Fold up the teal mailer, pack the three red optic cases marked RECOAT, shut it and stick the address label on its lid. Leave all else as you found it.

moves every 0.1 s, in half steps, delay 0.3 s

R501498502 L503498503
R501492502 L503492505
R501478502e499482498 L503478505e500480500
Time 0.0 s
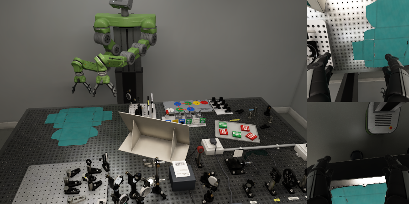C530 R349736697500600500600500501126t518426647i518574647m482574647r482426647e390700757 L413701623500600500400500499126t518574647i518426647m482426647r482574647e450657689

R503464503e499468498 L503464505e500466500
R501458502e499460498 L503456503e500456500
R503468503e499468498 L505468506e500466500
R501482502e501482498 L503482503
hold
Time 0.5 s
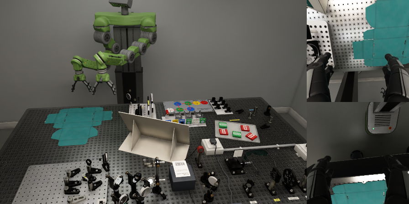C530 R349731697500600500600500501126t518426647i518574647m482574647r482426647e390697757 L413696623500600500400500499126t518574647i518426647m482426647r482574647e450653688

R502500501
hold
hold
hold
L502496507499498502500
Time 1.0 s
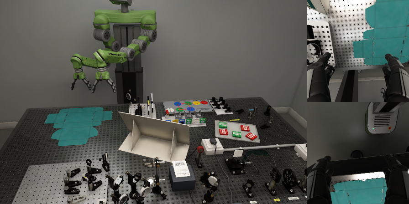C530 R349728697500600500600500501126t518426647i518574647m482574647r482426647e390692757 L413693623500600500400500499126t518574647i518426647m482426647r482574647e450649688

L498498508499494504500
L492498506496490505500
L488500507496484507500
L483500510495476511500
L482500512494470513500
L487502509494464515500
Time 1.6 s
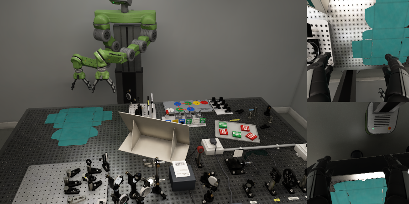C530 R349728697500600500600500501126t518426647i518574647m482574647r482426647e390692757 L412693623498600499400498495126t518574647i518426647m482426647r482574647e450651689

L499506504493458517500
L515514498493454517500
L534522491493448517500
L553526482491440516500
L572532473491434516500
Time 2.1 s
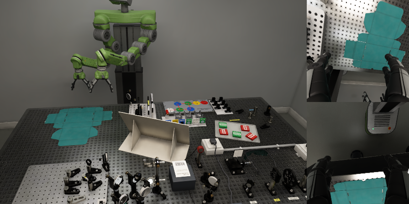C530 R349728697500600500600500501126t518426647i518574647m482574647r482426647e390692757 L408694624488599492406486468126t518574647i518426647m482426647r482574647e451660692

L587532471489430518500
L599532472488428519500
L606528478487424523500
L606520485486422527500
L607510491483422529500
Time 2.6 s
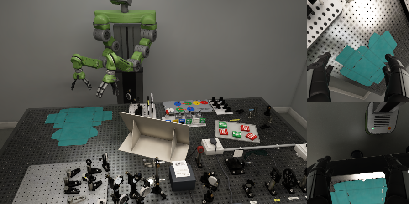C530 R349728697500600500600500501126t518426647i518574647m482574647r482426647e390692757 L422701618482595476439470427126t518574647i518426647m482426647r482574647e461677696

L607500497484424533500
L605492503483424537500
L602484508482428541500
L596476513482430543500
L591468518481434544500
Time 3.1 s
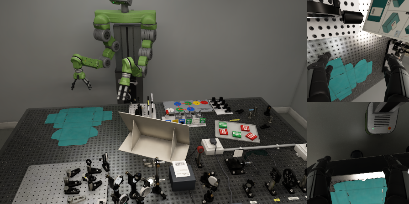C530 R349728697500600500600500501126t518426647i518574647m482574647r482426647e390692757 L448705613484586452506452412126t518574647i518426647m482426647r482574647e476693706

L585462522481438544500
L580456525481442544500
L572452525481448544500
L566450525480454542500
L557452525481460538500
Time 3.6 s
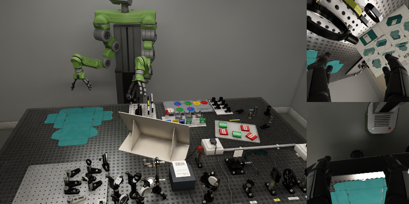C530 R349728697500600500600500501126t518426647i518574647m482574647r482426647e390692757 L473698616490571431570455444126t518574647i518426647m482426647r482574647e486703718

L550452523483464537500
L544454521484470533500
L536460519486474527500
L529466517488480521500
L521472512491484518500
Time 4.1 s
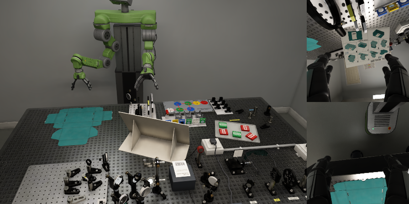C530 R349728697500600500600500501126t518426647i518574647m482574647r482426647e390692757 L489686621496556417597481483126t518574647i518426647m482426647r482574647e491707726

L516480511494490513500
L509490507
L503496503499498502500
Le499482525
Le499482527
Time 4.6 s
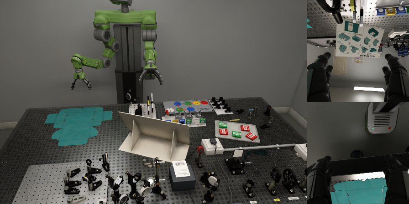C530 R349728697500600500600500501126t518426647i518574647m482574647r482426647e390692756 L496677625501547412600500501126t518574647i518426647m482426647r482574647e493708728

Le499482527
Le499482527
Le499482527
Le499482527
Le499482527
Le499482527
L501498504
hold
Le501482527
Le499482527
Le499482527
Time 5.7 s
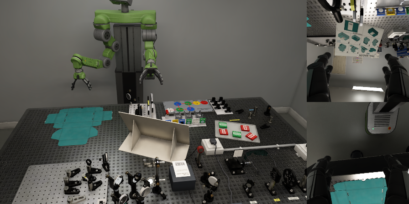C530 R349728697500600500600500501126t518426647i518574647m482574647r482426647e390692757 L496677625501547412600500502126t518574647i518426647m482426647r482574647e493708728

Le499482527
Le499482527
Le499482527
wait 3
L503498503499500498500
L510496501498500493500
L522492496494498484500
L534486489493494475500
L548482487492492464500
L558474486489490453500
L568464486488488440500
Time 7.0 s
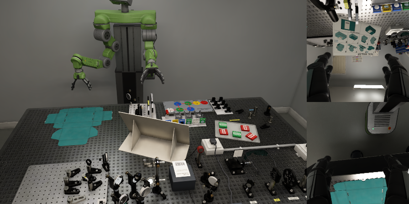C530 R349728697500600500600500501126t518426647i518574647m482574647r482426647e390692757 L499676624506545411600492503126t518574647i518426647m482426647r482574647e493708728

L574454490489486428500
L577444493492484419500
L574432496495482409500
L568420501498480398500
L555410505501478388500
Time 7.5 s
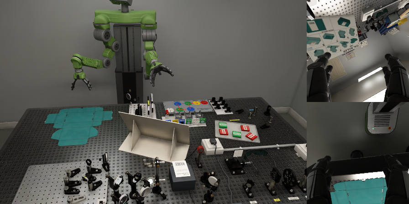C530 R349728697500600500600500501126t518426647i518574647m482574647r482426647e390692757 L518666620536524410579440515126t518574647i518426647m482426647r482574647e493708727

L537402510505474381500
L514398510512472372500
L485400508515468367500
L457406504519466362500
L430420497522464359500
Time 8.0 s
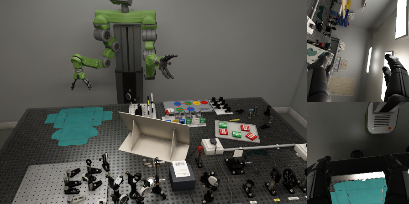C530 R349728697500600500600500501126t518426647i518574647m482574647r482426647e390692757 L531642621555480419490402518126t518574647i518426647m482426647r482574647e493708727

L405440489524464353500
L385466480522464350500
L372496474522466350500
L369522471518466349500e502468521
L374536481517464340500
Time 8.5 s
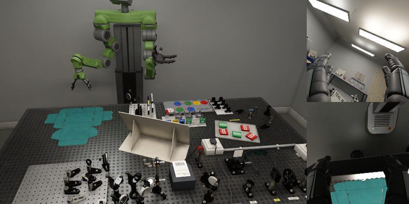C530 R349728697500600500600500501126t518426647i518574647m482574647r482426647e390692757 L515624619530442424406467488126t518574647i518426647m482426647r482574647e492708727

L392552484516458330500
L431564488512456335500
L467570491511460347500
L496586491517464355500
L522590496520470366500
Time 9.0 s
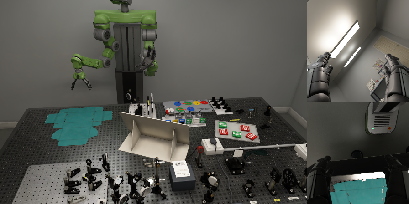C530 R349728697500600500600500501126t518426647i518574647m482574647r482426647e390692757 L483633613475454415469587462126t518574647i518426647m482426647r482574647e493702732

L543590502523476378500
L558584508526478389500
L569578514528482402500
L571564520528484417500
L570552524529488429500
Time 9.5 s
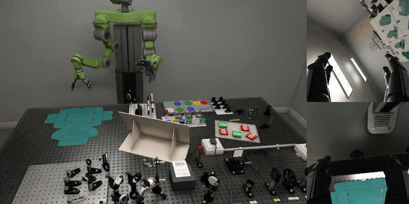C530 R349728697500600500600500501126t518426647i518574647m482574647r482426647e390692757 L489657611473505404576562482126t518574647i518426647m482426647r482574647e495701732

L563540526525490441500
L554530524521492454500
L540520520516494467500
L525512513512496481500
L512506508
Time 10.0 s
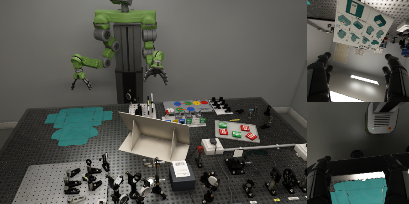C530 R349728697500600500600500501126t518426647i518574647m482574647r482426647e390692757 L506671616494534406599512498126t518574647i518426647m482426647r482574647e497699732

L503500503501498498500
hold
hold
hold
R499500504
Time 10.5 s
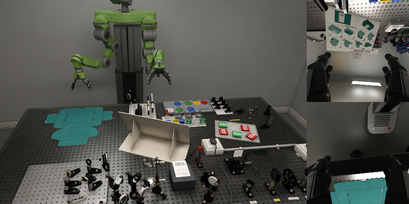C530 R349728697500600500600500501126t518426647i518574647m482574647r482426647e390692757 L510673618501541409600500501126t518574647i518426647m482426647r482574647e497699732

R494502507501498502500
R488504511504496507500
R479508515509492513500
R472512519513490518500
R462512524516486523500
R454512529519484526500
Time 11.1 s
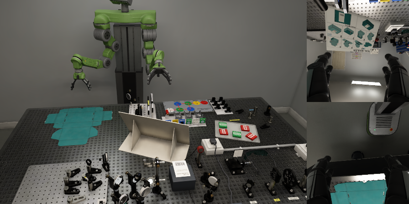C530 R347728699497600502600503503126t518426647i518574647m482574647r482426647e390693757 L510673618501540409600500501126t518574647i518426647m482426647r482574647e497699732

R447508531522480531500
R439504532527476537500e506508508
R433494531530472542500e505506510
R430486528533468543500e505506510
R426476520539464546500e505508510
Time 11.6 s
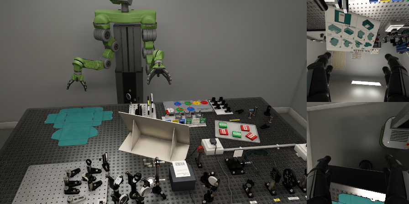C530 R336731705473595516595523520126t518426647i518574647m482574647r482426647e391695757 L510673618501540409600500501126t518574647i518426647m482426647r482574647e497699732

R426464510541458551500
R430454497545454554500
R437442480549450556500
R447432460552446559500
R464428438556442560500
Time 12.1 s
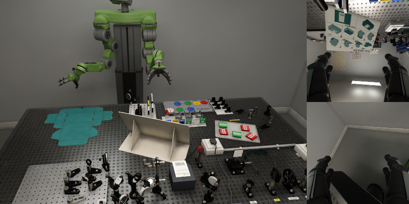C530 R316725710432568528568544558126t518426647i518574647m482574647r482426647e392696760 L510673618501540409600500501126t518574647i518426647m482426647r482574647e497699732

R487428415558438560500
R511432395561434561500
R537440378563430562500
R564444362563428562500
R582424351562430566500
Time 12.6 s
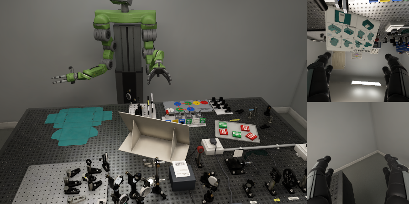C530 R306704691400510501503521598126t518426647i518574647m482574647r482426647e393700764 L510673618501540409600500501126t518574647i518426647m482426647r482574647e497699732

R596394347557436570500
R609376352551442575500
R625378363550448581500
R634396380549454585500
R640414397548458587500
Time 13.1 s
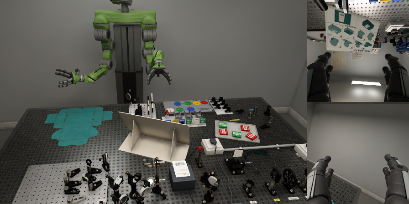C530 R324684656419474448458463583126t518426647i518574647m482574647r482426647e393701765 L510673618501540409600500502126t518574647i518426647m482426647r482574647e497699732

R642434412547462589500
R637454427545466588500
R629474443542470587500
R617488456539474588500e496502470
R603502467538476586500e497494474 Le499500502
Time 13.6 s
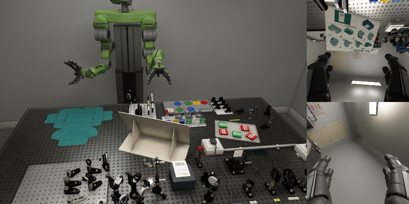C530 R360662627470463412485411542126t518426647i518574647m482574647r482426647e392697758 L510673618501540409600500502126t518574647i518426647m482426647r482574647e497699732

R588510477536480583500
R570520489535482581500
R551524496532484578500
R537526502529486573500
R521526506529490567500
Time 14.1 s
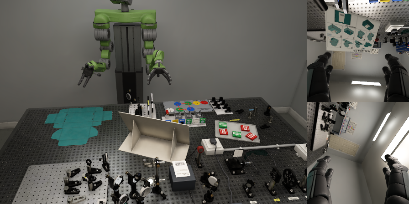C530 R387663617508489401548414514126t518426647i518574647m482574647r482426647e391695752 L510673618501541409600500502126t518574647i518426647m482426647r482574647e497699732

R509526511528492562500
R500524515526494555500e499492481
R493520517523494550500
R489516518520496545500
R485514516519496541500
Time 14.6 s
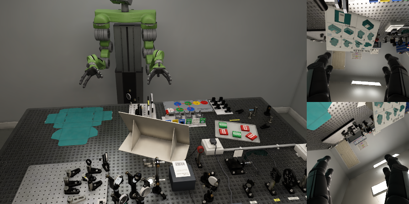C530 R394672618514522403589455503126t518426647i518574647m482574647r482426647e391691748 L510673618501540409600500501126t518574647i518426647m482426647r482574647e497699732

R485512516517498534500
R485506516515498527500
R487504515512500522500
R490504512508500517500
R494502507505500510500e500502494
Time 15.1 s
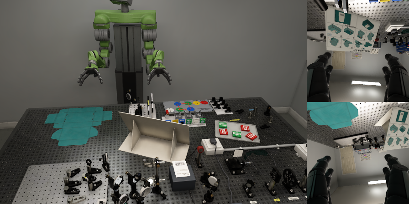C530 R391676621506541409599489501126t518426647i518574647m482574647r482426647e391689745 L510673618501540409600500501126t518574647i518426647m482426647r482574647e497699732

R496500505503500505500e500502494
Re499500496
hold
R499498502
hold
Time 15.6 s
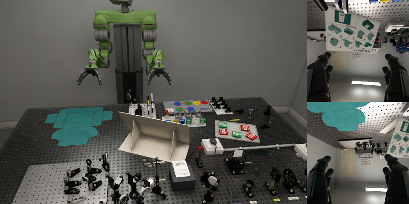C530 R389677623501547412600500501126t518426647i518574647m482574647r482426647e391689744 L510673618501540409600500501126t518574647i518426647m482426647r482574647e497699732

hold
hold
R499498504
hold
hold
R499498504
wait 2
B500497500
B501490501
B502481503
R493500502 B503472504
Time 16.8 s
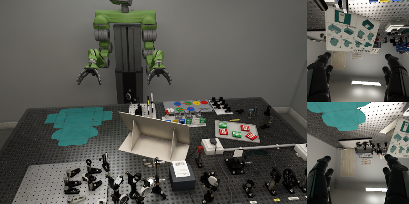C530 R389677624501547412600500501126t518426647i518574647m482574647r482426647e391688745 L510673618501540409600500501126t518574647i518426647m482426647r482574647e497699732

B503465505
B504458506
B505451507
L499498504 B506445508
B506440508
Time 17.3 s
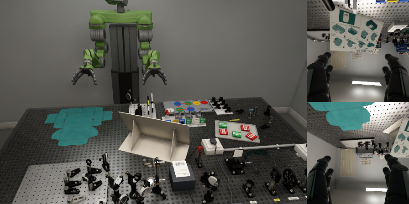C530 R376677621502547412600500503126t518426647i518574647m482574647r482426647e377688742 L498673618503540409600500503126t518574647i518426647m482426647r482574647e483699731

B506437509
B506434509
B507432510
B507431509
B507431509
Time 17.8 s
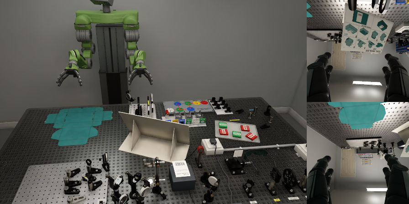C530 R351677616505547412600500506126t518426647i518574647m482574647r482426647e347688736 L472673616505540409600500506126t518574647i518426647m482426647r482574647e454699728

B507432509
B507434510
B506438509
B506442508
B505446507
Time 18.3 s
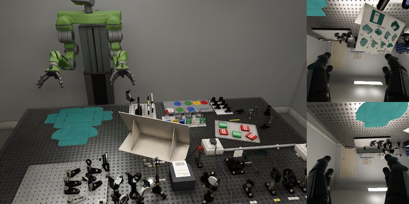C530 R324677609508547412600500509126t518426647i518574647m482574647r482426647e320688730 L445673613508540409600500509126t518574647i518426647m482426647r482574647e427699725

B505453507
B504459506
B503467505
B502474504
B502482502
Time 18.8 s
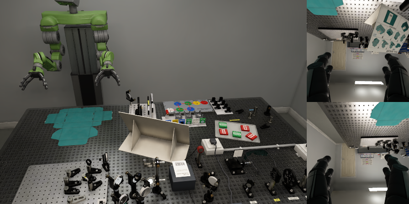C530 R298677602511547412599500512126t518426647i518574647m482574647r482426647e289688722 L420673609511540409599500512126t518574647i518426647m482426647r482574647e396699721

B501491501
hold
hold
hold
hold
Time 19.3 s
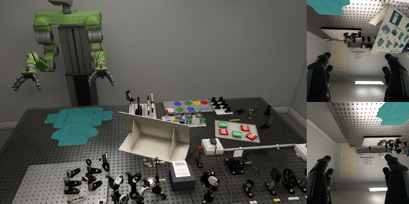C530 R292677600511547412599500513126t518426647i518574647m482574647r482426647e281688720 L413673608512540409599500513126t518574647i518426647m482426647r482574647e388699720

hold
hold
hold
hold
hold
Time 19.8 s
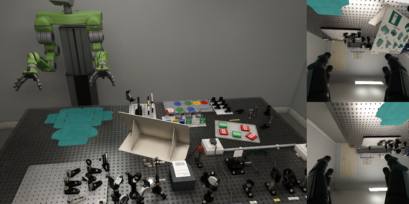C530 R293677600511547412599500513126t518426647i518574647m482574647r482426647e282688721 L414673609511540409599500513126t518574647i518426647m482426647r482574647e388699720

hold
hold
hold
hold
hold
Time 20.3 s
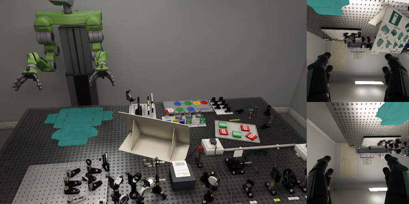C530 R293677600511547412599500513126t518426647i518574647m482574647r482426647e281688721 L414673609512540409599500513126t518574647i518426647m482426647r482574647e388699720

hold
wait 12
R505502506502500501500 L496502505504500501500t500499500i500501500m500501500r500499500
R531524521518500501500t500506500i500494500m500494500r500506500 L478526519520500502500t500494500i500506500m500506500r500494500
R562546537536500504500t500512500i500488500m500488500r500512500 L457552533538500505500t500488500i500512500m500512500r500488500
R580560548546500507500t500512500i500489500m500489500e521478477 L446566543548500506500t500488500i500511500m500512500r500488500e490492497
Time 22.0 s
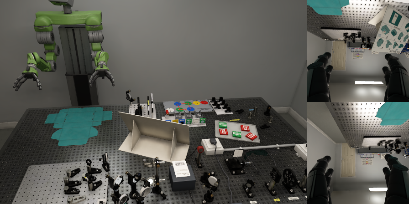C530 R293677600511547412599500513126t518426647i518574647m482574647r482426647e282688721 L414673609512541409599500513126t518574647i518426647m482426647r482574647e388699720

R582560548548500507500t500509499i500489499m500489499r500511499 L446568543552502507500t500491500i500511500m500511500r500489500
R580564546548500506500t500506500i500489500m500489500r500511500e531488459 L449570539552502507500t500494500i500511500m500511500r500489500
R577564543546500505500t500505500i500489500m500489500r500511500e532488455 L450570538552500507500t500495500i500511500m500511500r500489500e493484490
R571566537544500504500t500505500i500488500m500488500r500512500 L455572535548500506500t500495500i500511500m500511500r500489500
R563566535543500504500t500507500i500489498m500489498r500512498 L458572532546502505500t500494499i500511498m500511498r500489498
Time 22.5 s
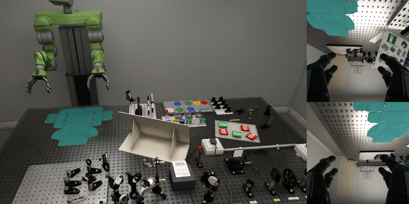C530 R307689609508570429599500512106t518439647i518561647m482561647r482439647e285684717 L404686617509566426599500512106t518561647i518439647m482440647r482561647e385697718

R555566532541500503500t500508500i500489494m500489494r500512494 L463574529544502506500t500493500i500511494m500511494r500489494
R548566528538500505500t500508500i500488488m500488488r500512488 L466572526542500506500t500492500i500512489m500512489r500488489
R541570524536500504500t500509498i500494493m500494493r500505493 L471572521538500505500t500491498i500506493m500506493r500494493
R536572521534500504500t500509494i500496493m500496493r500504493 L477574516536500504500t500491494i500504493m500504493r500496493
R527574514531500501500t500509491i500498496m500498496 L482576512532500505500t500491492i500502496m500502496r500498496
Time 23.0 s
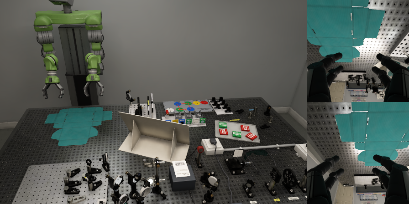C530 R325707619504592460599500512079t518449647i518543645m482543645r482457645e293680708 L393706626505591459599500512080t518552646i518456645m482457645r482543645e382692715

R522574510529500502500t500505494i500498497m500498497r500502497 L485576510530500504500
R513576506527500501500t500505494 L490576507526500503500t500495493
R507570504522500502500t500504496i500499500m500499500 L493572504524500503500t500496495
R501544504515500500500t500502501i500495499m500495499r500505499 L497546503t500498501i500505499m500505499r500495499
R501516504t500499501i500501500m500501500r500499500 Lt500501502i500500499m500500499r500500499
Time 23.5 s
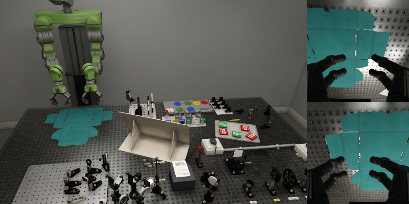C530 R333726624501599489599501511056t518462639i518534634m482534634r482466634e299677699 L387726630501599489599500512057t518538639i518465634m482465634r482535634e381689710

Rt500500499i500500499m500500499r500501500 L499498504500500500500t500500499i500501500m500501500r500499500
Rt500501496i500503500m500503500r500498500 Lt500499496i500498500m500498500r500502500
Ri500501500m500501500
hold
Rr500499500
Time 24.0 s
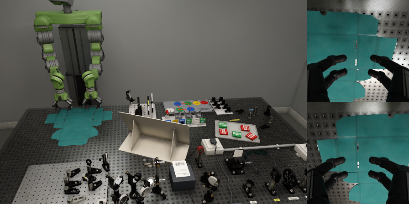C530 R335736625500600500599500511053t518465636i518533633m482533633r482467634e300677694 L387736631500600500599500512053t518535636i518467634m482467634r482533634e381689706

R499500498 L499500498
hold
hold
hold
R456516496499500496500t500502498i500497497m500497497r500503497 L540516505499500504500t500498498i500503497m500502497r500498497
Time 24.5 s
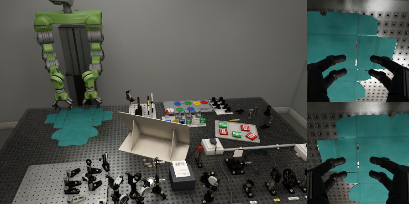C530 R335736624500600500599500511053t518466634i518534633m482534633r482466634e300677694 L387736630500600500599500512053t518534634i518466634m482466634r482534634e381689706

R414534488500500492500t500502499i500497499m500497499r500503499 L581534507498502508500t500498499i500503499m500503499r500497499
R390546485501500490500t500507498i500491498m500491498r500509498 L604546507499502510500t500494498i500509498m500509498r500491498
R394544484500500492500t500502499i500500499m500501500r500500499 L602544506499500510500t500498499i500501500m500501500r500499500
R404544487502500494500t500503500i500495498m500495498r500505498 L593542508498500508500t500497500i500506498m500506498r500494498
R422540490500500494500t500499499i500502499m500502499r500498499 L577540508496500505500t500501499i500498499m500498499r500502499
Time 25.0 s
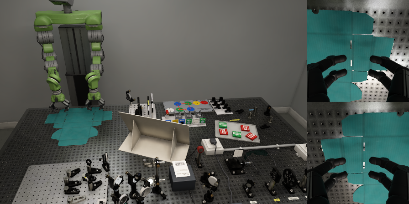C530 R326739623503600500599497511049t518467632i518532632m482532632r482468632e296680695 L394739631497600500599503512049t518533632i518468632m482468632r482532632e385691706

R445536495499500498500 L550536506
R470532497 L528532504
R487530501499500504500 L510528503499500496500
R499526502499502504500 L498526501500500494500
R515516504499500504500 L482516499
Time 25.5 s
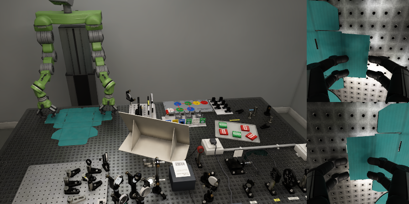C530 R304751619509600501599491511044t518470631i518529630m482530631r482470631e286686695 L416751632490600499599510511044t518530631i518471631m482471631r482529631e395693705

R526508505499500502500 L473506501
R521506506 L477504502
R512504503501500496500 L487504501501500502500i500499500
R505498504502500484500 L494496500500500515500t500500501i500501500m500501500r500498500
R501488502504500472500t500500501i500499500m500499500e482506499 L494488500498500529500t500497500i500505499m500505499r500494499
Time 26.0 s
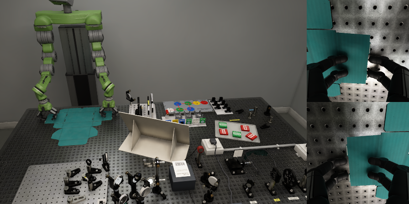C530 R306755619507600500599494511044t518470630i518530630m482530630r482469630e288687695 L414755631493600499599507511045t518531630i518470631m482470631r482531630e393694705

R495480503506500466500t500503500i500496499m500495499r500507499 L489478501496500534500t500496499i500506498m500506498r500491498
R491470502506500466500t500504499i500494498m500494498r500509498 L481470501496500534500
R485462502503500474500 L463462500497500526500t500496498i500503499
R482460503501500482500 L445460497497500518500i500500501m500500501r500493498
R485460502i500500501r500508498 L424460495499502510500t500497498i500499501m500498501r500493499
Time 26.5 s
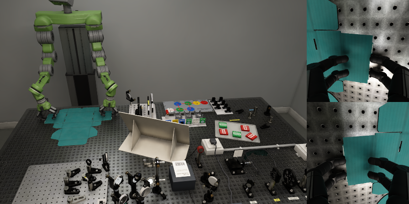C530 R306752619523597503597476510045t518467632i518528630m482528630r482465631e283687695 L413752631477597497597523511043t518532631i518474629m482474629r482534631e397692704

R489462501t500503499i500502501m500502501r500507499 L412464494t500497499i500498501r500494500
R494470500t500502500i500503501r500506500 L409472492i500498500m500498500
R499478502m500503501r500505500 L412482494t500498500i500498500m500498500
R508486502i500505501m500505501r500506501 L423490492i500495501m500496501
R512494503i500504501r500506501 L440500497i500496501m500496501r500490503
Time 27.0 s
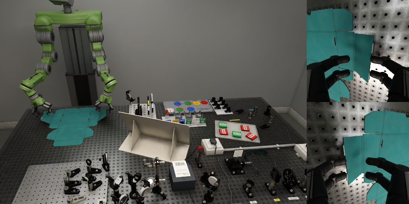C530 R301743619533594503594467510040t518469631i518525629m482525629r482465630e280684694 L401742630468595495594532511042t518533630i518475630m482474630r482537630e394690705

R494504500r500506501 L480514503t500501501r500494504
R471514498r500506501 L521524506r500499505
R457526496501498502500 L545534509502500501500r500504506
R455526497500500508500r500500499 L547536509504500495500r500510508
R469496499498500514500r500498499 L531510509505500489500r500515510
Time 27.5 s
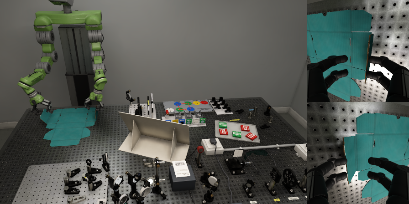C530 R300739619533594503594467510044t518470631i518530630m482530630r482468631e280682694 L387738628468595495594533510044t518530630i518470631m482470631r482524627e389689705

R484462498498500516500 L510482507506502487500r500519512
R494464498 L502470501r500510503
L499484504501500496500r500501498
L498496506r500497496
hold
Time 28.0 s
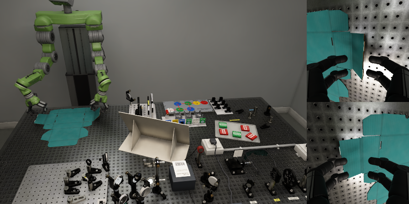C530 R292740618526597503596474511045t518470631i518530630m482530630r482470630e279682693 L396740629474596496596526511045t518531631i518470631m482470631r482530633e391689705

hold
hold
R501496502 L501498502
R503494505499500502500 L503496505
L503494505501500498500
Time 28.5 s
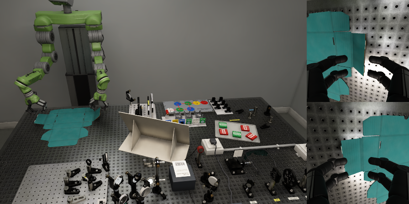C530 R291738618525597503596475511045t518470631i518530630m482530630r482470630e279681693 L396738630475597497596525511045t518531631i518470631m482470631r482531631e391688705

R501498504 L501496504
hold
hold
hold
R499498502
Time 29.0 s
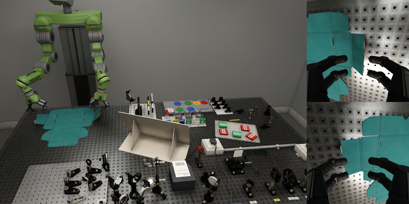C530 R292738618524597503597476511045t518470631i518530630m482530630r482470630e279681694 L397738630476597497596524511045t518531631i518470631m482470631r482530631e391688705

L501498504
R501496504
hold
hold
hold
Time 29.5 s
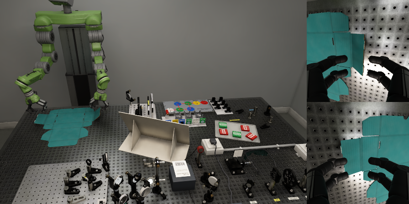C530 R292738618524597503597476511045t518470631i518530630m482530630r482470630e279681694 L397738630476597497596524511045t518531631i518470631m482470631r482530631e391688705

R526500466499498504500 L475498464501500496500
R555502431500496508500 L454500427500498492500
R568510409498496514500 L446512405501498488500
R560528413498498516500 L455530410502496484500
R549550425495500517500 L464550421501498482500
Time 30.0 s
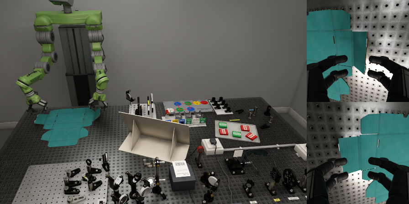C530 R297738612521598503597479512045t518470631i518530630m482530630r482470630e282679687 L392737623479598498597521512045t518531631i518470631m482470631r482531631e389686699

R538564440494500519500 L475564437499498481500
R523560469496500515500 L485562466498500485500
R510544493495500509500 L493546490496500491500
R503532505 L496532505
R503518505 L494518507
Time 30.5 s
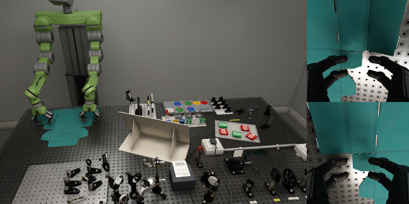C530 R308749594508600503599492513045t518470631i518530630m482530630r482470630e290673671 L385749605491600500599508514045t518531631i518470631m482470631r482531631e384680684

R513508506 L485510502
R523504507 L477504500500500500500
R519504506 L479504500
R512502503 L489502501
R507498504499500502500t500502499 L493498502501500498500t500498500
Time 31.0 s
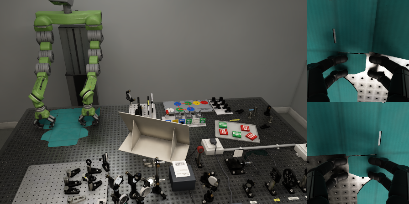C530 R310755594505600501599495513044t518470631i518530630m482530630r482470630e293674668 L383755604494600499599506513045t518531630i518470630m482470630r482530630e382679681

R507490504t500503499 L493492502t500497500
R505480504501500490500t500504499r500503500 L493480502500500508500t500496500r500497500
R505470504503500476500t500505499 L493468502498500522500t500495499
R507460506505500462500r500505500 L491458502493500538500t500494498
R512454508505500454500t500507498 L487454502493500548500t500493498r500495499
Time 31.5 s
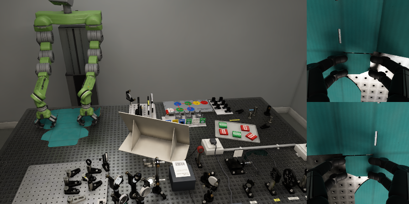C530 R312754594504600501599496514048t518466631i518530630m482530630r482467631e294674668 L381754604495600500599505513049t518534631i518470631m482470631r482533631e381679681

R523452509506500456500t500508498r500506499 L479452502494500544500t500492498r500494499
R531458509506500466500r500507499 L471458500496500534500t500491498
R527476508504500480500t500508498 L473476501498500520500r500494499
Rt500506499 Lt500493499
R507508504 Lt500496500
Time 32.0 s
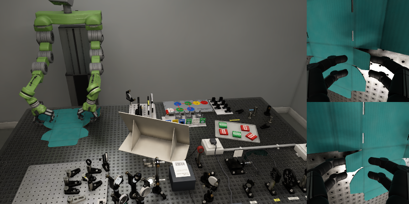C530 R314743595535594504593465513047t518467631i518530630m482530630r482468630e286672668 L379743604466594495593535512047t518533630i518470631m482470631r482532630e388678683

Rt500501501r500499503 Lt500499501r500501502
Lr500503503
R511508505t500499502r500496504 L489510503t500502503r500504504
R535514508502500494500t500498502r500495504 L467514499500500506500t500503503r500505504
R559518513503500490500t500497503r500494505 L441518496501500511500t500503503r500506504
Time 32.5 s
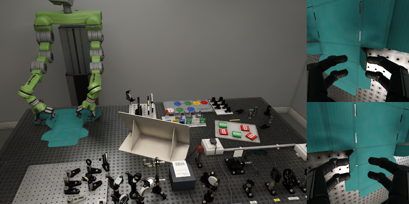C530 R316740595539592505591460513040t518474628i518530630m482530630r482475628e286670668 L376740603461592494591540512040t518526628i518470631m482470631r482525628e389677683

R571526514506500487500t500496504r500493506 L427526494501500513500t500504504r500507505
R567540513508500488500t500494506r500491507 L431540495502500513500t500506505r500509506
R552550507505500489500t500494504r500490505 L447552495503500511500t500507505
R535526500t500497501r500499499 L465526490t500504502r500501500
R519526512498500499500t500499499 L477524506498500499500t500501500r500498498
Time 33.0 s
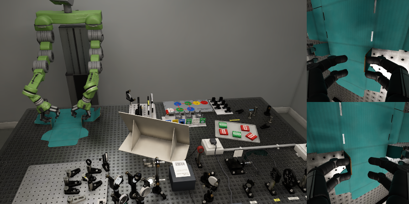C530 R328743598545589507588455512044t518471631i518530630m482530630r482470632e290671668 L364743603455589495588545512044t518529631i518470631m482470631r482530632e385677682

R512518516496500505500t500500499r500502498 L487520511497500495500t500499499
R507516512498500508500 L491518510500500492500t500498498
R504516507500500508500t500501499r500501499 L494516505500500492500
R502512501500500506500
R500506500500500500500 L500506500
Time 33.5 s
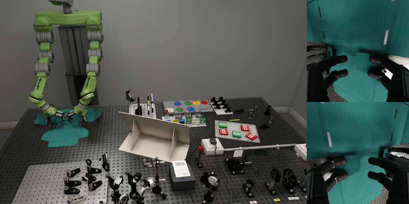C530 R334749598545589506588455512046t518469631i518530630m482530630r482469631e292673668 L359749601455589494588545512046t518531631i518470631m482470631r482531631e383679681

R496492501500500492500 L504492501500500508500
R492478500502500486500 L508478502498500514500
R484466499500500492500 L518466503
R475460499499500502500 L524462509501500498500
R470464502497500510500 L528462510501500490500
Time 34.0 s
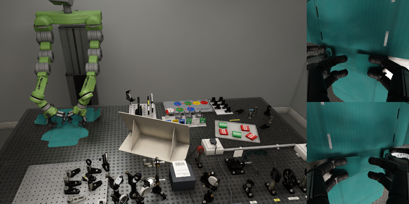C530 R334749598545589506588454512045t519470630i518530630m482530630r482470630e292673668 L359749601454589494588546512045t518530630i518470631m482470631r482530630e383678681

R468470501498500514500 L530470511502500486500
R466484503499500516500 L533484509502500484500
R467490499499500516500 L534492506503500482500
R477500500499500510500 L522498504
R492498500
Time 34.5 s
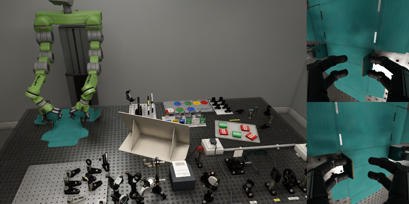C530 R326741597538592505591461512045t518470630i518530630m482530630r482470630e290671669 L367741602461592495591539512045t518530630i518470631m482470631r482530630e384677683

hold
hold
hold
hold
R501500504
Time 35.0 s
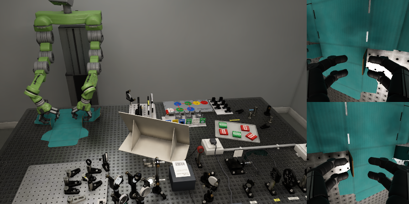C530 R323741596534594505593465512045t518470630i518530630m482530630r482470630e290670669 L370742602466594496593535513045t518530630i518470631m482470631r482530630e384677683

R501500504 L499498504
hold
hold
R493496509499500502500 L504496509501500498500
R469484529499500510500 L523484536501500490500e501524527
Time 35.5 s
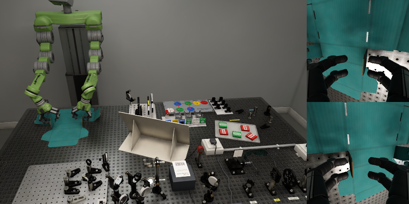C530 R323741596534594505593465512045t518470630i518530630m482530630r482470630e290671669 L369741602466594496593535513045t518530630i518470631m482470631r482530630e384677683

R443472552497498518500 L543472567501500484500
R437472575497500518500 L544472594501500482500
R444484594498500516500 L530484606502500484500
R455496606498500514500 L514498612504500487500
R463508608501500513500e489548597 L505510612505500489500
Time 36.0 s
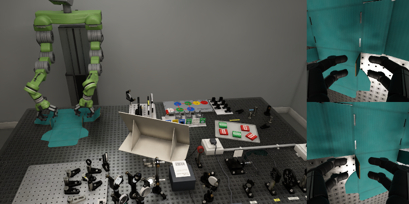C530 R316738602527596503595473513045t518470630i518530630m482530630r482470630e289672676 L375738610473596496595527513045t518530630i518470631m482470631r482530630e384682689

R470518604501500511500 L498518608505500491500
R475524595501498511500 L497524599503500490500
R478528583501498511500 L498528587503500490500
R482534572501500511500 L497536574505500491500
R485542558501500511500 L498542558503500488500
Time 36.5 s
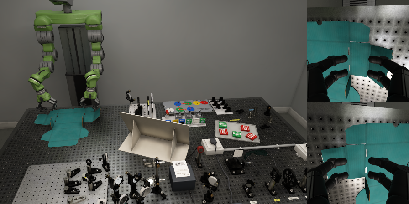C530 R305740630515599501598485514045t518470630i518530630m482530630r482470630e285684706 L378740640485599497598516514045t518530630i518470631m482470631r482530630e381694718

R490548543501500511500 L497548545503502488500
R497548524500500508500 L497548526502502492500
R501542511498500506500 L495542509501500496500
R503532503 L496532501
R506520502 L496520501501500498500
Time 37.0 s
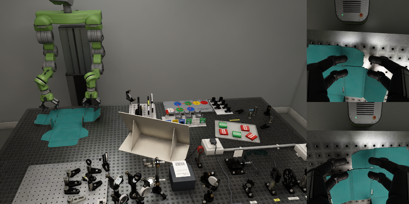C530 R302750643507600501599493514045t518470630i518530630m482530630r482470630e284689718 L378750654493600499599507513045t518530630i518470631m482470631r482530630e379699731

R513510504 L485510500
R521502506 L477502500
R519502506 L481502501
R512502503i500501501 L490502499
R508498502500500500500 L492498500500500500500
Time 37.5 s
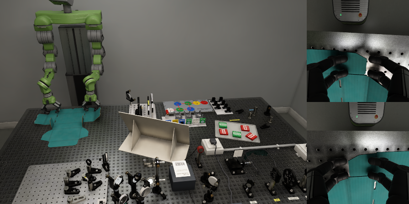C530 R304755643506600500599494514044t518470630i518530630m482530630r482470630e284691719 L376755654495600499599505514044t518530630i518471630m482470630r482530630e379701731

R505490504t500504500 L494490500i500498501
R505480504502500492500r500504500 L494480500500500508500t500496499i500499500r500496500
R505470504504500478500t500506499r500505500 L494470500496500522500t500495499
R508462502505500462500 L491460502495500538500t500494498r500495500
R513454504506500452500t500507498r500506500 L487454501493500548500t500493498
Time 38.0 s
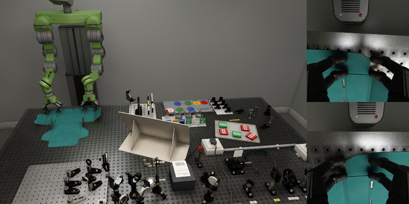C530 R305754644505600501599495514049t519466632i518531631m482530630r482467631e284691719 L374754653495600500599505514049t518534632i518469631m482470631r482533631e378700730

R521454506506500456500t500508497r500507499 L478452498494500544500t500492497r500494499
R529458506506500466500t500509497r500508499 L471458498494500534500t500491497r500493499
R526478505t500509497 L473478499498500520500t500491497r500493499
Rt500507499 L484496499t500493499
hold
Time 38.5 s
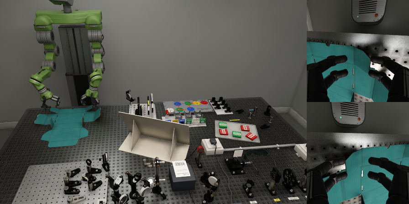C530 R308743644535594504593465513048t519467631i518531631m482530630r482468630e282687718 L372743653465594495593535513048t519533631i518469631m482470631r482532630e381697731

R506508502501500496500r500499503 Lt500498501r500501503
Rt500500501r500497503 Lt500500502r500503504
Rt500499502r500495504 Lt500501503r500505505
R510508503t500497502r500494504 L492510500t500502503r500507505
R531512507504500495500t500497503r500493505 L470514497500500506500t500503503r500507505
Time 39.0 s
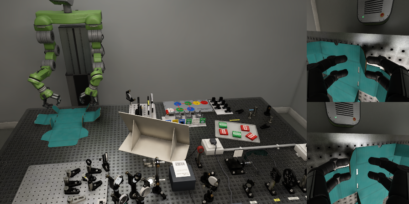C530 R310740644539592505591460513040t519475628i518531631m482530630r482476628e281686718 L370740653460592494591540512041t518526628i518469631m482470631r482524628e381696731

R555518510505500491500t500497503r500492505 L443518494501500511500t500503503r500508505
R569526512506500487500t499497504r500492506 L427526492501502513500t500504504r500509506
R568538511506500487500t499494506r500489508 L429538492502502513500t500506506r500512507
R554548507505500489500t500493505r500488506 L446546491503500511500t500507506
R538526498500500492500r500499499 L465526490500500508500t500503502r500500499
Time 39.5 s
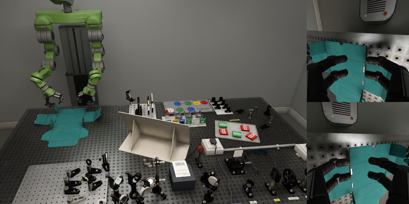C530 R316738645542591504590458513039t518476626i518531631m482530630r482477626e282686718 L364738652458590492590543512039t518524626i518469631m482470631r482523626e381696731

R523528507499500498500r500503497 L477528502499500502500r500496497
R514524510499500504500t500501499r500505497 L486524506499500496500t500500499
R505520510498500508500t500501498r500504498 L492520506498500491500t500499498r500497498
R503518503497500510500r500502499 L495518503500500492500
R502512501t500500499 L498512499t500499498
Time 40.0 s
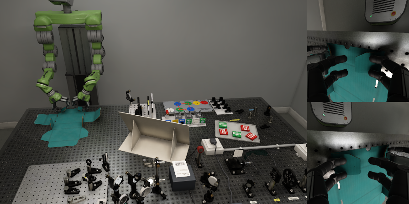C530 R327748646546588506588453512046t518468632i518531631m482530630r482467631e284689718 L353748650454588494588547512047t518532633i518469631m482470631r482532631e379699731

R502506501500500500500 L500506500
R498492499503500490500r500499501 L502492501500500508500
R492478500502500486500 L506478502498500514500r500500501
R484466498500500492500 L516466502497498510500t500500501
R475462499499500502500 L523462507499500498500
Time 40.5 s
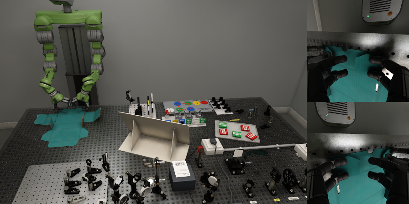C530 R327750647543590506589457512045t518470630i518531631m482530630r482470630e284690718 L352750651457590495589543512045t518530630i518469631m482470631r482530630e379700731

R471466500499500510500 L527466508501500490500
R469474499499500512500 L531474507502500486500
R468484497498500516500 L534484506502500484500
R466492496497500518500 L534490504502500484500
R478496498 L522496504503500488500
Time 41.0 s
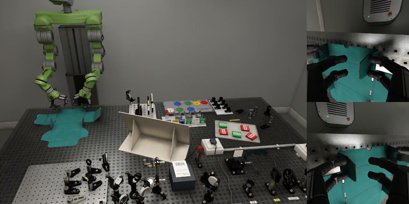C530 R322742646542591506590458512045t518469630i518531631m482530630r482469631e283687719 L358742651459591494590542513046t518530631i518469631m482470631r482530631e379697731

L510500503502500494500
R499500502
hold
hold
hold
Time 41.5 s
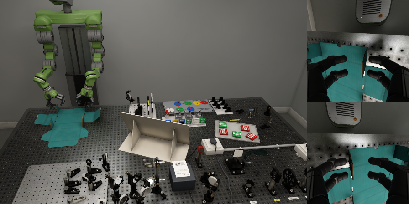C530 R317741645534594504593465513045t518469630i518531631m482530630r482469631e283686719 L363741652466594496593534513045t518530631i518469631m482470631r482530631e380696730

R500500500
L500500500
hold
R499500502
hold
hold
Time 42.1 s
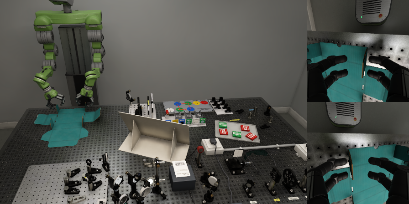C530 R317741645534594504593465513045t518469630i518531631m482530630r482469631e283686719 L363741651466594496593534513045t518530631i518469631m482470631r482530631e380696730

R479472488499500510500 L498474479502500480500t500494500i500506500m500506500r500495500
R455450468498500516500 L491452452505500462500i500511500m500511500
R434458446498500516500 L474458424506500456500m500505500r500495500
R423488436498500514500 L458492415505500462500t500497500i500505500m500505500r500495500
R417508428499500512500 L451528417504500472500i500503500m500503500r500495500
R419518429499500510500 L455552431501500484500t500498500r500495500
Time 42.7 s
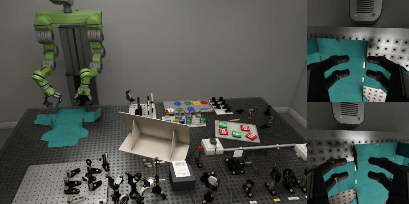C530 R311735641528596503595472513045t518470630i518531631m482530630r482469631e283684716 L362736645482598498597518514034t518525631i518476631m482476631r482526631e378693724

R430538432499500510500 L464574446498500491500t500497500
R447554439497500510500e493504460 L472582459t500500499i500502499m500502499r500498499e482518460
R468560451496500507500 L486568477t500497499i500506498m500506498r500494498
R483556464496500505500 L497548495t500501500i500501500m500501500r500499500
R495542480 L501532502t500497500i500503499m500503499r500496499
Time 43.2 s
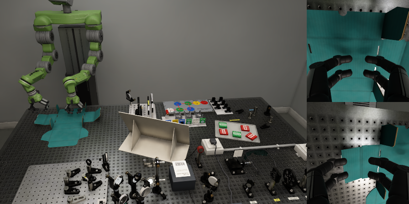C530 R291741622519598504597481513045t518470630i518531631m482530630r482469631e280682699 L352747626501600501599499514026t518522631i518480631m482480631r482520631e369688703

R503530497497500503500 L503532505t500499501i500497501m500497501r500502501
R507522504 L503526505i500496501r500503501
R508518500 Lt500499502i500495502m500496502r500504502
R513514498 Li500495503m500496502
R518504497501500498500 Lt500500503m500496503r500505503
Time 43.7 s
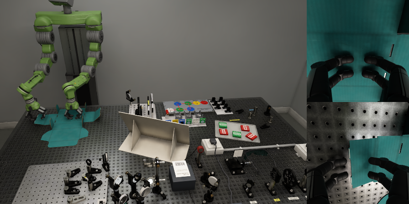C530 R288752616516599502598484514045t518470630i518531631m482530630r482469631e279684691 L351755624501600499599500514021t518520629i518483629m482483629r482517629e368691700

R516492501502500492500 Li500495504m500495503
R512480501502500486500 Lt500500504i500494505m500495504r500506504
R510470501502500480500
R512466501502500478500 Li500494505m500494504r500507504
R518466501504500480500 Lt500502505i500493505
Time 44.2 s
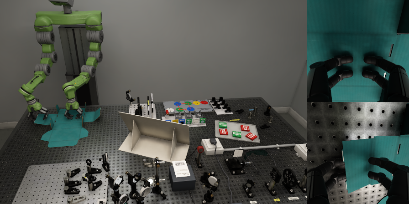C530 R291753617519598503597481514045t518469630i518531631m482530630r482469631e280684691 L351755624501600499599500513021t518519629i518482628m482482629r482517629e368691699

R525468501504500487500 Lt500502504m500494504r500507503
R527472499t500500501 Lr500507503
R529476502 Lt500502504i500492505r500506503
R529482502 Lt500503504m500494504
R524490503t501501500r500501499
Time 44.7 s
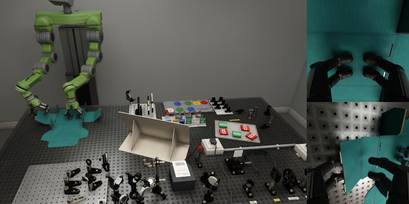C530 R296744617533594504593466513046t518469630i518531631m482530630r482469631e278681691 L351755624501600499599500514021t519519630i518482630m482481630r482520630e368691699

R501504498 Li500491505m500494504r500505503
R475516493t500502499r500502499 Lt499503504
R457526490 Lm500493504
R454522493 Lt499504504i500491505
R467482499499500510500 Lr500504503
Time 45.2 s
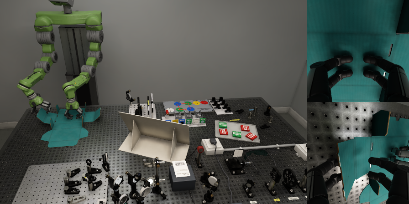C530 R299742618533594505593466513046t519469631i518531631m482530630r482469631e280680692 L351755624500600499599500514022t519519630i518481630m482481630r482521630e368691699

R482440505496500520500e508494515 Li500490505e501506504
R494444505497500518500t500499500e511494513 Lt500504504
R501476502e507498504
R501498498501500502500e502498499 Lt500505504i500490505r500503503
Re501500498
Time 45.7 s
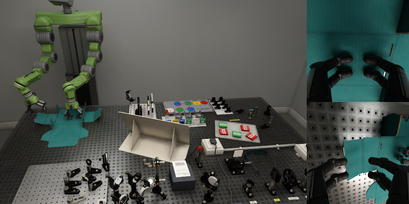C530 R291738618526597503596474513045t518470630i518531631m482530630r482470630e278680692 L351755624500600499599500514022t518519630i518481630m482481631r482521631e368690699

hold
Lt500505504m500493503
R501508498 L500530506r500502503
R491538493500500508500 Lt501506504i500490505
R482568489498500514500
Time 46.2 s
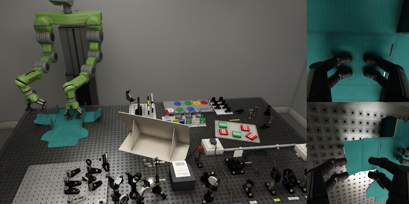C530 R291736618524597503596476513046t518469631i518531631m482530630r482470630e279680692 L351755624500600499599500514023t518519631i518480630m482480631r482521631e368690699

R483574487498500514500
R488560490499500512500 Lm500495503
R497544495498500508500 Lt500506504r500501502
R504534499498500506500 Li500491505
R522520502498500508500 Lm500496503
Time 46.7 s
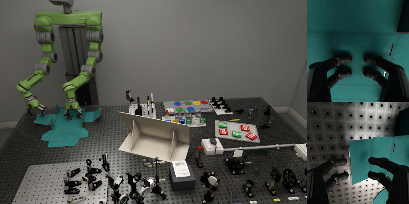C530 R287750616516599503598484514046t518469631i518531631m482530630r482470630e279685691 L351755624500600499599500514024t519520631i518480630m482479631r482521631e368690699

R537510502498500514500
R543500504495500524500 Lr500500502
R539496503495500532500
R536494504495500538500 Lt499506504m500497503
R534496504495500538500r500499500 Lr500499502
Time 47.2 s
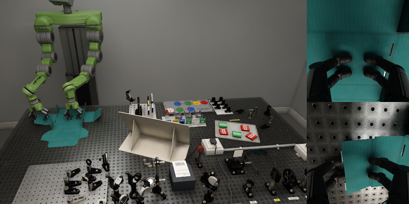C530 R292754617507600501599493514046t518469631i518531631m482530630r482470630e282687692 L351755624500600499599500514024t519520631i518480630m482479631r482521631e368690699

R530498503495500532500
R527500501498500522500t500501500 Li500492505
R523500500499500512500r500502500 Lr500499501
R516502501t500502500 Lm500498502
R496500499501500490500r500503500 Lr500498501
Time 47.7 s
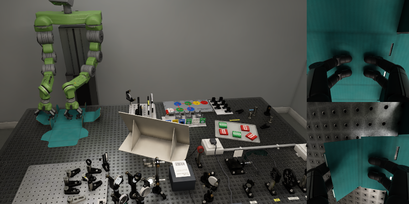C530 R299753618476597497596524513046t518468631i518530631m482530630r482468630e293686693 L351755624500600499599500514025t518520631i518480631m482479631r482521631e368690699

R478498496505500476500 Lt500505504
R458492494505500468500r500503500
R446484491506500464500t500502499 Lr500498501
R448466491505500462500t500501500r500499500 Lm500499502
R460448495505500462500t500499500r500499500
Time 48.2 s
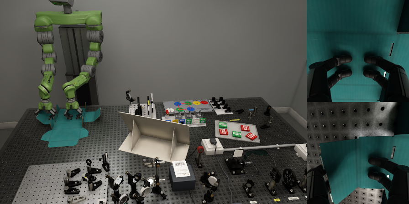C530 R298752618485599498598515514045t518470631i518530631m482530630r482470631e291686693 L351755624500600499599500514025t518520631i518480631m482479631r482520631e368690699

R485432510506500466500
R504430522505500474500t500499500
R509454519504500487500 L502530509502500501500t501504504
R506482508
R502500501502500499500 Lt501504503
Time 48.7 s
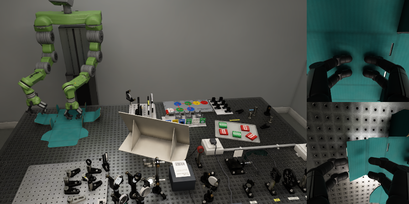C530 R291738619518598502597482514045t518470631i518531631m482530630r482470631e280681694 L351755624500600499599500514025t518521631i518480630m482479631r482519631e368690699

Lt500504503m500499501r500501500
hold
Lt500503503
Li500492506
R503502497 Lr500501501
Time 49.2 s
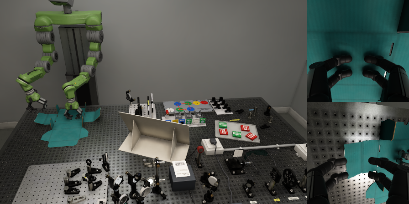C530 R291736620521598503597479514045t518470631i518531631m482530630r482470631e280680695 L351755623500600499599500513025t519521630i518480630m482480631r482519630e368690699

Lt500502503
hold
R501500498 Lm500499502
Lt500501503r500502501
hold
R518496518499500502500t500496504i500505505m500505505r500495505 Lt499501503
R548490549499500504500t500493509i500509511m500511512r500491511 Lt499500503
R572486575500500506500t500487515i500509514m500510514r500490514e523510571 L502528509t499500502
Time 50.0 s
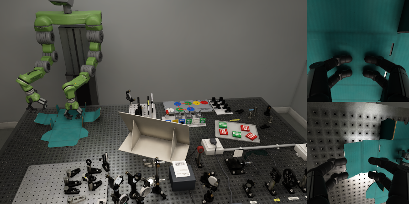C530 R291736620521598503597479514045t518470631i518531631m482530630r482470631e280679694 L351755623500600499599500513025t519521630i518480630m482480631r482519630e368690699

R580484585500500506500r500494510e522510575 Lt500500502
R577488580500500506500i500505506m500504506r500495506
R566496569500500506500t500496503 Li500491506
R548512551502500507500t500499500e508512538 Lt500500502e500508506
R527530529502500507500t500500499e504510516 Lr500502501e500516506
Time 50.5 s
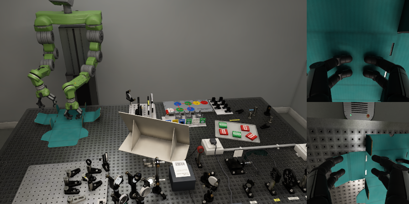C530 R305733635516599501598484513069t518457646i518541645m482542644r482458645e284681707 L351755623500600499599500513024t518520630i518480630m482480631r482520630e368690699

R512538510500500506500t500501499
R504538501500500506500
R502528499500500508500
R502524501499500510500
R502520501499500510500
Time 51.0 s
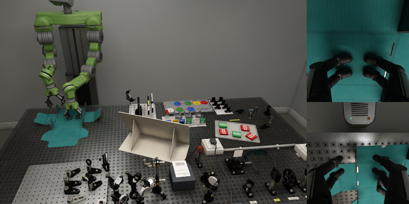C530 R314738644509600501599491513073t518456646i518544647m482544647r482456646e286684716 L351755623500600499599500513024t518520630i518480631m482480631r482520631e368690699

R502520499499500510500
R501514498498500508500 Lt501500501
hold
R500502500499500502500 Lm500498501
Lt500500501
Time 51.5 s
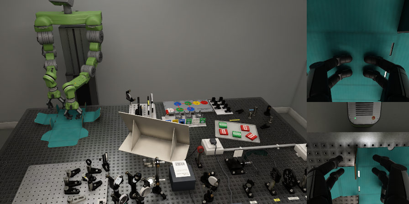C530 R314743644501600500599499513073t518456646i518544647m482544647r482456646e287685716 L351755623500600499599501513024t518520630i518480631m482480631r482520631e368690699

hold
Rt500517500i500488500
Rt500514502i500492502
Rt500514502i500486499 Li500490506
Rt500513501i500486498 Lr500501502
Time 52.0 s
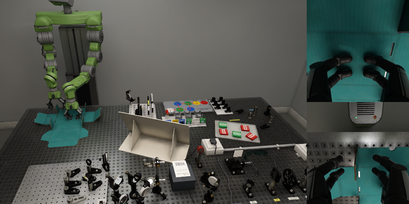C530 R314744644500600500599500513068t518458646i518543647m482544647r482456646e287686716 L351755623499600499599501513024t519520630i518480630m482480630r482520630e368690699

Rt500515499i500486498
Rt500516498i500486497
Rt500516497i500487496
Rt500512498i500487496 Lt499501502r500502502
Rt500509498i500488496
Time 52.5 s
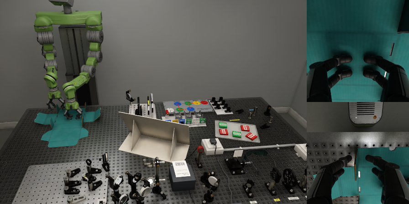C530 R314744644500600500599500513028t518481648i518525646m482544647r482456646e287686716 L351755623499600499599501513024t519519630i518480630m482480630r482520630e368690699

Rt500504499i500490497
Ri500490497
Rt500503499i500490496
Rt500505498i500490496 Lm500499502
R502498494t500507497 Lt500502502
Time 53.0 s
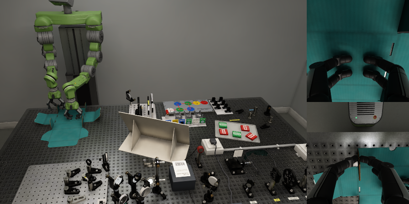C530 R314744644500600500599500513000t518494645i518510641m482544647r482456646e287686716 L351755623500600499599501513023t518519630i518480630m482480630r482520630e368690699

R502490486t500508496
R503480474t501510496
R505476460t500511496
R508478450 Lr500502502
R510484445 Lt501503501
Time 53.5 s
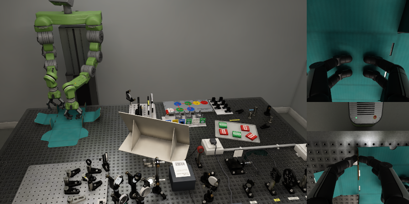C530 R314742643500600500599500513000t519494646i518508641m482544647r482456646e288685715 L351755623500600499599501513023t518519630i518480630m482480631r482520630e368690699

R510492443
R508502442
R509510446 Lt500502502
R506516456
R504514472
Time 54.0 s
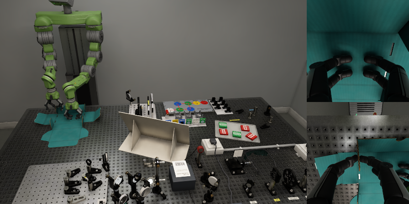C530 R316739631500600501599500513000t519495646i518509642m482544647r482456646e291682704 L351755623500600499599501513024t519520630i518480630m482480631r482520631e368690699

R501500502
R498488529e494512529 Li500490507m500498501e501506504
R496486544
R494492542
R497496526
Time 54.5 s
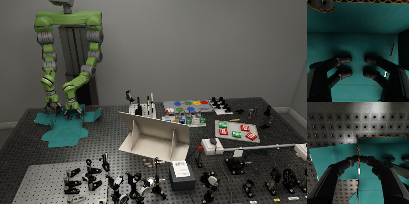C530 R316740626500600500599500513000t519496646i518510642m482544647r482456646e293681697 L351755623500600499599501513024t519520630i518480630m482480631r482520631e368690699

hold
hold
Rt500500499i500491496 Lt499501502i500489507
R502500492i500496498
R507502454t500501500i500501500
R513504410t500501500m500501500r500499500
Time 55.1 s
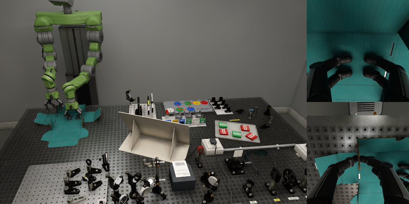C530 R315738633500600500599500513000t518495646i518510642m482544647r482456646e291683705 L351755623500600499599501514024t519520630i518480630m482480631r482520630e368690699

R516506386t500500501i500503500m500502500r500498500
R516506388t500499501i500503500m500504500r500496500
R514506402t500479503i500507495m500507500r500493500
R511504418t500470502i500509492m500505500r500496500
R507506438t500475501i500513492m500501500r500499500
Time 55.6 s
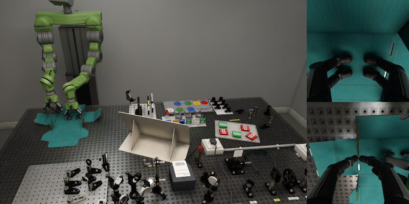C530 R318739618500600501599500513001t518494646i518511642m482545647r482455646e295680691 L351755623500600499599501514024t518520630i518480631m482480631r482520631e368690699

R504506456t500479498i500515494m500498500r500502500
R503506476i500516499m500496500r500504500 Lt501502501m500499501
Rt500493498i500517508m500495500r500505500 Lr500503502
Rt500497499i500513513
hold
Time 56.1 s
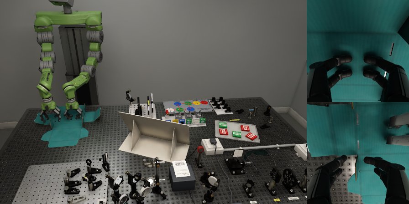C530 R320740598500600501599500513049t518461648i518526633m482549647r482451646e299670671 L351755623500600499599501514024t518520630i518480631m482480631r482520631e368690699

R501502498i500506506
R502502494 Lt500501502
R503502490i500502501
R502500492
hold
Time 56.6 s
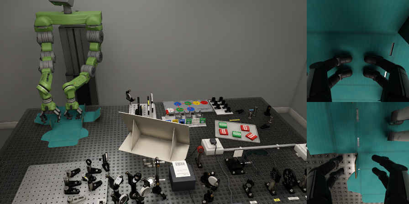C530 R320741598500600500599500513070t518456647i518542646m482545647r482455646e299670671 L351755623499600499599501513024t519520630i518480630m482480631r482520630e368690699

hold
Rm500491500r500508500
Rm500490501r500510501
Rm500486499r500514499
Rm500486498r500514498
Rm500486498r500514498
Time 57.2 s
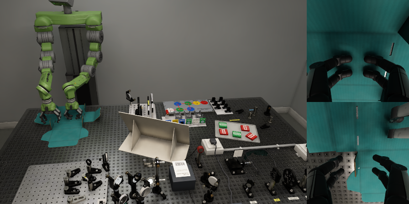C530 R321741596500600500599500513072t518456647i518544646m482544647r482457646e299669670 L351755623500600499599501513024t519520630i518480630m482480631r482520630e368690699

Rm500488498r500512498 Lt499501501
Rm500489498r500510498
Rm500489498r500510498
Rm500490498r500509498
Rm500491498r500509499 Lt500501502
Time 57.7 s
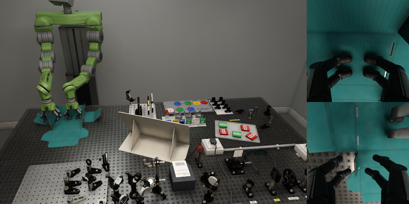C530 R321741596500600500599500513072t518456647i518544646m482524645r482476645e299669670 L351755623500600499599501513024t519520630i518480630m482480631r482520630e368690699

Rm500491498r500509499 Lr500502503
Rm500491498r500509498
Rm500491498r500509498
R499498510495498496500m500491497r500510496 Li500489506
R496490530487498494500m500490496e482550562
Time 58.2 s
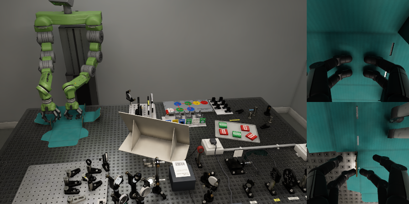C530 R321741596500600500599500513072t518456647i518544646m482508642r482490643e299669670 L351755623499600499599501513024t518520630i518480631m482480631r482520631e368690699

R493486548480500490500r500510496e472570592
R491492554474500488500m500491496e468574605 Le499510502
R489500551473498486500 Lr500503502
R491508547479498488500 Lt501501501
R492512543491498489500
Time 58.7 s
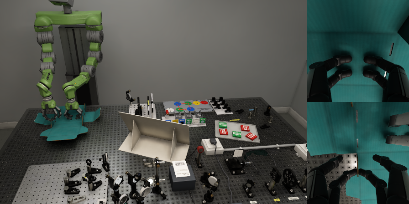C530 R320738602505599489599496514072t518456647i518544646m482507643r482492643e295681686 L351755623500600499599501513024t518519630i518480631m482480631r482520631e368690699

R493518540507498491500 Lt501502501
R494522536521498493500
R495524532528498498500 Lm500500501
R496524528530498503500 Lt500502502i500489507
R498524522528500504500 Lr500503503
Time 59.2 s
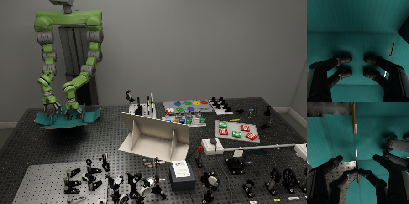C530 R318740612515597480598488516072t518456647i518544646m482507643r482492643e290688699 L351755623500600499599501513024t519519630i518480630m482480631r482520630e368690699

R497524518524500503500 L501520511
R499522512 L499484518
R498518508 L493450531501500498500
L484432549494500498500t499500500r500500499
R498506506502500501500 L477440572490500499500t499499499i500506496m500500499r500498498
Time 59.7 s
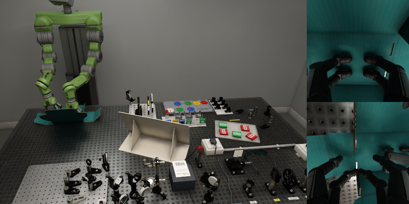C530 R318744618514599499598486514072t518456647i518544646m482507643r482493643e291685693 L351755623500600499599501513024t519520630i518480631m482480631r482520631e368690699

Re502498492 L470460596488500499500i500510494e505528591
L468476605488500499500t500499499e509530598
L461488601488500499500i500505497r500499499e510524595
L454496589488500499500e510518580
L445506569486500498500
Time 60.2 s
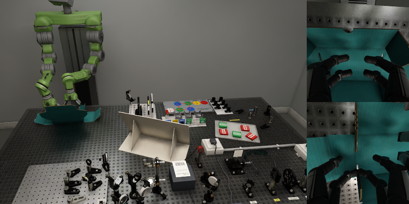C530 R317745619514599501598486514072t518456647i518544646m482507643r482493642e291685693 L346742637501600493599500513030t518521631i518475634m482480631r482521631e368693714

L439514551486500498500
L435518539486500498500
L439518530488500499500
L462510518492500500500
hold
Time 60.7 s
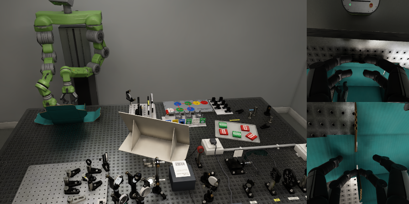C530 R318745619514599501598486513072t518456647i518544646m482507643r482493642e291684693 L334742656503598480599500514025t518520631i518480631m482480631r482520631e370698733

L499500502
hold
hold
L499504502
L493532504498500499500
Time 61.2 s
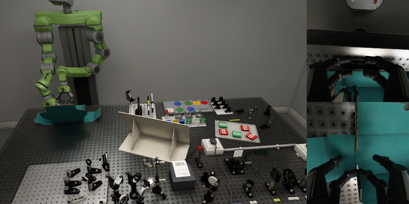C530 R317745619514599501598486514072t518456647i518544646m482507643r482493642e291684693 L325744660504597474599500514025t518520631i518480631m482480631r482520631e369700736

L487560502496498499500
L493554490494498498500
L499526475490500499500
L504500472485500500500
L505486476482500499500
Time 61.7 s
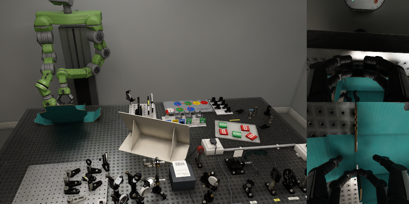C530 R318745619514599501598486514072t518456647i518544646m482507643r482493642e291684693 L324750660504596473599500514025t518520631i518480631m482480631r482520631e369701736

L504478480482500499500
L504476480482500497500
L505480476480500496500
L504484472478500498500m500501500
L504488470478500498500
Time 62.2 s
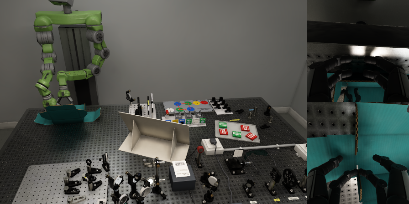C530 R317745619514599501598486514072t518456647i518544646m482507643r482493642e291684693 L325751654505592462599500514025t518520631i518480631m482480631r482520631e370703737

L504490470480500496500
R499500504 L504492472486500498500
R499496504 L504494478492500500500
R501494504 L502494484m500498501
R501494502 L501496488m500497502
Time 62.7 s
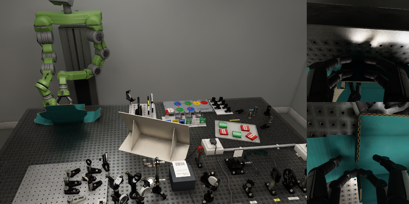C530 R318745618514599501598486513072t518456647i518544646m482507643r482493642e291684693 L326747646508584446599500514025t518520631i518480631m482481630r482520631e370704738

hold
Lm500496503
Lm500495503
hold
Rt500503499i500497500 Lm500495503
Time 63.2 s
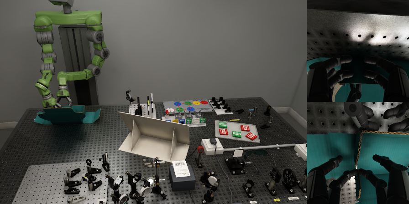C530 R318744618514599502598486513072t518456647i518544646m482507643r482493643e291684692 L326746642508582443599500514025t518520631i518480631m482483629r482520631e370704737

Rt500518500i500489500 Lm500495503
Rt500516501i500488500 Lm500495503
Rt500515501i500486498 Lm500495503
Rt500515500i500486498
Rt500516498i500486497
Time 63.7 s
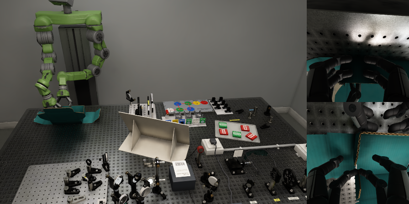C530 R317744618514599502598486513058t518465647i518539647m482507643r482493643e291684692 L326746642508582443599500514025t518520631i518480631m482481630r482520631e370704737

Rt500516498i500487497
Rt500516497i500488497
Ri500489497
hold
hold
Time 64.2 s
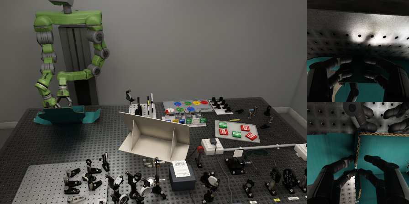C530 R317744618514599502598486513018t518487646i518521644m482507643r482493643e291684692 L326746642508582443599500514025t518520631i518480631m482480631r482520631e370704737

Ri500491497 L510480515508500500500t500504500i500497500m500491502r500504500
Rt500503497i500491497 L522462531518504501500t500510501i500491500m500484501r500509500
Rt500505496 L538452536526514497500t500514503i500486504m500478503r500514504
Rt500506496i500493498 L551456531527526491500t500514508i500486509m500480509r500517511
Rt500508496 L567456519529542485500t500515515i500483515m500487514r500517516
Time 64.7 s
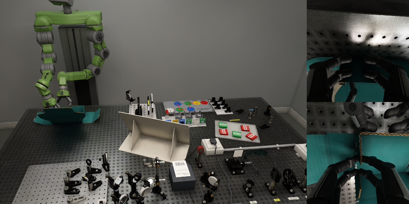C530 R317744618514599502598486513000t518496645i518512642m482507643r482493643e291684692 L327745643508583445599500514025t518521631i518479631m482478632r482520631e370704737

Rt500509497 L581456509530554482500m500496511r500511512
L591460501526560481500r500505506
L596466500520562483500t500503502
L602474500510562486500
L609482498501560488500t500501499
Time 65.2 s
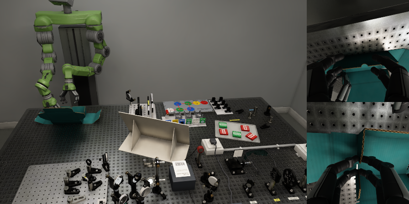C530 R318744618514599502598486513000t519497644i518512642m482507643r482493643e291684692 L343733649503594465597490480071t518543646i518456646m482453646r482544646e373699736

L615490498492558491500
L616496494487558494500
L612502488485554496500
L607506481485548494500
L599510472484540491500
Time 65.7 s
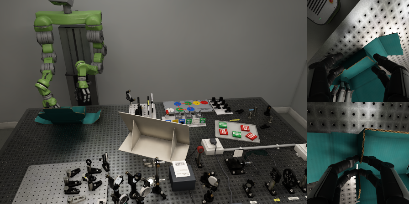C530 R317744618514599502598486513000t519497645i518512642m482507643r482493643e291684692 L367728648496595469576483437073t518545646i518456647m482455647r482544647e377699738

L595514465484536489500
L589516459484530489500
L584518453486526490500
L581520450487524488500
L576520453487522488500
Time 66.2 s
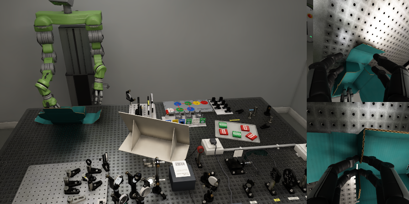C530 R318744618514599502598486513000t519497645i518512642m482507643r482493643e291684692 L393730642486591461544470415073t518544646i518456647m482455647r482544647e382702735

L548512472490512491500
Re501498498 L515504490495504496500e507508490
hold
hold
hold
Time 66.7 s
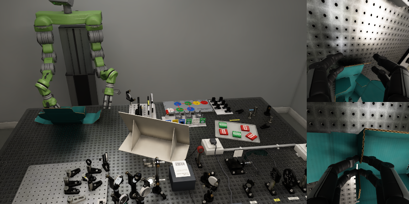C530 R318744618514599502598486513000t519497645i518512642m482507643r482493643e291684693 L413735631484587454524458412073t518544646i518456647m482455647r482544647e390703726

hold
R499500504
R496498505
L498498501
hold
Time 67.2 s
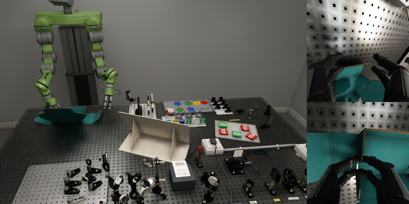C530 R318744618514599502598486513000t519497645i518512642m482507643r482493643e291683693 L413735631485587454523458413073t518544646i518456647m482455647r482544647e390704725

hold
hold
L461482485515476506500
L426468468530452513500
L408462459533438516500
L412470464531436515500
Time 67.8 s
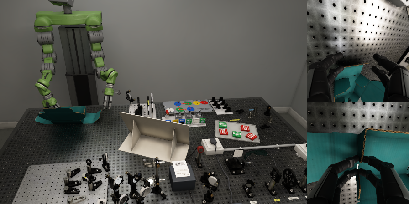C530 R317744619514599502598486513000t519497645i518512643m482507643r482493643e291683693 L412735630485587454523458413073t518544646i518456647m482455647r482544647e389704725

L419476470528434512500
L426482475526432512500
L431488478522430510500
L435494479519430507500
L437498480517430505500
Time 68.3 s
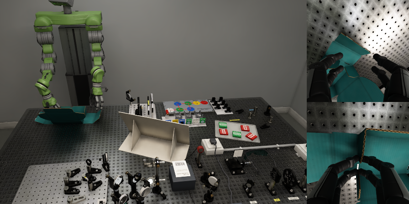C530 R317744619514599502598486513000t519497645i518512643m482507643r482493643e291683693 L393728622493596472568484428073t518544646i518456647m482455647r482544647e385695712

L440500483517432505500
L450506486515440504500
L462514489512452503500
L474528495507468504500
L486538498501482502500
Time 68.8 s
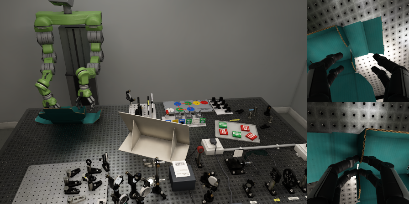C530 R317744619514599502598486513000t519497645i518512643m482507643r482493643e291684693 L377727617500599487598498479073t518544646i518456647m482455647r482544647e378684700

L495548503
L499544502
L501528502500500500500
L501510502
hold
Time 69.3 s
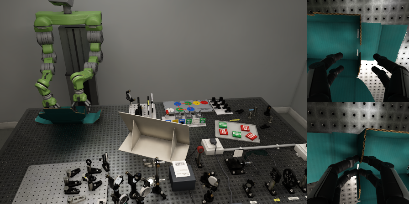C530 R317744619514599502598486513000t519497645i518512643m482507643r482493643e291684693 L370736615500600493600500505073t518544646i518456647m482455647r482544647e375684696

hold
L499498502
hold
L501498502
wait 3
Lm500512500r500488500
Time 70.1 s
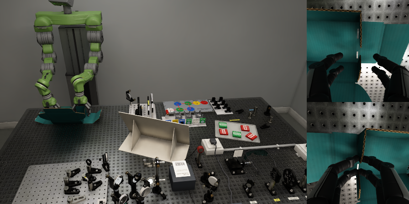C530 R317744619514599502598486513000t519497645i518512643m482507643r482493643e291684693 L371739615500600493600500505073t518544646i518456647m482455647r482544647e375684696

Lm500509501r500490501
Lm500514499r500486499
Lm500514498r500486498
Lm500514498r500486498
Lm500514497r500487497
Lm500513496r500487496
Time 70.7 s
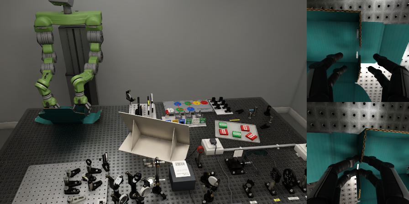C530 R317744619514599502598486513000t519497645i518512643m482507643r482493643e291684693 L371739615500600493600500505073t518544646i518456647m482467647r482532647e375684696

Lm500513496r500487496
Lm500511497r500489497
Lm500510497r500490497
Lm500510497r500490497
Lm500509497r500490497
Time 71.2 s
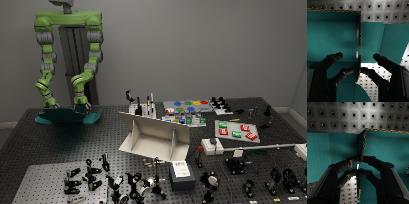C530 R317744619514599502598486513000t519497645i518512643m482507643r482493643e291684693 L371739615500600493600500505073t518544646i518456647m482487642r482513642e375684696

Rt499500499m500508501r500492501 Lm500510496r500490496
Rt499500498m500506499r500494499
Rt498501498m500506499r500494499
Rt498503497m500506499r500494499
Rt499506498m500508501r500492501
Rt500508497m500510501r500490501
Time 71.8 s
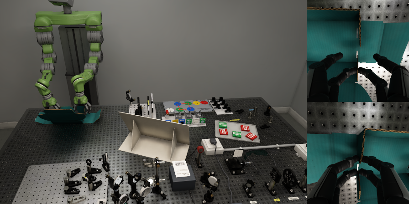C530 R317744619514599502598486513000t519495645i518511642m482511643r482489643e291683693 L371739615500600493600500505073t518544646i518456647m482493641r482507641e375684696

Rt501510498m500510502r500490502
hold
hold
hold
L499504510
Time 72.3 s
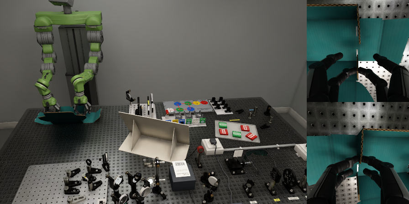C530 R317744619514599502598486513000t518496644i518511642m482522643r482478643e291683693 L371738615500600493600500505073t518544646i518456647m482493641r482507641e375684696

L499506516
L500510523
R501502502 L499514525
L500516523
L500516521
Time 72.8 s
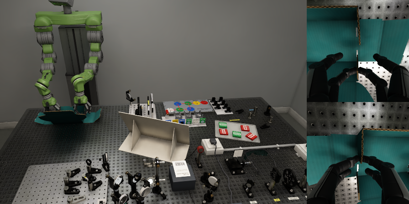C530 R317744619514599502598486513000t518498645i518513643m482526644r482475644e291683693 L371739616500600493600500505073t518544646i518456647m482493641r482507641e375685698

R499504502 L499518518
R499506502 L499518516
L501516513
L500512508
L500510506
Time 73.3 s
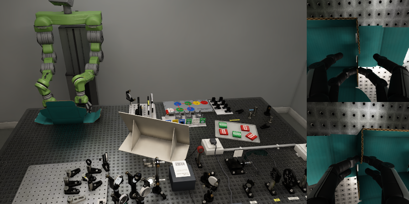C530 R317744619514599502598486513000t518498645i518513643m482526644r482475644e291683693 L370741621500600492600500505073t518544646i518456647m482493641r482507641e375688702

hold
hold
hold
Rt501498498m500494502r500506502
Rt501497497m500487496r500513496
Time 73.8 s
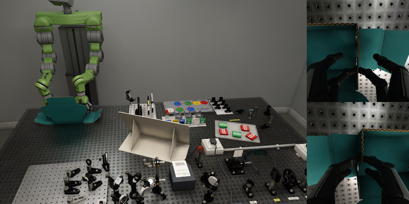C530 R317744619514599502598486513000t518498645i518513643m482526644r482475644e291683693 L370743622501600492600500505073t518544646i518456647m482493641r482507641e375689703

Rt501496497m500487496r500513496
Rt501499498m500487495r500513495
Rt500503500m500488495r500511496
Rt500505500m500489496r500510496
Rm500490496r500510496
hold
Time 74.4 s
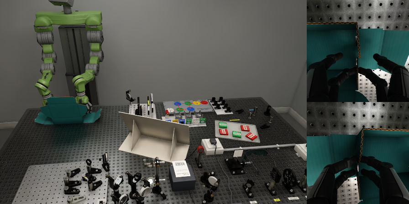C530 R317745619514599502598486513000t519493643i518509641m482513641r482487641e291684693 L370743622501600492600500505073t518544646i518456647m482493641r482507641e375689703

hold
L501504502m500505498r500495498
L501502502m500501500r500499500
L499500502t500501500i500499500m500499500r500501500
L501492504500502500500t500502500i500498500m500498500r500502500
L503462511500506500500t500503500i500497500m500498499r500502499
L510430517496512499500t500504500i500496500m500497499r500503499
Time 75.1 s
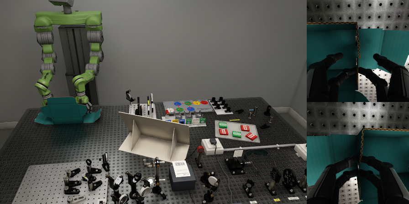C530 R317745619514599502598486513000t519494644i518509642m482507640r482492640e291684693 L370742622500600493600500505073t518544646i518456647m482492641r482507641e375688703

L520424518492526498500t500508500i500491500m500490495r500510495
L532442520488538497500t500511500i500488500m500482493r500518493
L544466519485552496500t500508501i500491500m500479493r500521493
L553482519483562495500t500503500i500497500m500479501r500521501
L557492518481568494500t500498500i500501500m500480511r500520511
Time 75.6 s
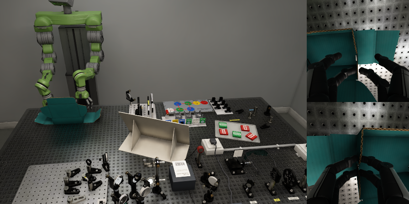C530 R317744619514599502598486513000t519494644i518510642m482507640r482493639e291684693 L372732624500599490600499496082t518549646i518451647m482488639r482511639e376686706

L558496515479568494500t500496500i500503500m500486513r500514513
L561502511479566494500t500495500i500504500m500492509r500509509
L560506509479562492500t500495500i500505500
L563510506478558490500t500495500i500505500
L564514502479556488500t500495500i500505500
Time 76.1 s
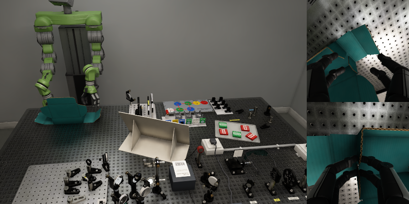C530 R317744619514599502598486513000t519494644i518510642m482507640r482493639e291684693 L385727628495597475584491446095t518555647i518444647m482458643r482542643e381693716

L568518497479552488500t500495500i500505500r500499500
L569520493479548488500t500496500i500505500
L569524491479544486500t500497500i500505500
L565524490479540486500
L541516493486526490500i500502500
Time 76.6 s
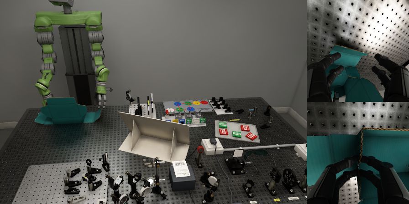C530 R317744619514599502598486513000t519494644i518510642m482507640r482493639e291684693 L403730628485591461542470414079t518547647i518452647m482456647r482545647e389700721

hold
hold
hold
hold
hold
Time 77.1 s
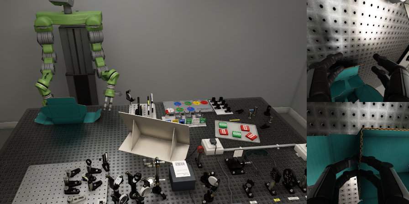C530 R317744619514599502598486513000t519494644i518510642m482507640r482493639e291684693 L414734626482587455519458411073t518545647i518455647m482456647r482544647e392701721

R501506504 L493540504500498494500
R501508504 L486572506499498487500
R498510506 L471564506500498492500
R498512506 L463524500499500504500
R498516508 L461504497498500520500
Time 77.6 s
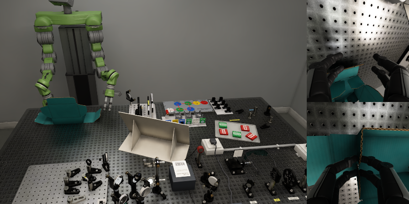C530 R317745619514599502598486513000t519494644i518510642m482507640r482493639e291684693 L414737626484588454519457412073t518545647i518456647m482456647r482544647e391702721

R498516508 L465498498497500530500
L465498498496500528500
L461496497498500520500
L468488497499500518500
L476476497497500518500
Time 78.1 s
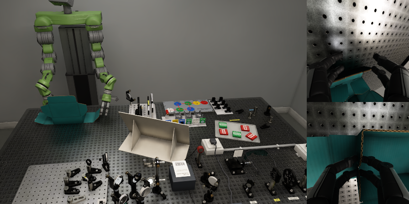C530 R317746619514599501598486514000t519494644i518510642m482507639r482493639e290684693 L405745626475585454524459412073t518545647i518456647m482456647r482544647e389705724

L482472499497500518500
L482472499499500516500
L478472498499500518500
L472472496497500518500m500499500
L466474496497500518500m500498499
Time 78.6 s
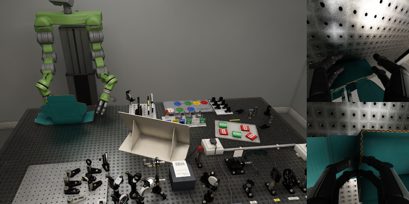C530 R317746619514599501598486514000t519494644i518510642m482507639r482493639e290684694 L398741625463580452529461413073t518545647i518456647m482456647r482544647e389704724

L461476497499500516500
L457478496499500512500
L453482497m500498500
L451488496
L451492496501498498500m500498501
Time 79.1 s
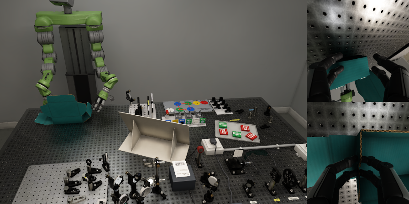C530 R318746619514599501598486514000t519494644i518509642m482507639r482493639e291684694 L391734625452573451535465413073t518545647i518456647m482457646r482544647e390703724

L454494495502498494500
L454498495500500492500
L459506497500500494500m500497501
L465512498499500496500
L473520499501500488500
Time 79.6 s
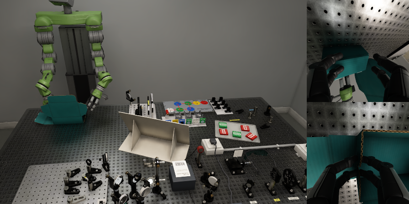C530 R317746619514599501598486513000t519494644i518510642m482507639r482493639e290684693 L380731623451572451536465413073t518545647i518456647m482456646r482544647e386703725

L478524498503500474500
L482524499506496458500
L484520499505492445500
L489516501503490445500i500498500m500496501
L496512501501490454500
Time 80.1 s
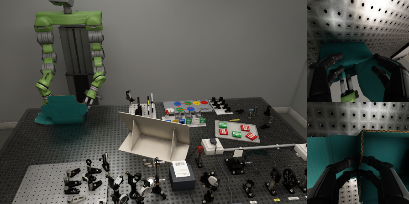C530 R317746619514599501598486514000t519494644i518510642m482507639r482493639e291684693 L372733623459578452531463413072t518545647i518457646m482457646r482544647e383704726

L501508502499492473500i500497500
L504504501i500499500
Lm500498500
hold
hold
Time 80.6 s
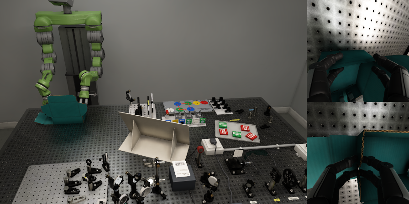C530 R317746619514599501598486513000t519494644i518510642m482507639r482493639e290684693 L370736622494588453522455413073t518545647i518456647m482455647r482544647e377704726

hold
L508502509506488495500m500499500
L509500513510476493500
L507502510518482497500m500499499
L503504505524492503500
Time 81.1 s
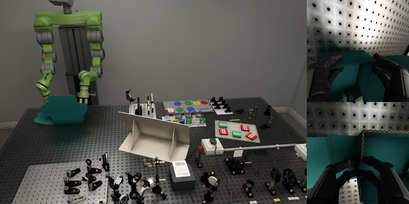C530 R317746619514599501598486513000t519494644i518510642m482507639r482493639e290684693 L371737622495588453522455414073t518545647i518455647m482455647r482544647e377704726

L502510501526500505500
L500514500522502504500m500499500
L499518502517502505500
L499522502513500504500i500501500m500500501
L501522502512500501500
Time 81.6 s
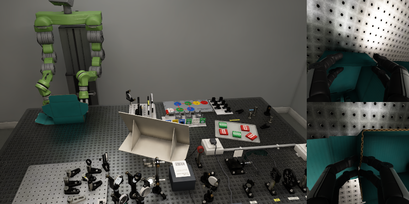C530 R317746619514599502598486514000t519494644i518510642m482507639r482493639e291684693 L372738624499594467532469410074t518545647i518455647m482455646r482544647e377700719

L501522502510498501500m500501500
Lm500501500
Lr500497501
hold
Li500499501
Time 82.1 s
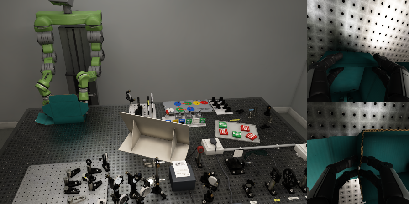C530 R317746619514599501598486514000t519494644i518510642m482507640r482493639e291684693 L371739624496597475528477407073t518545647i518456646m482455647r482546646e377698714

L503514503
L501504502492496498500r500496501
L498492501481496494500
L496484501473494492500
L496482501471490492500r500501500
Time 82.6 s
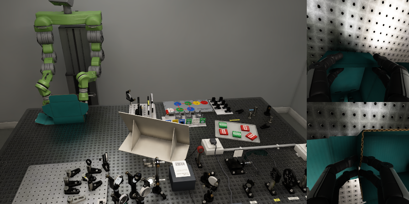C530 R317746619514599501598486514000t519494644i518510642m482507640r482493639e291684693 L371740624496597475527477407073t518545647i518456647m482456647r482545646e377699715

L504488501479486494500
L510494503490484497500m500503500
L510502501508488502500i500500499m500504500
L506506502519496506500
L502510501523500507500m500505500
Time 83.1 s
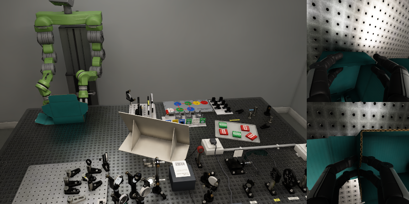C530 R317746619514599501598486514000t519494644i518510642m482507640r482493639e291684693 L372737624503591458531459414073t518545647i518456647m482453647r482543647e376702724

L499514502521502506500
L498522501517502505500m500504500
L498530501515502504500i500498500
L496532501514502502500m500502500
L496534501514502502500i500497500
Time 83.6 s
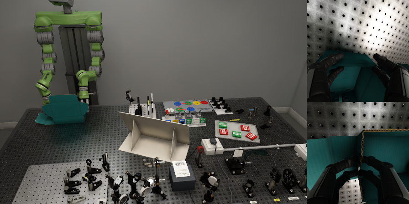C530 R317746619514599501598486514000t519494644i518510642m482508640r482493639e290684693 L372737624500595469535471411072t518545647i518457646m482456647r482545646e377699718

Lm500501500r500496503
Lr500495504
Lm500499500
L496534501i500496500r500494505
R498510499 L496532501513502499500
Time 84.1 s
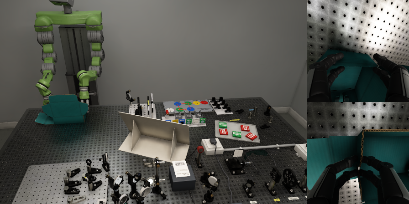C530 R317746620514599501598486514000t519494644i518510642m482508640r482493639e291684693 L372737624497596471535474410072t518545647i518457647m482457647r482547644e377698716

R498516499 L499522502503502497500r500494505
R498522499 L501512502494504492500
R498522499 L502506501484506489500m500499500r500494503
L502500499480506490500
L500496500485502494500r500496500
L498498501495496496500r500501498
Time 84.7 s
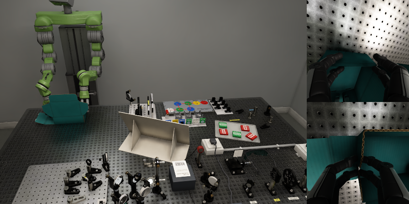C530 R317747620514599501598486514000t519494644i518510642m482508640r482493639e290685693 L372737625499594466533468411074t518545647i518455647m482457646r482546648e377700719

L496504501510496503500i500500499r500503497
L496508501521498506500r500504498
L498512499523500507500i500500499
L498514499519502506500
L498520501517502505500i500501501
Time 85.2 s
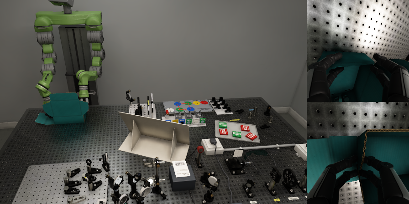C530 R317748619514599502598486514000t519494644i518510642m482508640r482493639e290685693 L372737624503591459532461414075t518545647i518454647m482456646r482541648e376702723

L498524501515500504500r500501500
L499524502512498501500
L499522502510496501500
L501522502r500499501
hold
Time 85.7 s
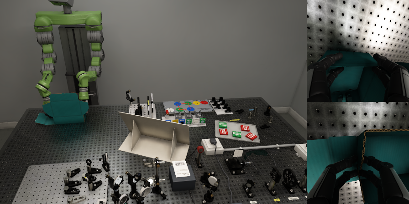C530 R317748619514599501598486514000t519494644i518510642m482508640r482493639e291685693 L371739624497596473530475408074t518545647i518455646m482456647r482545646e377698716

Li500501500r500498501
hold
Lr500497502
Rt500502499i500497499m500496498r500504499 Li500500501
Rt500501500i500499500m500499500r500501500
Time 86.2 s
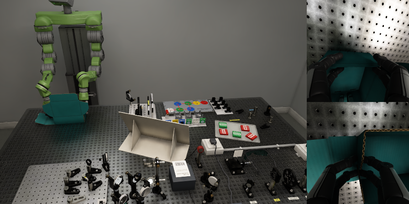C530 R317748619514599501598486514000t519494644i518510642m482508640r482494638e291685693 L371739624496597475528477407073t518545647i518456647m482456647r482546646e377698714

Rt500499500i500501500m500501500r500499500
Rt500498501i500502500m500501500r500498500 Lr500497501
R508502502501500504500t500497501i500503499m500502499r500497499 Lr500497501
R522494504499498512500t500495502i500503499m500503499r500497499
R530490504498498516500t500474505i500510494m500510495r500488496
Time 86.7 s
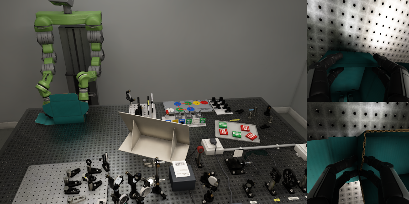C530 R317749620514599502598486513002t519493644i518511642m482510640r482493639e291686693 L371740624496597476529478407074t518545647i518455647m482456647r482545647e377698714

R530494504496498515500t500463504i500518492m500519493r500480494
R522504504496498513500t499453501i500526500m500528502r500471503 L498498508494496498500i500500499
R515516504497500510500t499467498i500523509m500523510r500476510 L494486515487494494500
R508524502t500481497m500515510 L493480519477496491500m500498500r500501499
R501528502499500502500t500493498i500509507m500509507r500491507 L497480512469502491500
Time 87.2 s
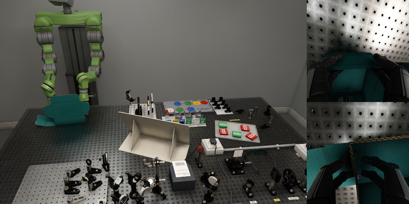C530 R322748620505600501599495515032t519471650i518519637m482518636r482483635e294684693 L371741624496597477531479407073t518545647i518456647m482457646r482543648e377698714

R497530503t500495498 L500496508480514490500r500502499
R496530505t500511499 L494520507505526491500
Rt500518499 L493540502527526491500m500499501
Rt500517500i500490500m500491500r500510500 L497548495540516491500m500496501
Rt500520499i500477497m500477496r500523497 L499554496542508491500m500495501
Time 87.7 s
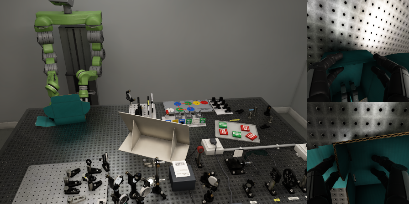C530 R324751620500600499599500515088t519437647i518541645m482541645r482458645e297685692 L370737627501592461528462412073t518545647i518456646m482456646r482543647e376702725

Rt500518499i500474496m500474495r500526496 L501570496543506494500m500494500
Rt500513500i500483498m500486498r500515498 L504578499540504493500t499500503m500494500
R501530496504500499500t500506501i500498496m500501496r500500496 L506580500537504486500m500494500
R504508487501500498500t500503501i500504491m500506492r500496491 L502508484504500501500t499498503i500502499m500496499r500498499
Lm500497498
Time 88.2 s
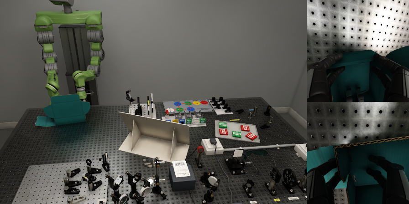C530 R323751621500600498599501515054t518457646i518527644m482524644r482475644e297685691 L369738627506597478517477404073t519544644i518456646m482458647r482544647e375697713

Rt500503500i500509506m500508506r500492506 L502510486t499499501i500501499
Rt500506500i500509510m500508510r500492510 Lr500500499
Lt500498500
R500508506t499494501i500515504m500516504r500485504 Lm500499500
Rt499490501i500519503m500519502r500487501 Lt500497500m500499500
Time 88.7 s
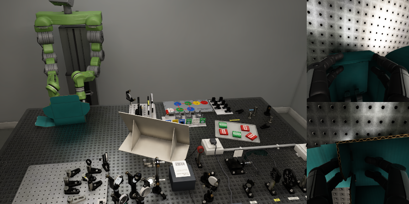C530 R324751618497600499599503515048t519461646i518525637m482525637r482475637e297684691 L370738624507597476518475405070t518544646i518457645m482455645r482542646e374697714

Rt499488500i500521502m500522501r500485500 Lt500496499
Rt500497500i500520501m500518500r500489499 Lm500499500
Ri500519501m500514500r500496500 Lt500495499m500500501
Ri500518500r500501500
R500514506t500501500i500517500m500504500 L500508506501500504500t500494500
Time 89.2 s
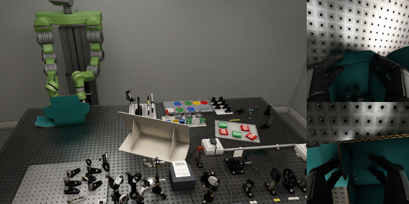C530 R324750618499600498599501515066t518455647i518536646m482541646r482458647e297684691 L370738625507597477518476405072t518545646i518457645m482456645r482543645e374697713

R500522506t500501500i500517500m500495500 L504504514493494510500
R502530507m500491501r500503501 L507504519488490513500i500499500m500500501
R502536507i500513501m500489500 L505518518m500499500
R502542507m500489500r500503501 L503536511503498503500t500502500m500498500
R500544506i500512502m500489500r500504501 L503548505521500498500t500503500m500496500
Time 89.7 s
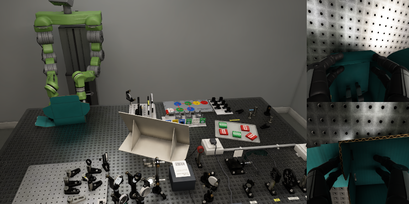C530 R323751618500600499599500516075t518455647i518546645m482553646r482454646e297684691 L370738626503597474521474406067t519540645i518458645m482458645r482543645e376699718

Rt500502500m500491500 L502554501535502495500m500494500
Rr500505501 L502556499535502493500m500490500
Ri500511502m500495501 L502550501530502490500t500501500m500488501
Rr500505501 L503536503520500481500m500487501
Rm500497501r500506501 L507524504512500474500m500486501
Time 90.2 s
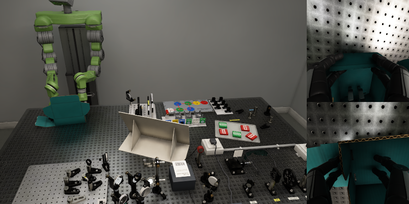C530 R323750618500600498599500516075t518455646i518546646m482543646r482454646e297684691 L369744628502599486524486404070t519542645i518457645m482465644r482543645e375695710

Ri500510502m500498501 L507518504508502471500m500486500
Rt500502500r500507501 L507516504506502473500i500502501
Ri500510503m500499501 L507516506506502473500m500487500
Rt500503501 L507516506503502474500i500503500m500487499
Ri500509503m500500501r500508502 L507514506503502476500i500504500m500487499
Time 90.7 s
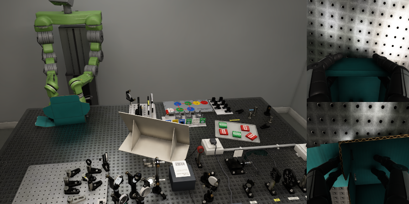C530 R323750618501600498599499516075t518455646i518546646m482542646r482454646e297684691 L371748629516599501523498403072t519542645i518455645m482460645r482543645e372692702

Rr500508501 Li500505500m500487499
Rt500502500r500508501 L501516504495504509500t500501500i500505500m500486499
Ri500508502m500501500r500508501 L495516503487502532500r500501501
Ri500507502 L494504505479502538500t499502499i500505500
Rt500501500r500508501 L496482505476504533500
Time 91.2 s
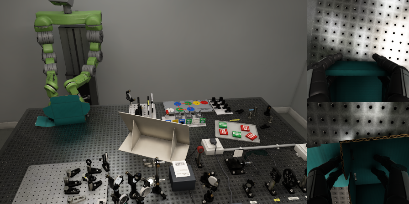C530 R323750618501600499599499516074t518456647i518546647m482542647r482455647e297684691 L372748629528596505523498403072t519542645i518455645m482459645r482542645e369691700

Rm500501500 L499456504486504519500i500503500r500501500
Ri500503502 L500434500500502508500i500499500m500493498
Ri500499501m500502499 L501426498510502503500t500499500i500498500m500496498r500500499
Rt500499500i500497501r500502501 L505436497514502502500m500501499
Ri500495501r500501501 L517462499514502502500t501499501i500498500m500504500
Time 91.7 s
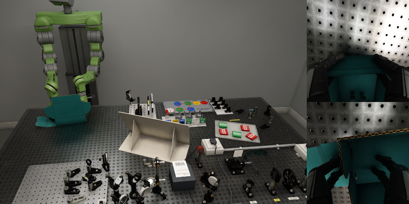C530 R324750618501600498599499516078t518457647i518551647m482543647r482459647e297684690 L370745629502600492524491403069t518544644i518460645m482451645r482543646e375695710

Ri500492501r500500501 L525490499512500501500m500508501
Rt500498500i500491502r500499501 L519504499m500509501
Rt500498500i500489502r500499501 L507504498502500501500
Ri500488502r500499501
Ri500488502r500499501 Lr500500501
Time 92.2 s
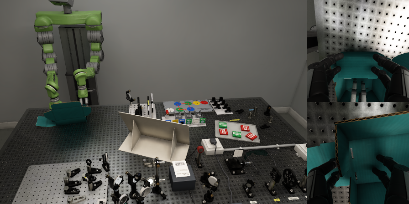C530 R324750618501600498599500516080t518457646i518553646m482545646r482459646e297684690 L374732630500600501524501403070t519543645i518458645m482452644r482543645e377686704

Ri500486502r500498502 Lr500499501
Ri500485502 L499502496
R491532510i500484502r500498502
R489516509i500483502
R489502509t500501500i500483501
R488488505501498502500i500483500r500498501
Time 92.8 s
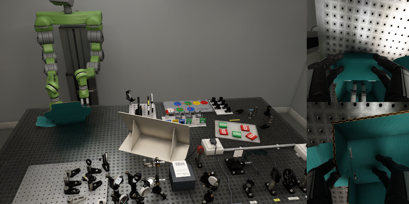C530 R325750618501600498599500516080t518455646i518551646m482545646r482457646e297684690 L374732631499600501524501403070t519543645i518457645m482457645r482543645e377686704

R490476497501496502500i500486499r500498500
R493466490500494500500i500500499r500500499 Lr500504501
R494470484501490498500i500509500 Lr500504500
R495474480501488498500i500511500 Lr500504500
R496474478501488498500 Lr500504500
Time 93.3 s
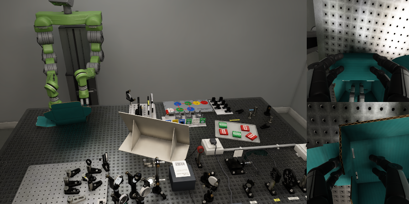C530 R323748618500600499599500517062t518455646i518534647m482545646r482455648e297683691 L374732630499600501523501403070t519543645i518457645m482457645r482540645e377686704

R496476478501488498500 Lr500504500
R496484484501492498500 Lr500505500
R497492495i500501500
Ri500501500
Lr500504501
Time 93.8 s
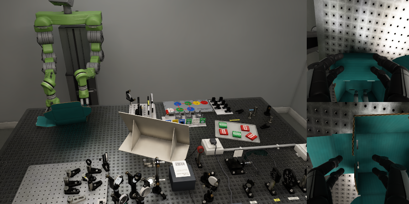C530 R322741613501600500597499526071t518456646i518543647m482545646r482456647e297679686 L374732630499600501523501403070t519543645i518457645m482457645r482542645e377686705

hold
hold
hold
R502500501
Lr500503501
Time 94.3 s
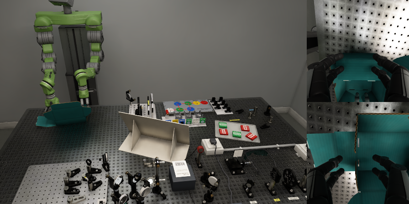C530 R322740612502600500596498527072t518456646i518544647m482545646r482456647e297678685 L374732630499600501523501403070t519543645i518457645m482457645r482544645e377686705

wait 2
Rm500489500r500513500 Lr500503500
Rm500492502r500509501
Rm500486499r500514499
Rm500486498r500514498
Rm500486498r500514498
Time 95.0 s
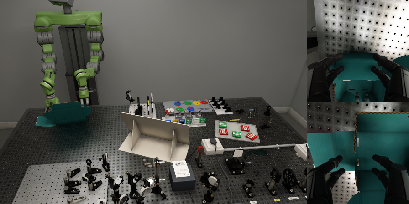C530 R322740612502600500596498527072t518456646i518544647m482541646r482461647e297678685 L374732630499600501523501403070t519543645i518457645m482457645r482543645e377686705

Rm500487497r500514497
Rm500487496r500513496
Rm500487496r500513496
Rm500487495r500513495
Rm500489496r500512494
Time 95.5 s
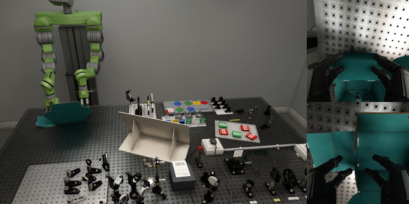C530 R322740612502600500596498527072t518456646i518544647m482522644r482480645e297678685 L374732630499600501523501403070t519543645i518457645m482457645r482543645e377686705

Rm500489496r500512494 Lr500502501
Rm500490496r500511494
Rm500490495r500512493
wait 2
R499496502r500511494
Lr500502500
hold
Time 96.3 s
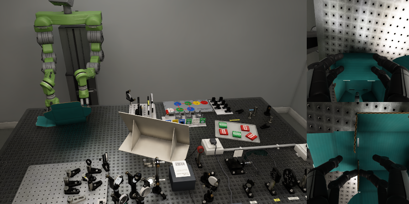C530 R322740612502600500596498527072t518456646i518544647m482508639r482494639e297678685 L374732630499600501523501403070t519543645i518457645m482457645r482543645e377686705

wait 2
R499500504
R497506512
R494512519
R494516521
R494522521
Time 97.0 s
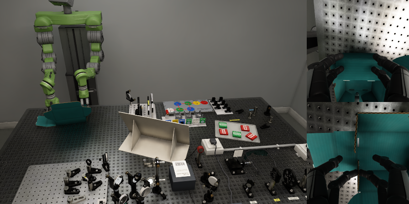C530 R322740612502600500596498527072t518456646i518544647m482508639r482494639e297678685 L374732630499600501523501403070t519543645i518457645m482457645r482543645e377686705

R494522519
R495522517
hold
hold
hold
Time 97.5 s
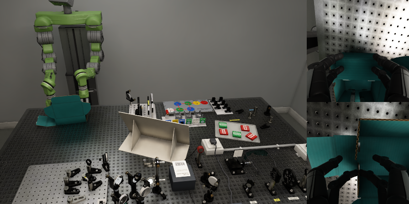C530 R321744616502600500596498527072t518456646i518544647m482508639r482494639e296681689 L374732630499600501523501403070t519543645i518457645m482457645r482544645e377686705

R500508506501502502500
R500512508499506504500
R500514508498506501500 Lr500501501
R498512508494502500500
R498510506
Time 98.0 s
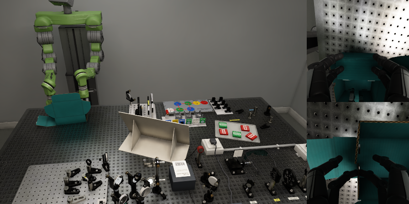C530 R321745617501600499596499527072t518456646i518544647m482508639r482494638e295682690 L374732630499600501523501403070t519543645i518457645m482457645r482543645e377686705

hold
hold
Rt500518500i500488500
Rt500515502i500490501
Rt500522498i500486499
Rt500521496i500486498 Lr500501500
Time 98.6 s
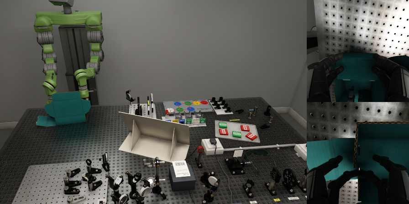C530 R321746618501600496597500525072t518456646i518544647m482508639r482494638e295684693 L374732630499600501524501403070t519543645i518457645m482457645r482543645e377686705

Rt500522494i500486497
Rt500518495i500487497 Lr500501500
Rt500516495i500487496 Lr500500499
Rt500515495i500487496 Lr500499500
Lr500499500
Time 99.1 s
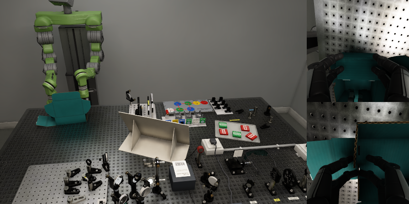C530 R321746618501600496597500525023t518486644i518525645m482508639r482494638e295684693 L374732630499600501524501403070t519543645i518457645m482457645r482543645e377686705

Rt500512495i500488495 Lr500500501
Rt500515493
Rt500515493
R499506504t500516491i500486494
Rt500517488m500491496r500510495 Lr500499500
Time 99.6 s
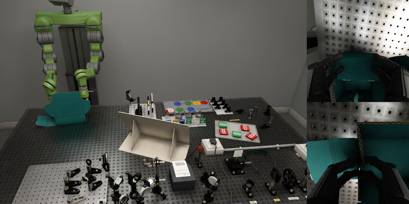C530 R321746618501600496597500525000t518502640i518516643m482508639r482494638e295684693 L374732630499600501524501403070t519543645i518457645m482457645r482543645e377686705

Rt500517486
R499508504492500498500
R501512504479500494500
R500514506469502491500
R498516506465502492500
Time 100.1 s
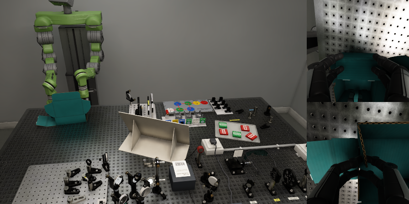C530 R321746618501600496597500525000t518506640i518520643m482508639r482494638e295684693 L374732630499600501524501403070t519543645i518457645m482457645r482543645e377686705

R498516506463500491500
R498516506461500491500 Lr500500501
R499518504463500491500
R499518504465500492500
R501516504471500494500
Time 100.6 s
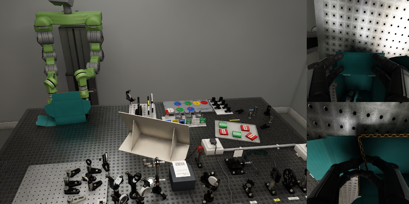C530 R321747617508595471597500525000t518508638i518521643m482508639r482494638e290693708 L374732630499600502524502403070t519543645i518457645m482457645r482543645e377686704

R501514504476500495500
R501512504486502498500
Rt501499500 Lr500500499
Rt502497501
Rt503496501
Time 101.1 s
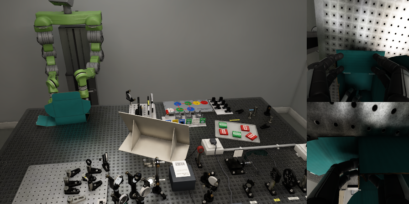C530 R321748617515583446597499526000t518508638i518522643m482508639r482494638e285700722 L374732630499600502524502403070t519543645i518457645m482457645r482543646e377686704

Rt503501499i500486495
R497510503t502507496i500490497m500489495r500511494
R497510503t501509496i500492498
L508496502492500506500
L527490501476498518500
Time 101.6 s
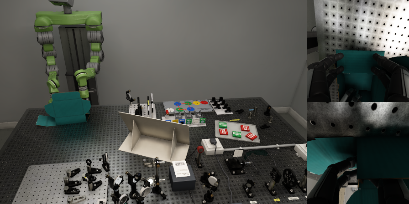C530 R321749617515582444597500525000t520501641i518515642m482508639r482494638e285701724 L374732630499600502524502403070t519543645i518457645m482457645r482542645e377686704

L544486504463498527500
L556490508458494532500
L552498507457492533500
L543506504458490536500
L530510503458488536500
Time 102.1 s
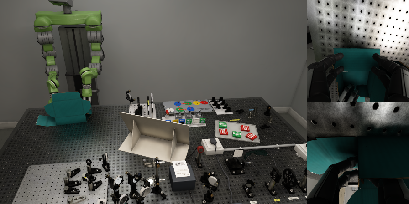C530 R321748616515581444597500525000t520502641i518516643m482508639r482494638e285701724 L378731630489599487525490404070t519543645i518457645m482457645r482543645e381691711

L520512504463486533500
L509516505470488533500
L501518502479492536500
L490514499489496530500
L476504495
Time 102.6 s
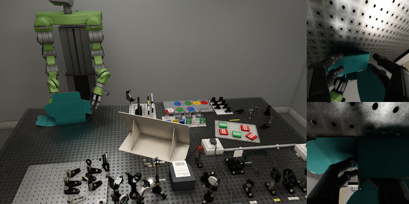C530 R321748616514582444597500525000t520502641i518516643m482508639r482494638e285701724 L387731630464580452540467415070t519543645i518457645m482457645r482543645e385701729

L467498493
L462496493
L460502493501500496500
L461506491502500492500i500497501
L466508488503500482500i500496501
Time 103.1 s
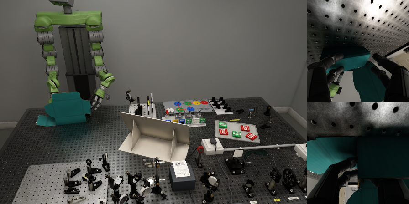C530 R321748616514582444597500525000t520502641i518516643m482508639r482494638e285701724 L384733629452567443550468419069t519543645i518459644m482457645r482543645e384704734

L470506489507500469500i500497501
L477506493507500469500
L488504497503500482500
hold
L498502499500500500500m500500501
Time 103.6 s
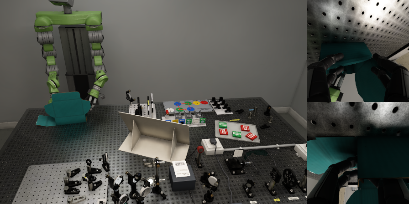C530 R321748617514582444597500525000t520502641i518517643m482508639r482494638e285701724 L376734626460574446545464418070t519543645i518457645m482457645r482543645e382704733

hold
hold
Li500497500
L496502501502498494500
L490506499504496480500
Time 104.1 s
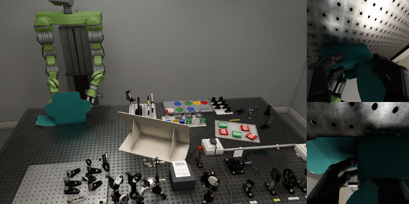C530 R321748616514582444597500525000t520502641i518516643m482508639r482494638e285701724 L375734626467578448542462417070t519543645i518457645m482457645r482543645e381703732

L486512498507494467500m500499500
L488514499507492462500
L492514500507488462500
L493514502505484460500
L497510503505482460500
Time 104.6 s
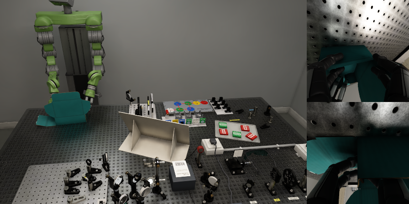C530 R321748617514582444597500525000t520502641i518516643m482508639r482494638e285701724 L374735626478583449538460417070t519543645i518457645m482458646r482543645e380703731

L499506504509482461500
L499504502513482462500i500499500
L500502500515484463500
L500500500513488468500i500500501
L498500499510490478500m500499499
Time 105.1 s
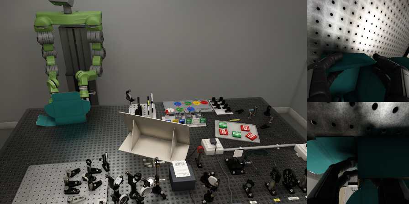C530 R321748616514582444597500525000t520502641i518517643m482508639r482494638e285701724 L374738626514588454534453419072t519543645i518456645m482458645r482543645e376703728

L498500501506494485500i500501500
hold
Li500502499r500499501
hold
Li500502500m500500501
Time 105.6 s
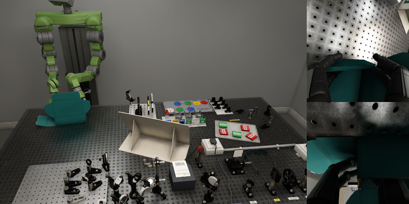C530 R321748616514582444597500525000t520502641i518516643m482508639r482494638e285701724 L374738626538586464529453417073t519543645i518455646m482457645r482544645e371700721

L500502500502494499500i500502500
L501506498504492499500r500498500
L501512498504490499500m500500501
L501516498506490502500
L501522498r500497501
L501526496508492502500i500501499m500500501r500496501
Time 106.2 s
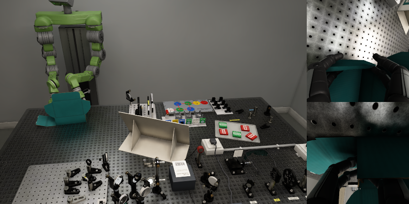C530 R321748616514581444597500525000t520502641i518516643m482508639r482494638e285701723 L375739627539585466530453417070t519543645i518457645m482456645r482544645e371700720

L501528496r500495502
hold
L503528497i500499500r500494503
Lr500493503
hold
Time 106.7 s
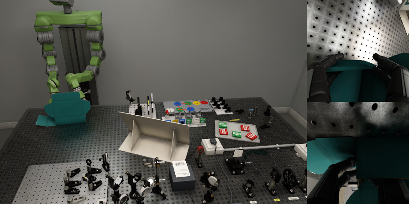C530 R321748617514581444597500525000t520502641i518517643m482508639r482494638e285701723 L375739627538586466531454417069t519543645i518459645m482457645r482546644e371699720

Lr500492503
Li500498500
R499510502t500504498i500495499m500494498r500506497 Lr500491503
R499504502t500501500i500499500m500499500r500501500
R499500502t500499501i500500502m500501500r500499500 Lm500501500r500491503
R499498502t500499500i500501501m500501499r500498499 Li500498501r500491503
R500494500t500498500i500501501m500502499r500498499 Lr500490503
R501488498t500498501i500502501m500503500r500497500 Lm500501499r500490502
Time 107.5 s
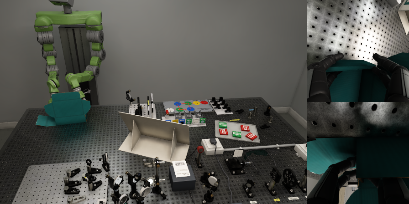C530 R321748617514581444597500525001t520501642i518518644m482509640r482493639e285701723 L375739627538586466530453417070t519543645i518458645m482456646r482545645e371700720

R501472498504500501500t499469506i500521503m500510495r500489496
R499454504512500503500t499457507i500532503m500520492r500480494
R499436510519498506500t499459504i500530501m500522489r500477493 Li500501500m500501500
R498424514526492512500t499472499i500519499m500525500r500478503 Lr500489502
R499432512524478517500m500518512r500480512 Li500501499m500501500r500489501
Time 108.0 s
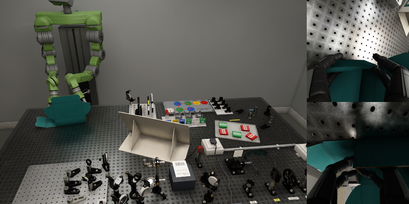C530 R320743618514582445597500525027t520485647i518528647m482515637r482487636e285700724 L374739626539586466533453418072t519543645i518456646m482457645r482544646e370700719

R502456507517458521500t500493498i500502499m500509514r500490512
R505480504507444525500t500499499i500499500r500493509 Lr500488501
R506492500503436526500t500501499i500497500m500501505r500497504 Lr500488501
R508494500501434525500t500503500i500497500
R508496500499434525500t500503500i500496500
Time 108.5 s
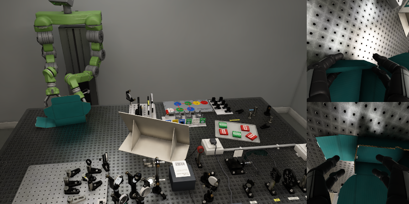C530 R320729622511592461589508544088t519448647i518552647m482543643r482458644e287692716 L374739626539585466533453418070t519543645i518457645m482457645r482544645e370699719

R508496500499432525500t500504500i500495500 Lr500487500
R508498500499432527500t500504500i500495500
R506498500499432527500t500505500
R508496500499434525500 Lm500502501r500487501
R508496502499434525500 Li500500501
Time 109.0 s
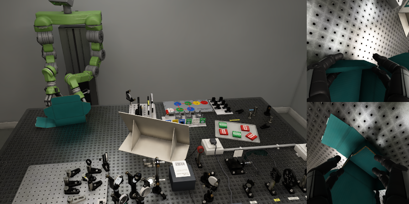C530 R321727623511594468546524585079t519452647i518547647m482545647r482455647e289691712 L374739626540585466533453419070t519543645i518457645m482457645r482544645e370699719

R508496502499434525500 Lr500486501
R506498500500446521500 Li500501501
R505500497501470513500
Lm500502500
R502502499 Lr500485501
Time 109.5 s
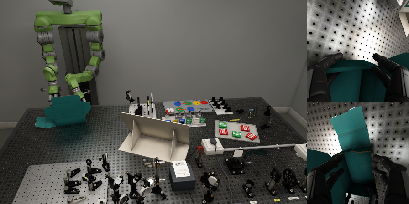C530 R322726624508596472482529594073t519456647i518544647m482545647r482455647e291690709 L374739626539586467533453418071t519543645i518456646m482457645r482544645e370699719

Li500501500
hold
Li500501499
R504504495 Lr500484501
R506504493
hold
Lm500502499
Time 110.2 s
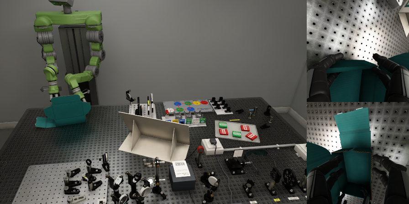C530 R322726624507596473477528593073t519456647i518544647m482545647r482455647e291690708 L374739626539586466533453418070t519543645i518458645m482457645r482544645e370699719

Lr500484501
Lr500483501
L506528500512500508500
L505528497512500518500
L505528497511502528500i500499500
L506526500511502532500
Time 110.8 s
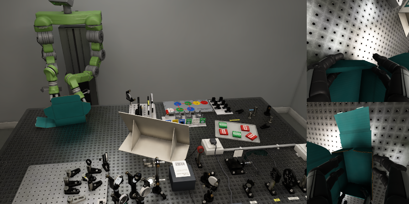C530 R323726624507596473477528593073t519456647i518544647m482545647r482455647e291690708 L374739626539586466533453418070t519543645i518458645m482457645r482544645e370699719

R501502496 L506524502516502532500i500499501m500499501r500482501
L504520501525502528500
L501518502529502521500
L501522502526502512500
hold
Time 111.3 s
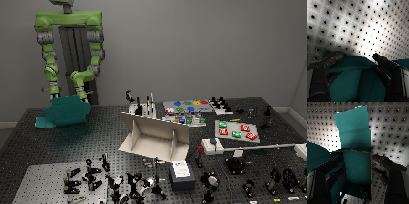C530 R323726624507596473477528593073t519456647i518544647m482545647r482455647e291690708 L374738625518593468542463417071t519543645i518457645m482458645r482543645e374699719

Lr500486501
hold
Lr500488502
hold
R498500499
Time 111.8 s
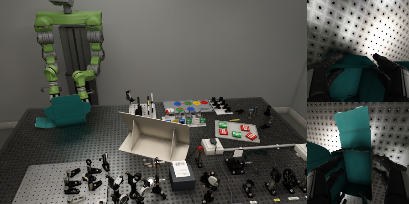C530 R323726623507596473477528593073t519456647i518544647m482545647r482455647e291690708 L374737625512596475544472414071t519543645i518457646m482457645r482540645e375695714

Lr500489501
hold
hold
L499524504524502509500r500490501
L499518504539502515500
L502514501546502520500r500490502
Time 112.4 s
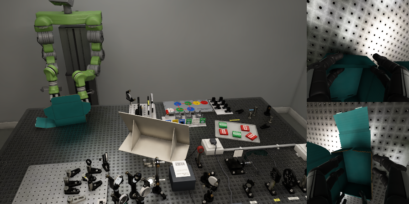C530 R323726624507596473477528593073t519456647i518544647m482545647r482455647e291690708 L374737625512596475544472414071t519543645i518457646m482457645r482541645e375695714

L502512501546502520500
L503514503543508518500
L505516506537516515500r500492502
L506520508526524510500
L507526512515528504500r500494502
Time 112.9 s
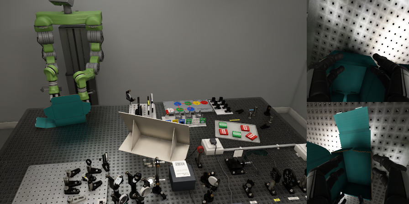C530 R323726623507596473477528593073t519456647i518544647m482545647r482455647e291690708 L374734624499600501544501410071t519543645i518457646m482457645r482540645e377684699

L504534514502522501500r500495502
L500542515492512500500
L496546515492504498500r500496503
Re501498498 L496544515499502498500r500497503e497536518
L497546512m500499501r500497502
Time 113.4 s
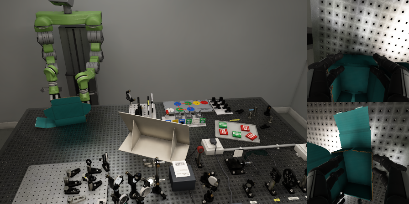C530 R323726623507596473477528593073t519456647i518544647m482545647r482455647e291690708 L376734624497600503530504405071t519543645i518457646m482457645r482539645e378682697

L498546508507502498500r500497502
Lm500497503
Lm500497503r500498501
hold
Lm500497504
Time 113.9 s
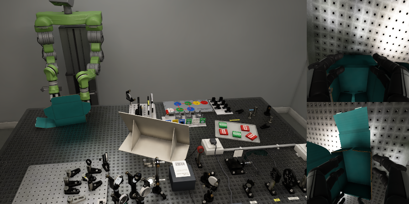C530 R323726624507596473477528593073t519456647i518544647m482545647r482455647e291690708 L376735625498600496530497405071t519543645i518457646m482458643r482541645e378688701

Lr500499501
L497544510507502498500m500496505r500500502
R500504494
R500504492 Lm500495505r500500502
Lr500500502
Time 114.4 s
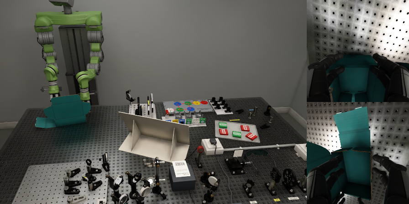C530 R323726624507596473477528593073t519456647i518544647m482545647r482455647e291690708 L376735625497600497530498404071t519543645i518457646m482459643r482541645e378687701

Lm500494505r500501502
Lm500493504
Lm500492504
R496502493 L498544508r500502501
R464500473498498493500 L495526509504500493500t499500499m500491503
R428498448496494486500 L488506511504498493500
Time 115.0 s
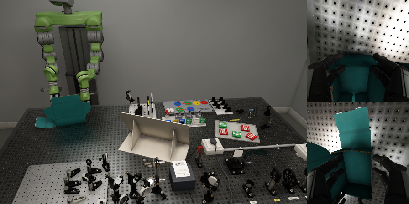C530 R323726623507596473477528593073t519456647i518544647m482545647r482455647e291690708 L376735625497600498530499404071t519543645i518457646m482460645r482541645e378687700

R406500436494494484500 L468484510503498497500m500488503
R403502439494494484500 L445468509499500504500m500488501
R407508448492496485500 L430476503496500507500m500497499r500500499
R411512454492498485500 L430506497495500511500t501500501m500505498r500499499
R417522455494498486500 L454540495m500507498
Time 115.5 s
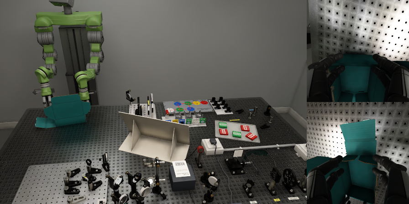C530 R311726614514595471477532592073t519456647i518544647m482545647r482455647e287691705 L374734626498600501531501405071t518543645i518457646m482455648r482544646e377686701

R422532453493498488500 L481562494m500505498
R428542452493500488500 L499574498499500502500
R435544457493502488500 L502574501
R457530475 L503560503498500501500
R481512494 L503542505
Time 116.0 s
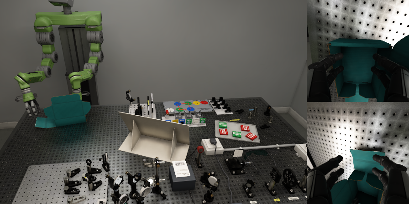C530 R289731601528590467479539589073t519456647i518544647m482545647r482455647e277691697 L360738625493600498531501405071t519543645i518457646m482456646r482543645e373687701

L503532505
L501530504
L502532507i500502500
Li500502501
hold
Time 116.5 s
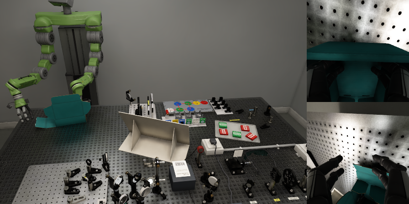C530 R279737595533587464482543588073t519456647i518544647m482545647r482455647e273692693 L360750624492600498531500405071t519543645i518456645m482457645r482543645e374692702

Lt499500500i500502502
L502530507i500503503
Li500504503
Li500505503
R506498502 Li500505504
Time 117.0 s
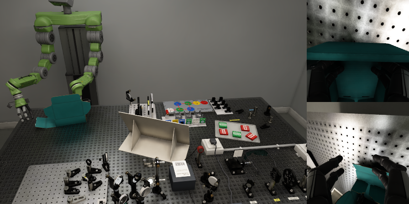C530 R279737595533587464482543588073t519456647i518544647m482545647r482455647e273692693 L360751624493600497531499405072t519542645i518455643m482457645r482543645e373692701

Lt500501501i500506504
hold
hold
Lt500502501i500507503
R502504499500502500500
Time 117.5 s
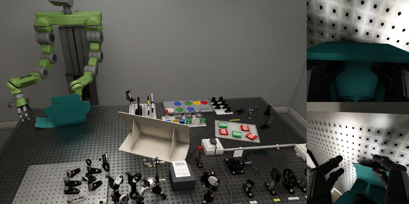C530 R280737596533587464482543588073t519456647i518544647m482545647r482455647e273692693 L360751624493600498531501405072t518542645i518455644m482457645r482543645e373692701

R499522504499512502500
R496540507499522504500 Li500507503
R498544506499524504500 Lt499502501i500508503
R503534503499518504500
R510520503499510502500
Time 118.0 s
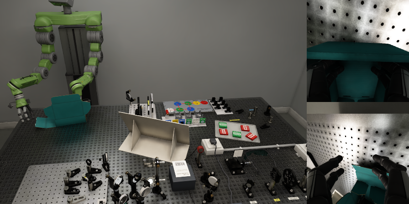C530 R279739596530588462486543589073t519456647i518544647m482545647r482455647e273693694 L360751624493600499531501405071t519542645i518455645m482457645r482543645e373692701

R516508502501504498500 Li500508502
R518496503503496488500 Lt500502501
R520488502504492480500
R528492504505490474500 Li500508502
R538500507506490473500
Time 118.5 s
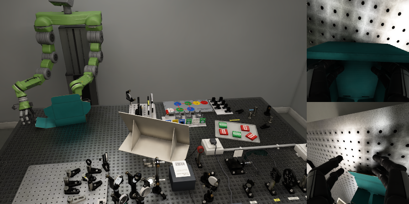C530 R280745597525588459496543590072t519456647i518544647m482544647r482455647e275696699 L360751624493600499531501405071t518543645i518456645m482457645r482543645e373691701

R550506508506492479500 Li500508502
R554510509504492487500m500503500 Li500508502
R542492506501492490500 Lt499502500i500509502
R532484505503492488500
R524476503504492487500
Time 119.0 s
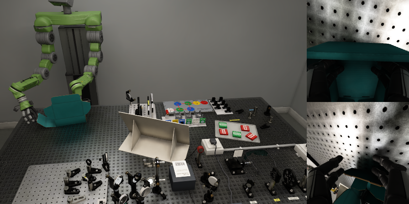C530 R289743600545583466496540591072t519456647i518544647m482544647r482455647e274695696 L360750624494600498531500405071t518543646i518456645m482457645r482543645e373692701

R522476502504494485500
R522476502505498483500
R524478503507500483500 Lt500501500
R518484501503500488500
hold
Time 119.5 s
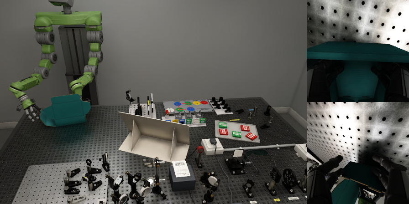C530 R296738601556578471494538592072t519456647i518544647m482545647r482455647e274693695 L360751624493600499531501405071t518543645i518456645m482457645r482543645e373692701

Li500510501
hold
R504502499
R516494502504500495500
R531486507505500491500
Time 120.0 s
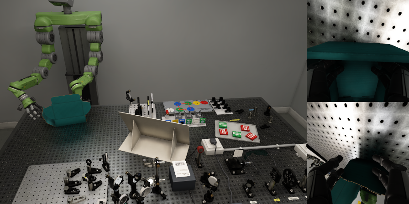C530 R298735602561574473496537593072t519456647i518544647m482545647r482455647e273692694 L360751624493600499531501405071t518543645i518456645m482457645r482543645e373691700

R541482508503500490500m500501500 Li500510502
R547484511502500494500
R547488511
R547494511499500502500 Lt500500501i500511502
R547498511498500506500
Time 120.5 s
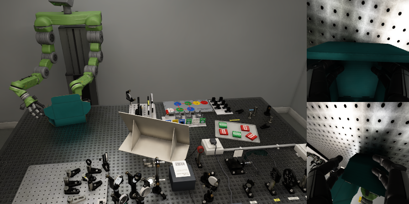C530 R305732604566571474498535593072t519456647i518544647m482544646r482455647e275692696 L360751624493600499531501405071t518543645i518456645m482457645r482543645e373692701

R545500511498500508500
R541506510498500506500 Lt500500501
R536512506499500504500
R532522505497502512500m500504501
R528528504494502521500 Lt500499500i500511502
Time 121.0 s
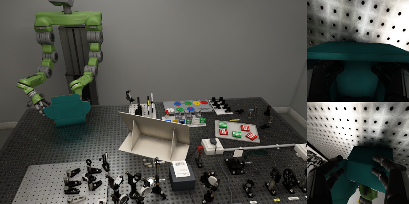C530 R314730607563573474497536593072t519456647i518544647m482543646r482455647e279694699 L360751624493600498531500405071t518543645i518456645m482457645r482543645e373692701

R522528502492504529500m500507502 Li500511502
R515524500491504533500m500509502
R508520500488508536500m500509501 Lt500498500
R506520502485510537500
R504518501483514539500m500506500
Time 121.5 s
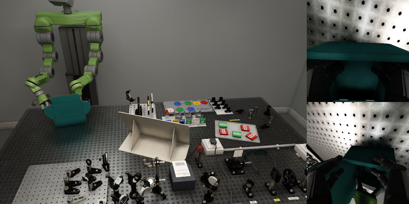C530 R320734609551581469492540591072t519456647i518544647m482541647r482455647e282695703 L360751624493600498531501405071t519544645i518457645m482457645r482543645e373692701

R502518499483516539500m500506500 Li500512502
R499514498486518540500
R497510497491518539500m500503500
R495508496495514532500 Lt500498501i500512502
R491514495498510522500m500501500
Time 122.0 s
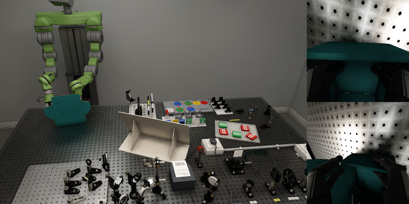C530 R321738609520587455488548587072t519456647i518544647m482547647r482455647e287698709 L360751624493600499531501405071t519543645i518456645m482457645r482543645e373692700

R487522494501504513500m500501500
R488528492503500505500m500500501 Lt500497500
Ri500502499m500500501
R490524493i500503499m500499502
Ri500504499
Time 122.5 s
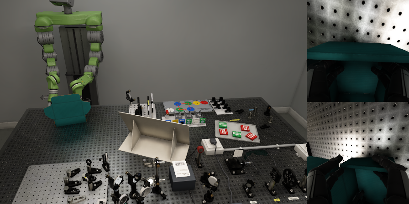C530 R320738610502588452487548587070t519456647i518542647m482547646r482455647e291697709 L360750624493600498531501405071t518544646i518457645m482457645r482543645e373692701

Rm500498502
Ri500505500 Li500511501
Ri500505500m500496501
R492506498499502498500 Lt500496500
R496490501503502490500i500505500m500496501
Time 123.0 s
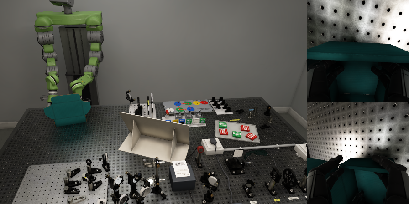C530 R320739609503589454487546588070t519456647i518542646m482548647r482455647e291697708 L360750624492600498531501405070t518543645i518457645m482457645r482543645e373691700

R496484501506504485500m500496501
R496486501511506484500m500497500
R496498501518502488500 Lt500498500
R498504499523498494500m500498499 Li500513501
R499510498523496498500i500501500
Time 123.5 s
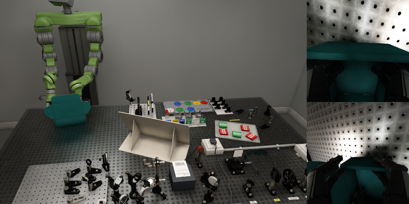C530 R319737610509590457493543590075t519456647i518546647m482544648r482455647e290697708 L360751624493600499531501405070t518542645i518456645m482457645r482543645e373692701

R501516498522496502500i500500499m500501499
R501520498518496503500 Li500514502
R502522499513496504500i500499500m500503500
R502528501512496503500i500498501m500503500
R502530499510498503500r500502501
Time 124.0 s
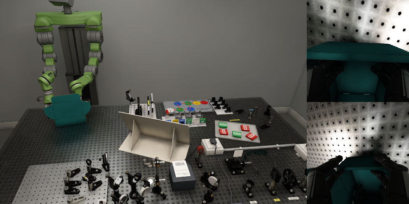C530 R319738611514595474493528596075t519456647i518547646m482541647r482455646e290692700 L360751624493600499531501405071t518542645i518456645m482457645r482543645e373692701

Rm500503500
Ri500499500m500503500r500504502
Rm500503500 Li500510502
Rr500505503
Rm500503500 Lt500498501
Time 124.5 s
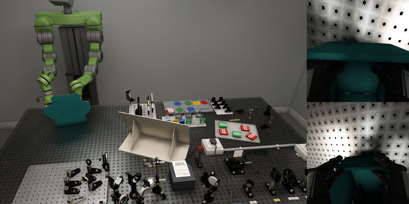C530 R319738611514596476492525596073t519456647i518545647m482543646r482453645e291691698 L360751625493600499531501405068t518543645i518459645m482457645r482543645e373692700

R503528497499502510500r500505503 Li500509502
R504526495487504517500r500505503
R503524497479502521500r500505503
R501520496475500522500 Li500509501
R501514496474500524500m500499501
R498508493478500527500r500502500 Lt500499500
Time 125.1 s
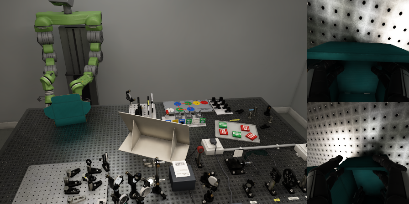C530 R319738610508594467492534594072t519456647i518544647m482546646r482456647e291693701 L360750624493600498531501405068t518542645i518458645m482457645r482543645e373692701

R498508493483502529500m500496502r500498499 Li500509501
R498510493490506528500m500495501r500497498
R498510491493506523500 Li500508502
R498510491494506519500i500501500m500494501r500498499 Lt499500500
R498508493496504513500 Lt500501500
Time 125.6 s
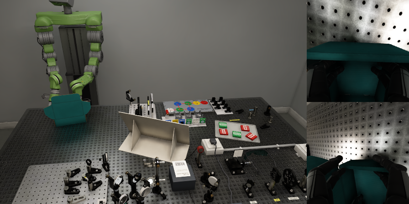C530 R320737610491587451485547587072t519456647i518544647m482548646r482458648e293697708 L360751624493600498531500405068t518542645i518458645m482457645r482543645e373692701

Rm500494501
Rm500493501
hold
R498508493
R498514493501498502500m500492500 Lt500502501
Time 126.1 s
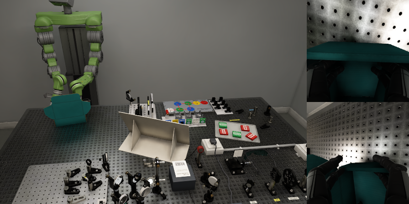C530 R319738610481585451483546587072t519456647i518544647m482547647r482456647e295696707 L360751624493600498531501405068t518541645i518457645m482457645r482543645e373692701

R498520493504498501500
R496524493505498504500m500492500
R495528490508498502500
R495530490510496493500
R495530490514496481500r500503501 Lt500501500i500507502
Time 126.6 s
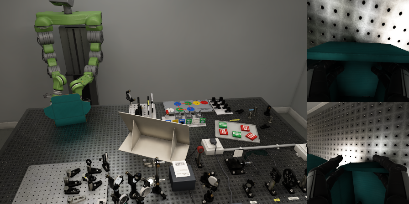C530 R319738610482586453482544588072t519456647i518544647m482545647r482454646e296696706 L360751624493600498531501405068t518542645i518458645m482457645r482543645e373692701

R496528491518496474500 Li500506502
R498524491522498473500m500498500r500505503
R498520493530500482500m500503500 Li500505502
R500514494535502493500m500505500r500506503
R500516494530502503500m500506500
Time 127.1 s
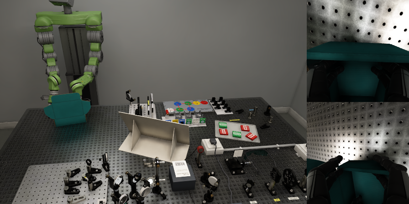C530 R319739610498591458485541590072t519456647i518544647m482538647r482453645e293696705 L360751624493600498531501405068t518543645i518459645m482457645r482543645e373692701

Rr500506503
R501526498512500503500 Li500504502
Rr500505503
Rr500506502
R499526496511500505500
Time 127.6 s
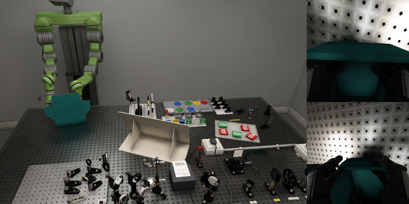C530 R320738609504596472487528595073t519456647i518544647m482544647r482455646e293690698 L360751624493600499531501405068t518542645i518458645m482457645r482543645e373692701

R499522496523500507500
R500518494538500507500 Li500503503
R500514494547500509500r500507502
R499514496549500510500
R497516495545494509500 L503526503i500503502
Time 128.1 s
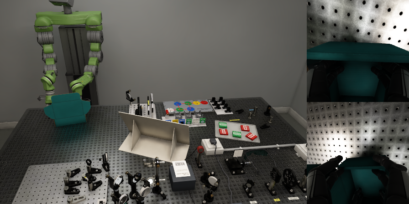C530 R320737609504597478487522597073t519456647i518544647m482544647r482455647e294689696 L360751624493600499531501405068t518542645i518458645m482457645r482543645e373692700

R495518496539486509500 L503522503i500503502
R492522498529478508500r500505502 L503516503i500502502
R489528501517474507500 L503510503
R492536506502480501500r500502502
R493544510493490496500 L501510502i500502501
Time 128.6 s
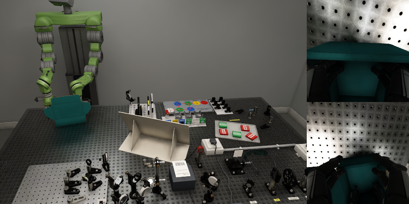C530 R319733608499600506480493598073t519456647i518544647m482544647r482458647e298674678 L360750624493600499531501405068t518542645i518458645m482457645r482543645e373692701

R496546515493498496500r500499502 L501510504i500502501
R496546513498500499500r500498502
R497548510501500502500m500501501r500498502
R498548508r500497502 Li500499500
Rr500497501
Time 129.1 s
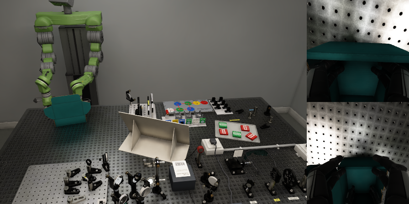C530 R318734607504600499470502595072t519456647i518544647m482543645r482459647e296678681 L360750625492600498531501405068t518543645i518459646m482458645r482543645e374692701

R497548510m500502503r500496501
Rr500495501 Li500498500m500498500
Rm500502504r500494501
R498546508m500503504 L502508501i500498500
R497526510502500507500r500494501 L502496501i500497500
R497502512500500508500m500504504r500493501 L502480501498502499500
R491468524489502503500r500494501 L500464500
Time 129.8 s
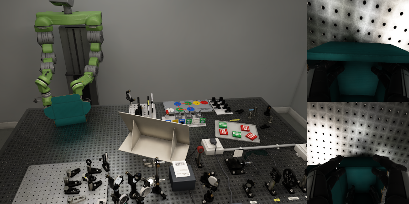C530 R318734607504600499470502595072t519456647i518544647m482543645r482458646e295678681 L360750625492600498531501405069t518543645i518459646m482457645r482543645e374692701

R485432539476502497500m500508502e480528576 L498452501498502499500i500499499
R475408549463500491500m500502500r500500499e472538592 L499430510497502497500m500501500
R471410550460500488500m500499498r500503499e468536591 L503406518493500496500i500501500e498478506
R478442533471500492500m500498498 L511400526486500492500
Rr500502500 L518408530481500486500
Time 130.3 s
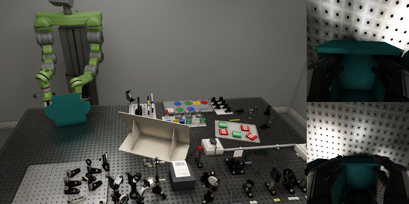C530 R315723612505599486470515594072t519456647i518544647m482547649r482452648e292683694 L361741624492600497530500405071t518543645i518457645m482456645r482543645e373689703

R501498498 L527422537474498480500
Rr500501500 L531432538471498479500
R502502501500500500500 L522456531480498484500
L510480517
L502496507499500498500
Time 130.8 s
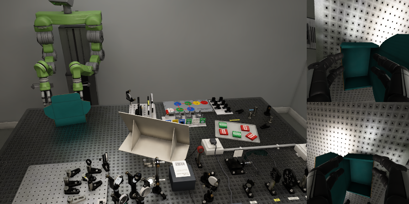C530 R313716616508596474471528592072t519456647i518544647m482544647r482455647e289685701 L365720631503598480530480407070t518543645i518457645m482457645r482543645e373688711

hold
hold
R500500500
hold
L501502502
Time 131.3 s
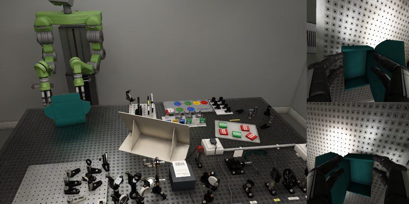C530 R313716616508596474471528592072t519456647i518544647m482545647r482455647e289685702 L367716633508596474529473408070t518543645i518457645m482457645r482543645e373690718

hold
L501502504
L501500502
hold
hold
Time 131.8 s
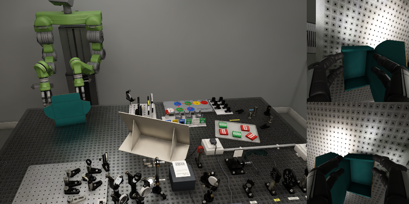C530 R313716616508596474471528592072t519456647i518544647m482545647r482455647e289685702 L367716633508596474529473408070t518543645i518457645m482457645r482543645e373690718

R492458512492502498500 L512464518485492502500t500505501i500495501m500495501r500506501
R483416522483502495500 L527430531470482504500t500510501i500489501m500489501r500511501
R470394531474506495500 L545418538465466505500t500515501i500484501m500484501r500516501
R461402533473510494500 L559432534471452506500t500517500i500482500m500482500r500518500
R448412529469514493500 L571446522477438508500t500518500i500481500m500482500r500518500
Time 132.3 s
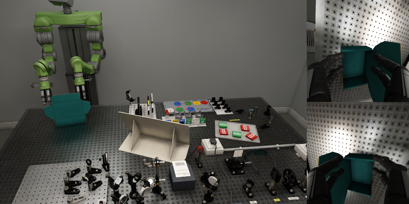C530 R311708617510594468472533590072t519456647i518544647m482545647r482455647e288684704 L370710635509593465534464413079t518548646i518453646m482453646r482547646e375691723

R439422524467516493500 L578458512480428511500t500514501i500484500m500484500r500516500
R433428522467516493500 L581462509480426511500t500508501
R438432522471516494500 L582460511478426512500t500505500m500495500r500505500
R460454518480510496500 L583458515473428513500t500504499i500499500
R485480510 L582460517471430513500t500502499e508498500
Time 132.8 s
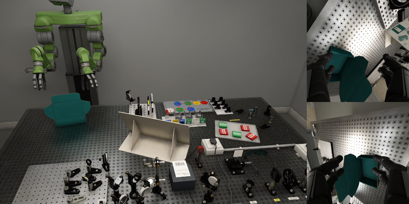C530 R298686624510581442485559580072t519456647i518544647m482545647r482455647e283686716 L388696640524586454575454453126t518572647i518427647m482427646r482573647e377690729

L582460517469430512500e507500496
L583460515468432511500e509498492
R502502501 L580460512469436512500e510492488
L578462512471438513500e513490483
L573462513469442512500
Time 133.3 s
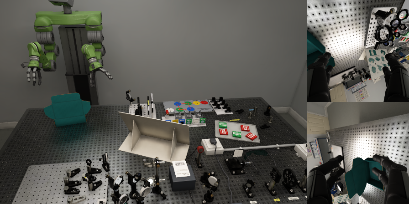C530 R292679625509575435490566575072t519456647i518544647m482545647r482455647e282687719 L408686644541579454591459511126t518574646i518426647m482426647r482574647e379689729

L571464514468446511500
L568466515466448511500
L568466515464450508500
L567464513466450509500
L566466511472452511500
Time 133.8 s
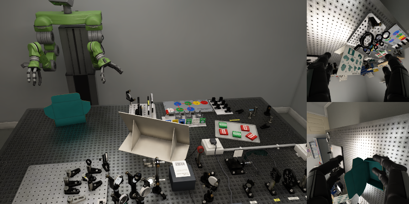C530 R293680625509576435490565575072t519456647i518544647m482545647r482455647e282687720 L429676647556572459571483568126t518574646i518426647m482426647r482574647e383686725

L541478508483470508500
L515492504493488502500
hold
L497498503
hold
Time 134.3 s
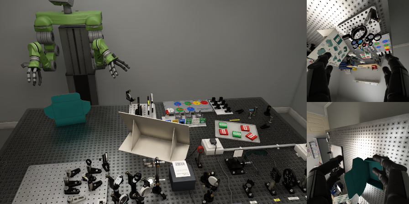C530 R293680625508576435490565575072t519456647i518544647m482545647r482455647e282687720 L442670649563569464547502588126t518574646i518426647m482426647r482574647e387683721

hold
R497498503
L498498501
R497498503
hold
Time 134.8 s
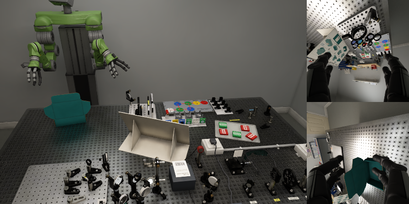C530 R293680625508576435490565575072t519456647i518544647m482545647r482455647e282687720 L442669649564568464547502588126t518574646i518426647m482426647r482574647e387683721

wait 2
B500503501
B502509502
B504517503
B506525504
B508533506
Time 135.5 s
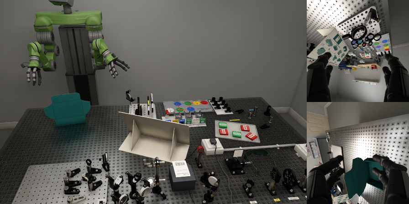C530 R292680625509576435490565575072t519456647i518544647m482545647r482455647e282687720 L442669649564568465547502588126t518574646i518426647m482426647r482574647e387683721

B510541507
B511547508
R503498503500502500500 B512553509
B513558510
R501498504 B514562511
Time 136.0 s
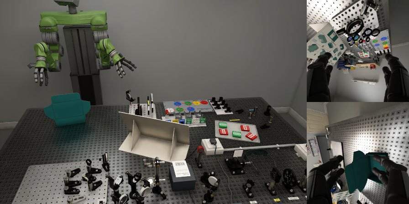C530 R311680623510576435488565575072t519456647i518544647m482545647r482455647e302687717 L460669649565568466545502589126t518574646i518426647m482426647r482574647e407683721

B515565511
B515567512
B515568512
B515568512
B516567511
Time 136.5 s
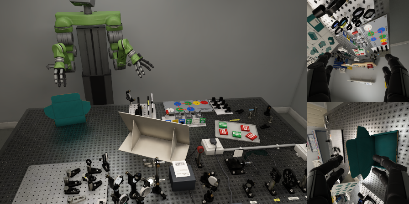C530 R344680620512576436487565574072t519456647i518544647m482545647r482455647e329687714 L492669652566568468542502591126t518574646i518426647m482426647r482574647e433683721

B515564511
B514561511
B513556510
B512552509
B511546508
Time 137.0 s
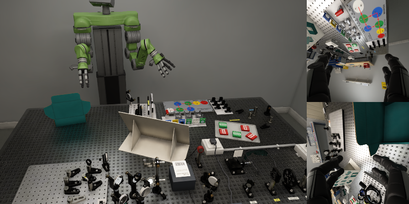C530 R385680618514576436483565574072t519456647i518544647m482545647r482455647e366687711 L532669655567568471538502592126t518574646i518426647m482426647r482574647e470683722

B509540507
B508532505
B506524504
B504515503
B502508502
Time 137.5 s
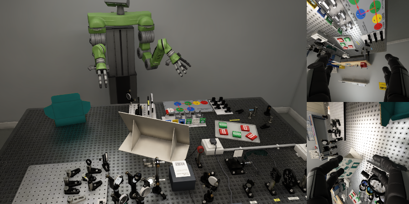C530 R418680618516576437481565573072t519456647i518544647m482545647r482455647e397687710 L564670660568569473535502594126t518574646i518426647m482426647r482574647e500683725

B502505501
B507508503
B513515507
B520523511
B526530514
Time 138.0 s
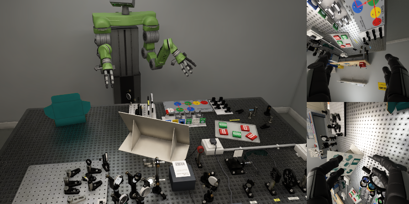C530 R425680617517576437480565573072t519456647i518544647m482545647r482455647e402687710 L570669661568568473534502594126t518574646i518426647m482426647r482574647e505683725

B532536516
B536542519
B540547521
B543550523
B545553524
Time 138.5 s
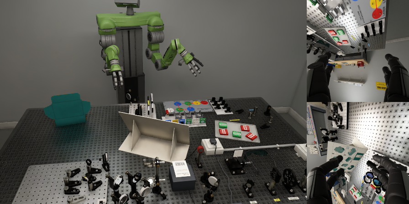C530 R444680610520576437478565572072t519456647i518544647m482545647r482455647e418687701 L588669659569568476531502595126t518574646i518426647m482426647r482574647e521683720

B547555526
B548557526
B548556526
B547556525
B546554525
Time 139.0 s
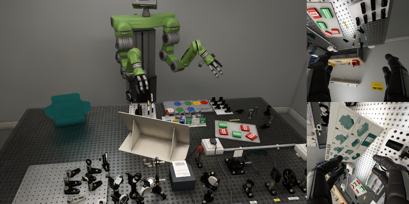C530 R492680595525576440471565570072t519456647i518544647m482545647r482455647e462687682 L631669657571568483522502598126t518574646i518426647m482426647r482574647e562683712

B543550523
B540547522
B536542519
B532537517
B526530514
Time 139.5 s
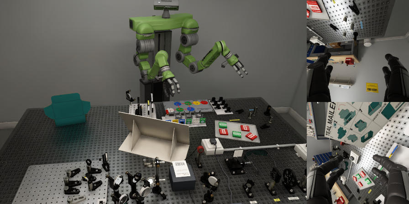C530 R540680586530576442465565567072t519456647i518544647m482545647r482455647e500687670 L672670659572569489513502599126t518574646i518426647m482426647r482574647e598683708

B521524511
B515517508
B509509505
hold
hold
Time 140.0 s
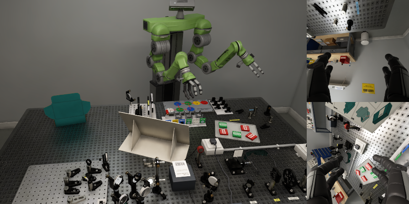C530 R567680582533576444462565565072t519456647i518544647m482545647r482455647e520687665 L696670662572569492508502600126t518574646i518426647m482426647r482574647e615683707

hold
hold
hold
hold
hold
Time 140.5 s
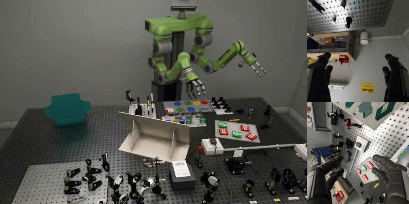C530 R569680582534576444461565565072t519456647i518544647m482545647r482455647e523687664 L697669663573568493507502600126t518574646i518426647m482426647r482574647e618683707

hold
hold
hold
hold
hold
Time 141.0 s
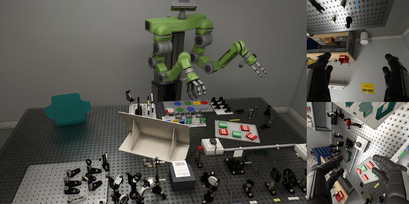C530 R571680581533576444461565565072t519456647i518544647m482545647r482455647e523687664 L699670663573568493507502600126t518574646i518426647m482426647r482574647e619683707

hold
hold
hold
L484514462501510502500t500494500i500505500m500505500r500495500
L471530421505520506500t500488500i500510500m500511500r500489500
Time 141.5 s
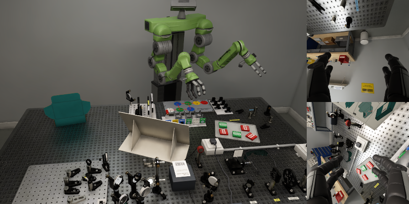C530 R570680582533576444461565565072t519456647i518544647m482545647r482455647e523687664 L698669663573568493507502600126t518574646i518426647m482426647r482574647e619683707

L464540400504526507500t500487500i500511500m500512500r500488500
L465540398504528507500t500490500i500511500m500511500r500489500
L465542398504528507500t500493500i500511500m500511500r500489500
L467540399504528507500t500495500i500511500m500511500r500489500
L466540401504526509500t500496500i500511500m500511500r500489500
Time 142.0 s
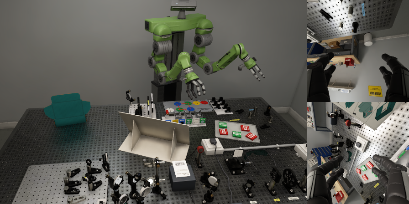C530 R570680582533576444461565565072t519456647i518544647m482545647r482455647e523687664 L694675650569571487518500598113t518564647i518435647m482436647r482564647e618683704

L466540403504528509500t500495500i500511500m500511500r500489500
L464540400504528507500t500493500i500511500m500511500r500489500
L467540399502528507500t500492500i500504500m500504500r500496500
L467540399502528507500t500491500i500504500m500504500r500496500
L466540401504528507500t500491500i500503500r500498500
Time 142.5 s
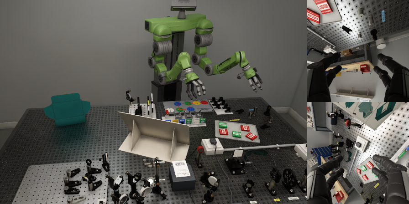C530 R570680582533576444461565565072t519456647i518544647m482545647r482455647e523687664 L685686623559577475541498591088t518555647i518451647m482451647r482549647e618682695

L467540399504528507500t500497500i500511499m500511499r500489499
L466538401502526509500t500502500i500502500m500502500r500498500
L469542406502526509500t500499500
L471544413502524507500i500496500m500496500r500504500
L476550424502520507500
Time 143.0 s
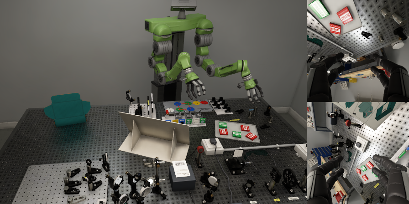C530 R570680582533576444461565565072t519456647i518544647m482545647r482455647e523687664 L676697597547581466561497579067t518542647i518460647m482459647r482541647e620678682

L479556436502518507500t500498500
L485562452503514505500
L490566464503512505500
L494574477505508506500
L498578487503504505500
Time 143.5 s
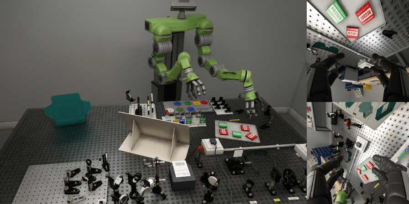C530 R570680581533576444461565565072t519456647i518544647m482545647r482455647e523687664 L668711573534586461576499565067t518541647i518459647m482459647r482541647e622673668

L499582496503502505500
L502578501503500503500
L503550505
L501520504
hold
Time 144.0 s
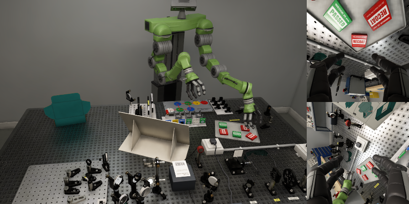C530 R570680581533576444461565565072t519456647i518544647m482545647r482455647e523687664 L667731568528589464579500561066t518541647i518459647m482459647r482541647e624673664

hold
hold
hold
hold
L501496502
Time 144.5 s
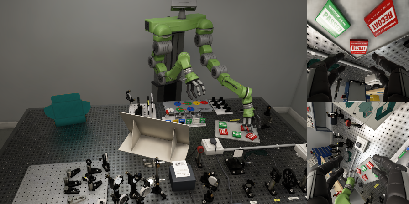C530 R570680582533576444461565565072t519456647i518544647m482545647r482455647e523687664 L667736568528589464579500561066t518541647i518459647m482459647r482541647e624673663

hold
hold
hold
L504532501500502500500
L507562498
L506564500
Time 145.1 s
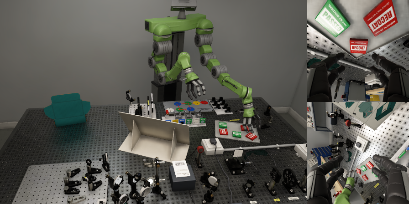C530 R570680581533576444461565565072t519456647i518544647m482545647r482455647e523687664 L667736568528589464579500561066t518541647i518459647m482459647r482541647e624673663

L504538501
L501522502
L499512504
hold
L498502506
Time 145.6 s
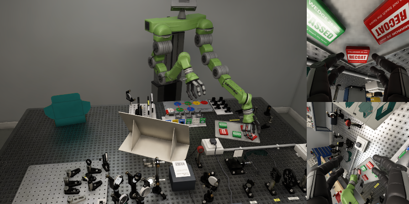C530 R570680581533576444461565565072t519456647i518544647m482545647r482455647e523687664 L669747567528589464579500561066t518541647i518459647m482459646r482541647e625673661

L499502504500502500500
hold
hold
Lt500497500i500503500m500503500r500497500
Lt500492500i500508500m500508500r500492500
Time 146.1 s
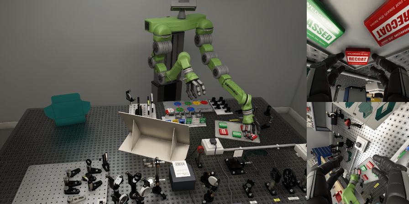C530 R570680582533576444461565565072t519456647i518544647m482545647r482455647e523687664 L669748567527589463580500560066t518541647i518459646m482459646r482541647e626672660

Lt500497500i500504500m500504500r500496500
Lt500491498i500515498m500513498r500487498
Lt500484496i500524495m500522495r500478495
Lt500482496i500526494m500525494r500475494
L499498504t500482496i500526494m500519495r500481495
L499488504t500482496m500510498
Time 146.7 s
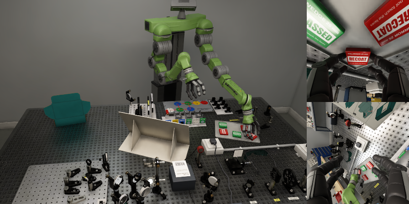C530 R570680582533576444461565565072t519456647i518544647m482545647r482455647e523687664 L669748567527589464580500560053t518534646i518466646m482468646r482532646e626672660

L498474506t500485497i500522496m500500501r500500501
L499448510500506500500t500488498i500517497m500492503r500508503
L498432522500516500500t500491499i500513498m500488504r500512504
L496440536500532500500t500493499i500510498m500488503r500512503
L494460548500546500500t500494500i500509499m500490503r500510503e505540556
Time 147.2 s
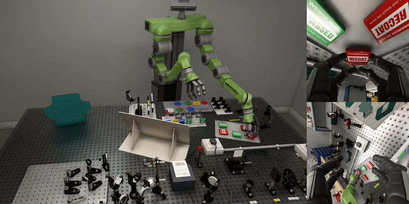C530 R570680581533576444461565565072t519456647i518544647m482545647r482455647e523687664 L669745567527589464580500560051t518533646i518467646m482489641r482511641e625673661

L495476555500552500500i500508499m500494501
L495480555500554500500t500491499i500512498m500501500r500499500
L495482555500554500500t500490498i500514498m500504499r500496499
L495482555500554500500
L493482554499556502500t500491498i500513498m500501500r500499500
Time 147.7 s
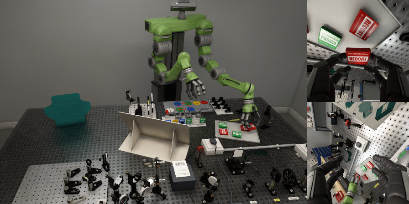C530 R570680582533576444461565565072t519456647i518544647m482545647r482455647e523687664 L667734577514589457595500530052t518534647i518466647m482475646r482525646e625681673

L493482552499552502500t500492498i500512498m500499500r500501500
L496488534500534500500t500494498i500510498m500497500r500503500
Lt500494499m500496501r500504501
L499498502502504501500m500498500r500502500
Lt500491499i500513498m500502500r500498500
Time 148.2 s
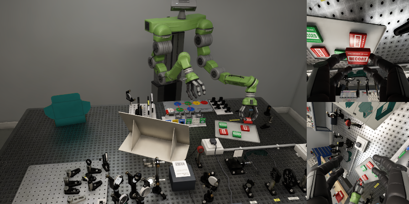C530 R570680582533576444461565565072t519456647i518544647m482545647r482455647e523687664 L665730590493589454599500485052t518533647i518466647m482478645r482522645e628685683

Lt500489498i500516497m500506499r500494499
Lt500488498
Lt500489498i500515497m500503499r500497499
Lt500491498i500513497m500499500r500501500
R497498503 Lt500493499i500510498m500496501r500504501
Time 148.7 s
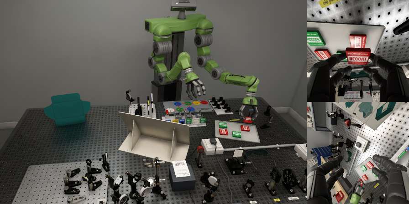C530 R570680581533576444461565565072t519456647i518544647m482545647r482455647e523687664 L665730591492589456598500482051t518533647i518466647m482479645r482521645e629684683

R497498503 Lt500494499i500509499m500494501r500506501
Lt500495499i500508499m500494501r500506501
Lm500497501r500503501
Lt500493499i500512498m500501500r500499500
L498518501t500489498i500516497m500506499r500494499
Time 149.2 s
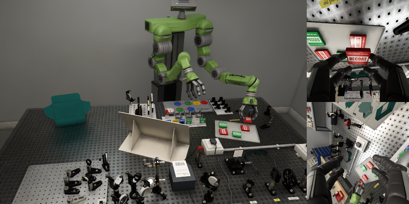C530 R570680582533576444461565565072t519456647i518544647m482545647r482455647e523687664 L665730591492589455598500482052t518534647i518466647m482476645r482524645e629684683

L496556501m500507498r500493498
L496574501m500505499r500495499
L498562501t500491498i500513497m500500499r500500499
L498536499t500493499i500511498m500496501r500504501
L498520501t500494499i500509498m500494501r500506501
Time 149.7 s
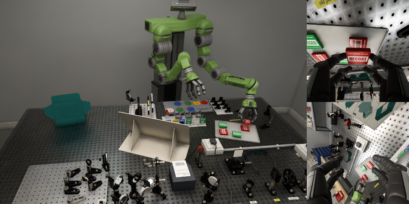C530 R570680582533576444461565565072t519456647i518544647m482545647r482455647e523687664 L664737591492589456598500482051t518533647i518466647m482480645r482520645e629686683

L498510501
L499506504
L499504502t500492499i500512498m500501500r500499500
Lt500490498i500515497m500505499r500495499
Lt500489498i500516497m500506499r500494499
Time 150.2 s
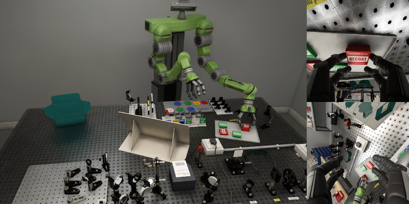C530 R570680582533576444461565565072t519456647i518544647m482545647r482455647e523687664 L664745590492589455598500482052t518534647i518466647m482475645r482525645e628689684

hold
Lt500491498i500514497m500501500r500499500
Lt500492498i500512498m500498500r500502500
Lt500494499i500510499m500495501r500505501
Lt500495499i500509499m500494501r500506501
Lt500494499i500510499m500497501r500503501
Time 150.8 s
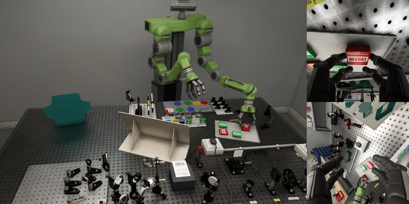C530 R570680582533576444461565565072t519456647i518544647m482545647r482455647e523687664 L664745590492589455598500482051t518533647i518466646m482480644r482520644e628689684

Lt500492499i500512498m500501500r500499500
Lt500490498i500516497m500505499r500495499
Lt500489498m500506499r500494499
Lt500492499i500512498m500503499r500497499
Lt500497499i500504499m500499500r500501500
Lt500501500i500499500m500496501r500504501
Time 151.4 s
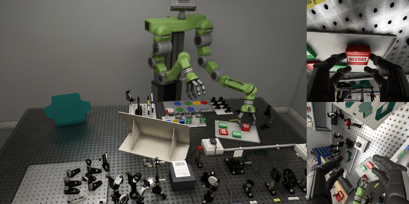C530 R570680582533576444461565565072t519456647i518544647m482545647r482455647e523687664 L664745590492589455598500482051t518533647i518466646m482478645r482522645e628689684

Lt500502500i500499500m500495501r500505501
Lt500502500i500498500m500495501r500505501
Lt500503500i500498500m500495500r500505500
R499498502 Lt500505500i500494500m500491500r500509500
Lt500506500i500493500m500486501r500514501
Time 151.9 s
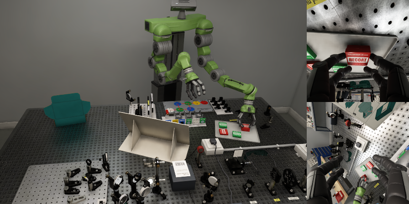C530 R570680582533576444461565565072t519456647i518544647m482545647r482455647e523687664 L664745590492589456598500482055t518535647i518464646m482476645r482524645e628689684

Lt500504500i500496500m500487501r500513501
Li500499500
hold
hold
L499500502502500501500
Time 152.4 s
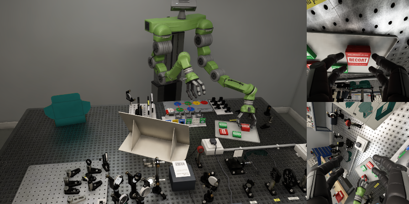C530 R570679582533576444461565565072t519456647i518544647m482545647r482455647e523687664 L664745590492589455598500482067t518541647i518458646m482461646r482539646e628689684

L498506499511500499500
L497512497522500496500m500499500
L497514495529500494500
L497514495527500493500
L498508499518500497500
hold
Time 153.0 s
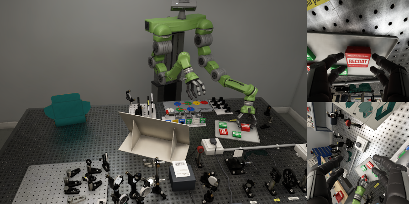C530 R570679582533576444461565565072t519456647i518544647m482545647r482455647e523687664 L664747590493592462598501482067t518541647i518459646m482460646r482540646e629686680

hold
hold
hold
Lt500497500i500503500m500503500r500497500
Lt500492500i500509500m500508500r500492500
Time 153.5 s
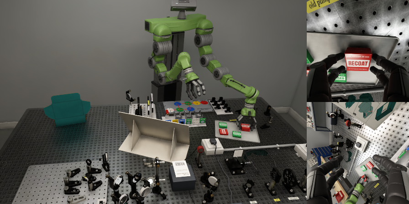C530 R570680582533576444461565565072t519456647i518544647m482545647r482455647e523687664 L664749590495597475598501482066t518541647i518459646m482459646r482540646e631681673

Lt500499500i500502500m500502500r500498500
Lt500492499i500512499m500511499r500489499
Lt500486497i500520496m500520496r500480496
Lt500482496i500526494m500525494r500475494
L499498502i500522495r500476494
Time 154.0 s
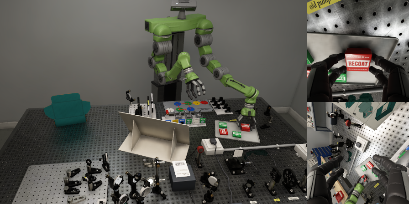C530 R570680582533576444461565565072t519456647i518544647m482545647r482455647e523687664 L664749590495597475598501482058t518537647i518463646m482464646r482536646e631681673

L499488502i500522495
L498474501
L488448499
L474432495500498500500
L453440489500496500500
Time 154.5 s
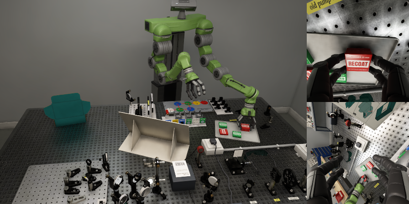C530 R570680582533576444461565565072t519456647i518544647m482545647r482455647e523687664 L664749590495597475598501482051t518534646i518467646m482467646r482533646e630681673

L436464484500496500500
L426480483500496500500
L423484480500494500500
L423484480500494500500
L424484482500494500500
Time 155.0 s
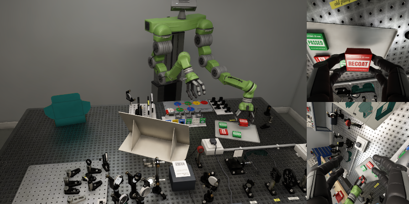C530 R570679582533576444461565565072t519456647i518544647m482545647r482455647e523687664 L656737587496597474599500484051t518534646i518467646m482467646r482533646e626679674

L424484482
L423484480499496502500
L422486482499494502500
L428484483499494502500
L455490491
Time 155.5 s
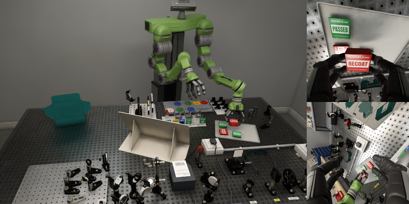C530 R570680582533576444461565565072t519456647i518544647m482545647r482455647e523687664 L637733582498597474599500489051t518534646i518467646m482467646r482533646e617679672

hold
L499500502500500500500
L501498502
hold
hold
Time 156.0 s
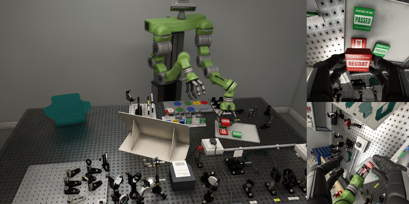C530 R570680581533576444461565565072t519456647i518544647m482545647r482455647e523687664 L623730578498597474600500493051t518534646i518467646m482467646r482533646e611677670

hold
L499536502
L502570501
L503576503500502500500
L502548501
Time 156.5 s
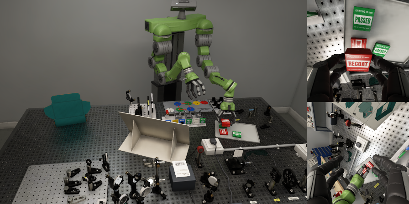C530 R570680582533576444461565565072t519456647i518544647m482545647r482455647e523687664 L623731578498597474600500493051t518534646i518467646m482467646r482533646e611677670

L499530502
L499514504
L499506504
L501504504
L501504502
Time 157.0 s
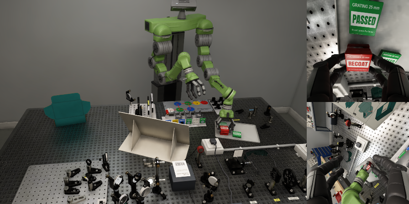C530 R570680581533576444461565565072t519456647i518544647m482545647r482455647e523687664 L623745578497597474600501492051t518534646i518467646m482467646r482533646e611681670

hold
L499500502
hold
Lt500489498i500516497m500517496r500482496
Lt500496499i500506499m500506499r500494499
Lt500501500i500499500m500499500r500501500
Lt500501500i500499500m500499500r500501500
Lt500502500i500498500m500498500r500502500
Lt500502500i500498500m500498500r500502500
Lt500505500i500494500m500494500r500506500
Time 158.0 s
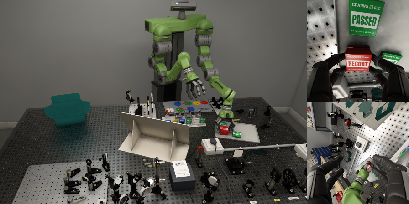C530 R570680582533576444461565565072t519456647i518544647m482545647r482455647e523687664 L623746578497597474600500492054t518535646i518466646m482465646r482535646e611682670

hold
hold
hold
L501500504498500499500i500499501
L502504507483500501500t500500501
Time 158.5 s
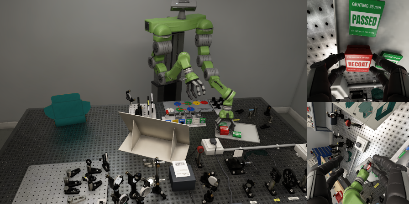C530 R570680581533576444461565565072t519456647i518544647m482545647r482455647e523687664 L623746578497597474600500492064t518540646i518461646m482460646r482540646e611682670

L504508509466500503500
L504510514457500504500
L505508512458500502500
L504504509472500502500
L503502505487500501500
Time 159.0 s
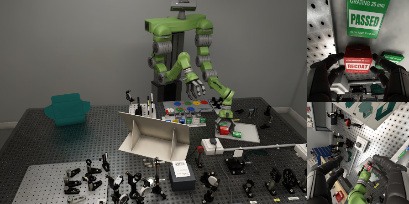C530 R570680581534576444461565565072t519456647i518544647m482545647r482455647e523687664 L623747578496592460600500492066t518541647i518459647m482459646r482541646e611687677

L500502500
hold
hold
hold
Lt500494500i500506500m500506501r500494501
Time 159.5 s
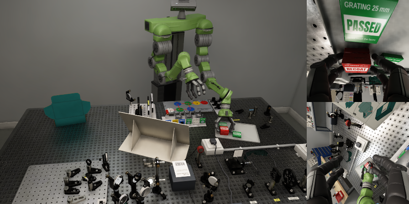C530 R570679582533576444461565565072t519456647i518544647m482545647r482455647e523687664 L624748579495584446600500492066t518541647i518459647m482459646r482541646e610695688

Lt500489500i500511500m500511501r500489501
Lt500496499i500507499m500506500r500494500
Lt500490498i500517497m500515497r500485497
Lt500486496i500523494m500522494r500478494
Lt500483496i500524495m500524494r500476494
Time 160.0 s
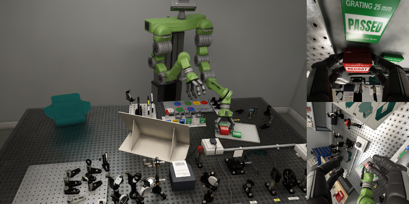C530 R570679582533576444461565565072t519456647i518544647m482545647r482455647e523687664 L624748579495584446600500492055t518534647i518464647m482465647r482535647e610695688

L501494502i500522495m500523494r500477494
L501482502t500485496
L500454500500498500500
L500414500500496500500
L502392507500492500500
L509392519500484500500
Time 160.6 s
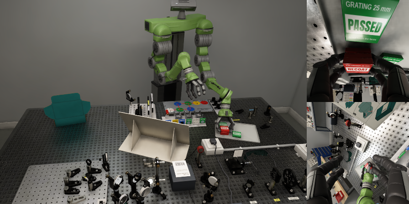C530 R570680581533576444461565565072t519456647i518544647m482545647r482455647e523687664 L624747579495584446600500492051t518533646i518466646m482467646r482533646e610695688

L521414543500478500500e498492522
L540438570500472500500e498506543
L554456588500470500500e499514556
L556460595500468500500
L555458593502470501500
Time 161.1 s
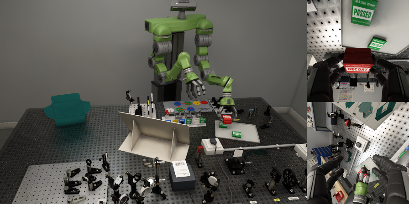C530 R570680581534576444461565565072t519456647i518544647m482545647r482455647e523687664 L626724582501584445600500502051t518533646i518466646m482467646r482533646e609691690

L552454588502470501500
L548446580500472500500
L544440573501474498500
L538432563502478499500
L532426555502480501500
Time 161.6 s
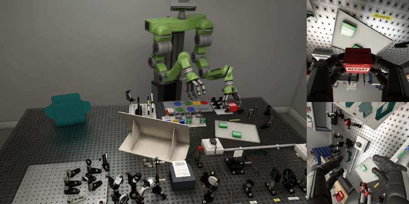C530 R570679582533576444461565565072t519456647i518544647m482545647r482455647e523687664 L640713605515584447596501528051t518533646i518466646m482467646r482533646e608693704

L529418552502480501500
L526414547502482501500
L521428535500486500500
L511460520
L502490507
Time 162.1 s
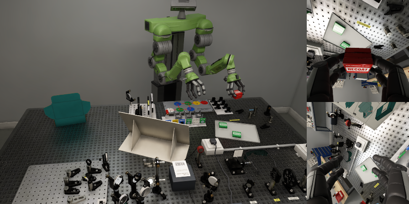C530 R570680582533576444461565565072t519456647i518544647m482545647r482455647e523687664 L650694621526584452588500547051t518533646i518466646m482467646r482533646e609685709

hold
hold
hold
hold
L497500503
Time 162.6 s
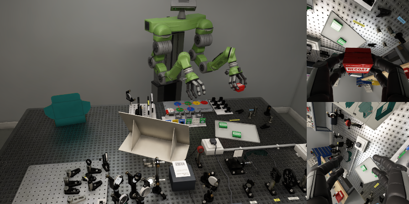C530 R570680582533576444461565565072t519456647i518544647m482545647r482455647e523687664 L652687625528584453586501551051t518533646i518466646m482467646r482533646e610683708

hold
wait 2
B499499500
hold
B498498499
B497496499
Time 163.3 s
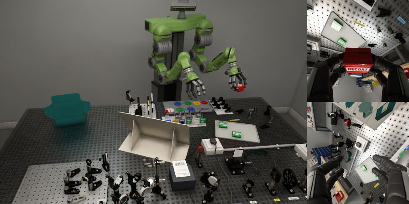C530 R570680582533576444461565565072t519456647i518544647m482545647r482455647e523687664 L652687625528584453586501551051t518533646i518466646m482467646r482533646e610683708

B495495499
B495494499
B494494498
B493493498
B492492498
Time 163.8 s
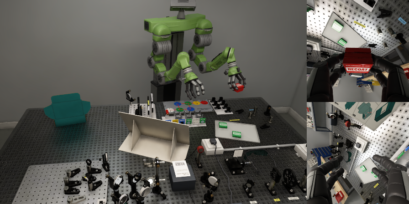C530 R568680582533576444461565565072t519456647i518544647m482545647r482455647e521687664 L650687625527584453586501551051t518533646i518466646m482467646r482533646e608683709

B493492498
B493492498
B493492498
B493492498
B494493498
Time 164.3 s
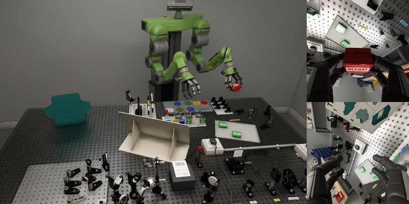C530 R562679583533576444462565565072t519456647i518544647m482545647r482455647e516687666 L645687625527584453586501551051t518533646i518466646m482467646r482533646e603683709

B495494499
B495495499
B496496499
hold
hold
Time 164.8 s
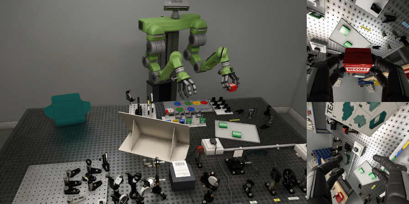C530 R556680584533576443462565566072t519456647i518544647m482545647r482455647e511687667 L639687625527584453587500550051t518533646i518466646m482467646r482533646e598683710

B499499500
hold
B498498499
B497496499
B495495499
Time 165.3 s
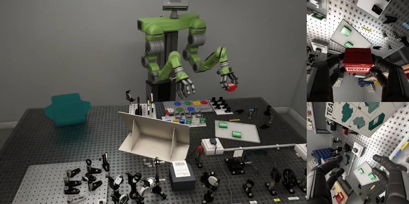C530 R555680584532576443462565566072t519456647i518544647m482545647r482455647e509687667 L637687626527584453587500550051t518533646i518466646m482467646r482533646e596683710

B494494499
B493493498
B493492498
B493492498
B493492498
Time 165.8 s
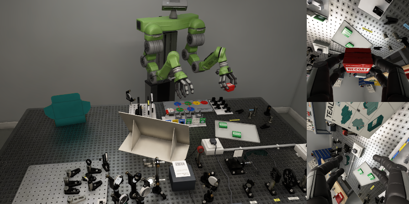C530 R552680585532576443463565566072t519456647i518544647m482545647r482455647e506687668 L634687626527584452587501550051t518533646i518466646m482467646r482533646e594683711

B493492498
B493493498
B493493498
B494493498
B495494499
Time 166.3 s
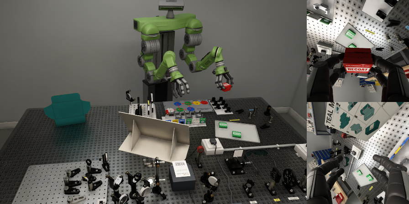C530 R545680586532576443463565566072t519456647i518544647m482545647r482455647e501687669 L628687626526584452587501549051t518533646i518466646m482467646r482533646e588683711

B496495499
B496496499
hold
hold
B499500500
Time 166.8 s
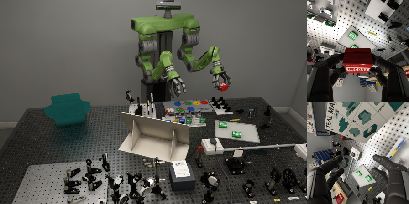C530 R540680587532576443463565566072t519456647i518544647m482545647r482455647e495687670 L623687627526584452587500549051t518533646i518466646m482467646r482533646e583683712

B498499499
B497497499
B497496499
B496495499
B495494498
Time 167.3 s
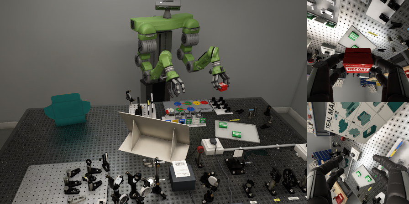C530 R539680587531576443463565566072t519456647i518544647m482545647r482455647e495687671 L623687627526584452588501548051t518533646i518466646m482467646r482533646e583683712

B493493498
B493492498
B493492499
B493492498
B492492498
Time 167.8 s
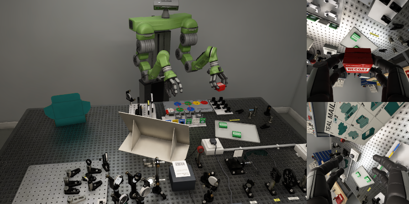C530 R535680588531576443464565567072t519456647i518544647m482545647r482455647e491687672 L618687627526584452588501548051t518533646i518466646m482467646r482533646e579683713

B493492498
B493493498
B494494498
B495494499
B496495499
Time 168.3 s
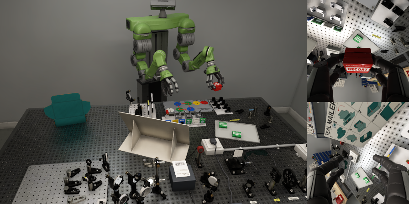C530 R528680589531576442464565567072t519456647i518544647m482545647r482455647e485687673 L612687628525584452588501547051t518533646i518466646m482467646r482533646e574683714

B497496499
hold
B499499500
hold
B498498500
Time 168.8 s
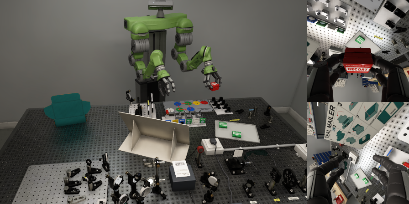C530 R524680590530576442465565567072t519456647i518544647m482545647r482455647e481687674 L608687628525584452588500547051t518533646i518466646m482467646r482533646e570683714

B497497499
B496496499
B495495499
B494494499
B494493498
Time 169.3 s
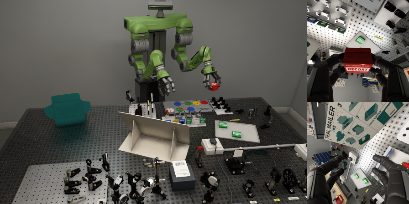C530 R523680590530576442465565567072t519456647i518544647m482545647r482455647e480687675 L607687629525584452588501547051t518533646i518466646m482467646r482533646e568683715

B493492498
B493492498
B493492498
B493492498
B493492498
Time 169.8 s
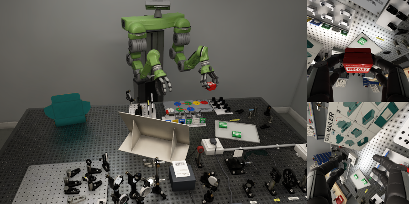C530 R518679591530576442465565567072t519456647i518544647m482545647r482455647e476687676 L602687629525584451589501546051t518533646i518466646m482467646r482533646e565683715

B493493498
B494494498
B495494498
B496495499
B497497499
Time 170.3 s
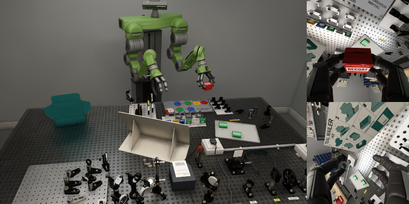C530 R512680592530576442466565567072t519456647i518544647m482545647r482455647e470687677 L596687630525584451589500546051t518533646i518466646m482467646r482533646e559683716

B498498500
hold
hold
B498499499
B497497499
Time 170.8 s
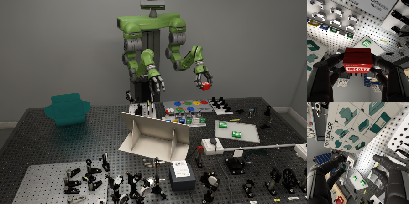C530 R508680593530576442466565568072t519456647i518544647m482545647r482455647e467687678 L593687630524584451589500545051t518533646i518466646m482467646r482533646e556683717

B496495499
B495494499
B494494498
B493493498
B493493498
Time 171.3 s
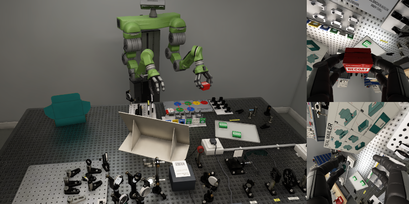C530 R507680593529576442466565568072t519456647i518544647m482545647r482455647e466687679 L592687630524584451589501545051t518533646i518466646m482467646r482533646e555683717

B493492498
B493492498
B493492498
B493493498
B493493498
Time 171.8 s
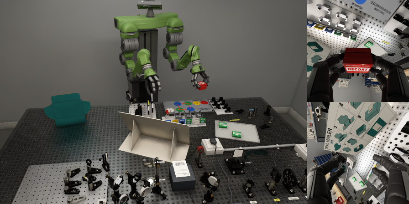C530 R501680595529576441466565568072t519456647i518544647m482545647r482455647e461687680 L586687631524584451590501545051t518533646i518466646m482467646r482533646e550683718

B494493499
B495494499
B496496499
B497497499
hold
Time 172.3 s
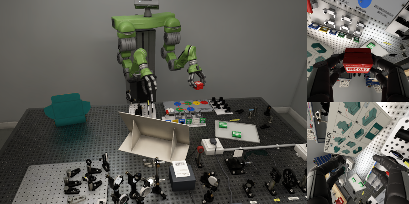C530 R495679596529576441467565568072t519456647i518544647m482545647r482455647e455687682 L580687632524584451590500544051t518533646i518466646m482467646r482533646e544683719

hold
B499499500
B498498499
B497497499
B496496499
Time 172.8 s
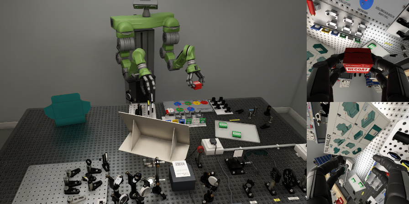C530 R493680596529576441467565568072t519456647i518544647m482545647r482455647e453687683 L578687632524584451590500544051t518533646i518466646m482467646r482533646e543683719

B495494499
B494493498
B493493498
B493493498
B493492498
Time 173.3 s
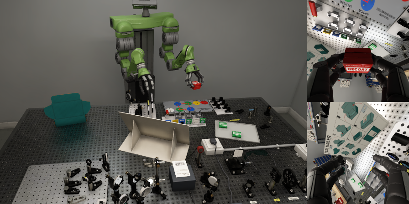C530 R491679597528576441467565568072t519456647i518544647m482545647r482455647e451687684 L576687633523584451590501544051t518533646i518466646m482467646r482533646e541683720

B493492498
B492492498
B493493498
B494493498
B494494499
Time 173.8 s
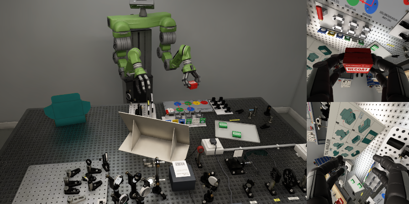C530 R484680599528576441468565568072t519456647i518544647m482545647r482455647e444687686 L570687634523584451590501543051t518533646i518466646m482467646r482533646e535683721

B495494499
B496496499
B497497499
hold
B499499500
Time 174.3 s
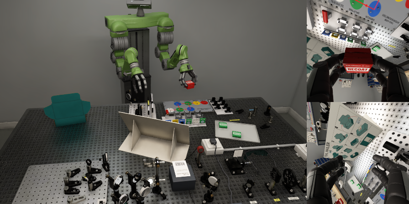C530 R479680600528576441468565569072t519456647i518544647m482545647r482455647e441687687 L565687635523584450591500542051t518533646i518466646m482467646r482533646e531683722

B500499500
B498498499
B497496499
B496495499
B495494499
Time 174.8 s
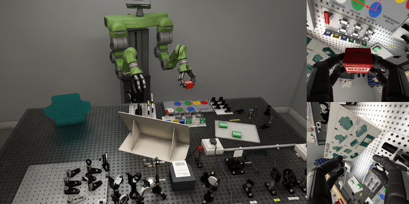C530 R478680601527576441468565569072t519456647i518544647m482545647r482455647e440687687 L564687635523584450591501542051t518533646i518466646m482467646r482533646e530683723

B494494498
B493493498
B493492498
B493492498
B493492498
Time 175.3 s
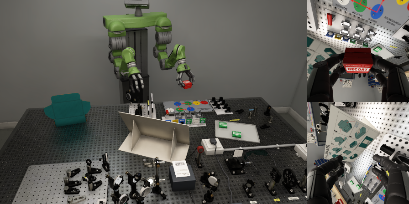C530 R474680601527576441468565569072t519456647i518544647m482545647r482455647e436687688 L560687635522584450591501542051t518533646i518466646m482467646r482533646e527683723

B493492498
B493492498
B493493498
B494494499
B495495499
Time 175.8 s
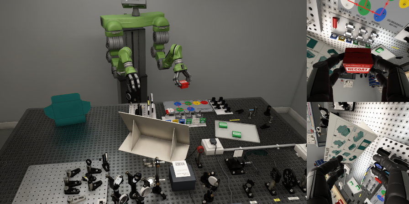C530 R468680603527576440469565569072t519456647i518544647m482545647r482455647e431687690 L554687636522584450591501541051t518533646i518466646m482467646r482533646e522683724

B497496499
B498498499
B499499500
hold
B499499499
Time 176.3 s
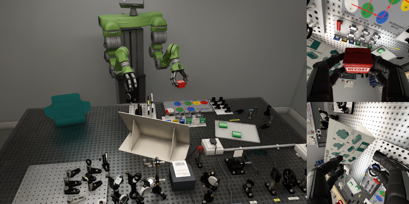C530 R463679604527576440469565569072t519456647i518544647m482545647r482455647e426687692 L549687637522584450591500541051t518533646i518466646m482467646r482533646e518683725

B498497499
B496496499
B495495499
B494494498
B494493498
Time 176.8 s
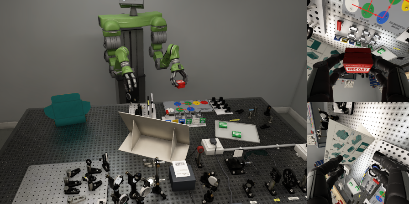C530 R462680605526576440469565569072t519456647i518544647m482545647r482455647e425687692 L549687637522584450591501541051t518533646i518466646m482467646r482533646e516683726

B494493499
B493493499
B493492498
B492492497
B493492498
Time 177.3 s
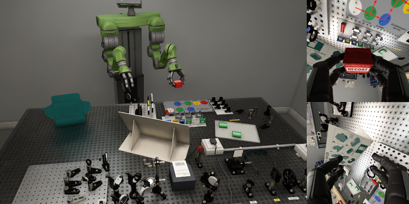C530 R457679606526576440470565569072t519456647i518544647m482545647r482455647e421687694 L544687638522584450592500540051t518533646i518466646m482467646r482533646e513683727

B493493498
B494493498
B494494498
B495495499
B496496499
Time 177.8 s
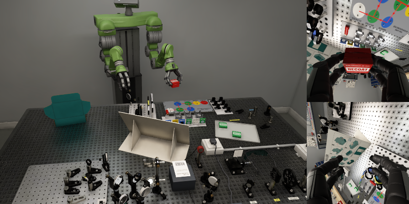C530 R451679608526576440470565570072t519456647i518544647m482545647r482455647e415687696 L537687639521584450592500539051t518533646i518466646m482467646r482533646e506683728

B497497499
hold
B499499500
B498497500
B495493499
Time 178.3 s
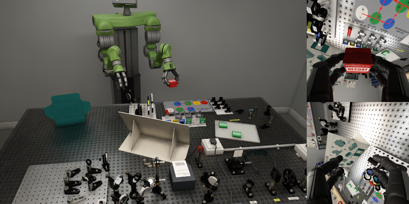C530 R447680609525576440471565570072t519456647i518544647m482545647r482455647e412687697 L534687640521584450592500539051t518533646i518466646m482467646r482533646e504683729

B492491498
B490490497
B490490497
B493492498
hold
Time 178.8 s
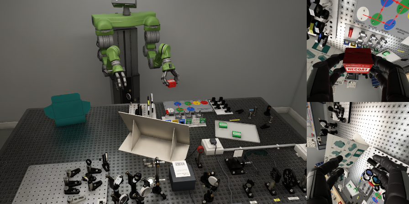C530 R444680610525576440471565570072t519456647i518544647m482545647r482455647e408687699 L531687641520584450592501539051t518533646i518466646m482467646r482533646e500683730

B499499500
B499498500
B499497500
B499495500
B498494499
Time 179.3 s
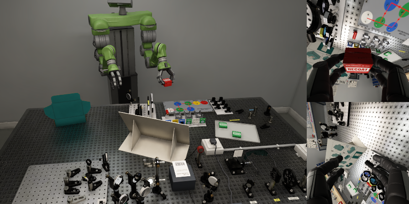C530 R438679612525576439471566570072t519456647i518544647m482545647r482455647e405687699 L526686642521584449592500538051t518533646i518466646m482467646r482533646e497683731

B497492499
B496491499
B496490500
B497490500
B497490499
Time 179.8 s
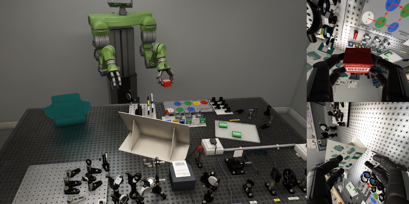C530 R436679611525576439471565570072t519456647i518544647m482545647r482455647e402687700 L524687642520584449592501538051t518533646i518466646m482467646r482533646e494683731

B497490499
B496490499
B497491500
B497491500
B498493500
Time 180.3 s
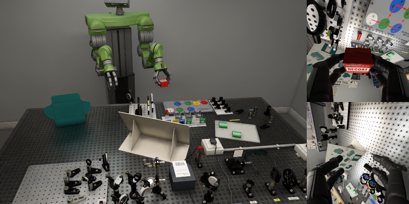C530 R430680611525576440471565570072t519456647i518544647m482545647r482455647e396687699 L518687641520584449593501538051t518533646i518466646m482467646r482533646e488683730

B498494499
B498496499
B499497500
hold
B500499500
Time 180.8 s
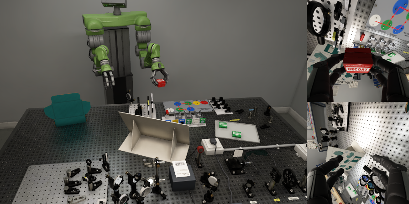C530 R426680611525576439472565570072t519456647i518544647m482545647r482455647e392687699 L513687640520584449593500538051t518533646i518466646m482467646r482533646e484683730

B499498499
B498496500
B498494500
B498493500
B497492499
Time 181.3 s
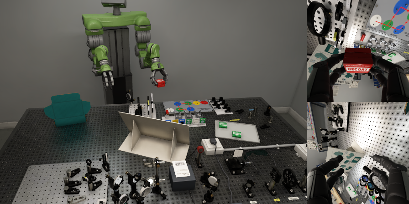C530 R425680610524576439472565570072t519456647i518544647m482545647r482455647e391687699 L513687640520584449593501538051t518533646i518466646m482467646r482533646e483683730

B497491499
B497491499
B497490500
B496490500
B496490499
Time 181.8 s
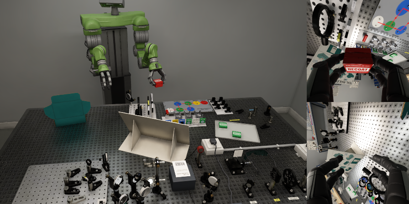C530 R421680610524576439472565570072t519456647i518544647m482545647r482455647e387687699 L508687640520584449593501537051t518533646i518466646m482467646r482533646e479683730

B496490499
B497490499
B497492500
B498493499
B498494500
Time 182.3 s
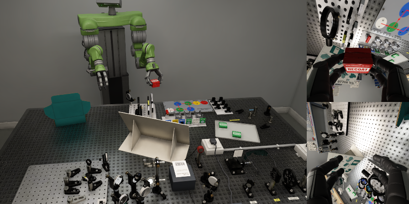C530 R415680610524576439472565570072t519456647i518544647m482545647r482455647e382687699 L503687640520584449593501537051t518533646i518466646m482467646r482533646e474683729

B499495500
hold
hold
B499499500
B499498500
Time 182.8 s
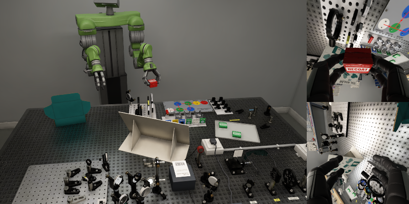C530 R411680610524576439472565570072t519456647i518544647m482545647r482455647e378687698 L499687639520584449593500537051t518533646i518466646m482467646r482533646e470683729

B498496500
B498495499
B497493499
Lt500486497i500523494 B497492499
R498500501 B497491500
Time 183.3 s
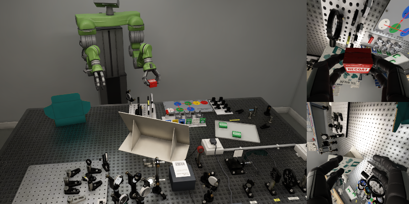C530 R410680610524576439472565570072t519456647i518544647m482545647r482455647e376687699 L498687639520584449593501537051t518533646i518466646m482467646r482533646e469683729

B497490500
B497490499
B497490499
B496490499
B496490500
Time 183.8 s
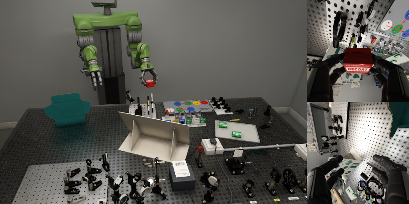C530 R405680610524576439472565570072t519456647i518544647m482545647r482455647e372687698 L493687639520584449593501537051t518533646i518467646m482467646r482533646e465683729

B497491499
B498492499
B498493499
B498494500
B498496500
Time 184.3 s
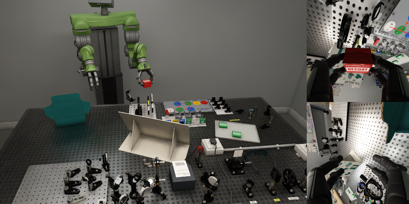C530 R400680609524576439472565570072t519456647i518544647m482545647r482455647e367687698 L488687639520584449593500537051t518533646i518467646m482467646r482533646e459683728

B499497500
hold
B500499500
B499498500
B498496500
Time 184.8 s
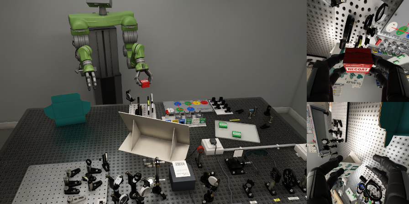C530 R396680609524576439472565571072t519456647i518544647m482545647r482455647e364687698 L484687638520584449593500537051t518533646i518467646m482467646r482533646e456683728

B498494500
B498493500
B497492499
B497491499
B496490499
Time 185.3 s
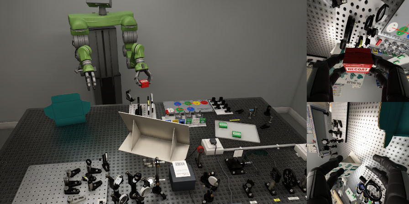C530 R395680609524576439472565571072t519456647i518544647m482545647r482455647e362687698 L483687638519584449593501537051t518533646i518467646m482467646r482533646e454683728

B497490500
B496490500
B497490499
B496490499
B497491499
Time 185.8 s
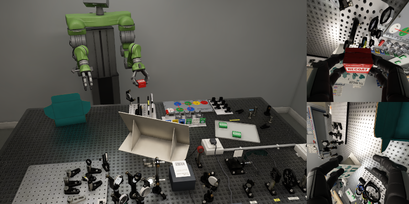C530 R390680609524576439473565571072t519456647i518544647m482545647r482455647e357687698 L478687638519584449593501536051t518533646i518467646m482467646r482533646e450683728

B497492500
B498493500
B498494500
B499496499
B499498499
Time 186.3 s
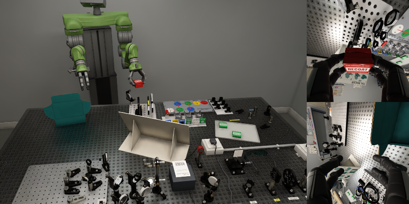C530 R384680609524576439473565571072t519456647i518544647m482545647r482455647e352687698 L472687637519584449593500536051t518533646i518467646m482467646r482533646e445683727

hold
B499499500
B499497500
B499496500
B498494500
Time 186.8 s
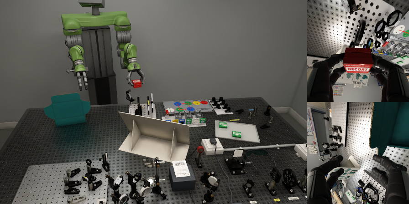C530 R382680609523576439473565571072t519456647i518544647m482545647r482455647e350687698 L470687637519584449593500536051t518533646i518467646m482467646r482533646e443683727

B497493500
B497491500
B497491499
B497490499
B497490499
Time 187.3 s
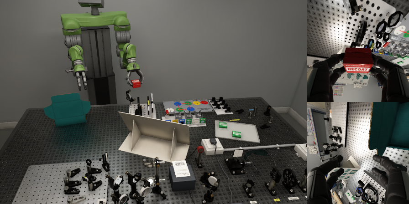C530 R380680609523576439473565571072t519456647i518544647m482545647r482455647e348687698 L468687637519584449593501536051t518533646i518467646m482467646r482533646e440683727

B497490500
B496490499
B496490499
B497491499
B497492500
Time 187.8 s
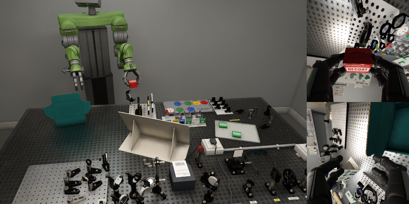C530 R374680608523576439473565571072t519456647i518544647m482545647r482455647e342687698 L463687637519584449593501536051t518533646i518467646m482467646r482533646e435683727

B498494500
B498495500
B499496500
hold
hold
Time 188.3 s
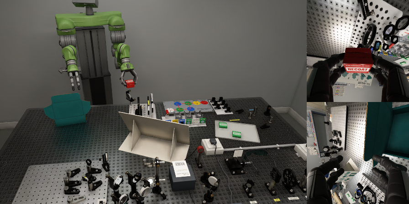C530 R369680608523576439473565571072t519456647i518544647m482545647r482455647e338687698 L457687637519584449593500536051t518533646i518467646m482467646r482533646e430683727

B499499499
B499497499
B498495500
B498494500
B497493500
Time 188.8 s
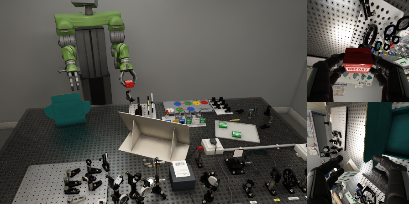C530 R368680608523576439473565571072t519456647i518544647m482545647r482455647e336687698 L456687636519584449593500536051t518533646i518467646m482467646r482533646e429683726

B497492499
B497491499
B497490499
B497490500
B496489500
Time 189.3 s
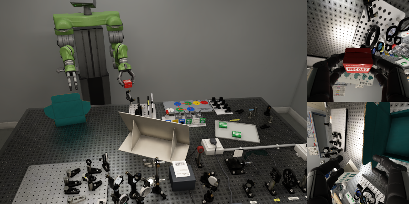C530 R364680608523576439473565571072t519456647i518544647m482545647r482455647e332687698 L452687636519584449594501535051t518533646i518467646m482467646r482533646e425683726

B496490499
B497490499
B497492499
B497492500
B498494500
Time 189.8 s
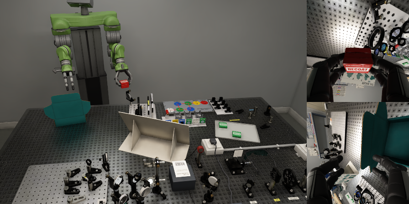C530 R359680608523576439473565571072t519456647i518544647m482545647r482455647e327687698 L447687636519584449594501535051t518533646i518467646m482467646r482533646e420683726

B499495500
B499496500
hold
hold
B499499499
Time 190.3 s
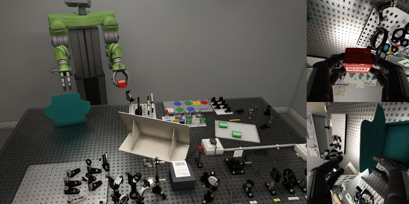C530 R355680608523576439474565571072t519456647i518544647m482545647r482455647e323687698 L443687636519584449594500535051t518533646i518467646m482467646r482533646e416683726

B499497499
B498495500
B498494500
B497493500
B497491499
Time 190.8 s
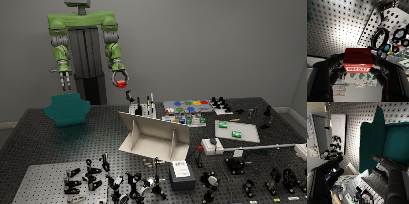C530 R354680608523576439474565571072t519456647i518544647m482545647r482455647e322687698 L442687635519584449594501535051t518533646i518467646m482467646r482533646e415683726

B497490499
B497490499
B496490500
B496490500
B496490499
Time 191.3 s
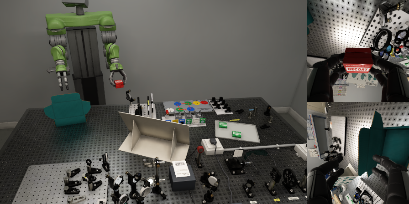C530 R348680608523576439474565571072t519456647i518544647m482545647r482455647e317687698 L437687635519584449594501535051t518533646i518467646m482467646r482533646e410683725

B497491499
L499498502 B497491499
B498492500
B498494500
B498496500
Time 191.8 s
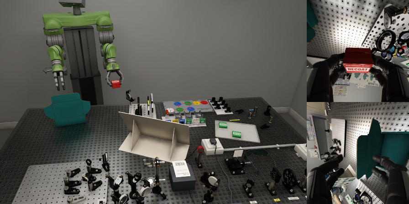C530 R343680608522576439474565571072t519456647i518544647m482545647r482455647e312687698 L432687635519584449594501535051t518533646i518467646m482467646r482533646e406683725

B499497499
hold
B500499500
B499498500
B498496500
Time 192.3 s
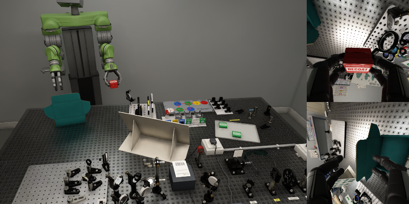C530 R340680608522576439474565571072t519456647i518544647m482545647r482455647e309687698 L428687635519584449594500535051t518533646i518467646m482467646r482533646e403683725

B498495500
B498494500
B498492499
B497491499
B496490499
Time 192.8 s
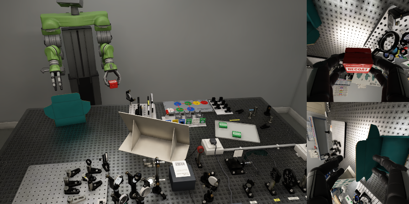C530 R339680608522576439474565571072t519456647i518544647m482545647r482455647e307687698 L427687635518584449594501534051t518533646i518467646m482467646r482533646e400683725

B496490500
B497490500
B497490500
B497490499
B496491499
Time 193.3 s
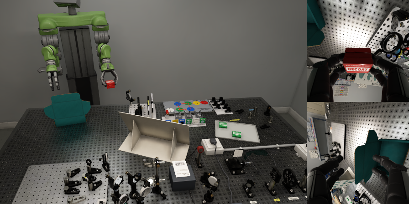C530 R333680608522576439474565571072t519456647i518544647m482545647r482455647e303687698 L422687634518584449594501534051t518533646i518467646m482467646r482533646e396683725

B497492499
B497493500
B498494500
B498495500
hold
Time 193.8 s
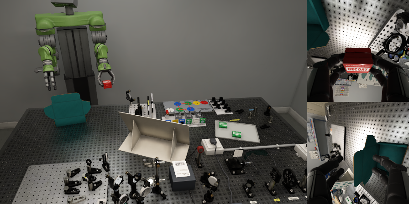C530 R328680608522576439474565571072t519456647i518544647m482545647r482455647e298687698 L417687634518584449594500534051t518533646i518467646m482467646r482533646e391683725

hold
B500499500
B499497499
B498495499
B498494499
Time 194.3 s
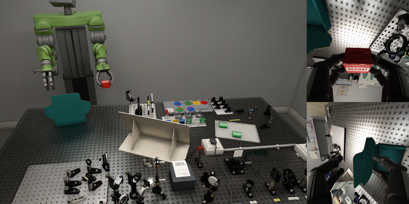C530 R326680608522576439474565571072t519456647i518544647m482545647r482455647e296687698 L414687634518584449594500534051t518533646i518467646m482467646r482533646e389683725

B497492500
B497490500
B496488500
B496487499
B495485499
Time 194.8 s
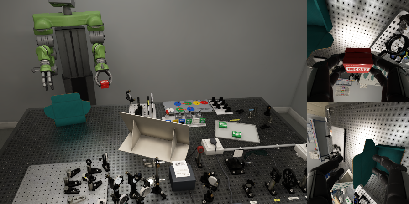C530 R323680608522576438474565571072t519456647i518544647m482545647r482455647e292687698 L411687634518584448594501534051t518533646i518467646m482467646r482533646e385683725

B494485499
B494484499
B494484499
B494483499
B494483499
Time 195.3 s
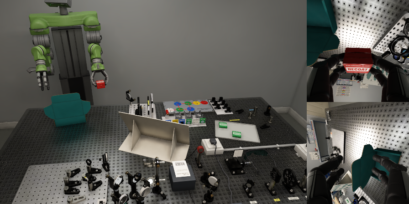C530 R316680607522576438475565571072t519456647i518544647m482545647r482455647e285687698 L404687634518584449594501534051t518533646i518467646m482467646r482533646e379683724

B494483499
B495484499
B495484499
B495485499
B495486499
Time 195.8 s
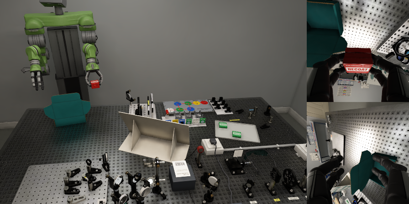C530 R305680608522576438475565571072t519456647i518544647m482545647r482455647e274687698 L394687633518584448594501533051t518533646i518467646m482467646r482533646e368683724

B495488499
B496489499
B497491499
B498493499
B498495500
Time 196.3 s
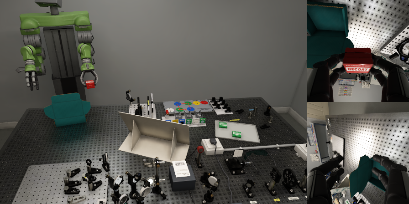C530 R297680608521576438475565572072t519456647i518544647m482545647r482455647e268687698 L386687633518584448594500533051t518533646i518467646m482467646r482533646e362683724

B499497500
hold
hold
hold
L465522486
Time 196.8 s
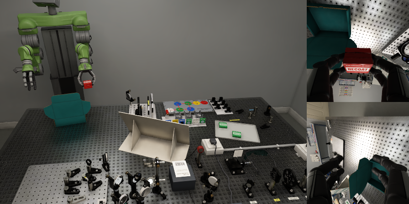C530 R293680607521576438475565572072t519456647i518544647m482545647r482455647e265687698 L382687633518584448594500533051t518533646i518467646m482467646r482533646e358683724

L428546469500502500500
L407560461
L405560460
L409560461500502500500
L414562465
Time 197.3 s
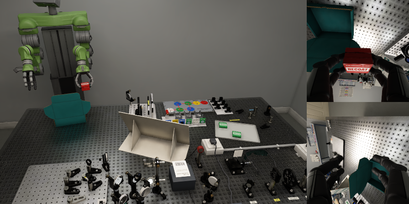C530 R294680608521576438475565572072t519456647i518544647m482545647r482455647e265687698 L376692630517584448595501532051t518533646i518467646m482467646r482533646e356685723

L428566469
L441572475498502501500
L457578483
L472584490
L485590496500502500500
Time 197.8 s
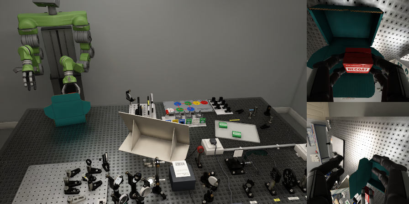C530 R294680608521576438475565572072t519456647i518544647m482545647r482455647e265687698 L352710619517584449595500532051t518533646i518467646m482467646r482533646e350690720

L494592500
L501590504
L503584503
L503566503
L501548502
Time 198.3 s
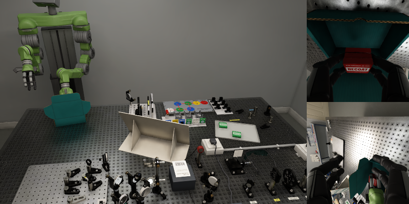C530 R293680608521576438475565572072t519456647i518544647m482545647r482455647e265687698 L347730616517584449595500530051t518533646i518467646m482467646r482533646e349696722

L499530502
L499518502
L499512504
L501510504
L501506502
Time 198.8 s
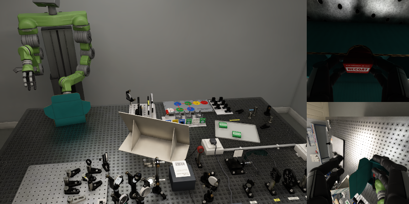C530 R294680608521576438475565572072t519456647i518544647m482545647r482455647e265687698 L347746616517584448595500530051t518533646i518467646m482467646r482533646e350700725

hold
hold
hold
hold
Lt500489498i500517496m500517496r500483496
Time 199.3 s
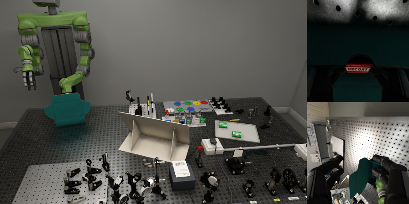C530 R293680608521576438475565572072t519456647i518544647m482545647r482455647e265687698 L347748617516584448595500530051t518533646i518467646m482467646r482533646e350700725

Lt500496499i500506499m500506499r500494499
Lt500501500i500499500m500499500r500501500
Lt500501500i500499500m500499500r500501500
Lt500501500i500498500m500498500r500502500
Lt500502500i500497500m500498500r500502500
Lt500506500i500494500m500494500r500506500
Lt500507500i500492501
Lt500506500i500492501m500496500
Li500492501
L499496502t501500500i500492501
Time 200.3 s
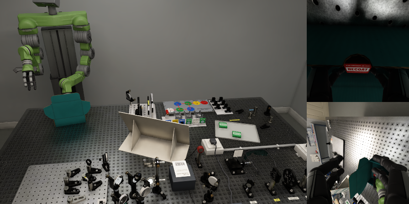C530 R294680608521576438475565572072t519456647i518544647m482545647r482455647e265687698 L347748616516584448595500530059t518538646i518464645m482462646r482538646e350700725

L499468502t500499500i500493501
L499434502
L499414502i500502500
L499418504i500504499
L499448504
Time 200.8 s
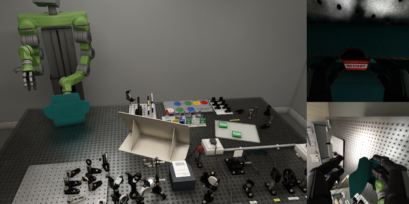C530 R294680608521576438475565572072t519456647i518544647m482545647r482455647e265687698 L347744616516584448595500530072t518542646i518455647m482459646r482541646e350700725

L499476502i500503500
hold
L502500501
R502502499502500501500t500502496i500497497m500498497r500503497 L507496504501506498500t500497500i500503500m500503500r500497500
R516516488513498498500t500507491i500492490m500492490r500508490 L539474517509536490500t500492500i500508500m500509500r500492500
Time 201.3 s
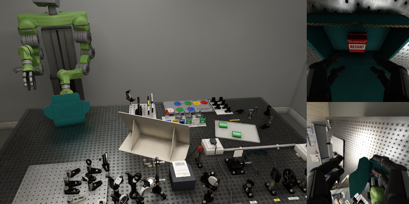C530 R293680608521576438475565572072t519456647i518544647m482545647r482455647e265687698 L347731617516584448595500530068t518542646i518458646m482459646r482541646e350696723

R532532476524496496500t500510486i500488484m500488484r500512484 L572448531518568480500t500488500i500512500m500512500r500488500
R540542468528494496500t500512487i500489487m500489487r500511487 L593434537522588475500t500488500i500512500m500512500r500488500
R543544465528494496500i500490492m500490492r500510492 L596434536522592475500t500488500i500512500m500512500r500488500
R543546465531494494500t500505497i500490498m500490498r500510498 L595434525519592476500t500499500i500502500m500502500r500498500e537474457
R541544466531494494500t500502499i500494499m500494499r500506499 L590436511517590478500t500494499i500510498m500510498r500490498
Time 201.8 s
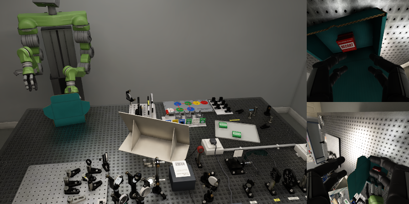C530 R299686603524583450475555579049t519467634i518532633m482532633r482468633e267683691 L358723621506588452599488491046t518531646i518469647m482469646r482531646e354694724

R539544465531494494500t500503500i500495500m500495500r500505500 L586438491514586481500t500497500i500504500m500503500r500497500
R539546465531494494500t500505500i500497500m500496500r500503500 L580440475510584486500m500504500r500496500
R542546464531494494500t500506500m500497500 L575444455507580491500i500502500m500501500r500499500
R539542467526496495500t500504499i500499499m500499499r500501499 L566450444503572497500t500493498i500511497m500511497r500489497
R524526480516498496500t500505498i500495498m500496498r500505498 L543466460500546500500t500498500i500503500m500502500r500498500
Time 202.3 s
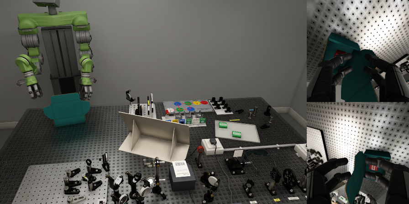C530 R310698595530592476472532590033t519474631i518523631m482523631r482477631e271675675 L380707622489593466560479423029t518523646i518478646m482478646r482522646e365683709

Rt500499500i500499500m500499500r500501500 L517484486t500494498i500508498m500508498r500492498
R498496506500500500500t500501500i500496499m500495499r500504499 Lt500503501i500495502m500495502r500505502
Rt500500501i500502501m500501501r500498501
R496496505
Rm500503501r500498501
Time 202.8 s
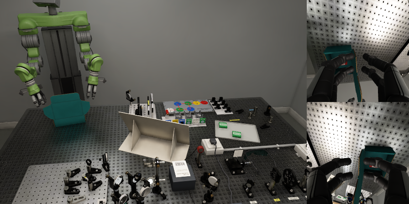C530 R316704590532594490471520593026t519478630i518520630m482520630r482480630e274672667 L390701614479594473530480407017t518518645i518485645m482485645r482516645e374673697

hold
R501502496 L501502496
R501502498 L501502496
hold
R499498504
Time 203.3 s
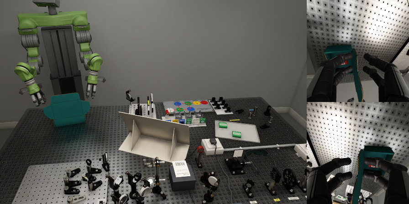C530 R315704590532594489471520593026t519479631i518521630m482521631r482479630e274672666 L389701614479594473530479407026t518521646i518479647m482479646r482521646e374673697

hold
R499498502
R500502500 L498500501502500501500
R509520505510498503500 L482518497512500503500
R521538508521496506500 L464538494521498506500
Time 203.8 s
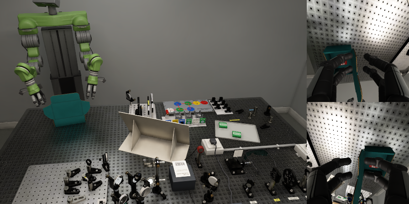C530 R315704590532594489471521593026t519479631i518521630m482521631r482479630e274672666 L389701614480594472530479407026t518521646i518479647m482479646r482521646e374673696

R524542509525498507500 L462544493523498507500
R519534507519498507500 L473534492519498506500
R514526508513500506500 L481526494513500504500
R512520510510500503500 L484520499509500505500
R506510508506500502500 L489510503505500504500
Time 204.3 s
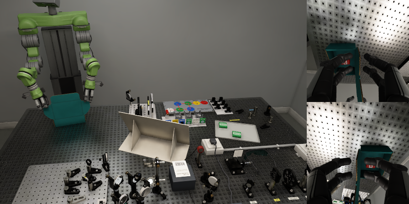C530 R319712591528596503469507595026t519479631i518521630m482521631r482479630e277669662 L384708613476596485531493405026t518521646i518479647m482479646r482521646e373671692

hold
R499498502
R499500502
hold
hold
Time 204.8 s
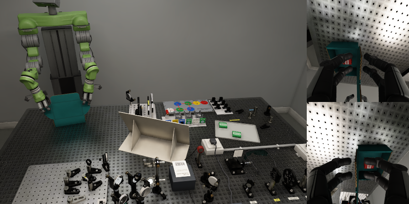C530 R321715592526596509468500595026t519479631i518521630m482521631r482479630e279668659 L381712612474596491532500405026t518521646i518479647m482479646r482521646e373669689

R499498504 L499498504
R498496508 L498496506
hold
hold
hold
hold
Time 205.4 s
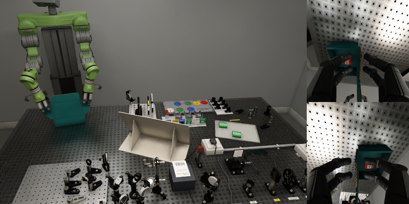C530 R321715592526596508468500595026t519479631i518521630m482521631r482479630e279668659 L381712612474596491532500405026t518521646i518479647m482479646r482521646e373669689

Rt500504500i500497500m500497500r500503500 Lt500497500i500504500m500503500r500497500
Rt500506500i500495500m500495500r500505500 L499498504t500496500i500505500m500504500r500495500
Lt500496500i500505500m500504500
Ri500495500m500495500r500505500 Lt500496500i500505500m500504500r500495500
Rt500502500i500495500m500495500r500505500 Lt500496500i500505500m500504500r500495500
Rt500502500m500495500r500505500 Lt500496500i500505500m500504500r500495500
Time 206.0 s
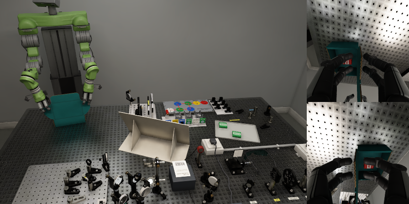C530 R321715592526596508468500595021t519482631i518519630m482519631r482481631e279668659 L381711612474596491532500405022t518519646i518482647m482481646r482519647e373669689

Rt500503500i500495500m500495500r500505500 Lt500496500i500505500m500505500r500495500
Rt500503500i500495500m500495500r500505500 Lt500496500i500505500m500504500r500495500
Rt500504500m500495500r500505500 Lt500496500i500505500m500505500r500495500
Rt500504500i500495500m500495500r500505500 Lt500496500i500506500m500505500r500495500
Rt500504500i500495500m500495500r500505500 Lt500496500m500505500r500494500
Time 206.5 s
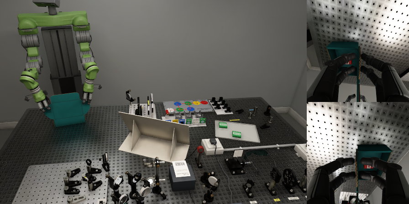C530 R321715592526596508468500595010t519486631i518513630m482512631r482488631e279668659 L381711612474596491532500405009t518513646i518489647m482487646r482513647e373669689

Rt500504500m500500499r500500499 Lt500498500i500501499m500505500r500499499
Rt500500499i500499500m500498499r500502499 Lt500496498i500509496m500507497r500491496
Rt500504496i500492495m500490494r500509494 Lt500487494i500521489m500518490r500480489
Rt500509493i500485489m500483489r500517489 Lt500480488i500531481m500528482r500469481
Rt500513491i500481485m500480485r500521485 Lt500479488i500531480m500529481r500468480
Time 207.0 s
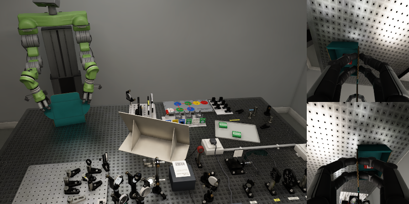C530 R321715592526596508468500595000t519491631i518507631m482508632r482492632e279668659 L381711612474596491532500405000t518509647i518493648m482492647r482509648e373669689

R499498504500504500500t500512492i500482487m500481486 L499498504500496500500m500528482
R497498510500522500500 L497498510500478500500
R496498515500542500500 L493498517498458499500r500470481
R495498524497558497500 L489498524496442499500
R496498530491570495500 L483498530492430500500
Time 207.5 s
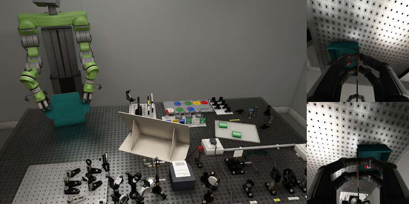C530 R321715592526596508470500596000t519493630i518507630m482507630r482493630e279668660 L381712612474596491534500406000t518508646i518495646m482494646r482507646e372670690

R496502536488578492500 L480500534485422500500
R499504539486582490500 L475504537482418499500
R501506540485584485500 L472508533480416503500
R506508537485586481500 L469508529479414507500
R509510534485588479500 L468512524477412508500
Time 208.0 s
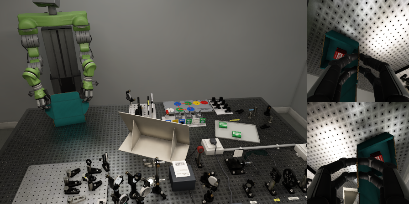C530 R320715597529595489520505598000t519492630i518506630m482507631r482493631e275675674 L378712617483595474575495434000t518508646i518495646m482494646r482506646e367678703

R512512531488586476500 L467512520476414510500
R513512529486576475500 L470514518474424511500
R509514527481560474500e489512532 L474516518470438510500e480536561
R502520530471534477500 L480522526464464502500
R493526531462514481500 L485528531459488492500
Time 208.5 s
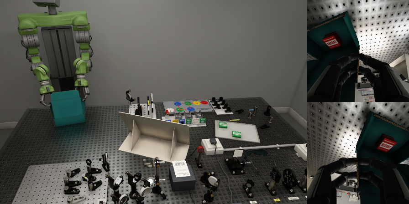C530 R322717605522588457583506556000t519492630i518507630m482507631r482493631e270684695 L371714624508588453600493505000t518508646i518495646m482493646r482506646e356689724

R489532532455502483500 L488534536456500485500
R489536530454500485500 L490538535454500485500
R490538528454500487500 L491542531454500485500
R490538522456500487500 L493542525455500483500
R491538516458500488500 L496542522459500484500
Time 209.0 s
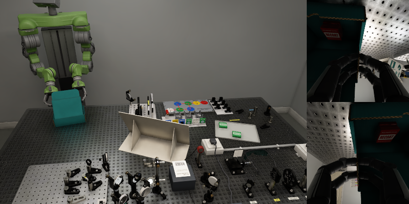C530 R322721611522569431596499530000t519493630i518507630m482507631r482493631e259692713 L367719629524569432594501534000t518508646i518495646m482494646r482506646e353698746

R494536513464498488500t500510493i500481486 L495538517464500488500
R497524510477498491500 L497524510477502493500
R499512504
L500500500
hold
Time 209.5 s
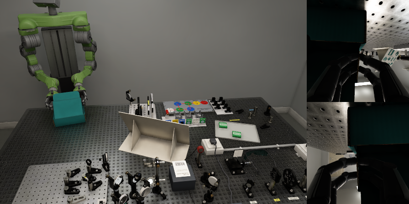C530 R320729616529536411595499531000t519492630i518507630m482507631r482493631e247700725 L365728635531536412594501533000t518508646i518495646m482493646r482506646e356704766

hold
Rt500507496i500486491m500486491r500515491
Rt500502499i500496498m500495498r500505498
Rt500499500i500501500m500501500r500499500
Rt500498500
Rt500498500i500502500m500502500r500498500
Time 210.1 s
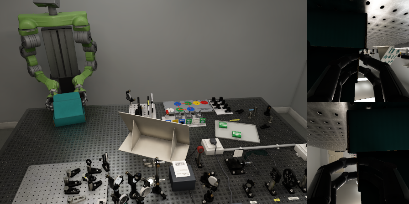C530 R320730617530532410595498531000t519492630i518506630m482507631r482493631e246701726 L365729635530532410595502532000t518508646i518495646m482494646r482506646e357705768

Rt500498500i500503500m500503500r500498500
Rt500494499i500507500m500508499r500493499
Rt500492500i500508500m500508499r500491499
Rr500494499 Li500529481m500529481r500471482
Rt500498501m500503500
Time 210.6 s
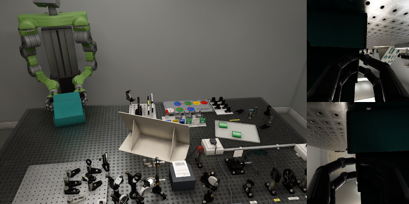C530 R320730616530532410595498531006t519488630i518510630m482511631r482489631e246701726 L365729635530533410595502532000t518508646i518495646m482493646r482506646e357705768

R498496508499500502500
R490486535500498506500t499502500
R484476564499494516500e451484525 Le500498500
R483468582500484537500e437482524 Le500496500
R487464588499472560500e438486511 Le500496500
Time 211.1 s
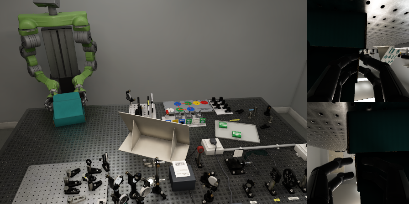C530 R320730617530533410595499531018t519482631i518516630m482516630r482483630e246701726 L365729635530533410595502532000t518508646i518495646m482493646r482506646e357705767

R499460583499462577500
R511460570500456585500
R530458546502450586500
R547456526503446582500
R557456510505444576500
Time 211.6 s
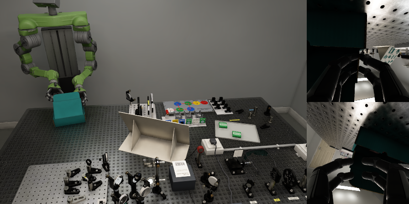C530 R318721639530548418572545553017t518484630i518516630m482516630r482483630e232695728 L365729635530533410595502532000t518508646i518495646m482493646r482506646e357704767

R562454503508444573500
R564454502508444573500
R558456500506448566500
R535472502505468541500
R512488501502488515500
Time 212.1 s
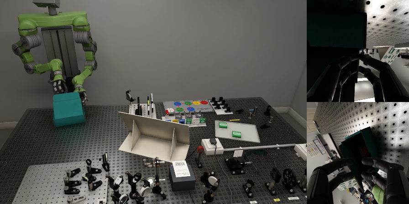C530 R330712643526569433507568573017t518484630i518516630m482516630r482483630e245692720 L365729635530533410595502532000t518508646i518495646m482493646r482506646e357704767

hold
R496500501500500500500
hold
hold
L500500500
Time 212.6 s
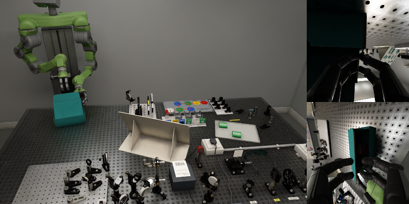C530 R336707643520576439476564572017t518484630i518516630m482516630r482483630e259688713 L365729635530533410595502532000t518508646i518495646m482493646r482506646e357704767

Lt501479488i500529483m500530481
hold
R500500500 L500500500
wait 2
R500500500
R502498494504500501500t500505500i500495500m500495500r500505500
R501498488508500502500e519500491
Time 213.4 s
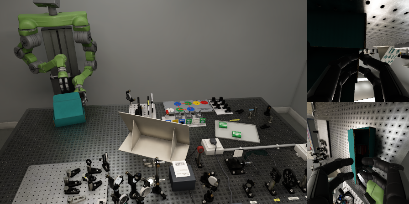C530 R336707643520577439476564573017t518484630i518516630m482516630r482483630e259688713 L365729635530533410595502532000t518508646i518495646m482493646r482506646e357704767

R502502486508500502500e520506489
R503508488506500502500t500503500i500495500m500495500r500505500e517510490 Le500502500
R503510490506500502500t500503500i500495500m500495500r500505500
R502508492508500502500i500495500
R502508494513500504500t500504500i500495500m500495500r500505500
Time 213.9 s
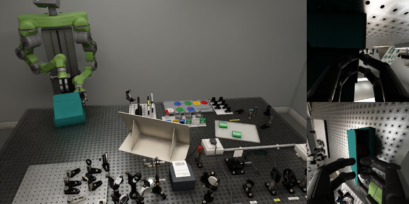C530 R336708641519579442475561575007t518488630i518512630m482512630r482487630e262688711 L365729635530533410595502532000t518508646i518495646m482493646r482506646e357705767

R501508496517500505500t500504500i500496500m500496500r500505500e526494482 Le500498500
R501506498521500508500t500504500e531496480
R500504500521500508500t501501499i500497499m500498499r500502499e532496476
R500504500523500507500t501502498i500495497m500495497r500504497e532492476
R500504500523500507500 Li500529482r500472483
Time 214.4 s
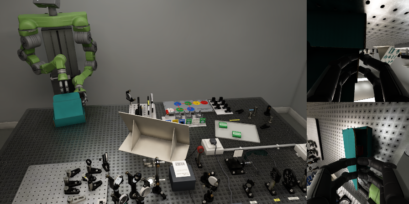C530 R337711640516587453472550582000t518493631i518506631m482507631r482493631e268688707 L365729635530533410595502532000t518508646i518495646m482493646r482506646e357704767

Rm500495498r500504498
R498500501505500504500t500507496i500489493m500489493r500510494
Rt500511493i500483488m500482488r500517489
R498500501500500500500t499513491i500480485m500480485r500520486
Ri500480486m500481486
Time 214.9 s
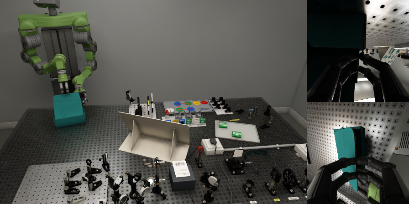C530 R337711640512593466471536588000t519493630i518505631m482506631r482494630e273685703 L365729635530533410595502532000t518508646i518495646m482493646r482506646e357704767

Ri500481486r500519487
L498498501
L497498503
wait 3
R499500498500496500500
R498502493500494500500
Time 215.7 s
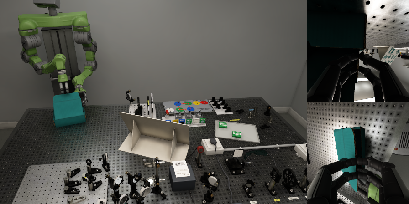C530 R337712640511593466470536588000t518494630i518504630m482505630r482495630e273685703 L365729635530533410595502532000t518508646i518495646m482494646r482506646e357704767

R497506497
R498508501
R499508504t501512492
hold
hold
hold
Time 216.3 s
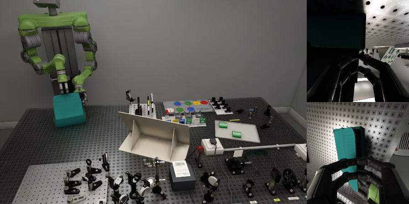C530 R336712639512593466468536588000t518494630i518504630m482505630r482495630e273686703 L365729635530533410595502532000t518508646i518495646m482494646r482506646e357704767

Lt500489495i500516493m500516492r500485493
Lt499500500i500501500m500501500r500499500
Lt500501500i500499500m500499500r500501500
Lt500501500i500499500m500499500r500501500
Lt501502499i500499499m500499499r500501499
Lt500502499i500498499m500498499r500502499
Lt500509500i500488499m500491500r500510500
Lt500514501i500483500m500485500r500516500
Lt500518501i500480500m500482501r500519500
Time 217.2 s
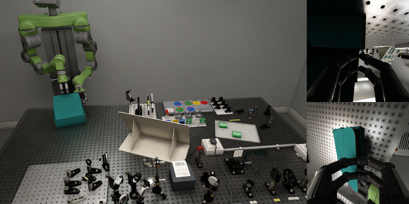C530 R337713639512593466468536588000t519494630i518504630m482505630r482495630e273686703 L365729635530532410595502532003t519511646i518492647m482491646r482509646e357704767

Lt500519500i500481500m500481500r500519500
Lt500519500i500481500m500481500r500519500
Lt500516500i500483500m500482500r500517500
Lt500509500
hold
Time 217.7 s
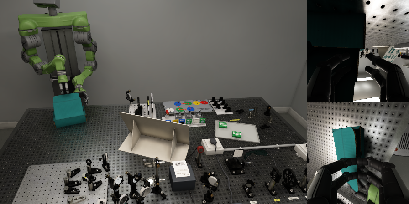C530 R337713639512593466468536588000t519494630i518504630m482505630r482495630e273686703 L365729635530532410595502532047t518532647i518470647m482471647r482530646e357704767

hold
hold
L498492516502498499500
R498502501 L496482543507494496500
R497506503 L507474562518490488500
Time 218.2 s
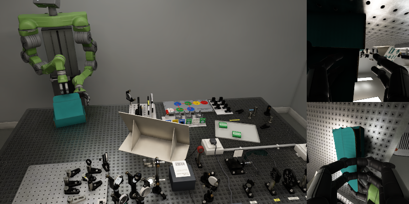C530 R337713639512593466468536588000t519494630i518504630m482505630r482495630e273686703 L365729635530532410595502532072t518544647i518456647m482456647r482544646e357704767

R496508505 L527472566531488480500e514478525
R498510508 L549472554546492471500e496488507
R496512507 L562474537556498466500e478500483
R496516507 L566478511560516465500e465504457
R496516507 L559476477561538468500e460506430
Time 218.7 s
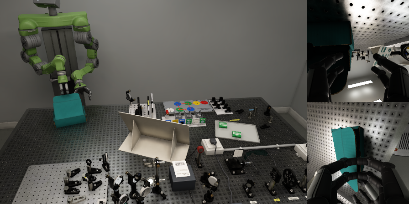C530 R336714640512593466468536588000t519494630i518504630m482505630r482495630e272686703 L369724647539542419592487538073t518544647i518456647m482456647r482544646e360700773

R496518507e493514504 L549478445560560472500
R496518507 L541478422559576475500
R496516505 L530482409554582480500
L522484400548578487500
L509496396540568491500
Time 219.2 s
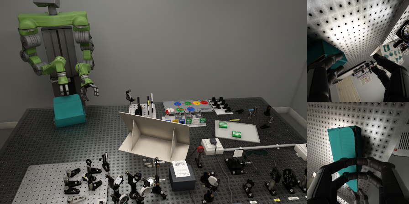C530 R335718642512593466468536588000t519494630i518504630m482505630r482495630e271688705 L383720644534569436587451493073t518544647i518456647m482456647r482544646e352701760

L497506393531558492500
R499500502 L484518389521546498500
L473528384512536501500
L465536382507528506500
L456542383504522507500
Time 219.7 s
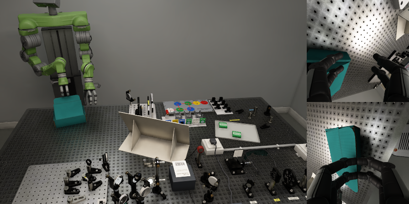C530 R335719642512593466468536588000t519494630i518504630m482505630r482495630e270690705 L386720615505588453554458427073t518544647i518456647m482456647r482544646e362691714

L444544397504518507500
L426548418505514506500
L416548445507508504500
L415544469509504505500
L430534490511502505500
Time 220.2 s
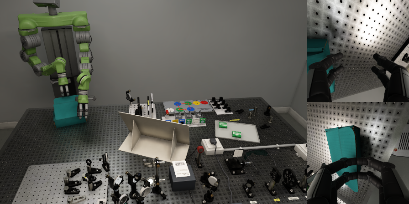C530 R335719642512593466468536588000t519494630i518504630m482505630r482495630e270690706 L376729589492591459541466416073t518544647i518456647m482456647r482544646e365683692

L457522506511502505500
L478512512509502505500
L489506516510502503500
L494502515508502502500
hold
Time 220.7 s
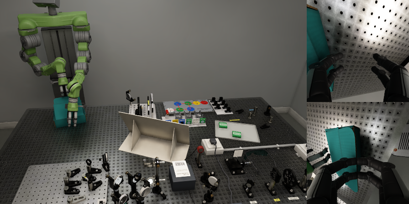C530 R335719642512593466468536588000t519494630i518504630m482505630r482495630e270690706 L359738584487594468539476411073t518544647i518456647m482456647r482544646e360677681

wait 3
Li500498500
L501502504
hold
hold
Li500497500
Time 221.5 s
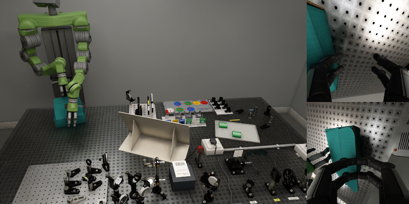C530 R335719642512593466468536588000t519494630i518504630m482505630r482495630e270690706 L358738586485595473538480410072t518544647i518457647m482456647r482544646e360676680

hold
R499502502
R499514504494498498500 Li500496500
R498532508488498497500
R497548510485498494500
R497554510481500493500t500510493i500484489m500483489r500516489
R498552506479500492500t500507495i500487492m500487492r500512492 Li500494499
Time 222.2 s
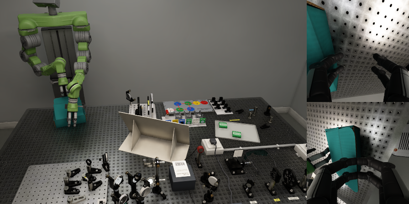C530 R335721643513592464468538587000t519494630i518504630m482505630r482495630e267692707 L358739586485595473538480410072t518544647i518457647m482456647r482544646e360676680

R500546500477500491500t500505497i500491495m500491495r500508495 Li500492499
R502536492474500490500t500502499i500495498m500494498r500504498 Li500491499
R504526487472500490500 Li500490499
R507512483470500487500r500504498 Li500488499m500497500
R509504477467502486500m500492497 Li500485499m500495500
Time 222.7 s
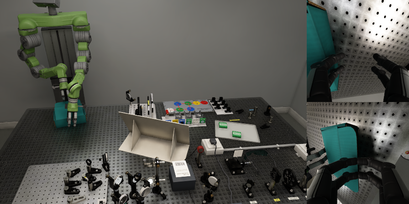C530 R335733644519584450470554579000t519494630i518504630m482506630r482495629e257699714 L359738586485595472538480410068t518544647i518461647m482457647r482544646e360675680

R512498472463502485500 Li500482499
R514494467463502485500 Li500478499m500493500
R517494461463500485500 Li500473498m500492499
R519496456465500486500 Li500468498m500489499
R522498452465502486500t500502499i500496500m500493500r500501500 Li500464497m500488499
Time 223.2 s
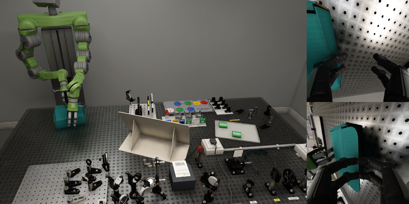C530 R336735641526568431476574563000t519493630i518505630m482508629r482496629e250702717 L359737585485595472538479410060t518544647i518469647m482460647r482544646e360675679

R518500459468502487500t500501499i500497499m500494499 Li500467496m500491500
R511498476479500492500t500504498i500493497m500491497r500505498 Li500475496m500501500
R504498493490500497500i500492495m500491495r500506497 Li500484497m500504501
Rt500506497m500491495r500507496 Li500487497
Ri500492495m500490495r500508496 Li500489497m500503500
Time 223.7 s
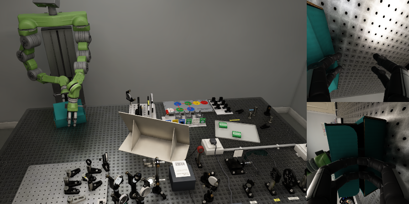C530 R339734631532541415486591539000t519493630i518505631m482507631r482495629e250706717 L359738585485595473538481409079t518544647i518449646m482451646r482544646e360675679

Rt500506496i500491494m500490494r500509495 Li500491498m500502500
Rt500507496i500490494m500489494r500510495 Li500492499
R493498517512500503500t500504497i500493495m500492495r500507496 Li500493499
R480496555530500511500t500495499i500504498m500503498r500496499 Li500495499
R472482577545502517500t500485501i500517500m500515500r500484501 Li500497500
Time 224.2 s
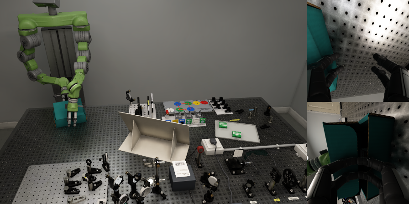C530 R340733630533537413487593535000t519493630i518504630m482506630r482495630e249707717 L359738586485595473538480410080t518544647i518448646m482455646r482544646e360675679

R472456575552502521500t500482500i500521501m500520500r500480501 Li500501500
R480428555552500521500t500486501m500517501r500482502 Li500503500
R492406529551498519500i500509501m500509501r500488501 Li500505500
R506404493543498517500r500496500 Li500507501
R521416456532498513500t499500500r500501500 Li500507501
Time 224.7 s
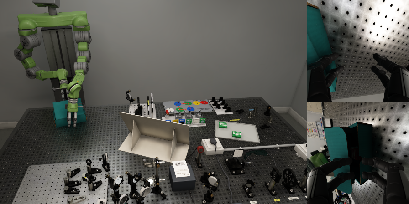C530 R334728644527565429478576561025t519478631i518519630m482520630r482480630e247702718 L358739586485595473538480410083t518544647i518446646m482456646r482544646e360676680

R532434426522500510500r500502500 Li500506501
R536448404515500506500
R530462419510500503500t500501500
R514480458
hold
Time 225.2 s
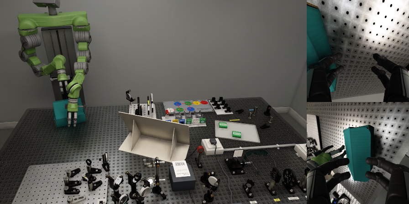C530 R338709636518585451470552580034t518475631i518525631m482525631r482475631e268692708 L359739586485595472538480410074t518544647i518454647m482456646r482544646e360676680

hold
hold
hold
hold
hold
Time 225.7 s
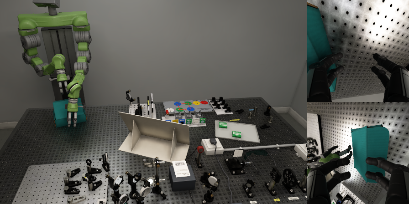C530 R341706627518587454470550581033t518476631i518525631m482525631r482475631e277688699 L358739586485595472538480410073t518544647i518455647m482456646r482544646e360676681

R500500500 L500498500
hold
hold
hold
R489528524500496500500 L502498509500498500500
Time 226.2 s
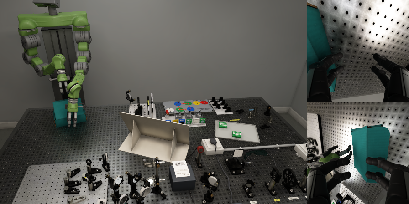C530 R341706627518587454470550581033t518476631i518525631m482525631r482475631e277688699 L359739586485595472538480410073t518544647i518455647m482456646r482544646e360676680

R482558541500494500500 L504498514500494500500
R483578539 L504498516500494500500
R490574520498498499500 L502496513500494500500
R498558501
R505536489
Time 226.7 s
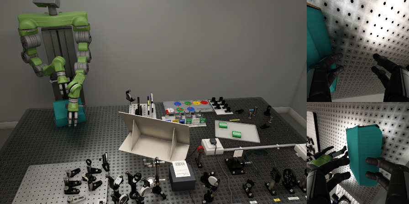C530 R339713632519587454468550580033t518476631i518525631m482525631r482475631e272690703 L359739587486595472541480411073t518544647i518455647m482456646r482544646e360677681

R507520481 L501502502
R508516479m500499500
R510512478t500498501m500499500 Li500496499
R510506480502500501500 Li500495499
R510502480511500505500 Li500494499
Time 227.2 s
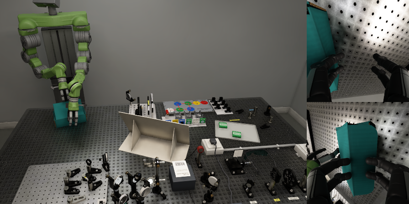C530 R339724631519586454467550580032t518476630i518525631m482525631r482477630e269695705 L360738588486595472542480412069t518544647i518459647m482456647r482544646e360677683

R508502479519500507500i500499500
R506508487509500505500m500497499 Li500492500
R501516498494502498500 Li500491500
R498522508483502493500m500496500
R495522511478500490500t500501500 Li500492499
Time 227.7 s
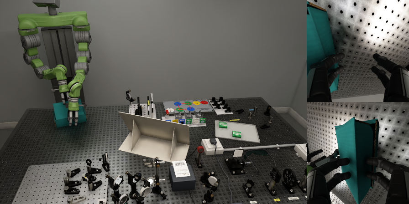C530 R341727626516591461465542584035t518475631i518526631m482526631r482476631e275693699 L360738588486595472542480412069t518544647i518460646m482456647r482544646e360677682

R494522513474500488500i500499500 Li500492499
R494520513472500488500 Li500491499
R495516517472500490500
R493510519474500490500
R494506515481500493500
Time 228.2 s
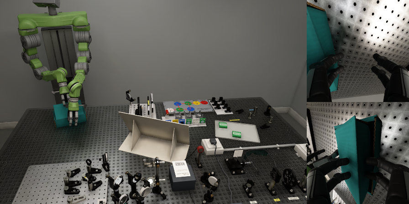C530 R341732627522582447469557576034t518475631i518524631m482525631r482475631e269698705 L360738588486595472542480411071t518544647i518457647m482456647r482544646e360677683

R498502508t500502500
hold
hold
R497508510502502501500t500502499 Li500495500
R493516519 L499498502i500496500
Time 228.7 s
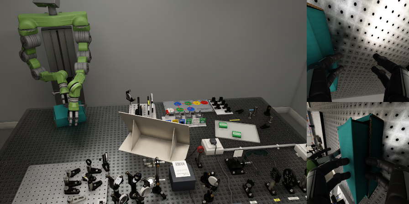C530 R340733630526572436472569566033t518475631i518524631m482524631r482475631e260702712 L360738588486595472542480411075t518544647i518454646m482456647r482544646e360677683

R492526521502500501500m500497499 L501494498i500497500
R494534515t501503499 L504484493498500499500i500499500
R495536509t501503499m500502501 L518460495494500498500i500504500
R499532504m500503501 L535434500492498498500i500505500
R499520502t500503499 L551414512488496497500
R499514504t500502499m500502500 L561402528483496493500
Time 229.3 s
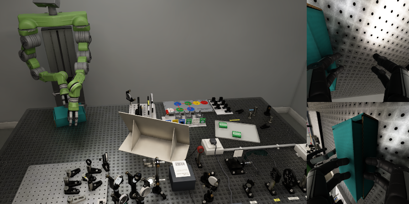C530 R338739633526573437472568567033t519475631i518524631m482521630r482475631e258703714 L360737587486595472542480412078t518544647i518451646m482456647r482544646e361676682

R499506504 L572400548480494490500
R498498506m500501500 L576404561478494490500
R498478508 L569416570477494491500
R497456510 L556430566481496493500
R498460508t499499501 L531458544489498495500
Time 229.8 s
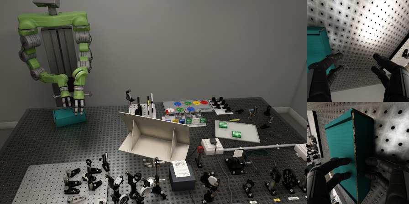C530 R338743633526573437472569567032t519476630i518524631m482524630r482475631e257703714 L375714593493591458544465417073t518544647i518455646m482456647r482544646e365678694

R497482503t499498501 L512484518
hold
hold
hold
hold
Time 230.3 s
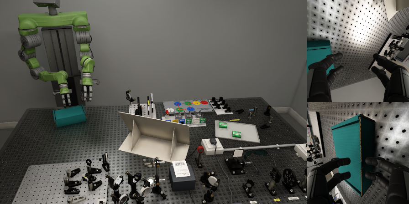C530 R338736634526573437472568567032t518477630i518524631m482524630r482475631e257702714 L385702604498585448544454423073t518544647i518455646m482456647r482544646e366681703

R498496506
L498498506
hold
hold
hold
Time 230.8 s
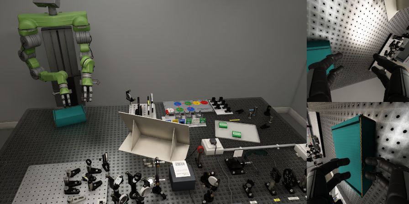C530 R338736634526573437472568567032t518476630i518524631m482524630r482475631e257702714 L385702603498586448544454423073t518544647i518455646m482456647r482544646e366681703

R493456502 L505470533496500491500t500494500i500506500m500506500r500494500
R486414504 L511442563492500483500t500489500i500511500m500511500r500489500
R475394499500502500500 L514426583490502478500t500488500i500512500m500512500r500488500
R465404490 L514428583490502478500t500488500i500512500m500512500r500488500
R457412475 L514428581492502479500t500489500i500512500m500512500r500488500
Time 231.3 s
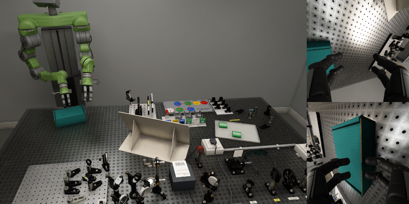C530 R337734634526573437472568567032t518476630i518524631m482524630r482475631e257701714 L386701605500585448543453423072t518543647i518456646m482456647r482543646e366681704

R451420461500502500500 L515430577492502477500t500497499i500505499m500505499r500495499
R443428452502504501500 L516432575492502477500t500489497i500516496m500516496r500485496
R440432449 L514436573492502479500t500498500i500503500m500503500r500497500
R437430451500504500500 L508456550496502486500t500494499i500507499m500508499r500493499
R437430451 Lt500489497i500515495m500515495r500485495
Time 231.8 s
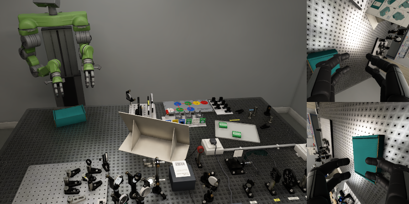C530 R329710630526573437473568568032t518476630i518524631m482524630r482475631e258696714 L390682625515578440531439428038t518526647i518473646m482473647r482527646e362683718

R437430451499504502500 L501496504t500502501i500498501m500497501r500503501
R438432449 L500500500
R438432449500504500500e518476451 Lt500508503r500511504
R440432449500504500500e518482438
R437430451e516480430
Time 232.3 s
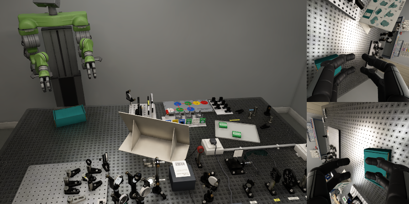C530 R313692616524574437474567569032t518476630i518524631m482524630r482475631e263691708 L392673635522574437524433430013t518516644i518487643m482488643r482513643e361683724

R440434454499504502500e510476430
R462458472e505484454
R486482492500502500500e501494482
Re501500498
hold
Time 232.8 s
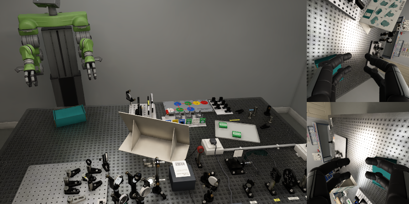C530 R297675603522574437476567570032t518476630i518524631m482524630r482475631e267685693 L392673635522575437524433429031t518524647i518477646m482477646r482524647e361683724

hold
hold
R500500500
hold
hold
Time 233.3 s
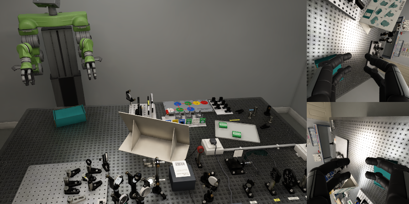C530 R296673602522574437476567570032t518476630i518524631m482524630r482475631e267684691 L392673635522574437524433430031t518524647i518477646m482476646r482524647e361683724

hold
hold
B500501500
R499500502 B501504498
B502510496
B503516494
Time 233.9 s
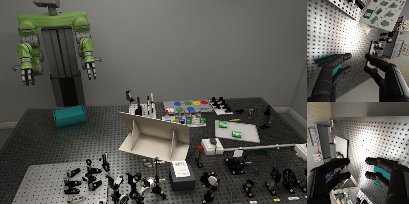C530 R296673602522574437476567570032t518476630i518524631m482524630r482475631e267684691 L392673635522574437524433429031t518524647i518477646m482476646r482524647e361683724

B504521492
B506526490
B507531488
R503498503 B508536486
B509540484
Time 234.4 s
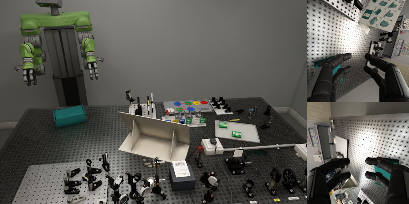C530 R299674602520574436478567571032t518476630i518524631m482524630r482475631e272684692 L397673634521574437522433429031t518524647i518477646m482476646r482524647e366683724

B510545483
B511549481
B512553480
B513556478
B514559477
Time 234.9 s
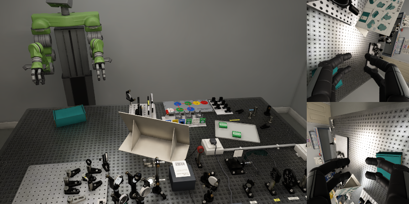C530 R314674605517574435482567572032t518476630i518524631m482524630r482475631e293684696 L413673630517574435518433428031t518524647i518477646m482476646r482524647e389683722

B514562475
B515565475
B515568474
B516570473
B516571472
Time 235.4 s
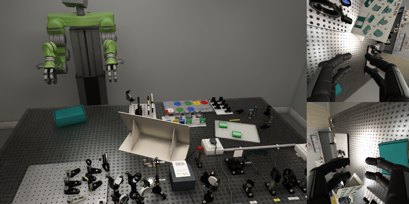C530 R331674607512574434487567573032t518476630i518524631m482524630r482475631e314684699 L432673625512575434513433427031t518524647i518477646m482476646r482524647e412683718

B517571473
B517572472
B517572472
B517572472
B517571472
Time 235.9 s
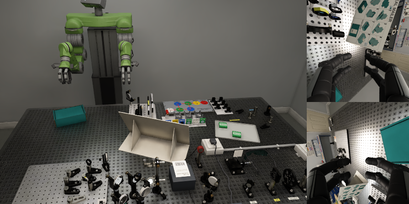C530 R357673608504574433495567574032t518476630i518524631m482524630r482475631e352684701 L459673615505574433505433426031t518524647i518477646m482476646r482524647e452683709

B517570472
B516569473
B515567474
B515565475
B514562476
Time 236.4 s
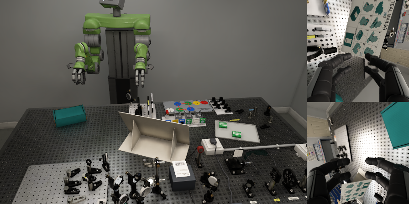C530 R378673606498574433502567574032t518476630i518524631m482524630r482475631e378684700 L480673604499574433498433426031t518524647i518477646m482476646r482524647e478683699

B514560477
B512556479
B512553480
B511548481
B510544482
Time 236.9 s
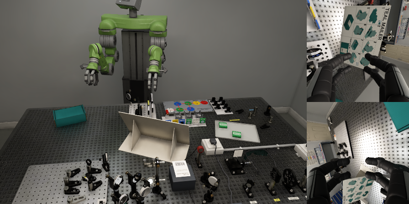C530 R398673602492574433508567574032t518476630i518524631m482524630r482475631e407684696 L500673591493574434492433426031t518524647i518477646m482476646r482524647e506683687

B509539485
B507535487
B507530488
B505525490
B504520492
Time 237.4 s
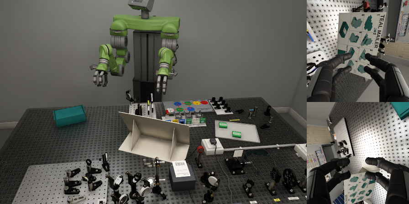C530 R413673599488574434513567573032t518476630i518524631m482524630r482475631e428684691 L514674581489575434487433427031t518524647i518477646m482476646r482524647e527683676

B503515494
B502509496
hold
hold
hold
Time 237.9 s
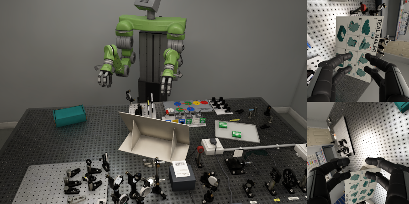C530 R420673597486574435515567573032t518476630i518524631m482524630r482475631e439684688 L520673576487574435485433427031t518524647i518477646m482476646r482524647e537683669

R509522477509502463500e484488470
R523544448515506425500
R526556432521508404500
R528560433522508402500
R527558435520508402500
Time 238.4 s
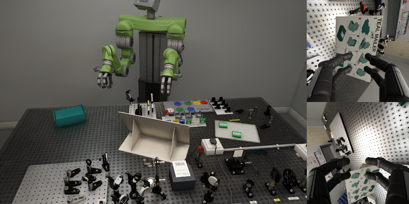C530 R421676594498578437526561575032t518476630i518524631m482524630r482475631e438683687 L519673577487574434485433427031t518524647i518477646m482476646r482524647e537683669

R526558439517508403500
R527556443519508406500
R528556446517508413500
R531554449514508423500
R534552454512508435500
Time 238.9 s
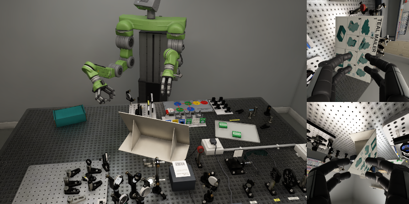C530 R429692577558565450561506579032t518476630i518524631m482524630r482475631e427677675 L519673576487574435485433427031t518524647i518477646m482476646r482524647e537683670

R539546459511506447500
R541542466508504459500
R543538475504504472500
R543534479502504484500
R544528484
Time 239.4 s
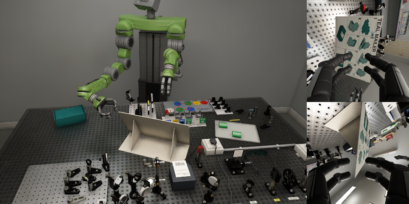C530 R438704565584528453555461574032t518476630i518524631m482524630r482475631e421680664 L519673576487574435485433427031t518524647i518477646m482476646r482524647e537683670

R541524487501502498500
R529516494
hold
hold
hold
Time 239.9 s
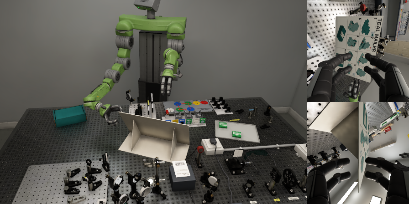C530 R449712560585520452551453572032t518476630i518524631m482524630r482475631e424683660 L519673577487574435485433427031t518524647i518477646m482476646r482524647e537683670

hold
hold
hold
L504500501
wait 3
R518498495
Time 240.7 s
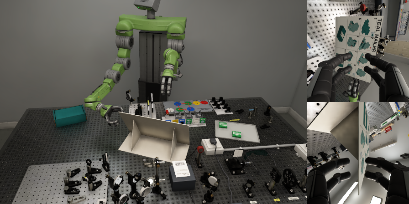C530 R449712559585520452552454572032t518476630i518524631m482524630r482475631e424683660 L519674576487574435485433427031t518524647i518477646m482476646r482524647e537683670

R535498485500498500500
R545498480 L501498502
R545498482
R528500489
R511498499
hold
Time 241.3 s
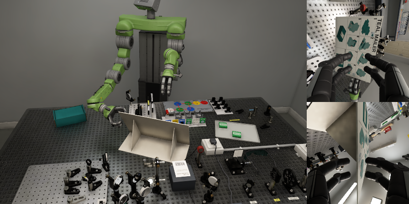C530 R456712556586520453551453572032t518476630i518524631m482524630r482475631e426683658 L519673576487574435485433427031t518524647i518477646m482476646r482524647e537683670

L499498504
hold
hold
Rt500505500i500495500m500495500r500505500
hold
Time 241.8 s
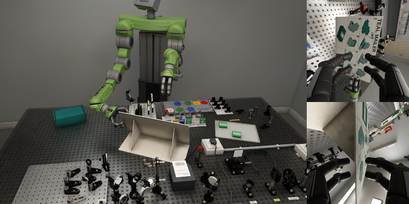C530 R458712555586520453551453572032t518476630i518524631m482524630r482475631e428683657 L519673576487574435485433427031t518524647i518477646m482476646r482524647e537683670

Ri500495500r500505500
R501498502t500503500i500495500m500495500r500505500
Ri500495500m500495500r500505500
Rt500502500i500495500m500495500r500505500
Rt500503500i500495500m500495500r500505500
Rt500503500i500495500m500495500r500505500
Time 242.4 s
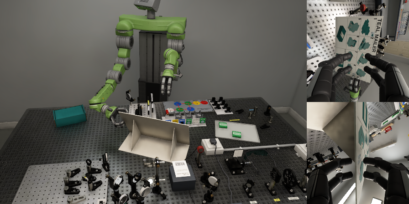C530 R459712555586520453551453572021t518481631i518518631m482518630r482481631e428683657 L519673576487574435485433427031t518524647i518477646m482476646r482524647e537683670

Rt500504500i500495500m500495500r500505500
Rt500504500i500495500m500495500r500505500
Rt500504500i500495500m500495500r500505500
Rt500504500i500495500m500495500r500505500
Rt500504500i500500499m500495500r500505500
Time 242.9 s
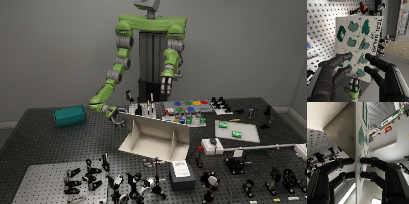C530 R459712555586520453551453572009t518486631i518511631m482511630r482488631e428683657 L519673576487574435485433427031t518524647i518477646m482476646r482524647e537683670

Rt500504500i500501499m500500499r500500499
Rt500500499i500499499m500499499r500502499
Rt500502498i500494498m500494496r500506496
Rt500504496i500490495m500489494r500510494
Rt500506497i500488494m500487493r500512493
Rm500488493
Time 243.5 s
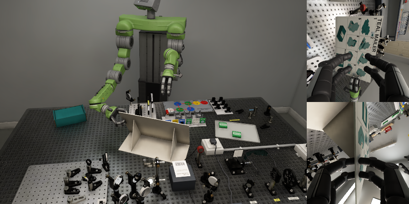C530 R459712555586520453551453572002t518490630i518508630m482508631r482491631e428683657 L519673576487574435485433427031t518524647i518477646m482476646r482524647e537683670

R497500503
R493500504t500506496
R486500506m500489493
R479500508
R470500510
R463500512
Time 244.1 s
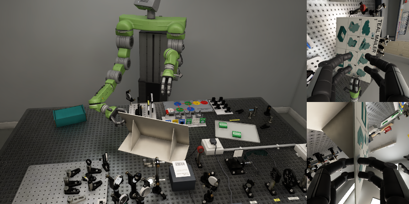C530 R458712555586520453551453573000t518491630i518507631m482507631r482491631e427683657 L519673576487574435485433427031t518524647i518477646m482476646r482524647e537683670

R456500515
R449500519
R443500519
R436500521
R434500521i500489492
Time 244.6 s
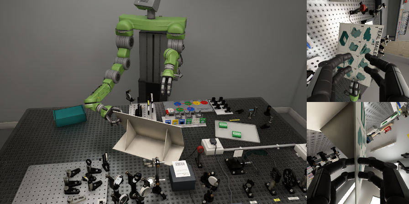C530 R449712558586520453551453572000t518491630i518507631m482507630r482492631e424683658 L519673576487574435485433427031t518524647i518477646m482476646r482524647e537683670

R433500522
R436500521
R438500522
R441500518
R447500518
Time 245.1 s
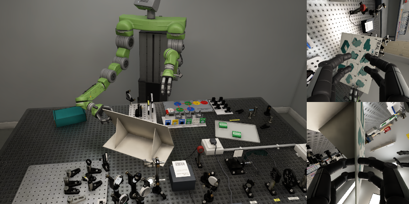C530 R433712562586520452551453572000t518491630i518507631m482507630r482492631e416681658 L519673576487574435485433427031t518524647i518477646m482476646r482524647e537683670

R456500516
R463500514
R472500511i500488492m500490495r500511495
R481500507
R490500505
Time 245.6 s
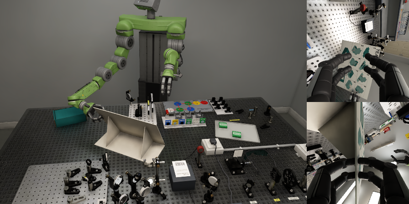C530 R419712566586520452551453572000t518492630i518507631m482507630r482492631e408678657 L519673576487574435485433427031t518524647i518477646m482476646r482524647e537683670

hold
hold
hold
L509522463494494500500
L515546425487488501500
Rt500505497i500488491 L520560402485486500500
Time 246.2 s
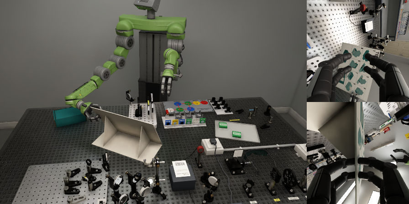C530 R416712567586520452551453572000t518491630i518507631m482507630r482492631e405676657 L519673576487574435485433427031t518524647i518477646m482476646r482524647e537683670

L520560400483486501500
L520560402481486501500
L519558404481486501500
L521558404482484499500
L522558402482484499500
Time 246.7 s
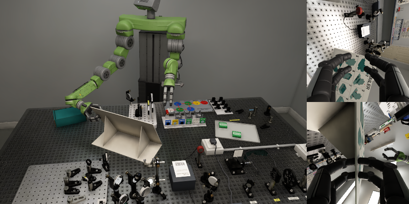C530 R415712568586520452551453572000t518491630i518507631m482507630r482492631e405676657 L522684559492569428491427432031t518524647i518477646m482476646r482524647e537689664

L519560404481486501500
L519560406481486501500
L519560414483486501500
Ri500487490 L516560421484488499500
L514564431484492499500
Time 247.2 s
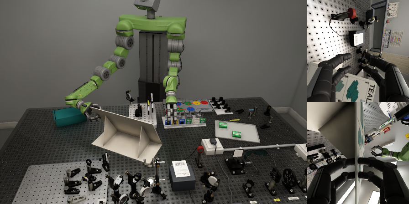C530 R415712568586520452551453572000t518491630i518507631m482507630r482492631e405676657 L527699533502558418499418442031t518524647i518477646m482476646r482524647e536693655

L511566441484494499500
L510568451485494500500
L508568459485496500500
L507570469486498498500
L504566478488498499500
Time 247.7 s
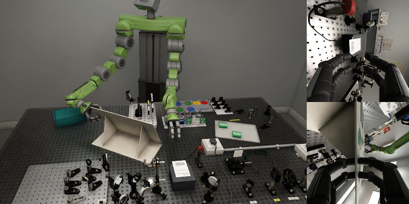C530 R415712568586520452551453572000t518491630i518507631m482507630r482492631e405676657 L531715513510547412504412453031t518524647i518477646m482476646r482524647e535694645

L501544490492500500500
hold
hold
Ri500487489m500491495r500510495
L502500499
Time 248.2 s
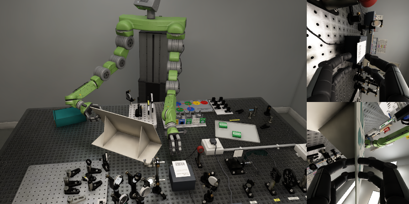C530 R415712567586520452551453572000t518491630i518507631m482507630r482492631e405676657 L533731505512538408505407462031t518524647i518477646m482476646r482524647e535695639

L509514482500504500500
L517528463500506500500
L515524461
L509510469e503470453
L505502474
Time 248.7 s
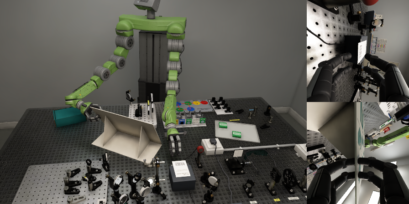C530 R415712568586520452551453572000t518491630i518507630m482507630r482492631e405676657 L533732504511537408504407463031t518524647i518477646m482476646r482524647e535694637

L504498478
L501494488500502500500
hold
hold
Rm500491496r500510496
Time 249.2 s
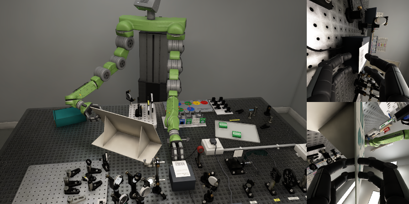C530 R416712567586520452551453572000t518491630i518507630m482507630r482492631e406677657 L535736495510537408503407463031t518524647i518477646m482476646r482524647e536686625

hold
hold
L503494505
hold
L502494507
hold
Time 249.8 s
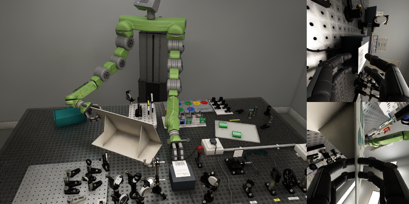C530 R415712568586520452551453572000t518491630i518507630m482507631r482492631e406677657 L535736494509537408503407463031t518524647i518477646m482476646r482524647e536685624

hold
hold
L502496501t500494500i500504500m500504500r500495500
hold
L502494501i500504500m500505500r500495500
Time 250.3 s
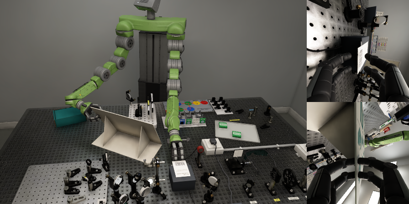C530 R415712568586520452551453572000t518491630i518507630m482507631r482491631e406677657 L535736494509537408503407463031t518524647i518477646m482476646r482524647e536685625

L503498505t500494500i500504500m500505500r500495500
Lt500495500i500504500m500504500r500495500
L503496505500498500500t500495500i500504500m500505500r500495500
Lt500494500i500504500m500505500r500495500
Lt500495500i500504500r500495500
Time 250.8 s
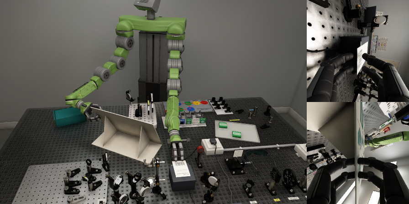C530 R415712568586520452551453572000t518491630i518507630m482507631r482491631e406677657 L535736494509537408503407463019t518516647i518481646m482482646r482518647e536684624

Lt500495500i500504500m500505500r500495500
Lt500494500i500504500m500505500r500495500
Li500504500m500505500r500495500
Li500504500m500505500r500495500
Lt500500499i500504500m500505500r500495500
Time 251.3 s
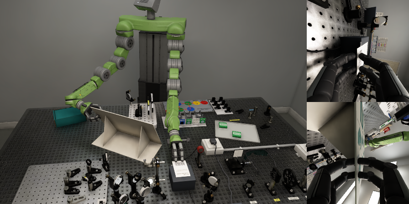C530 R415712568586520452551453572000t518491630i518507630m482507631r482491631e406677657 L535735494510537408503407463005t518508647i518487646m482488646r482511647e536684624

Li500505500m500505500r500499500
Li500505500m500501499
Lt500492497i500506497m500508496r500490495
Rt501505496i499487491m499492497r499511495 Lt500483492i500518490m500521489r500476487
L502498509t500476486i500529481m500532480r500466478
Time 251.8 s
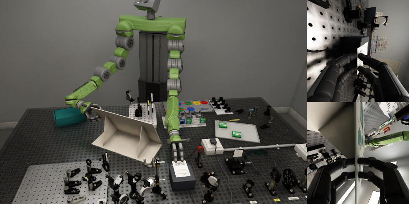C530 R415712568586520452551453572000t518491631i518507630m482507631r482491631e406677657 L535736494510537408503407463000t518507647i518492647m482492647r482508648e536684624

L500498515t500476485i500532478m500534477r500466477
L499502525t500477486
L498502537i500531479
L497498547m500533478
L496498551i500529481e502542552
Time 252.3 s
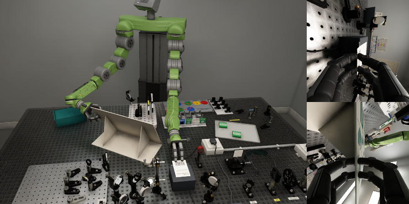C530 R415712567586520452551453572000t519491630i518507630m482507631r482492631e406677658 L535735494510537408503407463000t518504646i518493646m482494646r482504646e536686626

L497496555e502546559
L496492559i500528482m500531479
L494486563
L494480565
L496452559
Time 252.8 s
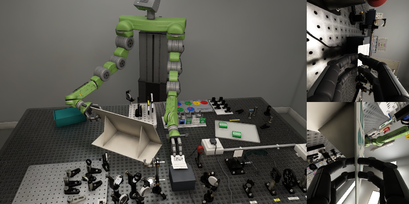C530 R415712568586520453551453572000t519491630i518507630m482507631r482492632e405677657 L534734507510537408503407463000t518505646i518495645m482495645r482505646e536698641

L497422547
L499400527
L500394508
L502386492
L502384486
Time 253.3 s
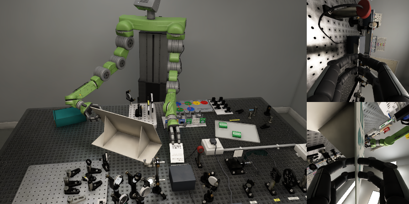C530 R415712568586520453551453572000t519491630i518507630m482506631r482492632e405677657 L533720520510537408503407463000t518505646i518495645m482495645r482505646e537702654

L502384484
L503392490502502501500
L499404504504504501500
L496420522506504500500
L490438541509506498500
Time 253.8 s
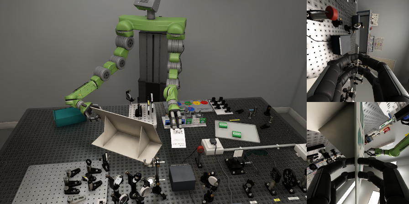C530 R415712568586520452551453572000t519491630i518507630m482507631r482492632e405677657 L533694517509537408503407463000t518505646i518495645m482495645r482505646e536696649

L488452557513510499500
L483470574515512500500t500476485i500527483m500531480r500466476
L481480586517512499500
L478486591519512499500
L478484591519514499500
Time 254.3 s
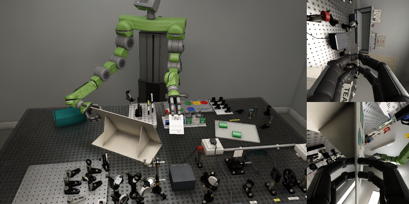C530 R415712568586520453551453572000t519491630i518507630m482507631r482492632e405677657 L530677528503545411500411455000t518505646i518495645m482495645r482505646e536690649

L478486591519514499500
L480488592519514499500
L480488592518514501500
L480486592519514499500
L478486591519514499500e499486527
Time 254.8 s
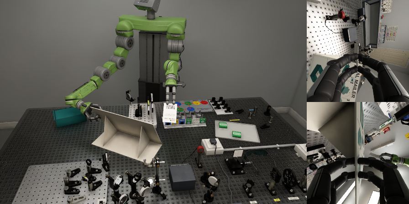C530 R415712568586520453551453572000t519491630i518507630m482507631r482492632e405677657 L524674549495557418494418443000t518505646i518495645m482495645r482505646e536689657

L480488586519512499500
L488494557515508500500
hold
hold
hold
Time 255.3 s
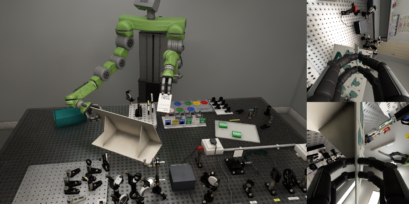C530 R415712568586520453551453572000t519491630i518507630m482507631r482492632e405677657 L519670572487568428486427433000t518505646i518495645m482495645r482505646e537686666

hold
hold
hold
Ri501488492m501492496 L502504501
hold
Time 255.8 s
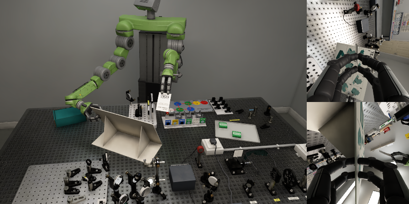C530 R415712568586520452551453572000t519491630i518507630m482506631r482491632e405677657 L518671573486570430486428432000t518505646i518495645m482495645r482505646e537685667

Li500527484
hold
hold
R506500500498496499500
R511500499499492498500e493492481
R520500495499492498500
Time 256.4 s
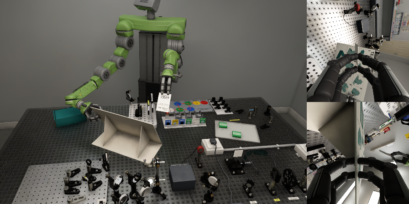C530 R415712568586520452551453572000t519491630i518507630m482507631r482492632e405677657 L518671573486570430486428432000t518505646i518495645m482495645r482505646e537685667

R526500495501492498500
R535498493501494498500
R542500491499494498500
R549498489499494498500
R553498488499492498500
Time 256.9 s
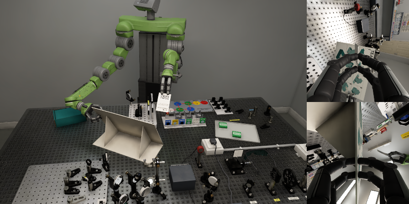C530 R418712567588517457546452575000t519491630i518507630m482506631r482492631e405675654 L518671573486570430486428432000t518505646i518495645m482495645r482505646e537686666

R558498486499492498500t499505496i501488492m501492496r501511495
R556498487499494498500i501488492m501492495r501510495
R551498488498496499500
R545498490498498499500
R537498494 Lt500475484i500526485m500530481r500465475
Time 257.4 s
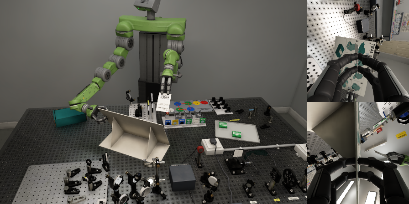C530 R429712564591514462540451578000t519492630i518506630m482506631r482492631e409675650 L518671573486570430486428432000t518505646i518495645m482495645r482505646e537686666

R528498498
R515498500
hold
hold
R503498503
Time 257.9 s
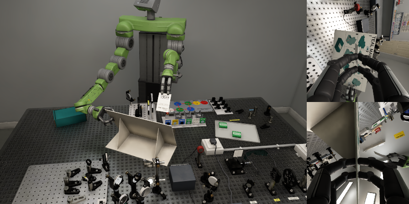C530 R439712561592513464538451579000t518492630i518506629m482506631r482492631e414677649 L518671573486570430486428432000t518504646i518494645m482495646r482505646e537686666

hold
hold
hold
hold
R508498502
R515498500500498500500e506504495
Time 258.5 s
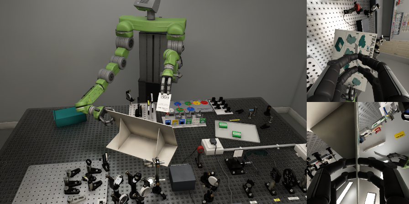C530 R440712561592513464538451579000t518492630i518506629m482506631r482492631e414677649 L518671573486570430486428432000t518504646i518494645m482495646r482505646e537686666

R523498498e510512495 Le499500496
R532498497498498499500e516514496 Le499498498
R543498494498498501500e520508497
R548498493e523504494
R550498492500498500500e521504492
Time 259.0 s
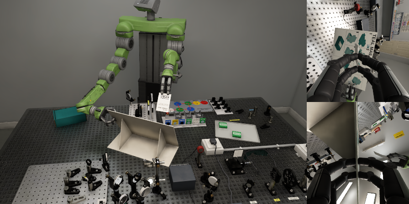C530 R444712560593512465536450579000t518492630i518506629m482506631r482492631e416680649 L518671573486570430486428432000t518504646i518494645m482495646r482505646e537686666

R548498493
R541498493498498499500
R535498495498498499500t500504497i501489493m501491495r501510495
R528498498498498499500
R518498501
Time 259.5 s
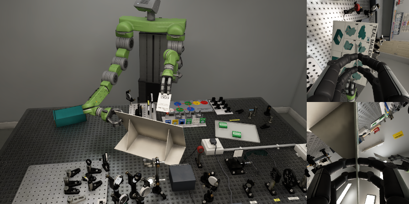C530 R454712558593512466535450579000t518492630i518506629m482506631r482492631e421681648 L518671573486570430486428432000t518504646i518494645m482495646r482505646e537686666

R512498503
hold
hold
hold
hold
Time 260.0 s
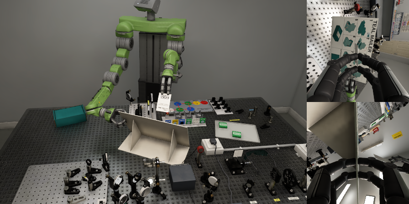C530 R459712557594511467534451580000t518492629i518506629m482506631r482492631e424682648 L518671573486570430486428432000t518504646i518494645m482495646r482505646e537686666

hold
hold
L499498502
hold
R501498502
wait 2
Rt500502499i500494497m500495497r500506497
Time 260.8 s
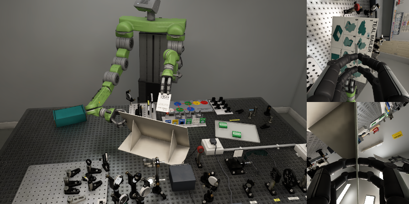C530 R459712557594511467534450580000t518492629i518506629m482506631r482492631e424682648 L518671572486570430486428432000t518504646i518494645m482495646r482505646e537686666

Rt500499500i500499500m500499500r500501500
Ri500501500m500501500r500499500
Rt500498500i500502500m500502500r500498500
R501498504500498500500t500498500i500502500m500502500r500498500 L501498502
Rt500497500i500503500m500503500r500497500
R501498502t500492500i500509500m500511499r500491499
Rt500490500i500512500m500513499r500489499
Rt501492501r500491499
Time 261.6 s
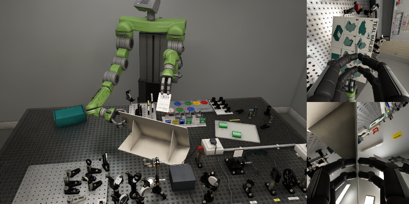C530 R459712557594511468533450580004t518489630i518508630m482508631r482489632e424681647 L518671573486570430486428432000t518504646i518494645m482495646r482505646e537686666

Ri500506501 Li500525486r500465474
Rm500502500r500499500
hold
Ri500501500
hold
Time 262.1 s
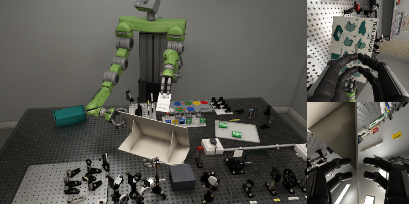C530 R459712557594511468533451580026t519479631i518520630m482521630r482479631e423681647 L518671572486570430486428432000t518504646i518494645m482495646r482505646e537686666

R492498506
R480498513
R462494522499500502500
R447488533498500508500
R438476541493500519500 L501498504
R442464550488500536500
R449448554484500556500
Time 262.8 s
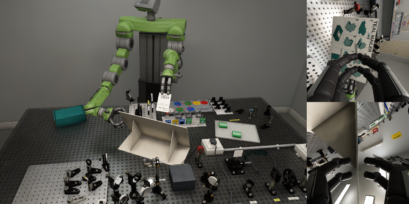C530 R455712558594511468534451580027t519478631i518521631m482521631r482479631e422682648 L518671572486570430486428432000t518504646i518494645m482495646r482505646e537686666

R456436558480500571500
R458428561474500582500
R460428561473500586500
R461430562475500587500
R462432560475500587500
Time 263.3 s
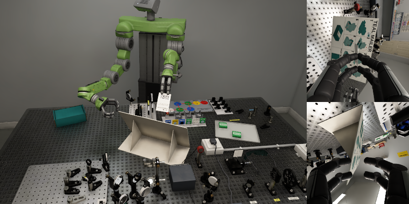C530 R440703570584541464548475584027t519478631i518521631m482521631r482479631e421685662 L518671573486570430486428432000t518504646i518494645m482495646r482505646e537686666

R462432560473500588500
R461432562468502589500
R461434562471502587500
R461434562473502588500
R469450549480502569500
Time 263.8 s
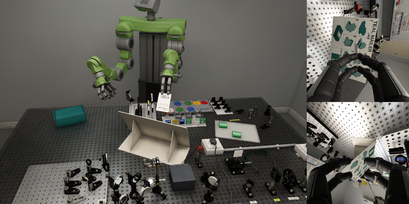C530 R427685586530578445543540581027t519478631i518521631m482521631r482479631e432686677 L518671573486570430486428432000t518504646i518494645m482495646r482505646e537686666

R485474529491502537500
R496494507
R500500500501500502500
R500500500
hold
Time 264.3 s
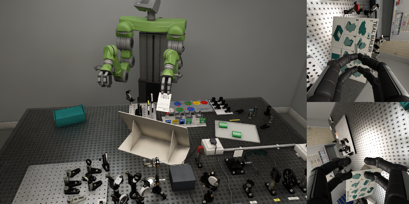C530 R419673597487572432515570570027t519478631i518521631m482521631r482479631e437692681 L518671573486570430486428432000t518504646i518494645m482495646r482505646e537686666

Lt500475483m500530482
B499496502
B498491504
B496485506
B495480508
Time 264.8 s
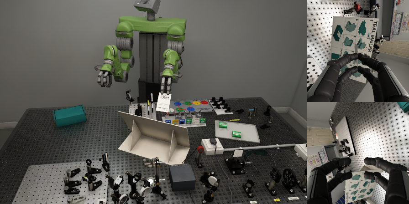C530 R419673597486572432514569571027t519478631i518521631m482521631r482479631e437692681 L518671573486570430486428432000t518504646i518494645m482494646r482504646e536686666

B493475510
B492470513
B491466514
B490461516
B489457518
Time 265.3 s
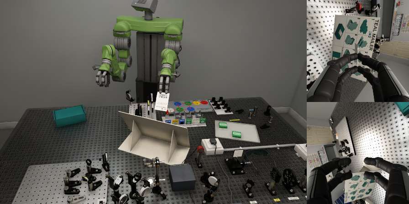C530 R415673598488572432513569571027t519478631i518521631m482521631r482479631e431692683 L515671576487570429487428431000t518504646i518494645m482494646r482504646e530686671

B488452520
B488449522
B487445523
B486442524
B485438525
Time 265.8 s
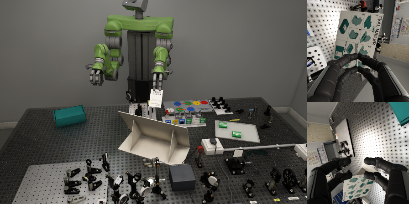C530 R403673603492572431508569572027t519478631i518521631m482521631r482479631e414692688 L505671587492570429492428431000t518504646i518494645m482494646r482504646e514686682

B484436527
B484434528
B483432528
B483430529
B483429530
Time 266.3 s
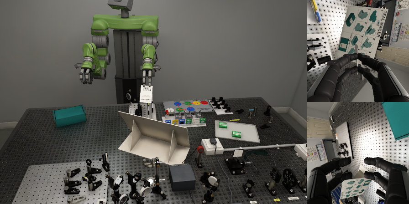C530 R383673608499572431501569572027t519478631i518521631m482521631r482479631e383692694 L485671602499570428498428430000t518504646i518494645m482494646r482504646e483686699

B483428530
B482427530
B482426530
B482427530
B483428530
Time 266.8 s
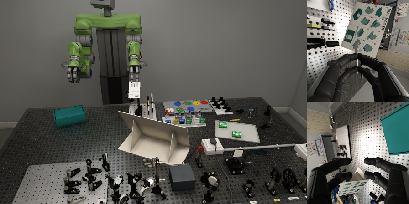C530 R364673611505572431495569572027t519478631i518521631m482521631r482479631e359692697 L466671615506570428505428431000t518504646i518494645m482494646r482504646e458686710

B483428530
B483429530
Lt500475484r500464473 B483431529
B484434528
B485436526
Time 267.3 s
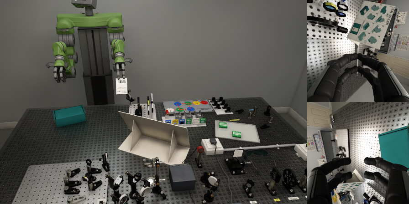C530 R338673613513572432486569571027t519478631i518521631m482521631r482479631e320692697 L440671629514570430513428432000t518504646i518494645m482494646r482504646e417686722

B485439525
B485441525
B486444524
B487448522
B488452520
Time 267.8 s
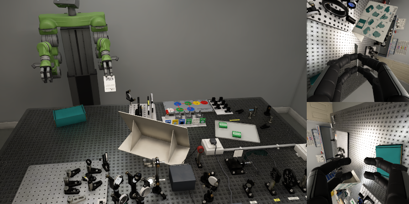C530 R320673612519572433480569569027t519478631i518521631m482521631r482479631e298692695 L419671636520570431519428433000t518504646i518494645m482494646r482504646e393686728

B489456518
B490460516
B491465514
B492470513
B494474511
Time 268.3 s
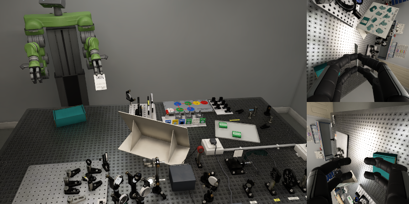C530 R303673610525572435475569567027t519478631i518521631m482521631r482479631e273692690 L400671642526570433524428435000t518504646i518494645m482494646r482504646e364686731

B495479509
B496485506
B497490504
hold
hold
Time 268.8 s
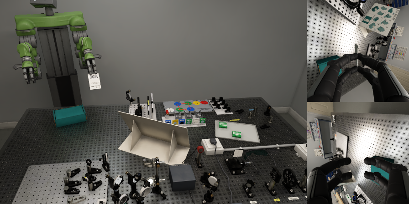C530 R295673608527572436472569566027t519478631i518521631m482521631r482479631e263692688 L391671644528570434527428436000t518504646i518494645m482494646r482504646e354686732

hold
R521518500508500500500t500504500i500497500m500497500r500503500 L470528487492500498500
R534538497516498501500t500503499i500497499m500497499r500503499 L432556470485500494500
R541548495522498502500t500502500i500498500m500498500r500502500 L412572460481500493500
R541548495522498502500t500501499i500498499m500498499r500502499 L412572460481502493500
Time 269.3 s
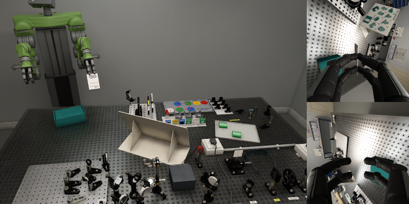C530 R294673608527572436471569566027t519478631i518521631m482521631r482479631e261692687 L389671645529570434527428436000t518504646i518494645m482494646r482504646e351686732

R543548496521498500500t500503499i500494498m500494498r500506498 L414572461481502493500
R545548496521498500500t500499500i500499500m500499500r500501500 L415574461479502492500
R547548497520498502500t500502499i500496499m500496499r500504499 L417572462479500492500
R547548497522498502500t500499501i500502502m500502502r500497502 L417572464479500492500
R545548494521498500500i500502501m500502501r500498501 L417572462481502493500
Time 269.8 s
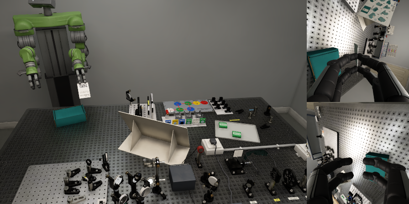C530 R304685607527582450470556577019t519482630i518518630m482517630r482483630e265690685 L370687635532558425523418447000t518504646i518494645m482494646r482504646e343700741

R543546494521498500500 L419572462481502493500
R543548496521498500500 L432580474481502493500
R545548496520498502500 L451582490483502493500
R547548497520498504500 L473564507488502497500
R550548500519498506500 L487540515
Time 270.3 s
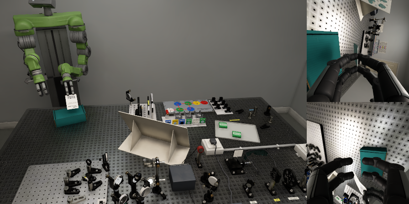C530 R316698605527591468468540586019t519482631i518517630m482517630r482483630e270687680 L349706624536542417516409461000t518504646i518494645m482494646r482504646e339708747

R553548505519500507500 L494524519
R556550508518500511500 L494518519
R561550511516498517500 L494520519504500501500
R565554514515498521500 L494526519508500502500
R569554520513498527500 L493526517511500505500
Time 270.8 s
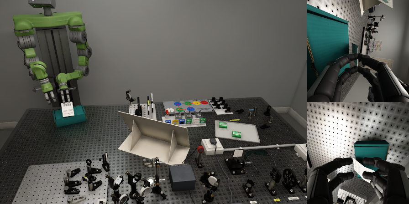C530 R328711605523596486465522591020t519482631i518518631m482518630r482482630e277684673 L342720624536534413513406469000t518504646i518494645m482494646r482504646e340712752

R568552524511498528500 L494522515511500505500
R545530517505498518500 L495512509507500504500
R516510509 L498506506504500501500
hold
hold
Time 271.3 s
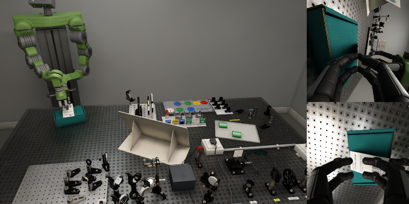C530 R345725609503600500461501592020t519482631i518518631m482518630r482482630e293675667 L340726628535541416516409463000t518504646i518494645m482494646r482504646e341712755

hold
hold
L500500500
R498498499 L500500500
hold
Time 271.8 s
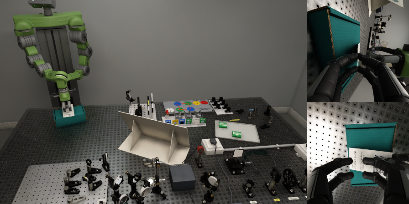C530 R346727610500600500461500592020t519482631i518518631m482518630r482482630e295674666 L340727629535542416516409461000t518504646i518494645m482494646r482504646e341711755

hold
L498498501
hold
L499498504500498500500
L499496510500496500500
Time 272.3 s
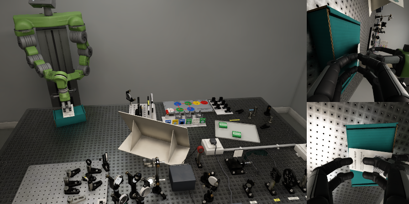C530 R347727609500600500461500592020t519482631i518518631m482518630r482482630e295674666 L340727629535542416517409461000t518504646i518494645m482494646r482504646e341711754

L498496514500496500500
L498498516500494500500
L499500512
hold
L499500504
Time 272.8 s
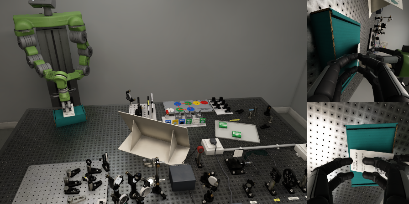C530 R346727609500600500461500592020t519482631i518518631m482518630r482482630e295674666 L340727630536542417517409461000t518504646i518494645m482494646r482504646e341711755

hold
hold
hold
hold
R499498504 L497500503
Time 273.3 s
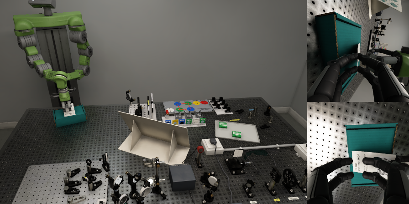C530 R346727609500600500461500592020t519482631i518518631m482518630r482482630e295674666 L340727632538542418518409462000t518504646i518494645m482494646r482504646e341711756

hold
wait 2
R508512509500498500500 L497506503507500504500
R515526515 L496512505517500507500
R510536515500498500500 L496514505523500509500
R504536509 L499512502522500510500
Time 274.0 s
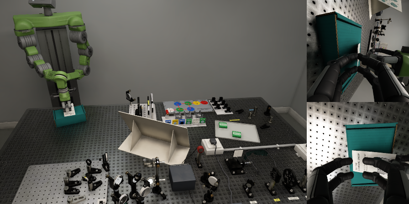C530 R347727610500600500461500592020t519482631i518518631m482518630r482482630e295675666 L340727632538542418518409462000t518504646i518494645m482494646r482504646e341711756

R498536506
R497532503 L501502498506500502500
R497526503
R498520501
hold
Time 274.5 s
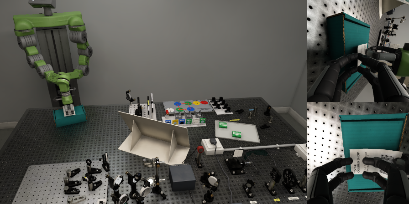C530 R349735612500600500460500592020t519482631i518518631m482518630r482482630e296678668 L340731632534557425524418449000t518504646i518494645m482494646r482504646e340710752

R497508503
Rr500499501
hold
Rt499498502 Lt500481489i500520490m500525486r500472481
Rr500498502 Lt500493497i500507497m500509496r500490495
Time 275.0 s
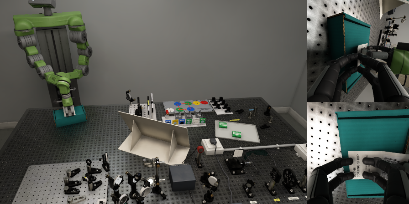C530 R349739612500600500460501592019t519483630i518518630m482518630r482483630e296679668 L340731632535557426524418448000t518504646i518494645m482494646r482504646e340710751

Ri500500501 Lt500501500i500499500m500499500r500501500
Rt500497502 Lt500501500i500499500m500499500r500501500
Lt500502500i500499500m500498500r500502500
Rr500498502 Lt500502499i500498500m500498500r500502499
Rt500497503i500501501 Lt500506499i500494500m500494500r500507499
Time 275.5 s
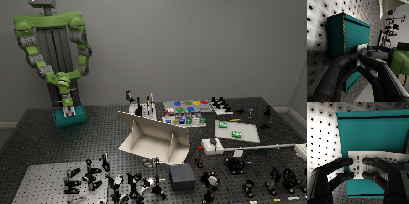C530 R349739612500600499460501592019t518483630i518518630m482518630r482483630e296679668 L340731632535557426524418448000t518506647i518492645m482493646r482505647e340710751

Rr500498503 Lt500510500i500488501m500488500r500511500
Rr500497503 Li500490501m500487500
Li500495501m500489500
Lt500502500m500493499
Lt500501500
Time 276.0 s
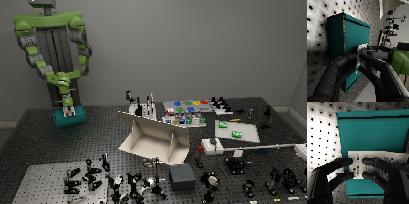C530 R349739612500600499460501592019t518483630i518517631m482518630r482483630e296679668 L340731632535557426524418448009t518512646i518487646m482487646r482511646e340710751

Rt501496503i500501500 Lm500497500
hold
Rr500496502 Lm500498501
Rt500496503 Lm500499501
Rr500496502 Lm500500501
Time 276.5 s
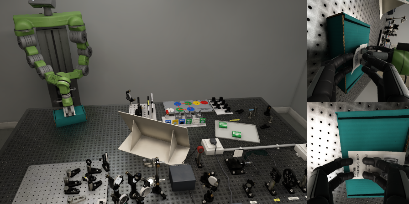C530 R349738612500600499460501592019t518483630i518518631m482518630r482483630e296679668 L340731632535557426524418448020t518518647i518482647m482479646r482517646e340710751

Lm500501501
Lm500501501
Lm500501501
L501500498m500502500
hold
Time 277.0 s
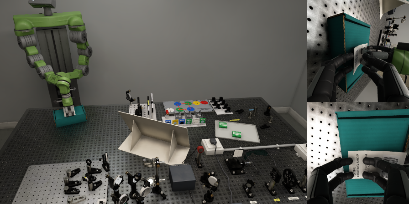C530 R349738612500600499460501592021t519482631i518518631m482518630r482482631e296679668 L340731632535557426524418448020t518518647i518482647m482479647r482517646e340710751

hold
Lm500502500
hold
L498498501
L496496505
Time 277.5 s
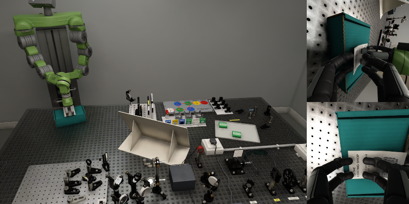C530 R349738612500600499460501592021t519482631i518518631m482518630r482482631e296679668 L340731632535557426524418448020t518518647i518482647m482481647r482517646e340710751

L495494511
Rt499497502 L494496515
Rr500497502 L490498520
L489500524
Rt500497503i500499500 L487502530
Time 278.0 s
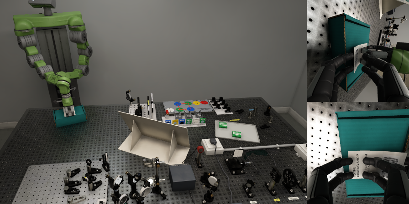C530 R349738612500600499460501592021t519482631i518518631m482518630r482482631e296679668 L339730634535557426524418448020t518518647i518482647m482482647r482517646e340710752

L485506537
L482506541
L481504538
L485502529
L492500514
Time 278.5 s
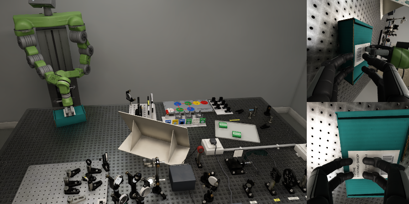C530 R349738612500600499460501592020t518482631i518518631m482518630r482482631e296679668 L336731641535557426524418448020t518518647i518482647m482482647r482517646e342710757

hold
hold
R497494503 L514492496505502504500
R496482505 L531484492511504505500
R490474520r500499501 L549474502518502509500
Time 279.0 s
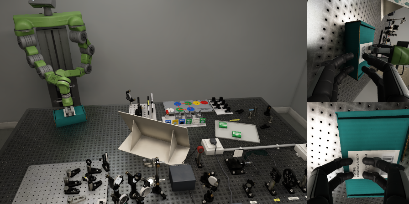C530 R349738612500600499460501592020t518482631i518518631m482518630r482482631e296679668 L334731646535557425524418448020t518518647i518482647m482482647r482517646e344710761

R483474539t500502498r500502499 L562466516524500511500
R477488552 L578456525526500512500
R477502550 L589448523526500510500
R484518533t500501499r500501499 L595444517526500510500
R492528512r500501499e496522507 L595442511524500509500
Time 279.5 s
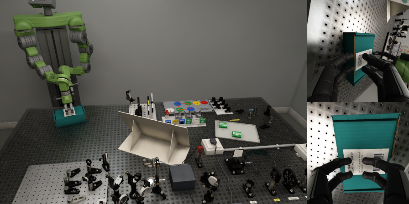C530 R346734618500600500460500592021t518481632i518518631m482518630r482481632e292682673 L347725647528571435529430435020t518518647i518482647m482482647r482517646e342706759

R498528499 L588442505519500507500
R501520498 L577444501513500506500
R499510502 L556452500
R496504505 L539462501506498502500
R496490505i500501500 L518478501
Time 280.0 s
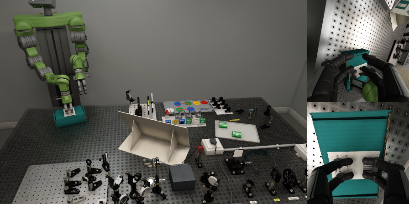C530 R344739621500600500460500592019t518483630i518518631m482518630r482483630e290687676 L368712650522583449533444424020t518518647i518482647m482482647r482517646e342701749

R496476505r500498501 L506490500
R495470511r500499501
R490476522
R488490528
R486502527r500501500
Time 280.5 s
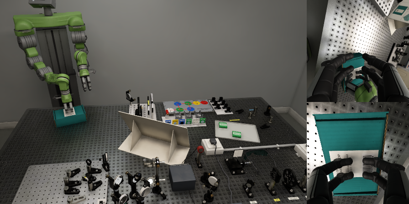C530 R344736622500600500460500592020t518482631i518518630m482518630r482482631e290686676 L376706650521585452535447422020t518518647i518482647m482482647r482517646e345696741

R491516518
R496528507
R500528500
R498520499
R498508501
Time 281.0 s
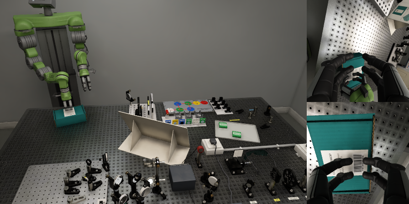C530 R342737627500600500460500592021t518482631i518518630m482518630r482482631e287688680 L375706650521585452535447423020t518518647i518482647m482482647r482517646e345696741

Rr500498501
hold
hold
R498486501t501496501i500503500m500503500r500495501 Lt500503500i500498500m500497499r500503500
R496464501498500499500t501489502i500509500m500509500r500487501 Lt500508500i500492500m500492499r500509500
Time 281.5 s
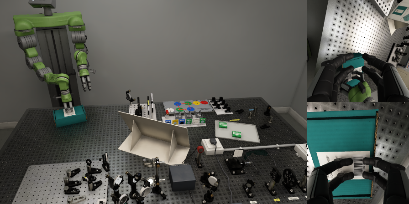C530 R342739627500600499460501592020t518482630i518518630m482518630r482483630e287689680 L375706650521585452535447423020t518518647i518482647m482482647r482517646e345696741

R488436497485500494500t500484502i500514501m500514501r500483501 Lt500513500i500487500m500486500r500514500
R473422492470500487500t500485506i500517508m500518508r500483508 L497498503t500517500i500483500m500482500r500517500
R449418483461500483500t500487511i500516512m500516512r500486512 Lt500516500i500483500m500483500r500517500
R428420475459500482500t500493509
R414432467461500485500
R411446462465500486500t500499502 L498500499
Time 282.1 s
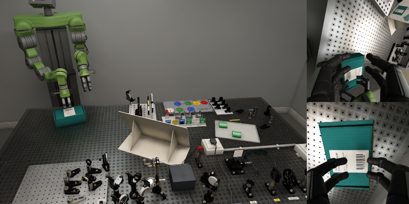C530 R340729625504599489460511591047t519467633i518530632m482530632r482468633e284689683 L376706650521585452535447422044t518530647i518471647m482471647r482529647e345696741

R411462462472500488500t500496501 Lr500501500
R418472468479500492500t500499500e457530519 Le501498498
R447484483487500496500
R478494496t500501500
hold
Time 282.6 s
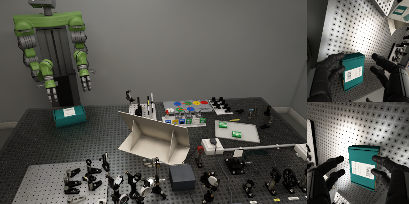C530 R320712616519589459464545582066t519460643i518541643m482541642r482459643e268698693 L375706650521585452535447423066t518541647i518459647m482460646r482541646e345696741

hold
hold
hold
hold
R499500502 L497498503
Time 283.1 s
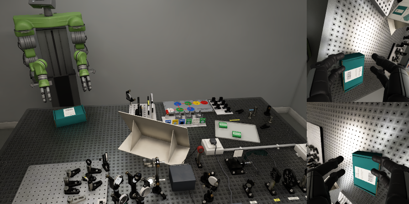C530 R314710614520586454465550579066t519459643i518541643m482541642r482459643e265701694 L375706650521585452535447423066t518541647i518459647m482460646r482541647e345696741

hold
R499500502
hold
hold
hold
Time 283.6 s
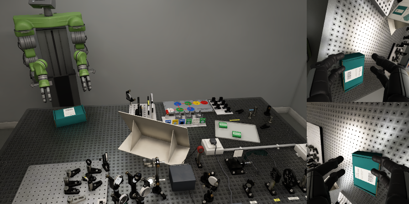C530 R314711614520587454465550579066t519459643i518541643m482541642r482459643e265701694 L375706650521585452535447423066t518541647i518459647m482460646r482541647e345696742

hold
hold
hold
hold
hold
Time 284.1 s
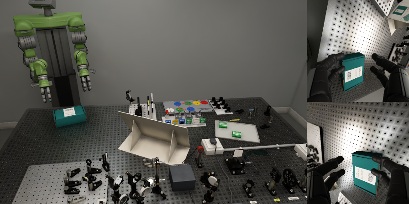C530 R314711614520587454465550579066t519459643i518541643m482541642r482459643e265701694 L375706650521585452535447423066t518541647i518459647m482460646r482541647e345696742

hold
hold
hold
hold
hold
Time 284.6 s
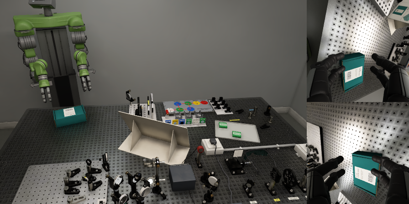C530 R314711614520587454465550579066t519459643i518541643m482541642r482459643e265701694 L375706650521585452535447423066t518541647i518459647m482460646r482541647e345696742

done
